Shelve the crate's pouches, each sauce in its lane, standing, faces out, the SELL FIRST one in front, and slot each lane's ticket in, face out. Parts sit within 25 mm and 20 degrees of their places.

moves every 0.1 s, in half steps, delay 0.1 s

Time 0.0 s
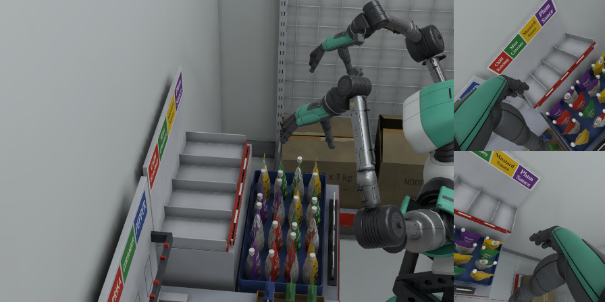C538 R575778697501600500408501539096t515488623i521606624m504606625r487607622l472604602e651776733 L550777613501600499592499461096t515512623i521394624m504394625r487393622l472396602e584787543

hold
R500492500t500506501i500494501m500494500r500494500l500496502
R502482500t500511501i500489501m500488500r500488500l500491504
R502480498t500511501i500488501m500488500r500488500
Rt500512500i500488500m500488500r500488500
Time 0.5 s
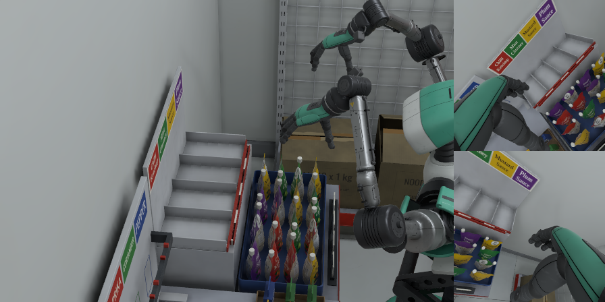C538 R575775697501600499408501539087t515496624i521597626m504598625r488598622l472598605e651776732 L550777613501600499592499461096t515512623i521394624m504394625r487393622l472396602e584787543

Rt500512500i500489500m500488500r500488500l501495503
Rt500512500i500489500m500488500r500488500l501490503
Rt500513500i500489500m500488500r500488500l501486503
Rt500511500i500488500m500488500r500488500l500484501 L502498500
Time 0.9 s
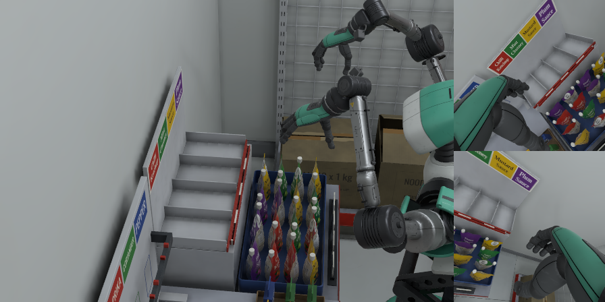C538 R575775696501600500408501539059t515510624i521583626m504584625r488584622l473589609e650775731 L550777613501600499592499461096t515512623i521394624m504394625r487393622l472396602e584787543

R502494500t500510500i500488500m500488500r500488500l500488500 L504492499
R504484499t500509500i500487500m500488500r500488500l500489500e498492500 L504484499e493494504
R504476499t500509500i500492500m500489500r500489500l500489500e496484501 L504478499e489488505
R504470499500500502500t500510500i500494500m500495500r500495500l500495500e500474500 L504470499500500502500e495480503
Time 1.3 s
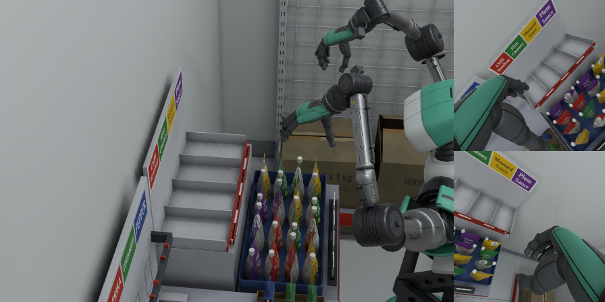C538 R575772696500600499408501539032t515522624i521568626m504569625r488569622l473573609e650774731 L550774613501600499592499461096t515512623i521394624m504394625r487393622l472396602e584786544

R504466499t500499500m500499500r500497500l500495500e502470498 L503466497e498472502
R504458499t501509498i500492498m500497499r500499500e503462493 L502458498e499466504
R502452498t500502500i500498500m500498500e502458491 L502452500e500460508
R500450498t501508498i500496499m500498499e502456489 L502450500e500458508
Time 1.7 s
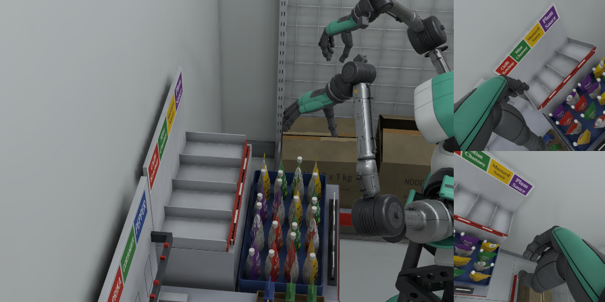C538 R576763696500600500408500539019t515529624i521562625m504564625r488564622l473567609e651768730 L551765612500600500592500461096t515512623i521394624m504394625r487393622l472396602e583780545

R500450500t501516496i500493498m500496499e504456491 L500450500e502458508
R500456500t500499500i500501500m500500501e507458494 L498456500e505460503
R500462500t500504500i500499500m500498500e507460496 L500462500e506460499
R500458500t499491503i500506502m500502501e507458494 L500458500e506460501
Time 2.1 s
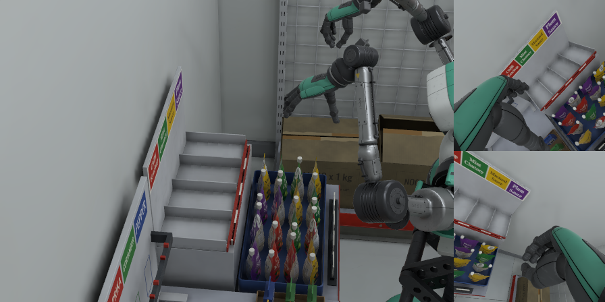C538 R576753696500600500408500539008t516537622i521559624m504562625r488564622l473566609e651758728 L551755612500600499592500461096t515512623i521394624m504394625r487393622l472396602e583770547

R500456500m500501500e506458492 L500456502e505460503
R500460500e507460494 L500460502e505462503
R500464502e507462496 L500464500e504464499
R498460500e505460495 L500460500e504462501
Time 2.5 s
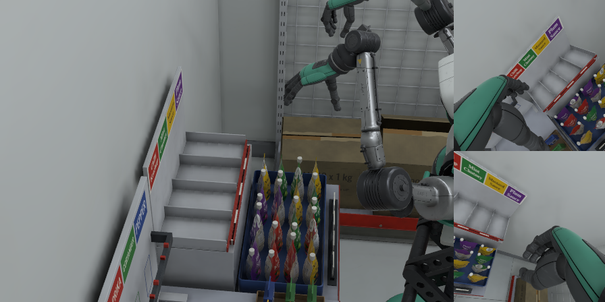C538 R576744696500600500408500539017t515531625i521563626m504563625r488564622l473566609e653748726 L551746612500600499592500461096t515512623i521394624m504394625r487393622l472396602e585761547

R498456500e505456493 L500456500e505460503
R500456500e506456492 L498456500e505458503
R500458500e505460495 L500460500e505462503
R500462500e503462495 L500462500e502464502
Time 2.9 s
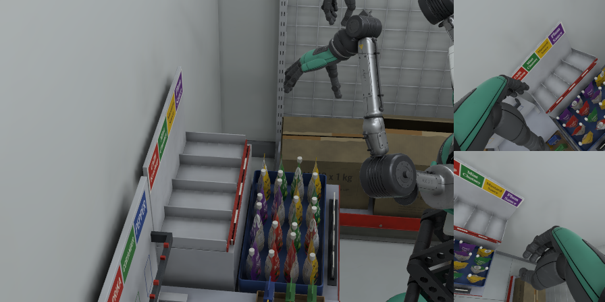C538 R576734696500600500408500539017t515531625i521563626m504563625r488564622l473566609e654739725 L551737612500600499592500461096t515512623i521394624m504394625r487393622l472396602e586752548

R498460500e505460495 L498458500e503462503
R498460500e505458495 L498458500e503462503
R500458500e503458495 L500458500e503462503
R500456500e503458495 L500458500e503460503
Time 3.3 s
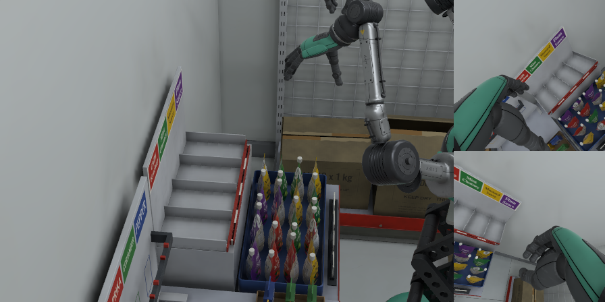C538 R575726696500600500408500539017t515531625i521563626m504563625r488564622l473566609e655730723 L550728612500600500592500461096t515512623i521394624m504394625r487393622l472396602e586744549

R500460500e503460497 L500462502e502462502
R498462500e503460497 L498462500e503462503
R498460502e501460496 L498460500e501462506
R498460502e501460496 L498458500e499462506
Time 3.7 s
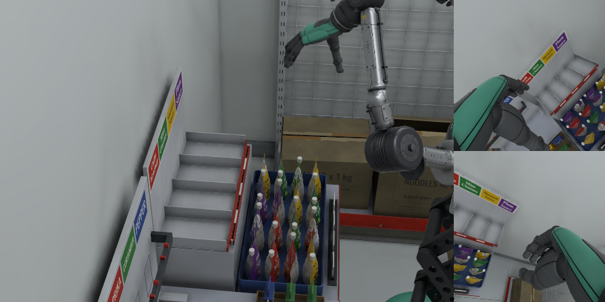C538 R575717696500600500408500539017t515531625i521563626m504563625r488564622l473566609e655721722 L550719612500600499592500461096t515512623i521394624m504394625r487393622l472396602e587735550

R500462500e502460498 L500462500e499464504
R500462500e502462498 L500464500e498464502
R500462500e500462498 L500462500e499464504
R498462500e500462498 L500460500e499464506
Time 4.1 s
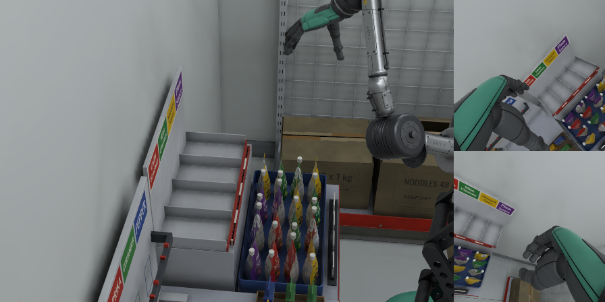C538 R575708696500600500408500539017t515531625i521563626m504563625r488564622l473566609e655712722 L550710612500600499592500461096t515512623i521394624m504394625r487393622l472396602e587727551

R498462500e499462496 L498460502500500498500e497464507
R500462500e500462498 L498464500e497466505
R500462500e498462498 L498462500e498464500
R500466500e498464500 L500464500e500464498
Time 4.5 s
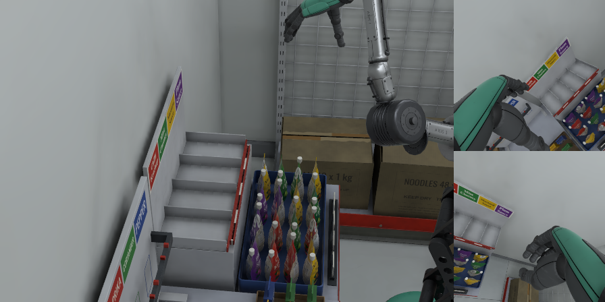C538 R575700696500600500408500539017t515531625i521563626m504563625r488564622l473566609e655704721 L550702613501600499592499461096t515512623i521394624m504394625r487393622l472396602e586719552

R500472500500500498500e499468504 L500472500e501468494
R500478500e499474504 L500480500e501476494
R500484500e499484504 L500486500e499484496
L500494500
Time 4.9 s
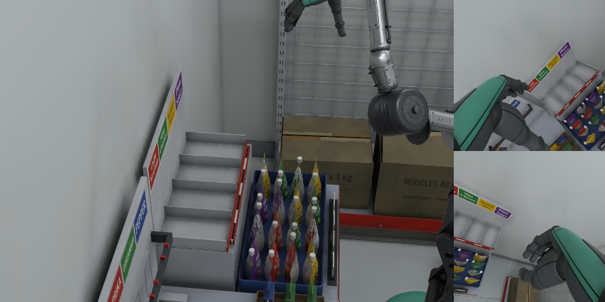C538 R575694696501600499408501539017t515531625i521563626m504563625r488564622l473566609e655697722 L550696613501600499592499461096t515512623i521394624m504394625r487393622l472396602e587712551

hold
hold
R500496500
hold
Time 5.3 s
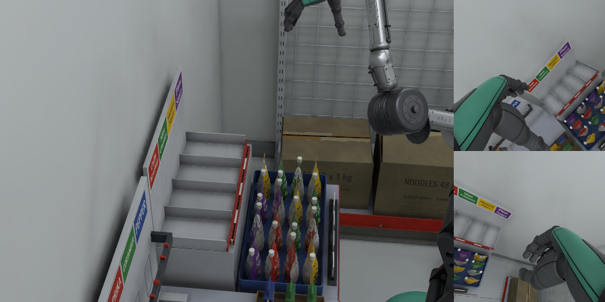C538 R575694697501600499408501539017t515531625i521563626m504563625r488564622l473566609e655697722 L550696613501600499592499461096t515512623i521394624m504394625r487393622l472396602e586712551

hold
B501502505
B504505516
B507509530
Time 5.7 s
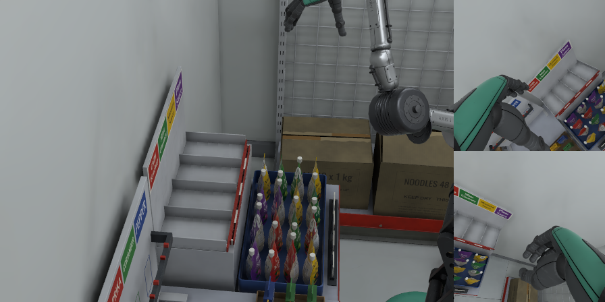C538 R574694696501600499408501538017t515531625i521563626m504563625r488564622l473566609e654696722 L550696611501600499592499462096t515512623i521394624m504394625r487393622l472396602e587712551

B510512542
B512516553
B514519562
B515521568
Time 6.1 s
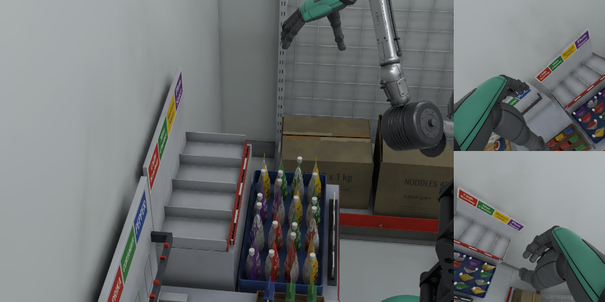C538 R558694677501600499403501525017t515531625i521563626m504563625r488564622l473566609e637696715 L546696591501600499597499475096t515512623i521394624m504394625r487393622l472396602e591712537

B516522572
B516523574
B516523573
B515521569
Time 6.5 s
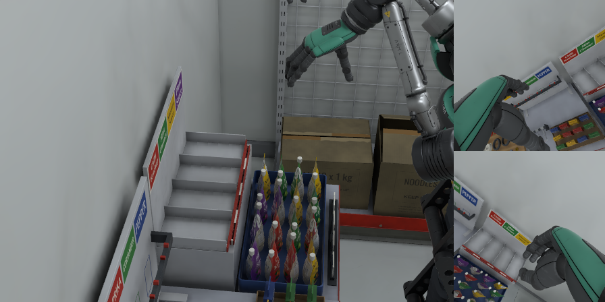C538 R539694643501600500400501503017t515531625i521563626m504563625r488564622l473566609e608696699 L547696556501600500600499497096t515512623i521394624m504394625r487393622l472396602e602712515

B514519563
B512517555
B510514544
B508509532
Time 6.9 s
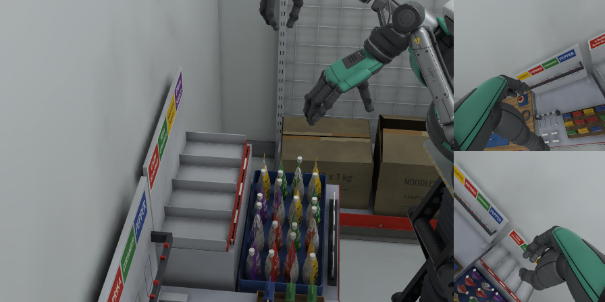C538 R530694612501600500401501485017t515531625i521563626m504563625r488564622l473566609e587696679 L553696528501600500599499515096t515512623i521394624m504394625r487393622l472396602e615712497

B505505520
hold
hold
hold
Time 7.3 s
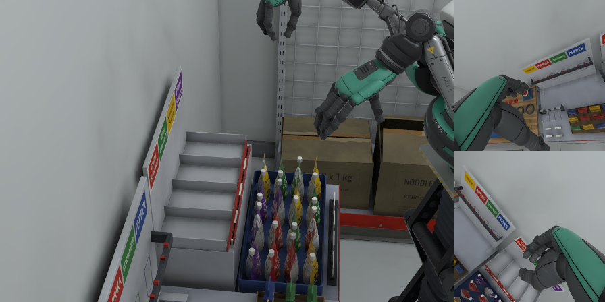C538 R528694604501600500402501480017t515531625i521563626m504563625r488564622l473566609e580696671 L556696521501600500598499520096t515512623i521394624m504394625r487393622l472396602e621712492

hold
hold
hold
hold
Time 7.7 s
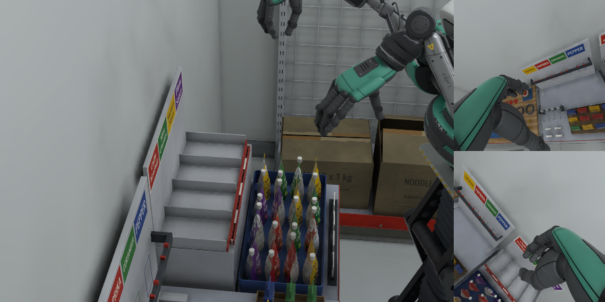C538 R529694605501600500402501480017t515531625i521563626m504563625r488564622l473566609e580696671 L556696522501600500598499520096t515512623i521394624m504394625r487393622l472396602e621712492

hold
hold
hold
R500500500
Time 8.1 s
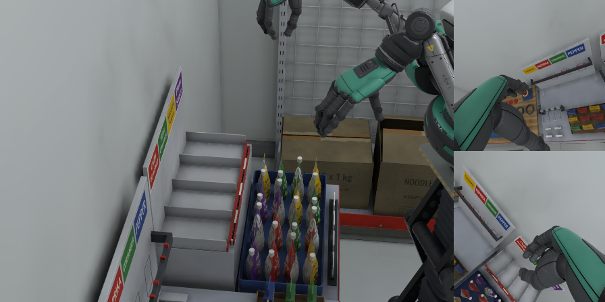C538 R528694605501600500402501480017t515531625i521563626m504563625r488564622l473566609e580696671 L556696522501600500598499520096t515512623i521394624m504394625r487393622l472396602e621712492

R499506494498500498500
R499514486493500495500
R497522478488500491500
R496530472483502488500
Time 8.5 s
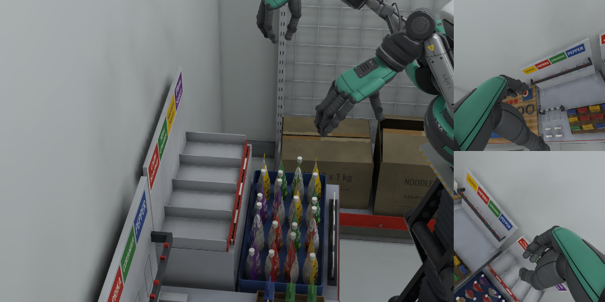C538 R528696602504600496402503480017t515531625i521563626m504563625r488564622l473566609e579697671 L556696521501600500598499520096t515512623i521394624m504394625r487393622l472396602e621712492

R498540466478504485500
R501546459473504480500
R503552452469504474500
R506556447464508469500
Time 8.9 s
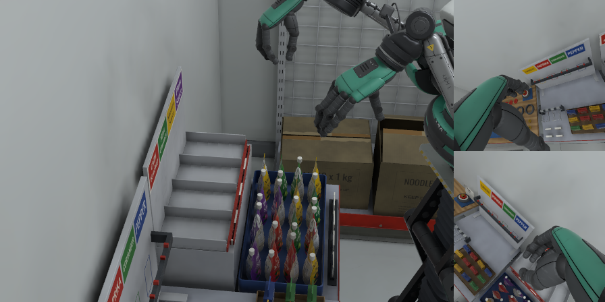C538 R529705594516596479403513481017t515531625i521563626m504563625r488564622l473566609e576703672 L556696522501600500598499520096t515512623i521394624m504394625r487393622l472396602e621712492

R512560444460512462500
R518560443459514454500
R522558444457516448500
R526554445457520440500
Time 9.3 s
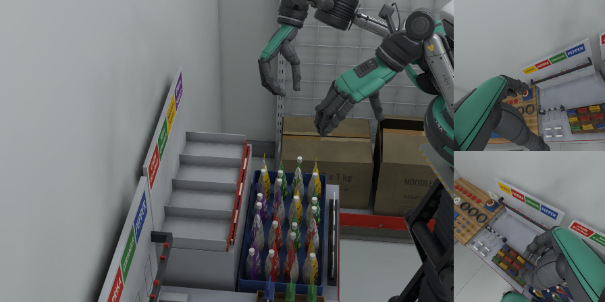C538 R533718580540577449408536483017t515531625i521563626m504563625r488564622l473566609e570715673 L556696522501600500598499520096t515512623i521394624m504394625r487393622l472396602e621712492

R529550446458524432500
R530544452458526423500
R528540461460528415500
R523536468462530404500
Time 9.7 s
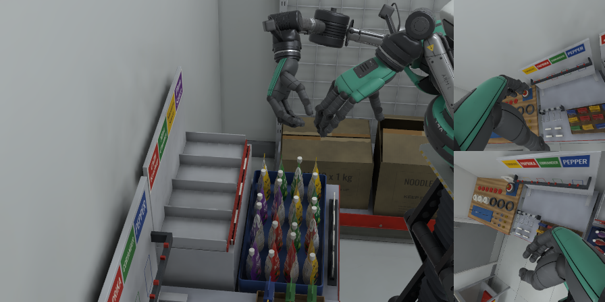C538 R539726567556529422435574480017t515531625i521563626m504563625r488564622l473566609e567730676 L556696521501600500598499520096t515512623i521394624m504394625r487393622l472396602e621712492

R517532476464532397500
R509530486469532390500
R501532496473530381500
R495538505477528374500e528590524
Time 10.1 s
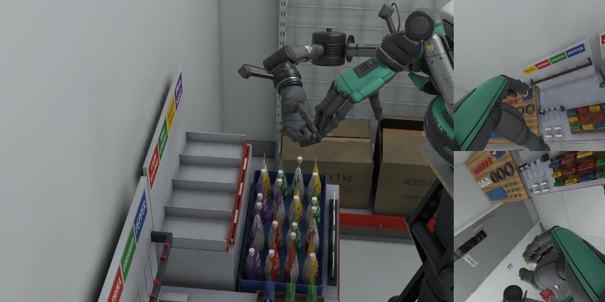C538 R541731562532468411499594466017t515531625i521563626m504563625r488564622l473566609e569749681 L556696522501600500598499520096t515512623i521394624m504394625r487393622l472396602e621712492

R487546513478524370500e537590526
R482554521479522365500e546586529
R482564527483518362500e552578529
R474568522480516361500e552572521
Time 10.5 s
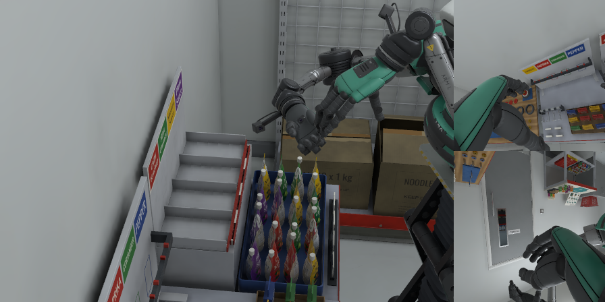C538 R536741565470452418569549446017t515531625i521563626m504563625r488564622l473566609e576767686 L556696522501600500598499520096t515512623i521394624m504394625r487393622l472396602e621712492

R452558507474520360500e540568497
R437556492465524358500e531566474
R434566490461524357500e531564464
R441582495459522358500e537560463
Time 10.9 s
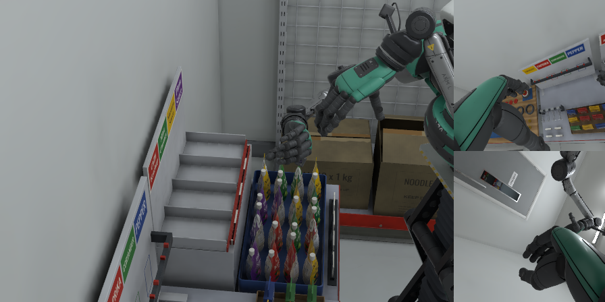C538 R524757567426496433561455435017t515531625i521563626m504563625r488564622l473566609e585782686 L556696522501600500598499520096t515512623i521394624m504394625r487393622l472396602e621712492

R453596501454522361500e541558462
R468606505451524366500e545556463
R483618506452526370500e547554465
R493620514453530375500e548548468
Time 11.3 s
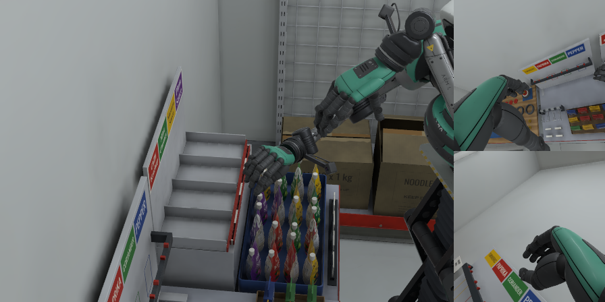C538 R515781568440548437474413458017t515531625i521563626m504563625r488564622l473566609e593794679 L556696522501600500598499520096t515512623i521394624m504394625r487393622l472396602e621712492

R492614537471538400500e543534484
R488594562504540437500e531518501
R489576578528534463500e519508510
R496568583536530471500e515504513
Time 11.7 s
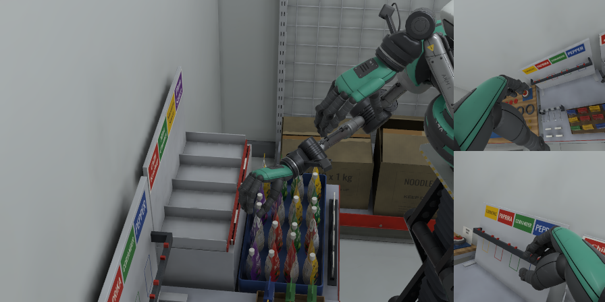C538 R514805578461572443418444485017t515531625i521563626m504563625r488564622l473566609e602801676 L556696521501600500598499520096t515512623i521394624m504394625r487393622l472396602e621712492

R506562581535526474500e513502513
R512554577531524474500e511500514
R517548574530522477500e509500512
R520540569528520477500e509500510
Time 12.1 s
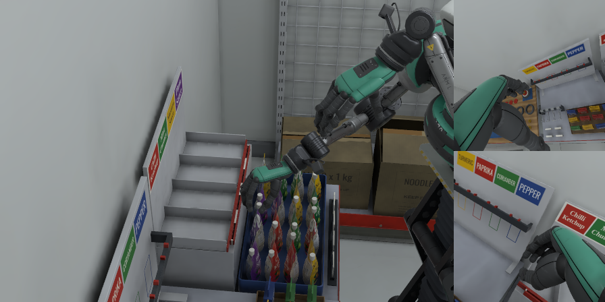C538 R517820597470590469406466492017t515531625i521563626m504563625r488564622l473566609e606802679 L556696522501600500598499520096t515512623i521394624m504394625r487393622l472396602e621712492

R521532563526518480500e508500508
R522528559524514480500e506500507
R522522550521512483500
R520518543517510486500
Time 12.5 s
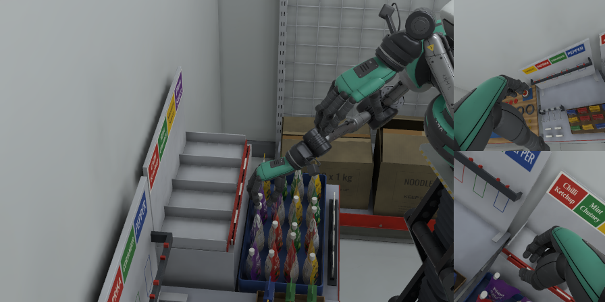C538 R522827611482598489402482499017t515531625i521563626m504563625r488564622l473566609e608802681 L556696522501600500598499520096t515512623i521394624m504394625r487393622l472396602e621712492

R518512535514508489500
R516508527510506490500
R512506518506506492500
R507504511505504497500
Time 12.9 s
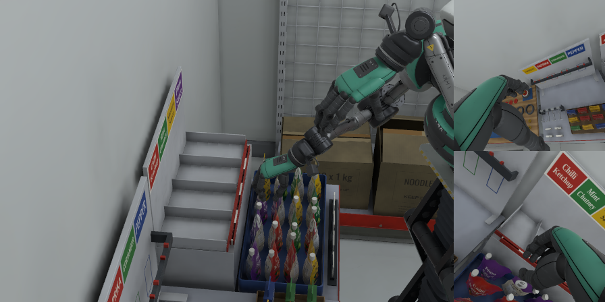C538 R527830619490600499401490504017t515531625i521563626m504563625r488564622l473566609e609802683 L556696522501600500598499520096t515512623i521394624m504394625r487393622l472396602e621712492

hold
hold
R504524519
R511550539
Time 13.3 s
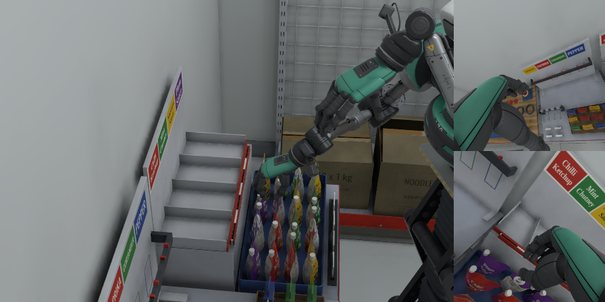C538 R527831620491600500401491505017t515531625i521563626m504563625r488564622l473566609e609802683 L556696521501600500598499520096t515512623i521394624m504394625r487393622l472396602e621712492

R514566552
R516574560
R516578562500500498500
R515576558
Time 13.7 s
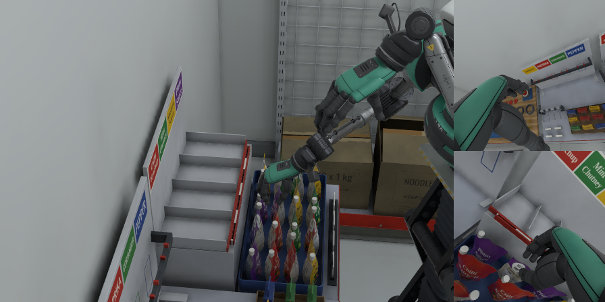C538 R531846632491600501400491505017t515531625i521563626m504563625r488564622l473566609e617801691 L556696522501600500598499520096t515512623i521394624m504394625r487393622l472396602e621712492

R511564539
R506550519
R502528508
R500508502
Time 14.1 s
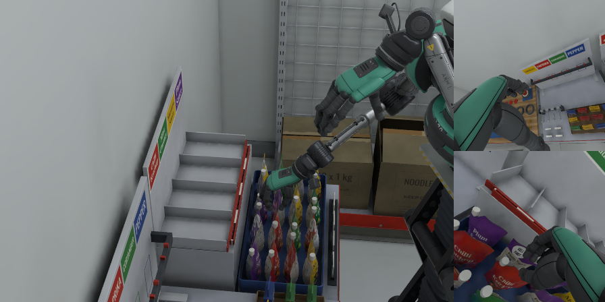C538 R533859640492600500400492505017t515531625i521563626m504563625r488564622l473566609e623800696 L556696522501600500598499520096t515512623i521394624m504394625r487393622l472396602e621712492

hold
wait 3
R500498498
hold
hold
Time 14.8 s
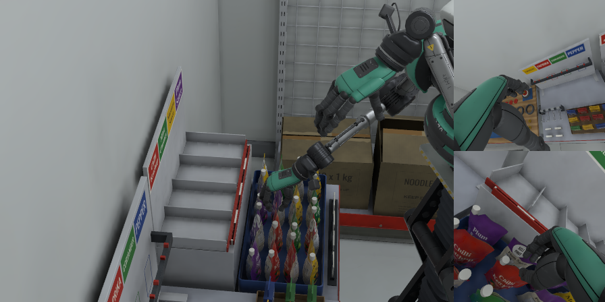C538 R533859640492600500400492505017t515531625i521563626m504563625r488564622l473566609e624800695 L556696522501600500598499520096t515512623i521394624m504394625r487393622l472396602e621712492

hold
R501518504
R502538508
R501548506
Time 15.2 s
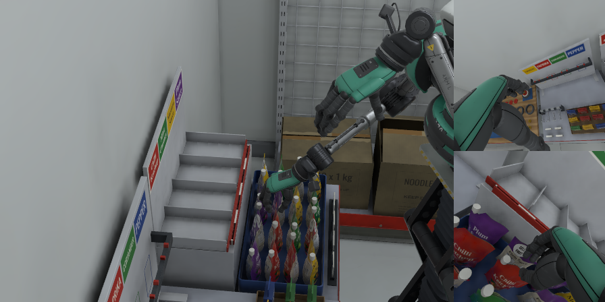C538 R533862640492600501400492505017t515531625i521563626m504563625r488564622l473566609e624800695 L556696522501600500598499520096t515512623i521394624m504394625r487393622l472396602e621712492

R500548502
R500542500
R500534500
R500518500
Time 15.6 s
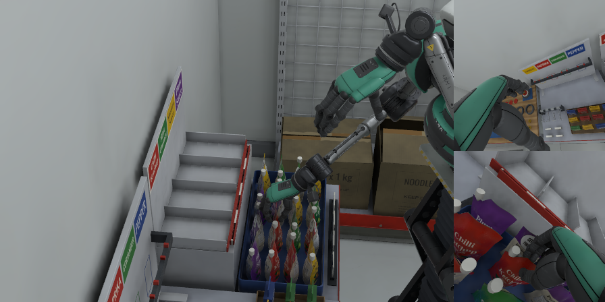C538 R533871640492600501400492505017t515531625i521563626m504563625r488564622l473566609e625802692 L556696522501600500598499520096t515512623i521394624m504394625r487393622l472396602e621712492

hold
R500500500
Rt500504500i500496500m500497500r500497500l500497500
Rt500506500i500494500m500495500r500495500l500495500
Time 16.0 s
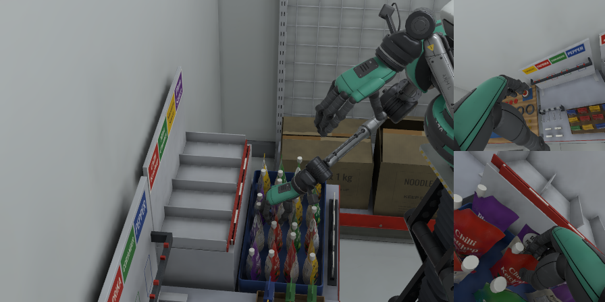C538 R533873640492600500400492505017t515531625i521563626m504563625r488564622l473566609e625803691 L556696522501600500598499520096t515512623i521394624m504394625r487393622l472396602e621712492

Ri500494500m500495500r500494500l500495500
Rt500506500i500493500m500495500r500494500l500495500
Rt500506500i500493500m500494500r500494500l500495500
Rt500507499i500492499r500494500l500495500
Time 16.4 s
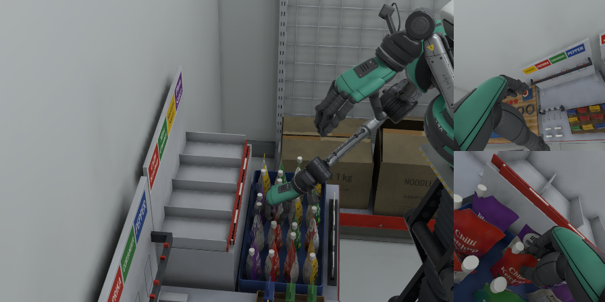C538 R533873640492600500400492505007t515535625i521557626m504558626r487557622l472560609e625803691 L556696522501600500598499520096t515512623i521394624m504394625r487393622l472396602e621712492

Rt500508499i500491498m500494499r500494500l500494500
Rt500510499m500494499r500494499l500494500
Rt500505499m500494499r500494499l500494500
Rm500494499l500495500
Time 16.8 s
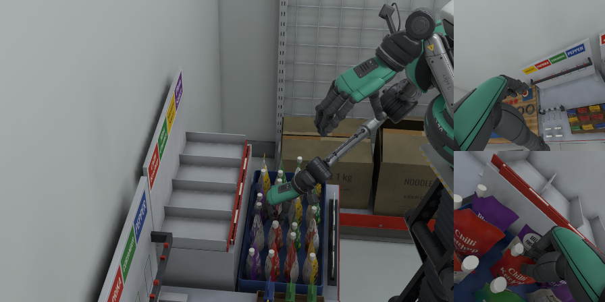C538 R533873640492600501400492505000t515537626i522551626m504552626r487551622l472553610e625803691 L556696522501600500598499520096t515512623i521394624m504394625r487393622l472396602e621712492

Rt501509497i499495498m500498499
Rt501512496i499495498
R500496500
R500478500
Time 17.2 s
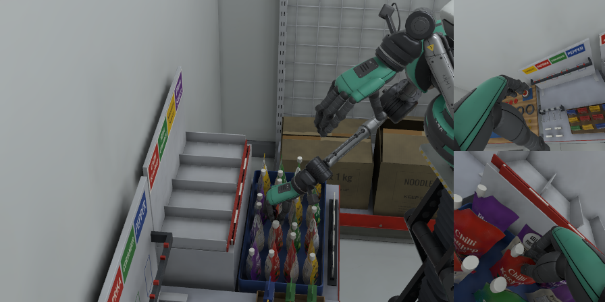C538 R533873640492600501400492505000t514538626i521551626m504551626r487548622l472549610e625803691 L556696522501600500598499520096t515512623i521394624m504394625r487393622l472396602e621712492

R502458500t502511497
R502436500e494484526
R502420502
R500406500
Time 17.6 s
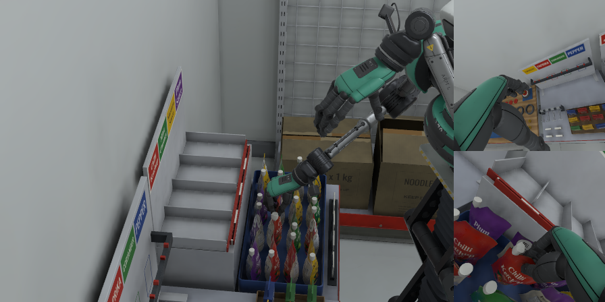C538 R533863640492600500400492505000t514539625i521551626m504552626r487548622l472549610e624801694 L556696522501600500598499520096t515512623i521394624m504394625r487393622l472396602e621712492

R500396500
R500392500
R500392498e478478519
R488396494500498500500e467482510
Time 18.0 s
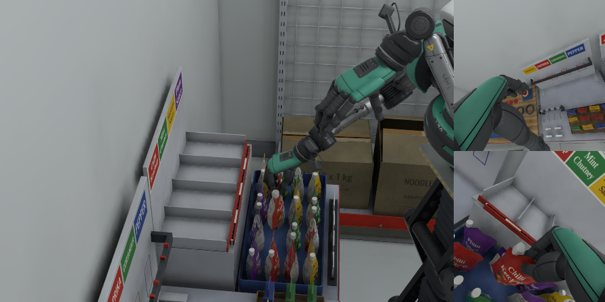C538 R533840640492600500400492505000t514539625i521552626m503552626r487548622l472549610e622797700 L556696522501600500598499520096t515512623i521394624m504394625r487393622l472396602e621712492

R475402491500498502500e458488495
R461418482500500502500e450498477
R447434473500500502500e440502462
R428454465501500504500e435504449
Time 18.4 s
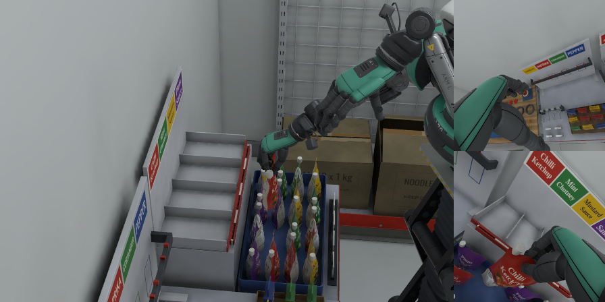C538 R527821637490600500401490504000t514539625i521552626m503552626r487548622l472549610e614794699 L556696522501600500598499520096t515512623i521394624m504394625r487393622l472396602e621712492

R415468460499500506500e433502441
R406478458499500506500e434496437
R404486456499500506500
R404490456500500508500
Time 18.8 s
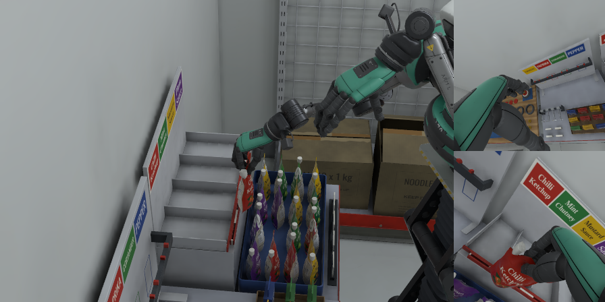C538 R507815629487599501401487504000t514538625i522552626m503552626r487548622l472549610e599794687 L556696522501600500598499520096t515512623i521394624m504394625r487393622l472396602e621712492

R404492458500500508500
R403496463500500510500
R402500467501500514500
R402508477500500518500
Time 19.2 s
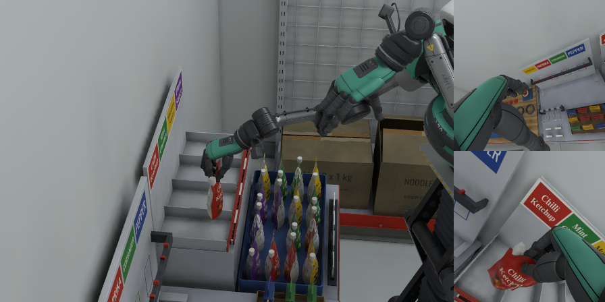C538 R486814621482598501402482504000t514538625i522552626m503552626r487548622l472549610e586790672 L556696522501600500598499520096t515512623i521394624m504394625r487393622l472396602e621712492

R405514487501500520500
R417516495501500520500
R432516499500500518500
R449516503500500516500
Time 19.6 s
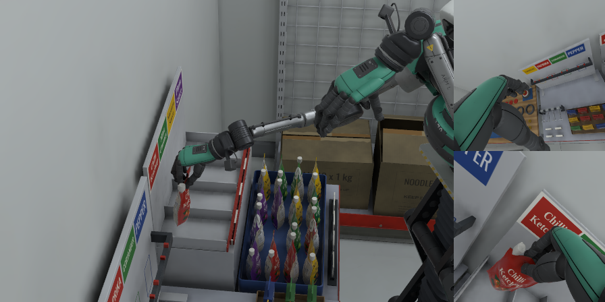C538 R466817618470595502405470504000t514538625i522552626m503552626r487548622l472549610e578783660 L556696522501600500598499520096t515512623i521394624m504394625r487393622l472396602e621712492

R464512506499500513500
R482506504
hold
R502500500500500502500
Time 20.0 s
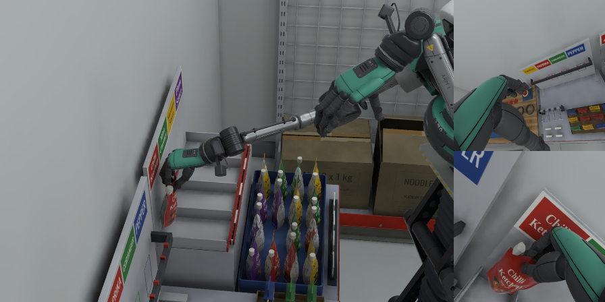C538 R459819619464593501407464504000t514538625i522552626m503552626r487548622l472549610e576780655 L556696522501600500598499520096t515512623i521394624m504394625r487393622l472396602e621712492

hold
hold
hold
hold
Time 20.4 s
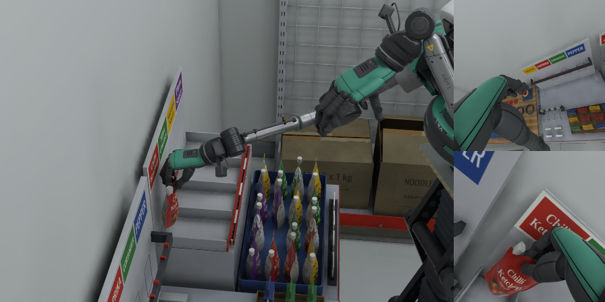C538 R459819619463593502407463504000t514538625i522552626m503552626r487548622l472549610e576780655 L556696522501600500598499520096t515512623i521394624m504394625r487393622l472396602e621712492

hold
R498508502
R497518507
R497522507500498502500
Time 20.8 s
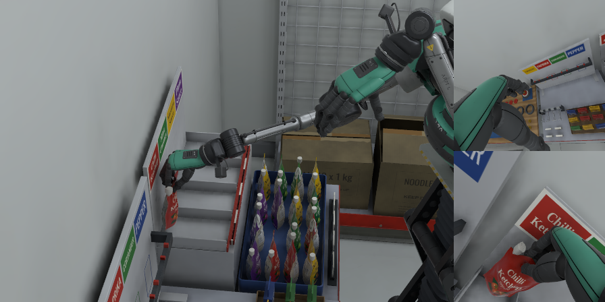C538 R459821619463593502407463504000t513538625i522552626m503552626r487548622l472549610e576780655 L556696522501600500598499520096t515512623i521394624m504394625r487393622l472396602e621712492

R499522504
R499522504500498500500
R499522504
R499522504500498500500
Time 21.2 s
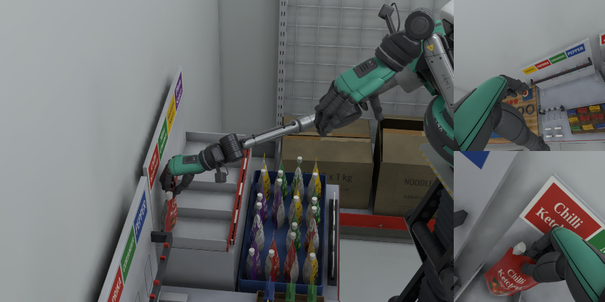C538 R458826620463593501407463502000t513538625i522552626m503552626r487548622l472549610e576780654 L556696522501600500598499520096t515512623i521394624m504394625r487393622l472396602e621712492

R498522502
R496516501
R492512500
Rt502507498i499497499m501500499r500502500l500503500
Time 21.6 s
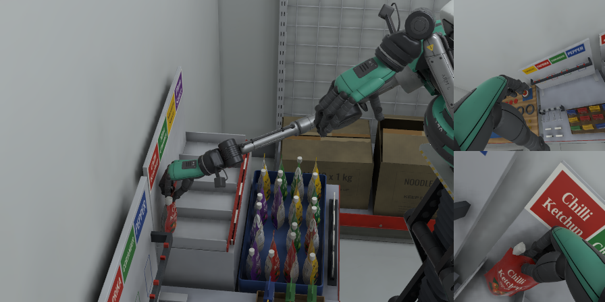C538 R458831621463593501407463501000t513538625i522552626m503552626r487548622l472549610e576779652 L556696522501600500598499520096t515512623i521394624m504394625r487393622l472396602e621712492

Rt502500499i500504500m501505499r500508500l500508500
Rt502495499i500509500m500508499r500514501l500512500
Rt501494499i500511500m500507499r500511500
Rt500494499i499507499m500507500
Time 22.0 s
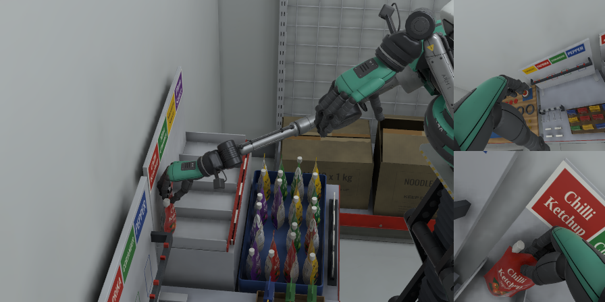C538 R457832621463593501407463502006t515536625i521558626m504556625r487558622l472558609e575778651 L556696521501600500598499520096t515512623i521394624m504394625r487393622l472396602e621712492

Ri499502499m500507500l500504500
Rt500499500i500499499m500507501
R496494501t500498500i500501500m500510501r500502500l500504500
R500480500t500497500i500503500m500514501r500504500l500505500
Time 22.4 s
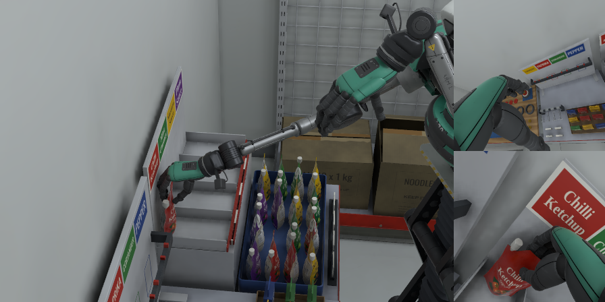C538 R458832621462593501407462502013t515532624i521562625m504557624r487562622l472563609e575779651 L556696522501600500598499520096t515512623i521394624m504394625r487393622l472396602e621712492

R504460501
R503436503m499514501e499500533
R506422501t500501500i500499500m499504502r500499500l501499500e496496536
R532446497499500496500t500505499m500501501r500495500l501495500
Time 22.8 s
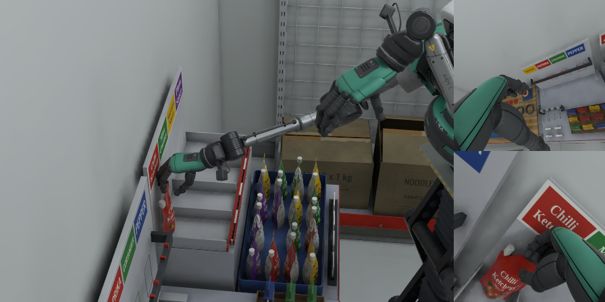C538 R459822620462592501408462502022t515529624i521565625m504567624r487565622l472567610e576781656 L556696521501600500598499520096t515512623i521394624m504394625r487393622l472396602e621712492

R564488493498500492500t501506499i500498499m500497500
R580530492500500492500m500497499
R584554491500502492500t500498501i500500501m500498500r500502500l500502500
R584566491500502490500t500497501i500502501m500500501
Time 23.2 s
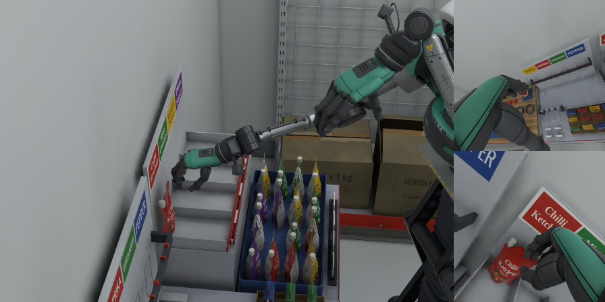C538 R472821619466594501406466502015t516534623i521562624m504566625r487561622l473563609e582787664 L555696522501600500598499520096t515512623i521394624m504394625r487393622l472396602e621712492

R582568491500500490500t500501500i500499500m501500500
R582570489500500490500t500499500i500499500m500501500
R580568490500502490500t500498500i501500500m500497500
R580566490500502490500i500501500e543526517
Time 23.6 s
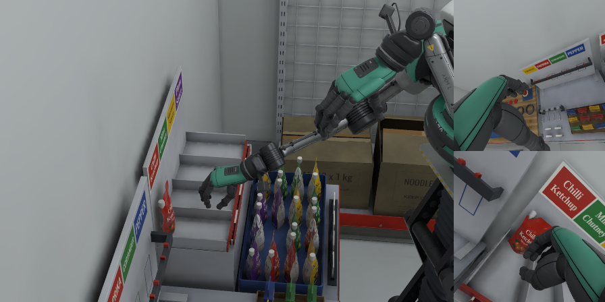C538 R491836616472596501404472503017t515533624i521563625m504566625r487563622l473565610e593797669 L556696522501600500598499520096t515512623i521394624m504394625r487393622l472396602e621712492

R582566489500502490500
R580566490500500490500
R576566491500500492500
R554560494501500494500
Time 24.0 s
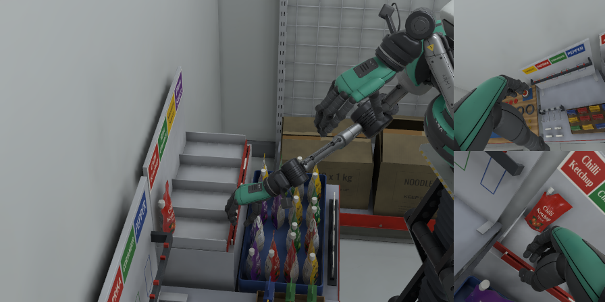C538 R508851614479598501402479504018t515530624i521563625m504563625r487563622l473565610e603802672 L556696522501600500598499520096t515512623i521394624m504394625r487393622l472396602e621712492

R530548495
R510528498500500498500
hold
hold
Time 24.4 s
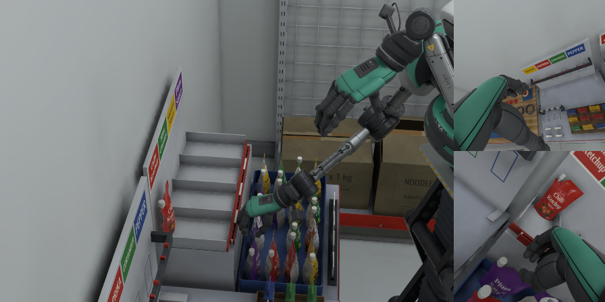C538 R515859613481598501402481504018t515530624i521564625m504563625r487563622l473565610e608805672 L556696522501600500598499520096t515512623i521394624m504394625r487393622l472396602e621712492

hold
R502518502
R502538502
R502546502
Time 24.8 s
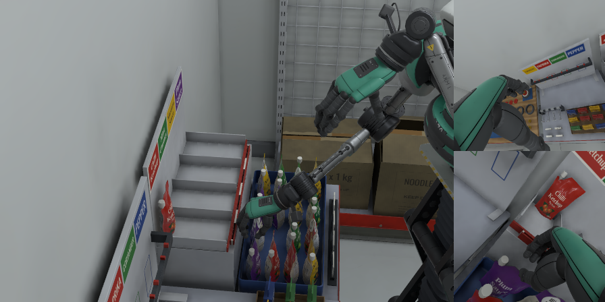C538 R515862613481598501402481504018t515530624i521564625m504563625r487563622l473565610e608805672 L556696522501600500598499520096t515512623i521394624m504394625r487393622l472396602e621712492

R500546500
R500544500
R500534500e493500489
R500518500
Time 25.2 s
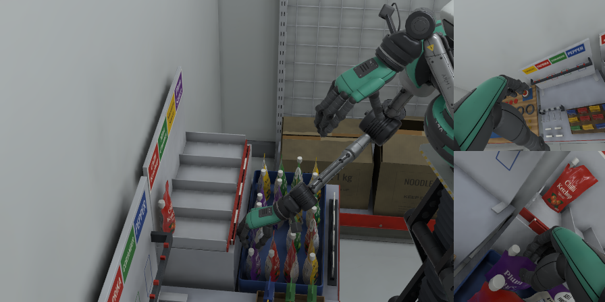C538 R515872613481598501402481504018t515530624i521564625m504562625r487563622l473565610e609806668 L556696522501600500598499520096t515512623i521394624m504394625r487393622l472396602e621712492

Rt500504500i500496500m500495500r500494500l500494500
R498500500
Rm500495500l500494500
Rt500504500i500496500m500495500r500494500l500494500
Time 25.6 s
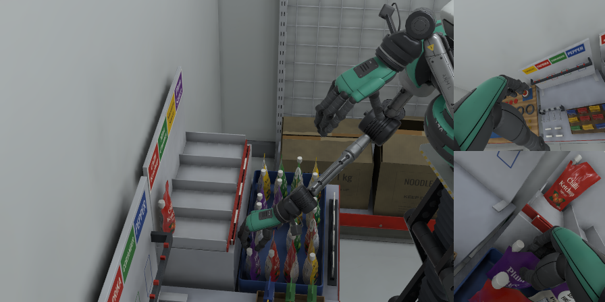C538 R515873614481598501402481504012t515533624i521561625m504558625r487558622l473560610e608806668 L556696522501600500598499520096t515512623i521394624m504394625r487393622l472396602e621712492

Rt500504500i500496500m500495500r500494500l500494500
Rt500504500i500495500m500495500r500494500l500494500
Rt500506500i500495500m500494500r501494500l500494499
R500500500t500506500i500495500m500494500r501494500l500495499
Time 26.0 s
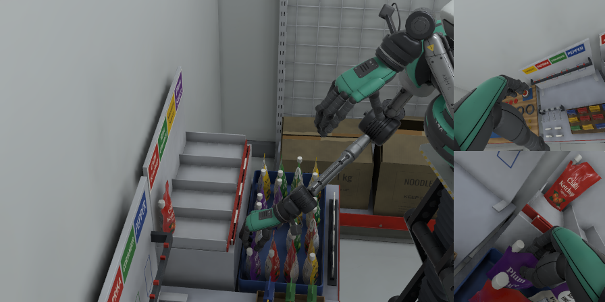C538 R515873613481598501402481504006t515534625i521557626m504554626r487552622l472554610e608806668 L556696522501600500598499520096t515512623i521394624m504394625r487393622l472396602e621712492

Rt500507499i500494499m500494499
Rt500509499i500494499m500495499r500497499
Rt500506499i500494499
Rt500505499i500495499
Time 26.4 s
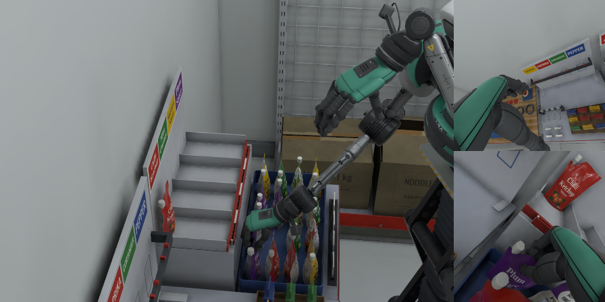C538 R515873613481598501402481504000t515536626i521552626m504549626r488547622l472549609e608806668 L556696522501600500598499520096t515512623i521394624m504394625r487393622l472396602e621712492

Rt501507498i500498499
Rt501512497i500497499m500496498
R500488500
R500468500
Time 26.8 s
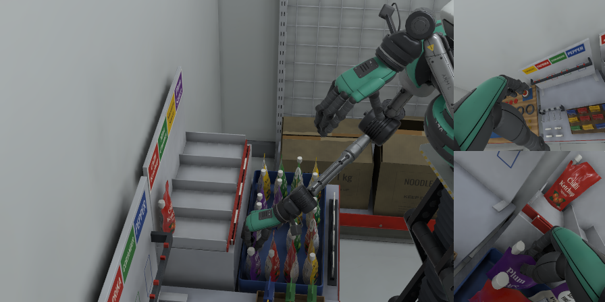C538 R515873613481598501402481504000t515537626i521552626m503549626r487547622l472549609e608806668 L556696522501600500598499520096t515512623i521394624m504394625r487393622l472396602e621712492

R500446500
R500428502i499495498
R502410502
R502398500e487488524
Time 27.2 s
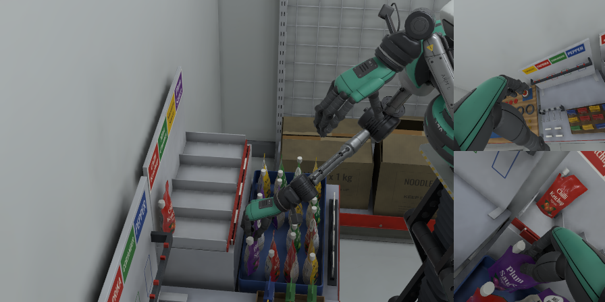C538 R515860613481598501402481504000t515538626i521552626m503549626r487547622l472549609e608805671 L556696522501600500598499520096t515512623i521394624m504394625r487393622l472396602e621712492

R500392500m501496498e482486521
R500390500e480486513
R500390502e478486509
R497390507e475484508
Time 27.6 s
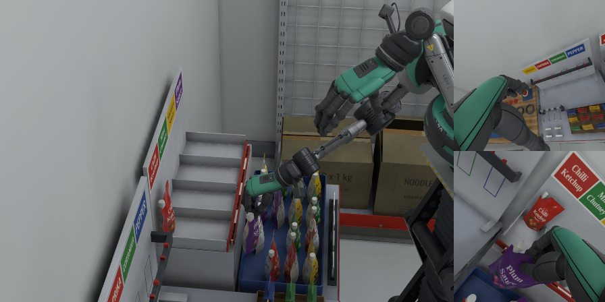C538 R515837613481598500402481504000t516538626i521553626m503549627r487547622l472549609e605803676 L556696522501600500598499520096t515512623i521394624m504394625r487393622l472396602e621712492

R492400518e476482510
R485418534500500502500e480480519
R478438554
R469454573501500504500
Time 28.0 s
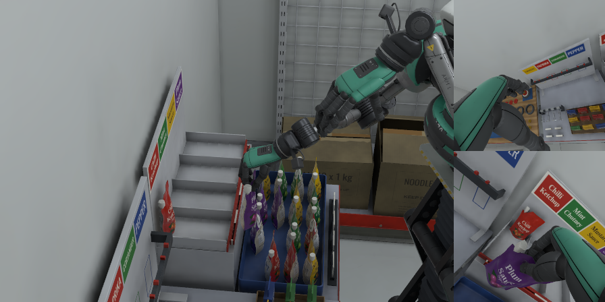C538 R512817619480598501402480504000t516539626i521553626m503549627r487547622l472549609e601799679 L556696521501600500598499520096t515512623i521394624m504394625r487393622l472396602e621712492

R464470586501500506500
R460486595499500506500
R459494600499500506500
R459496600501500506500
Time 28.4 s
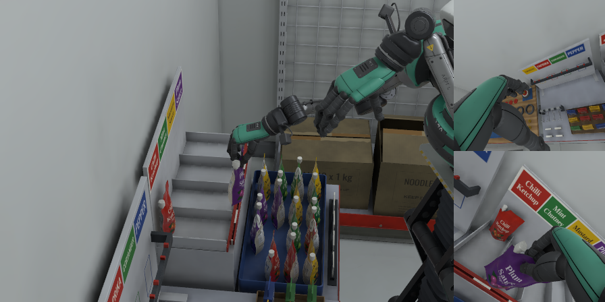C538 R504812638476597501403476504000t516538626i521553626m503549626r487547622l472549609e601795689 L556696522501600500598499520096t515512623i521394624m504394625r487393622l472396602e621712492

R459498600501500506500e511472549
R459498600499502506500e510470545
R459496598499502506500e509472539
R459496598499500506500
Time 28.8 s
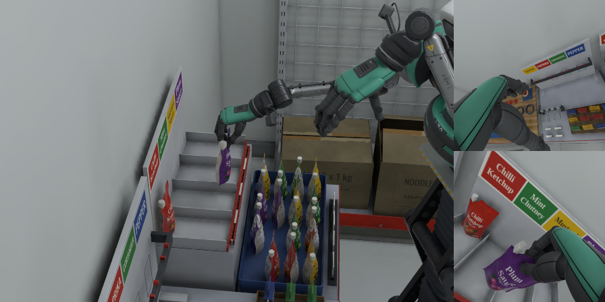C538 R495812660473596501404472504000t516538626i521553626m503549626r487547622l472549609e604789699 L556696522501600500598499520096t515512623i521394624m504394625r487393622l472396602e621712492

R459496600501500506500
R459496600501500506500
R459496598500500508500
R459496598500500508500
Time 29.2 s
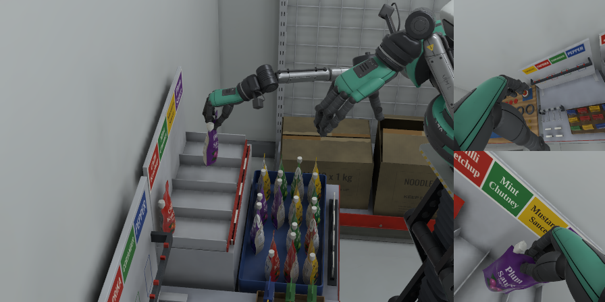C538 R486812682469595501405469504000t516538626i521553626m503549626r487547621l472549609e605783706 L556696522501600500598499520096t515512623i521394624m504394625r487393622l472396602e621712492

R458500596501500506500
R459510587501500506500
R462518574
R466520559501502504500
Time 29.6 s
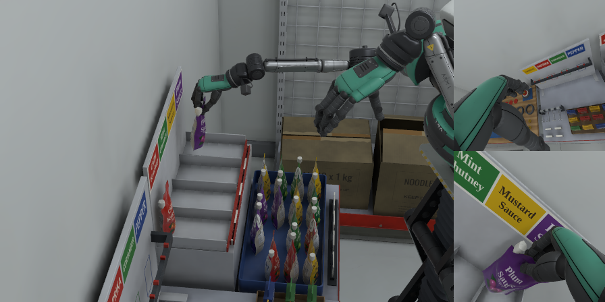C538 R477813703464593501407464504000t516538626i521553626m503549626r487547621l472549609e601778707 L556696522501600500598499520096t515512623i521394624m504394625r487393622l472396602e621712492

R474522539
R483528516500500502500
R491522504
R496510499
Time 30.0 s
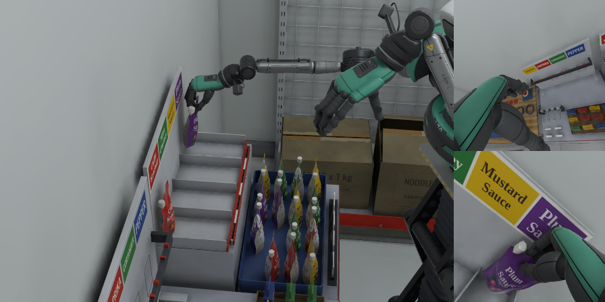C538 R472819710463593502407463504000t516538626i521553626m503549626r487547621l472549609e596777703 L556696522501600500598499520096t515512623i521394624m504394625r487393622l472396602e621712492

R500500498
hold
hold
hold
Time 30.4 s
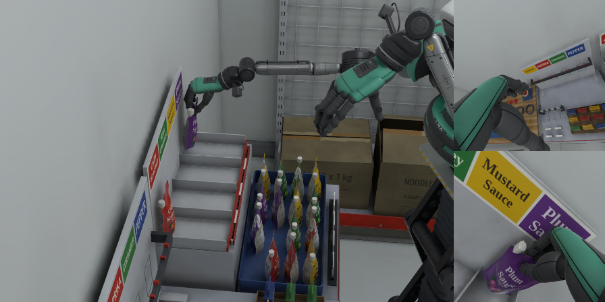C538 R471820710463593502407463504000t516538626i521553626m503549626r487547621l472549609e595778702 L556696522501600500598499520096t515512623i521394624m504394625r487393622l472396602e621712492

hold
hold
hold
R501508504500498500500
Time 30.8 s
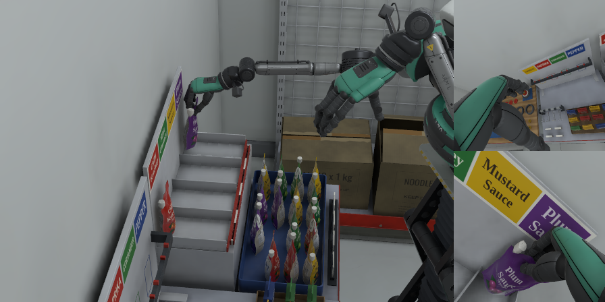C538 R471820710463593502407463504000t515538626i521553626m503549627r487547621l472549609e595778702 L556696522501600500598499520096t515512623i521394624m504394625r487393622l472396602e621712492

R502518508500496500500
R502520508500496500500
R502520508500496500500
R504520507500496500500
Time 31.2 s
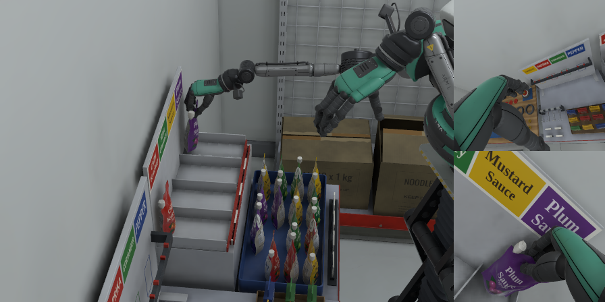C538 R471824712463593501407463502000t515538626i521553626m503549627r487547621l472549609e594778702 L556696522501600500598499520096t515512623i521394624m504394625r487393622l472396602e621712492

R503520505500496502500
R501520504
R500522500
R495516497
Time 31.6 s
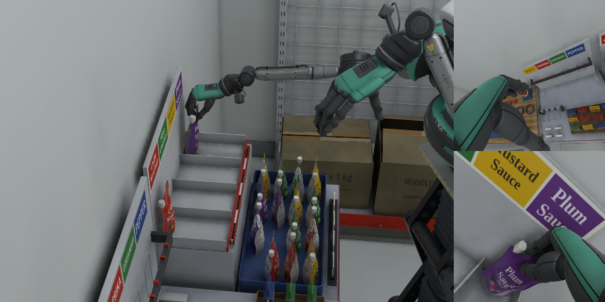C538 R472829713463593500407463499000t515538626i521553626m503549627r487547621l472549609e593778700 L556696522501600500598499520096t515512623i521394624m504394625r487393622l472396602e621712492

R490512494500498500500
Rt500506498i500498499m501500499r500503500l500503501
Rt500500498i500504499m500507499r500508500l500509501
Rt500495498i500508499m500512500r500513501l500510500
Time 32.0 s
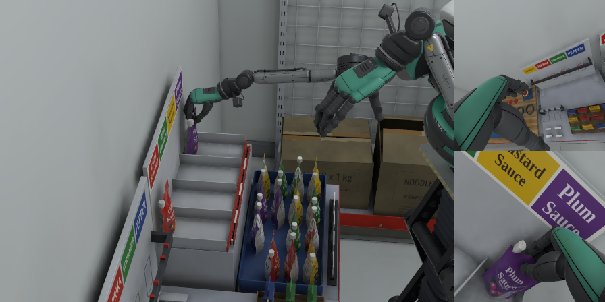C538 R470831712463593500407463499000t515538626i521553626m504550626r487548621l472551609e591779698 L556696521501600500598499520096t515512623i521394624m504394625r487393622l472396602e621712492

Rt499494499i500508499m500511499r500508500l500511500
R500500500t499495499i500506499m501508499r500507500l500506500
Ri500503500m500503499l500504500
Rt500499500i500500501m500503500
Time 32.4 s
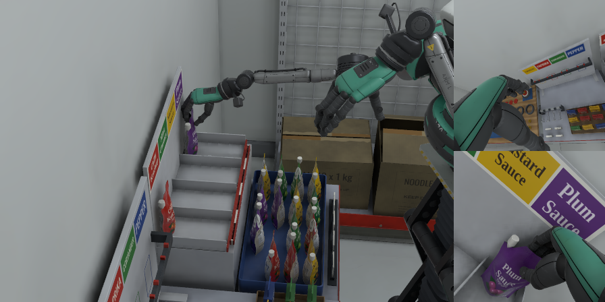C538 R471831712463593500407463499013t515533624i521562625m504560625r487559622l472562609e591779698 L556696522501600500598499520096t515512623i521394624m504394625r487393622l472396602e621712492

R498496498t500497501i500502501m500506501r500505500l500505500
R502482500i500502500m500508501
R508462498
R508434500t500498500i500502500m500508501r500502500l500502500
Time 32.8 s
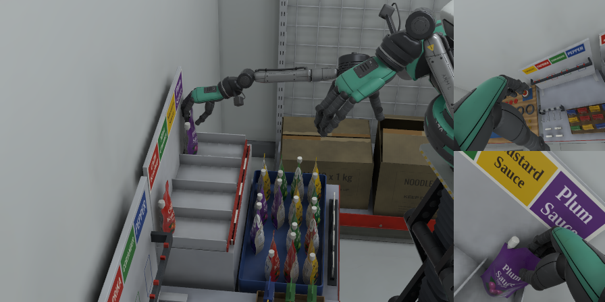C538 R471829712463593500407463499019t515530625i521564625m504564625r487564622l472567609e592779699 L556696522501600500598499520096t515512623i521394624m504394625r487393622l472396602e621712492

R512422499t500501499i500499500m500503500r500499500l500499500
R535442490499502496500t500501500m500497500
R561478478t500501500m500495500e562486554
R574512467499500494500
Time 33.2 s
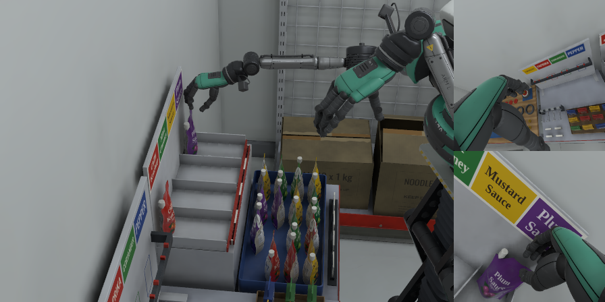C538 R477816710464593500407464500020t515530624i521563625m504567625r487564622l472566609e599776707 L556696522501600500598499520096t515512623i521394624m504394625r487393622l472396602e621712492

R579534459498500490500
R580544455500500490500m500499500
R578546453500502490500
R578546455500502490500
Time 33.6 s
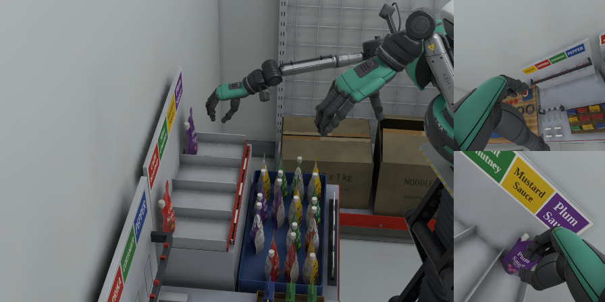C538 R494823701469595501405469500018t515530625i521563625m504564625r487564621l472566609e613775715 L556696522501600500598499520096t515512623i521394624m504394625r487393622l472396602e621712492

R578546455500502490500
R578546455500500490500
R578546455500500490500
R578544455500502490500
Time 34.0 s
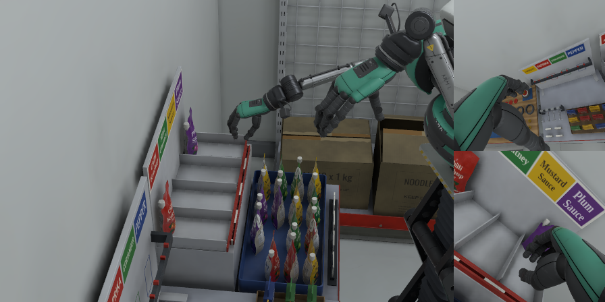C538 R511833691476597501403476501018t515530625i521563625m504564625r487564621l472566609e624778717 L556696522501600500598499520096t515512623i521394624m504394625r487393622l472396602e621712492

R577544458500502490500
R576544456498502490500
R578544455500502490500
R576544456500500490500
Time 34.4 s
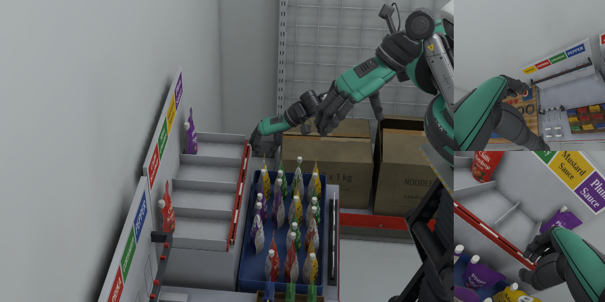C538 R528842681483598500402483503018t515530625i521563625m504564625r487564621l472566609e636783715 L556696522501600500598499520096t515512623i521394624m504394625r487393622l472396602e621712492

R576544456500500492500
R577544458500502492500
R571544459500502490500
R551544470
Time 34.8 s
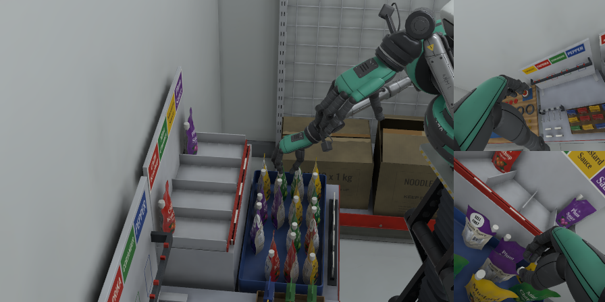C538 R545852672489599501401489504018t515530625i521563625m504564625r487564621l472566609e647788710 L556696522501600500598499520096t515512623i521394624m504394625r487393622l472396602e621712492

R527540484499500496500
R509524494
hold
R500500500
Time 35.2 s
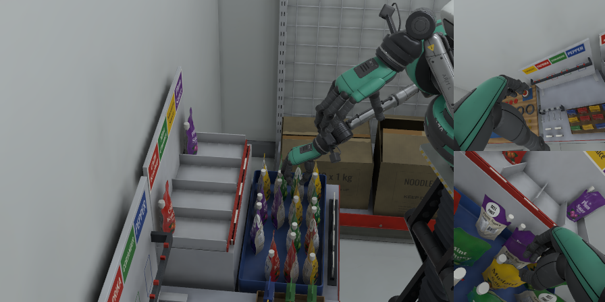C538 R551859669492600501400492504018t515530625i521563625m504563625r487564621l472566609e652791706 L556696522501600500598499520096t515512623i521394624m504394625r487393622l472396602e621712492

hold
R502502500
R502518498
R502536498
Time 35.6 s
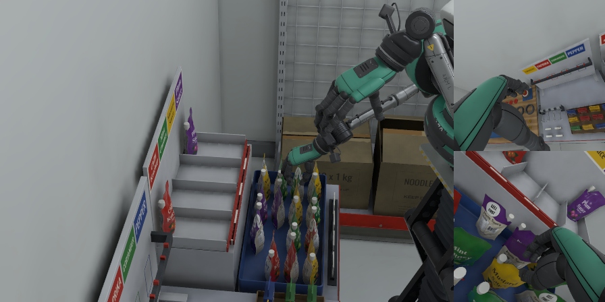C538 R551860669492600500400492504018t515530625i521563625m504563625r487564621l472566609e652791706 L556696522501600500598499520096t515512623i521394624m504394625r487393622l472396602e621712492

R500546500
R500548500
R500542500
R500532500
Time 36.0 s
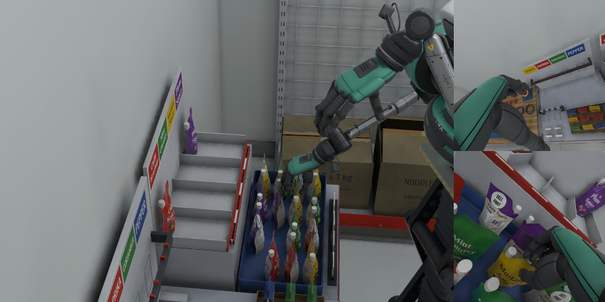C538 R551870668492600500400492504018t515530625i521563625m504564625r487564621l472566609e651794702 L556696522501600500598499520096t515512623i521394624m504394625r487393622l472396602e621712492

R500518500
hold
hold
Rt500503500i500498500m500497500r500497500l500497500
Rt500506500i500495500m500495500r500495500l500494500
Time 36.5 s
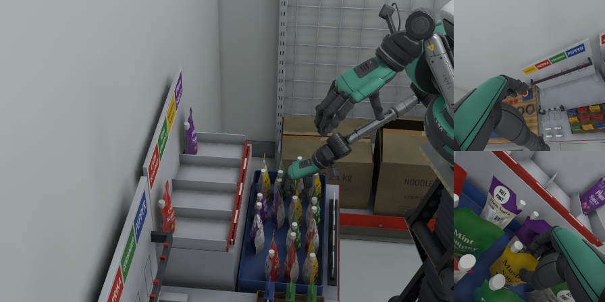C538 R551873668492600500400492504018t515530625i521563625m504563625r487564621l472566609e651796700 L556696522501600500598499520096t515512623i521394624m504394625r487393622l472396602e621712492

Rm500495500
Rt500506500i500495500m500494500r500495500l501494500
Rt500506500i500495500m500494500r500495500l501494500
Rt500507500i500494500m500494500r500495500l500494500
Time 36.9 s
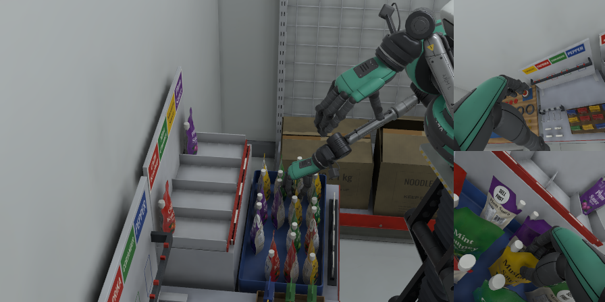C538 R551873668492600500400492504008t515535625i521559626m504558626r487558622l472559609e651796700 L556696522501600500598499520096t515512623i521394624m504394625r487393622l472396602e621712492

Rt500508499i500494499m500494499r500495500l500494500
Rt500510499i500493499m500493499r500495500l500494500
Rt500508499i500493499m500493499r500495500l500495500
Rt500504498m500494499r500494500
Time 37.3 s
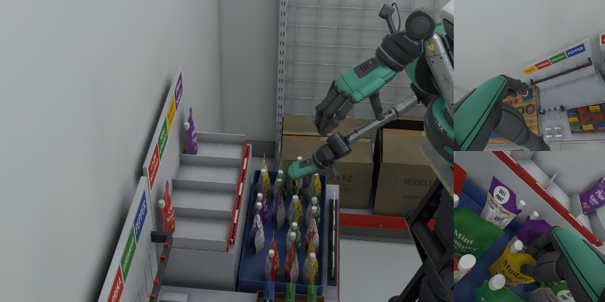C538 R551873668492600500400492504000t515538626i522554626m504552626r487552622l472552610e651796700 L556696522501600500598499520096t515512623i521394624m504394625r487393622l472396602e621712492

Rt500505498i499494499m500497499
Rt501512497m500497498
R500496500
R500480500e499490515
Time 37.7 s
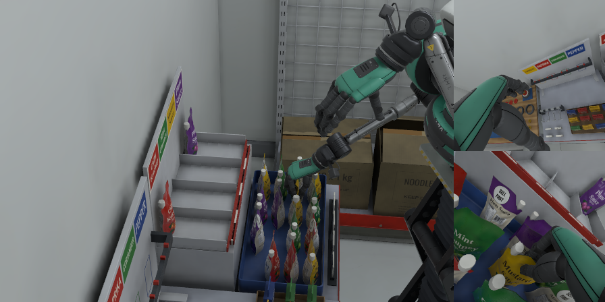C538 R551873668492600500400492504000t514537626i521551626m504550626r487548622l472549610e651796700 L556696522501600500598499520096t515512623i521394624m504394625r487393622l472396602e621712492

R500458500t501513496
R500436500
R502418500i499495498
R502404500m501497499
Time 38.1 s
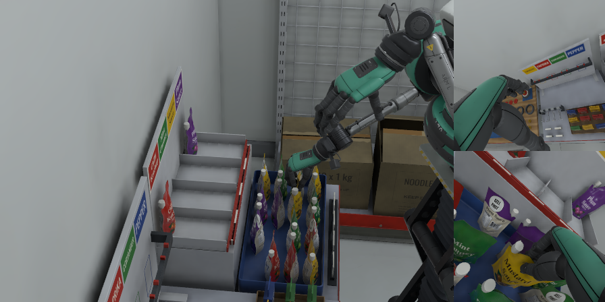C538 R551863668492600500400492505000t515538626i521552626m503550626r487547622l472549609e652793704 L556696522501600500598499520096t515512623i521394624m504394625r487393622l472396602e621712492

R500396500
R498392500e490460537
R492394502e483464535
R476406503500500500500e469474528
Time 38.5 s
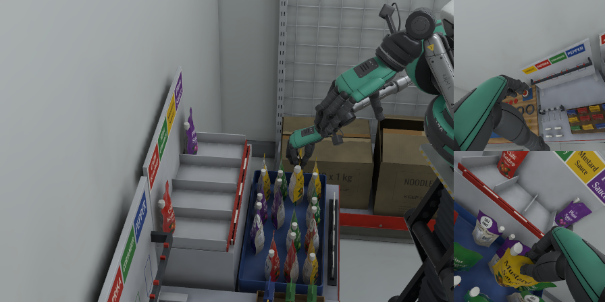C538 R551840668491600500400491504000t514536626i521550626m504549626r487547622l472549609e651785712 L556696522501600500598499520096t515512623i521394624m504394625r487393622l472396602e621712492

R460420505500500502500e455484520
R438434508501500504500e440488516
R422446510501500504500
R409458513499500506500
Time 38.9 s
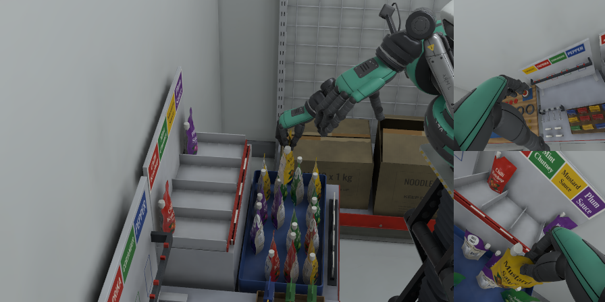C538 R540824670489599501401489504000t514536626i521550625m504549626r487547622l472549609e642781716 L556696522501600500598499520096t515512623i521394624m504394625r487393622l472396602e621712492

R400470513499500506500
R396474514499498506500
R396476514500500508500
R398480513500500508500
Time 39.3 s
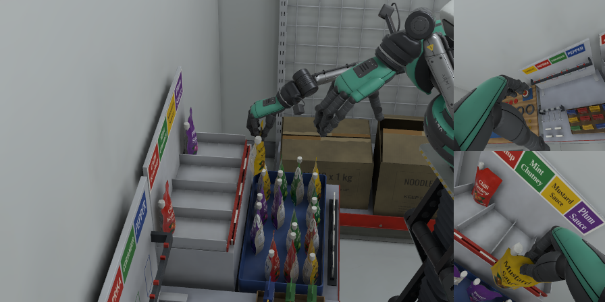C538 R518817673486599500401486504000t515536626i521550625m504549626r487547622l472549609e624780716 L556696522501600500598499520096t515512623i521394624m504394625r487393622l472396602e621712492

R398484511500500510500
R396490512501500512500
R396498512501500514500
R398508511502500518500
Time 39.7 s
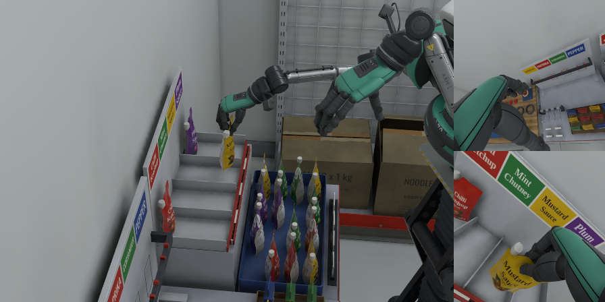C538 R495815676479598501402479504000t515536626i521551626m504549626r487547622l472549609e609782708 L556696522501600500598499520096t515512623i521394624m504394625r487393622l472396602e621712492

R400514513501500520500
R414516509500500518500
R430514506501500514500
R449512503501500512500
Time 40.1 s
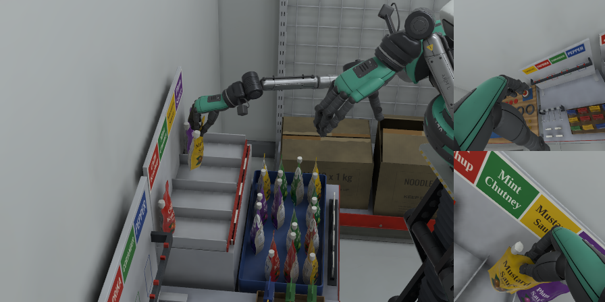C538 R474817679468595501405468504000t516537626i521551626m504549626r487547622l472549609e597784698 L555696522501600500598499520096t515512623i521394624m504394625r487393622l472396602e621712492

R464510502500500510500
R482506500501500506500
hold
hold
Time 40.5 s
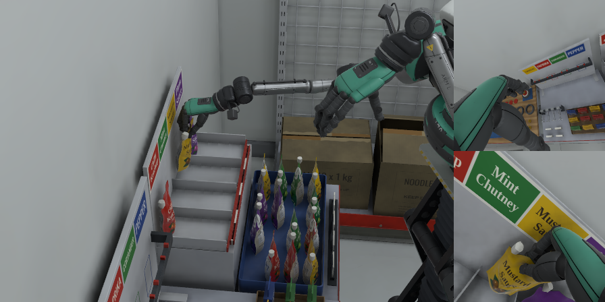C538 R467819680463593502407463504000t516537626i521551626m504549626r487547622l472549609e591784692 L556696522501600500598499520096t515512623i521394624m504394625r487393622l472396602e621712492

hold
hold
hold
hold
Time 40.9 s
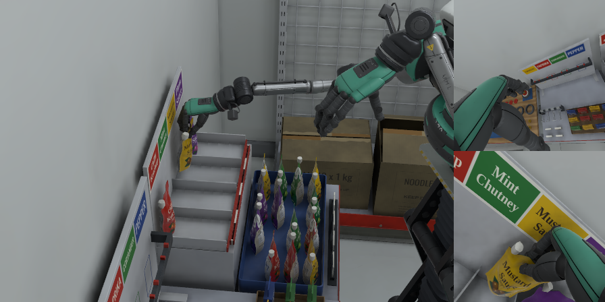C538 R468819680463593502407463504000t516537626i521551626m504549626r487547622l472549609e591784692 L556696522501600500598499520096t515512623i521394624m504394625r487393622l472396602e621712492

hold
hold
hold
hold
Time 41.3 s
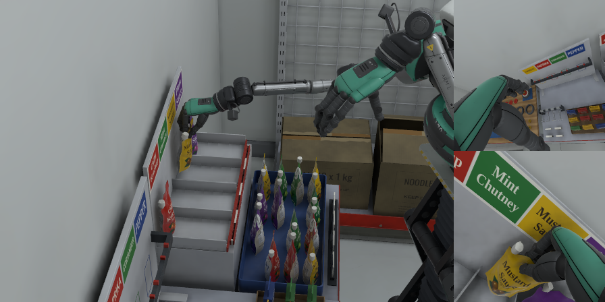C538 R468819680463593502407463504000t516537626i521551626m504549626r487547622l472549609e591784692 L556696522501600500598499520096t515512623i521394624m504394625r487393622l472396602e621712492

R500500500
R500508500500498500500
R500518502500496500500
R500522502500496500500
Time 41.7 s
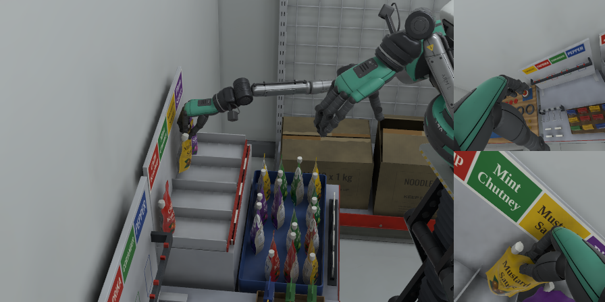C538 R467821680463593501407463503000t516537626i521551626m504549626r487547622l472549609e591784692 L556696522501600500598499520096t515512623i521394624m504394625r487393622l472396602e621712492

R498520500500496502500
R498520500500496502500
R500522502500496500500
R500522500500496500500
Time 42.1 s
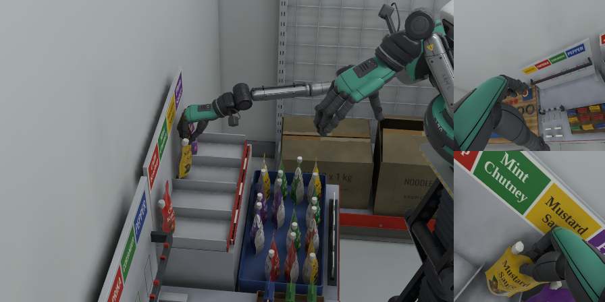C538 R467826681463593500407463500000t516537626i521551626m504549626r487547622l472549609e591785691 L556696522501600500598499520096t515512623i521394624m504394625r487393622l472396602e621712492

R500522500
R496516501
R492512502t499513497
Rt499509498i500501500m500501499r500503500l500503500
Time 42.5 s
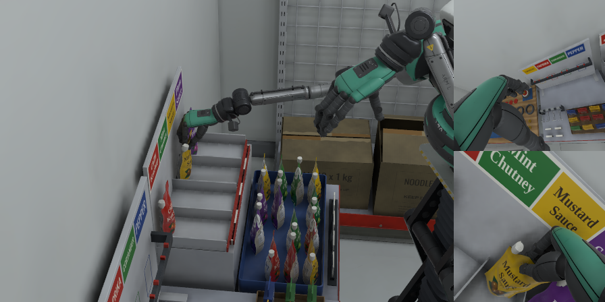C538 R466831681463593500407463499000t516537626i521551626m504549626r487547622l472549609e590785690 L556696522501600500598499520096t515512623i521394624m504394625r487393622l472396602e621712492

Rt499502498i500505499m500507499r500510501l499507500
R502500500t499496498i500509500m500511500r500509500l500513500
Rt499494498i500510500m500510500r500511499l500510500
Rt499495498i500507499m500508500r500507499
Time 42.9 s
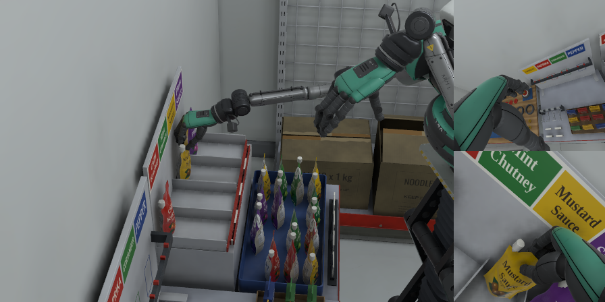C538 R466831681463593500407463499007t516536625i521558626m504557626r487556622l472558609e589784689 L556696522501600500598499520096t515512623i521394624m504394625r487393622l472396602e621712492

Rm500505500l501503500
Rt500499500i500499499
R498494500t500497501i500501500m500507500r500503500l500505500
R502480500t500497501i500502500m499509500r500504500l500505500
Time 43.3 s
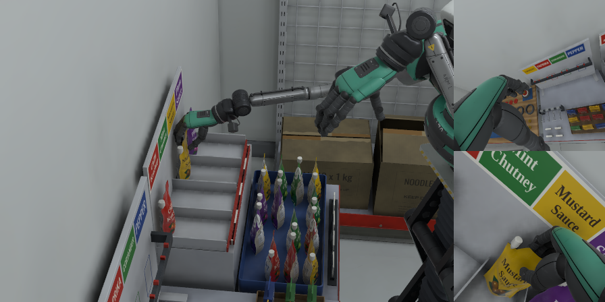C538 R466831681462593500407462499014t515532624i521562625m504560625r487562621l473563609e590785689 L556696522501600500598499520096t515512623i521394624m504394625r487393622l472396602e621712492

R506462499t500497500m499510500
R506436501i500502500m499509501
R511420502500498498500t500501500i500499500m500502501r500499500l500499500
R534430498501486494500t500506499r500495500l500495500
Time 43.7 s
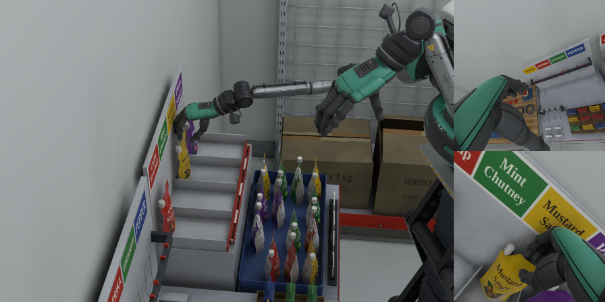C538 R468821680462593500407462499023t515529624i521565625m504568625r487565621l473567609e591784692 L556696522501600500598499520096t515512623i521394624m504394625r487393622l472396602e621712492

R564456493502472489500t501507499i500498500m501497500
R582478491503454485500
R588490492504440483500t500497501m500496500r500502500l500502500
R588492492506432480500
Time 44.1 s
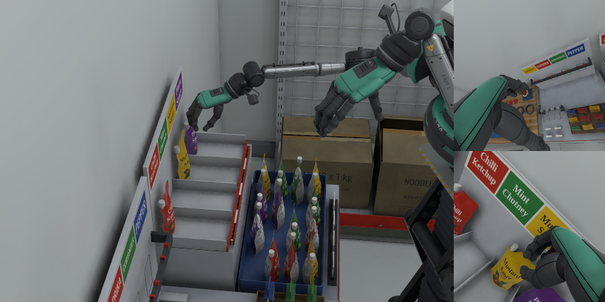C538 R482813679471595493408470474014t516535623i521563625m504566625r487560621l472563609e598778705 L556696522501600500598499520096t515512623i521394624m504394625r487393622l472396602e621712492

R588494488508430480500
R587492486511430483500
R589492486513432485500
R589492486513432487500
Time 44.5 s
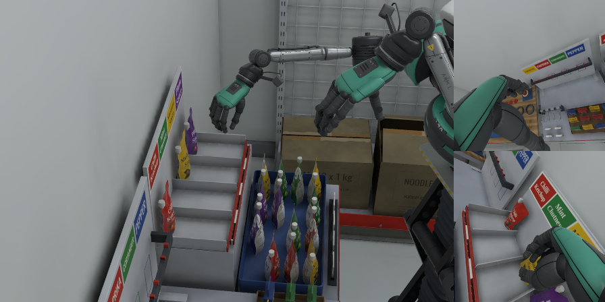C538 R501811676488599490430485431017t515531625i521563625m504563625r487563622l472566610e603771713 L556696522501600500598499520096t515512623i521394624m504394625r487393622l472396602e621712492

R590494488516432488500
R591496487518432490500
R591496487519432492500
R589498486519432494500
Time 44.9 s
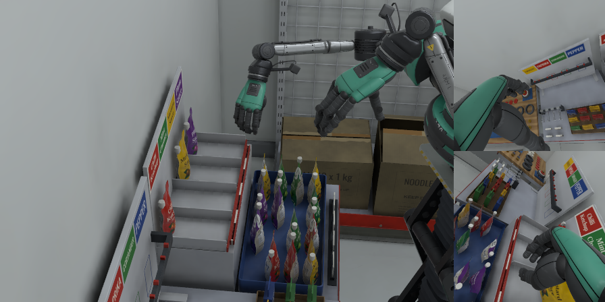C538 R521810673498600500472499404017t515531625i521563625m504563625r487563622l472566610e605767716 L556696522501600500598499520096t515512623i521394624m504394625r487393622l472396602e621712492

R585502487519430496500
R573514489518430498500
R557530491515432501500
R539548493509430502500
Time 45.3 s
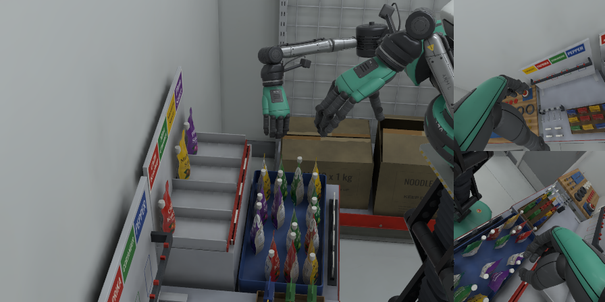C538 R537812671496599513523513403017t515530625i521563625m504563625r487563622l472566610e606764718 L556696522501600500598499520096t515512623i521394624m504394625r487393622l472396602e621712492

R524564497506430501500
R506580501504430501500
R492590502502430500500
R486596501500430500500
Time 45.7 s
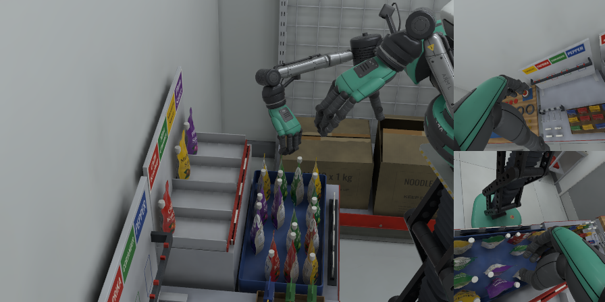C538 R541827670488599512568517429017t515530625i521563625m504563625r487563622l472566610e603770713 L556696522501600500598499520096t515512623i521394624m504394625r487393622l472396602e621712492

R484598502500432502500
R486596503500432502500
R486592503500434500500
R488576503500446498500
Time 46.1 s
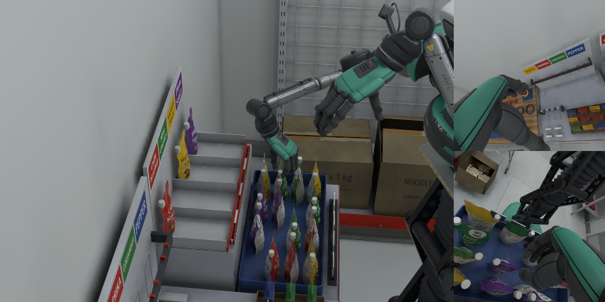C538 R538848671484599504595516472017t515530625i521563625m504563625r487563622l472566610e596779702 L556696522501600500598499520096t515512623i521394624m504394625r487393622l472396602e621712492

R492556502501462496500
R498530500502480498500
R500510500
hold
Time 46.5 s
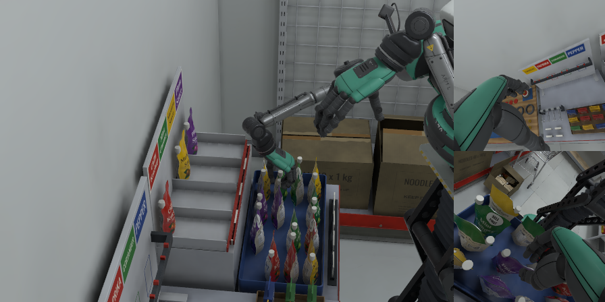C538 R537859671486599501599514496017t515530625i521563625m504563625r487563622l472566610e591782694 L556696521501600500598499520096t515512623i521394624m504394625r487393622l472396602e621712492

hold
R506518499
R510538498
R508546498
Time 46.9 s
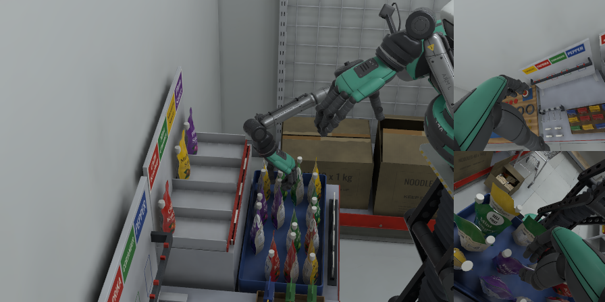C538 R538862671486599501599514496017t515530625i521563625m504563625r487563622l472566610e591783694 L556696522501600500598499520096t515512623i521394624m504394625r487393622l472396602e621712492

R502546500
R500542500
R500534498t500504500i500498500m500497500r500497500l500496500
R500520500t500506500i500496500m500495500r500495500l500494500
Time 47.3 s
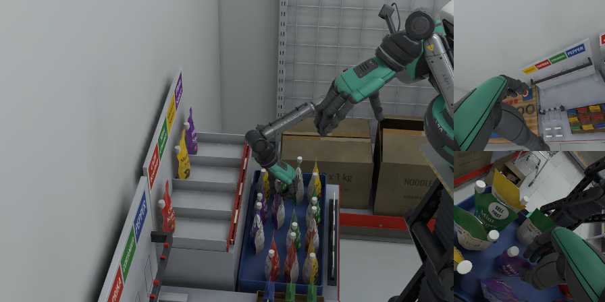C538 R538871671486599501599514496017t515530625i521563625m504563625r487563622l472566610e591786689 L556696522501600500598499520096t515512623i521394624m504394625r487393622l472396602e621712492

Ri500495500r500495500l500494500
Rt500506500i500495500m500495500r500495500l500494500
Rt500506500i500495500m500495500r500495500l500494500
Rt500507499i500495500m500495500r500495500l500494500
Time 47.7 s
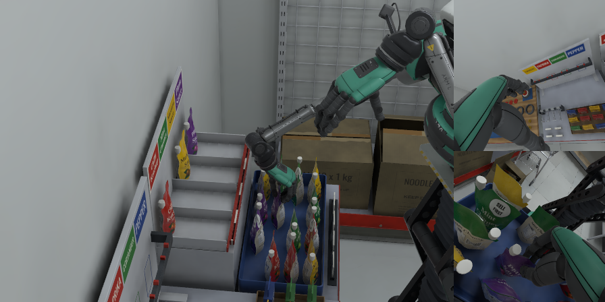C538 R538873671486599501599514496008t515535625i521558626m504558626r487557622l472558610e590786688 L556696522501600500598499520096t515512623i521394624m504394625r487393622l472396602e621712492

Rt500508499i500494500m500494500r500495500l500494500
Rt500509499i500493499m500494499r500494500l501494500
Ri500493499m500493499r500494500
Rt500503499i500492498m500493499r500495500
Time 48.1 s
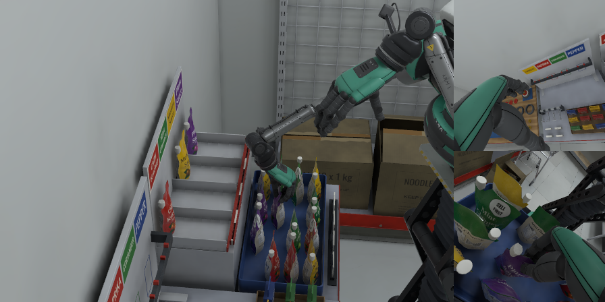C538 R538873671486599501599514496000t515538626i521555626m504553626r487551622l472551610e590786688 L556696522501600500598499520096t515512623i521394624m504394625r487393622l472396602e621712492

Rt500507498i500495499m500497499
Rt501512497i499494498m501496498
R500496500i499495498
R500478500
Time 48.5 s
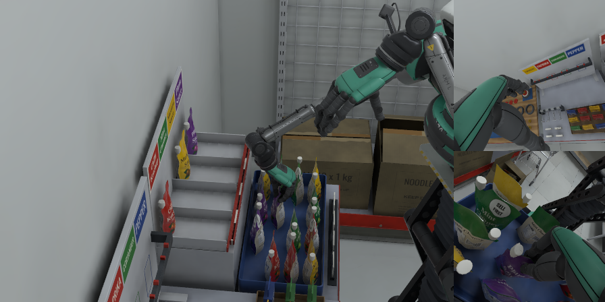C538 R538873671486599501599514496000t514539626i521553626m504552627r487548622l473549610e590786688 L556696522501600500598499520096t515512623i521394624m504394625r487393622l472396602e621712492

R500456500
R500436500498506502500
R502418500498512502500e510472545
R504402501500524502500e511466549
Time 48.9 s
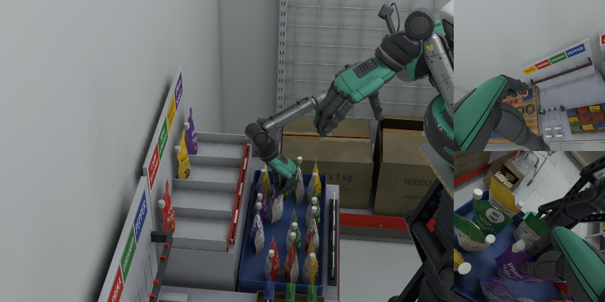C538 R538862671485599501599515493000t515540626i521555627m504552627r487548622l473549610e592784693 L556696522501600500598499520096t515512623i521394624m504394625r487393622l472396602e621712492

R502392500501536504500
R502390500501548506500
R500390500502558508500
R495398503503566505500
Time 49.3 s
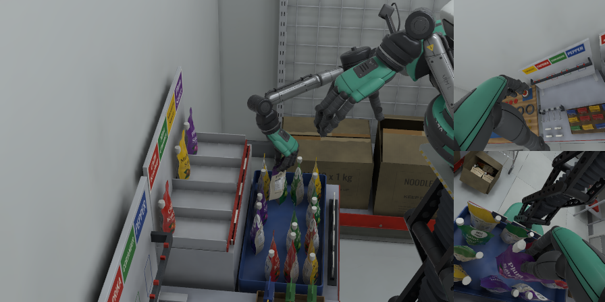C538 R538839671482598508591520464000t515540626i521555627m504552627r487548622l473549610e596777704 L556696522501600500598499520096t515512623i521394624m504394625r487393622l472396602e621712492

R486410509503570503500
R473426518500572502500
R461440527498572500500
R449458536495572497500
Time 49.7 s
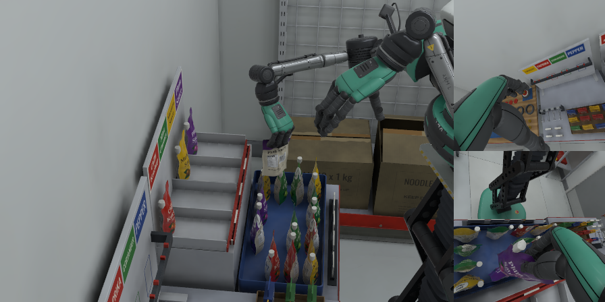C538 R534821674486597518560523423000t515540626i521555627m504552627r487548622l473549610e599771710 L556696522501600500598499520096t515512623i521394624m504394625r487393622l472396602e621712492

R440472543493570495500
R435484548491570498500
R432490553490572500500
R432492554490572500500
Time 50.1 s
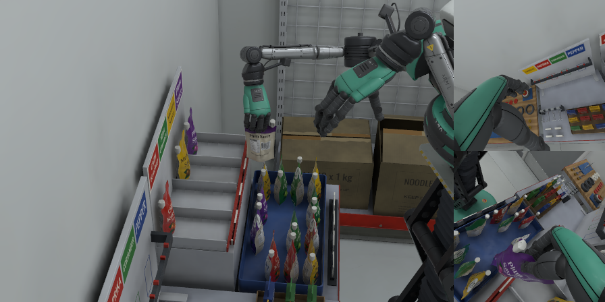C538 R521816684498599517512517402000t515540626i521555627m504552627r487548622l473549610e597769710 L556696522501600500598499520096t515512623i521394624m504394625r487393622l472396602e621712492

R431490555490570502500
R430492553491570504500
R432492553491572504500
R434494550491572506500
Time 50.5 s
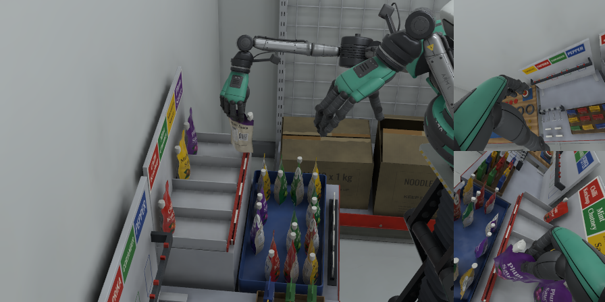C538 R507814695505600508459509409000t515540626i521555627m504552627r487548622l473549610e593768707 L556696522501600500598499520096t515512623i521394624m504394625r487393622l472396602e621712492

R437496547492570510500e501496504
R441500540492570512500e510500508
R446504535492572512500
R452512525493570516500
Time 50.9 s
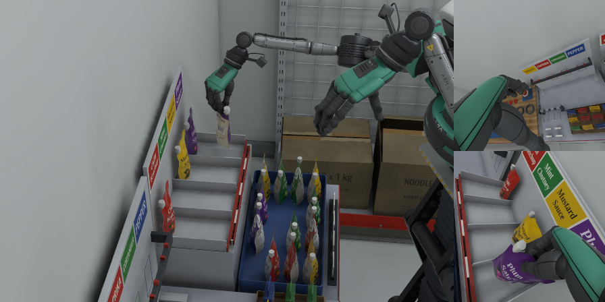C538 R493814705500600499418500443000t515540626i521555627m504552627r487548622l473549610e593768707 L556696522501600500598499520096t515512623i521394624m504394625r487393622l472396602e621712492

R459516518496568517500
R467518510497560515500
R474516504499548515500
R482512500501536512500
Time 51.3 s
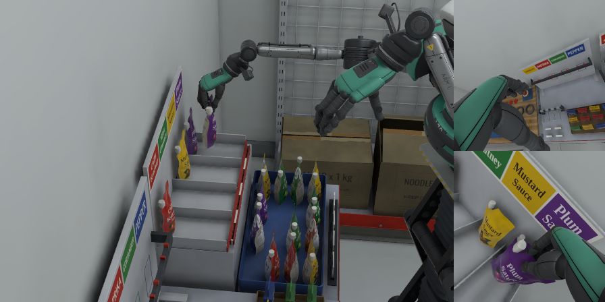C538 R484818709489599498401488488000t515540626i521555627m504552627r487548622l473549610e596771708 L556696522501600500598499520096t515512623i521394624m504394625r487393622l472396602e621712492

R487508499502526510500
R494504499501514506500
hold
hold
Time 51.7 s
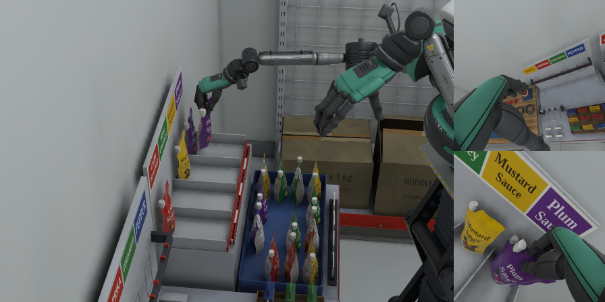C538 R482819709483598500402483504000t515540626i521554627m504552627r487548622l473549610e598773708 L556696522501600500598499520096t515512623i521394624m504394625r487393622l472396602e621712492

hold
hold
R502498500
R504500499
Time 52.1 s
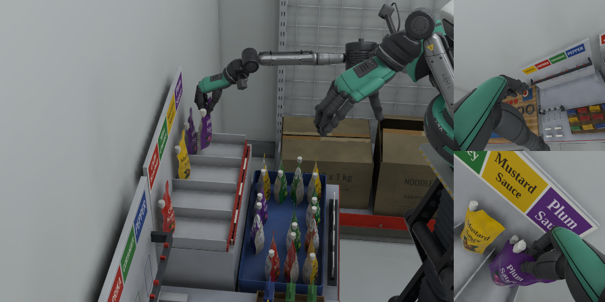C538 R482819709483598501402483504000t515540626i521554626m504552627r487548622l473549610e598773708 L556696522501600500598499520096t515512623i521394624m504394625r487393622l472396602e621712492

hold
hold
R500496500
hold
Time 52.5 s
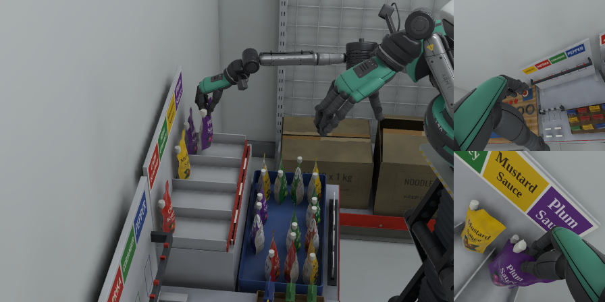C538 R482820709483598501402483504000t516540626i521554627m504551627r487548622l473549610e598773708 L556696522501600500598499520096t515512623i521394624m504394625r487393622l472396602e621712492

hold
hold
hold
hold
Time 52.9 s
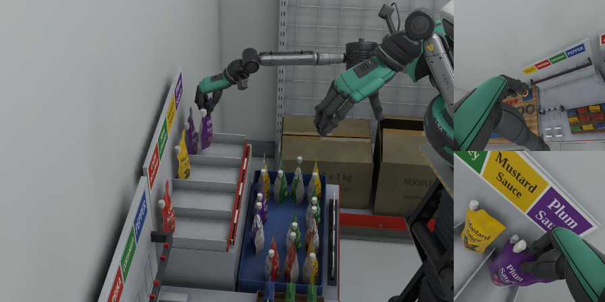C538 R482820709483598501402483504000t516540626i521554627m504551627r487548622l473549610e598773708 L556696522501600500598499520096t515512623i521394624m504394625r487393622l472396602e621712492

hold
hold
hold
R500500500
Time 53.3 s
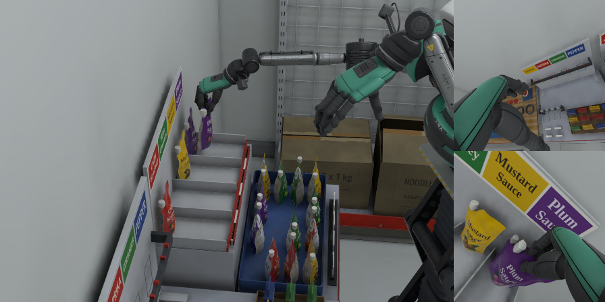C538 R482820709483598501402483504000t516540626i521554627m504551627r487548622l473549610e598773708 L556696522501600500598499520096t515512623i521394624m504394625r487393622l472396602e621712492

R502508502
R505516503
R505520503
R505520503
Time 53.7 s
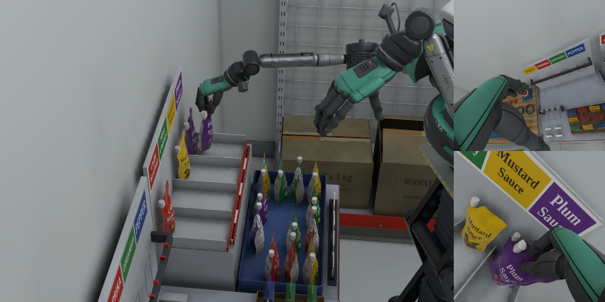C538 R482822710483598501402483504000t516540626i521554627m504551627r487548622l473549610e599774708 L556696522501600500598499520096t515512623i521394624m504394625r487393622l472396602e621712492

R507520503
R505520503
R502522502
R500522500500502500500
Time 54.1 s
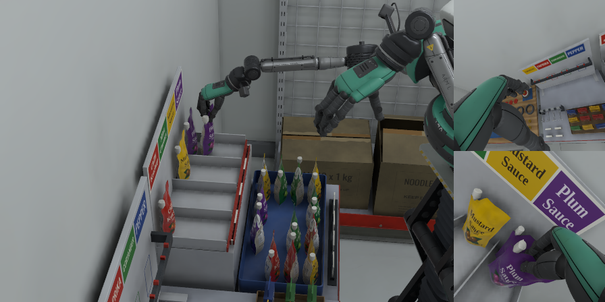C538 R483827710483598501402483504000t516540626i521554627m504551627r487548622l473549610e599775708 L556696522501600500598499520096t515512623i521394624m504394625r487393622l472396602e621712492

R496516499
R492510500500500500500m500497498
Rt500505498i500496499m500500499r500503500l499503500
R500500500t499498499i500502499m500506499r500508500l499508500
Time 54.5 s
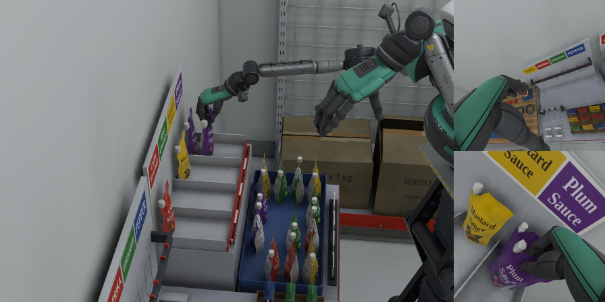C538 R482831710483599501402483504000t516540626i521554627m504551626r487548622l473549610e598776706 L556696522501600500598499520096t515512623i521394624m504394625r487393622l472396602e621712492

R500500500t499493498i500507499m500509499r500511500l499515501
Rt499493498i499510500m500508499r501508500l500510500
Rt499494498i499506498m500506499r501507500l501507499
Ri499502499m500502500
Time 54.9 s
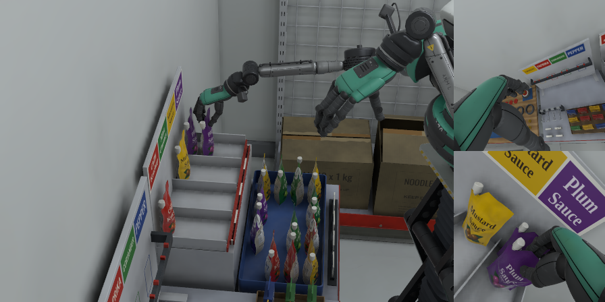C538 R482831710483599501402483504011t515534624i521562626m504560625r487558622l472562610e597777705 L556696522501600500598499520096t515512623i521394624m504394625r487393622l472396602e621712492

Rt500499500i500499499
R502496500t500496501i500503501m500503501r500505500l500505500
R506482501
R510462500m500504500
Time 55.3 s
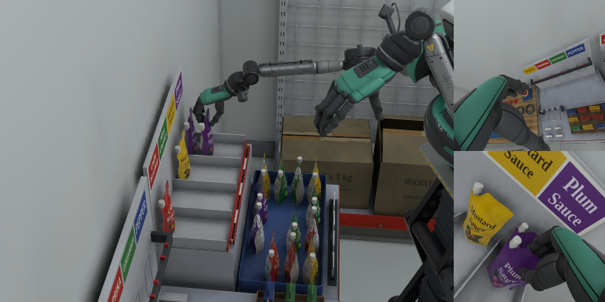C538 R482830710483599501402483504017t515531624i521563625m504563625r488563622l473565609e597776705 L556696522501600500598499520096t515512623i521394624m504394625r487393622l472396602e621712492

R510438500
R512426499t500501500i500498500m500499500r500499500l500499500
R538450497
R568490491e562464556
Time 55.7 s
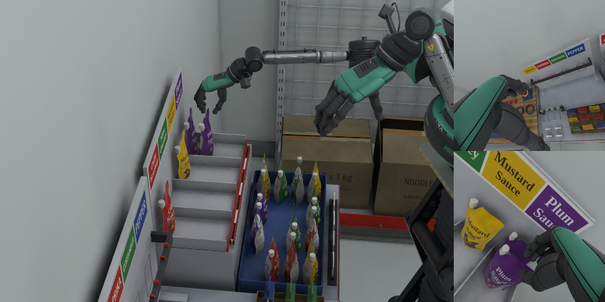C538 R485817710482598501402482504020t515529624i521564626m504565625r488565622l473567609e601772710 L556696522501600500598499520096t515512623i521394624m504394625r487393622l472396602e621712492

R583530487t500501500
R587556486
R587568486
R585568485
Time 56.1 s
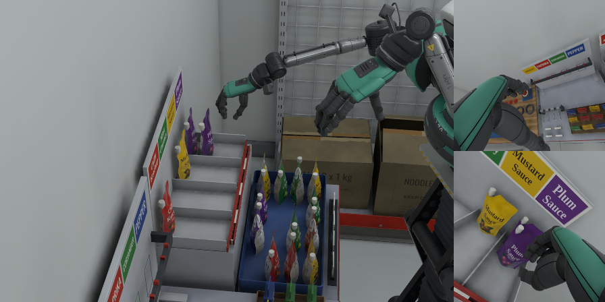C538 R503824707482598501402482504018t515530624i521563626m504563626r488564622l473566609e615764721 L556696522501600500598499520096t515512623i521394624m504394625r487393622l472396602e621712492

R582568483500500500500
R584570483e564528504
R587570484e574548493
R586568489e579550486
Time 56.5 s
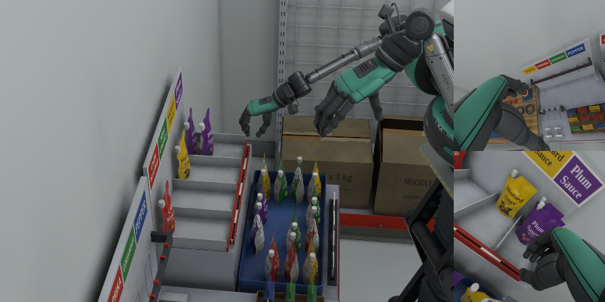C538 R521839703482598501402482504018t515530624i521563626m504563626r488564622l473566609e627763725 L556696521501600500598499520096t515512623i521394624m504394625r487393622l472396602e621712492

R583564487500500500500e578548480
R579566488e572546475
R555560491e550538476
R531550493500500500500e526530480
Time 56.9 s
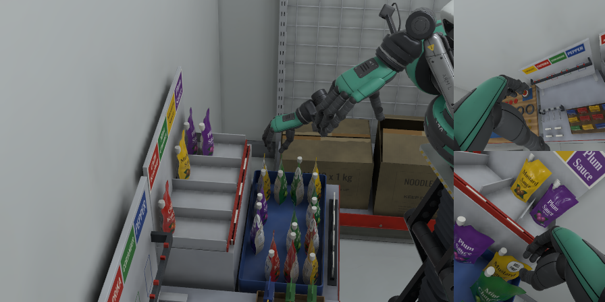C538 R539854701482598501402482504018t515530624i521563626m504563626r488564622l473566609e644774720 L556696522501600500598499520096t515512623i521394624m504394625r487393622l472396602e621712492

R511530495e509518488
Re501506496
hold
hold
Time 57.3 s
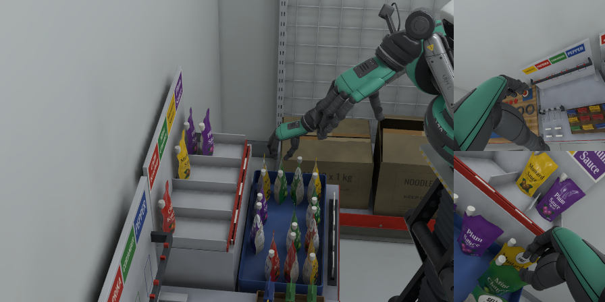C538 R541859700481598501402481504018t515530624i521563626m504563626r488564622l473566609e647779717 L556696522501600500598499520096t515512623i521394624m504394625r487393622l472396602e621712492

R502518500
R500538498
R497546497
R499546496
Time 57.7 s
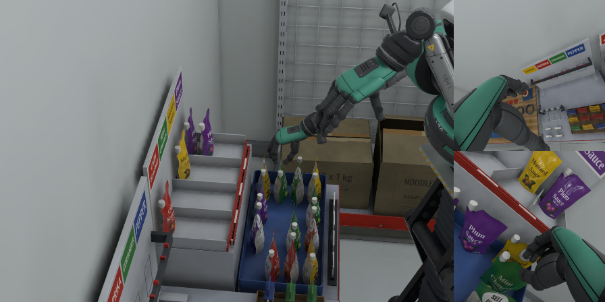C538 R541864700482598501402481504018t515530624i521563626m504563626r488564622l473566609e647781716 L556696522501600500598499520096t515512623i521394624m504394625r487393622l472396602e621712492

R500540498
R500534500t500503500i500496500m500497500r500496500l500498500
R500520500t500505500i500494500m500494500r500494500l500495500
Rt500505500i500494500r500494500
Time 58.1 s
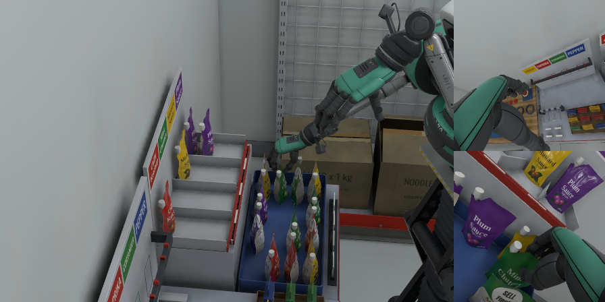C538 R541873699482598501402482504015t515531624i521561626m504562626r488562622l473565609e645787712 L556696522501600500598499520096t515512623i521394624m504394625r487393622l472396602e621712492

Rt500505500i500493500m500494500r500494499l500495500
Rt500505500i500493500m500494500r500494499l500495500
Rt500506499i500492499m500494499r500494500l500495500
Rt500507499i500491498m500494499r500495500l500495500
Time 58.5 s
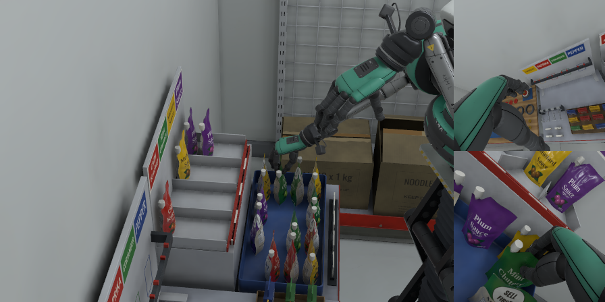C538 R541873699482598501402481504005t515535625i521555627m504555626r488555621l472559609e645787711 L556696522501600500598499520096t515512623i521394624m504394625r487393622l472396602e621712492

Rt500508499m500494499r500495500l500495500
Rt500503499m500494499r500495500l500495500
Rt501506499i500496499m500498500r500496500l500494500
Rt501510497i500494498m500498499
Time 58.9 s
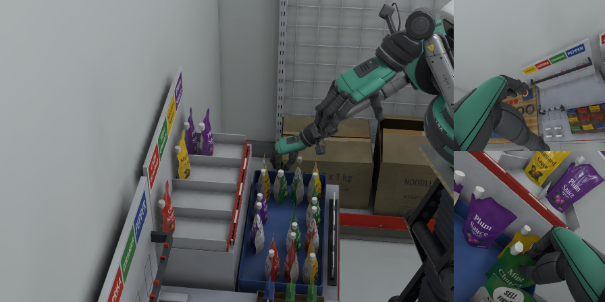C538 R541873699482598501402482504000t514535626i521550626m504550626r488549622l472553609e645787711 L556696522501600500598499520096t515512623i521394624m504394625r487393622l472396602e621712492

hold
R500496500t501511497
R500478500
R500454502
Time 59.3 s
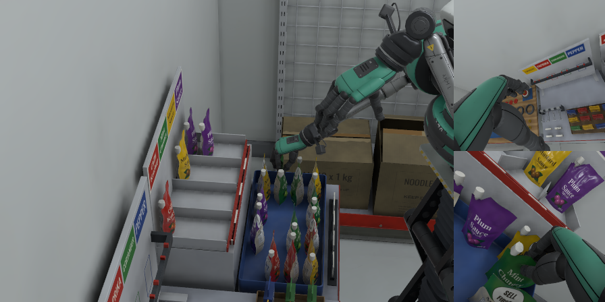C538 R541872699482598501402482504000t514536625i522550626m503550626r488548622l472549609e645787711 L556696522501600500598499520096t515512623i521394624m504394625r487393622l472396602e621712492

R500430500
R502414500
R502400500e509436539
R499392494e505432538
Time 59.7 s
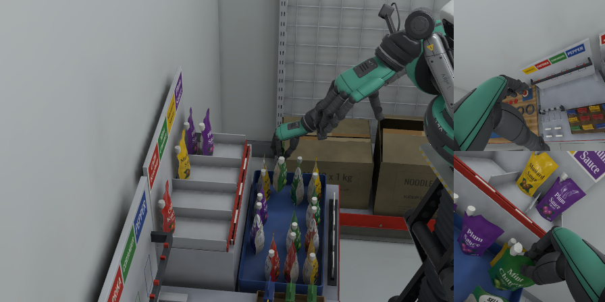C538 R541856700481598501402481504000t514536626i522550625m503550626r488548622l472549609e648779717 L556696522501600500598499520096t515512623i521394624m504394625r487393622l472396602e621712492

R491396479e498446527
R485404462e489464517
R477416446e476482510
R472430431e457494508
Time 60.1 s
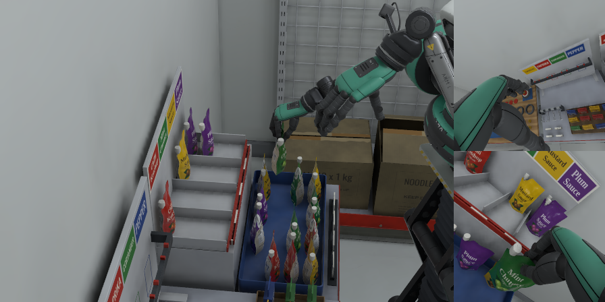C538 R539835694481598501402481504000t514536626i522550625m503550626r488548622l472549609e648768723 L556696522501600500598499520096t515512623i521394624m504394625r487393622l472396602e621712492

R464444414e432496507
R462458404
R461462409
R465468418e430528479
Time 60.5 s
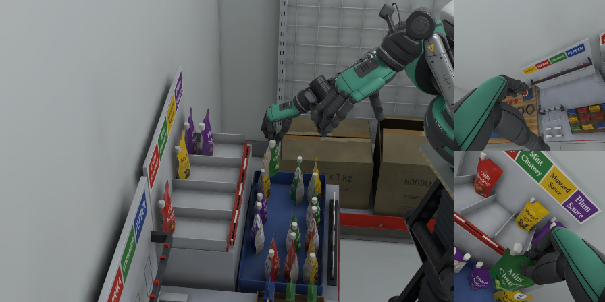C538 R531824675482598501402481504000t514536625i522550625m503550626r488548622l472549609e634767724 L556696522501600500598499520096t515512623i521394624m504394625r487393622l472396602e621712492

R460468417e443570456
R454464408e434584437
R443464411499498504500e428572428
R429472424499498506500e428556426
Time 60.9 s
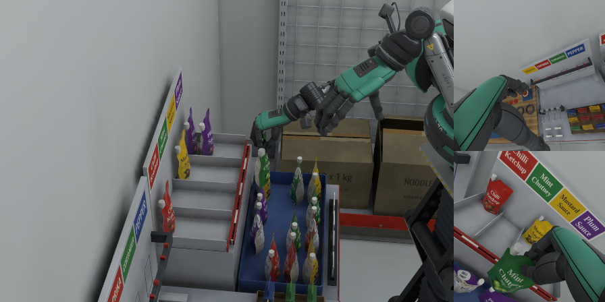C538 R521817656482598501402482504000t514536625i522550625m503550626r488548622l472549609e618778716 L556696522501600500598499520096t515512623i521394624m504394625r487393622l472396602e621712492

R415480444500498508500
R406488464498500509500
R396496485498500511500
R392504502499500515500
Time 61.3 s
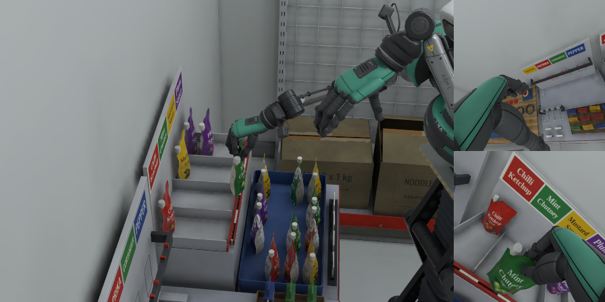C538 R502815645477597501403477504000t514536625i522550625m503550626r488548622l472549609e603788700 L556696521501600500598499520096t515512623i521394624m504394625r487393622l472396602e621712492

R390510513499500515500
R389510517499500515500
R399508515499500515500
R415508513501502512500
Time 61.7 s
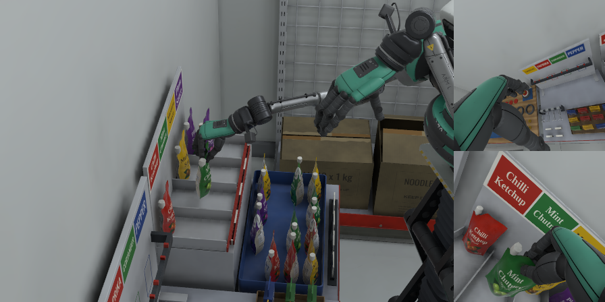C538 R478817648469595501405469503000t514536625i522550625m503550626r488548622l472549609e592788688 L556696522501600500598499520096t515512623i521394624m504394625r487393622l472396602e621712492

R435506513500502510500
R451502511
R471500509499500506500
R489498507
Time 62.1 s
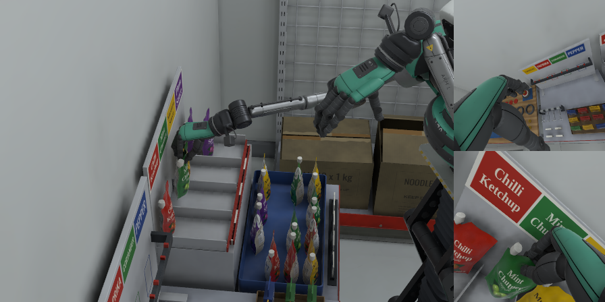C538 R464819649464593502407464503000t514536625i522550625m503550626r488548622l472549609e584785679 L555696521501600500598499520096t515512623i521394624m504394625r487393622l472396602e621712492

hold
hold
hold
hold
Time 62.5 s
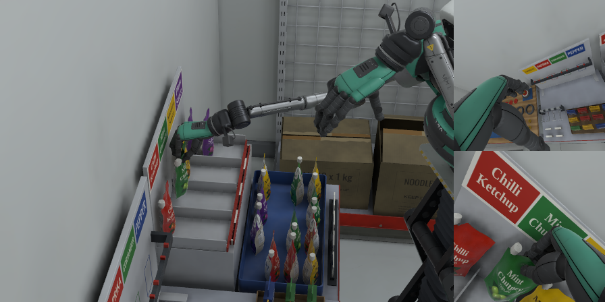C538 R464819650463593502407463503000t514536625i522550625m503550626r488548622l472549609e584784679 L556696522501600500598499520096t515512623i521394624m504394625r487393622l472396602e621712492

hold
R500498502
hold
hold
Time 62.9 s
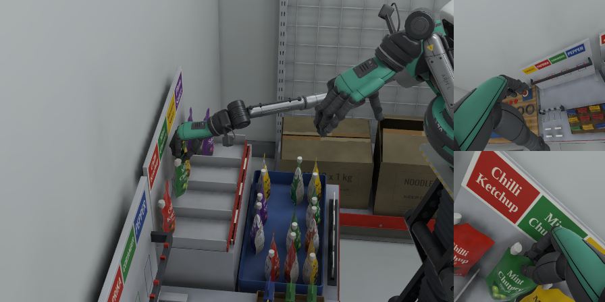C538 R464819650463593502407463503000t514536625i522550625m503550626r488548622l472549609e584784679 L556696522501600500598499520096t515512623i521394624m504394625r487393622l472396602e621712492

hold
hold
hold
R498508498
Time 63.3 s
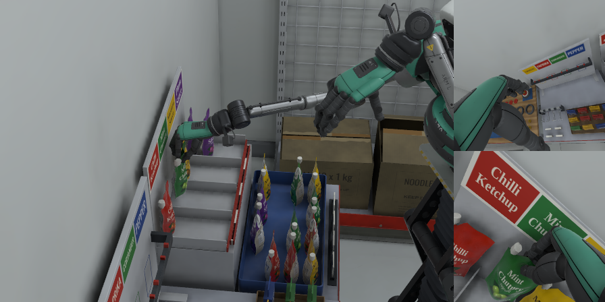C538 R464819650463593502407463503000t514536625i522550625m503550626r488548622l472549609e584784679 L556696522501600500598499520096t515512623i521394624m504394625r487393622l472396602e621712492

R495518495
R494524493
R493522495
R493522495
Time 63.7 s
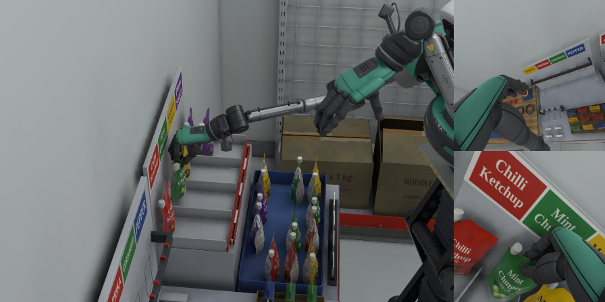C538 R462824649463593501407463503000t514536625i522550625m503550626r488548622l472549609e583785677 L556696522501600500598499520096t515512623i521394624m504394625r487393622l472396602e621712492

R495522495
R497522497
R500520500
R499516504
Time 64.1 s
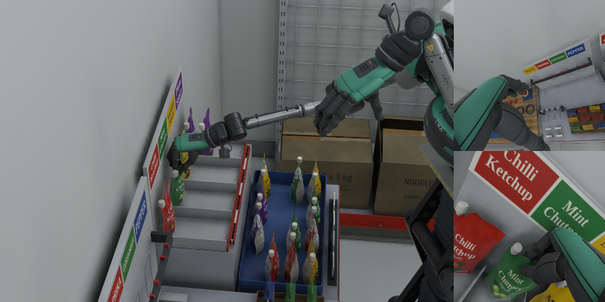C538 R461829649463593501407463503000t514536625i522550625m503550626r488548622l472549609e582785674 L556696522501600500598499520096t515512623i521394624m504394625r487393622l472396602e621712492

R497512505
R498506502t501507498i499499499m501501499r500503500l500503500
Rt501501499i499506501m501507500r500508500l500507500
Rt501497499i499512501m500510500r500511500l500513500
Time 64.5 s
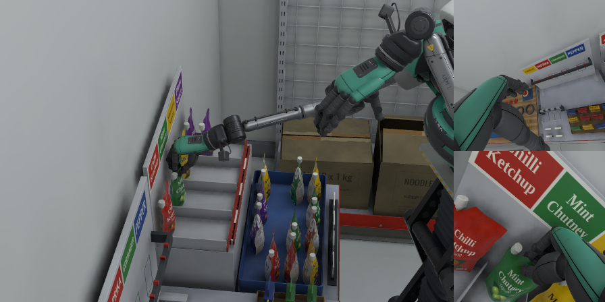C538 R461831649463593501407463503000t514535626i522549625m504551625r488549622l472550609e582785673 L556696522501600500598499520096t515512623i521394624m504394625r487393622l472396602e621712492

Ri500512500m500509500r500507499l500509500
Ri500512498m500509500r500507500l500507500
Rt500498499i500507498m500508500r500504500l500504500
Rt500499500i500501500m500508501
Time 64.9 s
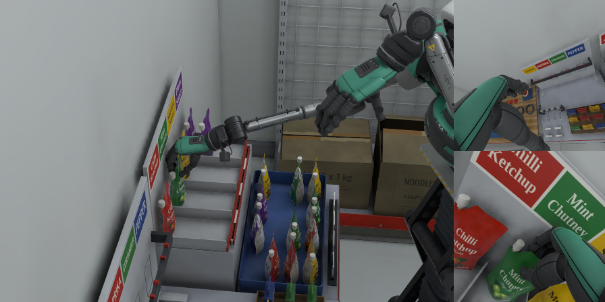C538 R462832649463593502407463504011t515533625i521562625m504557624r488559622l472561609e582785673 L556696522501600500598499520096t515512623i521394624m504394625r487393622l472396602e621712492

R496492501t500497500i500500501m500511502r500503500l500504500
R498478500t500496501i500501501m500514502r500504500l500504500e497492513
R502460500t500497500m499514502
R502434502500500498500t500498500i500502500m499514501r500503500l500502500
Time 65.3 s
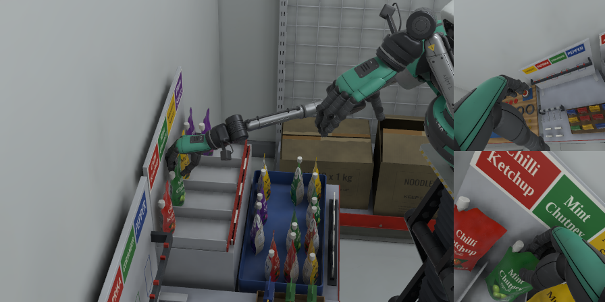C538 R462829649462593502408462503018t515530625i521564626m504562624r488564622l472566609e583785674 L556696521501600500598499520096t515512623i521394624m504394625r487393622l472396602e621712492

R508420500t500501500i500499500m499509501r500499500l500499500
R534440498499500496500r500499500
R566478493501500494500m500500501
R587516492500500492500m500493500
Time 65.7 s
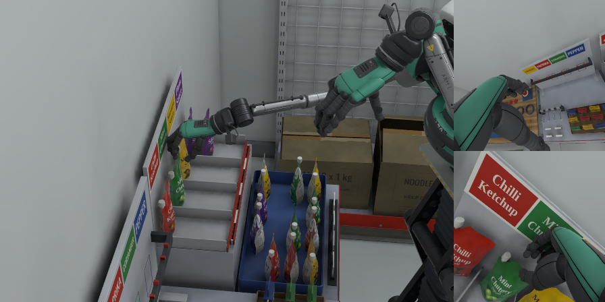C538 R468816648463593501407463504023t515530625i521564626m503573626r488564622l472566609e584785680 L555696521501600500598499520096t515512623i521394624m504394625r487393622l472396602e621712492

R594538491500500490500m501491500e552524546
R596548490499500488500
R596552490499500488500
R594552491499500488500
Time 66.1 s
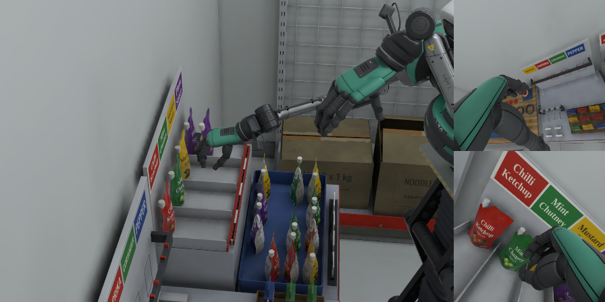C538 R488824646470595501405470504018t515530625i521563626m504564626r488564622l472566609e596790690 L556696522501600500598499520096t515512623i521394624m504394625r487393622l472396602e621712492

R594552491499500488500
R594550491499500488500
R596550490499500488500
R596552490499500488500e549504526
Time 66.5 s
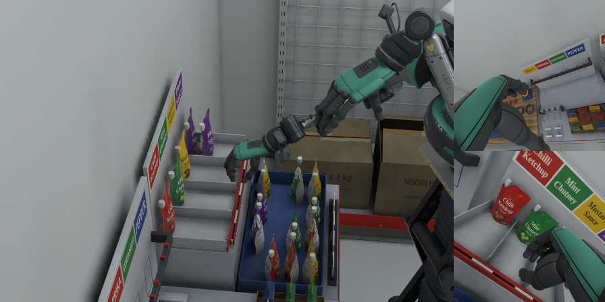C538 R509835644477597501403477504018t515530625i521563626m504564626r488564622l472566609e608794696 L556696522501600500598499520096t515512623i521394624m504394625r487393622l472396602e621712492

R594552489502500489500e547500524
R592550489502500489500e548502520
R592550489499500488500
R592550491499500488500
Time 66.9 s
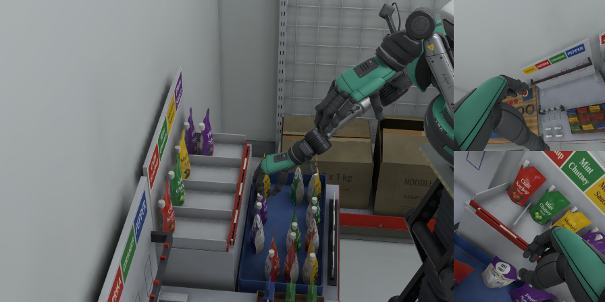C538 R530846641485599501401485504018t515530625i521563626m504563626r488564622l472566609e619795701 L556696522501600500598499520096t515512623i521394624m504394625r487393622l472396602e621712492

R588548490500500490500
R564548492500500492500
R534544496
R514526499
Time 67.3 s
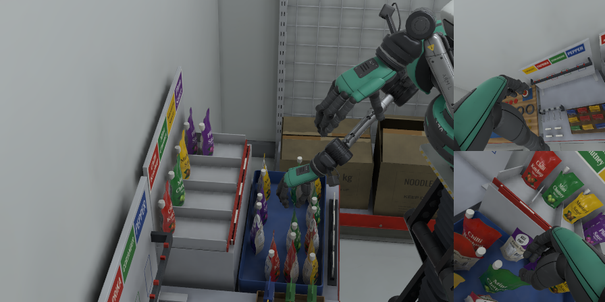C538 R546857639491600501400491505018t515530625i521563626m504563626r488564622l472566609e629796703 L556696522501600500598499520096t515512623i521394624m504394625r487393622l472396602e621712492

hold
hold
R500500500
R500502500
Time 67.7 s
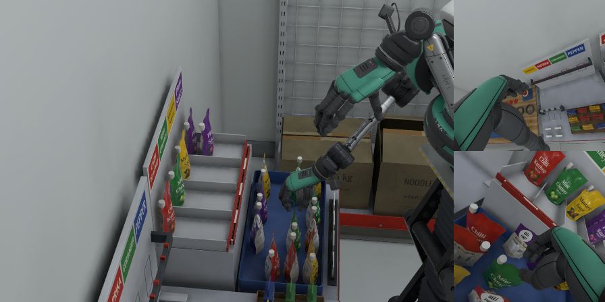C538 R547859639492600501400492505018t515530625i521563626m504563626r488564622l472566609e630796702 L556696522501600500598499520096t515512623i521394624m504394625r487393622l472396602e621712492

R500518498
R500536498
R500546500
R500548500
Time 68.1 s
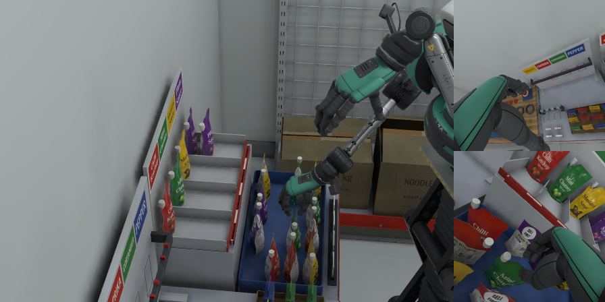C538 R547864639492600501400492504018t515530625i521563626m504563626r488564622l472566609e630798701 L556696522501600500598499520096t515512623i521394624m504394625r487393622l472396602e621712492

R500542500
R500534500
R500518500
hold
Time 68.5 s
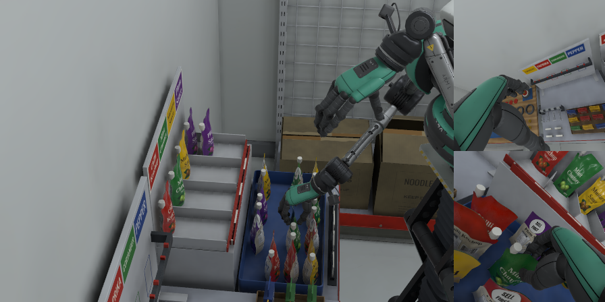C538 R547873639492600501400492505018t515530625i521563626m504563626r488564622l472566609e631800697 L556696522501600500598499520096t515512623i521394624m504394625r487393622l472396602e621712492

hold
R500500500t500504500i500496500m500496500r500497500l500497500
Rt500506500i500494500m500494500r500495500l500495500e495496505
Ri500494500r500495500l500495500
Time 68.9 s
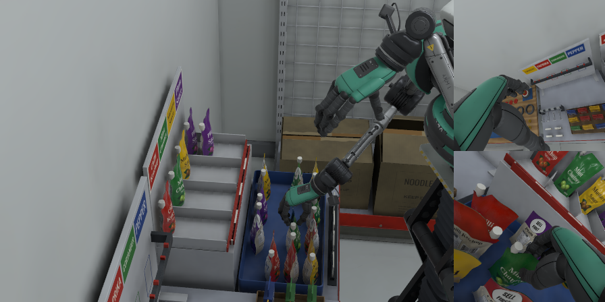C538 R547873639492600501400492504015t515532625i521562626m504562626r488563622l472564609e631800697 L556696522501600500598499520096t515512623i521394624m504394625r487393622l472396602e621712492

Rt500506499i500493499m500494499r500494500l501495500
Rt500507499i500493499m500494499r500494500l501495500
Ri500493499m500494499r500494500l500495500
Rt500507500i500494500m500495500r500494500l500495500
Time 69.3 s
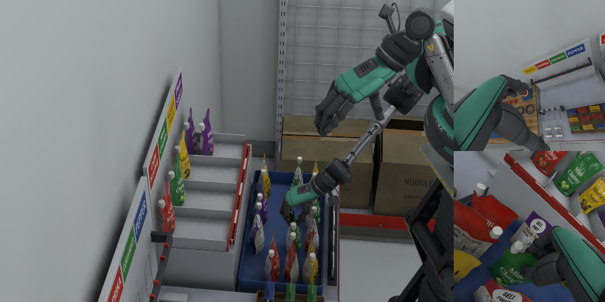C538 R547873639492600501400492504005t515536625i521556626m504555626r487556622l473558609e630800697 L556696522501600500598499520096t515512623i521394624m504394625r487393622l472396602e621712492

Rt500507499i500494499m500495499r500494500l500495500
Rt500503499i500493499m500494500r500494499l500495500
Ri500494498m500494499r500495499l500495500
Rt501509498i499496499m500499499
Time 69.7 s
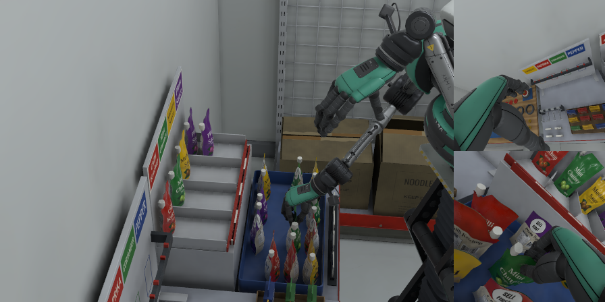C538 R547873639492600501400492504000t515536626i522551626m504551626r487549622l472552609e630800697 L556696522501600500598499520096t515512623i521394624m504394625r487393622l472396602e621712492

Rt501512497i499496499
R500496500m500501499
R500478500t501511497m500499499
R500454500
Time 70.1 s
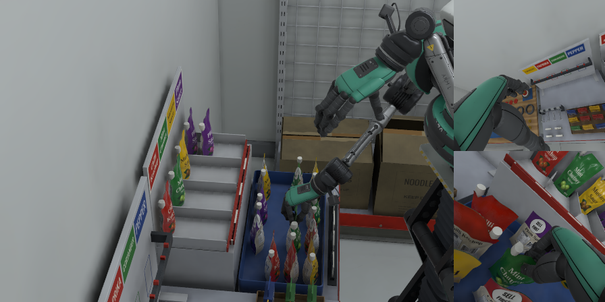C538 R547872639492600501400492504000t514538625i521552626m504551625r487548622l472549609e630800698 L556696522501600500598499520096t515512623i521394624m504394625r487393622l472396602e621712492

R500432500
R498416500
R490402502
R480394503e471474525
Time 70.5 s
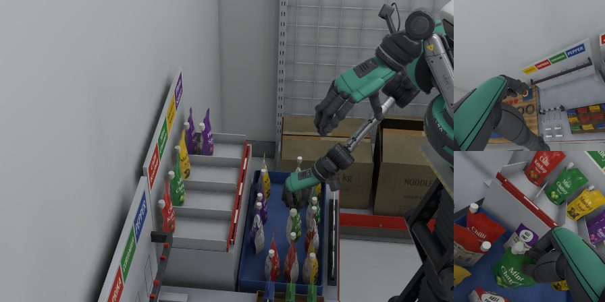C538 R547857639491600501400491505000t515539625i521552626m504551625r487548622l472549609e630797702 L556696522501600500598499520096t515512623i521394624m504394625r487393622l472396602e621712492

R466396504
R452402505
R438408508
R428414508500498500500
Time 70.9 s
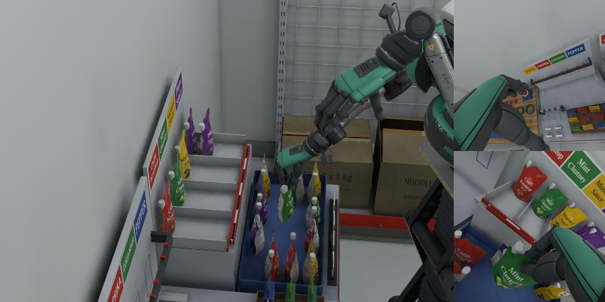C538 R538835640492600501400492505000t515539625i521552626m504551625r487548622l472549609e622792705 L556696522501600500598499520096t515512623i521394624m504394625r487393622l472396602e621712492

R420424510
R412432510
R406446511500500502500
R402460512499500504500
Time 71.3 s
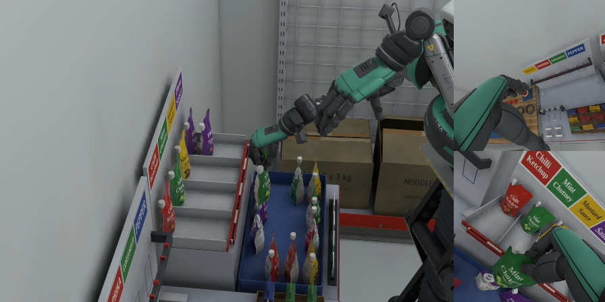C538 R519819642492600501400492504000t516539625i521553626m504551625r487548622l472549609e609791701 L556696522501600500598499520096t515512623i521394624m504394625r487393622l472396602e621712492

R398478511499500506500e443488468
R392492512500500508500e444486462
R390504513500500508500e447488457
R394510512502500508500
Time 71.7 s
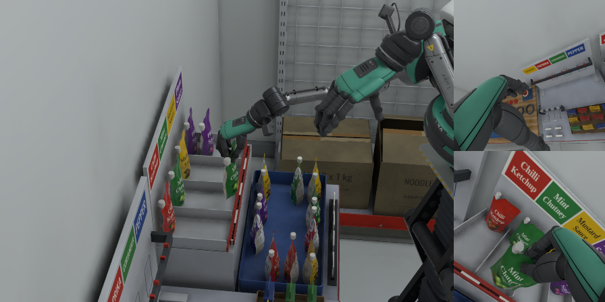C538 R496816645488599500401488504000t516539625i521553626m504551625r487548622l472549609e596788693 L556696522501600500598499520096t515512623i521394624m504394625r487393622l472396602e621712492

R408514511502500508500
R424512509
R443510509499502506500
R461506507
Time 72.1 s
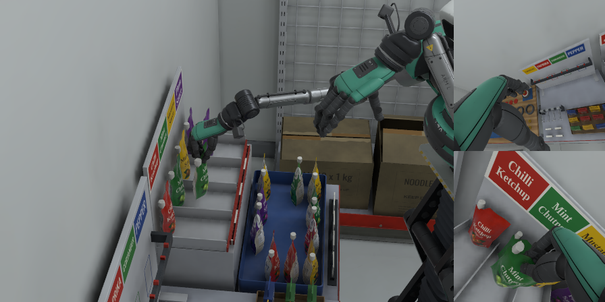C538 R477818648485599500401485504000t516539625i521553626m504551625r487548622l472549609e586785683 L555696522501600500598499520096t515512623i521394624m504394625r487393622l472396602e621712492

R480504503501500504500
hold
hold
hold
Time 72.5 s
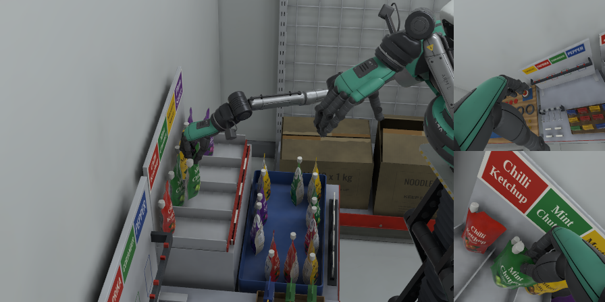C538 R473819648483599501401483504000t516539625i521553626m504551625r487548622l472549609e583783680 L556696522501600500598499520096t515512623i521394624m504394625r487393622l472396602e621712492

R500498502
hold
hold
R502500500
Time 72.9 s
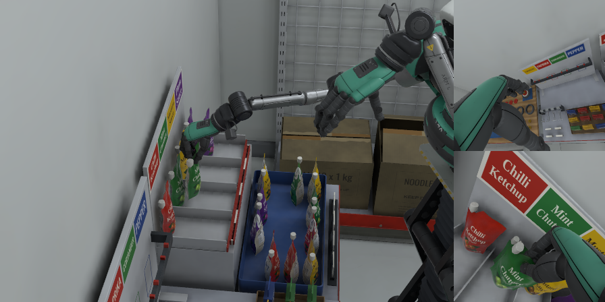C538 R473819649483599501401483504000t516539625i521553626m504551625r487548622l472549609e583783680 L556696522501600500598499520096t515512623i521394624m504394625r487393622l472396602e621712492

R500508498
R500518498500498500500
R500522498500496500500
R500522498500496500500
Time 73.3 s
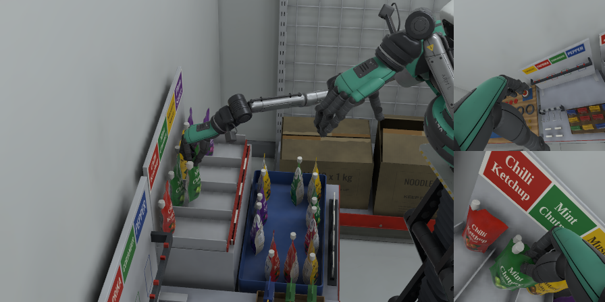C538 R473822648483599500401483503000t516539625i521553626m504551625r487548622l472549609e583784680 L556696522501600500598499520096t515512623i521394624m504394625r487393622l472396602e621712492

R500522498
R502522500500498500500
R502522500
R500520500
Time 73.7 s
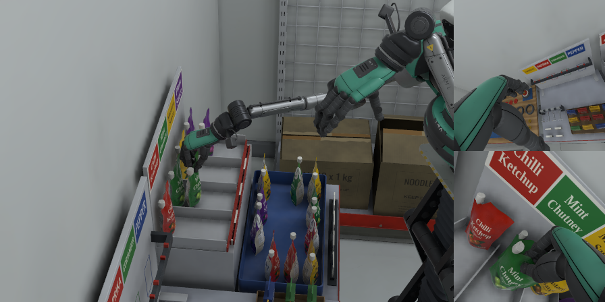C538 R473828648483599500401483501000t516539625i521553626m504551625r487548622l472549609e584785679 L556696522501600500598499520096t515512623i521394624m504394625r487393622l472396602e621712492

R494516501
R492512502t500509497
R494504499t500505498i499497499m500501500r500503500l500503500
Rt499499499i500505500m500506500r500508500l499508501
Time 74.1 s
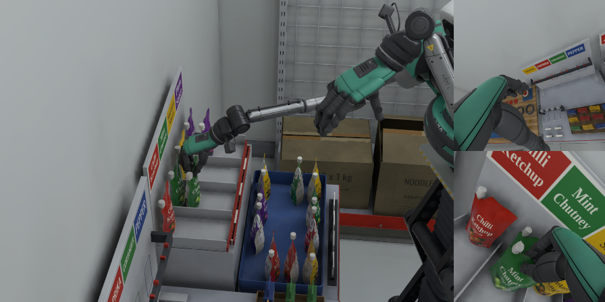C538 R472831648483599500401483501000t516539625i521553626m504551625r487548622l472549609e584785677 L556696522501600500598499520096t515512623i521394624m504394625r487393622l472396602e621712492

Rt499495499i500510500m500509500r500509500l499514501
Rt499495499i500507499m500508500r501508500l500511500
Rt499496499i500508497r500507500
Rt500497500i500504498r500505500
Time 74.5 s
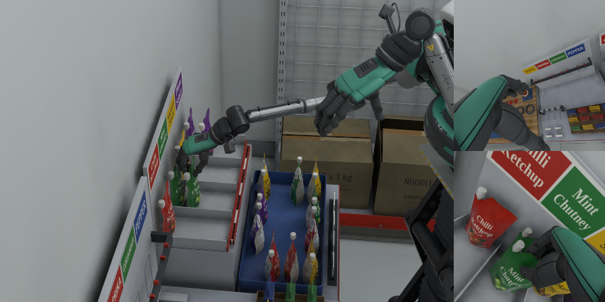C538 R471831648483599500401483501011t515534624i521559626m504560625r488557622l472562610e583785677 L556696522501600500598499520096t515512623i521394624m504394625r487393622l472396602e621712492

Rt500499500i500502500
R502498500t500497500i500502501m500503500r500504500l501504500
R506482499t500497500i500502501m500504500r500504500
R508462500i500502500m500503500
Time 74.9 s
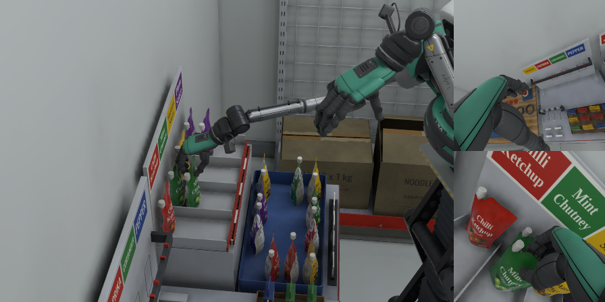C538 R472831648483599500401483501016t515531624i521563625m504562625r487562622l472565609e583785677 L556696522501600500598499520096t515512623i521394624m504394625r487393622l472396602e621712492

R508438500t500498500i500502500m500502500r500503500l500502500
R512424497500498500500t500501500i500499500m500499500r500499500l500499500
R534446488r500499500
R560484476500500498500l500499500e528514531
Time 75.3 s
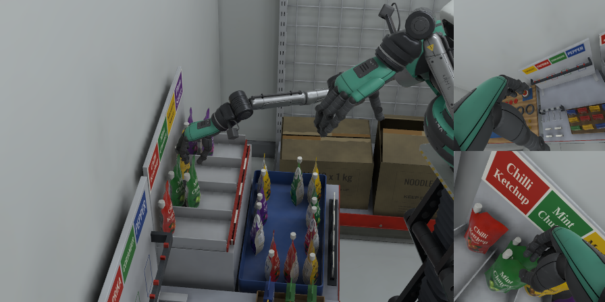C538 R474817647483598500402483500020t515529624i521564625m504564625r487565622l473566609e584784680 L556696522501600500598499520096t515512623i521394624m504394625r487393622l472396602e621712492

R570522464499502496500
R570546455
R571558451501502496500
R571560451501502496500
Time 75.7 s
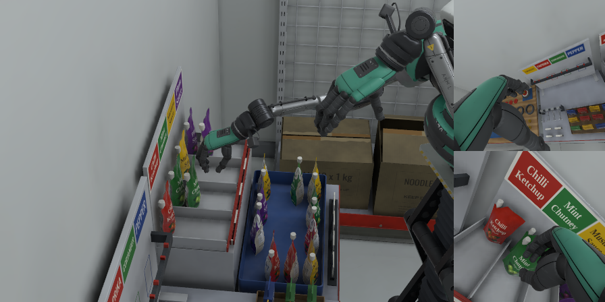C538 R489823639484599500401484501018t515530624i521563626m504563625r487564622l473566609e591789685 L556696522501600500598499520096t515512623i521394624m504394625r487393622l472396602e621712492

R569558451499502496500
R569558451499500496500
R571558451501500496500
R569556453501502496500
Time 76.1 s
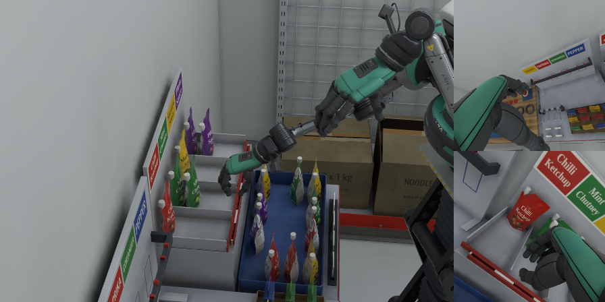C538 R505836628487599500401487502018t515530624i521563626m504563625r487564622l473566609e599796684 L556696522501600500598499520096t515512623i521394624m504394625r487393622l472396602e621712492

R569556451499502496500
R569556451499502496500e529522485
R569558453499502496500
R564556457499500496500
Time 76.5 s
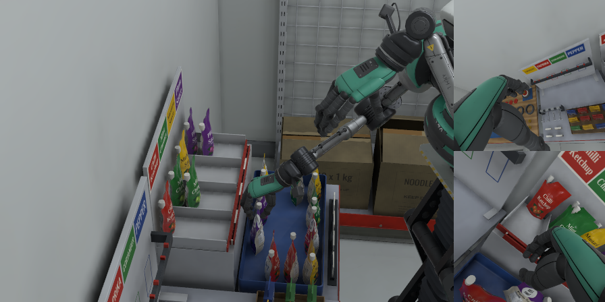C538 R520848618490599500401490504018t515530624i521563626m504563625r487564622l473566609e606802680 L556696522501600500598499520096t515512623i521394624m504394625r487393622l472396602e621712492

R546552467499500496500
R523544482
R509526494
hold
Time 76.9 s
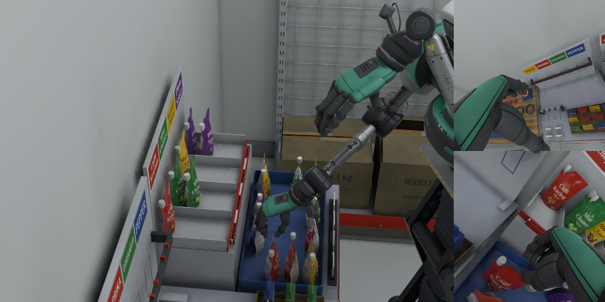C538 R529859612492600500400492504018t515530624i521563626m504563625r487564622l473566609e612805676 L556696521501600500598499520096t515512623i521394624m504394625r487393622l472396602e621712492

hold
hold
R498518502
R498538502
R500548500
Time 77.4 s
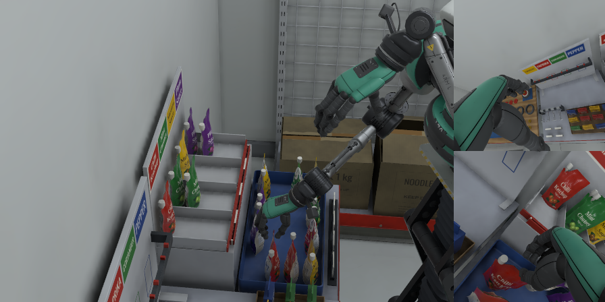C538 R528861612492600500400492504018t515530624i521563626m504563625r487564622l473566609e612806676 L556696522501600500598499520096t515512623i521394624m504394625r487393622l472396602e621712492

R502548498
R500542500
R500534500
R500518500
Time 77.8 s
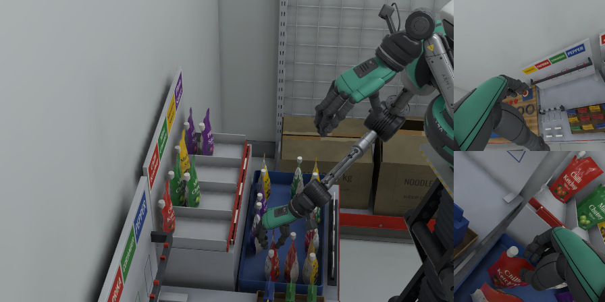C538 R529871612492600500400492504018t515530624i521563626m504563625r487564622l473566609e613807673 L556696522501600500598499520096t515512623i521394624m504394625r487393622l472396602e621712492

hold
hold
Rt500502500i500497500m500497500r500497500l500497500
R500500500t500504500i500495500m500495500r500495500l500495500
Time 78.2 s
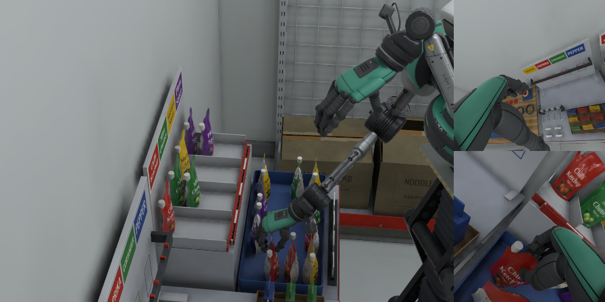C538 R529873612492600500400492504018t515530624i521563626m504563625r487564622l473566609e613807672 L556696522501600500598499520096t515512623i521394624m504394625r487393622l472396602e621712492

Ri500494500m500495500r500495500l500494500
Rt500504500i500494500m500494500r500495500l500494500
Rt500505500i500494500m500494500r500495500l500494500
Ri500493500m500494500r500495500l500494500
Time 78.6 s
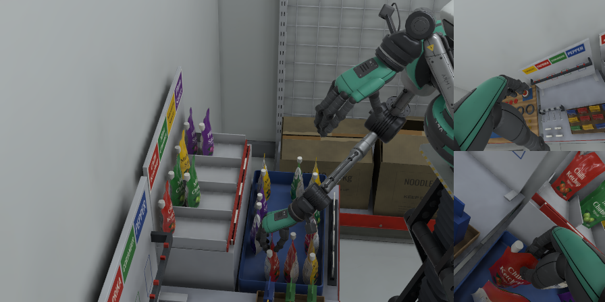C538 R529873612492600500400492504009t515533625i521558626m504557626r487558622l472559610e613807672 L556696522501600500598499520096t515512623i521394624m504394625r487393622l472396602e621712492

Rt500506499i500493499m500494499r500495500l500494500
Rt500507499i500492498m500494499r500495500l500494500
Ri500493498m500494499r500494500l500495500
Rt501504500i500495499m500497500r500494500
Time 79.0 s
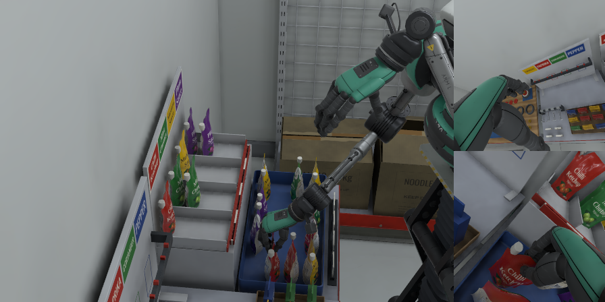C538 R529873612492600500400492504001t514536625i522552626m504551626r487552622l472552610e613807672 L556696522501600500598499520096t515512623i521394624m504394625r487393622l472396602e621712492

Rt501508498i499495499m500498499
Rt501509497i499494498m500498499
R500496500t501510497m500497499
R500480500
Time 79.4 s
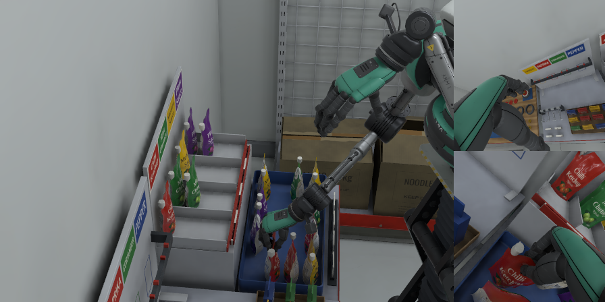C538 R529873612492600500400492504000t515537625i522551626m504550626r487547622l472549610e613807672 L556696522501600500598499520096t515512623i521394624m504394625r487393622l472396602e621712492

R500458502e493494514
R500438500e490490519
R500422500
R496408501
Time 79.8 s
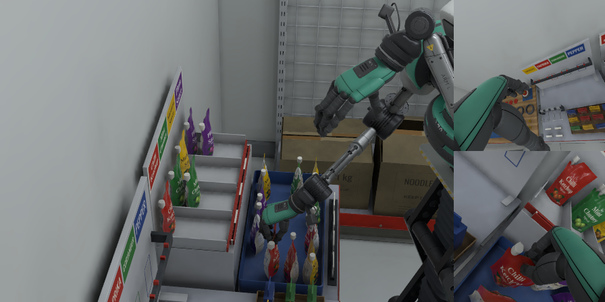C538 R528863612491600500400491504000t515537625i522551626m503549626r487547622l472549610e612806675 L556696522501600500598499520096t515512623i521394624m504394625r487393622l472396602e621712492

R492400500
R484396502
R476398501
R466402502e455480494
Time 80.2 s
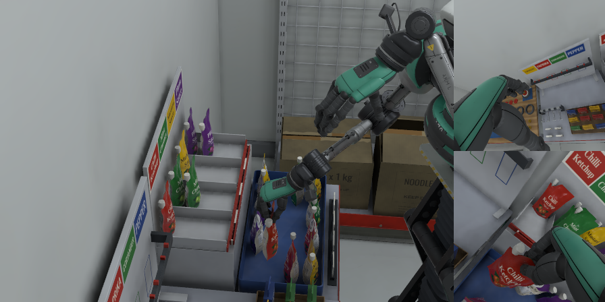C538 R526842612491600500400491504000t515537625i522550626m503549626r487547622l472549610e609804677 L556696522501600500598499520096t515512623i521394624m504394625r487393622l472396602e621712492

R458406504
R446414504
R435428505500500502500
R424444507501500504500
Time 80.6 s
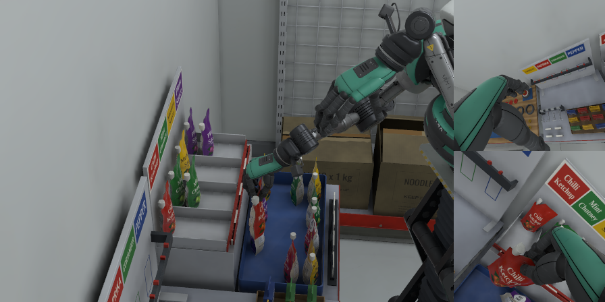C538 R515822613491600500400492504000t515537625i522550626m503549626r487547622l472549610e599799675 L556696522501600500598499520096t515512623i521394624m504394625r487393622l472396602e621712492

R414462509501500504500
R406480509501500504500
R402494510499500506500
R400504511500500508500
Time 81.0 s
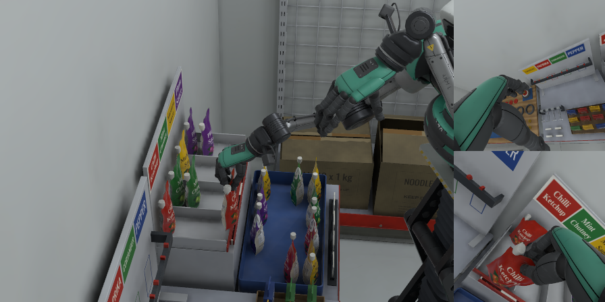C538 R495816615489599501401489504000t515537625i522550626m503549626r487547622l472549610e588793669 L556696522501600500598499520096t515512623i521394624m504394625r487393622l472396602e621712492

R402510512500500508500
R416512509499500506500
R432510507499500506500
R448506506
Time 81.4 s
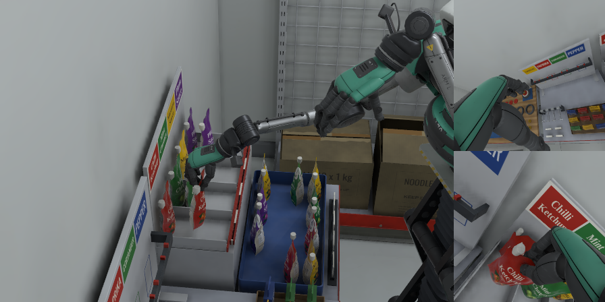C538 R476818617486599501401486504000t515537625i522550626m503549626r487547622l472549610e580785661 L556696522501600500598499520096t515512623i521394624m504394625r487393622l472396602e621712492

R464504504501500506500
R482502502
R494500501
hold
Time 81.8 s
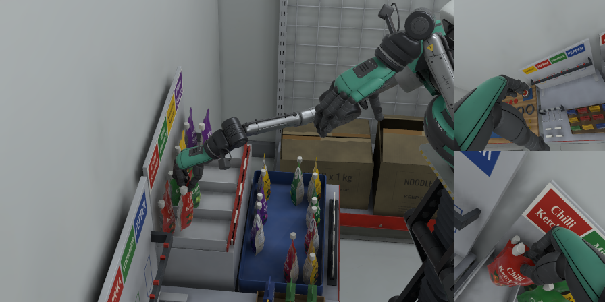C538 R469819618483599501401483504000t515537625i522550626m503549626r487547622l472549610e576780657 L556696522501600500598499520096t515512623i521394624m504394625r487393622l472396602e621712492

hold
hold
hold
hold
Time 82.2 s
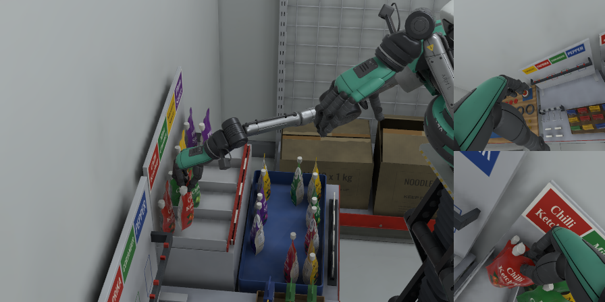C538 R469819618483599501402483504000t515537625i522550626m503549626r487547622l472549610e576780657 L556696522501600500598499520096t515512623i521394624m504394625r487393622l472396602e621712492

R501508504
R501518506
R499524506500498500500
R499522504
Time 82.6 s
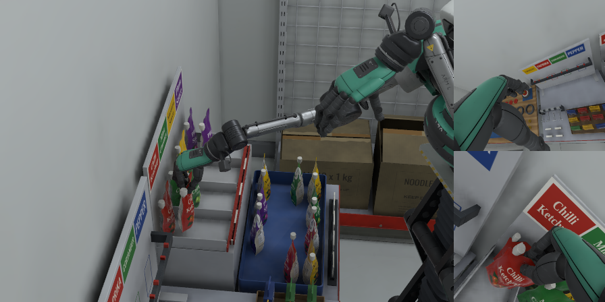C538 R469822619483599501402483504000t515537625i522550626m503549626r487547622l472549610e577781657 L556696522501600500598499520096t515512623i521394624m504394625r487393622l472396602e621712492

R499522504498498500500
R501522504498498500500
R501520504500498500500
R500520502
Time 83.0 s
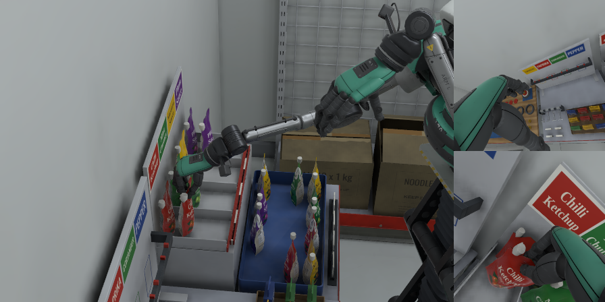C538 R468828620483599500401483502000t515537625i522550626m503549626r487547622l472549610e577782657 L556696522501600500598499520096t515512623i521394624m504394625r487393622l472396602e621712492

R496516499
R491512498m501498499
Rt500506498i499498499m501501499r500503500l500503500
R500500500t500500499i499506500m500507499r500509500l499511501
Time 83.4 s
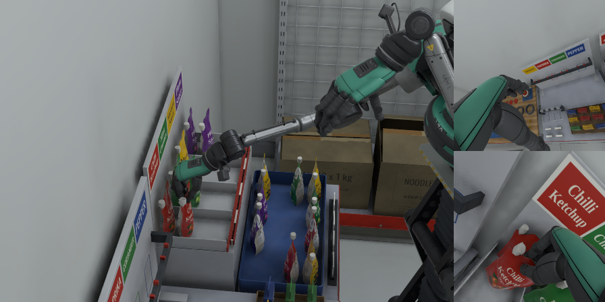C538 R467831620483599500401483502000t515537625i522550626m504549626r487547622l472549610e577781655 L556696522501600500598499520096t515512623i521394624m504394625r487393622l472396602e621712492

Rt500496499i499511501m500512500r500509500l499512501
R500500502i500511500m500510500r500511500l500508500
Rt499497499i500510498l501505499
Ri500505498l501503499
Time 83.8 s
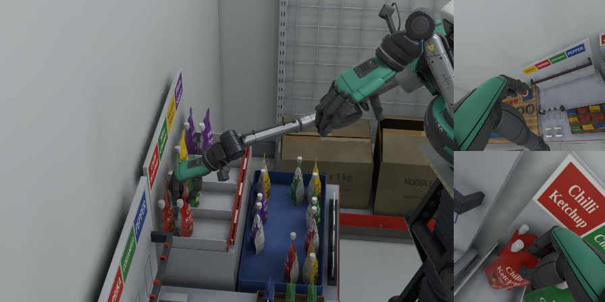C538 R467831620483599500401483502011t515533624i521559626m504560626r487558622l472560610e577781655 L556696522501600500598499520096t515512623i521394624m504394625r487393622l472396602e621712492

Rt500500501i500501500
R502498500t500497501i500502501m500503500r500504500l500505500
R506482499m500504500r500504500
R508462500t500498500m500502500l500503500e501500520
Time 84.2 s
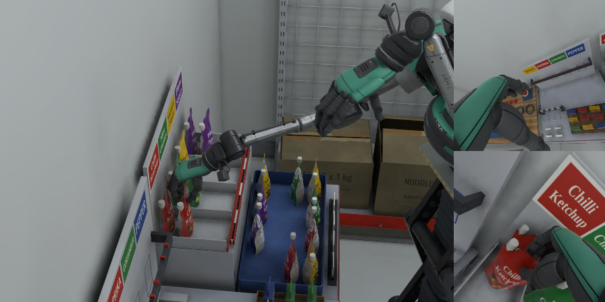C538 R467831620483599500401483502016t515531625i521563626m504562626r487563622l472565609e577781655 L556696521501600500598499520096t515512623i521394624m504394625r487393622l472396602e621712492

R508436500t500498500i500502500m500502500r500502500l500502500
R512424499t500500499i500499500m500499500r500499500l500499500
R540446495t500501500
R572482492500500498500t500501500
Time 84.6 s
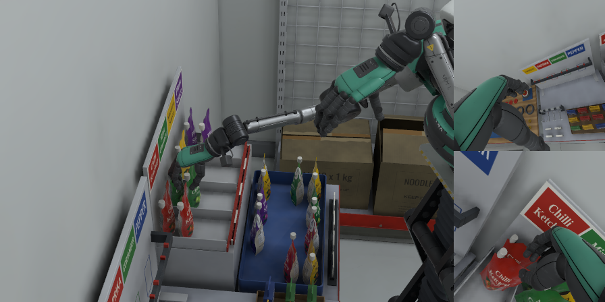C538 R470817620483598500402483502020t515530624i521564626m504564626r487565622l472567610e576781659 L556696522501600500598499520096t515512623i521394624m504394625r487393622l472396602e621712492

R592516489499500496500
R598540490
R600552487501502496500
R600552487501502496500e555540533
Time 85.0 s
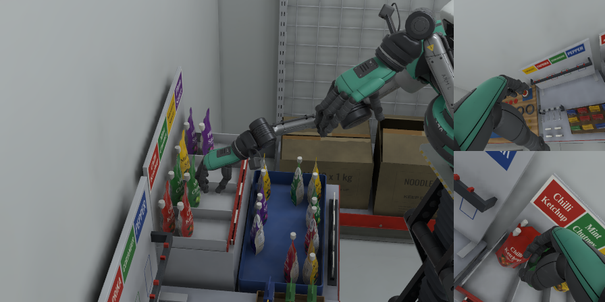C538 R490822617484599500401484502018t515530625i521563626m504563626r487564622l472566609e586791668 L556696522501600500598499520096t515512623i521394624m504394625r487393622l472396602e621712492

R600552487501500496500e555534535
R600554487499500494500e556532528
R599554485
R600552487501502496500
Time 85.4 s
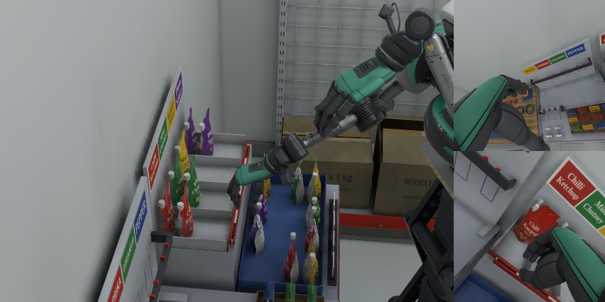C538 R512833614487599500401487503018t515530625i521563626m504563626r487564622l472566609e599799675 L556696522501600500598499520096t515512623i521394624m504394625r487393622l472396602e621712492

R600550487501502496500
R598550488
R598550488499500496500
R598550488501500496500e553512517
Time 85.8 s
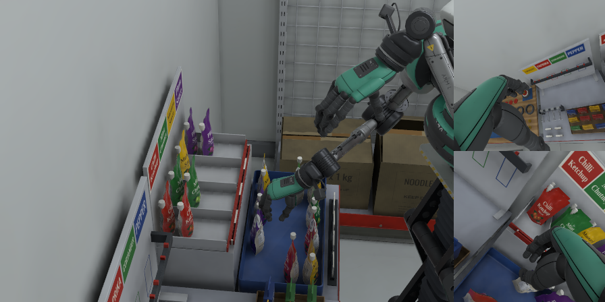C538 R533843611488599500401488504018t515530625i521563626m504563626r487564622l472566609e612805679 L556696522501600500598499520096t515512623i521394624m504394625r487393622l472396602e621712492

R598550488501500496500e551508515
R592550489499502496500e550508511
R566550491
R537544493500500498500
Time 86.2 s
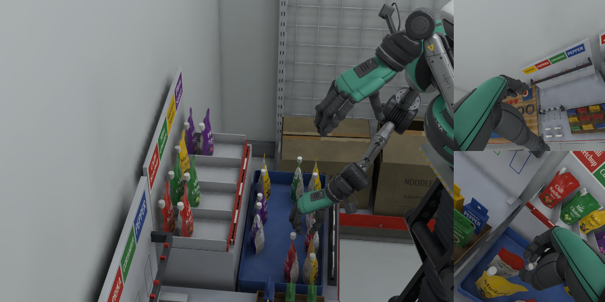C538 R554854609491600500401491505018t515530625i521563626m504563626r487564622l472566609e624807682 L556696522501600500598499520096t515512623i521394624m504394625r487393622l472396602e621712492

R516526496
R504510501
hold
hold
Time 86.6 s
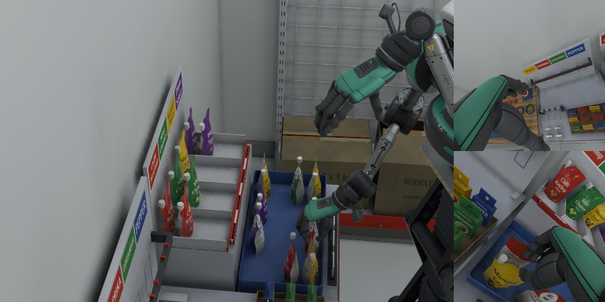C538 R557859608491600500400491505018t515530625i521563626m504563626r487564622l472566609e627808682 L556696522501600500598499520096t515512623i521394624m504394625r487393622l472396602e621712492

R500518500
R500538500
R500546500
R500546500
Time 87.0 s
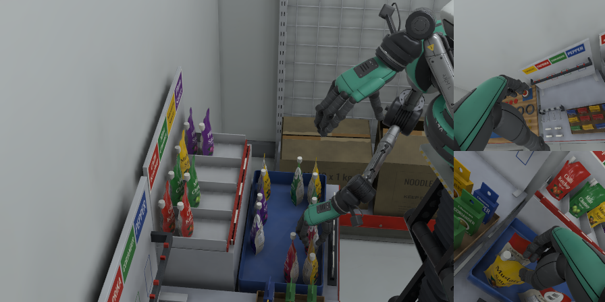C538 R557865608492600500400492504018t515530625i521563626m504563626r487564622l472566609e628808681 L556696522501600500598499520096t515512623i521394624m504394625r487393622l472396602e621712492

R500542498
R500534500
R498518500
R500506500
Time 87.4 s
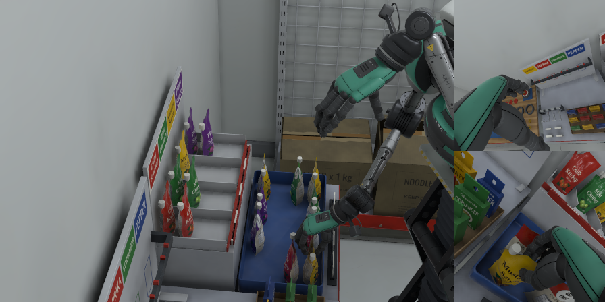C538 R557873608492600500400492504018t515530625i521563626m504563626r487564622l472566609e628809679 L556696522501600500598499520096t515512623i521394624m504394625r487393622l472396602e621712492

hold
Rt500503500i500496500m500497500r500496500l500496500
Rt500506500i500494500m500495500r500494500l500494500
Ri500493500m500494500r500494500l500494500
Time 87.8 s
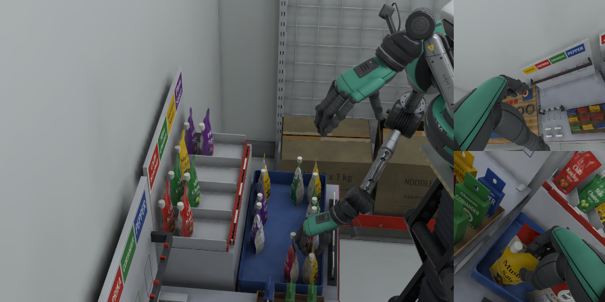C538 R557873608491600500400491504016t515531625i521562626m504562626r487562622l472564610e629809679 L556696522501600500598499520096t515512623i521394624m504394625r487393622l472396602e621712492

Rt500506500i500493500m500494500r500494499l500494500
Rt500507499i500492499m500494499r500494499l500494500
Rt500507499i500492499m500494499r501494500l500494500
Rt500508499i500492498m500494499r501495500l501494500
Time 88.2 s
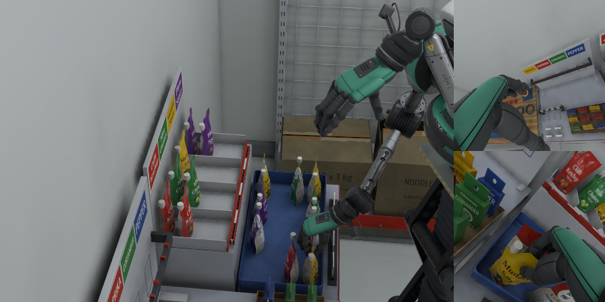C538 R557873608491600500400491504005t515535625i521555626m504556626r487554621l472556610e629809679 L556696522501600500598499520096t515512623i521394624m504394625r487393622l472396602e621712492

Rt500503499i500492498m500495500r500495500l501494500
Rm500494500r500495500
Ri500497499m500494499
Rt501510498i499497499m500499499
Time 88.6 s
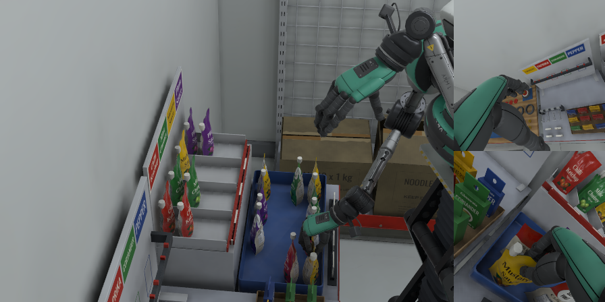C538 R557873608491600500400491504001t515534626i522550626m504550626r487549622l473550610e629809679 L556696522501600500598499520096t515512623i521394624m504394625r487393622l472396602e621712492

Rt501513497i499497499
R500496500
R500478500m500499499
R500456502e492494512
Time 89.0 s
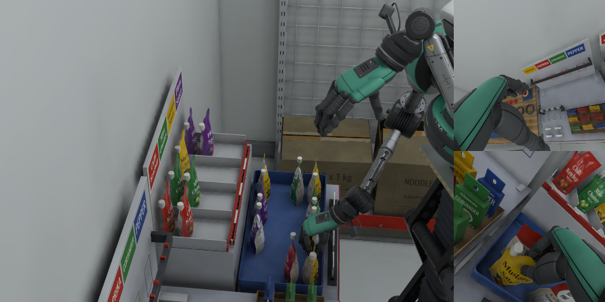C538 R557873608492600500400492504000t514536625i521551626m504551625r487548622l473549610e629809679 L556696522501600500598499520096t515512623i521394624m504394625r487393622l472396602e621712492

R500434500
R500416500
R502402500
R502392502
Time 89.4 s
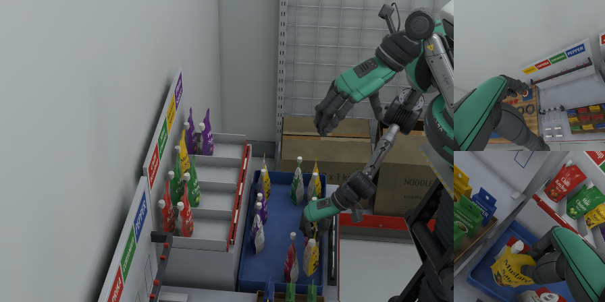C538 R557857608491600500400491504000t514537625i521552626m504551625r487548622l473549610e628808682 L556696522501600500598499520096t515512623i521394624m504394625r487393622l472396602e621712492

R500388502r500499499e478496501
R497390503e470496497
R486396511e468496495
R477404524e467492497
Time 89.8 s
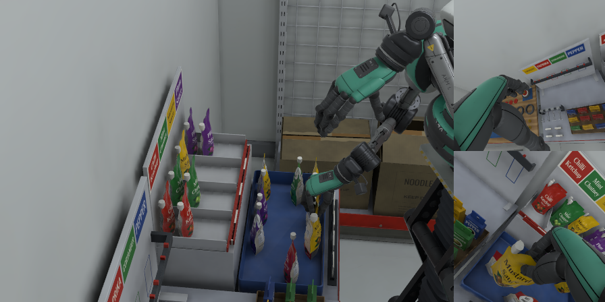C538 R557833609491600500400491505000t514537625i521552626m504551625r487548622l473549610e624807683 L556696522501600500598499520096t515512623i521394624m504394625r487393622l472396602e621712492

R463422537
R450442549
R436462562502500500500
R426476572
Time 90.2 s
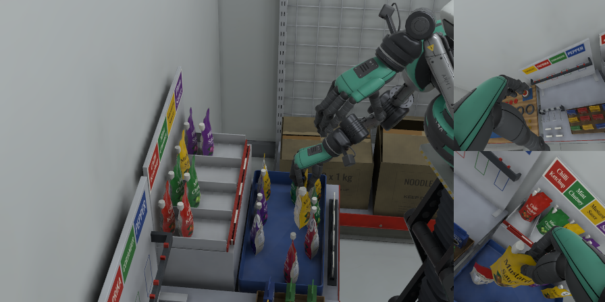C538 R547818618492600500400492504000t514537625i521552626m504551625r487548622l473549610e617804684 L556696521501600500598499520096t515512623i521394624m504394625r487393622l472396602e621712492

R421488578
R421492578
R421492578e483472535
R421492576e480472531
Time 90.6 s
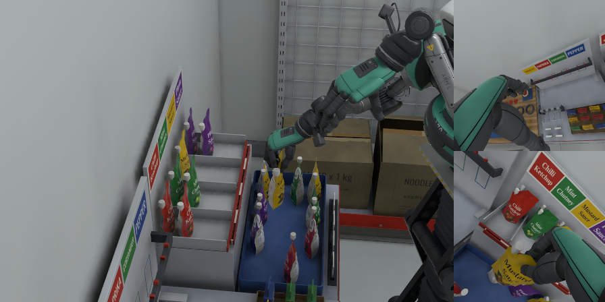C538 R530816635492600500400492504000t514537625i521552626m504551625r487548622l473549610e614799691 L556696522501600500598499520096t515512623i521394624m504394625r487393622l472396602e621712492

R421492576
R421492578
R421492578
R421492576
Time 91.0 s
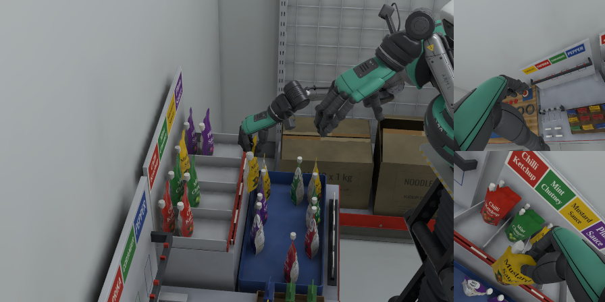C538 R513815652492600500400492504000t514537625i521552626m504551625r487548622l473549610e609794697 L556696522501600500598499520096t515512623i521394624m504394625r487393622l472396602e621712492

R421492576
R420494574
R419502568501500506500
R419510560500500508500
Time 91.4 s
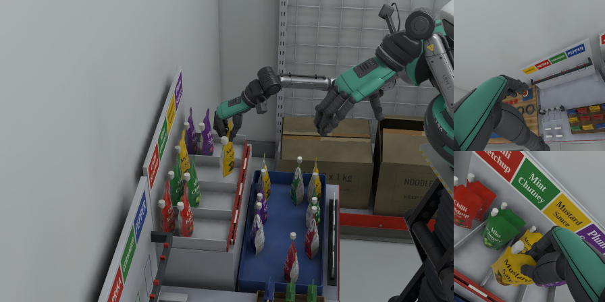C538 R495814669492600500400492504000t514537625i521552626m504551625r487548622l473549610e601789697 L556696522501600500598499520096t515512623i521394624m504394625r487393622l472396602e621712492

R428516545500500510500
R439516530502500510500
R453518519502500510500
R467516508502500508500
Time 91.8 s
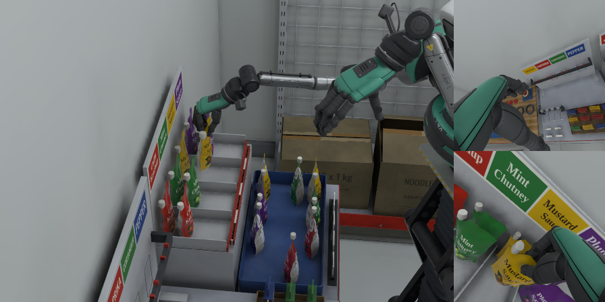C538 R480818678486599500401486504000t514537625i521552626m504551625r487548622l473549610e594785693 L556696522501600500598499520096t515512623i521394624m504394625r487393622l472396602e621712492

R484510500
hold
R502500498500500502500
hold
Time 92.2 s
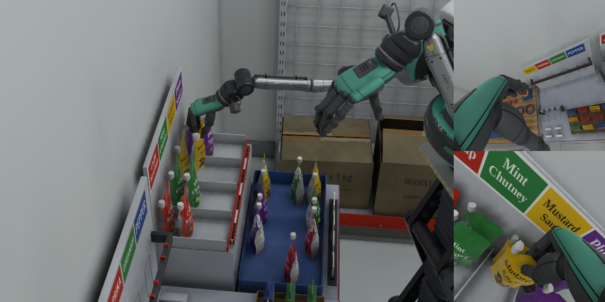C538 R477820679483599501401483504000t514537625i521552626m504551625r487548622l473549610e591785691 L556696522501600500598499520096t515512623i521394624m504394625r487393622l472396602e621712492

R502498500
hold
hold
hold
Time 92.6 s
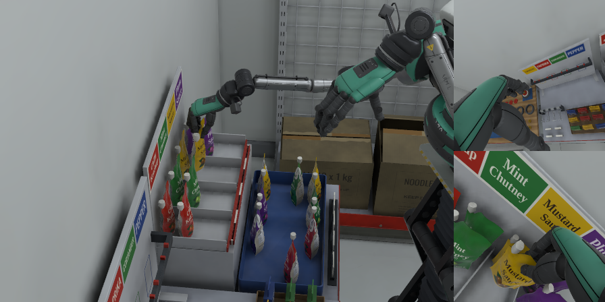C538 R477820679483599501402483504000t514537625i521552626m504551625r487548622l473549610e592785691 L556696522501600500598499520096t515512623i521394624m504394625r487393622l472396602e621712492

R502508500500498500500
R502518498500496500500
R501522496500496500500
R501520496500496500500
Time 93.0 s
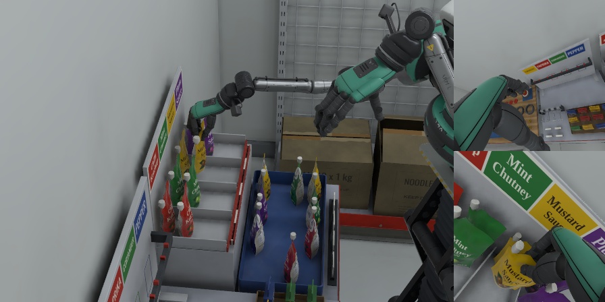C538 R477822679483599501401483502000t515537625i521552626m504551625r487548622l473549610e592786691 L556696522501600500598499520096t515512623i521394624m504394625r487393622l472396602e621712492

R503520497500496500500
R502520498500496500500
R502522498
R500520498
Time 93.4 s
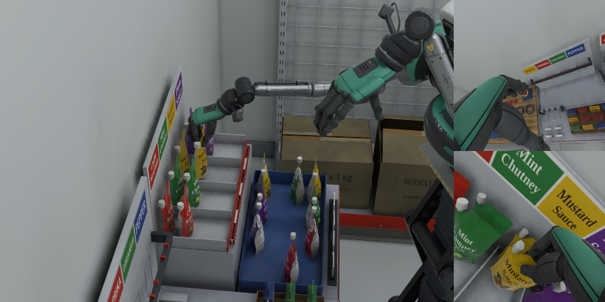C538 R477828678483599500401483499000t515537625i521552626m504551625r487548622l473549610e592787690 L556696522501600500598499520096t515512623i521394624m504394625r487393622l472396602e621712492

R496516501
R492510502
R494504501t500506498i500498499m500502500r500503500l499503500
Rt500500499i500504500m500507500r500508500l499508500
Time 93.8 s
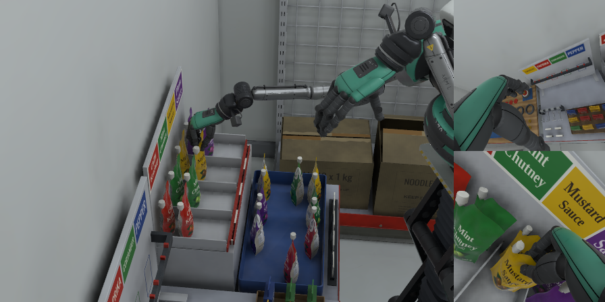C538 R476831678483599500401483500000t515537625i521552626m504551625r487548622l473549610e592787689 L556696522501600500598499520096t515512623i521394624m504394625r487393622l472396602e621712492

Rt500496499i500508500m500509500r500509500l499511500
R502498500t500496499i500511500m500508500r501508499l500511500
R502500500i500513499r500507500
Ri500507498l501504500
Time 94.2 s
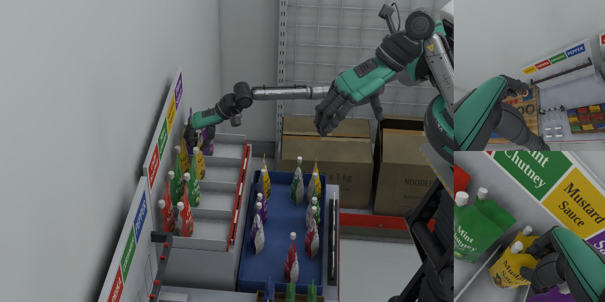C538 R476831678483599500401483500011t515533624i521559626m504560625r488557621l472561610e591787689 L556696522501600500598499520096t515512623i521394624m504394625r487393622l472396602e621712492

Ri500501499
R502498500t500497500i500499500m500503500r500504500l500504500
R506482499t500496500i500501501m500504500r500504500l500504500
R508462500r500504500l500504500
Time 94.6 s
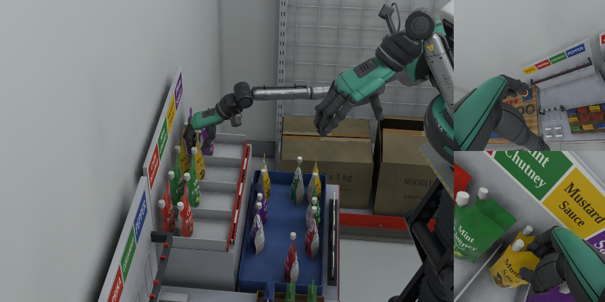C538 R476831678483599500401483500016t515531624i521563625m504562625r487563621l472565610e592787689 L556696522501600500598499520096t515512623i521394624m504394625r487393622l472396602e621712492

R508436500
R512424499t500501500i500499500m500499500r500499500l500499500
R534448496
R558490493
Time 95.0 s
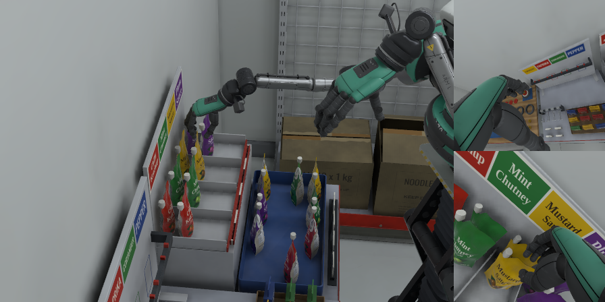C538 R479817678483599500401483500020t515529624i521564626m504564625r487565622l472567610e593785692 L556696522501600500598499520096t515512623i521394624m504394625r487393622l472396602e621712492

R568530493500502498500
R568556493
R566570493500502498500
R566570493500502498500e560518519
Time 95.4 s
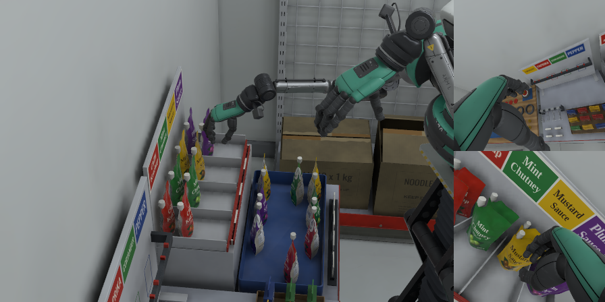C538 R493825676483599500401483501018t515530624i521563626m504563625r487564622l472566610e604790698 L556696522501600500598499520096t515512623i521394624m504394625r487393622l472396602e621712492

R566568491499502496500
R566568493
R568570491500502498500
R568568491500504498500
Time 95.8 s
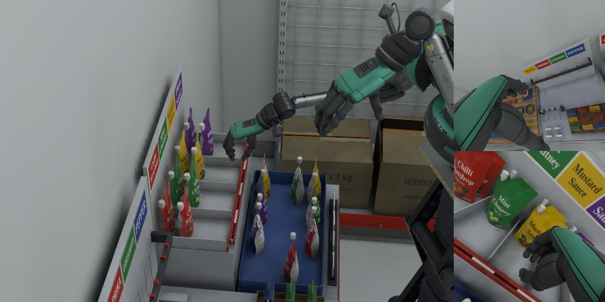C538 R508840674485599500401485502018t515530624i521563626m504563625r487564622l472566610e618794701 L556696522501600500598499520096t515512623i521394624m504394625r487393622l472396602e621712492

R564568493
R560566494500502498500
R542556495
R519544496
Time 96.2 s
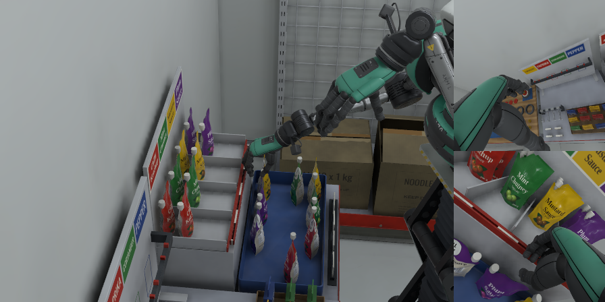C538 R522854672486599500401486504018t515530624i521563626m504563625r487564621l472566610e630798700 L556696522501600500598499520096t515512623i521394624m504394625r487393622l472396602e621712492

R506526499
hold
R500500500
hold
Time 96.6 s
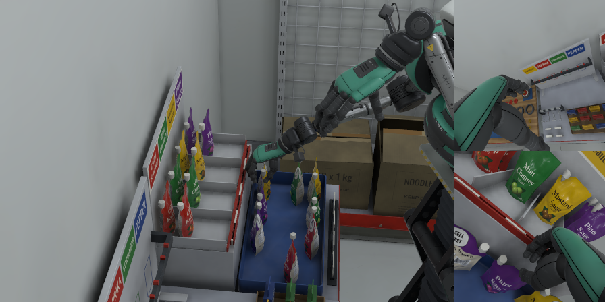C538 R523859672486599500401486504018t515530624i521563626m504563625r487564621l472566610e633799699 L556696522501600500598499520096t515512623i521394624m504394625r487393622l472396602e621712492

R500502500
R500518500
R502536498
R502546498
R500546500
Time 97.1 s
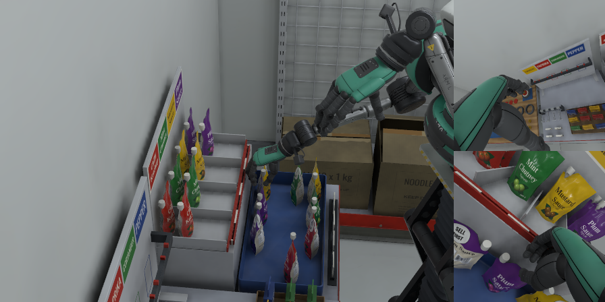C538 R523863672486599500401486504018t515530624i521563626m504563625r487564621l472566610e632800697 L556696522501600500598499520096t515512623i521394624m504394625r487393622l472396602e621712492

R500542500
R500534500
R500520502
R498506500
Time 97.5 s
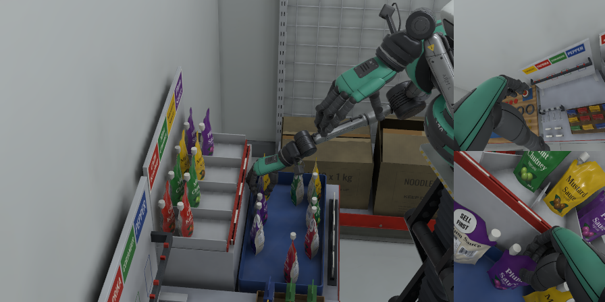C538 R524872672486599500401486504018t515530624i521563626m504562625r487564621l472566610e632802694 L556696522501600500598499520096t515512623i521394624m504394625r487393622l472396602e621712492

Rm501502501
Rt500502500i500496500m500498501r500497500l500496500
Rt500505500i500494500m500496500r500495500l500494500
Ri500494500m500494500l500494500
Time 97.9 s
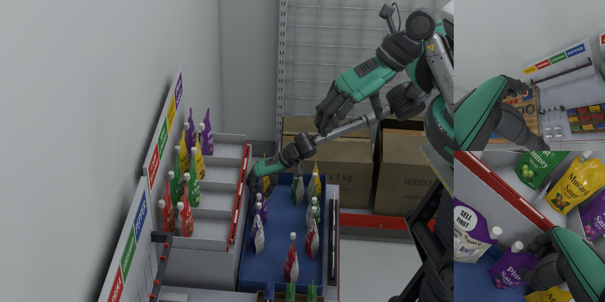C538 R523873672486599500401486504016t515531624i521562626m504562626r487562622l472564610e632803693 L556696522501600500598499520096t515512623i521394624m504394625r487393622l472396602e621712492

Rt500505500i500493500m500494500r500495500l500494500
Rt500505500i500493500m500495500r500495500l500494500
Rt500506500i500493500m500494500r500495500l500494500
Rt500507499i500492498m500494499r500495500l500494499
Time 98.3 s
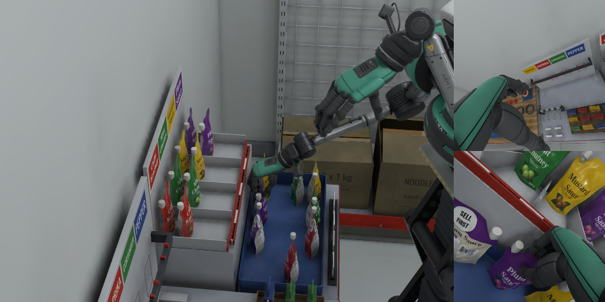C538 R523873672486599500401486504006t515534625i521555627m504555626r487556622l472556610e631803693 L556696522501600500598499520096t515512623i521394624m504394625r487393622l472396602e621712492

Rt500508499i500492498m500494499r500495500l500494499
Rt500509499m500493499r500495500
Rt501508498m500498499r500494500
R500496500t501510497i499494498m501497499
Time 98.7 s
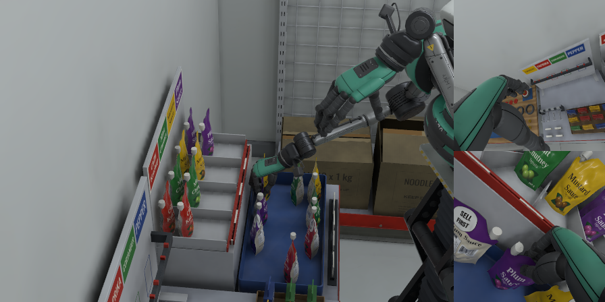C538 R523873672486599500401486504000t514536626i522551626m504550626r487550622l472550609e631803693 L556696522501600500598499520096t515512623i521394624m504394625r487393622l472396602e621712492

R500478500t501511497i499494498
R500456500
R500434500m500497499
R502416502e502476534
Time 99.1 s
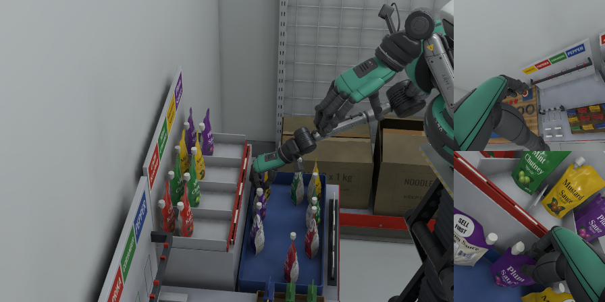C538 R523867672486599500401486504000t514537626i522551626m504550626r487547622l472549609e632802695 L556696522501600500598499520096t515512623i521394624m504394625r487393622l472396602e621712492

R502400500e499472539
R502390500e496472538
R500388500e492472535
R499388504e485468532
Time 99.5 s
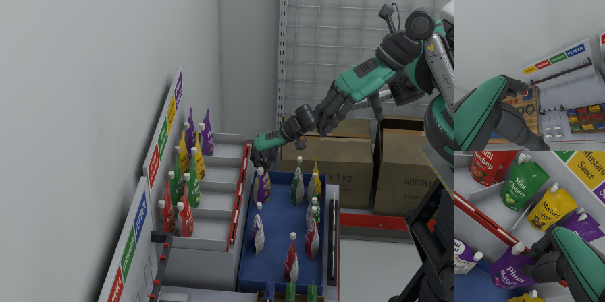C538 R524845672486599500401486504000t514537626i522550626m504549626r487547622l472549609e633796703 L556696522501600500598499520096t515512623i521394624m504394625r487393622l472396602e621712492

R491394514500500498500
R482404529
R471420546502500498500
R460436558501500496500
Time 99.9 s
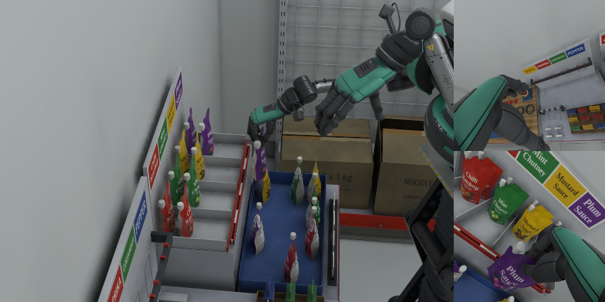C538 R521823676487599500401487504000t514537626i522550626m504549626r487547622l472549609e629789709 L556696522501600500598499520096t515512623i521394624m504394625r487393622l472396602e621712492

R450454575
R442470585500500498500
R437490584
R433502577500500502500
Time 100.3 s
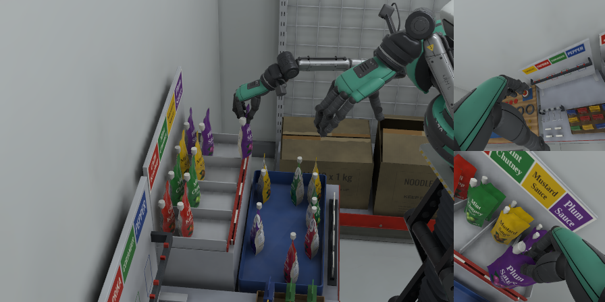C538 R509815693489599500401489504000t514537626i522550626m504549626r487547622l472549609e621782714 L556696522501600500598499520096t515512623i521394624m504394625r487393622l472396602e621712492

R441508563501500506500
R449510547502500508500
R461516527500500508500
R473518515500500508500
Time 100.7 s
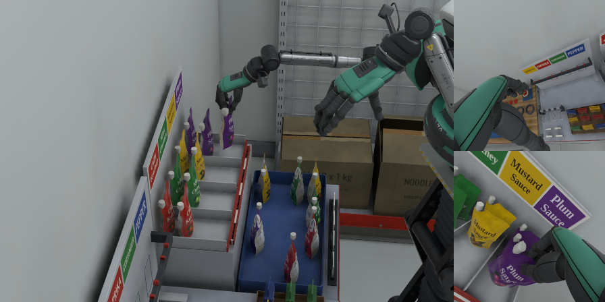C538 R497817706486599500401486504000t514537626i522550626m504549626r487547622l472549609e612780712 L556696522501600500598499520096t515512623i521394624m504394625r487393622l472396602e621712492

R487512505501500506500
R496504499
hold
hold
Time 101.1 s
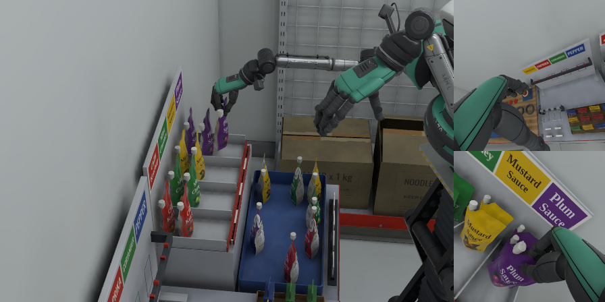C538 R494819707483599501401483504000t514537626i522550626m504549626r487547622l472549609e610781710 L556696522501600500598499520096t515512623i521394624m504394625r487393622l472396602e621712492

hold
hold
hold
hold
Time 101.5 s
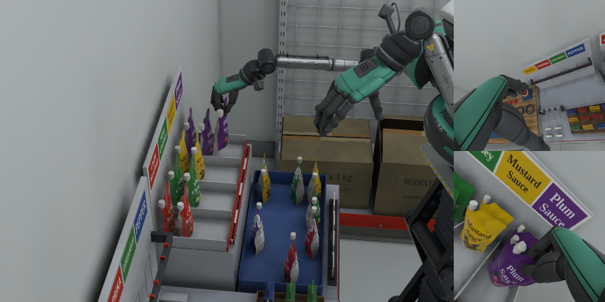C538 R494819707483599501402483504000t514537626i522550626m504549626r487547622l472549609e610781710 L556696522501600500598499520096t515512623i521394624m504394625r487393622l472396602e621712492

hold
R500508502
R501518504
R501522506
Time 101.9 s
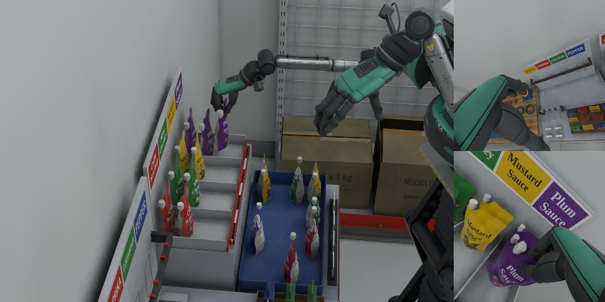C538 R494821708483599501402483504000t514537626i522550626m504549626r487547622l472549609e610781710 L556696522501600500598499520096t515512623i521394624m504394625r487393622l472396602e621712492

R501520504
R501520504
R501522504
R500522502
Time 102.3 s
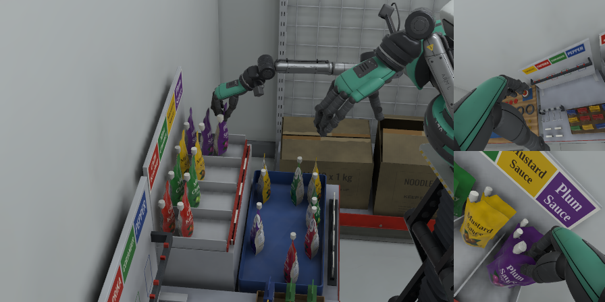C538 R494826709483599501402483504000t514537626i522550626m504549626r487547622l472549609e610783709 L556696522501600500598499520096t515512623i521394624m504394625r487393622l472396602e621712492

R500522500
R496516499
R492512500
R494504499t501507498i499498499m500501499r500503500l500503501
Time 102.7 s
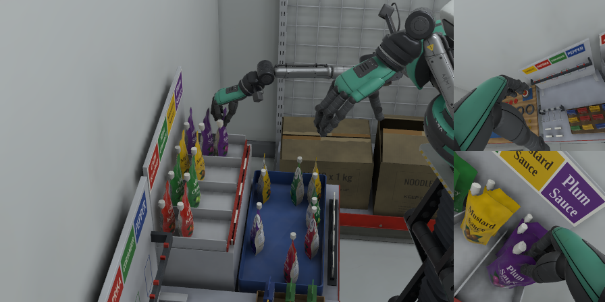C538 R493831709483599501401483504000t514537626i522550626m504549626r487547622l472549609e610784707 L556696522501600500598499520096t515512623i521394624m504394625r487393622l472396602e621712492

Rt501501498i499505500m500507499r500509500l500508501
Rt501496499i499511501m500511500r500509500l500514501
Ri500511500m500510500r501511499
Rt501497499i500511498l501506499
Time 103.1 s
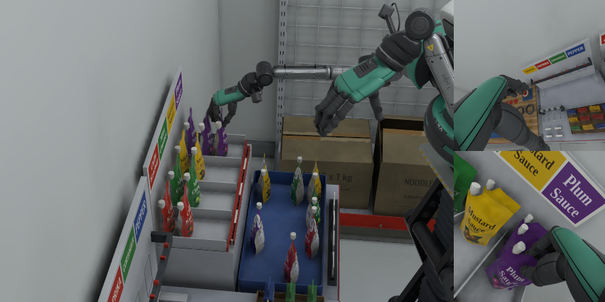C538 R493831709483599501402483504007t515534625i521556627m504557625r487555622l472559610e609784707 L556696522501600500598499520096t515512623i521394624m504394625r487393622l472396602e621712492

Ri500506498l501502499
Rt500499500i500501500
R500498500t500497500i500501501m500502500r500503500l500504500
R506484499t500496500i500502501m500504500r500504500l500504500
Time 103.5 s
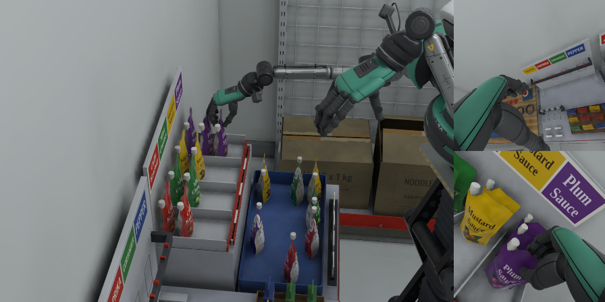C538 R493831709483599501402483504015t515532624i521563625m504561626r488561621l473563609e609784707 L556696522501600500598499520096t515512623i521394624m504394625r487393622l472396602e621712492

R510462500t500498500i500502500m500503500
R510436500t500498500i500502500m500502500l500502500
R512422499t500501500i500499500m500499500r500499500l500499500
R536436496
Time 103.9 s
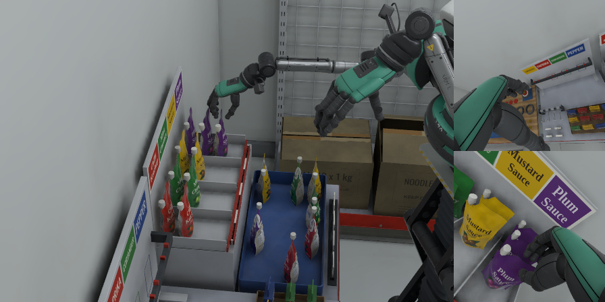C538 R494821709483599501402483504021t515529624i521565626m504565626r488565621l473567609e610782709 L556696522501600500598499520096t515512623i521394624m504394625r487393622l472396602e621712492

R566462493
R588488488500500498500
R597504486
R600520487
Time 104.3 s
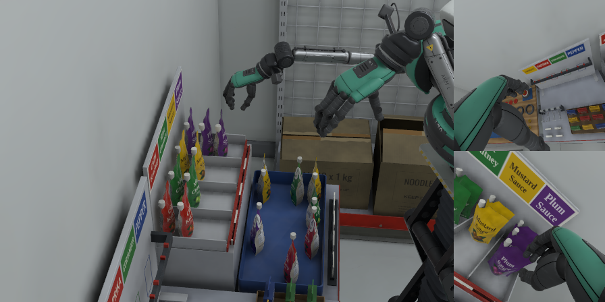C538 R509814706483599501402483504018t515530624i521564626m504563625r488564621l473566609e622779716 L556696522501600500598499520096t515512623i521394624m504394625r487393622l472396602e621712492

R596534488499500496500
R590548488
R583558487
R579566486
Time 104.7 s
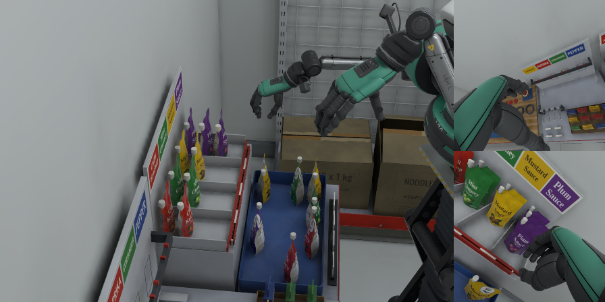C538 R529822703484599501401484504018t515530624i521564626m504563625r488564621l473566609e642784714 L556696522501600500598499520096t515512623i521394624m504394625r487393622l472396602e621712492

R577566486500500498500
R577566486
R577566486500500498500
R577568486
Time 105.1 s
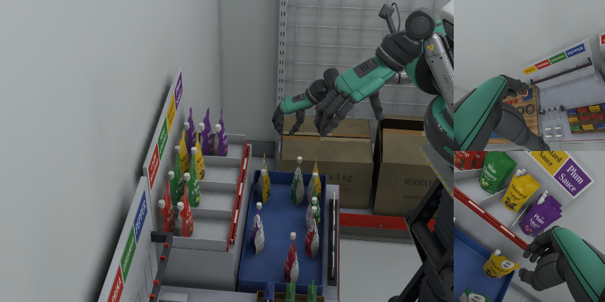C538 R546836700485599501401485504018t515530624i521564626m504563625r488564621l473566609e660788707 L556696522501600500598499520096t515512623i521394624m504394625r487393622l472396602e621712492

R575566487500500498500
R575566487
R569564486500500498500
R549558491
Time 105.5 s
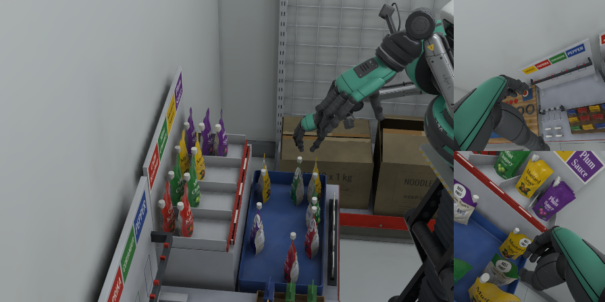C538 R563851697486599501401486504018t515530624i521564626m504563625r488564621l473566609e674786699 L556696522501600500598499520096t515512623i521394624m504394625r487393622l472396602e621712492

R525548494
R510528500
R502508500
hold
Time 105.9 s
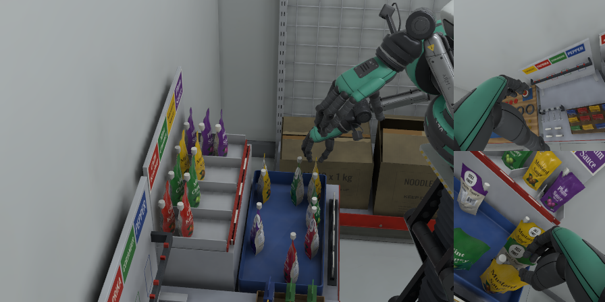C538 R569859696486599501401486504018t515530624i521564626m504563625r488564621l473566609e678786695 L556696522501600500598499520096t515512623i521394624m504394625r487393622l472396602e621712492

hold
R500518498
R499538496
R499546496
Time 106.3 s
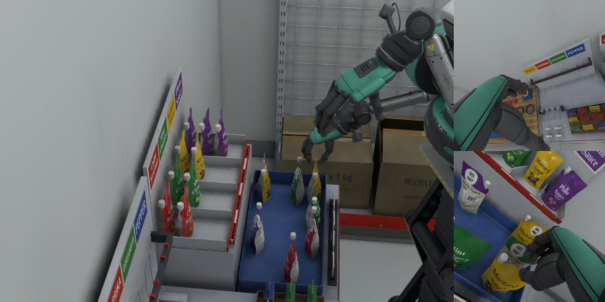C538 R569862696486599500401486504018t515530624i521564626m504563625r488564621l473566609e678787695 L556696522501600500598499520096t515512623i521394624m504394625r487393622l472396602e621712492

R500546498
R498542500
R500534500
R500518500
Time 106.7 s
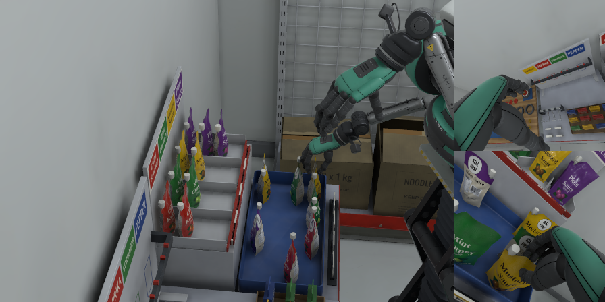C538 R568871696486599500401486504018t515530624i521564626m504563625r488564621l473566609e675790693 L556696522501600500598499520096t515512623i521394624m504394625r487393622l472396602e621712492

hold
R500500500
Rt500502500i500496500m500497500r500498500l500498500
Rt500505500i500494500m500495500r500496500l500496500
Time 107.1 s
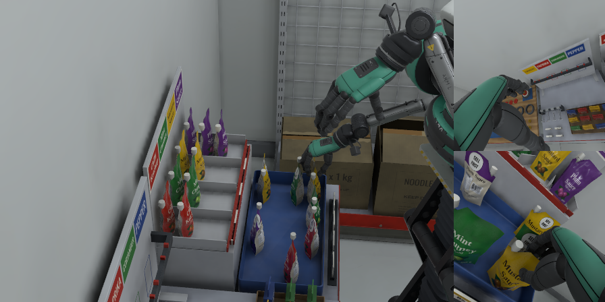C538 R568873696486599500401486504018t515530624i521564626m504563625r488564621l473566609e674791693 L556696522501600500598499520096t515512623i521394624m504394625r487393622l472396602e621712492

Ri500494500m500495500l500496500
Rt500505500i500493500m500494500r500496500l500496500
Rt500505500i500493500m500494500r500496500l500496500
Rt500506500i500492499m500494500r500496500l500496500
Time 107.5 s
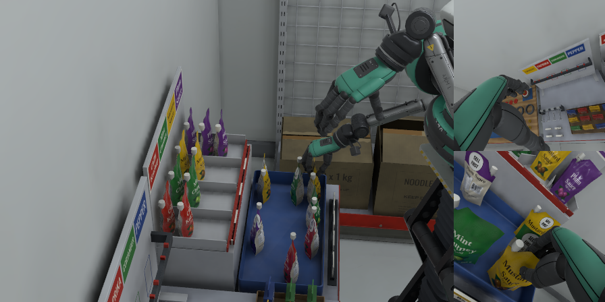C538 R568873696486599500401486504008t515534625i521557626m504557626r488559621l473561609e674791693 L556696522501600500598499520096t515512623i521394624m504394625r487393622l472396602e621712492

Rt500507499i500491498m500494499r500496500l500496500
Rt500508499i500492498m500493499r500496500l500496500
Rt500506499m500494499r500496500l500496500
Ri500497499m500499499r500494500l500494500
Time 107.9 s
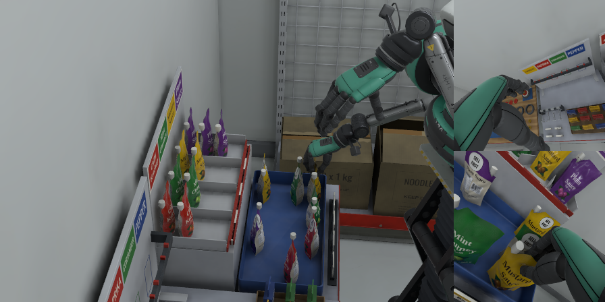C538 R568873696486599500401486504000t515536626i521551626m504551626r488554621l472556609e674791693 L556696522501600500598499520096t515512623i521394624m504394625r487393622l472396602e621712492

Rt501511497i499495498m500498499r500493500l500494500
hold
R500496500
R500480500
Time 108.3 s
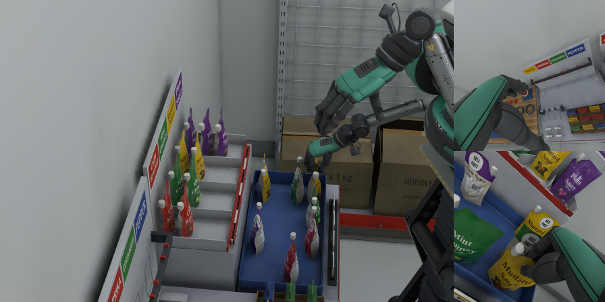C538 R568873695486599500401486504000t514536626i521550625m503550626r488548622l472550609e674791693 L556696522501600500598499520096t515512623i521394624m504394625r487393622l472396602e621712492

R500458500
R500434500
R502418500
R502404500
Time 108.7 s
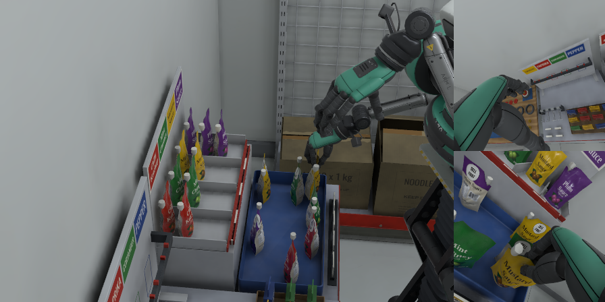C538 R569862696486599500401486504000t514536626i521550625m503550626r488548622l472549609e677789694 L556696522501600500598499520096t515512623i521394624m504394625r487393622l472396602e621712492

R500394500
R496390499e514478509
R491392498e507506484
R480398494500500498500e491522486
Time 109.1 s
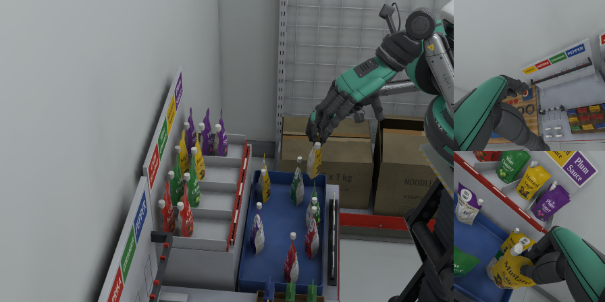C538 R568839695486599501401486504000t514536626i521550625m503550625r488547622l472549609e681782696 L556696522501600500598499520096t515512623i521394624m504394625r487393622l472396602e621712492

R467402489e468520512
R449416485
R434432482502500498500
R419448480
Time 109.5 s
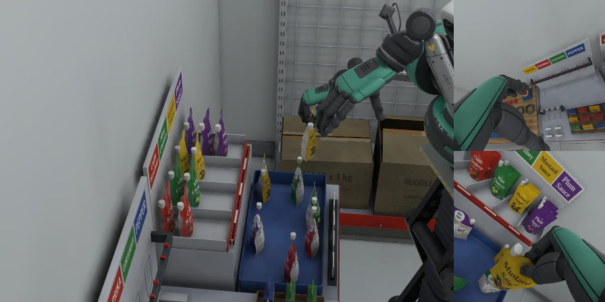C538 R559820693487599500401487504000t514535626i521549625m504549625r488547622l472549609e675787698 L556696521501600500598499520096t515512623i521394624m504394625r487393622l472396602e621712492

R406464474500500498500t501512497i500496499
R399478470
R396488468500500498500
R396492468i499495498
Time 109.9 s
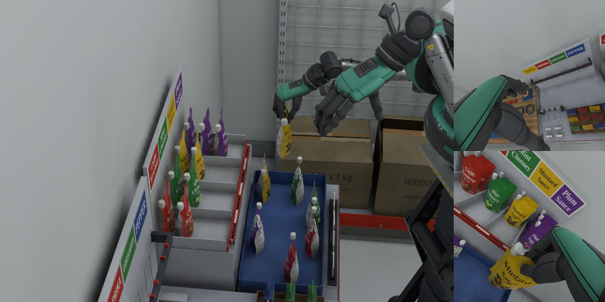C538 R538813687489599500401489504000t515537626i522550626m503550625r488547622l472549609e650790707 L556696522501600500598499520096t515512623i521394624m504394625r487393622l472396602e621712492

R397494470500498500500m501498499
R397496470500498500500
R397498470
R397506472
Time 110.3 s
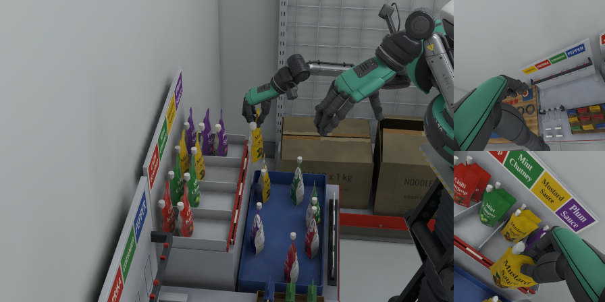C538 R516813681491600501400491504000t515537626i521551626m504550626r488547622l472549609e624788710 L556696522501600500598499520096t515512623i521394624m504394625r487393622l472396602e621712492

R400514476499500506500
R415518480500500508500
R433518485500500510500
R451520491500498510500
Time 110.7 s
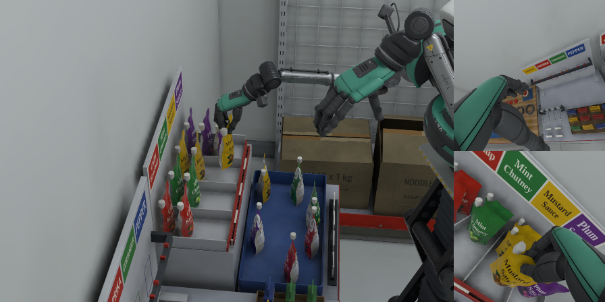C538 R495816678488599501401488505000t515538626i521551626m504550626r488547622l472549609e606788702 L555696522501600500598499520096t515512623i521394624m504394625r487393622l472396602e621712492

R468520495500498508500
R485512497499500506500
R496504499
hold
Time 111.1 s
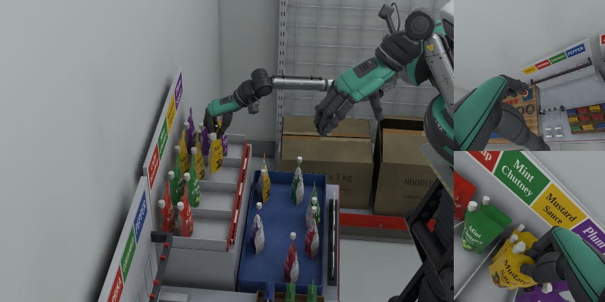C538 R489819677484599501401484504000t515538626i521551626m504550626r488547622l472549609e602789697 L556696522501600500598499520096t515512623i521394624m504394625r487393622l472396602e621712492

hold
hold
hold
R502498498
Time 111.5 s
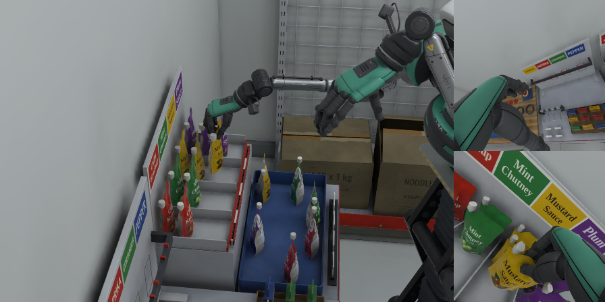C538 R489819677483599501402483504000t515538626i521551626m504550626r488547622l472549609e602789697 L556696522501600500598499520096t515512623i521394624m504394625r487393622l472396602e621712492

hold
R502498498
hold
hold
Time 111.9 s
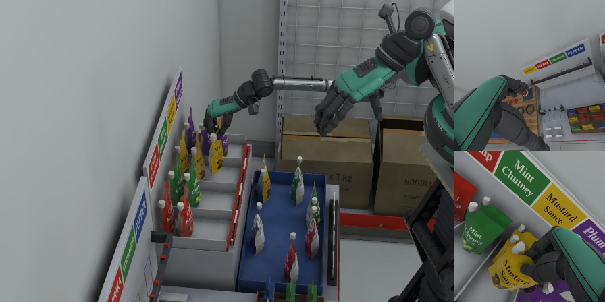C538 R489819677483599501402483504000t515538626i521551626m504550626r488547622l472549609e602789697 L556696522501600500598499520096t515512623i521394624m504394625r487393622l472396602e621712492

hold
hold
hold
R498508500500498500500
R498518502500494500500
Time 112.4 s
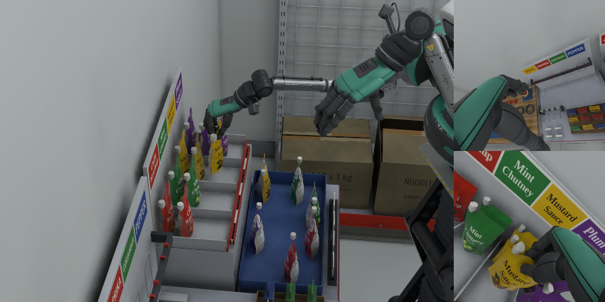C538 R489819677483599501402483504000t515538626i521551626m504550626r488547622l472549609e602789697 L556696522501600500598499520096t515512623i521394624m504394625r487393622l472396602e621712492

R498522502500494500500
R497522503500496500500
R498522502500496500500
R498522502500494502500
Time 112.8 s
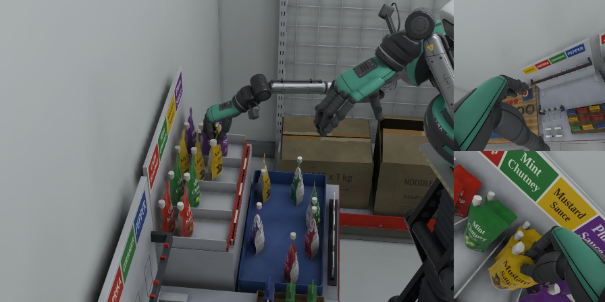C538 R488825677483599500401483500000t515537626i521551626m504550626r488547622l472549609e602790697 L556696522501600500598499520096t515512623i521394624m504394625r487393622l472396602e621712492

R498522502
R500522500
R496516499
R492512500m500498499
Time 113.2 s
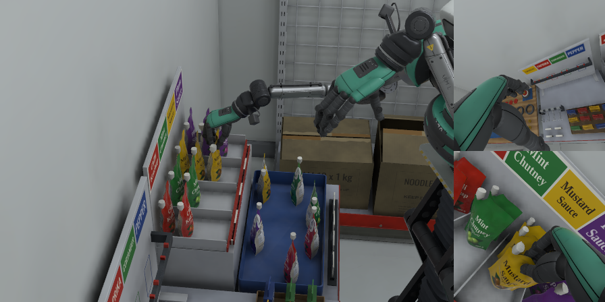C538 R488830677483599500402483498000t515537626i521551626m504550626r488547622l472549609e603791696 L556696522501600500598499520096t515512623i521394624m504394625r487393622l472396602e621712492

R494504501t501506498i500497499m500501499r499503500l500503501
Rt500500499i500504500m500507500r500508500l501506500
Rt500496499i500509500m500510500r500512500l499512501
Rt500495499i500512501m500509500r501508500l500509500
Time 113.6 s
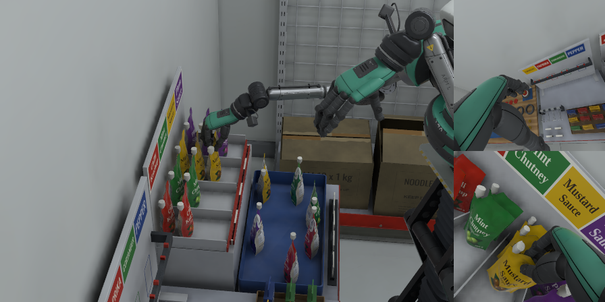C538 R487831678483598500402483498002t515537625i521554626m504554626r487552622l473553609e602791695 L556696522501600500598499520096t515512623i521394624m504394625r487393622l472396602e621712492

R500500500t500495499i499508499r500507500l499508500
Rt500497499i499503499l501504499
Rt500499500i500499499
R502496500t500498500i500501500m500502500r500504500l500504500
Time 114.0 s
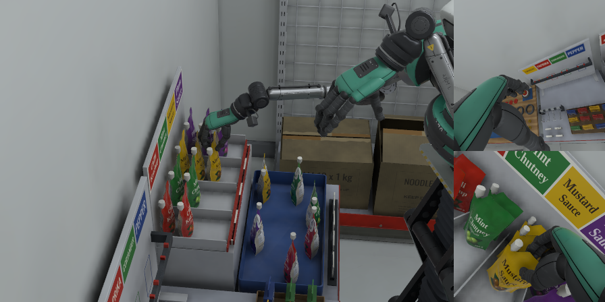C538 R487831678483598500402483498015t515532624i521563625m504561626r488561622l472562609e602791695 L556696522501600500598499520096t515512623i521394624m504394625r487393622l472396602e621712492

R506482499t500497500i500502500m500504499r500505500l500505500
R510464500m500503500r500504500l500504500
R510438500t500498500i500502500m500503500
R512424499500500498500t500501500i501500500m500501500r500499500l500499500
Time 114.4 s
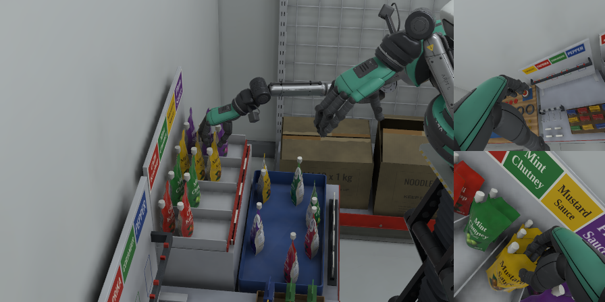C538 R488826677483598500402483498020t515529624i521564625m504565625r488565622l473567609e602790696 L556696522501600500598499520096t515512623i521394624m504394625r487393622l472396602e621712492

R536444496t500505499i500497499m500499499
R564480492t500501500i500499500m500498500
R580516490500502498500t500503500i500498500m500499500
R586540491499502496500t500502500i500499500
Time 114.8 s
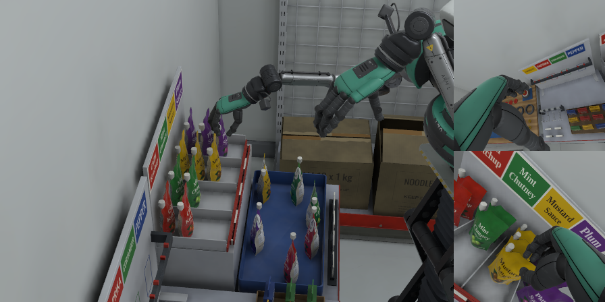C538 R498816676483599500401483498017t515532624i521563625m504564625r488564622l472566609e607788702 L556696521501600500598499520096t515512623i521394624m504394625r487393622l472396602e621712492

R588550488499502496500t500503500m500499500
R586552489501502496500t500498500i500501500
R586552489501502496500
R585552487499502496500
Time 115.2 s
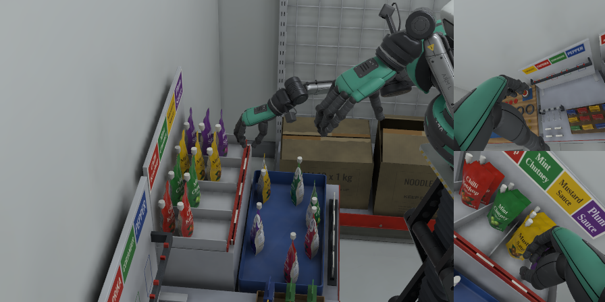C538 R517827674485599500401485500015t515533624i521562625m504563625r488564622l473566609e624792706 L556696522501600500598499520096t515512623i521394624m504394625r487393622l472396602e621712492

R585550487499502496500
R584550489501502496500e574500501
R584550491501502496500
R586550489499502496500
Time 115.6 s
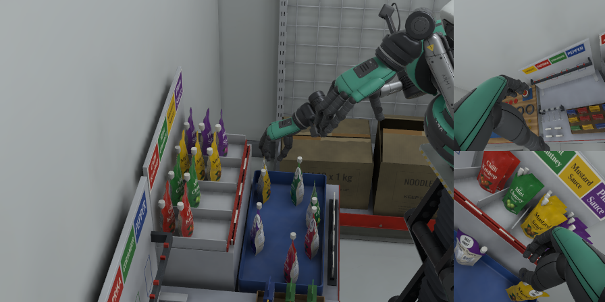C538 R535838671487599501401487502017t515531624i521563625m504563625r488564622l473566609e641793706 L556696522501600500598499520096t515512623i521394624m504394625r487393622l472396602e621712492

R586550489499502496500
R584550489499502496500
R583550487501502496500
R577550488501502496500
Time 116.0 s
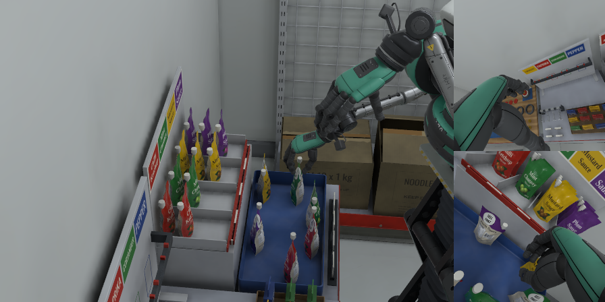C538 R554849668490599500401490503017t515531624i521563625m504563625r488564622l472566609e658792703 L556696522501600500598499520096t515512623i521394624m504394625r487393622l472396602e621712492

R554548492
R530542495
R512526497
hold
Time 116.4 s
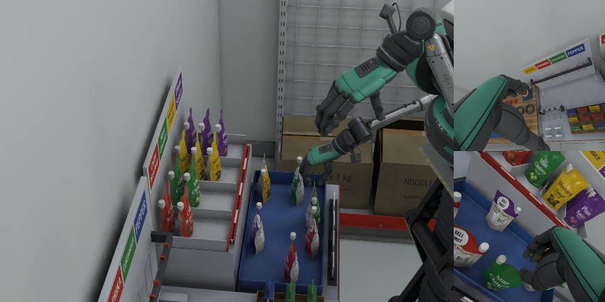C538 R565858666491600501400491504017t515531624i521563625m504563625r488564622l473566609e669791697 L556696522501600500598499520096t515512623i521394624m504394625r487393622l472396602e621712492

hold
hold
hold
hold
R498500502
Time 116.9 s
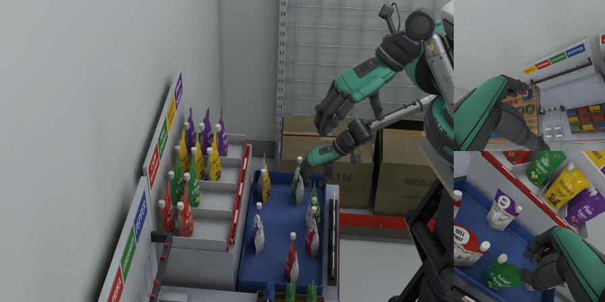C538 R565859666492600501400492504017t515531624i521563625m504563625r488564622l473566609e669791697 L556696522501600500598499520096t515512623i521394624m504394625r487393622l472396602e621712492

hold
hold
hold
R500518498
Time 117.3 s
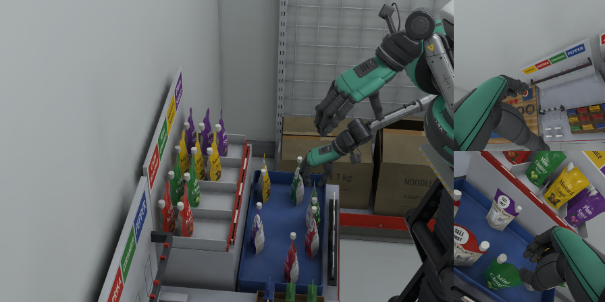C538 R565859667492600501400492504017t515531624i521563625m504563625r488564622l473566609e669791697 L556696522501600500598499520096t515512623i521394624m504394625r487393622l472396602e621712492

R499536496
R499546496
R500548498e491514490
R500542500
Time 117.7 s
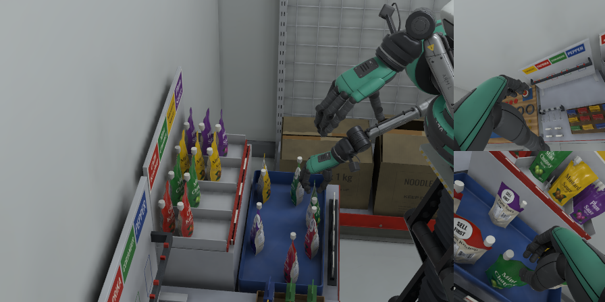C538 R565867666492600501400492504017t515531624i521563625m504563625r488564622l473566609e668794695 L556696522501600500598499520096t515512623i521394624m504394625r487393622l472396602e621712492

R500534502
R500518500
hold
hold
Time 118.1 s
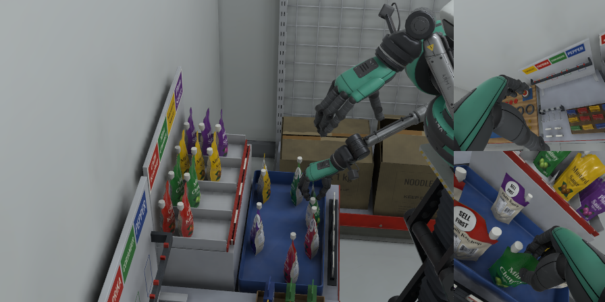C538 R565873666492600501400492504018t515530624i521563625m504563625r488564622l473566609e667796693 L556696522501600500598499520096t515512623i521394624m504394625r487393622l472396602e621712492

Rt500502500i500498500m500498500r500497500l500498500
Rt500504500i500496500m500496500r500495500l500495500
R500500500m500495500
Rt500504500i500495500m500495500r500495500l500495500
Rt500504500i500495500m500495500r500495500l500495500
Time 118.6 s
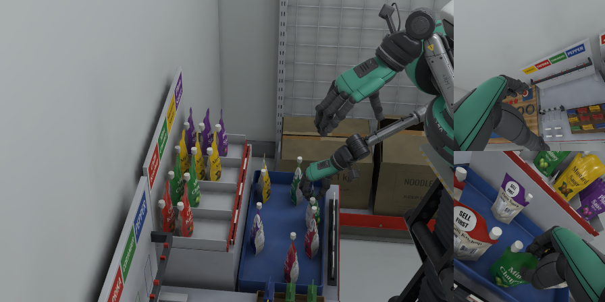C538 R565873666492600501400492504011t515533624i521560625m504559625r488559622l472561609e667796693 L556696522501600500598499520096t515512623i521394624m504394625r487393622l472396602e621712492

Rt500504500i500495500m500495500r500495500l500495500
Rt500505500i500495500m500495500r500495500l500495500
Rt500505500i500494500m500495500r500495500l500495500
Rt500506500i500494500m500494500r500495500l500495500
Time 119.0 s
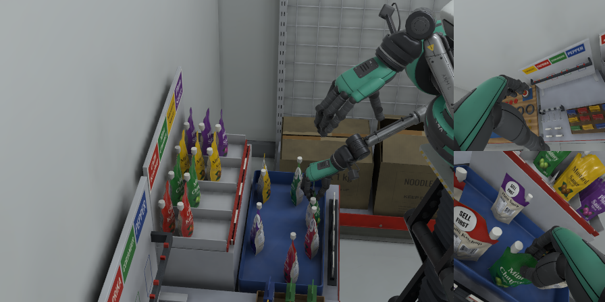C538 R565873666492600501400491504005t515535625i521556626m504554626r488554622l472556609e667796693 L556696522501600500598499520096t515512623i521394624m504394625r487393622l472396602e621712492

Rt500507499i500493498m500494499r500494500l500495500
Rt500509499i500493498m500494499l500496500
Rt500508499i499496499m500498499
Rt501510497i499495499m500498499
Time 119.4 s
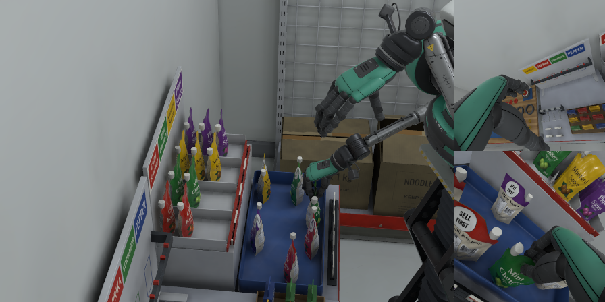C538 R565873666492600501400492504000t515537626i522551626m504549626r487548622l472550609e667796693 L556696522501600500598499520096t515512623i521394624m504394625r487393622l472396602e621712492

Rt501510497i499494498m500497499
R500496500t501510497
R500480500
R500460500m501497498
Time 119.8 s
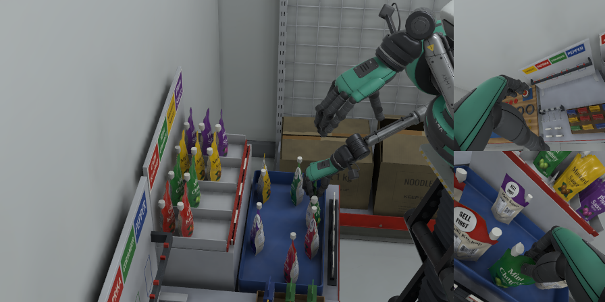C538 R565872666492600501400492504000t514537626i522551626m503549627r487548622l472549609e667796693 L556696522501600500598499520096t515512623i521394624m504394625r487393622l472396602e621712492

R500438500500500498500
R500420500499500496500
R500406500500500492500
R498398500499500488500
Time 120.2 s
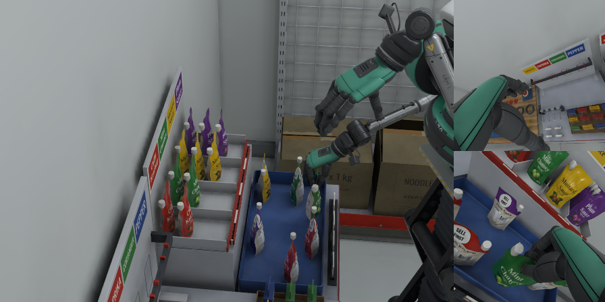C538 R565858666494600500400494504000t514537626i522551626m504550626r487548622l472549609e668792697 L556696522501600500598499520096t515512623i521394624m504394625r487393622l472396602e621712492

R496394501500500482500
R496394501499500478500e445482546
R494394499499500476500e432486542
R489396496499500476500
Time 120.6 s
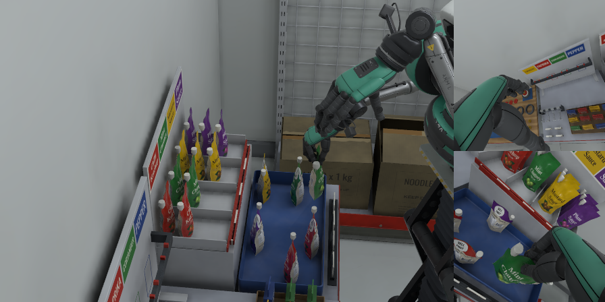C538 R564835666507600499400507504000t514537626i522551626m504550626r487548622l472549609e661787707 L556696522501600500598499520096t515512623i521394624m504394625r487393622l472396602e621712492

R476406493499498480500
R458422489501498485500
R439440483501500494500
R423456479500500500500
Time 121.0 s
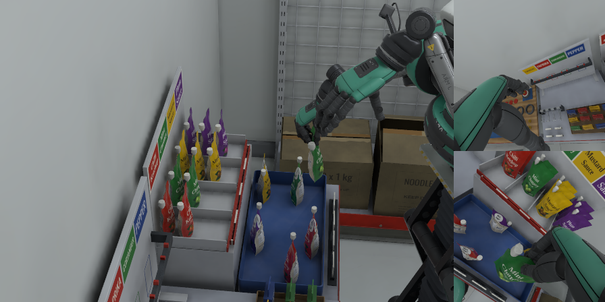C538 R558817664520598499402520503000t514537626i521551626m504550626r487548622l472549609e642787712 L556696522501600500598499520096t515512623i521394624m504394625r487393622l472396602e621712492

R412476473499500506500
R403490471501500512500
R401496469500500516500
R401496469500500516500
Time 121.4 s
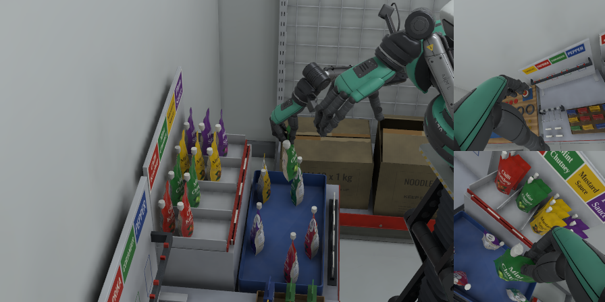C538 R538812659515599500401515504000t514537626i521550626m504550626r487548622l472549609e620786711 L556696522501600500598499520096t515512623i521394624m504394625r487393622l472396602e621712492

R403496469500500516500
R400498467500500516500
R400500467500500516500
R401500469500500518500
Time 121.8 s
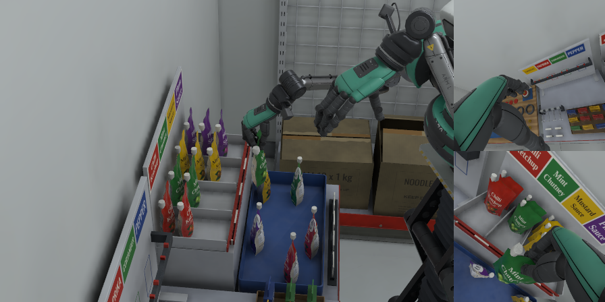C538 R516812652504600500400504504000t514537626i521550626m504550626r487548622l472549609e606788701 L556696522501600500598499520096t515512623i521394624m504394625r487393622l472396602e621712492

R403508473500500518500
R406514476498500519500
R420518483498500519500
R436520488500500518500
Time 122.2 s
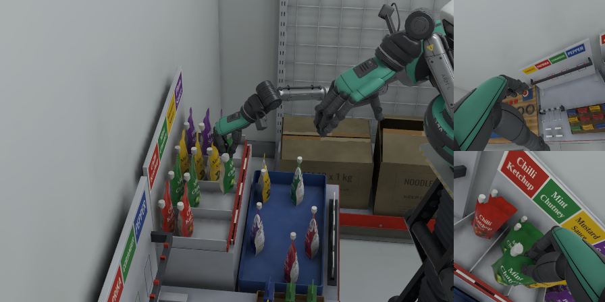C538 R495815647492600500400492504000t514537626i521550626m504549626r487548622l472549609e595789690 L556696522501600500598499520096t515512623i521394624m504394625r487393622l472396602e621712492

R454520494501500514500
R469518499500500510500
R485512497500500508500
hold
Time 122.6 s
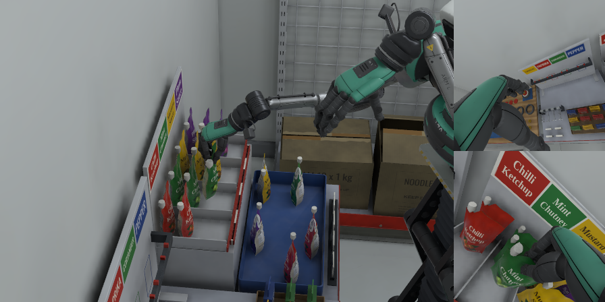C538 R485819647484599501401484504000t514537626i521550626m504549626r487548622l472549609e591789685 L556696522501600500598499520096t515512623i521394624m504394625r487393622l472396602e621712492

hold
hold
hold
hold
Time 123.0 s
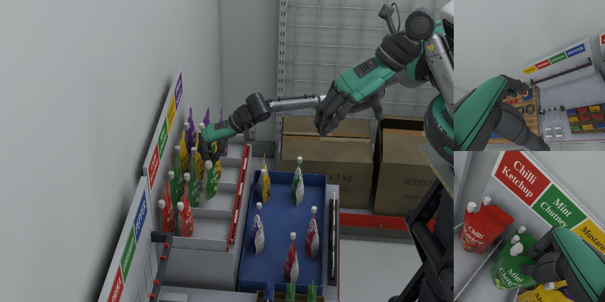C538 R485819647483599501402483504000t514537626i521550626m504549626r487548622l472549609e592790684 L556696522501600500598499520096t515512623i521394624m504394625r487393622l472396602e621712492

hold
hold
hold
R500508500
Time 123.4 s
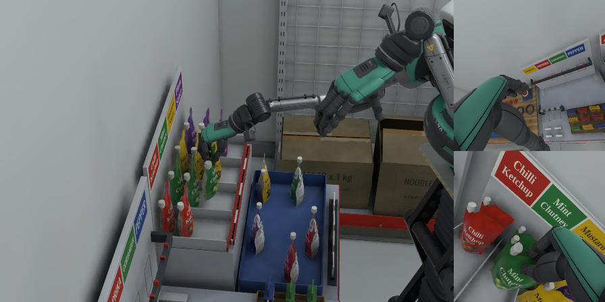C538 R485819647483599501402483504000t514537626i522551626m504550626r487548622l472549609e592790684 L556696522501600500598499520096t515512623i521394624m504394625r487393622l472396602e621712492

R498518498
R498522498
R500522498
R500522498
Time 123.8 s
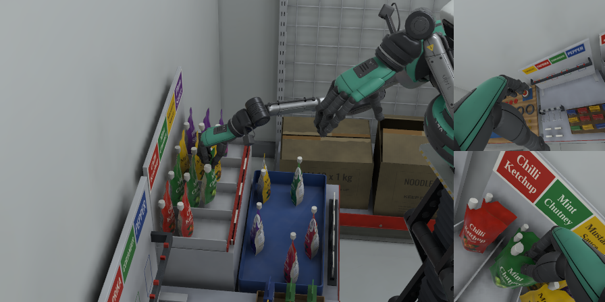C538 R485823646483599501402483504000t514537626i522551626m504550626r487548622l472549609e592791684 L556696522501600500598499520096t515512623i521394624m504394625r487393622l472396602e621712492

R500522498
R500522500
R500522500
R496518501
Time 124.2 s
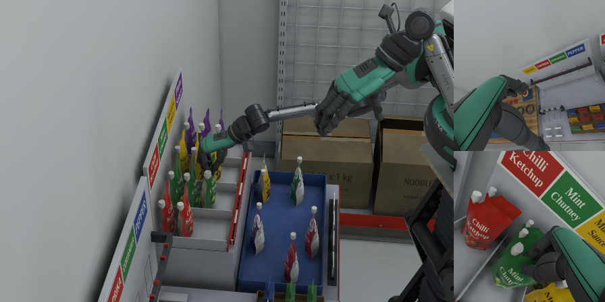C538 R484829646483599501402483504000t514537626i522551626m504550626r487548622l472549609e593792682 L556696522501600500598499520096t515512623i521394624m504394625r487393622l472396602e621712492

R492512500
R494504499t502507498i499498499m500500499r500503500l500503500
Rt501501498i500505500m500506499r500508500l499509501
Rt501496499i500510501m500511500r500512500l500511500
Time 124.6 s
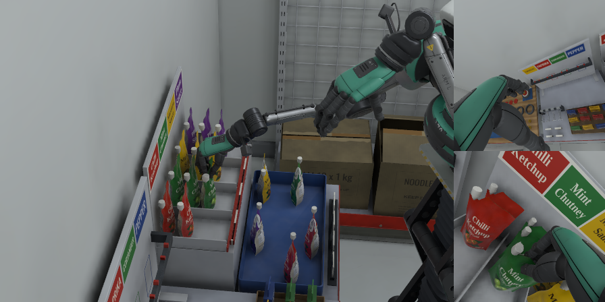C538 R483831646483599501402483504000t514537626i521551626m504551626r487549622l472550609e592792681 L556696522501600500598499520096t515512623i521394624m504394625r487393622l472396602e621712492

Rt501496499i500507499m500510500r501508499l500510500
Rt501497499i500509498m500507500r500507500
Rt501498499i500511497m500502500l501504500
Ri500509498m500500499
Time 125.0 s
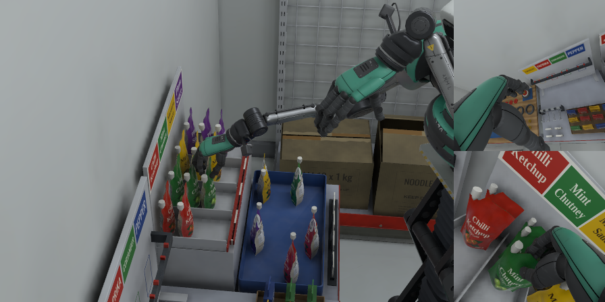C538 R483831646483598501402483504012t515533624i521558625m504561626r488560622l472562609e592792681 L556696522501600500598499520096t515512623i521394624m504394625r487393622l472396602e621712492

R500496500t500498500i500504501m500501500r500503500l501503500
R504482499t500497500i500501501m500504499r500504500l500504500
R508462500t500496500m500504500r500504500l500504500
R510438500l500503500
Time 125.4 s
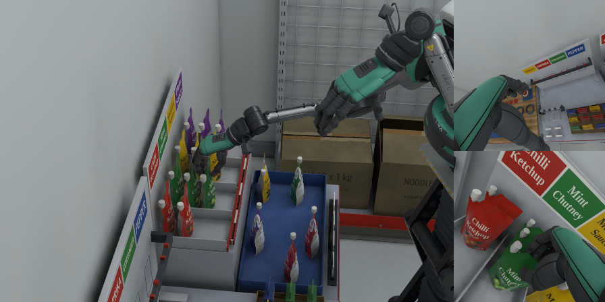C538 R484829646483598501402483504019t515530624i521565625m504563625r487564622l473566609e592792682 L556696522501600500598499520096t515512623i521394624m504394625r487393622l472396602e621712492

R509422496500498500500t500501500i500498500m500499500r500499500l500499500
R518432481500484498500t500504500i500499500m500499500l500499500
R528452463501466496500t500506499i500499500
R522470444503448495500t499500500
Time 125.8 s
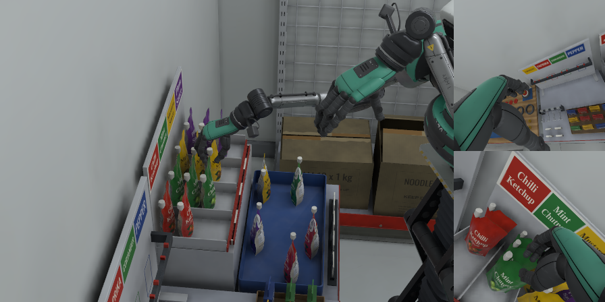C538 R487814643483599499401483496018t515531624i521564625m504564625r487564622l473566609e591789685 L556696522501600500598499520096t515512623i521394624m504394625r487393622l472396602e621712492

R509482432503436493500t500503500i500498500m500499500
R502488430501432494500t500497501i500499500
R502492430501432496500t500502500
R510500436503430495500t500498500
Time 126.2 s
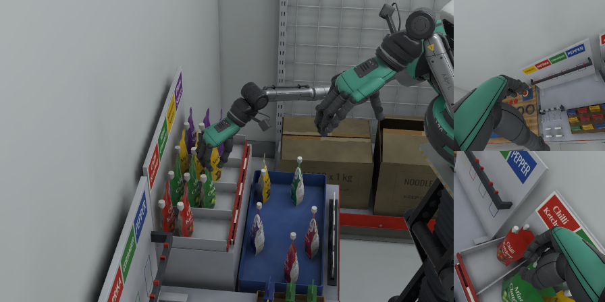C538 R489810629489599495414488451016t515532624i521563625m504563625r487564622l473566609e587785684 L556696522501600500598499520096t515512623i521394624m504394625r487393622l472396602e621712492

R519508447503430495500
R527518459503430497500
R536528469505432497500
R546538479505432497500
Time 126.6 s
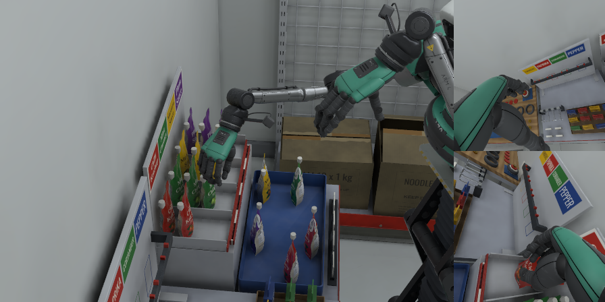C538 R494813618496600494450493414017t515531624i521563625m504563625r487564622l473566609e581781678 L556696521501600500598499520096t515512623i521394624m504394625r487393622l472396602e621712492

R553546488506432499500
R557550491506432499500
R558550493506432501500
R558552493506432501500
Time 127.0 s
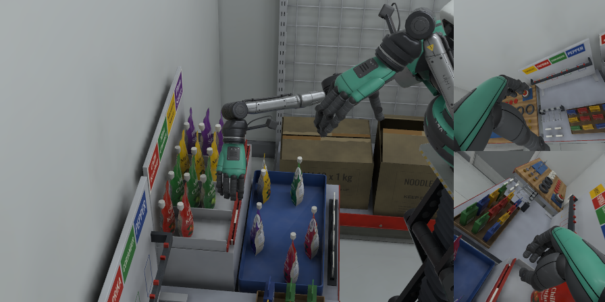C538 R506823615500600497499497400017t515531624i521563625m504563625r487564622l473566609e579780674 L556696522501600500598499520096t515512623i521394624m504394625r487393622l472396602e621712492

R558552493506432501500
R559550490507430503500
R559550490507432503500
R560552492507432503500
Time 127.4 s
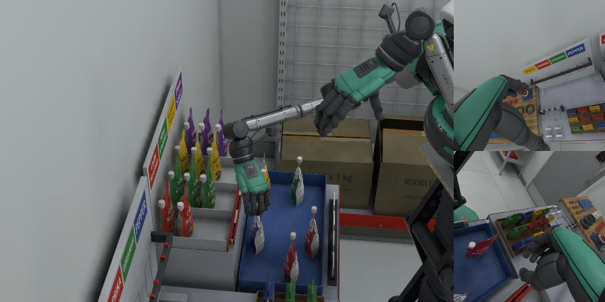C538 R519835613499600501549502413017t515531624i521563625m504563625r487564622l473566609e578781669 L556696522501600500598499520096t515512623i521394624m504394625r487393622l472396602e621712492

R558552495505432503500
R560550492505432505500
R560550492503432505500
R560550492503432505500
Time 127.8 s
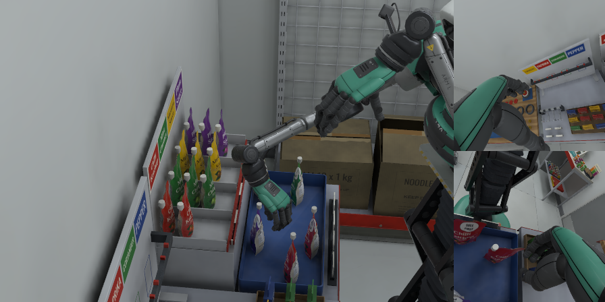C538 R532846611494600503586507449017t515531624i521563625m504563625r487564622l473566609e579784664 L556696522501600500598499520096t515512623i521394624m504394625r487393622l472396602e621712492

R556550493503436503500
R538548495500448500500
R518542498499462496500
R508524498500480498500
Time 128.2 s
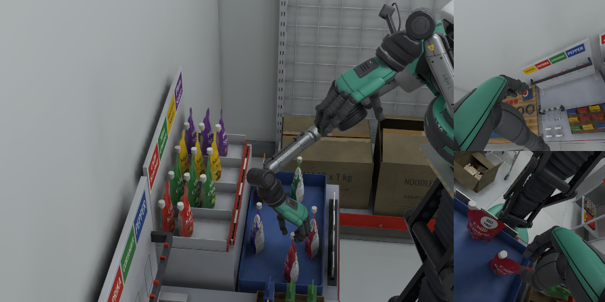C538 R542857610492600501599508491017t515531624i521563625m504563625r487564622l473566609e581787661 L556696522501600500598499520096t515512623i521394624m504394625r487393622l472396602e621712492

R502506500
hold
hold
R504518501
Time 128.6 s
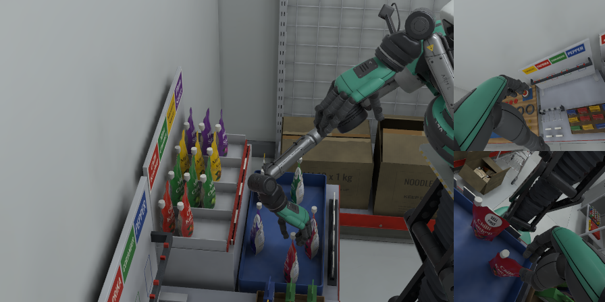C538 R543859610492600500600508496017t515531624i521563625m504563625r487564622l473566609e581787658 L556696522501600500598499520096t515512623i521394624m504394625r487393622l472396602e621712492

R508538500
R506548499
R502548500
R502542500
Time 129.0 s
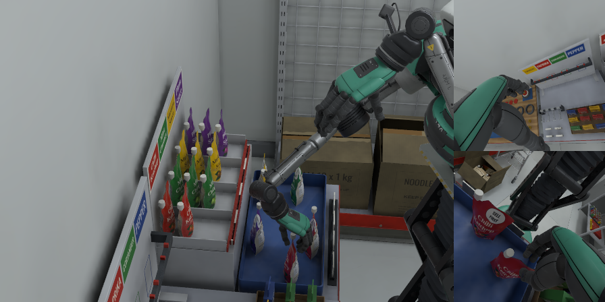C538 R544867610492600500600508496017t515531624i521563625m504563625r487564622l473566609e582788656 L556696522501600500598499520096t515512623i521394624m504394625r487393622l472396602e621712492

R500534500500500500500t500502500i500498500m500498500r500497500l500497500
R500520500t500504500i500496500m500496500r500494500l500495500
Ri500496500m500496500l500495500
Rt500504500i500496500m500495500r500494500l500494500
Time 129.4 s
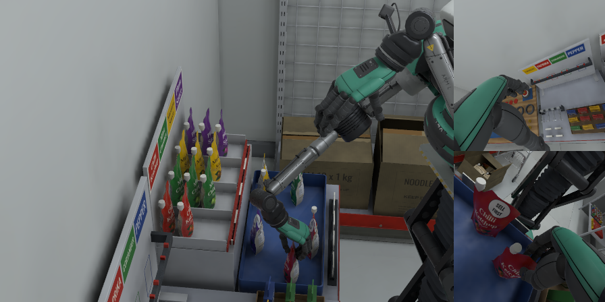C538 R544873610493600500600507496013t515533624i521561625m504560625r487560622l472563609e582788650 L556696521501600500598499520096t515512623i521394624m504394625r487393622l472396602e621712492

Rt500504500i500495500m500495500r500494500l500494500
Rt500504500i500495500m500495500r500494500l500494500
Rt500505500i500495500m500495500r500494500l500494500
Rt500506500i500494500m500495500r500494499l500494500
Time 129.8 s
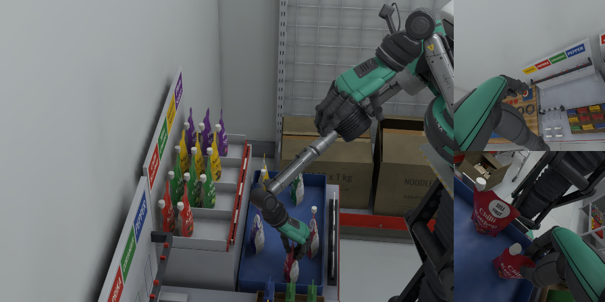C538 R544873610492600500600508496006t515535625i521557626m504556626r487553622l472556609e582788650 L556696522501600500598499520096t515512623i521394624m504394625r487393622l472396602e621712492

Rt500507500i500494500m500494500r500495499l500494500
Rt500508499i500493499m500494499
Rt500510499i500493498m500494499
Rt500509497m500497498
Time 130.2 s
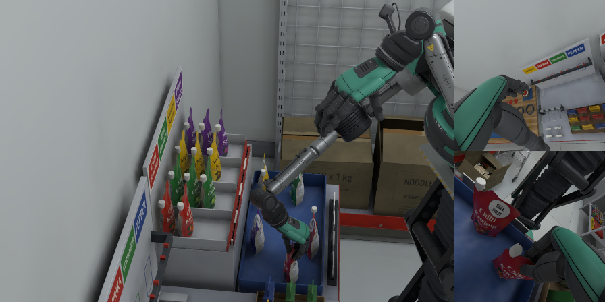C538 R544873610492600500600508496000t515537626i522553626m504551626r487548622l472549610e582788651 L556696522501600500598499520096t515512623i521394624m504394625r487393622l472396602e621712492

R500496500t501512496i499494498m500496498
R498478500i499493498
R498456502500504500500e494494534
R496436501500516500500t501511497e492492545
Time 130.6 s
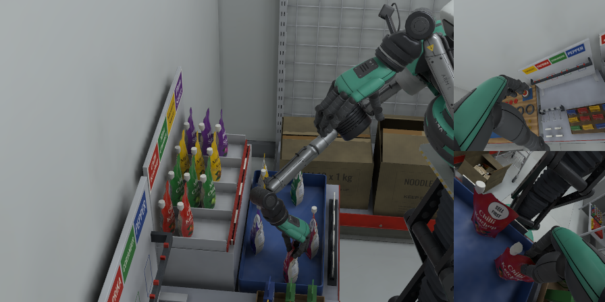C538 R544870610492600500600508495000t514537626i522551626m503551626r487548622l472549610e582788652 L556696521501600500598499520096t515512623i521394624m504394625r487393622l472396602e621712492

R492424502500528500500e492494547
R486418501500540500500
R482416500500552500500
R477422499500564500500
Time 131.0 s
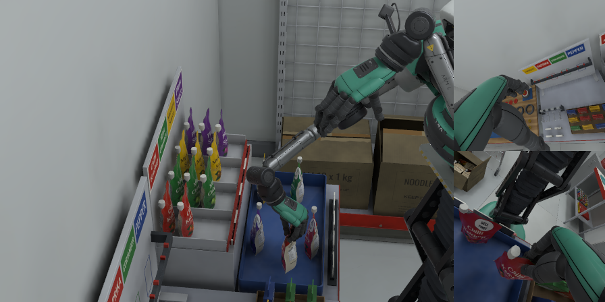C538 R541854610492600503595508471000t514537626i522550626m503550626r487548622l472549610e581787662 L556696522501600500598499520096t515512623i521394624m504394625r487393622l472396602e621712492

R475432500498570498500
R474438502498574498500
R474440502500574500500
R473438500500574500500
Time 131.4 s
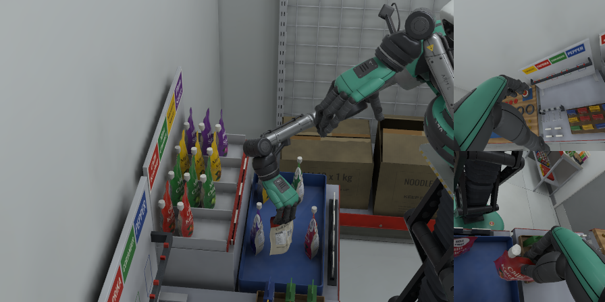C538 R536839611495600506567508427000t513537626i522550626m503551626r487548622l472549610e583787672 L556696522501600500598499520096t515512623i521394624m504394625r487393622l472396602e621712492

R473438500500574500500
R472440502500574500500
R472440502500574500500
R467444501500574500500
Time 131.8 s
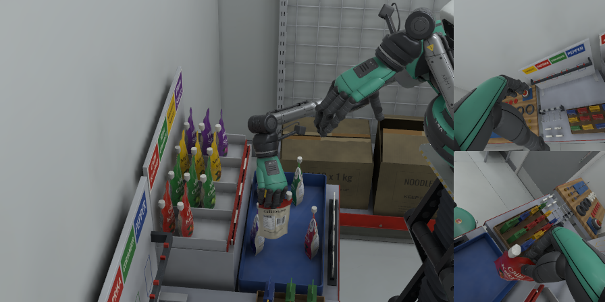C538 R529826611498600508518509402000t513537626i522550626m503551626r487548622l472549610e586787679 L556696522501600500598499520096t515512623i521394624m504394625r487393622l472396602e621712492

R464450502498574498500
R456460504494574499500
R448470506492574502500
R438484508493574504500
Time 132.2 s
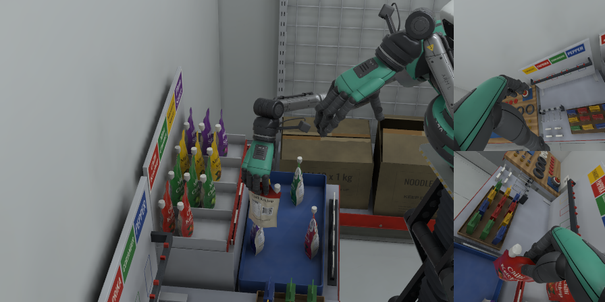C538 R520816612503600506463506407000t513537626i522550626m503551626r487548622l472549610e588787683 L556696522501600500598499520096t515512623i521394624m504394625r487393622l472396602e621712492

R430494508491574506500
R422502510490574510500
R416508511491572512500
R416512511493572514500
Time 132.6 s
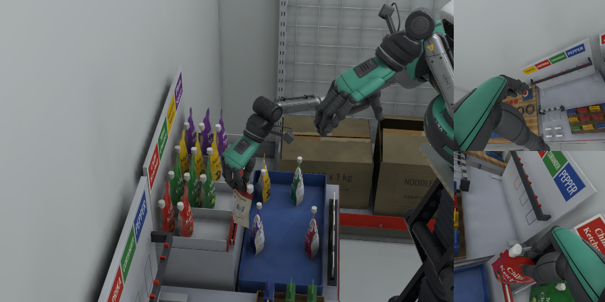C538 R504815614498600498419498441000t513537626i522550626m503551626r487548622l472549610e588789680 L556696522501600500598499520096t515512623i521394624m504394625r487393622l472396602e621712492

R418512511495572515500
R428512506497562515500
R442510505499552513500
R456508504500540508500
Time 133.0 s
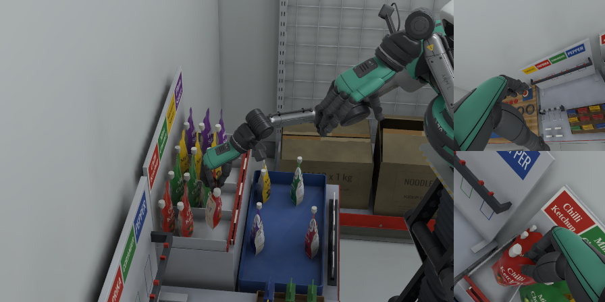C538 R487818616487599498402487486000t512537626i522550626m503551626r487548622l472549610e586790670 L556696522501600500598499520096t515512623i521394624m504394625r487393622l472396602e621712492

R467504501499528506500
R484502502501514504500
hold
R502498502502502502500
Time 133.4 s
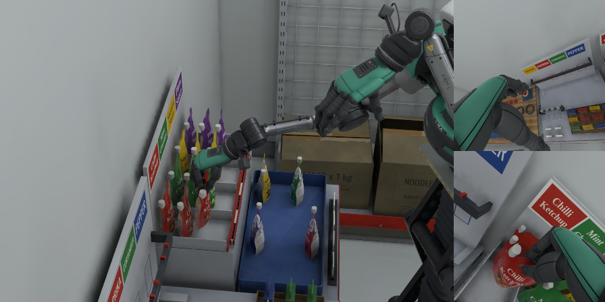C538 R481819617484599500401484504000t512537626i522550625m503550626r487548621l472549610e583789663 L556696521501600500598499520096t515512623i521394624m504394625r487393622l472396602e621712492

R502498500
hold
hold
hold
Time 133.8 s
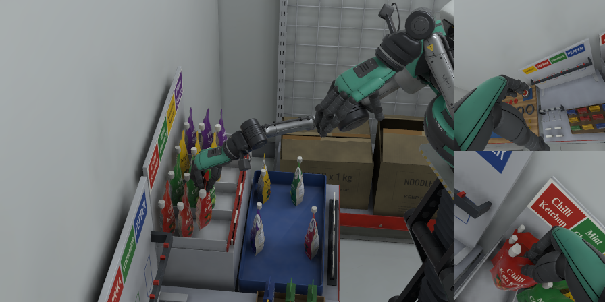C538 R481819617483599501402483504000t512536626i522549625m503550626r487548621l472549610e583789662 L556696522501600500598499520096t515512623i521394624m504394625r487393622l472396602e621712492

hold
R502508498
R501518494
R498524492
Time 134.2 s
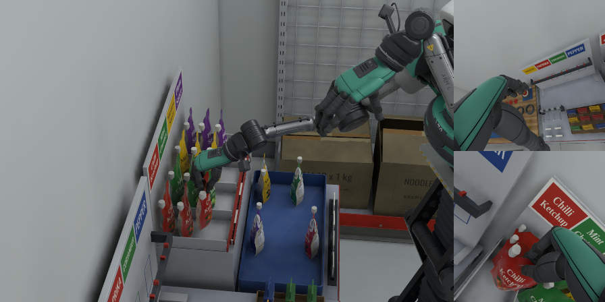C538 R481821616483599501402483504000t512536626i522549625m503550626r487548621l472549610e583789662 L556696522501600500598499520096t515512623i521394624m504394625r487393622l472396602e621712492

R498522492
R498522492
R499522494
R499520496
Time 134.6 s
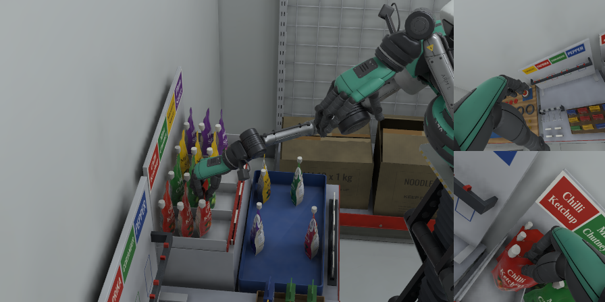C538 R480827615483599501402483504000t512537626i522549625m503550626r487548621l472549610e584790660 L556696522501600500598499520096t515512623i521394624m504394625r487393622l472396602e621712492

R500520500
R497516505
R494512508
R495506505t503508498i499500500m501500499r500503500l500503500
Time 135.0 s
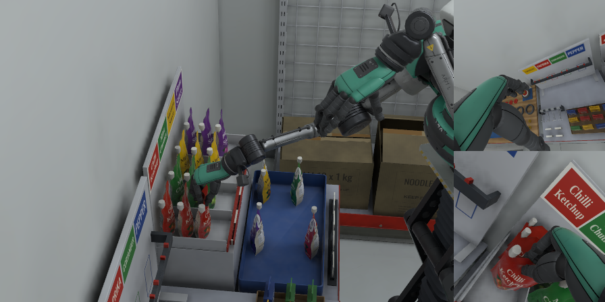C538 R480831615483599501402483504000t512537626i522549625m503550626r487548621l472549610e584790659 L556696522501600500598499520096t515512623i521394624m504394625r487393622l472396602e621712492

Rt503501498i500508501m501506499r500508500l499509501
Rt503497498i499511501m501510499r500514501l500511500
Rt503495499i500508499m500509499r500511500l500511500
Rt502495500i500510498m500507500
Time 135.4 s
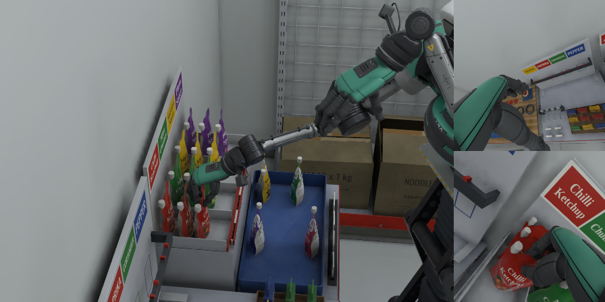C538 R479831615483599501402483504006t514536624i521557627m504557625r487558622l472558610e584790659 L556696522501600500598499520096t515512623i521394624m504394625r487393622l472396602e621712492

Rt501496500i500507498m500502501
Rt500499500i500503500
R500496502t500497500i500502500m500502500r500503500l501504500
R504482501m500504499r500504500l501505500
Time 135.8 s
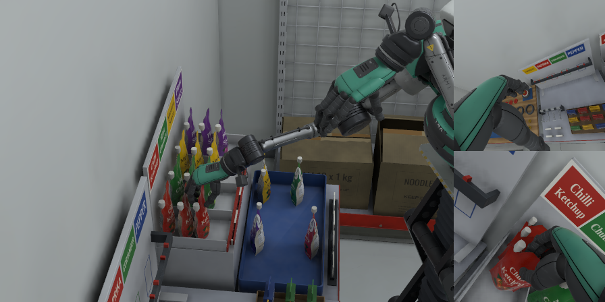C538 R479831615483599501402483504016t515532624i521564625m504561626r487562621l472563610e584790659 L556696522501600500598499520096t515512623i521394624m504394625r487393622l472396602e621712492

R510462500t500497500
R510438500e493490516
R509422502500496500500t500501500i500499500m500499500r500499500l500499499
R522432514499482496500t500505499i499500500m500499500r500495500l500495499
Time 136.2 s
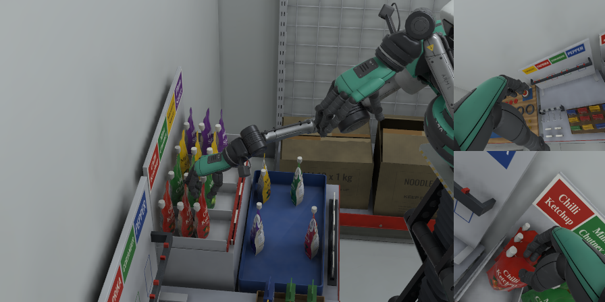C538 R481821615483598501402483504021t515529624i521565625m504565625r487565621l473567610e584790661 L556696522501600500598499520096t515512623i521394624m504394625r487393622l472396602e621712492

R536456531501466494500t500501500i500500501r500499500l500499500
R532476548502448491500t500502499i500501500r500496500l500497500
R520486561504436489500t500503499i500499500r500502500l500502500
R513490567504432489500t500499500m500501500
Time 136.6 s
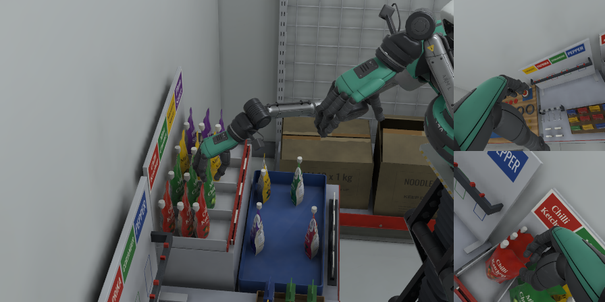C538 R487812623488599498404488475018t515532624i521565625m504564625r487562622l473564609e585788673 L556696521501600500598499520096t515512623i521394624m504394625r487393622l472396602e621712492

R511490565504430489500t500502500i500497500m500499500
R512490563506430490500
R513492558506430492500m500499500
R516502554507432494500t500497501i500501500
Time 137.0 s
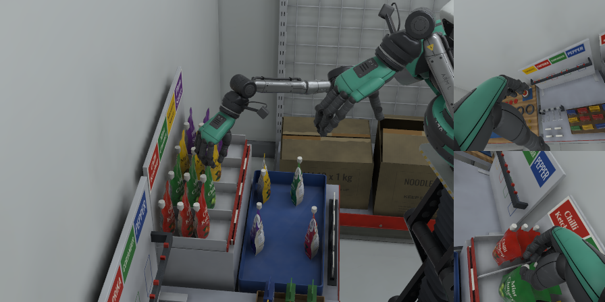C538 R490810636497600498429497430014t515534623i521562625m504563625r487564622l473566609e584781684 L556696522501600500598499520096t515512623i521394624m504394625r487393622l472396602e621712492

R519510545509432494500
R524522532509432494500
R525532519509432496500
R529544510512432499500
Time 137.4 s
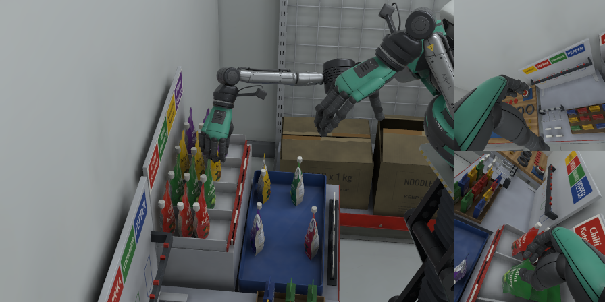C538 R495814645501600503473504404017t515531624i521563625m504563625r487564622l473566609e579775684 L556696522501600500598499520096t515512623i521394624m504394625r487393622l472396602e621712492

R533552501513432501500
R534558496513432501500
R534558494511430502500
R534558494511432504500
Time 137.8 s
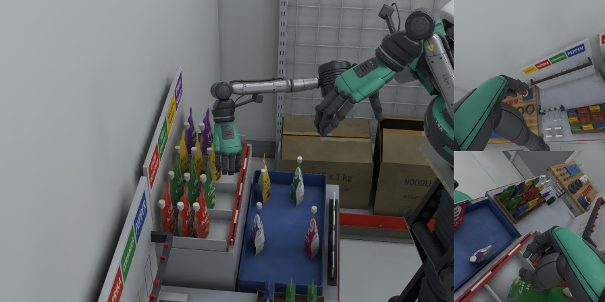C538 R502825646497599512524512404018t515531624i521563625m504563625r487564622l473566609e575772678 L556696522501600500598499520096t515512623i521394624m504394625r487393622l472396602e621712492

R536558496512432506500
R536560496510432506500
R536560496508432506500
R536560496508432508500
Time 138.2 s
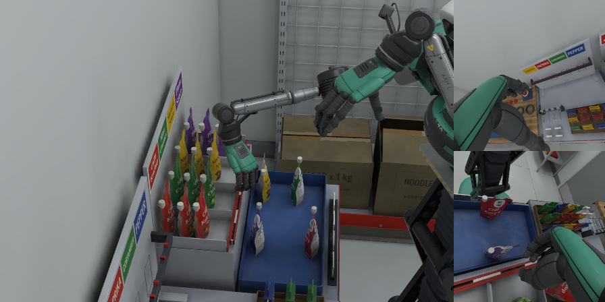C538 R510838645486598514568520430018t515531624i521563625m504563625r487564622l473566609e575775673 L556696522501600500598499520096t515512623i521394624m504394625r487393622l472396602e621712492

R536558496506432509500
R536558498504432509500
R534558498504436509500
R523552501501448504500
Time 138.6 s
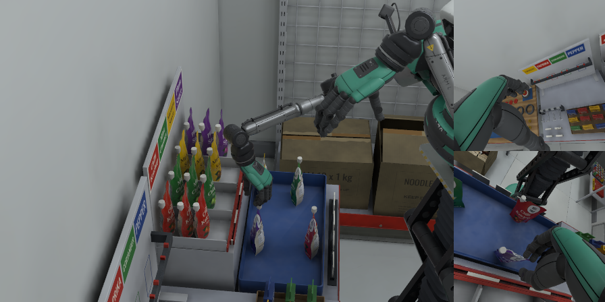C538 R517851644473596508592528474018t515531624i521563625m504563625r487564622l473566609e579780674 L556696522501600500598499520096t515512623i521394624m504394625r487393622l472396602e621712492

R511544502500462498500
R504526499500480498500
hold
hold
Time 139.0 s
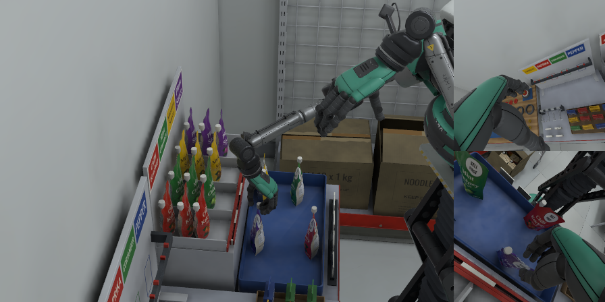C538 R519859643472596501596528496018t515531624i521563625m504563625r487564622l473566609e580782673 L556696522501600500598499520096t515512623i521394624m504394625r487393622l472396602e621712492

hold
R507518503
R509538502
R506548501
R502546500
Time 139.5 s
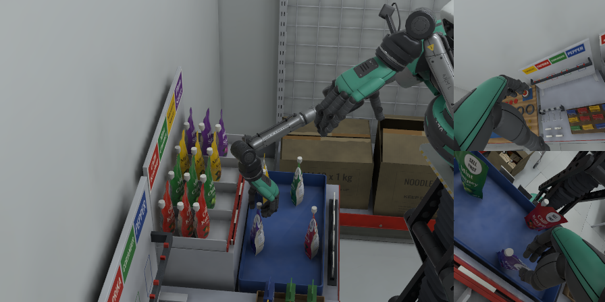C538 R521863644472596501596528496018t515531624i521563625m504563625r487564622l473566609e580784671 L556696522501600500598499520096t515512623i521394624m504394625r487393622l472396602e621712492

R500542500
R500534500t500503500i500498500m500498500r500497500l500498500
R500518500t500505500i500496500m500496500r500495500l500496500
Rl500496500
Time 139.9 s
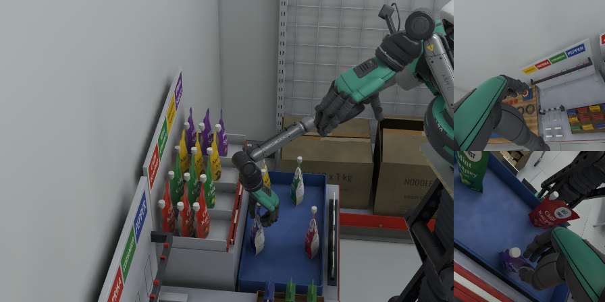C538 R521873644472596501596528496017t515531624i521563625m504563625r487564622l473566609e580785665 L556696521501600500598499520096t515512623i521394624m504394625r487393622l472396602e621712492

R500500502t500505500i500496500m500496500r500495500l500496500
Rt500505500i500495500m500496500r500495500l500496500
Rt500505500i500495500m500496501r500495500l500496500
Rt500506500i500494500m500496501r500495500l500496500
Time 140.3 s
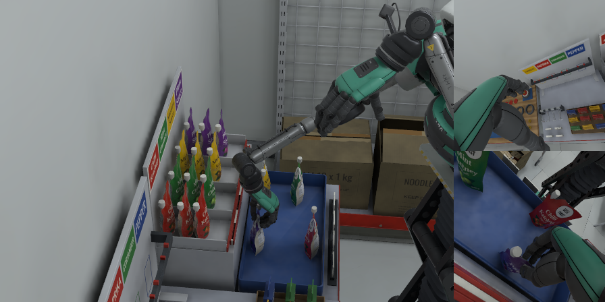C538 R521873644472596501596528496009t515535625i521559626m504559625r487558622l472561609e580785665 L556696522501600500598499520096t515512623i521394624m504394625r487393622l472396602e621712492

Rt500507500i500493500m500495500r500495500l500495500
Rt500508499i500493499m500494499r500495500l500495500
Rt500509499i500491498m500493499r500494500l500495500
Rt500504499l500495500
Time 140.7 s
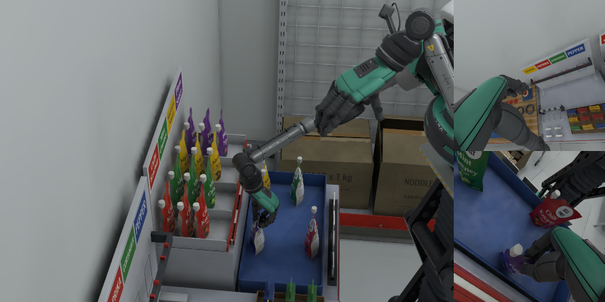C538 R521873644472596501596528496001t515538626i521554627m504554626r487552622l472555609e580785665 L556696522501600500598499520096t515512623i521394624m504394625r487393622l472396602e621712492

Rm500494499l500495500
Rt501510497m500497498
Rt501513496i499494498
R500496500
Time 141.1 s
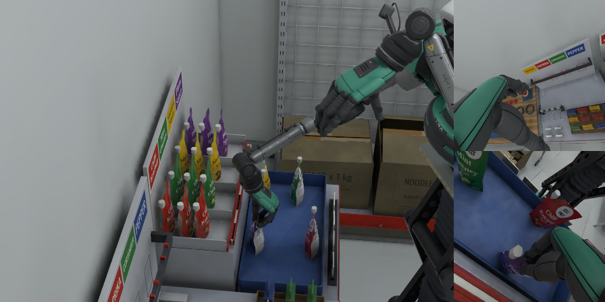C538 R521873644472596501596528496000t515537626i522552626m504550626r487548622l472549609e580785665 L556696522501600500598499520096t515512623i521394624m504394625r487393622l472396602e621712492

R500478500
R500456500t502512497
R500434500500506500500
R502418500500514500500e501484549
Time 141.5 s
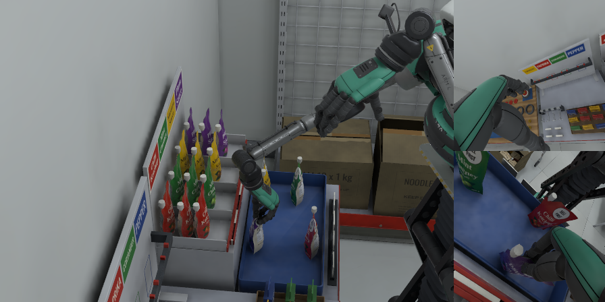C538 R521869644472596501596528496000t513539626i522553626m504553626r487548622l472549609e581785668 L556696521501600500598499520096t515512623i521394624m504394625r487393622l472396602e621712492

R502402500500524500500e499480549
R500392500500534498500
R500390498498548498500
R500390500500560498500
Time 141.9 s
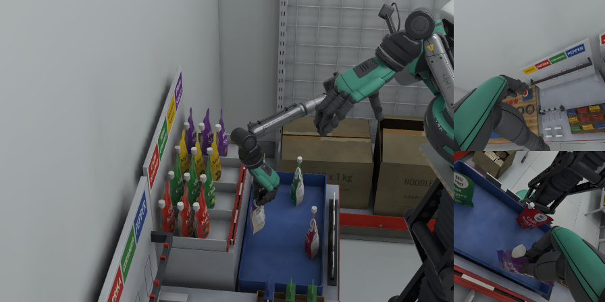C538 R521848644473596506594528479000t513539626i522552626m504553626r487548622l472549609e581781679 L556696522501600500598499520096t515512623i521394624m504394625r487393622l472396602e621712492

R500398508500566498500
R500408516498568498500
R501426531497570497500
R502442545495572495500
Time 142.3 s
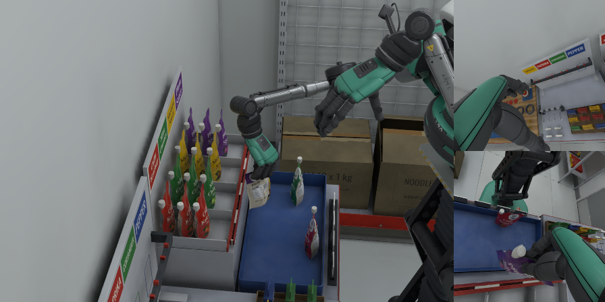C538 R521826646479596517574527438000t513539626i522552626m504553626r487548622l472549609e583778687 L556696521501600500598499520096t515512623i521394624m504394625r487393622l472396602e621712492

R501460559492572494500
R502474571490572494500
R502484580489572496500
R503490584489572498500
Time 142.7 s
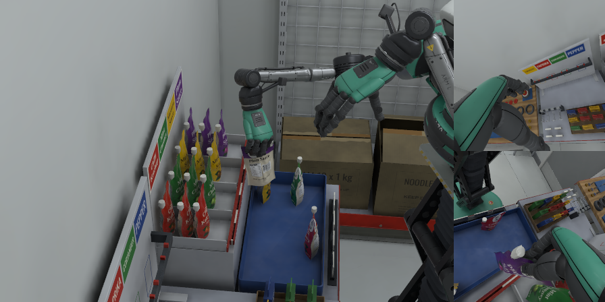C538 R522817658493598520531521407000t512539626i522552626m504553626r487548622l472549609e590777697 L556696522501600500598499520096t515512623i521394624m504394625r487393622l472396602e621712492

R503492585487572499500e562484564
R503492585488570501500
R505492585488570503500
R505494585488572503500
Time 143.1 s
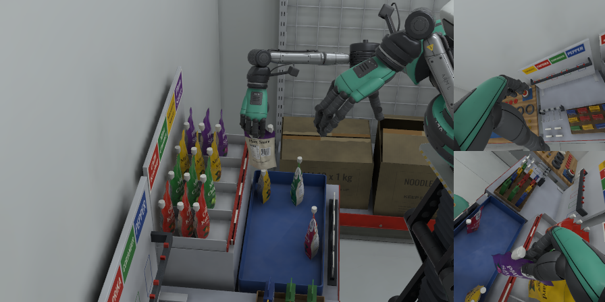C538 R522815677503599512478513403000t512539626i522552626m504553626r487548622l472549609e603774711 L556696522501600500598499520096t515512623i521394624m504394625r487393622l472396602e621712492

R500494580491570504500
R493496576492570508500
R482500566490570510500
R474504555490570510500
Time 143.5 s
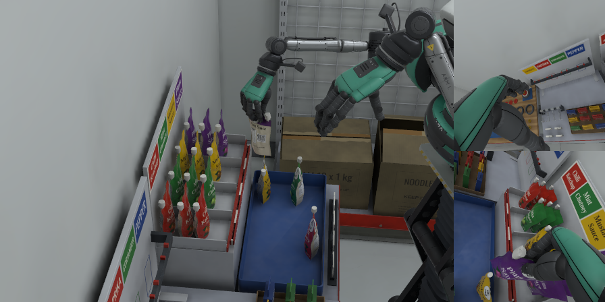C538 R522814694502600503431504428000t512539626i522552626m504553626r487548622l472549609e618770720 L556696522501600500598499520096t515512623i521394624m504394625r487393622l472396602e621712492

R458510542493570514500
R447516531495570515500
R447518518497560515500
R451516509499548513500
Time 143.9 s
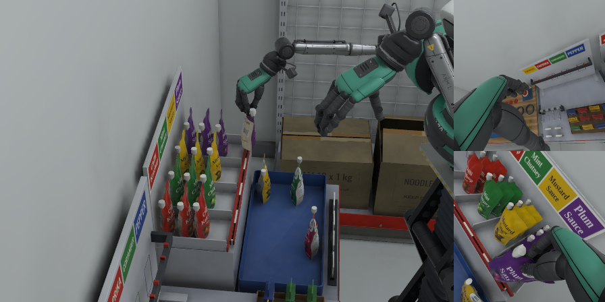C538 R514816704492600498404492473000t512539626i522552626m504553626r487548622l472549609e623774719 L556696522501600500598499520096t515512623i521394624m504394625r487393622l472396602e621712492

R460510503498538511500
R471508500500528508500
R484504500501514506500
hold
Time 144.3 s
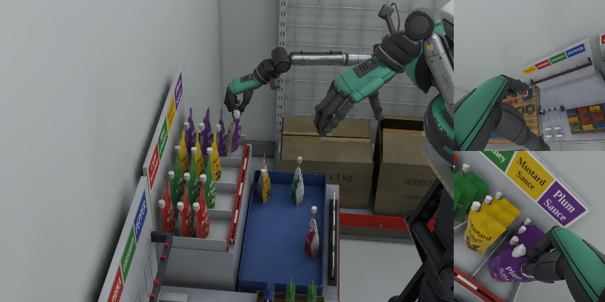C538 R505819706484599500401484503000t512539626i522552626m504553626r487548622l472549609e620779715 L556696522501600500598499520096t515512623i521394624m504394625r487393622l472396602e621712492

hold
hold
hold
hold
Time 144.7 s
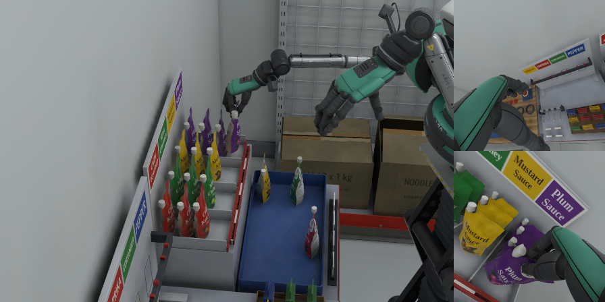C538 R504820706483599501402483504000t512539626i522552626m504553627r487548622l472549609e620780714 L556696522501600500598499520096t515512623i521394624m504394625r487393622l472396602e621712492

R502500498
hold
R502498500
hold
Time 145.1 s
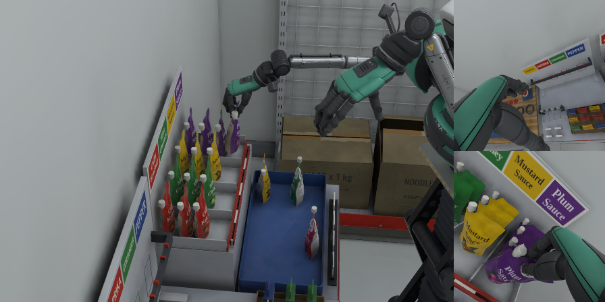C538 R504820706483599501402483504000t513539626i522552626m504553627r487548622l472549609e620780714 L556696522501600500598499520096t515512623i521394624m504394625r487393622l472396602e621712492

hold
hold
hold
hold
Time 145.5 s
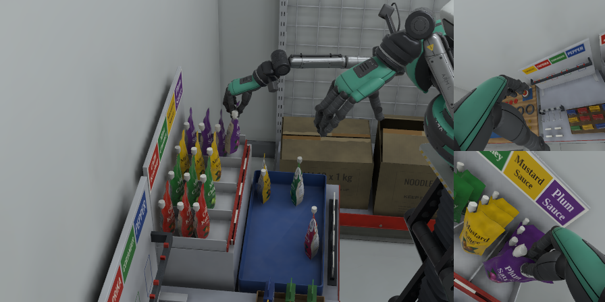C538 R504820706483599501402483504000t513539626i522552626m504553626r487548622l472549609e620780714 L556696522501600500598499520096t515512623i521394624m504394625r487393622l472396602e621712492

hold
R505502505
R509504510500502500500
R511510512
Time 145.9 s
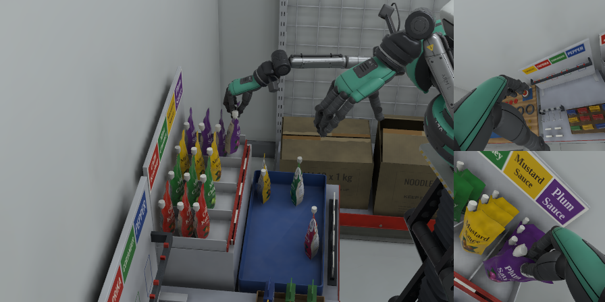C538 R505820706483599501402483504000t513539626i522552626m504553626r487548622l472549609e620780715 L556696522501600500598499520096t515512623i521394624m504394625r487393622l472396602e621712492

R510516510
R509528510
R509534510500502500500
R506532507
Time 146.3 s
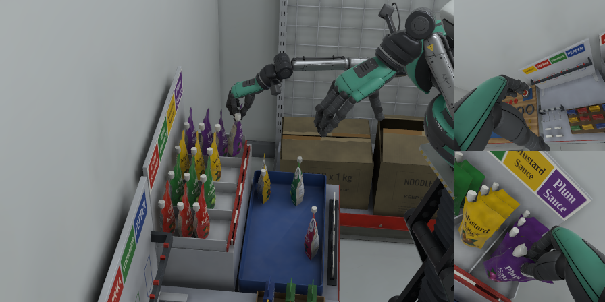C538 R507825709483599501402483505000t513539626i522552626m504553627r487548622l472549609e623781715 L556696522501600500598499520096t515512623i521394624m504394625r487393622l472396602e621712492

R502524500
R494516491
R490512484i499494498
R493506487t502507498i499497499m500499499r500503500l500504500
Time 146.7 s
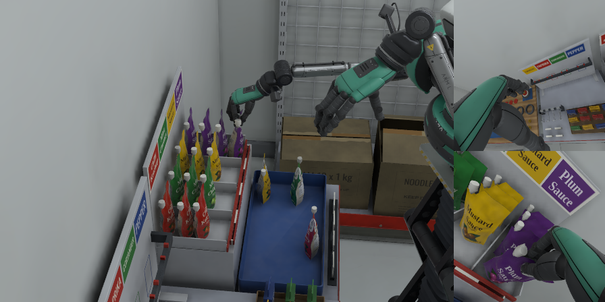C538 R506830708483599501402483506000t513539626i522552626m504553627r487548622l472549609e623783713 L556696522501600500598499520096t515512623i521394624m504394625r487393622l472396602e621712492

Rt502499499i499503500m500504499r500508500l499508501
Rt502494499i500508500m500507499r500512500l500514501
Rt502494498i500510500m500508499r501509500l500510500
Rt502495498i500512499r501508500
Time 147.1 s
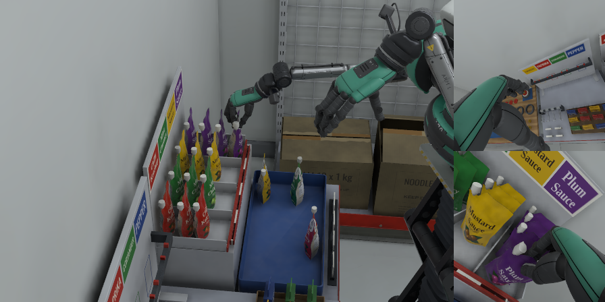C538 R506831707483599501402483506006t514536625i521556627m504558625r487556622l472559610e622784712 L556696522501600500598499520096t515512623i521394624m504394625r487393622l472396602e621712492

Ri500506498m500502500r500504500l501503499
Rt500499500i500500499r500502500
R500496500t500497501i500501500m500503501r500504500l500505500
R504482499t499497501m500504500
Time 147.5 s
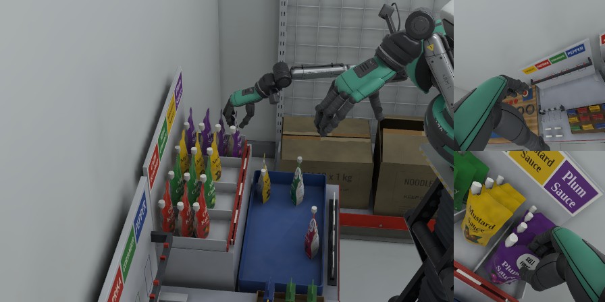C538 R506831707483599501402483506015t515532624i521563625m504561625r487562622l473563609e622784712 L556696522501600500598499520096t515512623i521394624m504394625r487393622l472396602e621712492

R508462500t500497500r500504500l500504500
R510438500t500498500
R512426499t500501500i500498500m500499500r500499500l500499500
R533460492
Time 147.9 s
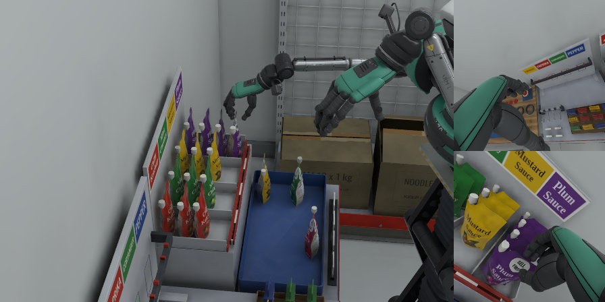C538 R507821707483598501402483506021t515529624i521565626m504565625r488566622l473568609e623782714 L556696522501600500598499520096t515512623i521394624m504394625r487393622l472396602e621712492

R557506487500498498500
R564552483499498496500
R558580483499500496500
R548596485499500496500
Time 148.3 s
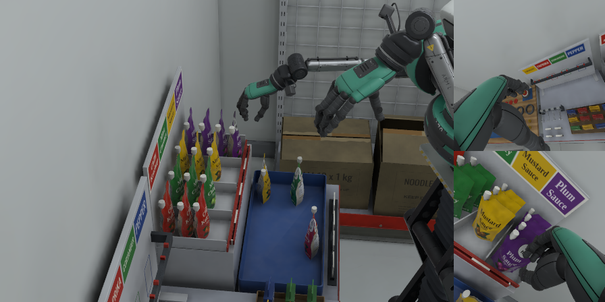C538 R519825704484599501401484505018t515530624i521563626m504564625r488564622l472566609e632782715 L556696522501600500598499520096t515512623i521394624m504394625r487393622l472396602e621712492

R538602487
R526606490502498498500
R517604494
R509584496
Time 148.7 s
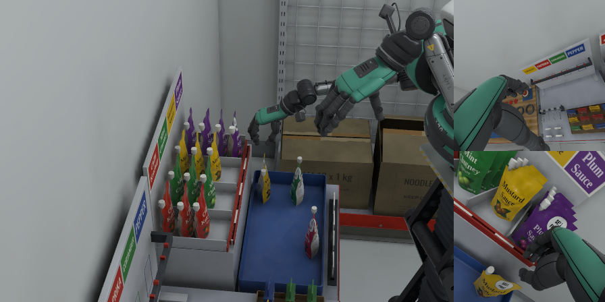C538 R526848701486599501401486504018t515530624i521563626m504564625r488564622l472566609e640789710 L556696522501600500598499520096t515512623i521394624m504394625r487393622l472396602e621712492

R503562497
R500534500
hold
hold
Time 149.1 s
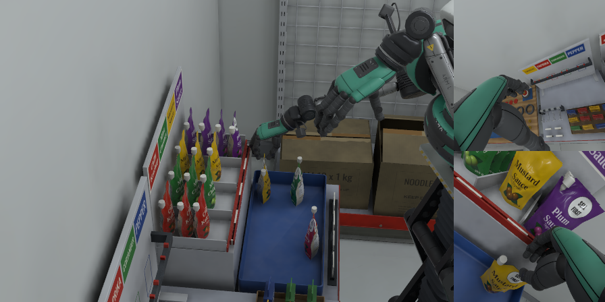C538 R527859701486599501401486504018t515530624i521563626m504564625r488564622l472566609e639793706 L556696522501600500598499520096t515512623i521394624m504394625r487393622l472396602e621712492

hold
hold
R502518500
R502538498
R502546498
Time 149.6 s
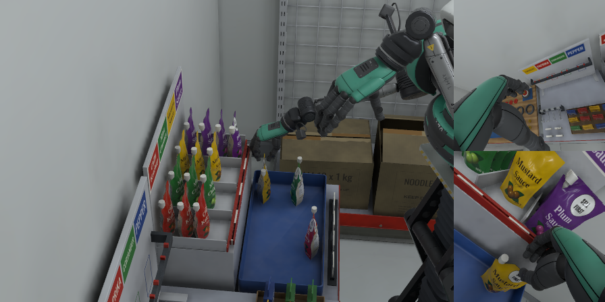C538 R527862701486599501401486504018t515530624i521563626m504564625r488564622l472566609e639794706 L556696522501600500598499520096t515512623i521394624m504394625r487393622l472396602e621712492

R500546498
R500542500
R500534500
R500518500
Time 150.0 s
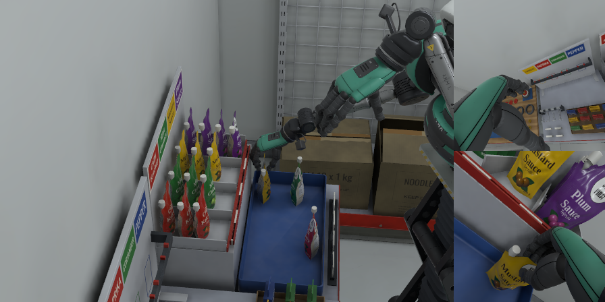C538 R528871701486599501401486504017t515530624i521563626m504562625r488564622l472566609e637796702 L556696522501600500598499520096t515512623i521394624m504394625r487393622l472396602e621712492

hold
R498500500
Rt500503500i500496500m500498500r500497500l500497500
Rt500505500i500494500m500495500r500495500l500495500
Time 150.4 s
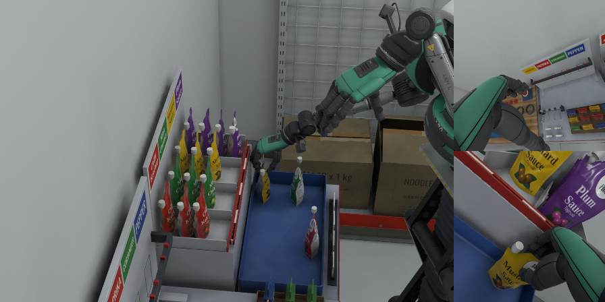C538 R528873701486599501401486504017t515530624i521563626m504562625r488564622l472566609e636797702 L556696522501600500598499520096t515512623i521394624m504394625r487393622l472396602e621712492

Ri500494500r500495500
Rt500505500i500494500m500495500r500494500l500495500
Rt500506500i500493500m500495500r500494500l500495500
Ri500493499m500495500r500494500l500495500
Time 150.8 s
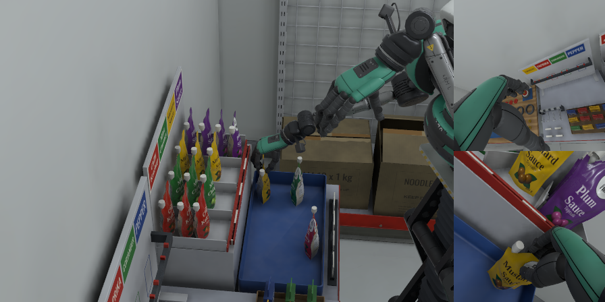C538 R527873701486599501401486504008t515534625i521557626m504557625r488558622l472560609e636797702 L556696522501600500598499520096t515512623i521394624m504394625r487393622l472396602e621712492

Rt500507499i500492498m500495500r500494500l500495500
Rt500509499i500492498m500494500r500494500l501495500
Rt500510499m500494500r500494499l501495500
Rt500504499m500494500l500495500
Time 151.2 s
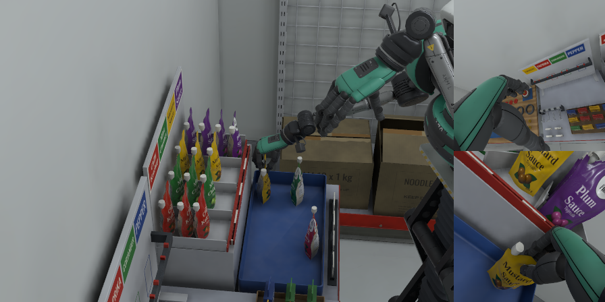C538 R527873701486599501401486504000t515537626i522551626m504552626r487551622l472554609e636797702 L556696522501600500598499520096t515512623i521394624m504394625r487393622l472396602e621712492

Rt501510497m501497498l500496500
Rt501512496i499494498m501497498
R500496500
R500480500t501512497
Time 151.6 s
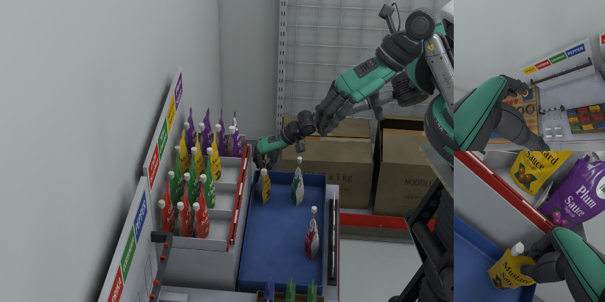C538 R527873701486599501401486504000t514537626i522551626m504550626r487548622l472549609e636797702 L556696522501600500598499520096t515512623i521394624m504394625r487393622l472396602e621712492

R502460498
R502438491
R503422485500500498500
R505410476r500499500
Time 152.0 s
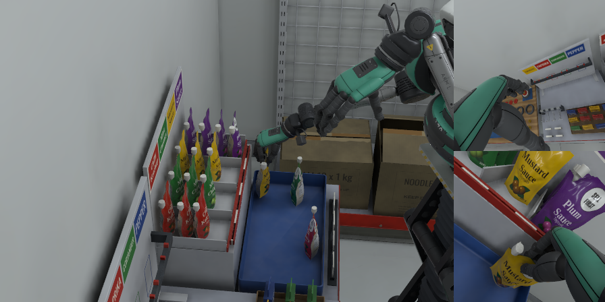C538 R528863700486599501401486504000t515538626i522551626m504550626r487548621l472549609e638795704 L556696522501600500598499520096t515512623i521394624m504394625r487393622l472396602e621712492

R506406466500500498500
R508406455
R509408449499500496500
R507410443
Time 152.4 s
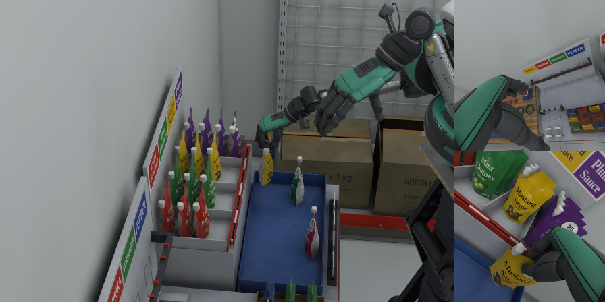C538 R529843691488599501401488504000t515538626i522551626m504550626r487548622l472549609e642793706 L556696522501600500598499520096t515512623i521394624m504394625r487393622l472396602e621712492

R505410443499500496500
R496414446
R482422449
R464438459500498500500
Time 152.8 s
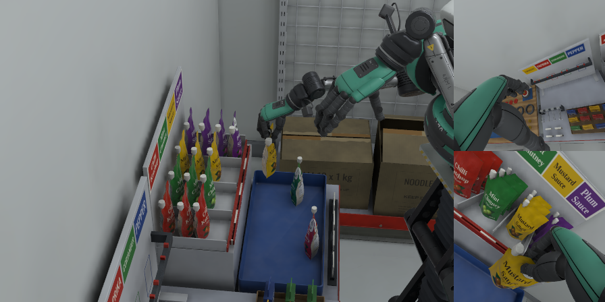C538 R529824679490599500401490505000t515538626i522551626m504550626r487548622l472549609e638792707 L556696522501600500598499520096t515512623i521394624m504394625r487393622l472396602e621712492

R444456472500498502500
R423478485499500504500
R411494496499500506500
R416504503500500508500
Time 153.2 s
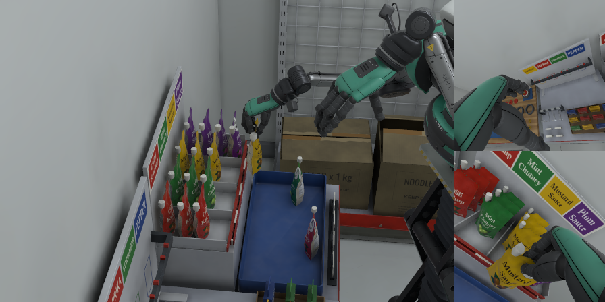C538 R515817674488599501401488504000t514538626i522551626m504550626r487548622l472549609e623792705 L556696522501600500598499520096t515512623i521394624m504394625r487393622l472396602e621712492

R430508506500500508500
R448510506
R464506504501500504500
R482502502501500504500
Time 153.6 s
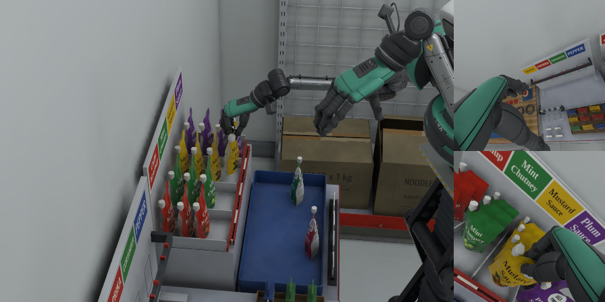C538 R501819675485599501401485504000t514538626i522551626m504550626r487548622l472549609e612792701 L556696522501600500598499520096t515512623i521394624m504394625r487393622l472396602e621712492

R494500501
hold
hold
R502498500
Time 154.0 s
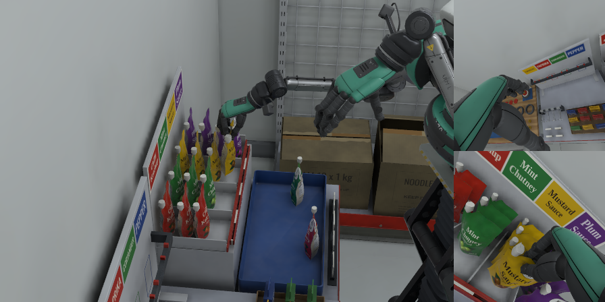C538 R499819676483599501401483504000t514538626i522551626m504550626r487548622l472549609e610792700 L556696522501600500598499520096t515512623i521394624m504394625r487393622l472396602e621712492

hold
hold
hold
hold
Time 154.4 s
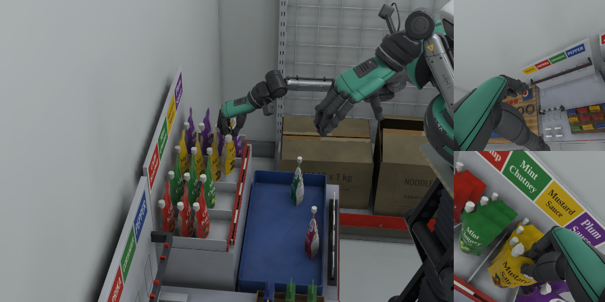C538 R499819676483599501402483504000t514538626i522551626m504550626r487548622l472549609e610792700 L556696522501600500598499520096t515512623i521394624m504394625r487393622l472396602e621712492

hold
hold
R502508500
R504518499
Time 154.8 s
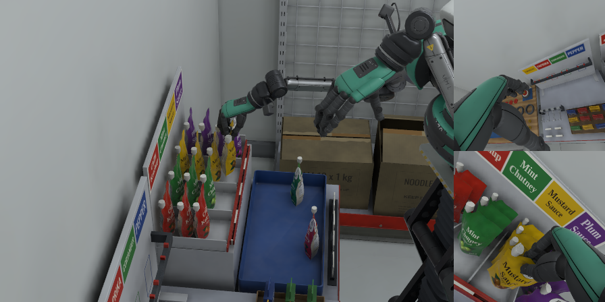C538 R499819676483599501402483504000t514537626i522551626m504550626r487548622l472549609e610792700 L556696522501600500598499520096t515512623i521394624m504394625r487393622l472396602e621712492

R506524499
R506522501
R506522501
R504522501
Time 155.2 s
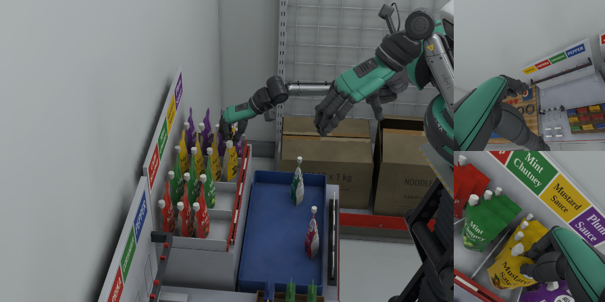C538 R500825676483599501401483504000t515537626i522551626m504550626r487548622l472549609e612793699 L556696522501600500598499520096t515512623i521394624m504394625r487393622l472396602e621712492

R504522499
R502520500
R496516501
R492512500i499494498
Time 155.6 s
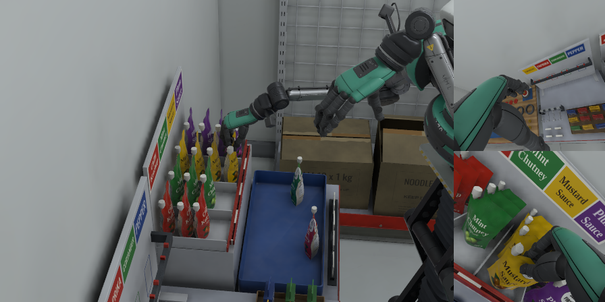C538 R501830676483599501401483504000t516537626i522551626m504550626r487548622l472549609e614795698 L556696522501600500598499520096t515512623i521394624m504394625r487393622l472396602e621712492

R494506499t500508497i499498499m500501499r500503500l499503500
Rt500501498i500508501m500507499r500508500l500507500
Rt499496498i499508499m500510499r500509500l500513500
Rt499496499i500512501m500510500r501508500
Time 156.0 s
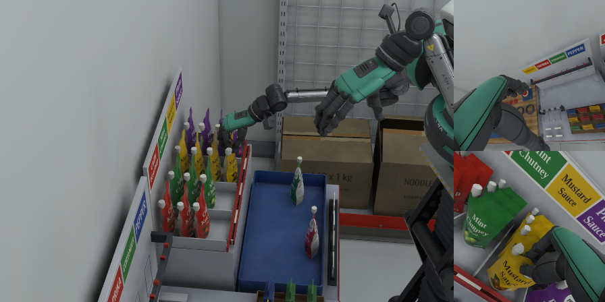C538 R500831676483599501402483504001t516537625i521552626m504554625r487552622l472553609e613795698 L556696522501600500598499520096t515512623i521394624m504394625r487393622l472396602e621712492

Rt499496499i500511499r500507500
Rt499497499i500506498m500502500r500505500l500504500
Rt500499500i500500499l500502500
R500496500t500498500i500499500m500502500r500504500l500504500
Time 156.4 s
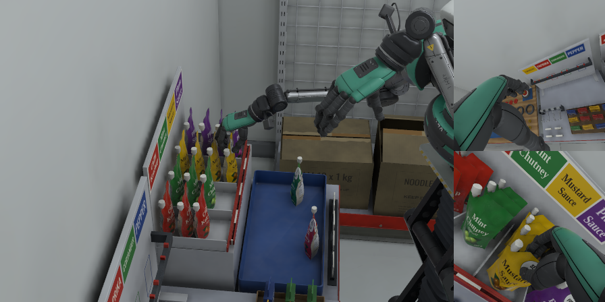C538 R500831676483599501402483504015t515532624i521564625m504561625r488561622l472563609e613795698 L556696522501600500598499520096t515512623i521394624m504394625r487393622l472396602e621712492

R504482499t500497500i500501500m500504500r500505500l500504500
R508462500t500497500i500502500l500504500
R510438500i500502500
R512422499500498500500t501500500i500501500m500500501r500499500l500499500
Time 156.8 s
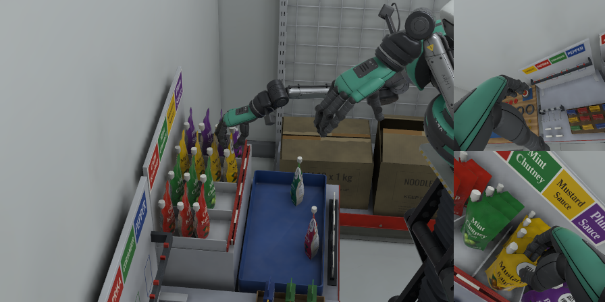C538 R501826676483599501402483504020t515529624i521564625m504565625r488565622l472567609e613794699 L556696522501600500598499520096t515512623i521394624m504394625r487393622l472396602e621712492

R534432496500484498500t501505499i500498500m500498500
R562454494499468494500t500501500i500498500
R574476493502450491500t500503500m500499500
R576486493502436491500t500498501
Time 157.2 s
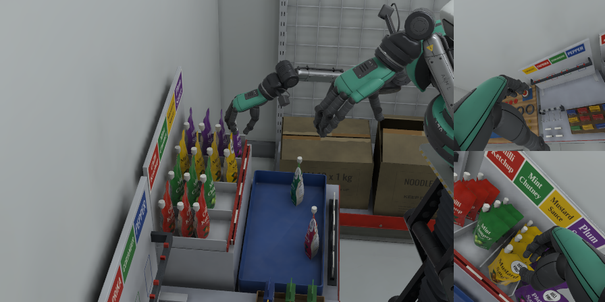C538 R510813674485599498402485488017t515532624i521563625m504563625r488564622l472566609e616789706 L556696521501600500598499520096t515512623i521394624m504394625r487393622l472396602e621712492

R574490491502430491500
R574492491504428491500
R572492490506428490500
R572494492508428490500
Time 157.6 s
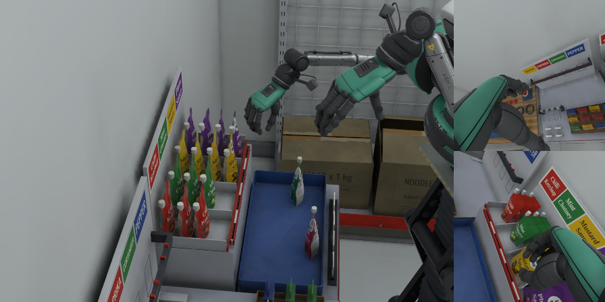C538 R526811672493600496420492440018t515530625i521563625m504564626r488564622l472566609e625780716 L556696522501600500598499520096t515512623i521394624m504394625r487393622l472396602e621712492

R567500497508428492500
R562510502507428494500
R552524511509428494500
R543538519509428496500
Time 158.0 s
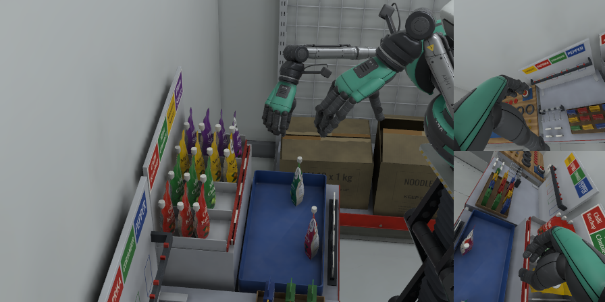C538 R541811672499600501462500407018t515530625i521563625m504564626r488564622l472566609e626776719 L556696522501600500598499520096t515512623i521394624m504394625r487393622l472396602e621712492

R531550528510430498500
R525560535510430498500
R519566539510430500500
R517570539511430502500
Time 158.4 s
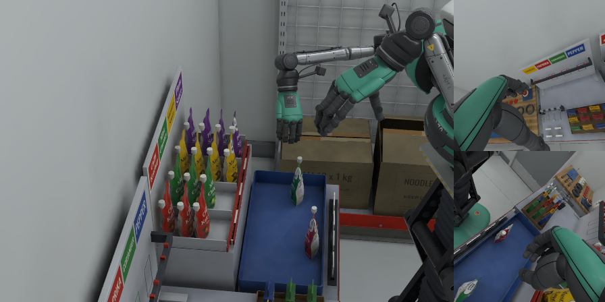C538 R547823678499600508515508401018t515530625i521563625m504564626r488564622l472566609e621773719 L556696522501600500598499520096t515512623i521394624m504394625r487393622l472396602e621712492

R518572541511430504500
R518570543510430506500
R518570543508430508500
R518570541508430508500
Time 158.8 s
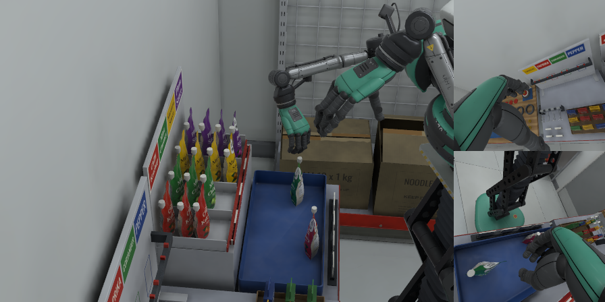C538 R551838688490599512562516423018t515530625i521563625m504564626r488564622l472566609e616774717 L556696522501600500598499520096t515512623i521394624m504394625r487393622l472396602e621712492

R520570541508430508500
R517568539506432507500
R511560530503444503500
R506548515500460500500
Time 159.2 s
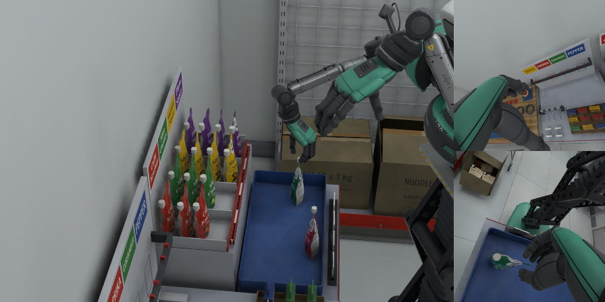C538 R555854697480598508591522465018t515530625i521563625m504564626r488564622l472566609e616775716 L556696522501600500598499520096t515512623i521394624m504394625r487393622l472396602e621712492

R501528506500478498500
hold
hold
hold
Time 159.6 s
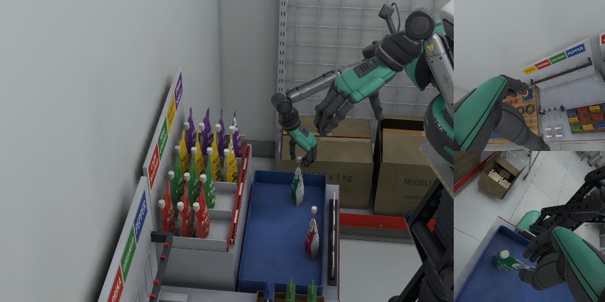C538 R555859698480598505595521478018t515530625i521563625m504564626r488564622l472566609e614777714 L556696522501600500598499520096t515512623i521394624m504394625r487393622l472396602e621712492

hold
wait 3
R504518501
R508538500
R508548498
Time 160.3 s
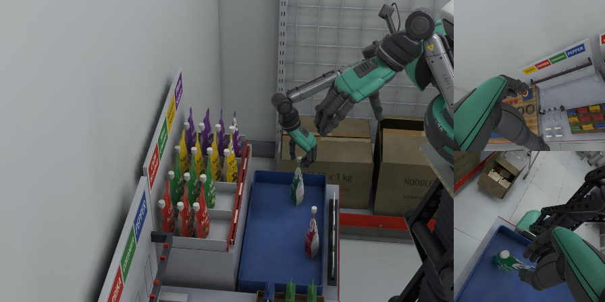C538 R555860698480598505595521478018t515530625i521563625m504564626r488564622l472566609e615778714 L556696522501600500598499520096t515512623i521394624m504394625r487393622l472396602e621712492

R502548500
R500542500
R500534498t500503500i500497500m500496500r500497500l500497500
R500518498t500506500i500495500m500494500r500495500l500495500
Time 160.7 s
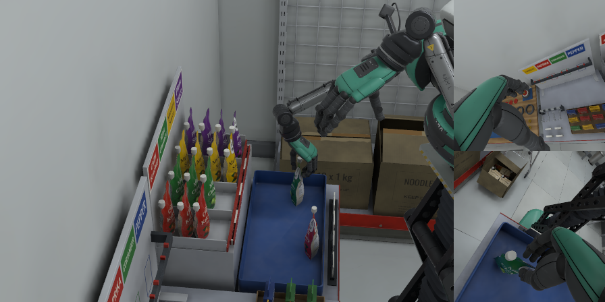C538 R556871698480598505595521478018t515530625i521563625m504564626r488564622l472566609e614783710 L556696522501600500598499520096t515512623i521394624m504394625r487393622l472396602e621712492

Ri500495500r500495500l500495500
Rt500506500i500495500m500494500r500495500l500494500
Rt499506500i500494500m500494500r500495500l500494500
Rt499507499m500493499r500495500l501494500
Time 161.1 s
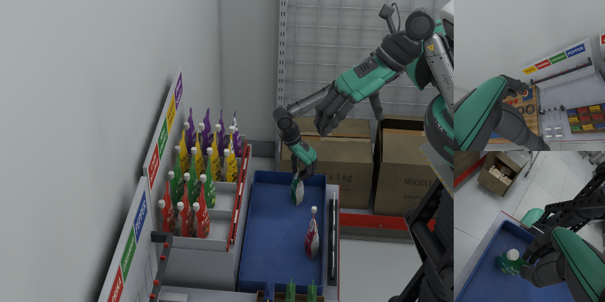C538 R556873698480598505595521478009t516534625i521559626m504558626r488559622l472560609e613784709 L556696522501600500598499520096t515512623i521394624m504394625r487393622l472396602e621712492

Rt500508499i500493499m500493499r500495500l501494500
R500500500t500509499i500493499m500492499r500495500l500494500
Ri500493499m500493499r500495500l500495500
R500500500t500503498i500493498m500494498r500494500l500496500
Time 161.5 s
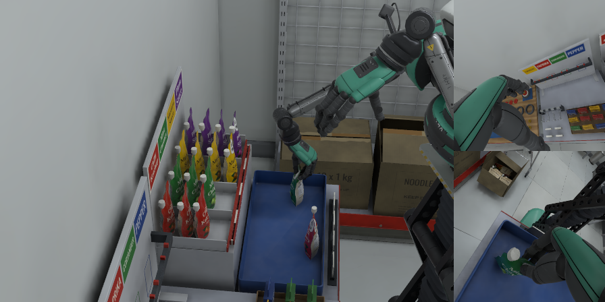C538 R556873698480598505595521478001t515537626i522554626m504553627r487553622l472553609e613784709 L556696522501600500598499520096t515512623i521394624m504394625r487393622l472396602e621712492

Rt500510497i499494498
Rt501512496i499494498m501495497
R500496500t501513497
R500478500500502500500
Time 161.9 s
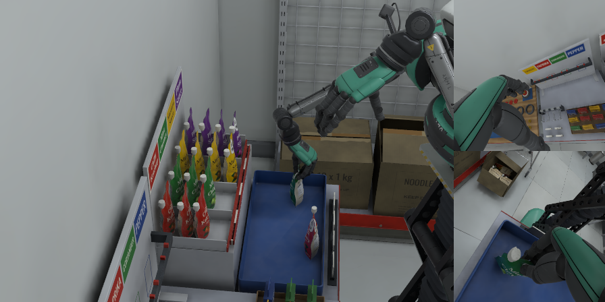C538 R556873698480598505595521478000t515537626i522553626m503551627r487548622l472549610e613784709 L556696522501600500598499520096t515512623i521394624m504394625r487393622l472396602e621712492

R498458498500504500500
R491442490500512500500
R487432478498524498500
R478424468497538497500
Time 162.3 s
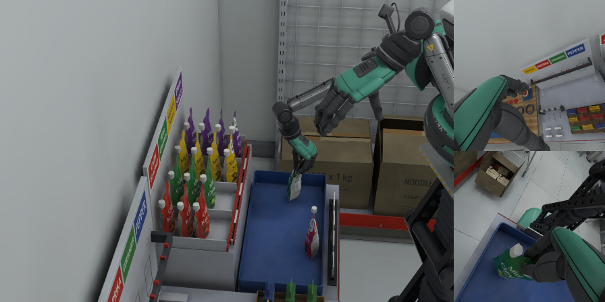C538 R556865697480598506594521473000t515538626i522553627m504551626r487548622l472549610e614781712 L556696522501600500598499520096t515512623i521394624m504394625r487393622l472396602e621712492

R472426459499548494500
R464434451497558495500
R459444446495566495500
R458448442495568495500
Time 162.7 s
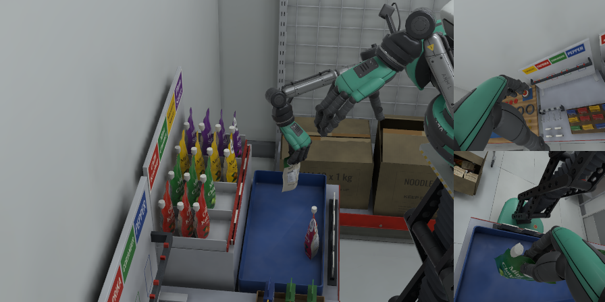C538 R550850688486598511580518442000t515538626i522553627m504550626r487548622l472549610e612780712 L556696522501600500598499520096t515512623i521394624m504394625r487393622l472396602e621712492

R458452442495570497500
R458452444495570497500
R458450444493570497500
R460450443492570500500
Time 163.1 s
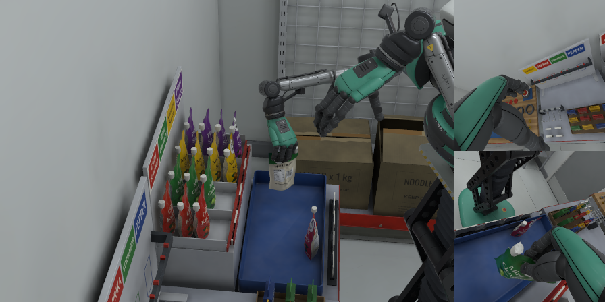C538 R540840676495599513540513409000t515538626i522553627m504550626r487548622l472549609e609783708 L556696522501600500598499520096t515512623i521394624m504394625r487393622l472396602e621712492

R460452443492570500500
R460452443494570499500
R458452444494570501500
R459452446492570502500
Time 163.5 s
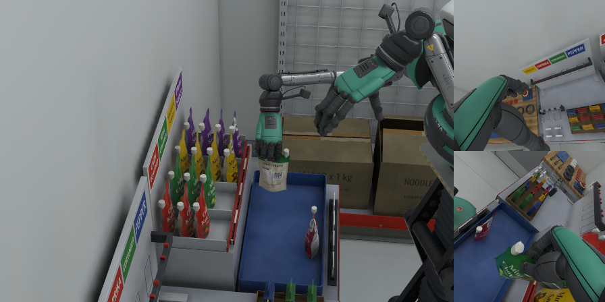C538 R531829663501600509488509401000t515538626i522553626m504550626r487548622l472549609e609785706 L556696522501600500598499520096t515512623i521394624m504394625r487393622l472396602e621712492

R461452445493572504500
R457456448493572504500e494522475
R454462453493570506500
R448472463494570508500
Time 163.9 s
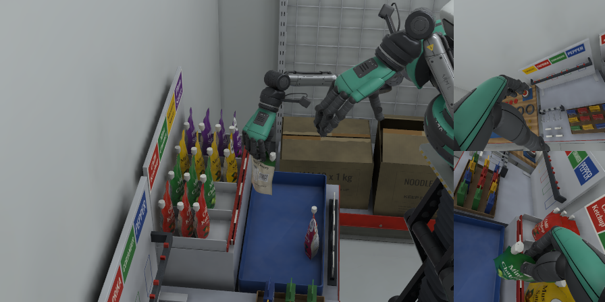C538 R522820652502600503439503421000t515538626i522553626m504550626r487548622l472549609e608789702 L556696522501600500598499520096t515512623i521394624m504394625r487393622l472396602e621712492

R444482472492570510500
R439496483492568512500
R435504492495566515500
R438510498497558515500
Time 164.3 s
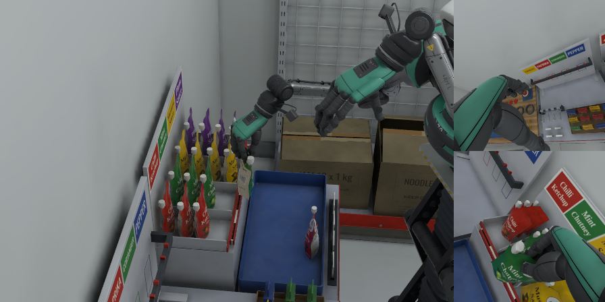C538 R509816645495600498408495462000t515538626i522553626m504550626r487547622l472549609e605794693 L556696522501600500598499520096t515512623i521394624m504394625r487393622l472396602e621712492

R447514502499548513500
R460512505500536510500
R472510504500526508500
R486506503501514506500
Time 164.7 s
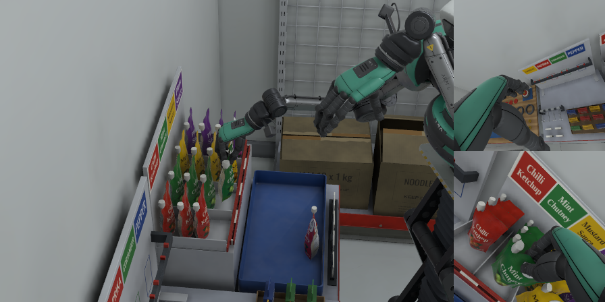C538 R497818645485599499401485498000t515539626i522553626m504550626r487547622l472549609e601797683 L556696522501600500598499520096t515512623i521394624m504394625r487393622l472396602e621712492

hold
hold
hold
R500498500
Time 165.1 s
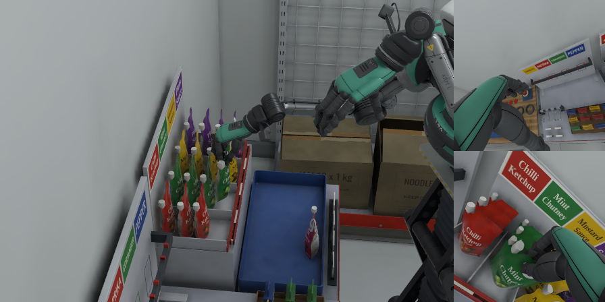C538 R495819646483599501402483504000t515539626i522553626m504550626r487547622l472549609e601798681 L556696522501600500598499520096t515512623i521394624m504394625r487393622l472396602e621712492

hold
hold
hold
hold
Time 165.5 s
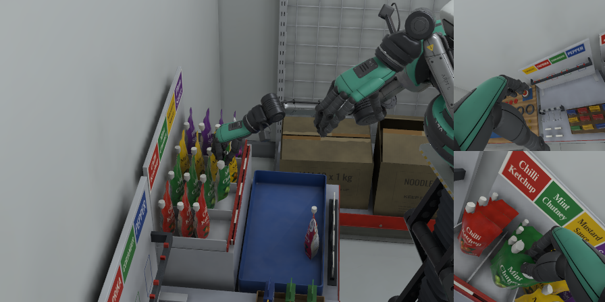C538 R495819646483599501402483504000t515539626i522553626m504550626r487547622l472549609e601798681 L556696522501600500598499520096t515512623i521394624m504394625r487393622l472396602e621712492

R504508499
R507518496
R507524494500498500500
R507522494
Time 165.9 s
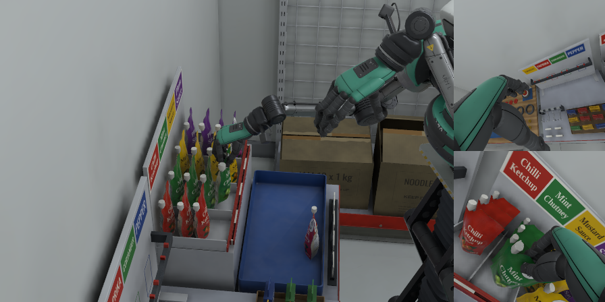C538 R496821645483599501402483504000t515539626i522553626m504550626r487547622l472549609e602799681 L556696522501600500598499520096t515512623i521394624m504394625r487393622l472396602e621712492

R509522494500498500500
R507522494500498500500
R503522497
R502522500
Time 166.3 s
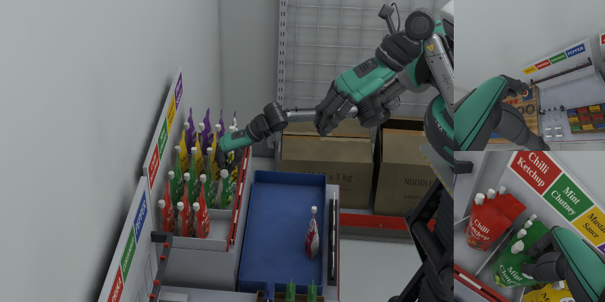C538 R497827644483599501401483502000t515539626i522553626m504550626r487547622l472549609e604800681 L556696522501600500598499520096t515512623i521394624m504394625r487393622l472396602e621712492

R496518501
R492512502
R494504501t500506498i499497499m500500499r500503500l500504500
Rt500499498i499503499m500506499r500510501l499508500
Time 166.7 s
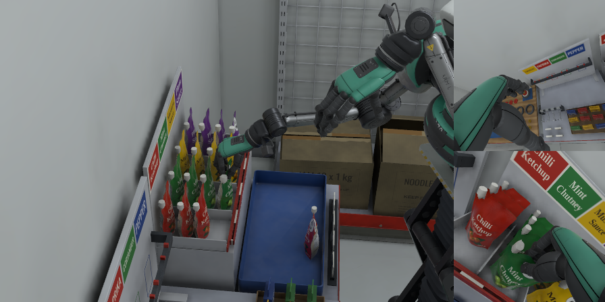C538 R496831644483599501401483502000t515539626i522553626m504550626r487547622l472549609e604800680 L556696522501600500598499520096t515512623i521394624m504394625r487393622l472396602e621712492

Rt500495499i499508500m500510500r500509500l500513500
Rt500494499i500511500m500509499r500511499l500509500
Rt500495499i500507498m500506499l500506500
Ri500503498l500503500
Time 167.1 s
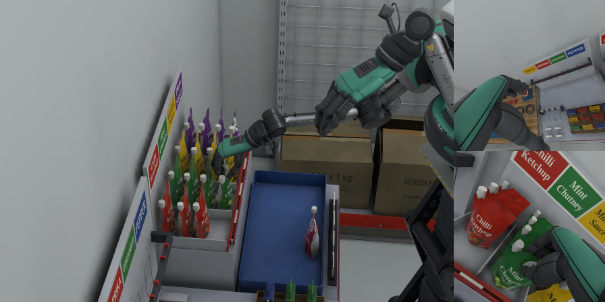C538 R496831644483599501401483502010t515535625i521560626m504559626r487557622l472560609e604800680 L556696522501600500598499520096t515512623i521394624m504394625r487393622l472396602e621712492

Rt500499500i500499499m500501500
R502498500t500497501i500502501m500503501r500504500l501505500
R506484499l500505500
R508464500t500497500m500504500r500504500
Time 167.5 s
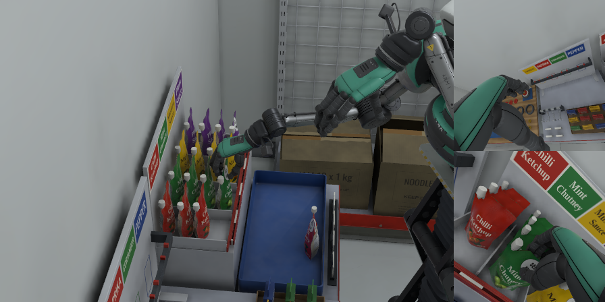C538 R496831644483599501401483502016t515531624i521563625m504562625r487562621l472563609e604800680 L556696522501600500598499520096t515512623i521394624m504394625r487393622l472396602e621712492

R508436500i500501500m500502500
R510420500500496500500t500501500i500499500m500499500r500499500l500499500
R520426499500482498500
R531444503500466498500
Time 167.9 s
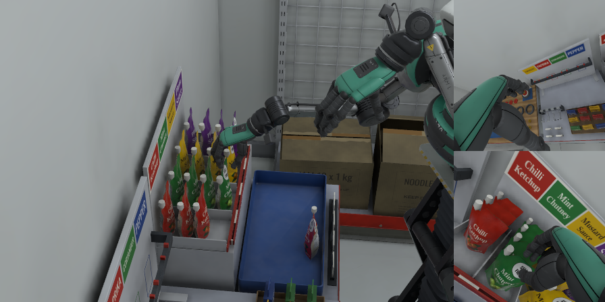C538 R498819644483599500402483501021t515529624i521565626m504565626r487566621l472567609e603799682 L556696522501600500598499520096t515512623i521394624m504394625r487393622l472396602e621712492

R530466507501450496500
R527484508501438496500
R532508505501432496500
R541530499501430496500
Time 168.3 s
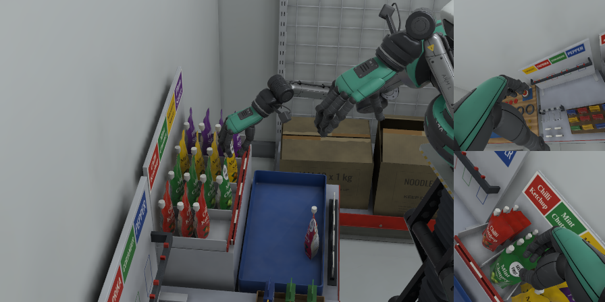C538 R504810645486599496407485467018t515530625i521564626m504563626r487564621l472566609e604794692 L556696522501600500598499520096t515512623i521394624m504394625r487393622l472396602e621712492

R544538496503432495500
R548540495503432497500
R550542495503432497500e502496508
R548544495503432497500
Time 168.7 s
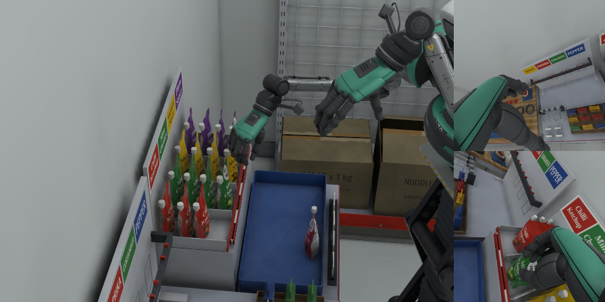C538 R514817644492599493435489425018t515531625i521564626m504563626r487564621l472566609e606790700 L556696522501600500598499520096t515512623i521394624m504394625r487393622l472396602e621712492

R550544493503430497500
R550542493503432497500
R550542493503432497500
R548540493504432499500
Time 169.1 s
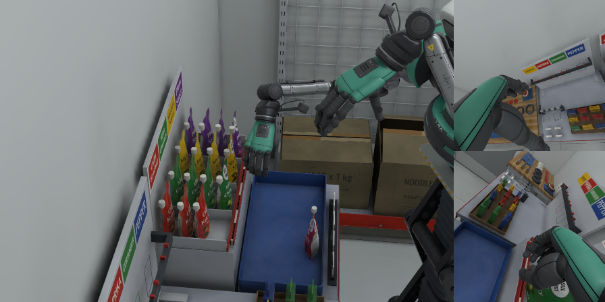C538 R525827643498600493481493402018t515531625i521564626m504563626r487564621l472566609e605789699 L556696522501600500598499520096t515512623i521394624m504394625r487393622l472396602e621712492

R550540493506432501500
R550542493506432501500
R550542493504432501500
R550540493504432501500
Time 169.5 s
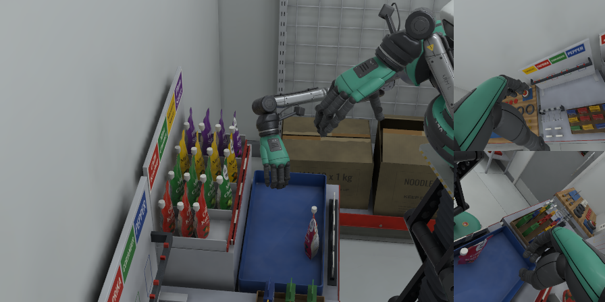C538 R536836641501600496532496405018t515531625i521564626m504563626r487564621l472566609e600789696 L556696522501600500598499520096t515512623i521394624m504394625r487393622l472396602e621712492

R550540493505432503500
R550540493505434503500
R552540494503434503500
R552540494503432503500
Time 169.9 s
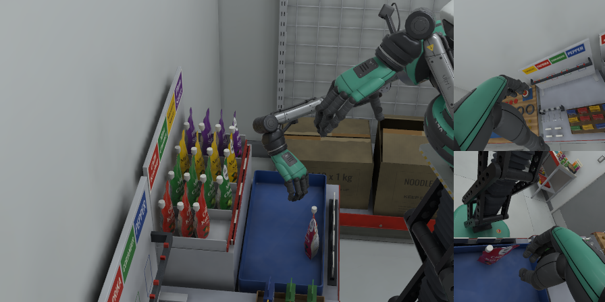C538 R547845640500600500575500434018t515531625i521564626m504563626r487564621l472566609e598790692 L556696522501600500598499520096t515512623i521394624m504394625r487393622l472396602e621712492

R550540493503432503500e492498492
R545540492501436504500e488492494
R532540497500450500500e489498488
R516538498501464496500
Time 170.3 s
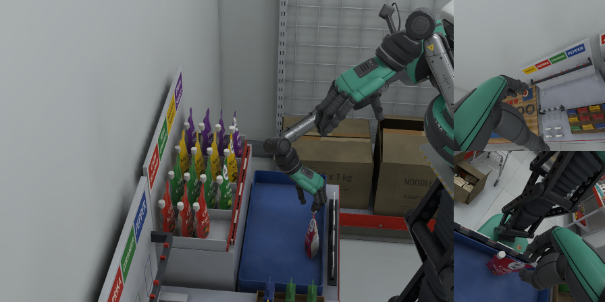C538 R558854638497600500598503479018t515531625i521564626m504563626r487564621l472566609e596790690 L556696522501600500598499520096t515512623i521394624m504394625r487393622l472396602e621712492

R506524499501480496500
R502506500
hold
hold
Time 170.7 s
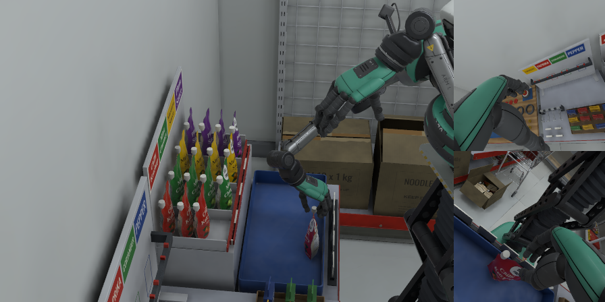C538 R561859638499600500600501496018t515531625i521564626m504563626r487564621l472566609e595791687 L556696521501600500598499520096t515512623i521394624m504394625r487393622l472396602e621712492

R504518499
R508538498
R506548499
R502546500
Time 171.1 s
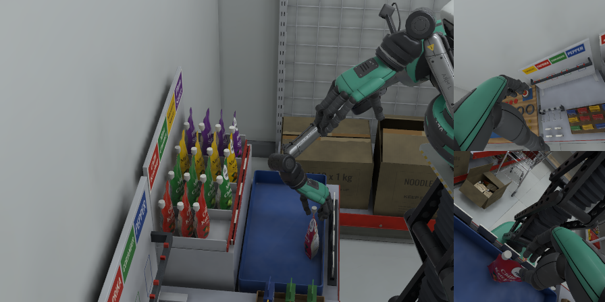C538 R562863638500600500600500496018t515531625i521564626m504563626r487564621l472566609e595792686 L556696522501600500598499520096t515512623i521394624m504394625r487393622l472396602e621712492

R500542498
R500534500t500504500i500496500m500497500r500498500l500496500
R500520500t500506500i500494500m500494500r500496500l500494500
Rt500506500i500494500r500496500l500494500
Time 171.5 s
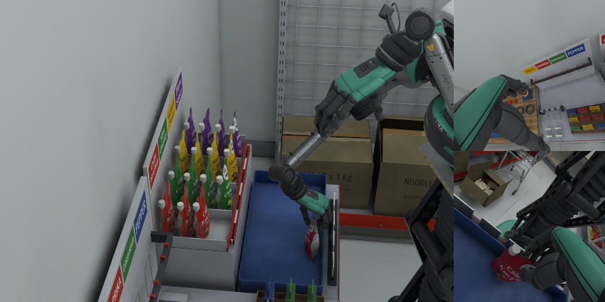C538 R562872638500600500600500496017t515531625i521563626m504563626r487564621l472565610e595794682 L556696522501600500598499520096t515512623i521394624m504394625r487393622l472396602e621712492

Rt500506500i500494500m500494500r500496500l501494500
Rt500507499i500493499m500494499r500496500l501494500
Rt500507499i500493499m500494499r500496500l500494500
Rt500508499i500493499m500493499r500496500l500494500
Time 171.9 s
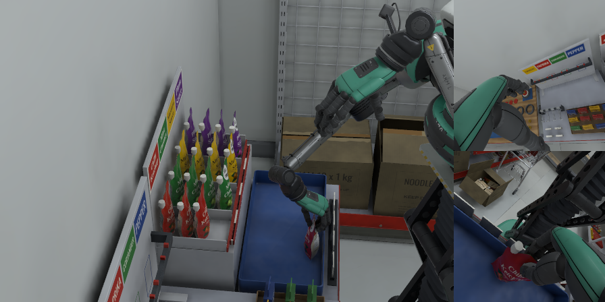C538 R562873638499600500600501496005t515536625i521556626m504556626r487559621l473557610e595794682 L556696522501600500598499520096t515512623i521394624m504394625r487393622l472396602e621712492

Rt500508499i500494499r500495500l500494500
Rt500503499i500494499m500494500r500495500
Rt501506498i499497499m500498499r500494500
Rt501510497i499495498m501497498r500494500
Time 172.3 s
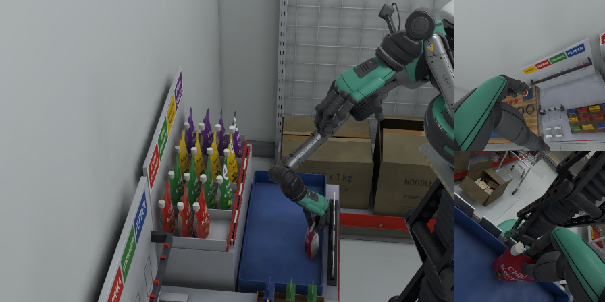C538 R562873638499600500600501496000t514538626i522553626m504552626r487553621l472550610e595794682 L556696522501600500598499520096t515512623i521394624m504394625r487393622l472396602e621712492

Rt501511497
R500496500t502512497m500497499
R500478500500502500500
R498456498500504500500
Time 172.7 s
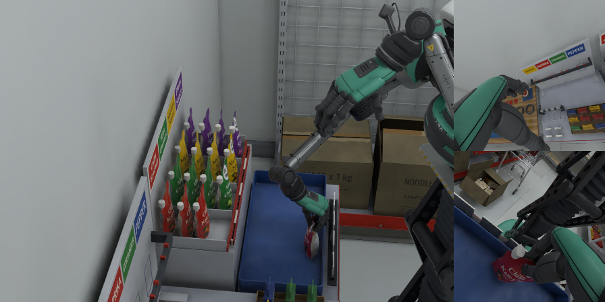C538 R562873638499600500600501496000t512537625i521550625m504551626r487548622l472550610e595794682 L556696522501600500598499520096t515512623i521394624m504394625r487393622l472396602e621712492

R490440494500514500500
R481430490500528500500i500497499
R472424486500542500500
R465426483498554498500
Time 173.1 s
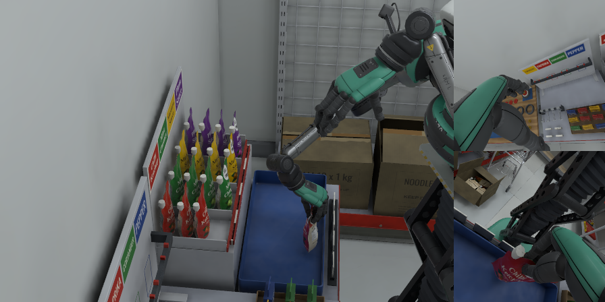C538 R560861636499600501599501484000t512538625i521550625m503551626r487548622l472550610e595792686 L556696522501600500598499520096t515512623i521394624m504394625r487393622l472396602e621712492

R458436479498564498500
R453446476500570500500i499496499
R451452474500572500500
R451454474500574500500
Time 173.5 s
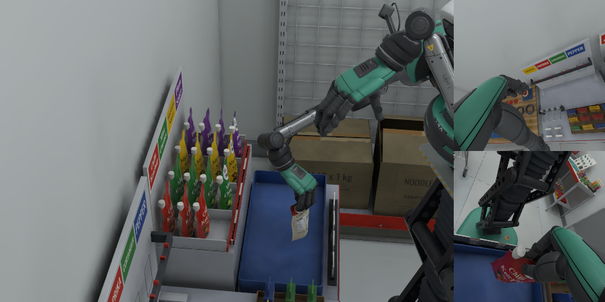C538 R550847632500600501581501442000t513538625i521551626m503551626r487548622l472550610e595790689 L556696522501600500598499520096t515512623i521394624m504394625r487393622l472396602e621712492

R451452474498574500500
R451452474498574500500
R451452474500574500500
R451454474500574500500
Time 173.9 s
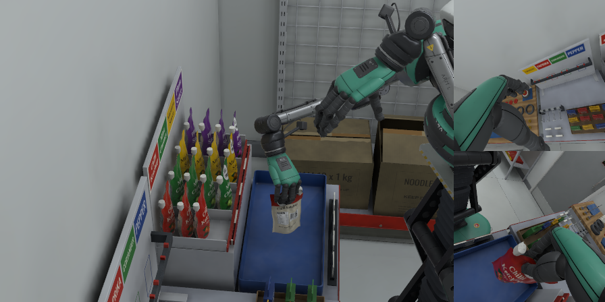C538 R539837626500600501538500407000t513539625i521552626m503551626r487548622l472550610e597791690 L556696522501600500598499520096t515512623i521394624m504394625r487393622l472396602e621712492

R451452474498574500500
R451452474500574500500
R451452474500574502500
R451454474500574502500
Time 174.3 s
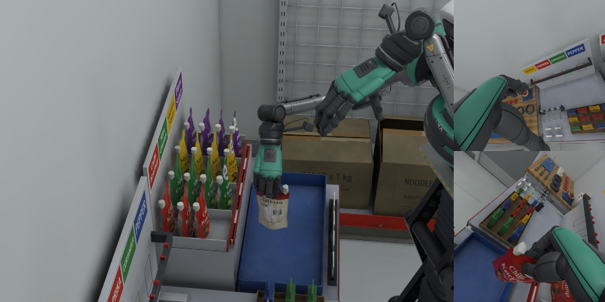C538 R528827621501600501482501402000t513539625i521552626m503551626r487548622l472550610e597791690 L556696522501600500598499520096t515512623i521394624m504394625r487393622l472396602e621712492

R449458475498574502500
R448462477497574503500
R443470482497574503500
R438480488495574507500
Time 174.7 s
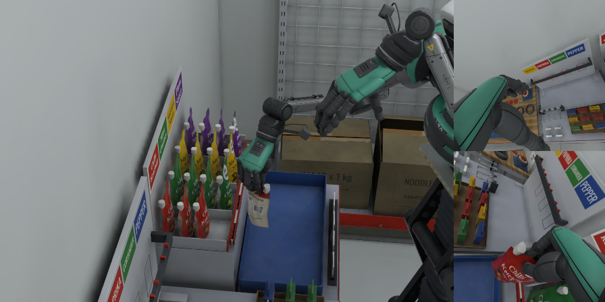C538 R517818616500600499433499426000t513539625i521552626m503551626r487548622l472550610e595792685 L556696522501600500598499520096t515512623i521394624m504394625r487393622l472396602e621712492

R433494493496572511500
R428502500497570513500
R435510503497562513500
R445512502499550515500
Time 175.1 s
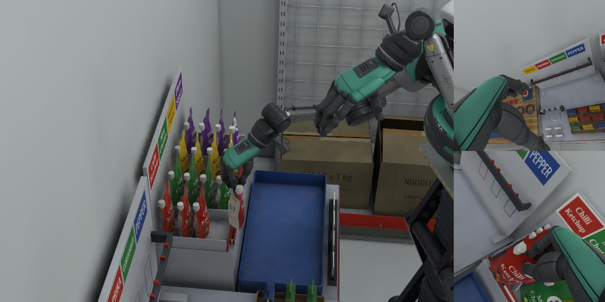C538 R502817614493600497404492472000t513539625i521552626m503551626r487548622l472550610e591794674 L556696522501600500598499520096t515512623i521394624m504394625r487393622l472396602e621712492

R458512504501538512500
R470510503502528508500
R484504502501516506500
R496500501
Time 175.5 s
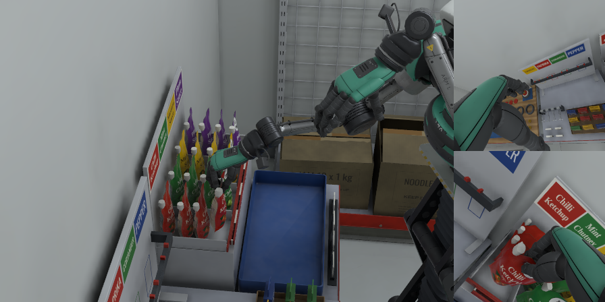C538 R491819615485599500401485502000t514539625i521552626m503551626r487548622l472550610e589795665 L556696522501600500598499520096t515512623i521394624m504394625r487393622l472396602e621712492

hold
hold
hold
hold
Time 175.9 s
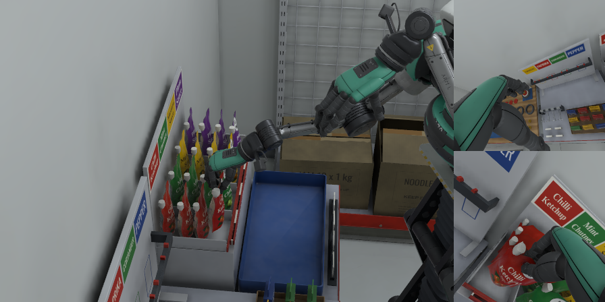C538 R491820615483599501402483504000t514539625i521552626m503551626r487548622l472550610e589795664 L556696522501600500598499520096t515512623i521394624m504394625r487393622l472396602e621712492

hold
hold
R504508501
R506518501500498500500
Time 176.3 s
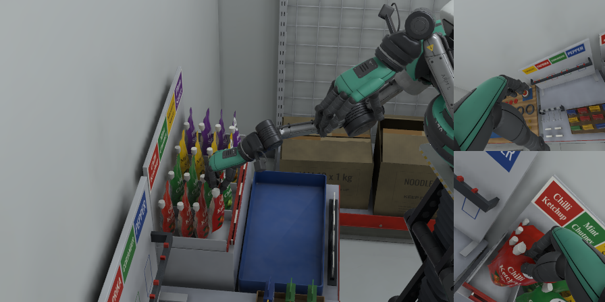C538 R491820615483599501402483504000t515539625i521552626m503551626r487548622l472550610e589795664 L556696522501600500598499520096t515512623i521394624m504394625r487393622l472396602e621712492

R507522503
R507522503500498500500
R508522500500498500500
R508522500500498500500
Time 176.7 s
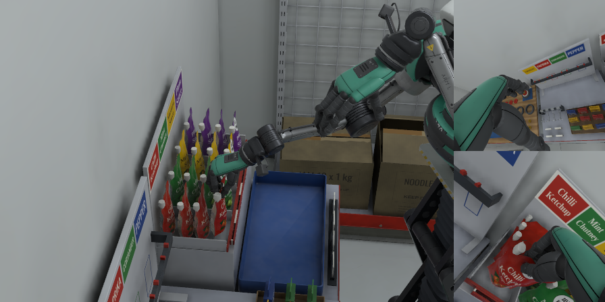C538 R492824616483599501401483503000t515539625i521553626m503551626r487548622l472550610e591796665 L556696522501600500598499520096t515512623i521394624m504394625r487393622l472396602e621712492

R504522501
R502522500
R496518499
R492512500
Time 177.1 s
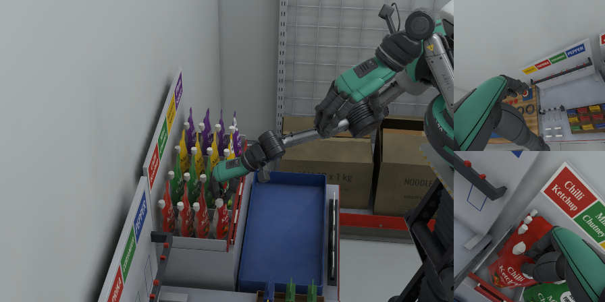C538 R493830616483599500401483502000t515539625i521553626m503551626r487548622l472550610e593798666 L556696522501600500598499520096t515512623i521394624m504394625r487393622l472396602e621712492

R494504501t501506498i500497499m501500499r500503500l499503500
Rt500499499i500504500m501506499r500508500l499508500
Rt500494499i500510500m500510499r500509500l501509500
Rt499493499i499508499m500509499r501508500l500510500
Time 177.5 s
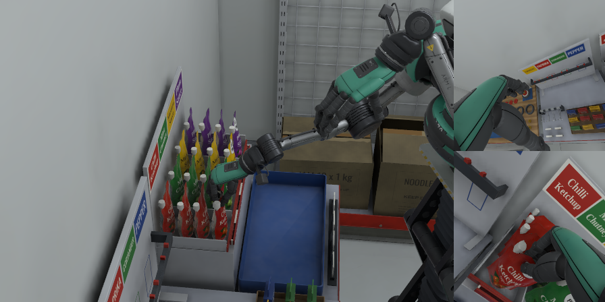C538 R492831616483599500401483502000t515539625i521554627m504553626r487551622l472552610e593797665 L556696521501600500598499520096t515512623i521394624m504394625r487393622l472396602e621712492

Rt499494499i500506498m500507499r500507500
Ri500502499m500502500r500505500l500505500
Rt500499500i500500499
R502498500t500497500i500503500m500503500r500505500l500505500
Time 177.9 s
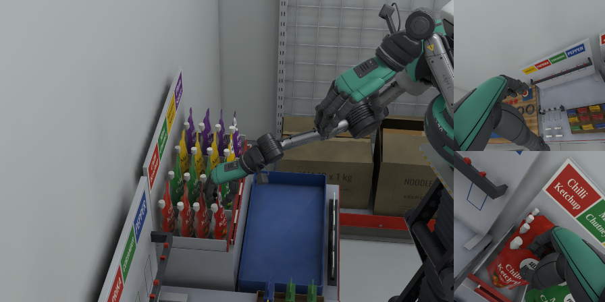C538 R492831616483599500401483502015t515532624i521562625m504562625r487560622l472562610e593797665 L556696522501600500598499520096t515512623i521394624m504394625r487393622l472396602e621712492

R506484501m500503500
R508462500t500497500m500503500r500504500l500504500
R508436500
R512424499t500503500i500499500m500498500r500497500l500497500
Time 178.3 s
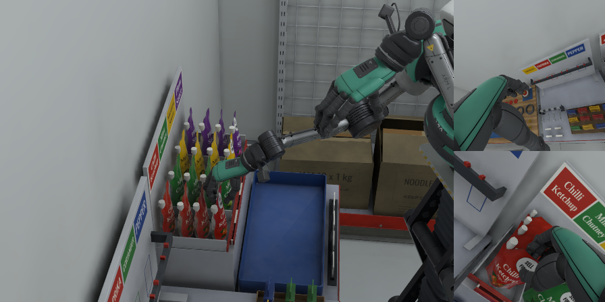C538 R493828616483599500401483502020t515529624i521565625m504564625r487565622l472567610e593797666 L556696522501600500598499520096t515512623i521394624m504394625r487393622l472396602e621712492

R536450498i500497500m500496500r500496500e504500516
R563490496
R578532499500502500500t501500500i500501500m500501500
R582558500500504500500t501504499i500499500m500500499
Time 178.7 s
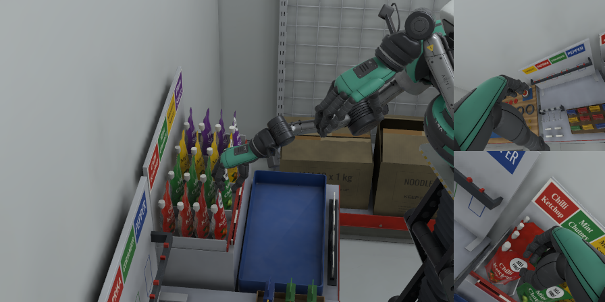C538 R500818615483599500402483502015t515532624i521563625m504562625r487562622l472564610e594798669 L556696521501600500598499520096t515512623i521394624m504394625r487393622l472396602e621712492

R582570500t500501500m500499500
R580570500500504500500t500501500i500499500m500499500
R580570500t500502500i500499500
R580572500500504500500t500503499i500499500m500499500e561516525
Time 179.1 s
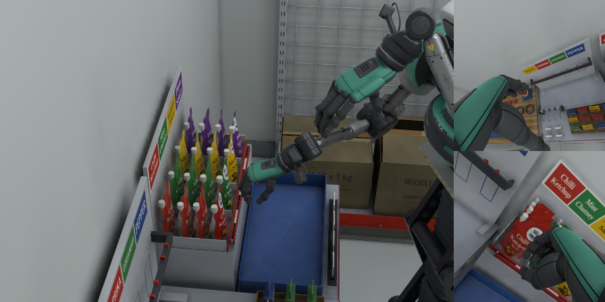C538 R518831615482598501402482505013t515533624i521562625m504561625r487561622l472564610e609805674 L556696522501600500598499520096t515512623i521394624m504394625r487393622l472396602e621712492

R578570501
R580570500500504500500t500498500i500501500m500501500
R580570500t500501500i500499500m501500500
R580570500500504500500m501500500
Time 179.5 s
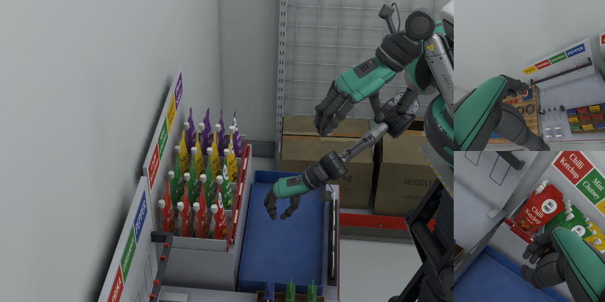C538 R536847615482598501402482507010t515536623i521561625m504561625r487561622l472564610e623808679 L556696522501600500598499520096t515512623i521394624m504394625r487393622l472396602e621712492

R580570500m500499500
R578570501500504500500t500502500e549498509
R578570501t499496501e545498508
R578568501502504500500e546498502
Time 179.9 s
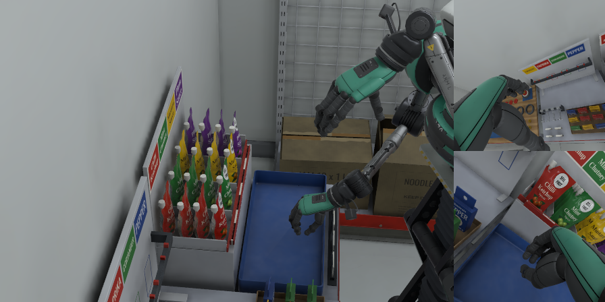C538 R554862615481598501402481510009t516537623i521560625m504561625r487561622l472564610e636809681 L556696522501600500598499520096t515512623i521394624m504394625r487393622l472396602e621712492

R580570500
R574566499500502500500
R553560500498502500500
R529550500500502500500
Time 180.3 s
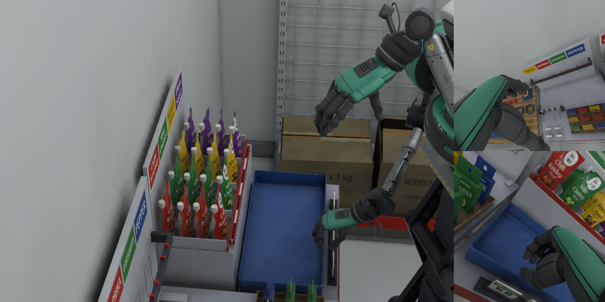C538 R571877615481598502402481512012t515533624i521560625m504560625r487561622l472564610e646808681 L556696522501600500598499520096t515512623i521394624m504394625r487393622l472396602e621712492

R512530499
hold
hold
hold
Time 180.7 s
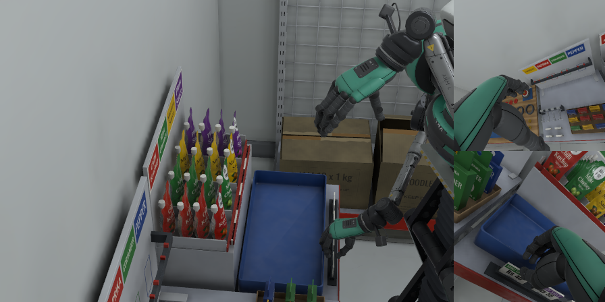C538 R575884615481598503403481513013t515533624i521560625m504560625r487561622l472564610e647809679 L556696522501600500598499520096t515512623i521394624m504394625r487393622l472396602e621712492

R500516500
R500536500
R500540498
R500534498
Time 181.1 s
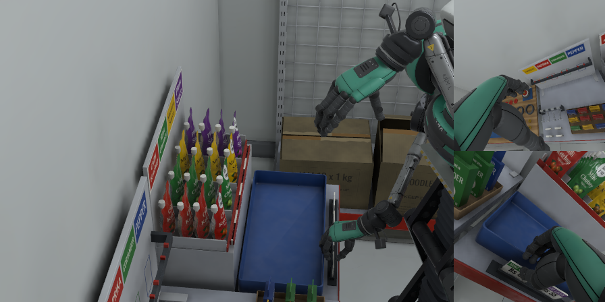C538 R575888615481598503403481512013t515533624i521560625m504560625r487561622l472564610e647809678 L556696522501600500598499520096t515512623i521394624m504394625r487393622l472396602e621712492

R500522500m500502501
Rt500502500i500499500m500502502r500497500l500496500
Rt500504500i500496500m500500502r500495500l500494500
Rr500495500l501494500
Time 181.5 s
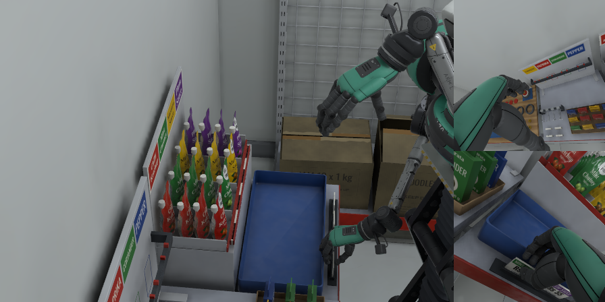C538 R575890615479598503403479513011t515533624i521560625m504558623r487561622l472563610e646810676 L557695522501600500598499520096t515512623i521394624m504394625r487393622l472396602e621712492

Rt500504500i500496500m500499502r500495500l501494500
Rt500504500i500496500m500499502r500495500l500494500
Rt500504500i500496500m500499502r500495500
Rt500499500i500496500m500498501r500499500
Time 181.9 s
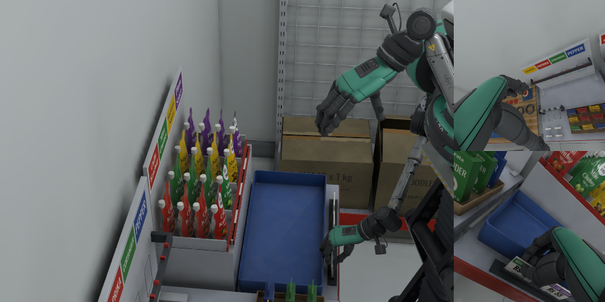C538 R574890615479598503403479513004t515537624i521556625m504556624r487555622l472555610e646810676 L556696522501600500598499520096t515512623i521394624m504394625r487393622l472396602e621712492

Rm500497501
Ri500501500m500496501
Ri500501500
Rm501495500
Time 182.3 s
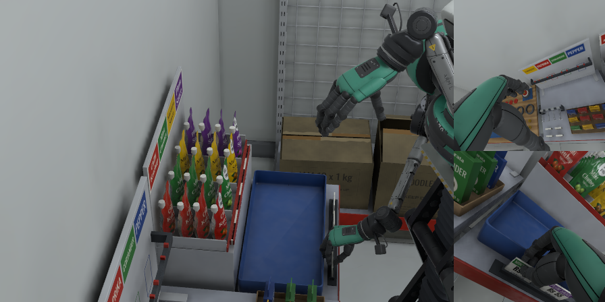C538 R574890614479598503403479512004t515535625i521553626m503556625r487554622l472553610e646810676 L556696522501600500598499520096t515512623i521394624m504394625r487393622l472396602e621712492

Rt501505499i500497499m501501500r500498499l500498500
Rt501511497i499494498m500501499
Rt502516494i499492497m500500498r501498499
Rt501515495r501498499
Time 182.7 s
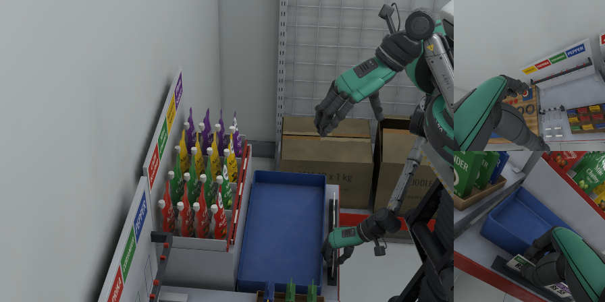C538 R575893615481598503403481512001t515537624i521553625m504553625r487553622l472551610e646810676 L556696522501600500598499520096t515512623i521394624m504394625r487393622l472396602e621712492

R498490500i500493497m500497498
R498476500t501513496i500492497m500497499e499496513
R497448503e501492524
R489422507e505490532
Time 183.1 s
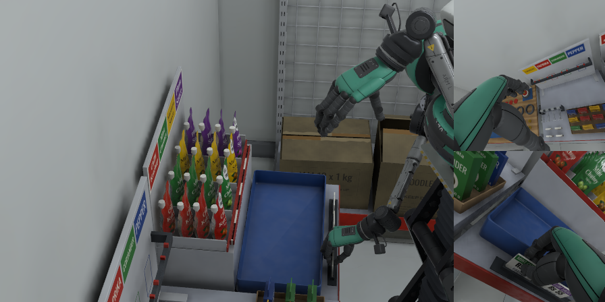C538 R575890615481598503403481512000t515538624i521553625m504553624r488553621l472551610e646809677 L556696521501600500598499520096t515512623i521394624m504394625r487393622l472396602e621712492

R465418516500500502500e494490534
R439426528501498506500
R420436537499496506500
R412446539499496506500
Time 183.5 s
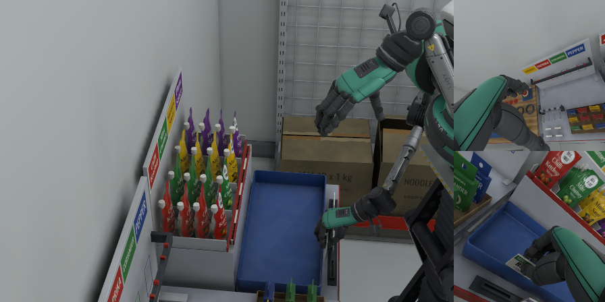C538 R567874618479598503403479512000t515538624i522553625m504553625r488553621l472551610e644807684 L556696522501600500598499520096t515512623i521394624m504394625r487393622l472396602e621712492

R410450539502496508500
R412450539502498508500
R412448539500498508500e452484523
R412448539500498508500e449482526
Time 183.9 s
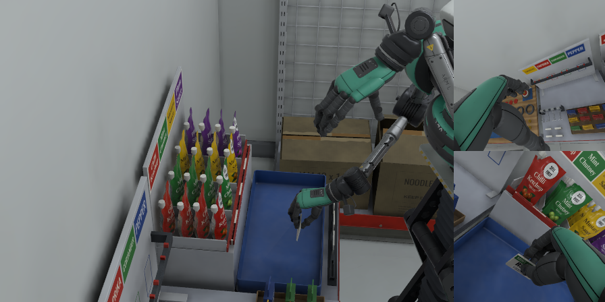C538 R547862627474597503404474509000t515538624i522553625m504553625r488553621l472551610e636805690 L556696522501600500598499520096t515512623i521394624m504394625r487393622l472396602e621712492

R413448541502496508500e452482521
R413450541501496506500e455482517
R410450539499498506500e452480513
R413456534499498506500
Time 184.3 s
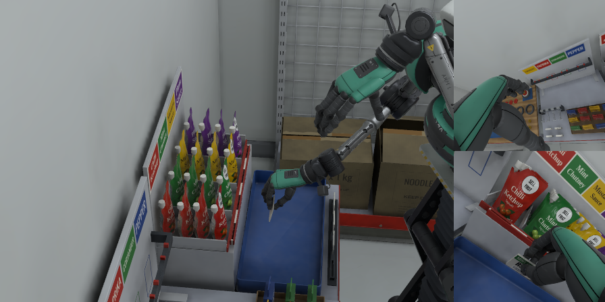C538 R528851636469595503405469507000t515538624i522553625m504553625r488553621l472551610e625801694 L556696522501600500598499520096t515512623i521394624m504394625r487393622l472396602e621712492

R426474525
R442490515
R468496505500500502500
R490498500
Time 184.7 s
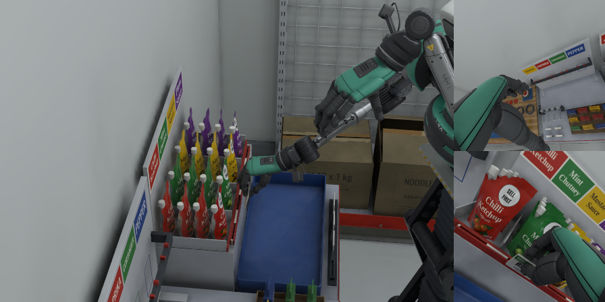C538 R511845642467594502406467506000t515538624i522553625m504553625r488553621l472551610e615798694 L556696522501600500598499520096t515512623i521394624m504394625r487393622l472396602e621712492

hold
hold
hold
hold
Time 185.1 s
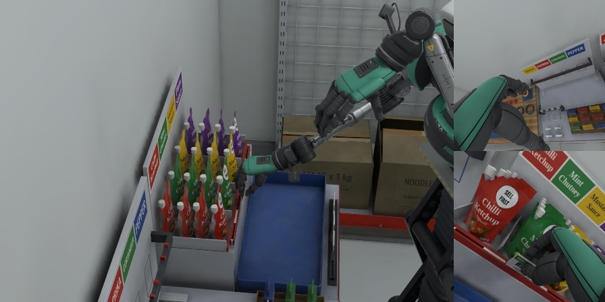C538 R510845642466594502406466506000t515538624i522553625m504553625r488553621l472551610e615799694 L556696522501600500598499520096t515512623i521394624m504394625r487393622l472396602e621712492

hold
R500500500504500501500
R500502498506502501500
R500502498508504500500
R500502498508504500500
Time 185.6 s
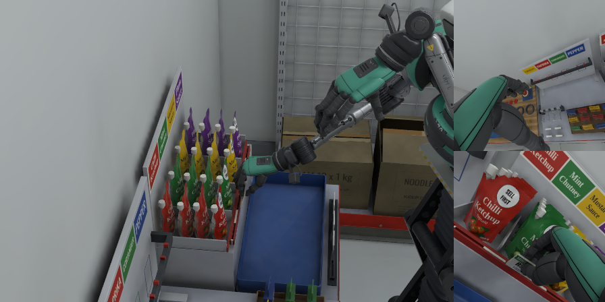C538 R510845642466594505406466506000t515538624i522553625m504553625r488553621l472551610e615799693 L556696522501600500598499520096t515512623i521394624m504394625r487393622l472396602e621712492

R499502496508504500500
R497502497509504502500
R498500498509504502500
R498502498506504501500
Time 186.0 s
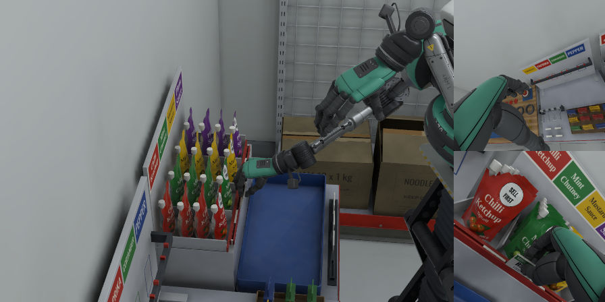C538 R509846642466593512407465506000t515538624i522553625m504553625r488553621l472551610e614800690 L556696522501600500598499520096t515512623i521394624m504394625r487393622l472396602e621712492

R494508501
R491512506
R490508500500500502500
R492508494501500504500
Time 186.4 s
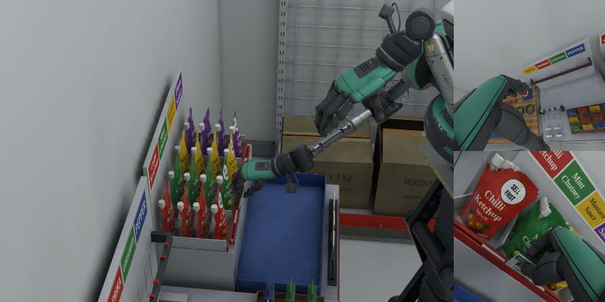C538 R508847642466593515407464507000t515538624i522553625m504553625r488553621l472551610e613801688 L556696522501600500598499520096t515512623i521394624m504394625r487393622l472396602e621712492

R495506497497498507500
R497508503492496510500
R497510507489496513500
R498510509487496513500
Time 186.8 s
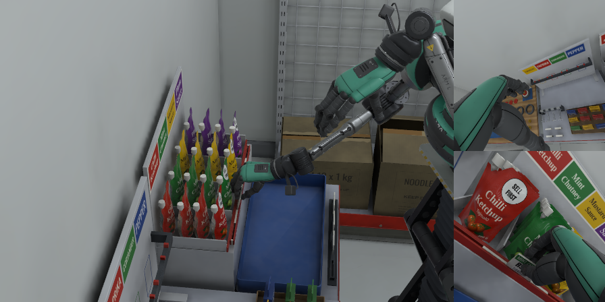C538 R507849642461591513409460506000t515538624i522553625m504553625r488553621l472551610e614802688 L556696522501600500598499520096t515512623i521394624m504394625r487393622l472396602e621712492

R497508507490498510500
Rt502514495r500499499l501499500
hold
hold
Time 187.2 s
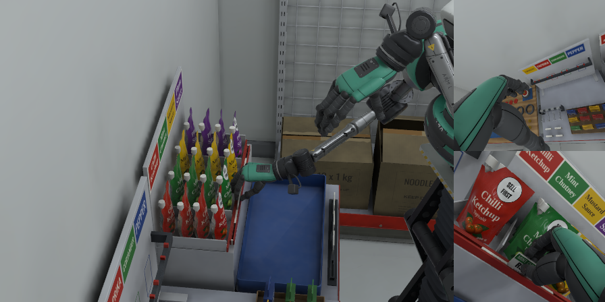C538 R507850643455589506411454508000t515538624i522553625m504553625r488554622l472551610e617802689 L556696522501600500598499520096t515512623i521394624m504394625r487393622l472396602e621712492

hold
hold
R496508501501500506500
R496516501502500510500r500499500l500501500
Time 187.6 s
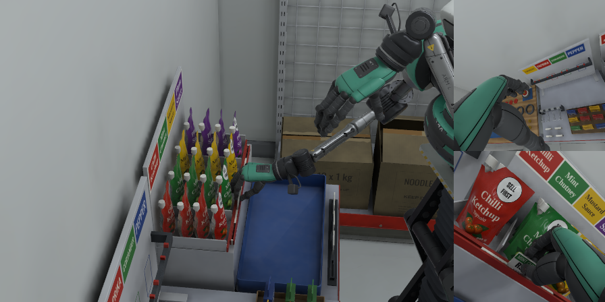C538 R506850643455589506411454508000t515539624i522553625m504554625r487554621l472550610e617802689 L556696522501600500598499520096t515512623i521394624m504394625r487393622l472396602e621712492

R498514500t501509497i499495498m500499499r500501500l498504501
Rt500501499i499501499m500503500r500503500l500506500
Rt500495500i500505499m500506500r500505500l500508500
Rt500494501i500505500r500505500l501509499
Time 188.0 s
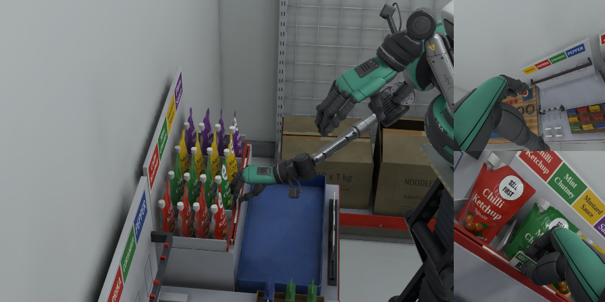C538 R506852643451587506413451507001t515539624i521555626m504555625r487557622l471553610e618803687 L556696521501600500598499520096t515512623i521394624m504394625r487393622l472396602e621712492

Rt500494501i500505500m500505500
R500498500i500503500r500501500
R502486500t500499500i500501500m501502500
R504476499e495492515
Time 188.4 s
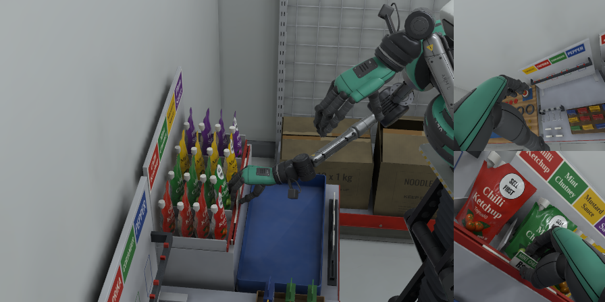C538 R506853643451587507413451507013t515533624i521561625m504561625r487561622l472562609e618803687 L556696522501600500598499520096t515512623i521394624m504394625r487393622l472396602e621712492

R504466499i500499500m500499500
R508460500i500499500r500501500l500501500
R536470498500500498500
R567490495499500494500
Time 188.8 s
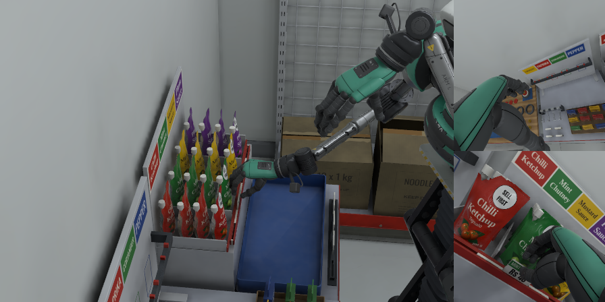C538 R507846643451587507413451507013t515533624i521560625m504561625r487561622l472563609e617801691 L556696522501600500598499520096t515512623i521394624m504394625r487393622l472396602e621712492

R583516493498500490500i500501500
R589540494497502488500e547498518
R589552494499502488500
R587554494499502488500
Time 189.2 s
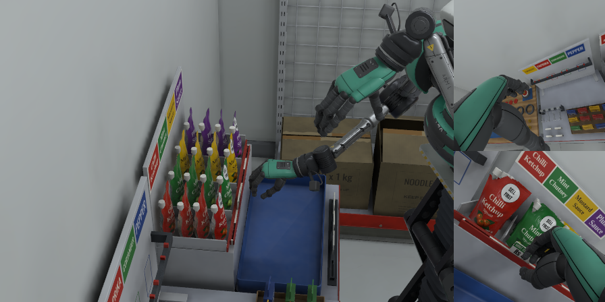C538 R524848641456590505411456508013t515533624i521561625m504560625r487562622l472563609e627801695 L556696522501600500598499520096t515512623i521394624m504394625r487393622l472396602e621712492

R587552494497502486500
R589552494497502486500
R589552494499502486500e541494509
R589552494499500486500
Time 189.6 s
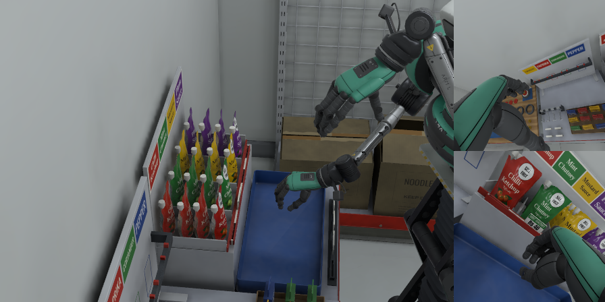C538 R543860640465594505407465510013t515533624i521561625m504560625r487562622l472563609e638801697 L556696522501600500598499520096t515512623i521394624m504394625r487393622l472396602e621712492

R589552496499500488500
R589552494497502488500
R587552494497502486500
R583552495499502486500e531494499
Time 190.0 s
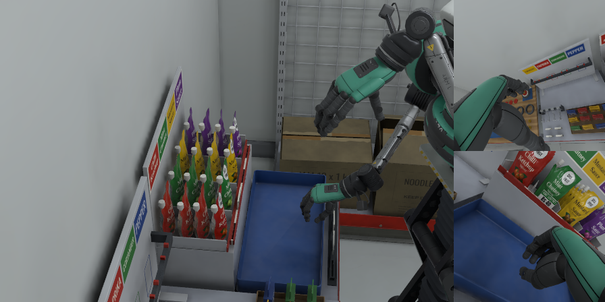C538 R564871639474597503404474512013t515533624i521561625m504560625r487562622l472563609e647799697 L556696522501600500598499520096t515512623i521394624m504394625r487393622l472396602e621712492

R561550496
R532544497499500496500
R512526499
R502508502
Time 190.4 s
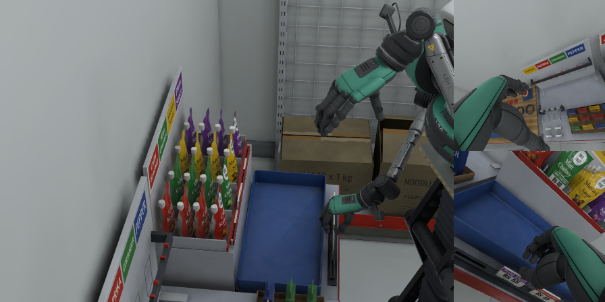C538 R577882637481598503403481512013t515533624i521561625m504560625r487562622l472563609e653799696 L556696522501600500598499520096t515512623i521394624m504394625r487393622l472396602e621712492

hold
hold
R500516498
R502536498
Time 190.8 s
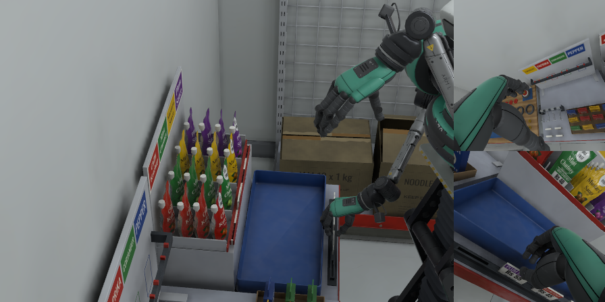C538 R578883638481598502403481512013t515533624i521561625m504560625r487562622l472563609e653800695 L556696522501600500598499520096t515512623i521394624m504394625r487393622l472396602e621712492

R502542498
R500536500
R500520500
R504516501t500503500i500497500m500500501r500497500l501496500
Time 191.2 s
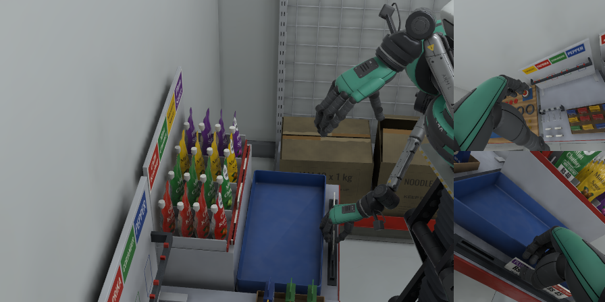C538 R577890637480598503403480512012t515533624i521561625m504559624r487562622l472563609e652802692 L556696522501600500598499520096t515512623i521394624m504394625r487393622l472396602e621712492

Rt500505500i500495500m500498501r500494500l501494500
hold
R500514502499500494500t500505500i500495500r500494500l500494500
R502516502t500504500i500495500m501497501r500494500l500495500
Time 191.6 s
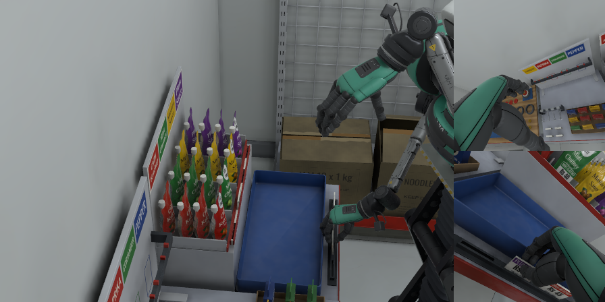C538 R578890637479598503403479512006t515537624i521557625m503559624r487557622l473558609e652802691 L556696521501600500598499520096t515512623i521394624m504394625r487393622l472396602e621712492

Rt500499500i500495500m501497501r500499500
Rm500497501
Rt500500499i500500499m500496500
Rm500496500
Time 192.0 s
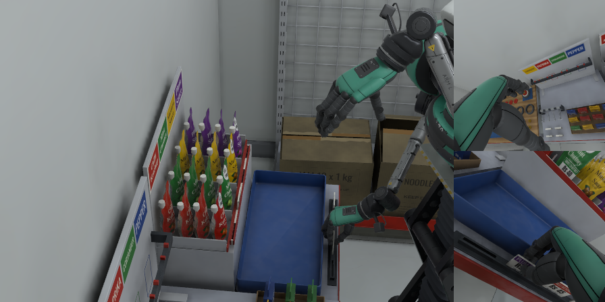C538 R578892637481598503403481512003t515536625i521553626m504555625r487555622l473553609e652803691 L556696521501600500598499520096t515512623i521394624m504394625r487393622l472396602e621712492

Rt501507498i499496499m500501500r500498499l500497500
R500498500t501513496i499493498m500500499
Rt502517494i499490497m500499498r501497499
Rt501515495
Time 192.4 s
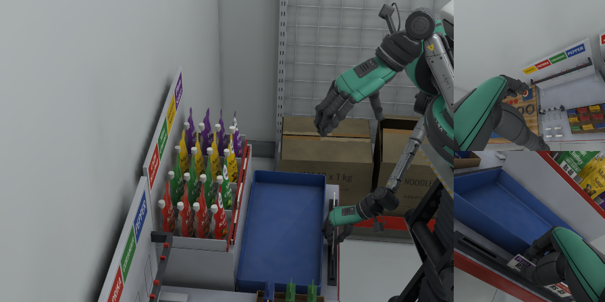C538 R578892637481598502403481513001t515537624i521553626m504553625r487554621l472551610e652802691 L556696522501600500598499520096t515512623i521394624m504394625r487393622l472396602e621712492

R498490500m500497499
R498478500
R498450502
R494426510e501476539
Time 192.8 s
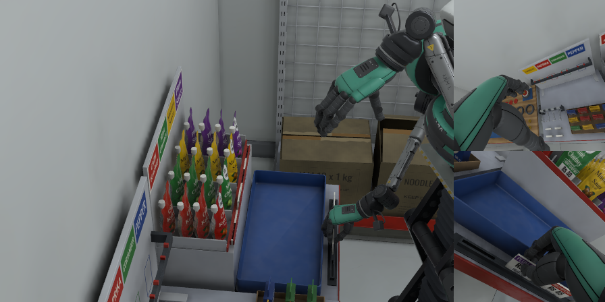C538 R578890637482598502403481512000t515538624i521553626m504553625r488554622l472551610e652802692 L556696522501600500598499520096t515512623i521394624m504394625r487393622l472396602e621712492

R478424530500500502500e489468550
R460436550501498504500e480464554
R447448563501498504500e473460553
R440458569501498504500e469458552
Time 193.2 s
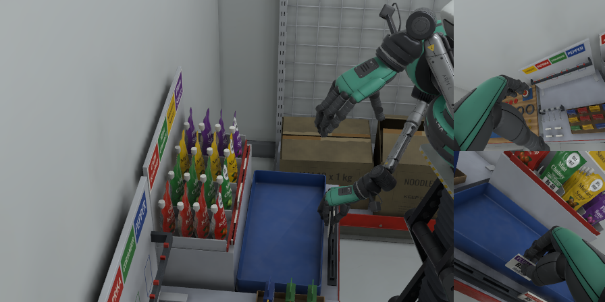C538 R573875643480598503403480512000t515538624i521553626m504553625r488553621l472550609e651795702 L556696521501600500598499520096t515512623i521394624m504394625r487393622l472396602e621712492

R437462572499498506500e466454549
R439462574499498506500
R439460574501498506500
R438460572501498506500
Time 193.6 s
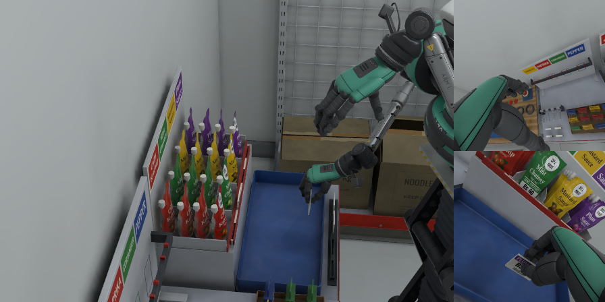C538 R559866659476597502403476510000t515538624i521553626m504553625r488553621l472550609e644785713 L556696522501600500598499520096t515512623i521394624m504394625r487393622l472396602e621712492

R438462572501498506500
R439462574501498506500e464444533
R439462574501498506500
R438460572501498504500
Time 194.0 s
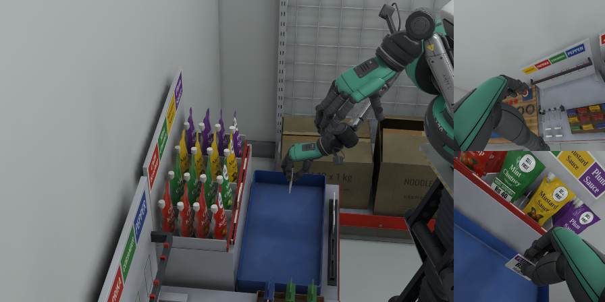C538 R546857675472596502404472509000t515538624i521553626m504553625r488553621l472550609e636774721 L556696522501600500598499520096t515512623i521394624m504394625r487393622l472396602e621712492

R441462573501498504500
R438462572501498506500
R438464570501498506500
R437468564501498504500e470472505
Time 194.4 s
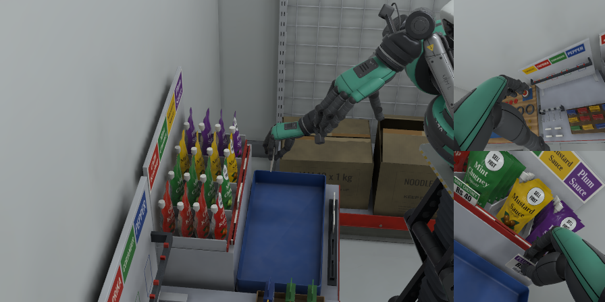C538 R532849691469595502405469507000t515538624i521553626m504553625r488553621l472550609e630763725 L556696522501600500598499520096t515512623i521394624m504394625r487393622l472396602e621712492

R440480543501500504500e467492497
R450494522e475514491
R471500507t501513496i499490496e488516492
Re500506498
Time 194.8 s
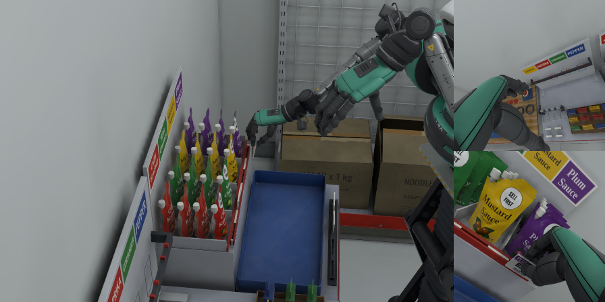C538 R519845701466594502406466506000t515538624i521553626m504553625r488553621l472550609e624761725 L556696522501600500598499520096t515512623i521394624m504394625r487393622l472396602e621712492

hold
hold
hold
hold
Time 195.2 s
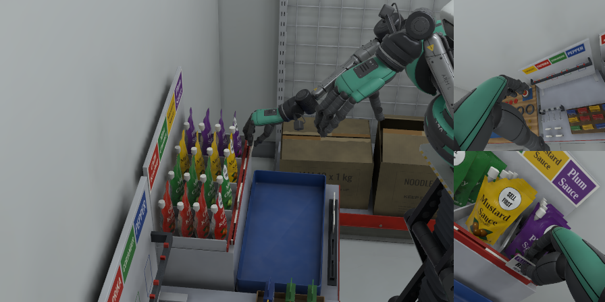C538 R518845701466594503406466506000t515538624i521553626m504553625r488553621l472550609e624762724 L556696522501600500598499520096t515512623i521394624m504394625r487393622l472396602e621712492

R498500500502500502500
R500500500507502503500
R500500500507504503500
R500500498507504503500
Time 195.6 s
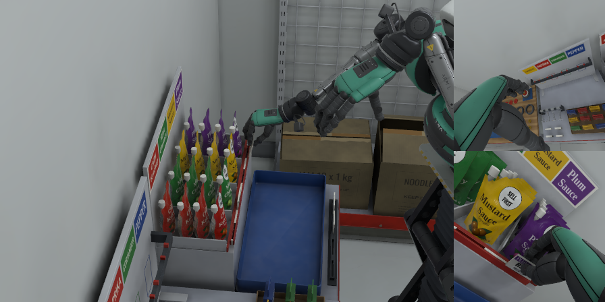C538 R518845701465594506407465506000t515538624i521553626m504553625r488553621l472550609e624763724 L556696522501600500598499520096t515512623i521394624m504394625r487393622l472396602e621712492

R500500498509504502500
R500502498509504502500
R500502498507504503500
R498500500507504503500
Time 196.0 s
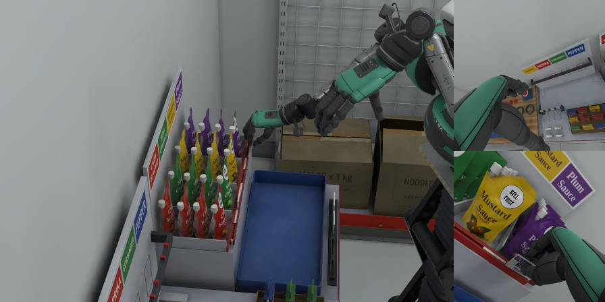C538 R518845701464592512407463507000t515538624i521553626m504553625r488553621l472550609e624765723 L556696522501600500598499520096t515512623i521394624m504394625r487393622l472396602e621712492

R493506506
R489512507
R491510498500500502500
R494506491499500504500
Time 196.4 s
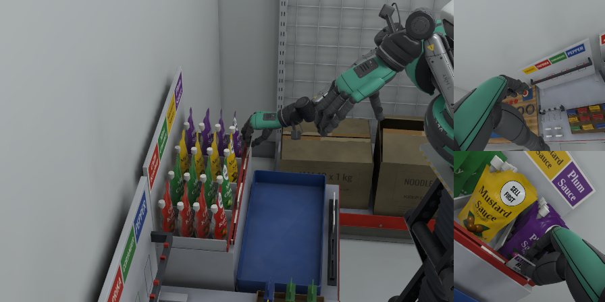C538 R516847702463592515408462507000t515538624i521553626m504553625r488553621l472550609e624769722 L556696522501600500598499520096t515512623i521394624m504394625r487393622l472396602e621712492

R495504497495498507500r499500500
R495504505492496510500
R495510507489496513500
R498512509487496515500
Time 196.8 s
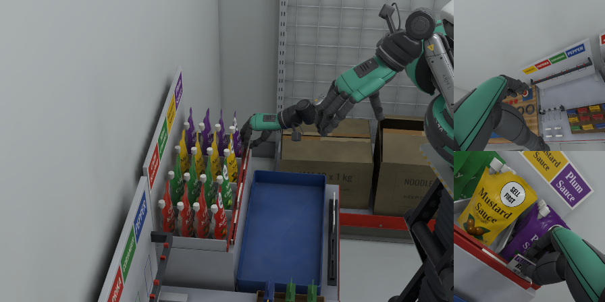C538 R515848702458590511410457507000t515538624i521552626m504553625r487554622l472550610e626773720 L556696522501600500598499520096t515512623i521394624m504394625r487393622l472396602e621712492

R499508506492498510500
hold
hold
R494508501501500504500
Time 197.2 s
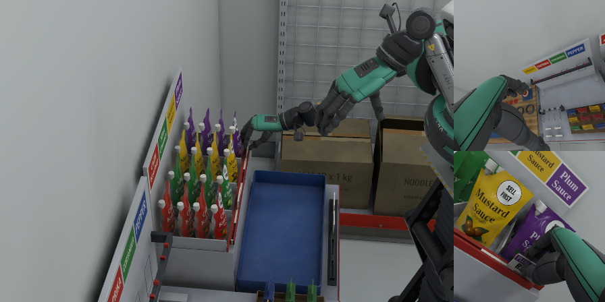C538 R515849703453588506412452508000t515538624i521553626m504553625r487554622l472550610e631779717 L556696522501600500598499520096t515512623i521394624m504394625r487393622l472396602e621712492

R492516502t500509497i499492497m500498499
Rt500503499i500497499m500499500r500499500
Rt500499500i500500499m500501500r500501500l500501500
Rt500499500i500501500
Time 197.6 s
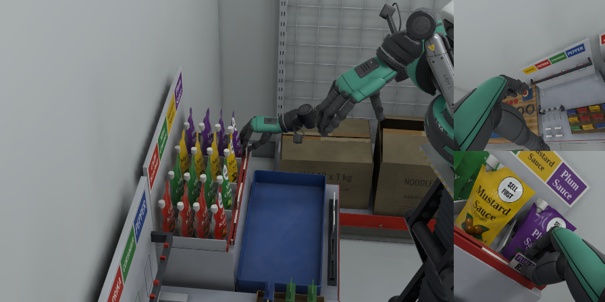C538 R514851703451587506413451508001t515537624i521554626m504554625r487555622l472551610e631782715 L556696522501600500598499520096t515512623i521394624m504394625r487393622l472396602e621712492

Rt500499500i500502500m500502500r500502500l500502500
Rt500498500i500502500m500503500r500503500l501503500
Rt500496500i500506500m500506500r500506500l500507500
Rt500496500m500506500l501511500
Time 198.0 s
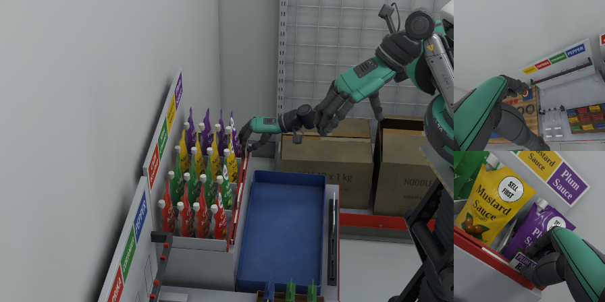C538 R514851703451587506413451508006t515535625i521556626m504556625r487557622l472553610e631783715 L556696522501600500598499520096t515512623i521394624m504394625r487393622l472396602e621712492

R500500500t500498500i500504500m500506500r501503500l501508499
Rt500500499l501506500
R500498500l500502500
R500488500t500501500
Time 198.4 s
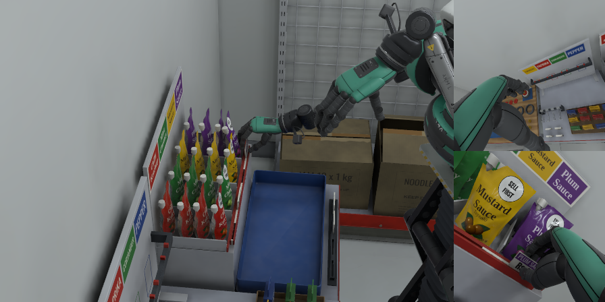C538 R514851703451587506413451508014t515532624i521561626m504562625r488561622l473563609e632783715 L556696522501600500598499520096t515512623i521394624m504394625r487393622l472396602e621712492

R502476500m501501501
R504464499
R510460498e502456526
R537472492500500498500m500499500e516454527
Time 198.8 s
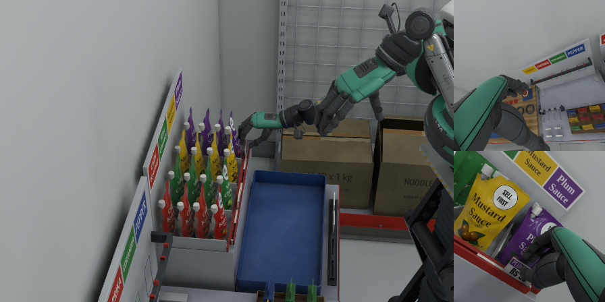C538 R514845703451587506413451508014t515533624i521561626m505562626r488561622l472563609e632779718 L556696522501600500598499520096t515512623i521394624m504394625r487393622l472396602e621712492

R564490485499500494500
R581518479498500490500m499498500
R587542476497502488500
R589552476499502488500e546506496
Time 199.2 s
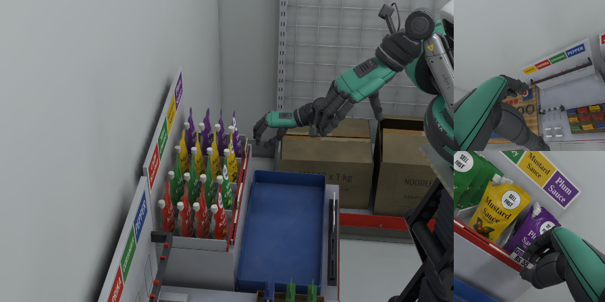C538 R529846699456589505411455509013t515533624i521561626m504561626r488561622l472563609e638771722 L556696522501600500598499520096t515512623i521394624m504394625r487393622l472396602e621712492

R586552474499502488500e542504495
R586554474499500486500e541504493
R586554474499500486500e543506490
R586554474497502488500e542510486
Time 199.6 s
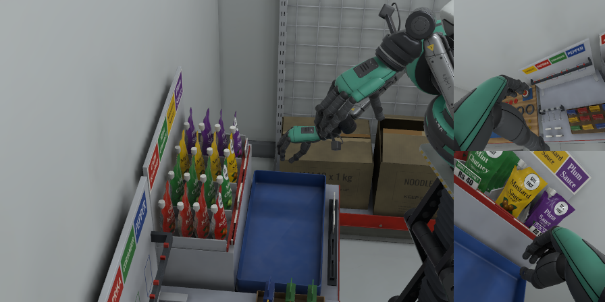C538 R548858693464593505407464510013t515533624i521561626m504561626r488561622l472563609e648772721 L556696522501600500598499520096t515512623i521394624m504394625r487393622l472396602e621712492

R586552474497502488500
R586552474499500486500
R586552472499500486500
R584552473497502486500e537510481
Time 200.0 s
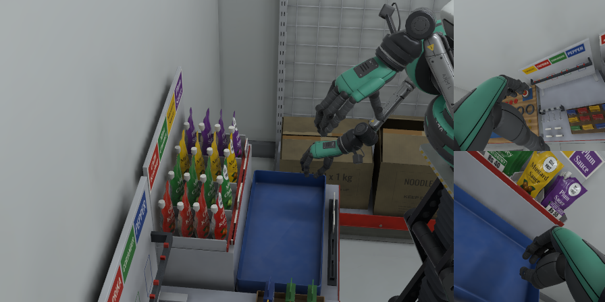C538 R568869687474596504404473511013t515533624i521561626m504561626r488561622l472563609e657774717 L556696522501600500598499520096t515512623i521394624m504394625r487393622l472396602e621712492

R581552475497502488500e532512480
R558550483498500492500
R531544491499500494500
R512526497
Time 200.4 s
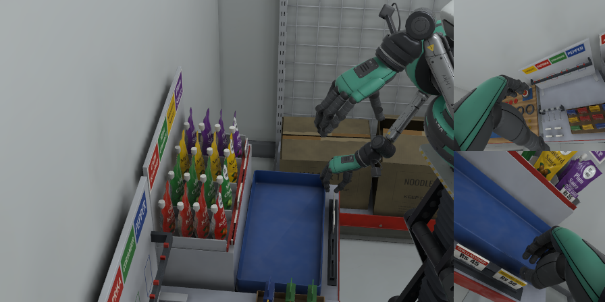C538 R583881682481598502403480512013t515533625i521561626m504561626r488561622l472563609e665777712 L556696522501600500598499520096t515512623i521394624m504394625r487393622l472396602e621712492

hold
R500500500
hold
hold
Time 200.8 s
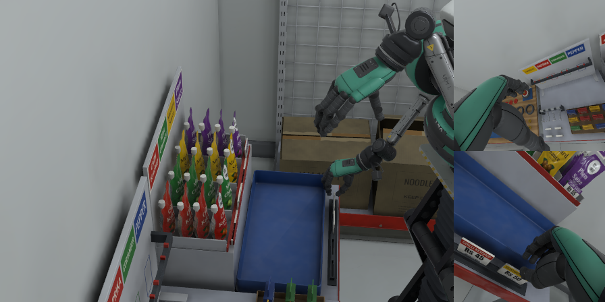C538 R584883682482598502403481513013t515533625i521561626m504561626r488561622l472563609e666779711 L556696522501600500598499520096t515512623i521394624m504394625r487393622l472396602e621712492

R500500500
hold
hold
hold
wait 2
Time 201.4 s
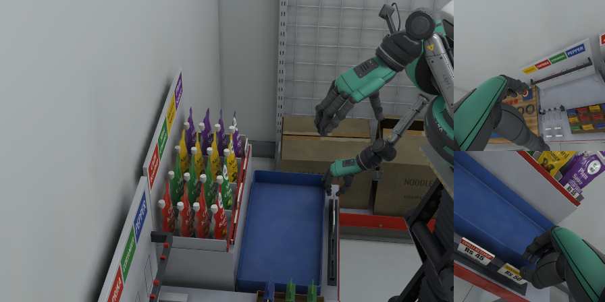C538 R584883682482598502403481513013t515533625i521561626m504561626r488561622l472563609e666779711 L556696522501600500598499520096t515512623i521394624m504394625r487393622l472396602e621712492

hold
R500502500
R502518500
R502534498
R502540498
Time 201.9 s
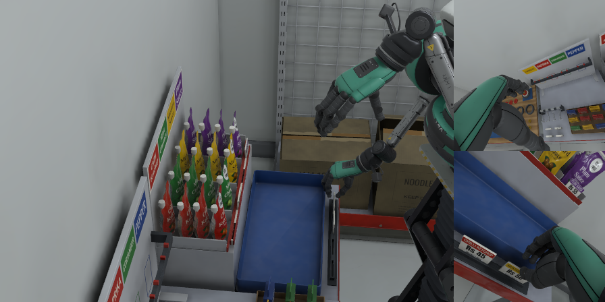C538 R584886682482598502403482513013t515533625i521561626m504561626r488561622l472563609e666781710 L556696522501600500598499520096t515512623i521394624m504394625r487393622l472396602e621712492

R502536500
R502522500
Rt500503500i500496500m500499501r500496499l500497500
Rt500505500i500494500m500497501r500494499l500495500
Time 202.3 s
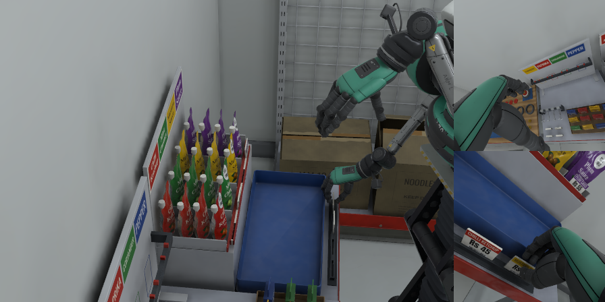C538 R584890682480598503403480512012t515533625i521561626m504559625r488561622l472563609e667786705 L556696521501600500598499520096t515512623i521394624m504394625r487393622l472396602e621712492

Rt500505500i500493500l500495500
Rt500505500i500493499m500496500r500495500l500494500
Rt500505500i500494499m500496500r500496500l500494500
Rt500500499i500498499m500496500r500496500
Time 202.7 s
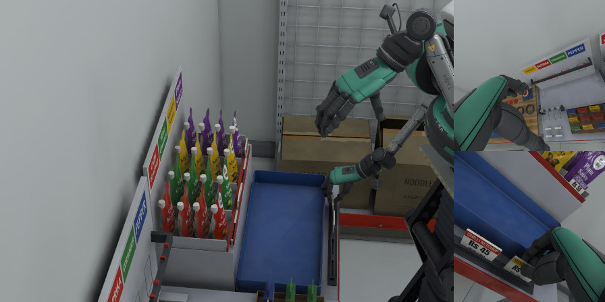C538 R583890682479598503403479512003t515537625i521554626m503557625r488555622l472557609e667786705 L556696521501600500598499520096t515512623i521394624m504394625r487393622l472396602e621712492

R504516501m501495500r500501500
Rm501496500
Rt501509498i500496499m500501500r500499500l500497500
Rt501515496i499494498m500501499r500499499
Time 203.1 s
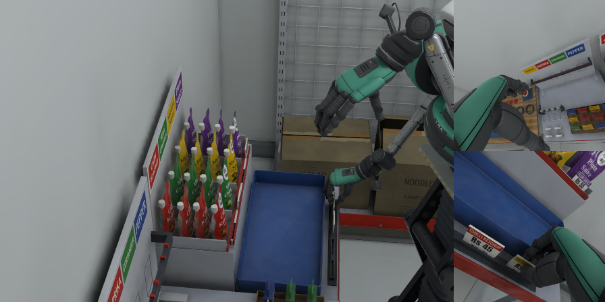C538 R584892682481598502403481513002t515536624i521553625m504552625r488555622l472553609e666786704 L556696522501600500598499520096t515512623i521394624m504394625r487393622l472396602e621712492

R500498500t502520494i499492497m500500499r500498499
R500490500t502517495i499491497m500498499r500498499
R498478502i499490496m500497498e496482517
R495448503t502515495m500496498e494462534
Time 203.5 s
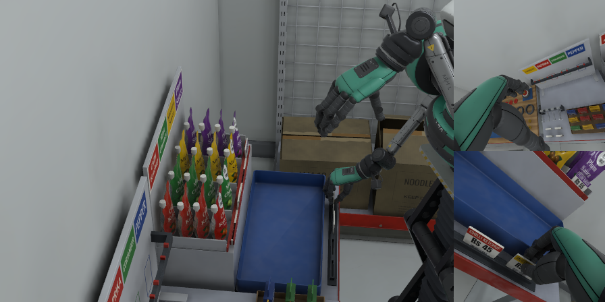C538 R584890682482598502403481513000t515540624i521554626m504555625r487555622l472550609e666786705 L556696521501600500598499520096t515512623i521394624m504394625r487393622l472396602e621712492

R487420499500500502500i499489496r501497499e490446545
R463418490500498502500
R433426487501498504500
R412436485501498506500
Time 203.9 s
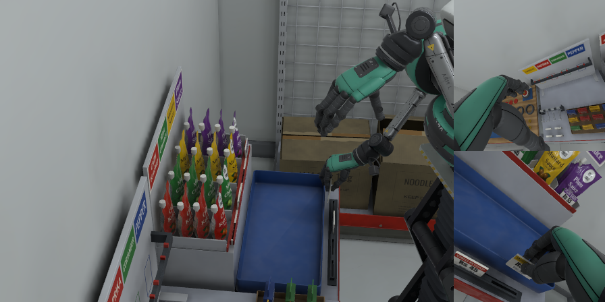C538 R578875681480598502403480512000t515539625i521553626m504554625r488553621l472550609e663776714 L556696522501600500598499520096t515512623i521394624m504394625r487393622l472396602e621712492

R406444483499496506500e435498521
R404448483499496506500e430500518
R404448483502496508500e435504511
R406448483502496508500e437506504
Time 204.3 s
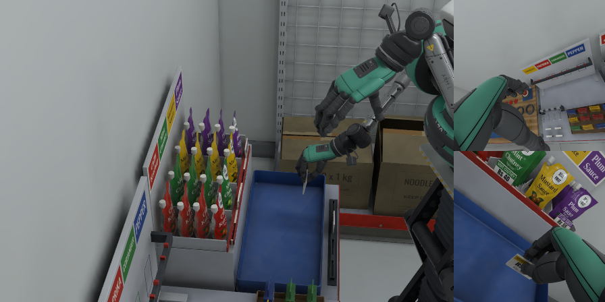C538 R557863678475597502404475509000t515539625i521553626m504554625r488553621l472550609e650775719 L556696522501600500598499520096t515512623i521394624m504394625r487393622l472396602e621712492

R406448483500496508500e439506502
R406448483499496506500e440508497
R406448483499498506500e441510493
R404450485500498508500e442512487
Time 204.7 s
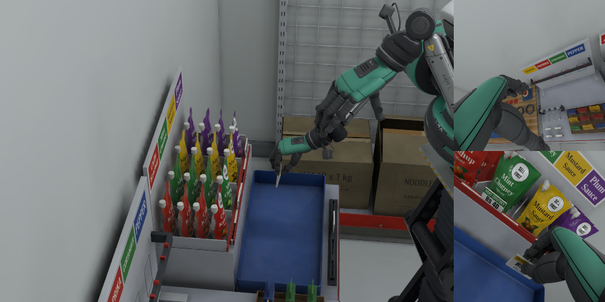C538 R536852674470596502405470507000t515539625i521553626m504554625r488553621l472550609e636777719 L556696522501600500598499520096t515512623i521394624m504394625r487393622l472396602e621712492

R407456487501496506500
R420472492501498504500
R440488499
R467498501
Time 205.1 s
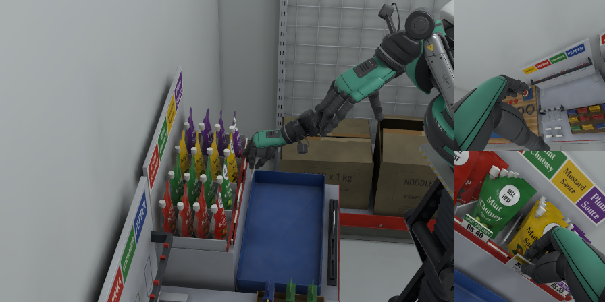C538 R517844672467594502406467505000t515539625i521553626m504554625r488553621l472550609e624780716 L556696522501600500598499520096t515512623i521394624m504394625r487393622l472396602e621712492

hold
hold
Rt501515495i499488495m500498499r500499500
hold
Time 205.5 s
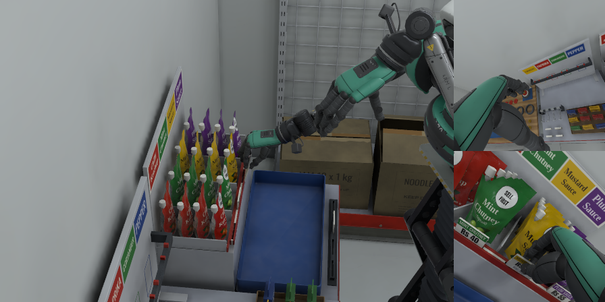C538 R514844672467594502406467506000t515539625i521553626m504554625r488553621l472550609e622782714 L556696522501600500598499520096t515512623i521394624m504394625r487393622l472396602e621712492

hold
hold
R500498498502502502500
R501498496506504501500
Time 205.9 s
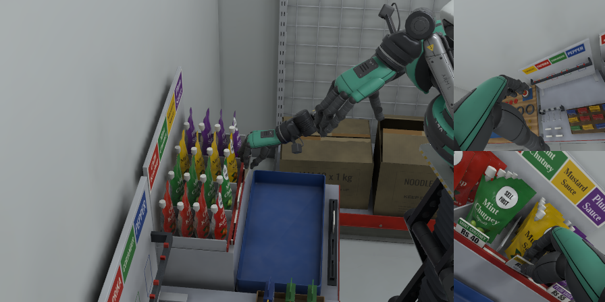C538 R514844672467594503406467506000t515539625i521553626m504554625r488554622l472550609e622782714 L556696522501600500598499520096t515512623i521394624m504394625r487393622l472396602e621712492

R503498495506506501500
R501498496507506503500
R501498496509506502500
R501500496508506500500
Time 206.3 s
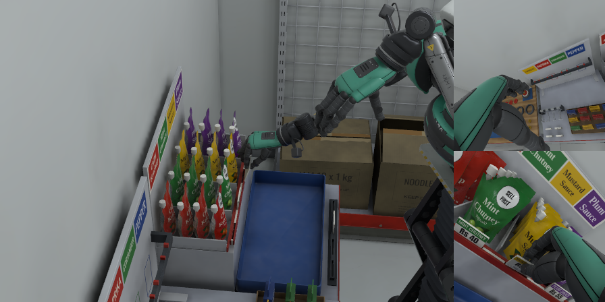C538 R514844671466594509407465508000t515539625i521553626m504554625r488554622l472550609e622784712 L556696522501600500598499520096t515512623i521394624m504394625r487393622l472396602e621712492

R501500496506504501500
R499500496506504501500
R494506501
R491512506
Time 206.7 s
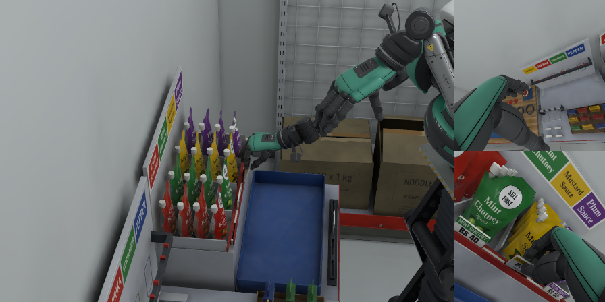C538 R514844671466593515407464509000t515539625i521553626m504554625r488554622l472550609e621787710 L556696522501600500598499520096t515512623i521394624m504394625r487393622l472396602e621712492

R492510500500500502500
R492506494501500504500
R495504497495500507500
R497504503492498510500
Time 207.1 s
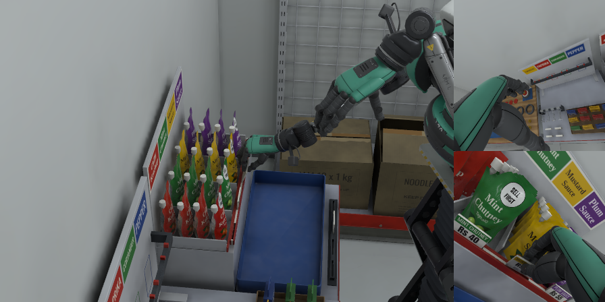C538 R512846671464592515408463509000t514539625i521553626m504554625r488554622l472550609e621789708 L556696522501600500598499520096t515512623i521394624m504394625r487393622l472396602e621712492

R498508509489496513500
R496510511487496513500
R497508507492496510500
hold
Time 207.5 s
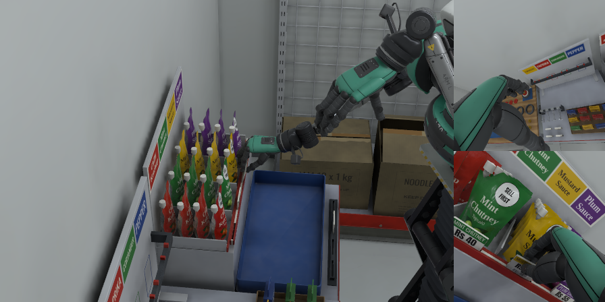C538 R512848672456590506411455510000t514539625i521553626m504554625r488554622l472550609e624790708 L556696522501600500598499520096t515512623i521394624m504394625r487393622l472396602e621712492

hold
hold
hold
hold
R496508501499500506500
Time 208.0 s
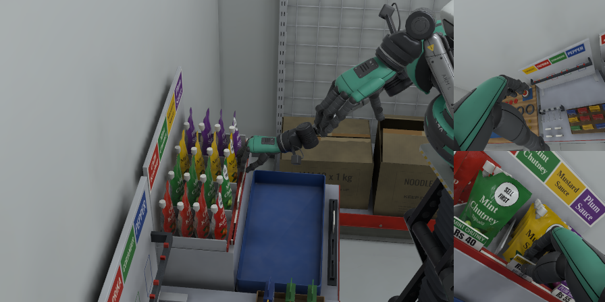C538 R511848672455589506411455510000t514539625i521553626m504554625r488555622l472550609e625790708 L556696522501600500598499520096t515512623i521394624m504394625r487393622l472396602e621712492

R494516499500500510500t501511497i499491497m500499500
R496514501t500504499i500497499r500499500
Rt500499500i500500499m500500499r500500499l500501500
Rt500499500i500500499m500501500r500501500l500502500
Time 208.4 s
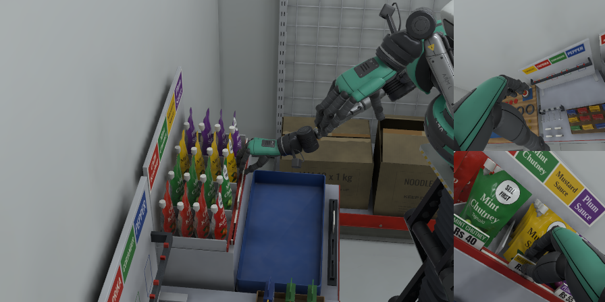C538 R511850672451587506414451510001t514538625i521554626m503555625r487555623l472550609e627793705 L556696522501600500598499520096t515512623i521394624m504394625r487393622l472396602e621712492

Rt500498500i500501500m500502500r500502500l500503500
Rt500498500i500502500m500503500r500503500l500503500
Rt501495500i500506500m500506500r500505500l500507500
R500498500t501496499m500507500r500504499l500510500
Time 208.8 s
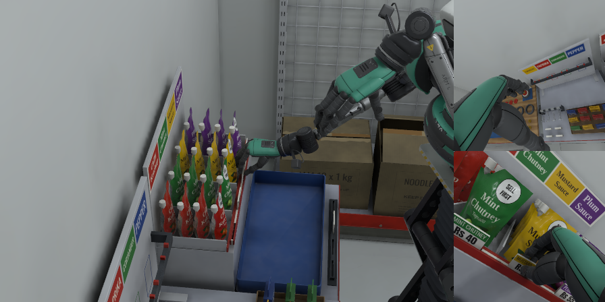C538 R510850672451587506414451510005t514536625i521556626m503556625r487557622l472553609e627793705 L556696522501600500598499520096t515512623i521394624m504394625r487393622l472396602e621712492

Rt501498499m501505500l501506500
Rl500505500
R500498500m500499501l500502500
R500488500t500501500i500499500
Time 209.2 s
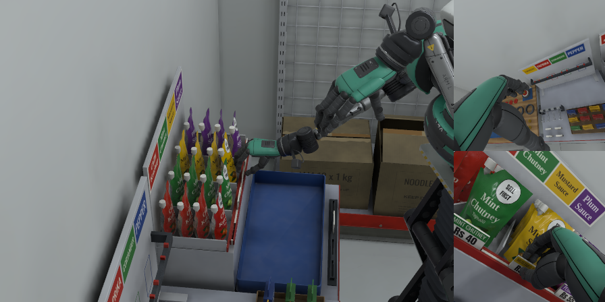C538 R510850672451587506414451510014t515533624i521561626m504562625r487561622l473561609e627793705 L556696522501600500598499520096t515512623i521394624m504394625r487393622l472396602e621712492

R502476500m500498500e495484515
R504464499e497478521
R512462499t500499500i500501500l500501500e501476524
R536472496500500498500t500499500i500501500m500501500
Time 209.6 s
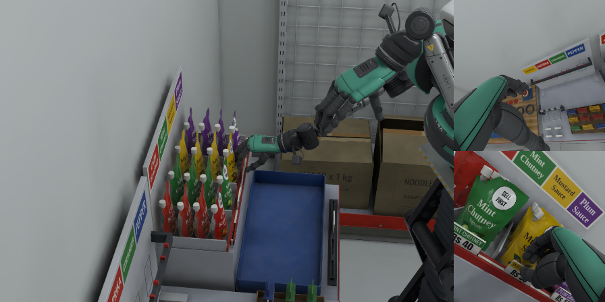C538 R511845672451587506414451510012t515533624i521560626m504560625r487561622l472563609e626791708 L556696522501600500598499520096t515512623i521394624m504394625r487393622l472396602e621712492

R564490492501500494500
R581518488500500490500
R587544484497500488500
R587554484497502488500e544498502
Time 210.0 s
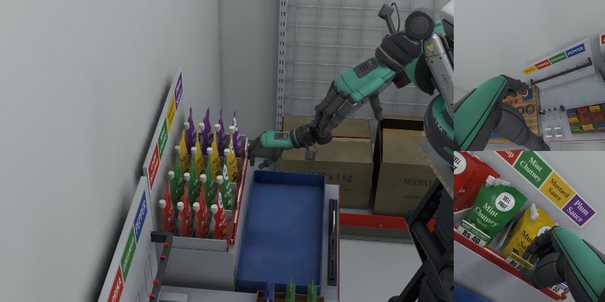C538 R523844670455589506412454510014t515532624i521561626m504561625r487561622l472564609e633786713 L556696522501600500598499520096t515512623i521394624m504394625r487393622l472396602e621712492

R587554484499502488500e539496501
R585554487499500488500
R585556487499500486500
R587556484497500486500
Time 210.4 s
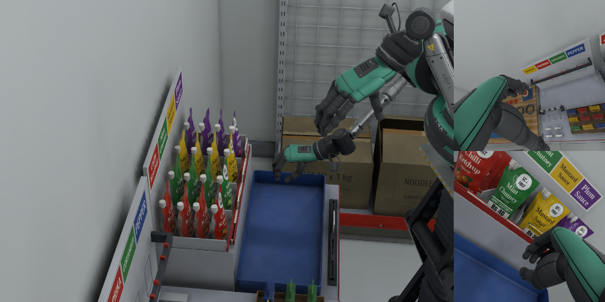C538 R543855667463593505408462511014t515532624i521561626m504561625r487561622l472564609e642786713 L556696522501600500598499520096t515512623i521394624m504394625r487393622l472396602e621712492

R587554484497500486500e537502493
R587554484499500486500e536500494
R585554485499500488500e535502490
R585554485499502488500e536502488
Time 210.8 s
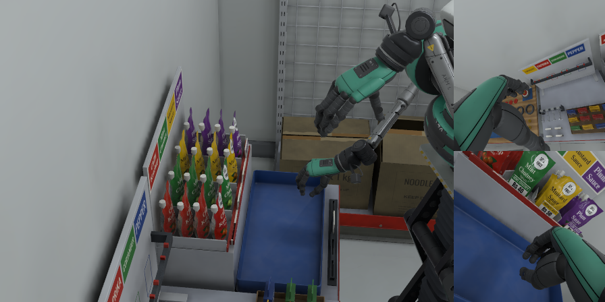C538 R562868663472596504405472512014t515532624i521561626m504561625r487561622l472564609e651786711 L556696522501600500598499520096t515512623i521394624m504394625r487393622l472396602e621712492

R581554488499500488500
R557552491498500490500
R533546492
R512526497500500498500
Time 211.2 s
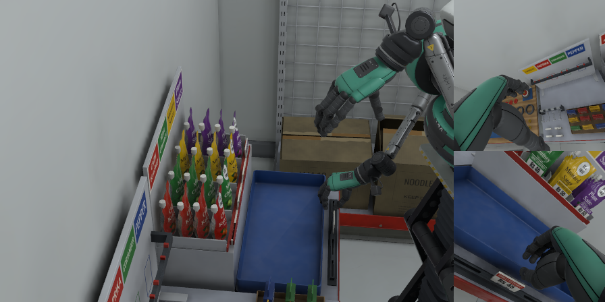C538 R579879660480598503403480512014t515532624i521561626m504561625r487561622l472564609e658787708 L556696522501600500598499520096t515512623i521394624m504394625r487393622l472396602e621712492

hold
hold
R500500500
R500504500
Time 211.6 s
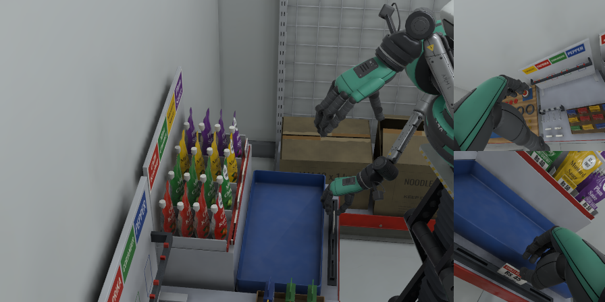C538 R581883660481598502403481512014t515532624i521561626m504561625r487561622l472564609e659789706 L556696522501600500598499520096t515512623i521394624m504394625r487393622l472396602e621712492

R502518498
R501534496
R502540498
R500536500
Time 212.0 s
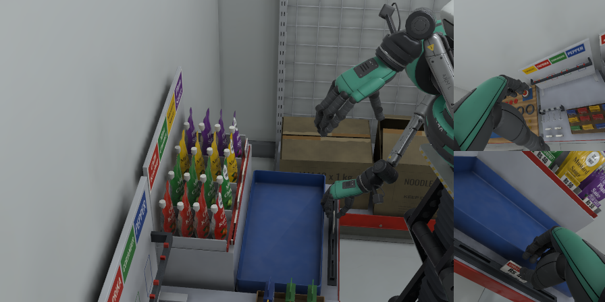C538 R581887660481598502403481512014t515532624i521561626m504561625r487561622l472564609e659791704 L556696522501600500598499520096t515512623i521394624m504394625r487393622l472396602e621712492

R500520500
R504514499t500503500i500496500m500500502r500497500l500496500
Rt500505500i500494500m500498502r500495500l500494500
Rt500505500i500493500m500497501r500495500
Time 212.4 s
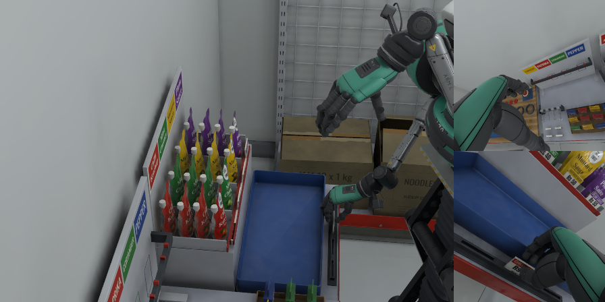C538 R581890659480598503403479512013t515533624i521560626m504560624r487561622l472563609e659793701 L556696521501600500598499520096t515512623i521394624m504394625r487393622l472396602e621712492

Rt500505500i500493499m500496500r500495500l501494500
Rt500505500i500494499m500495500r500495500l501494500
Rt501500500i500498500r500495500
Rt500502499m500498500r500499500
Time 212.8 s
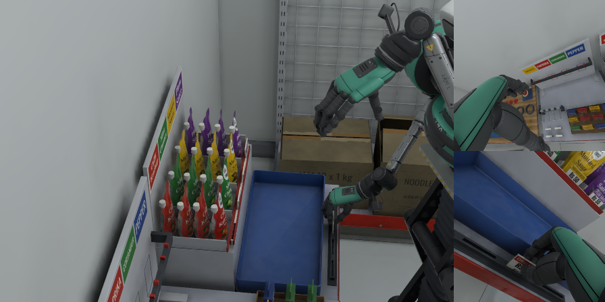C538 R581892659481598502403481512002t515537625i521554626m504555625r487555622l472555610e659794701 L555696522501600500598499520096t515512623i521394624m504394625r487393622l472396602e621712492

Rt501508497i500496498m500500499r500498499l500497500
Rt501515495i499493497m500500499
Rt502517494i499492496m500498498
R498498500i499492497r501498499
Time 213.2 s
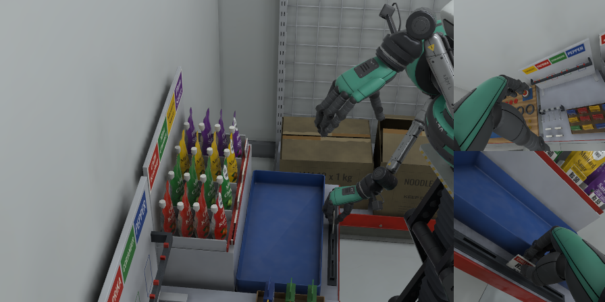C538 R581892659481598502403481512001t515538624i521553626m504554625r487553622l472551610e659794701 L556696522501600500598499520096t515512623i521394624m504394625r487393622l472396602e621712492

R498490500t501515495
R500478500
R498450498e498476529
R490424494e492466539
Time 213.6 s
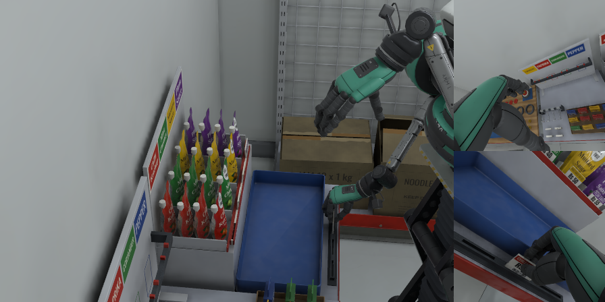C538 R581890659481598502403481512000t515539624i521553626m504554625r488554622l472551610e659792702 L556696522501600500598499520096t515512623i521394624m504394625r487393622l472396602e621712492

R470424478500500502500
R446434461501498504500
R431448450501498504500
R426456445501498504500i499490496
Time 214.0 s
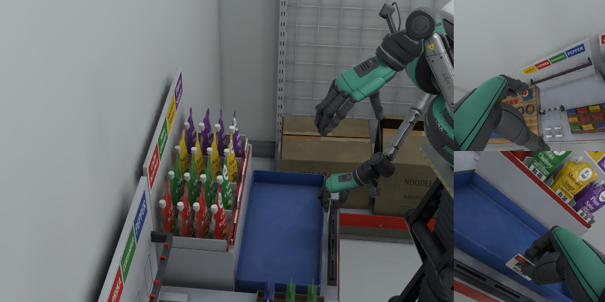C538 R574874655480598502403479512000t515539624i521553626m504554624r488553621l472551610e656789707 L556696522501600500598499520096t515512623i521394624m504394625r487393622l472396602e621712492

R421458442499498506500e452540470
R421460442499496506500
R423460444
R423460444501498504500
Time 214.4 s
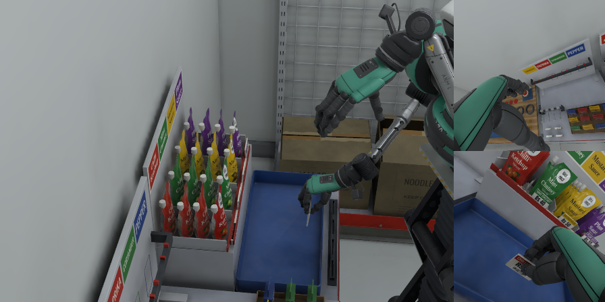C538 R557865643476597503403476510000t515539624i520553626m504554624r488553621l472551610e646798700 L556696521501600500598499520096t515512623i521394624m504394625r487393622l472396602e621712492

R423460444501498506500
R423460444499496506500e440524454
R423460444499496506500e436520453
R423460444499498506500e437516447
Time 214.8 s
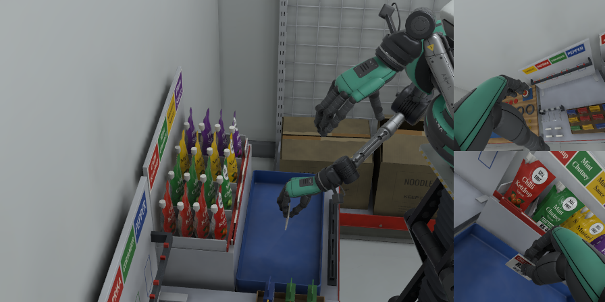C538 R540857630473596503404473508000t515539624i520553626m504554624r488553621l472551610e634805690 L556696522501600500598499520096t515512623i521394624m504394625r487393622l472396602e621712492

R423460444499498506500
R422460444499498506500
R422462448501498504500
R424466454501498504500
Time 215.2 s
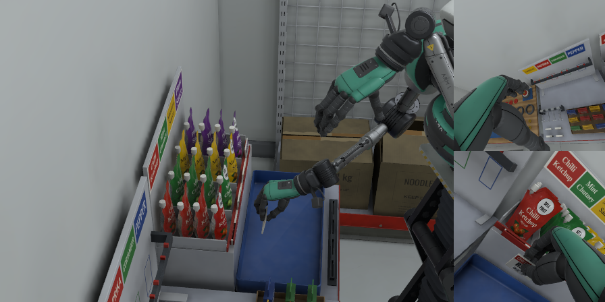C538 R522849618469595502405469506000t515539624i520553626m504554624r488553621l472551610e620808677 L556696522501600500598499520096t515512623i521394624m504394625r487393622l472396602e621712492

R432480472499498504500
R447494492
R471498500
hold
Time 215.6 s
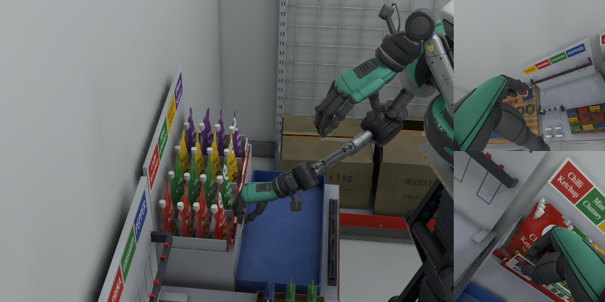C538 R507844611467594502406467505000t515539624i520553626m504554624r488553621l472551610e609806668 L556696521501600500598499520096t515512623i521394624m504394625r487393622l472396602e621712492

R500500502
hold
hold
hold
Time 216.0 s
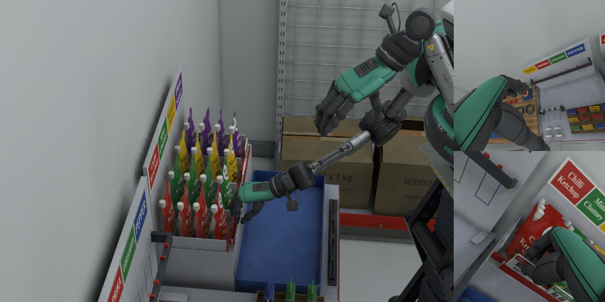C538 R506844612466594502406466505000t515539624i520553626m504554624r488553621l472551610e608806667 L556696522501600500598499520096t515512623i521394624m504394625r487393622l472396602e621712492

R500500500504500501500
R500502498507502503500
R499502496507504503500
R500502498507502503500
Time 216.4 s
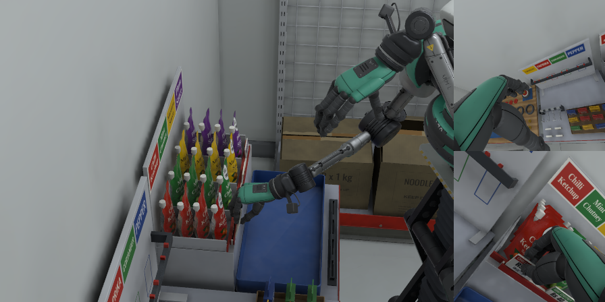C538 R506845612465594505406465505000t515539624i520553626m504554624r488553621l472551610e608806667 L556696522501600500598499520096t515512623i521394624m504394625r487393622l472396602e621712492

R500504498507502503500
R499504496509502502500
R499502496509502502500t500513495
R498502498507504503500
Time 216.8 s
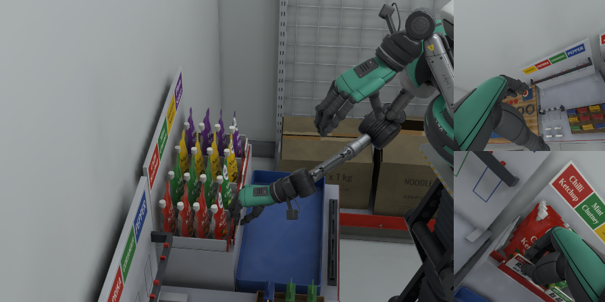C538 R506845611464593511407463504000t515539624i520553626m504554624r488553621l472551610e608806664 L556696522501600500598499520096t515512623i521394624m504394625r487393622l472396602e621712492

R500502498506504501500
R500504498506502501500
R495508503
R489512505e490496502
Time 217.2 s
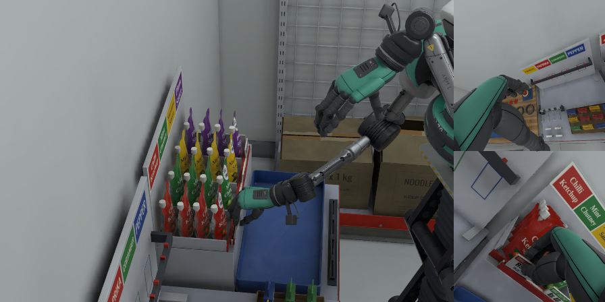C538 R505846611463592516407462505000t515539624i520553626m504554624r488553621l472551610e607806662 L556696522501600500598499520096t515512623i521394624m504394625r487393622l472396602e621712492

R488510501500500502500
R492510494499500504500
R495506497495498507500
R497506503492498510500
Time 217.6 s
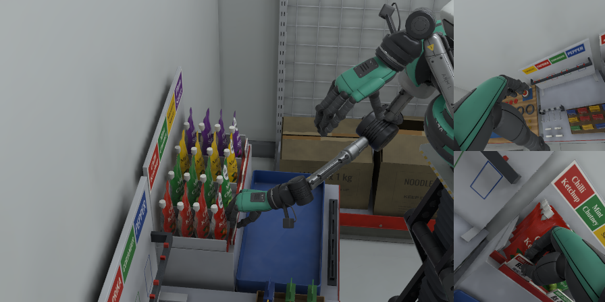C538 R503848611461591516408460505000t514539624i520553626m504554624r488553622l472551610e605806662 L556696522501600500598499520096t515512623i521394624m504394625r487393622l472396602e621712492

R497508507489496513500
R498510509487494513500m500499499
R497508507492496510500
Rt502515495i500491497m500497499
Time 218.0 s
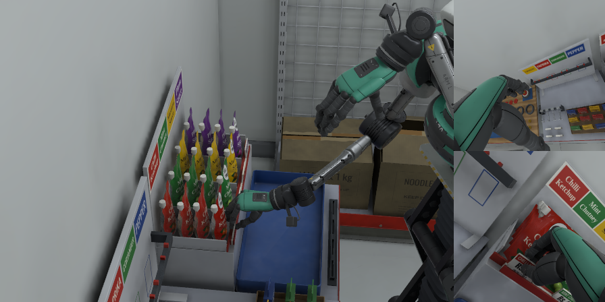C538 R503850612453588507412453505000t514539624i520553626m504554624r488554622l472551610e608806665 L556696522501600500598499520096t515512623i521394624m504394625r487393622l472396602e621712492

hold
hold
hold
R496508501498500502500
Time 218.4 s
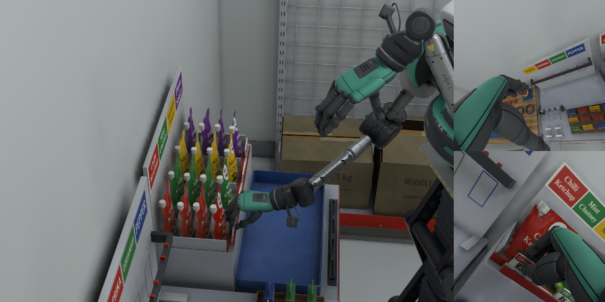C538 R502850612452588507412452505000t515539624i521554626m503554625r488554622l472551610e608807665 L556696521501600500598499520096t515512623i521394624m504394625r487393622l472396602e621712492

R494516501t502515495r500498499
R496512501500500502500t501510496i499494497m501500499r500500499l500502500
R496506501t501502499i500502499m500504500r500504500l500506500
Rt500495500i500508500m500506500r500505500l500509500
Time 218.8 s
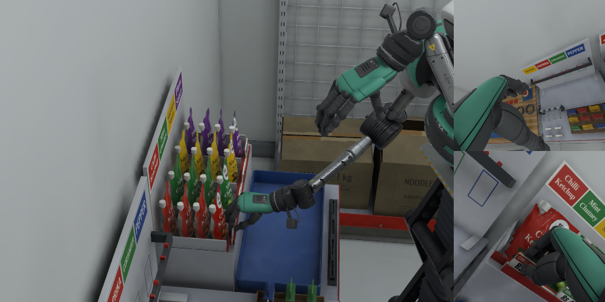C538 R502852612451587507413451505001t515539624i521554626m504555625r487555622l472552610e608807665 L556695522501600500598499520096t515512623i521394624m504394625r487393622l472396602e621712492

Rt500494501i500506500m500505501r500505500
Rt500493501i500504500m500504501r500504500l500506500
Rt500497500i500501499m500503500r500502500l500504500
Rm500502500
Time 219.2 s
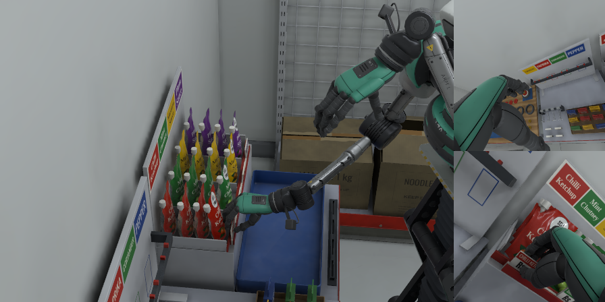C538 R501853612451587507413451505012t515533624i521561626m504560625r487561622l472561610e608807665 L555696522501600500598499520096t515512623i521394624m504394625r487393622l472396602e621712492

R502496500t500501500i500499500
R502488500
R502476502m500499500
R502464502
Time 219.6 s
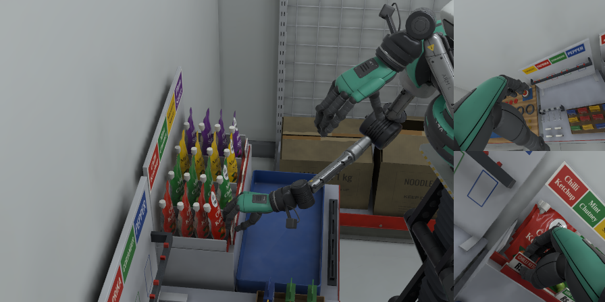C538 R502851612451587507413451505012t515533624i521560626m504561625r487561622l472562610e608807665 L556696522501600500598499520096t515512623i521394624m504394625r487393622l472396602e621712492

R508458500
R534456498
R562458502t500498500i500502500m500502500r500502500l500502500e533506536
R576466526500498500500e544502558
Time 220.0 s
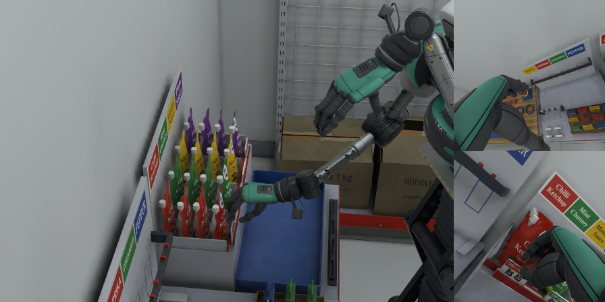C538 R507842612451587507413451505012t515534624i521560626m504560625r487561622l472563610e611807668 L555696522501600500598499520096t515512623i521394624m504394625r487393622l472396602e621712492

R577474550t500498500i500502500m500502500l500502500e554496576
R573482567498496498500t500497500i500503500m500503500r500503500l500503500
R569488577497494497500m500502500r500502500
R567490579497494497500t500496500i500504500m500504500r500504500l501504500
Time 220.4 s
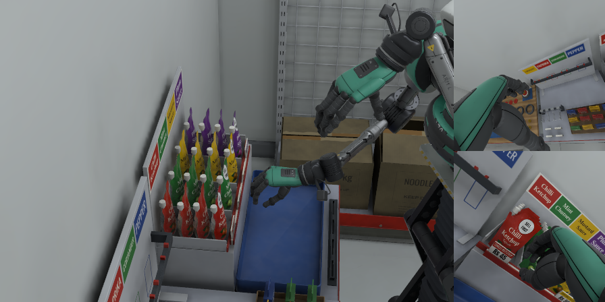C538 R523836623452587504413451504017t515531624i521563626m504563625r487564622l472566610e622806683 L556696522501600500598499520096t515512623i521394624m504394625r487393622l472396602e621712492

R567490577498494498500t500498500i500502500m500502500r500502500l501502500
R565490575500496498500t500496500i500504500m500504500r500504500l500504500e550438591
R564490572500496498500t501498500i500502500m500502500r500502500l500502500
R553492560500496498500t501496500i500503500m500503500r500503500l500503500
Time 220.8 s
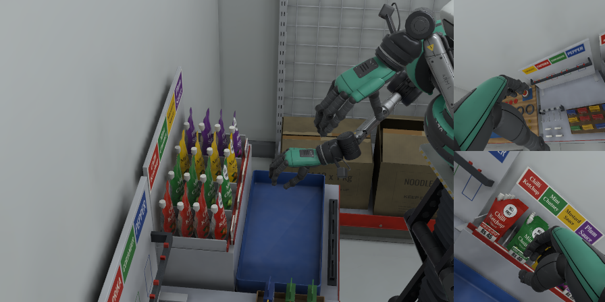C538 R538834639453588501412453501025t514527624i521567626m504567625r487568622l473569610e634796703 L556696522501600500598499520096t515512623i521394624m504394625r487393622l472396602e621712492

R537496543500496498500
R518498523t500498500
R506500507
hold
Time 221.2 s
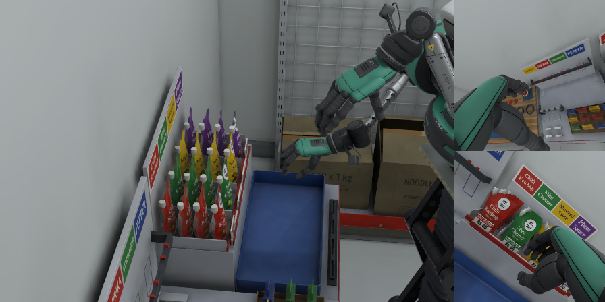C538 R545832647453588499412453499030t515524624i521569626m504569625r487570622l473571610e640784714 L556696522501600500598499520096t515512623i521394624m504394625r487393622l472396602e621712492

hold
hold
hold
hold
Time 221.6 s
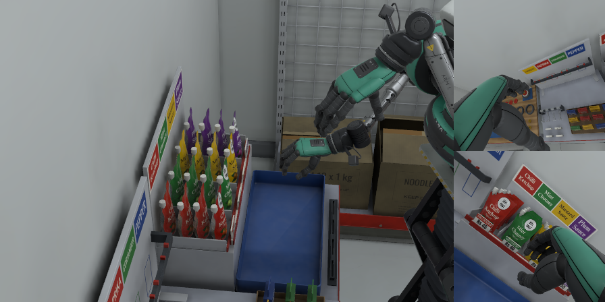C538 R545833647453589500411453499030t515524624i521569626m504569625r487570622l473571610e640784714 L556696521501600500598499520096t515512623i521394624m504394625r487393622l472396602e621712492

hold
hold
hold
hold
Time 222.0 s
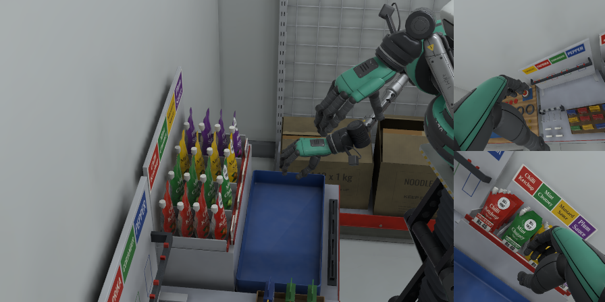C538 R545833647454589500411454499030t515524624i521569626m504569625r487570622l473571610e640784714 L556696522501600500598499520096t515512623i521394624m504394625r487393622l472396602e621712492

hold
hold
hold
hold
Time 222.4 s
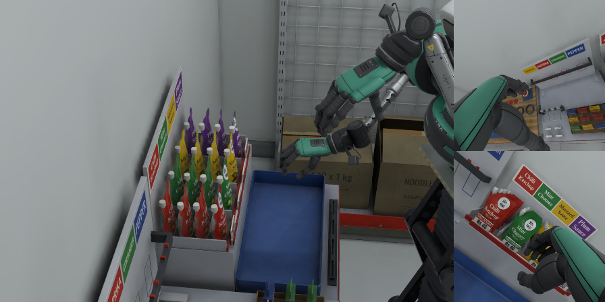C538 R545833647453589500411453499030t515524624i521569626m504569625r487570622l473571610e640784714 L556696522501600500598499520096t515512623i521394624m504394625r487393622l472396602e621712492

hold
hold
hold
hold
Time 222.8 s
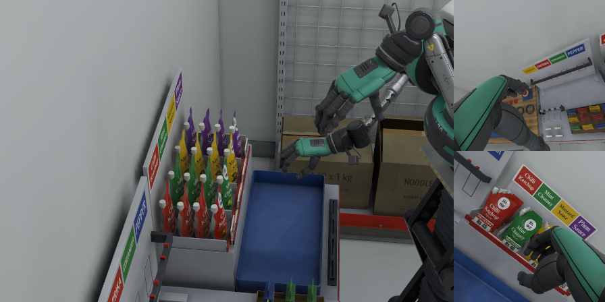C538 R545833647453589500411453499030t515524624i521569626m504569625r487570622l473571610e640784714 L556696522501600500598499520096t515512623i521394624m504394625r487393622l472396602e621712492

done
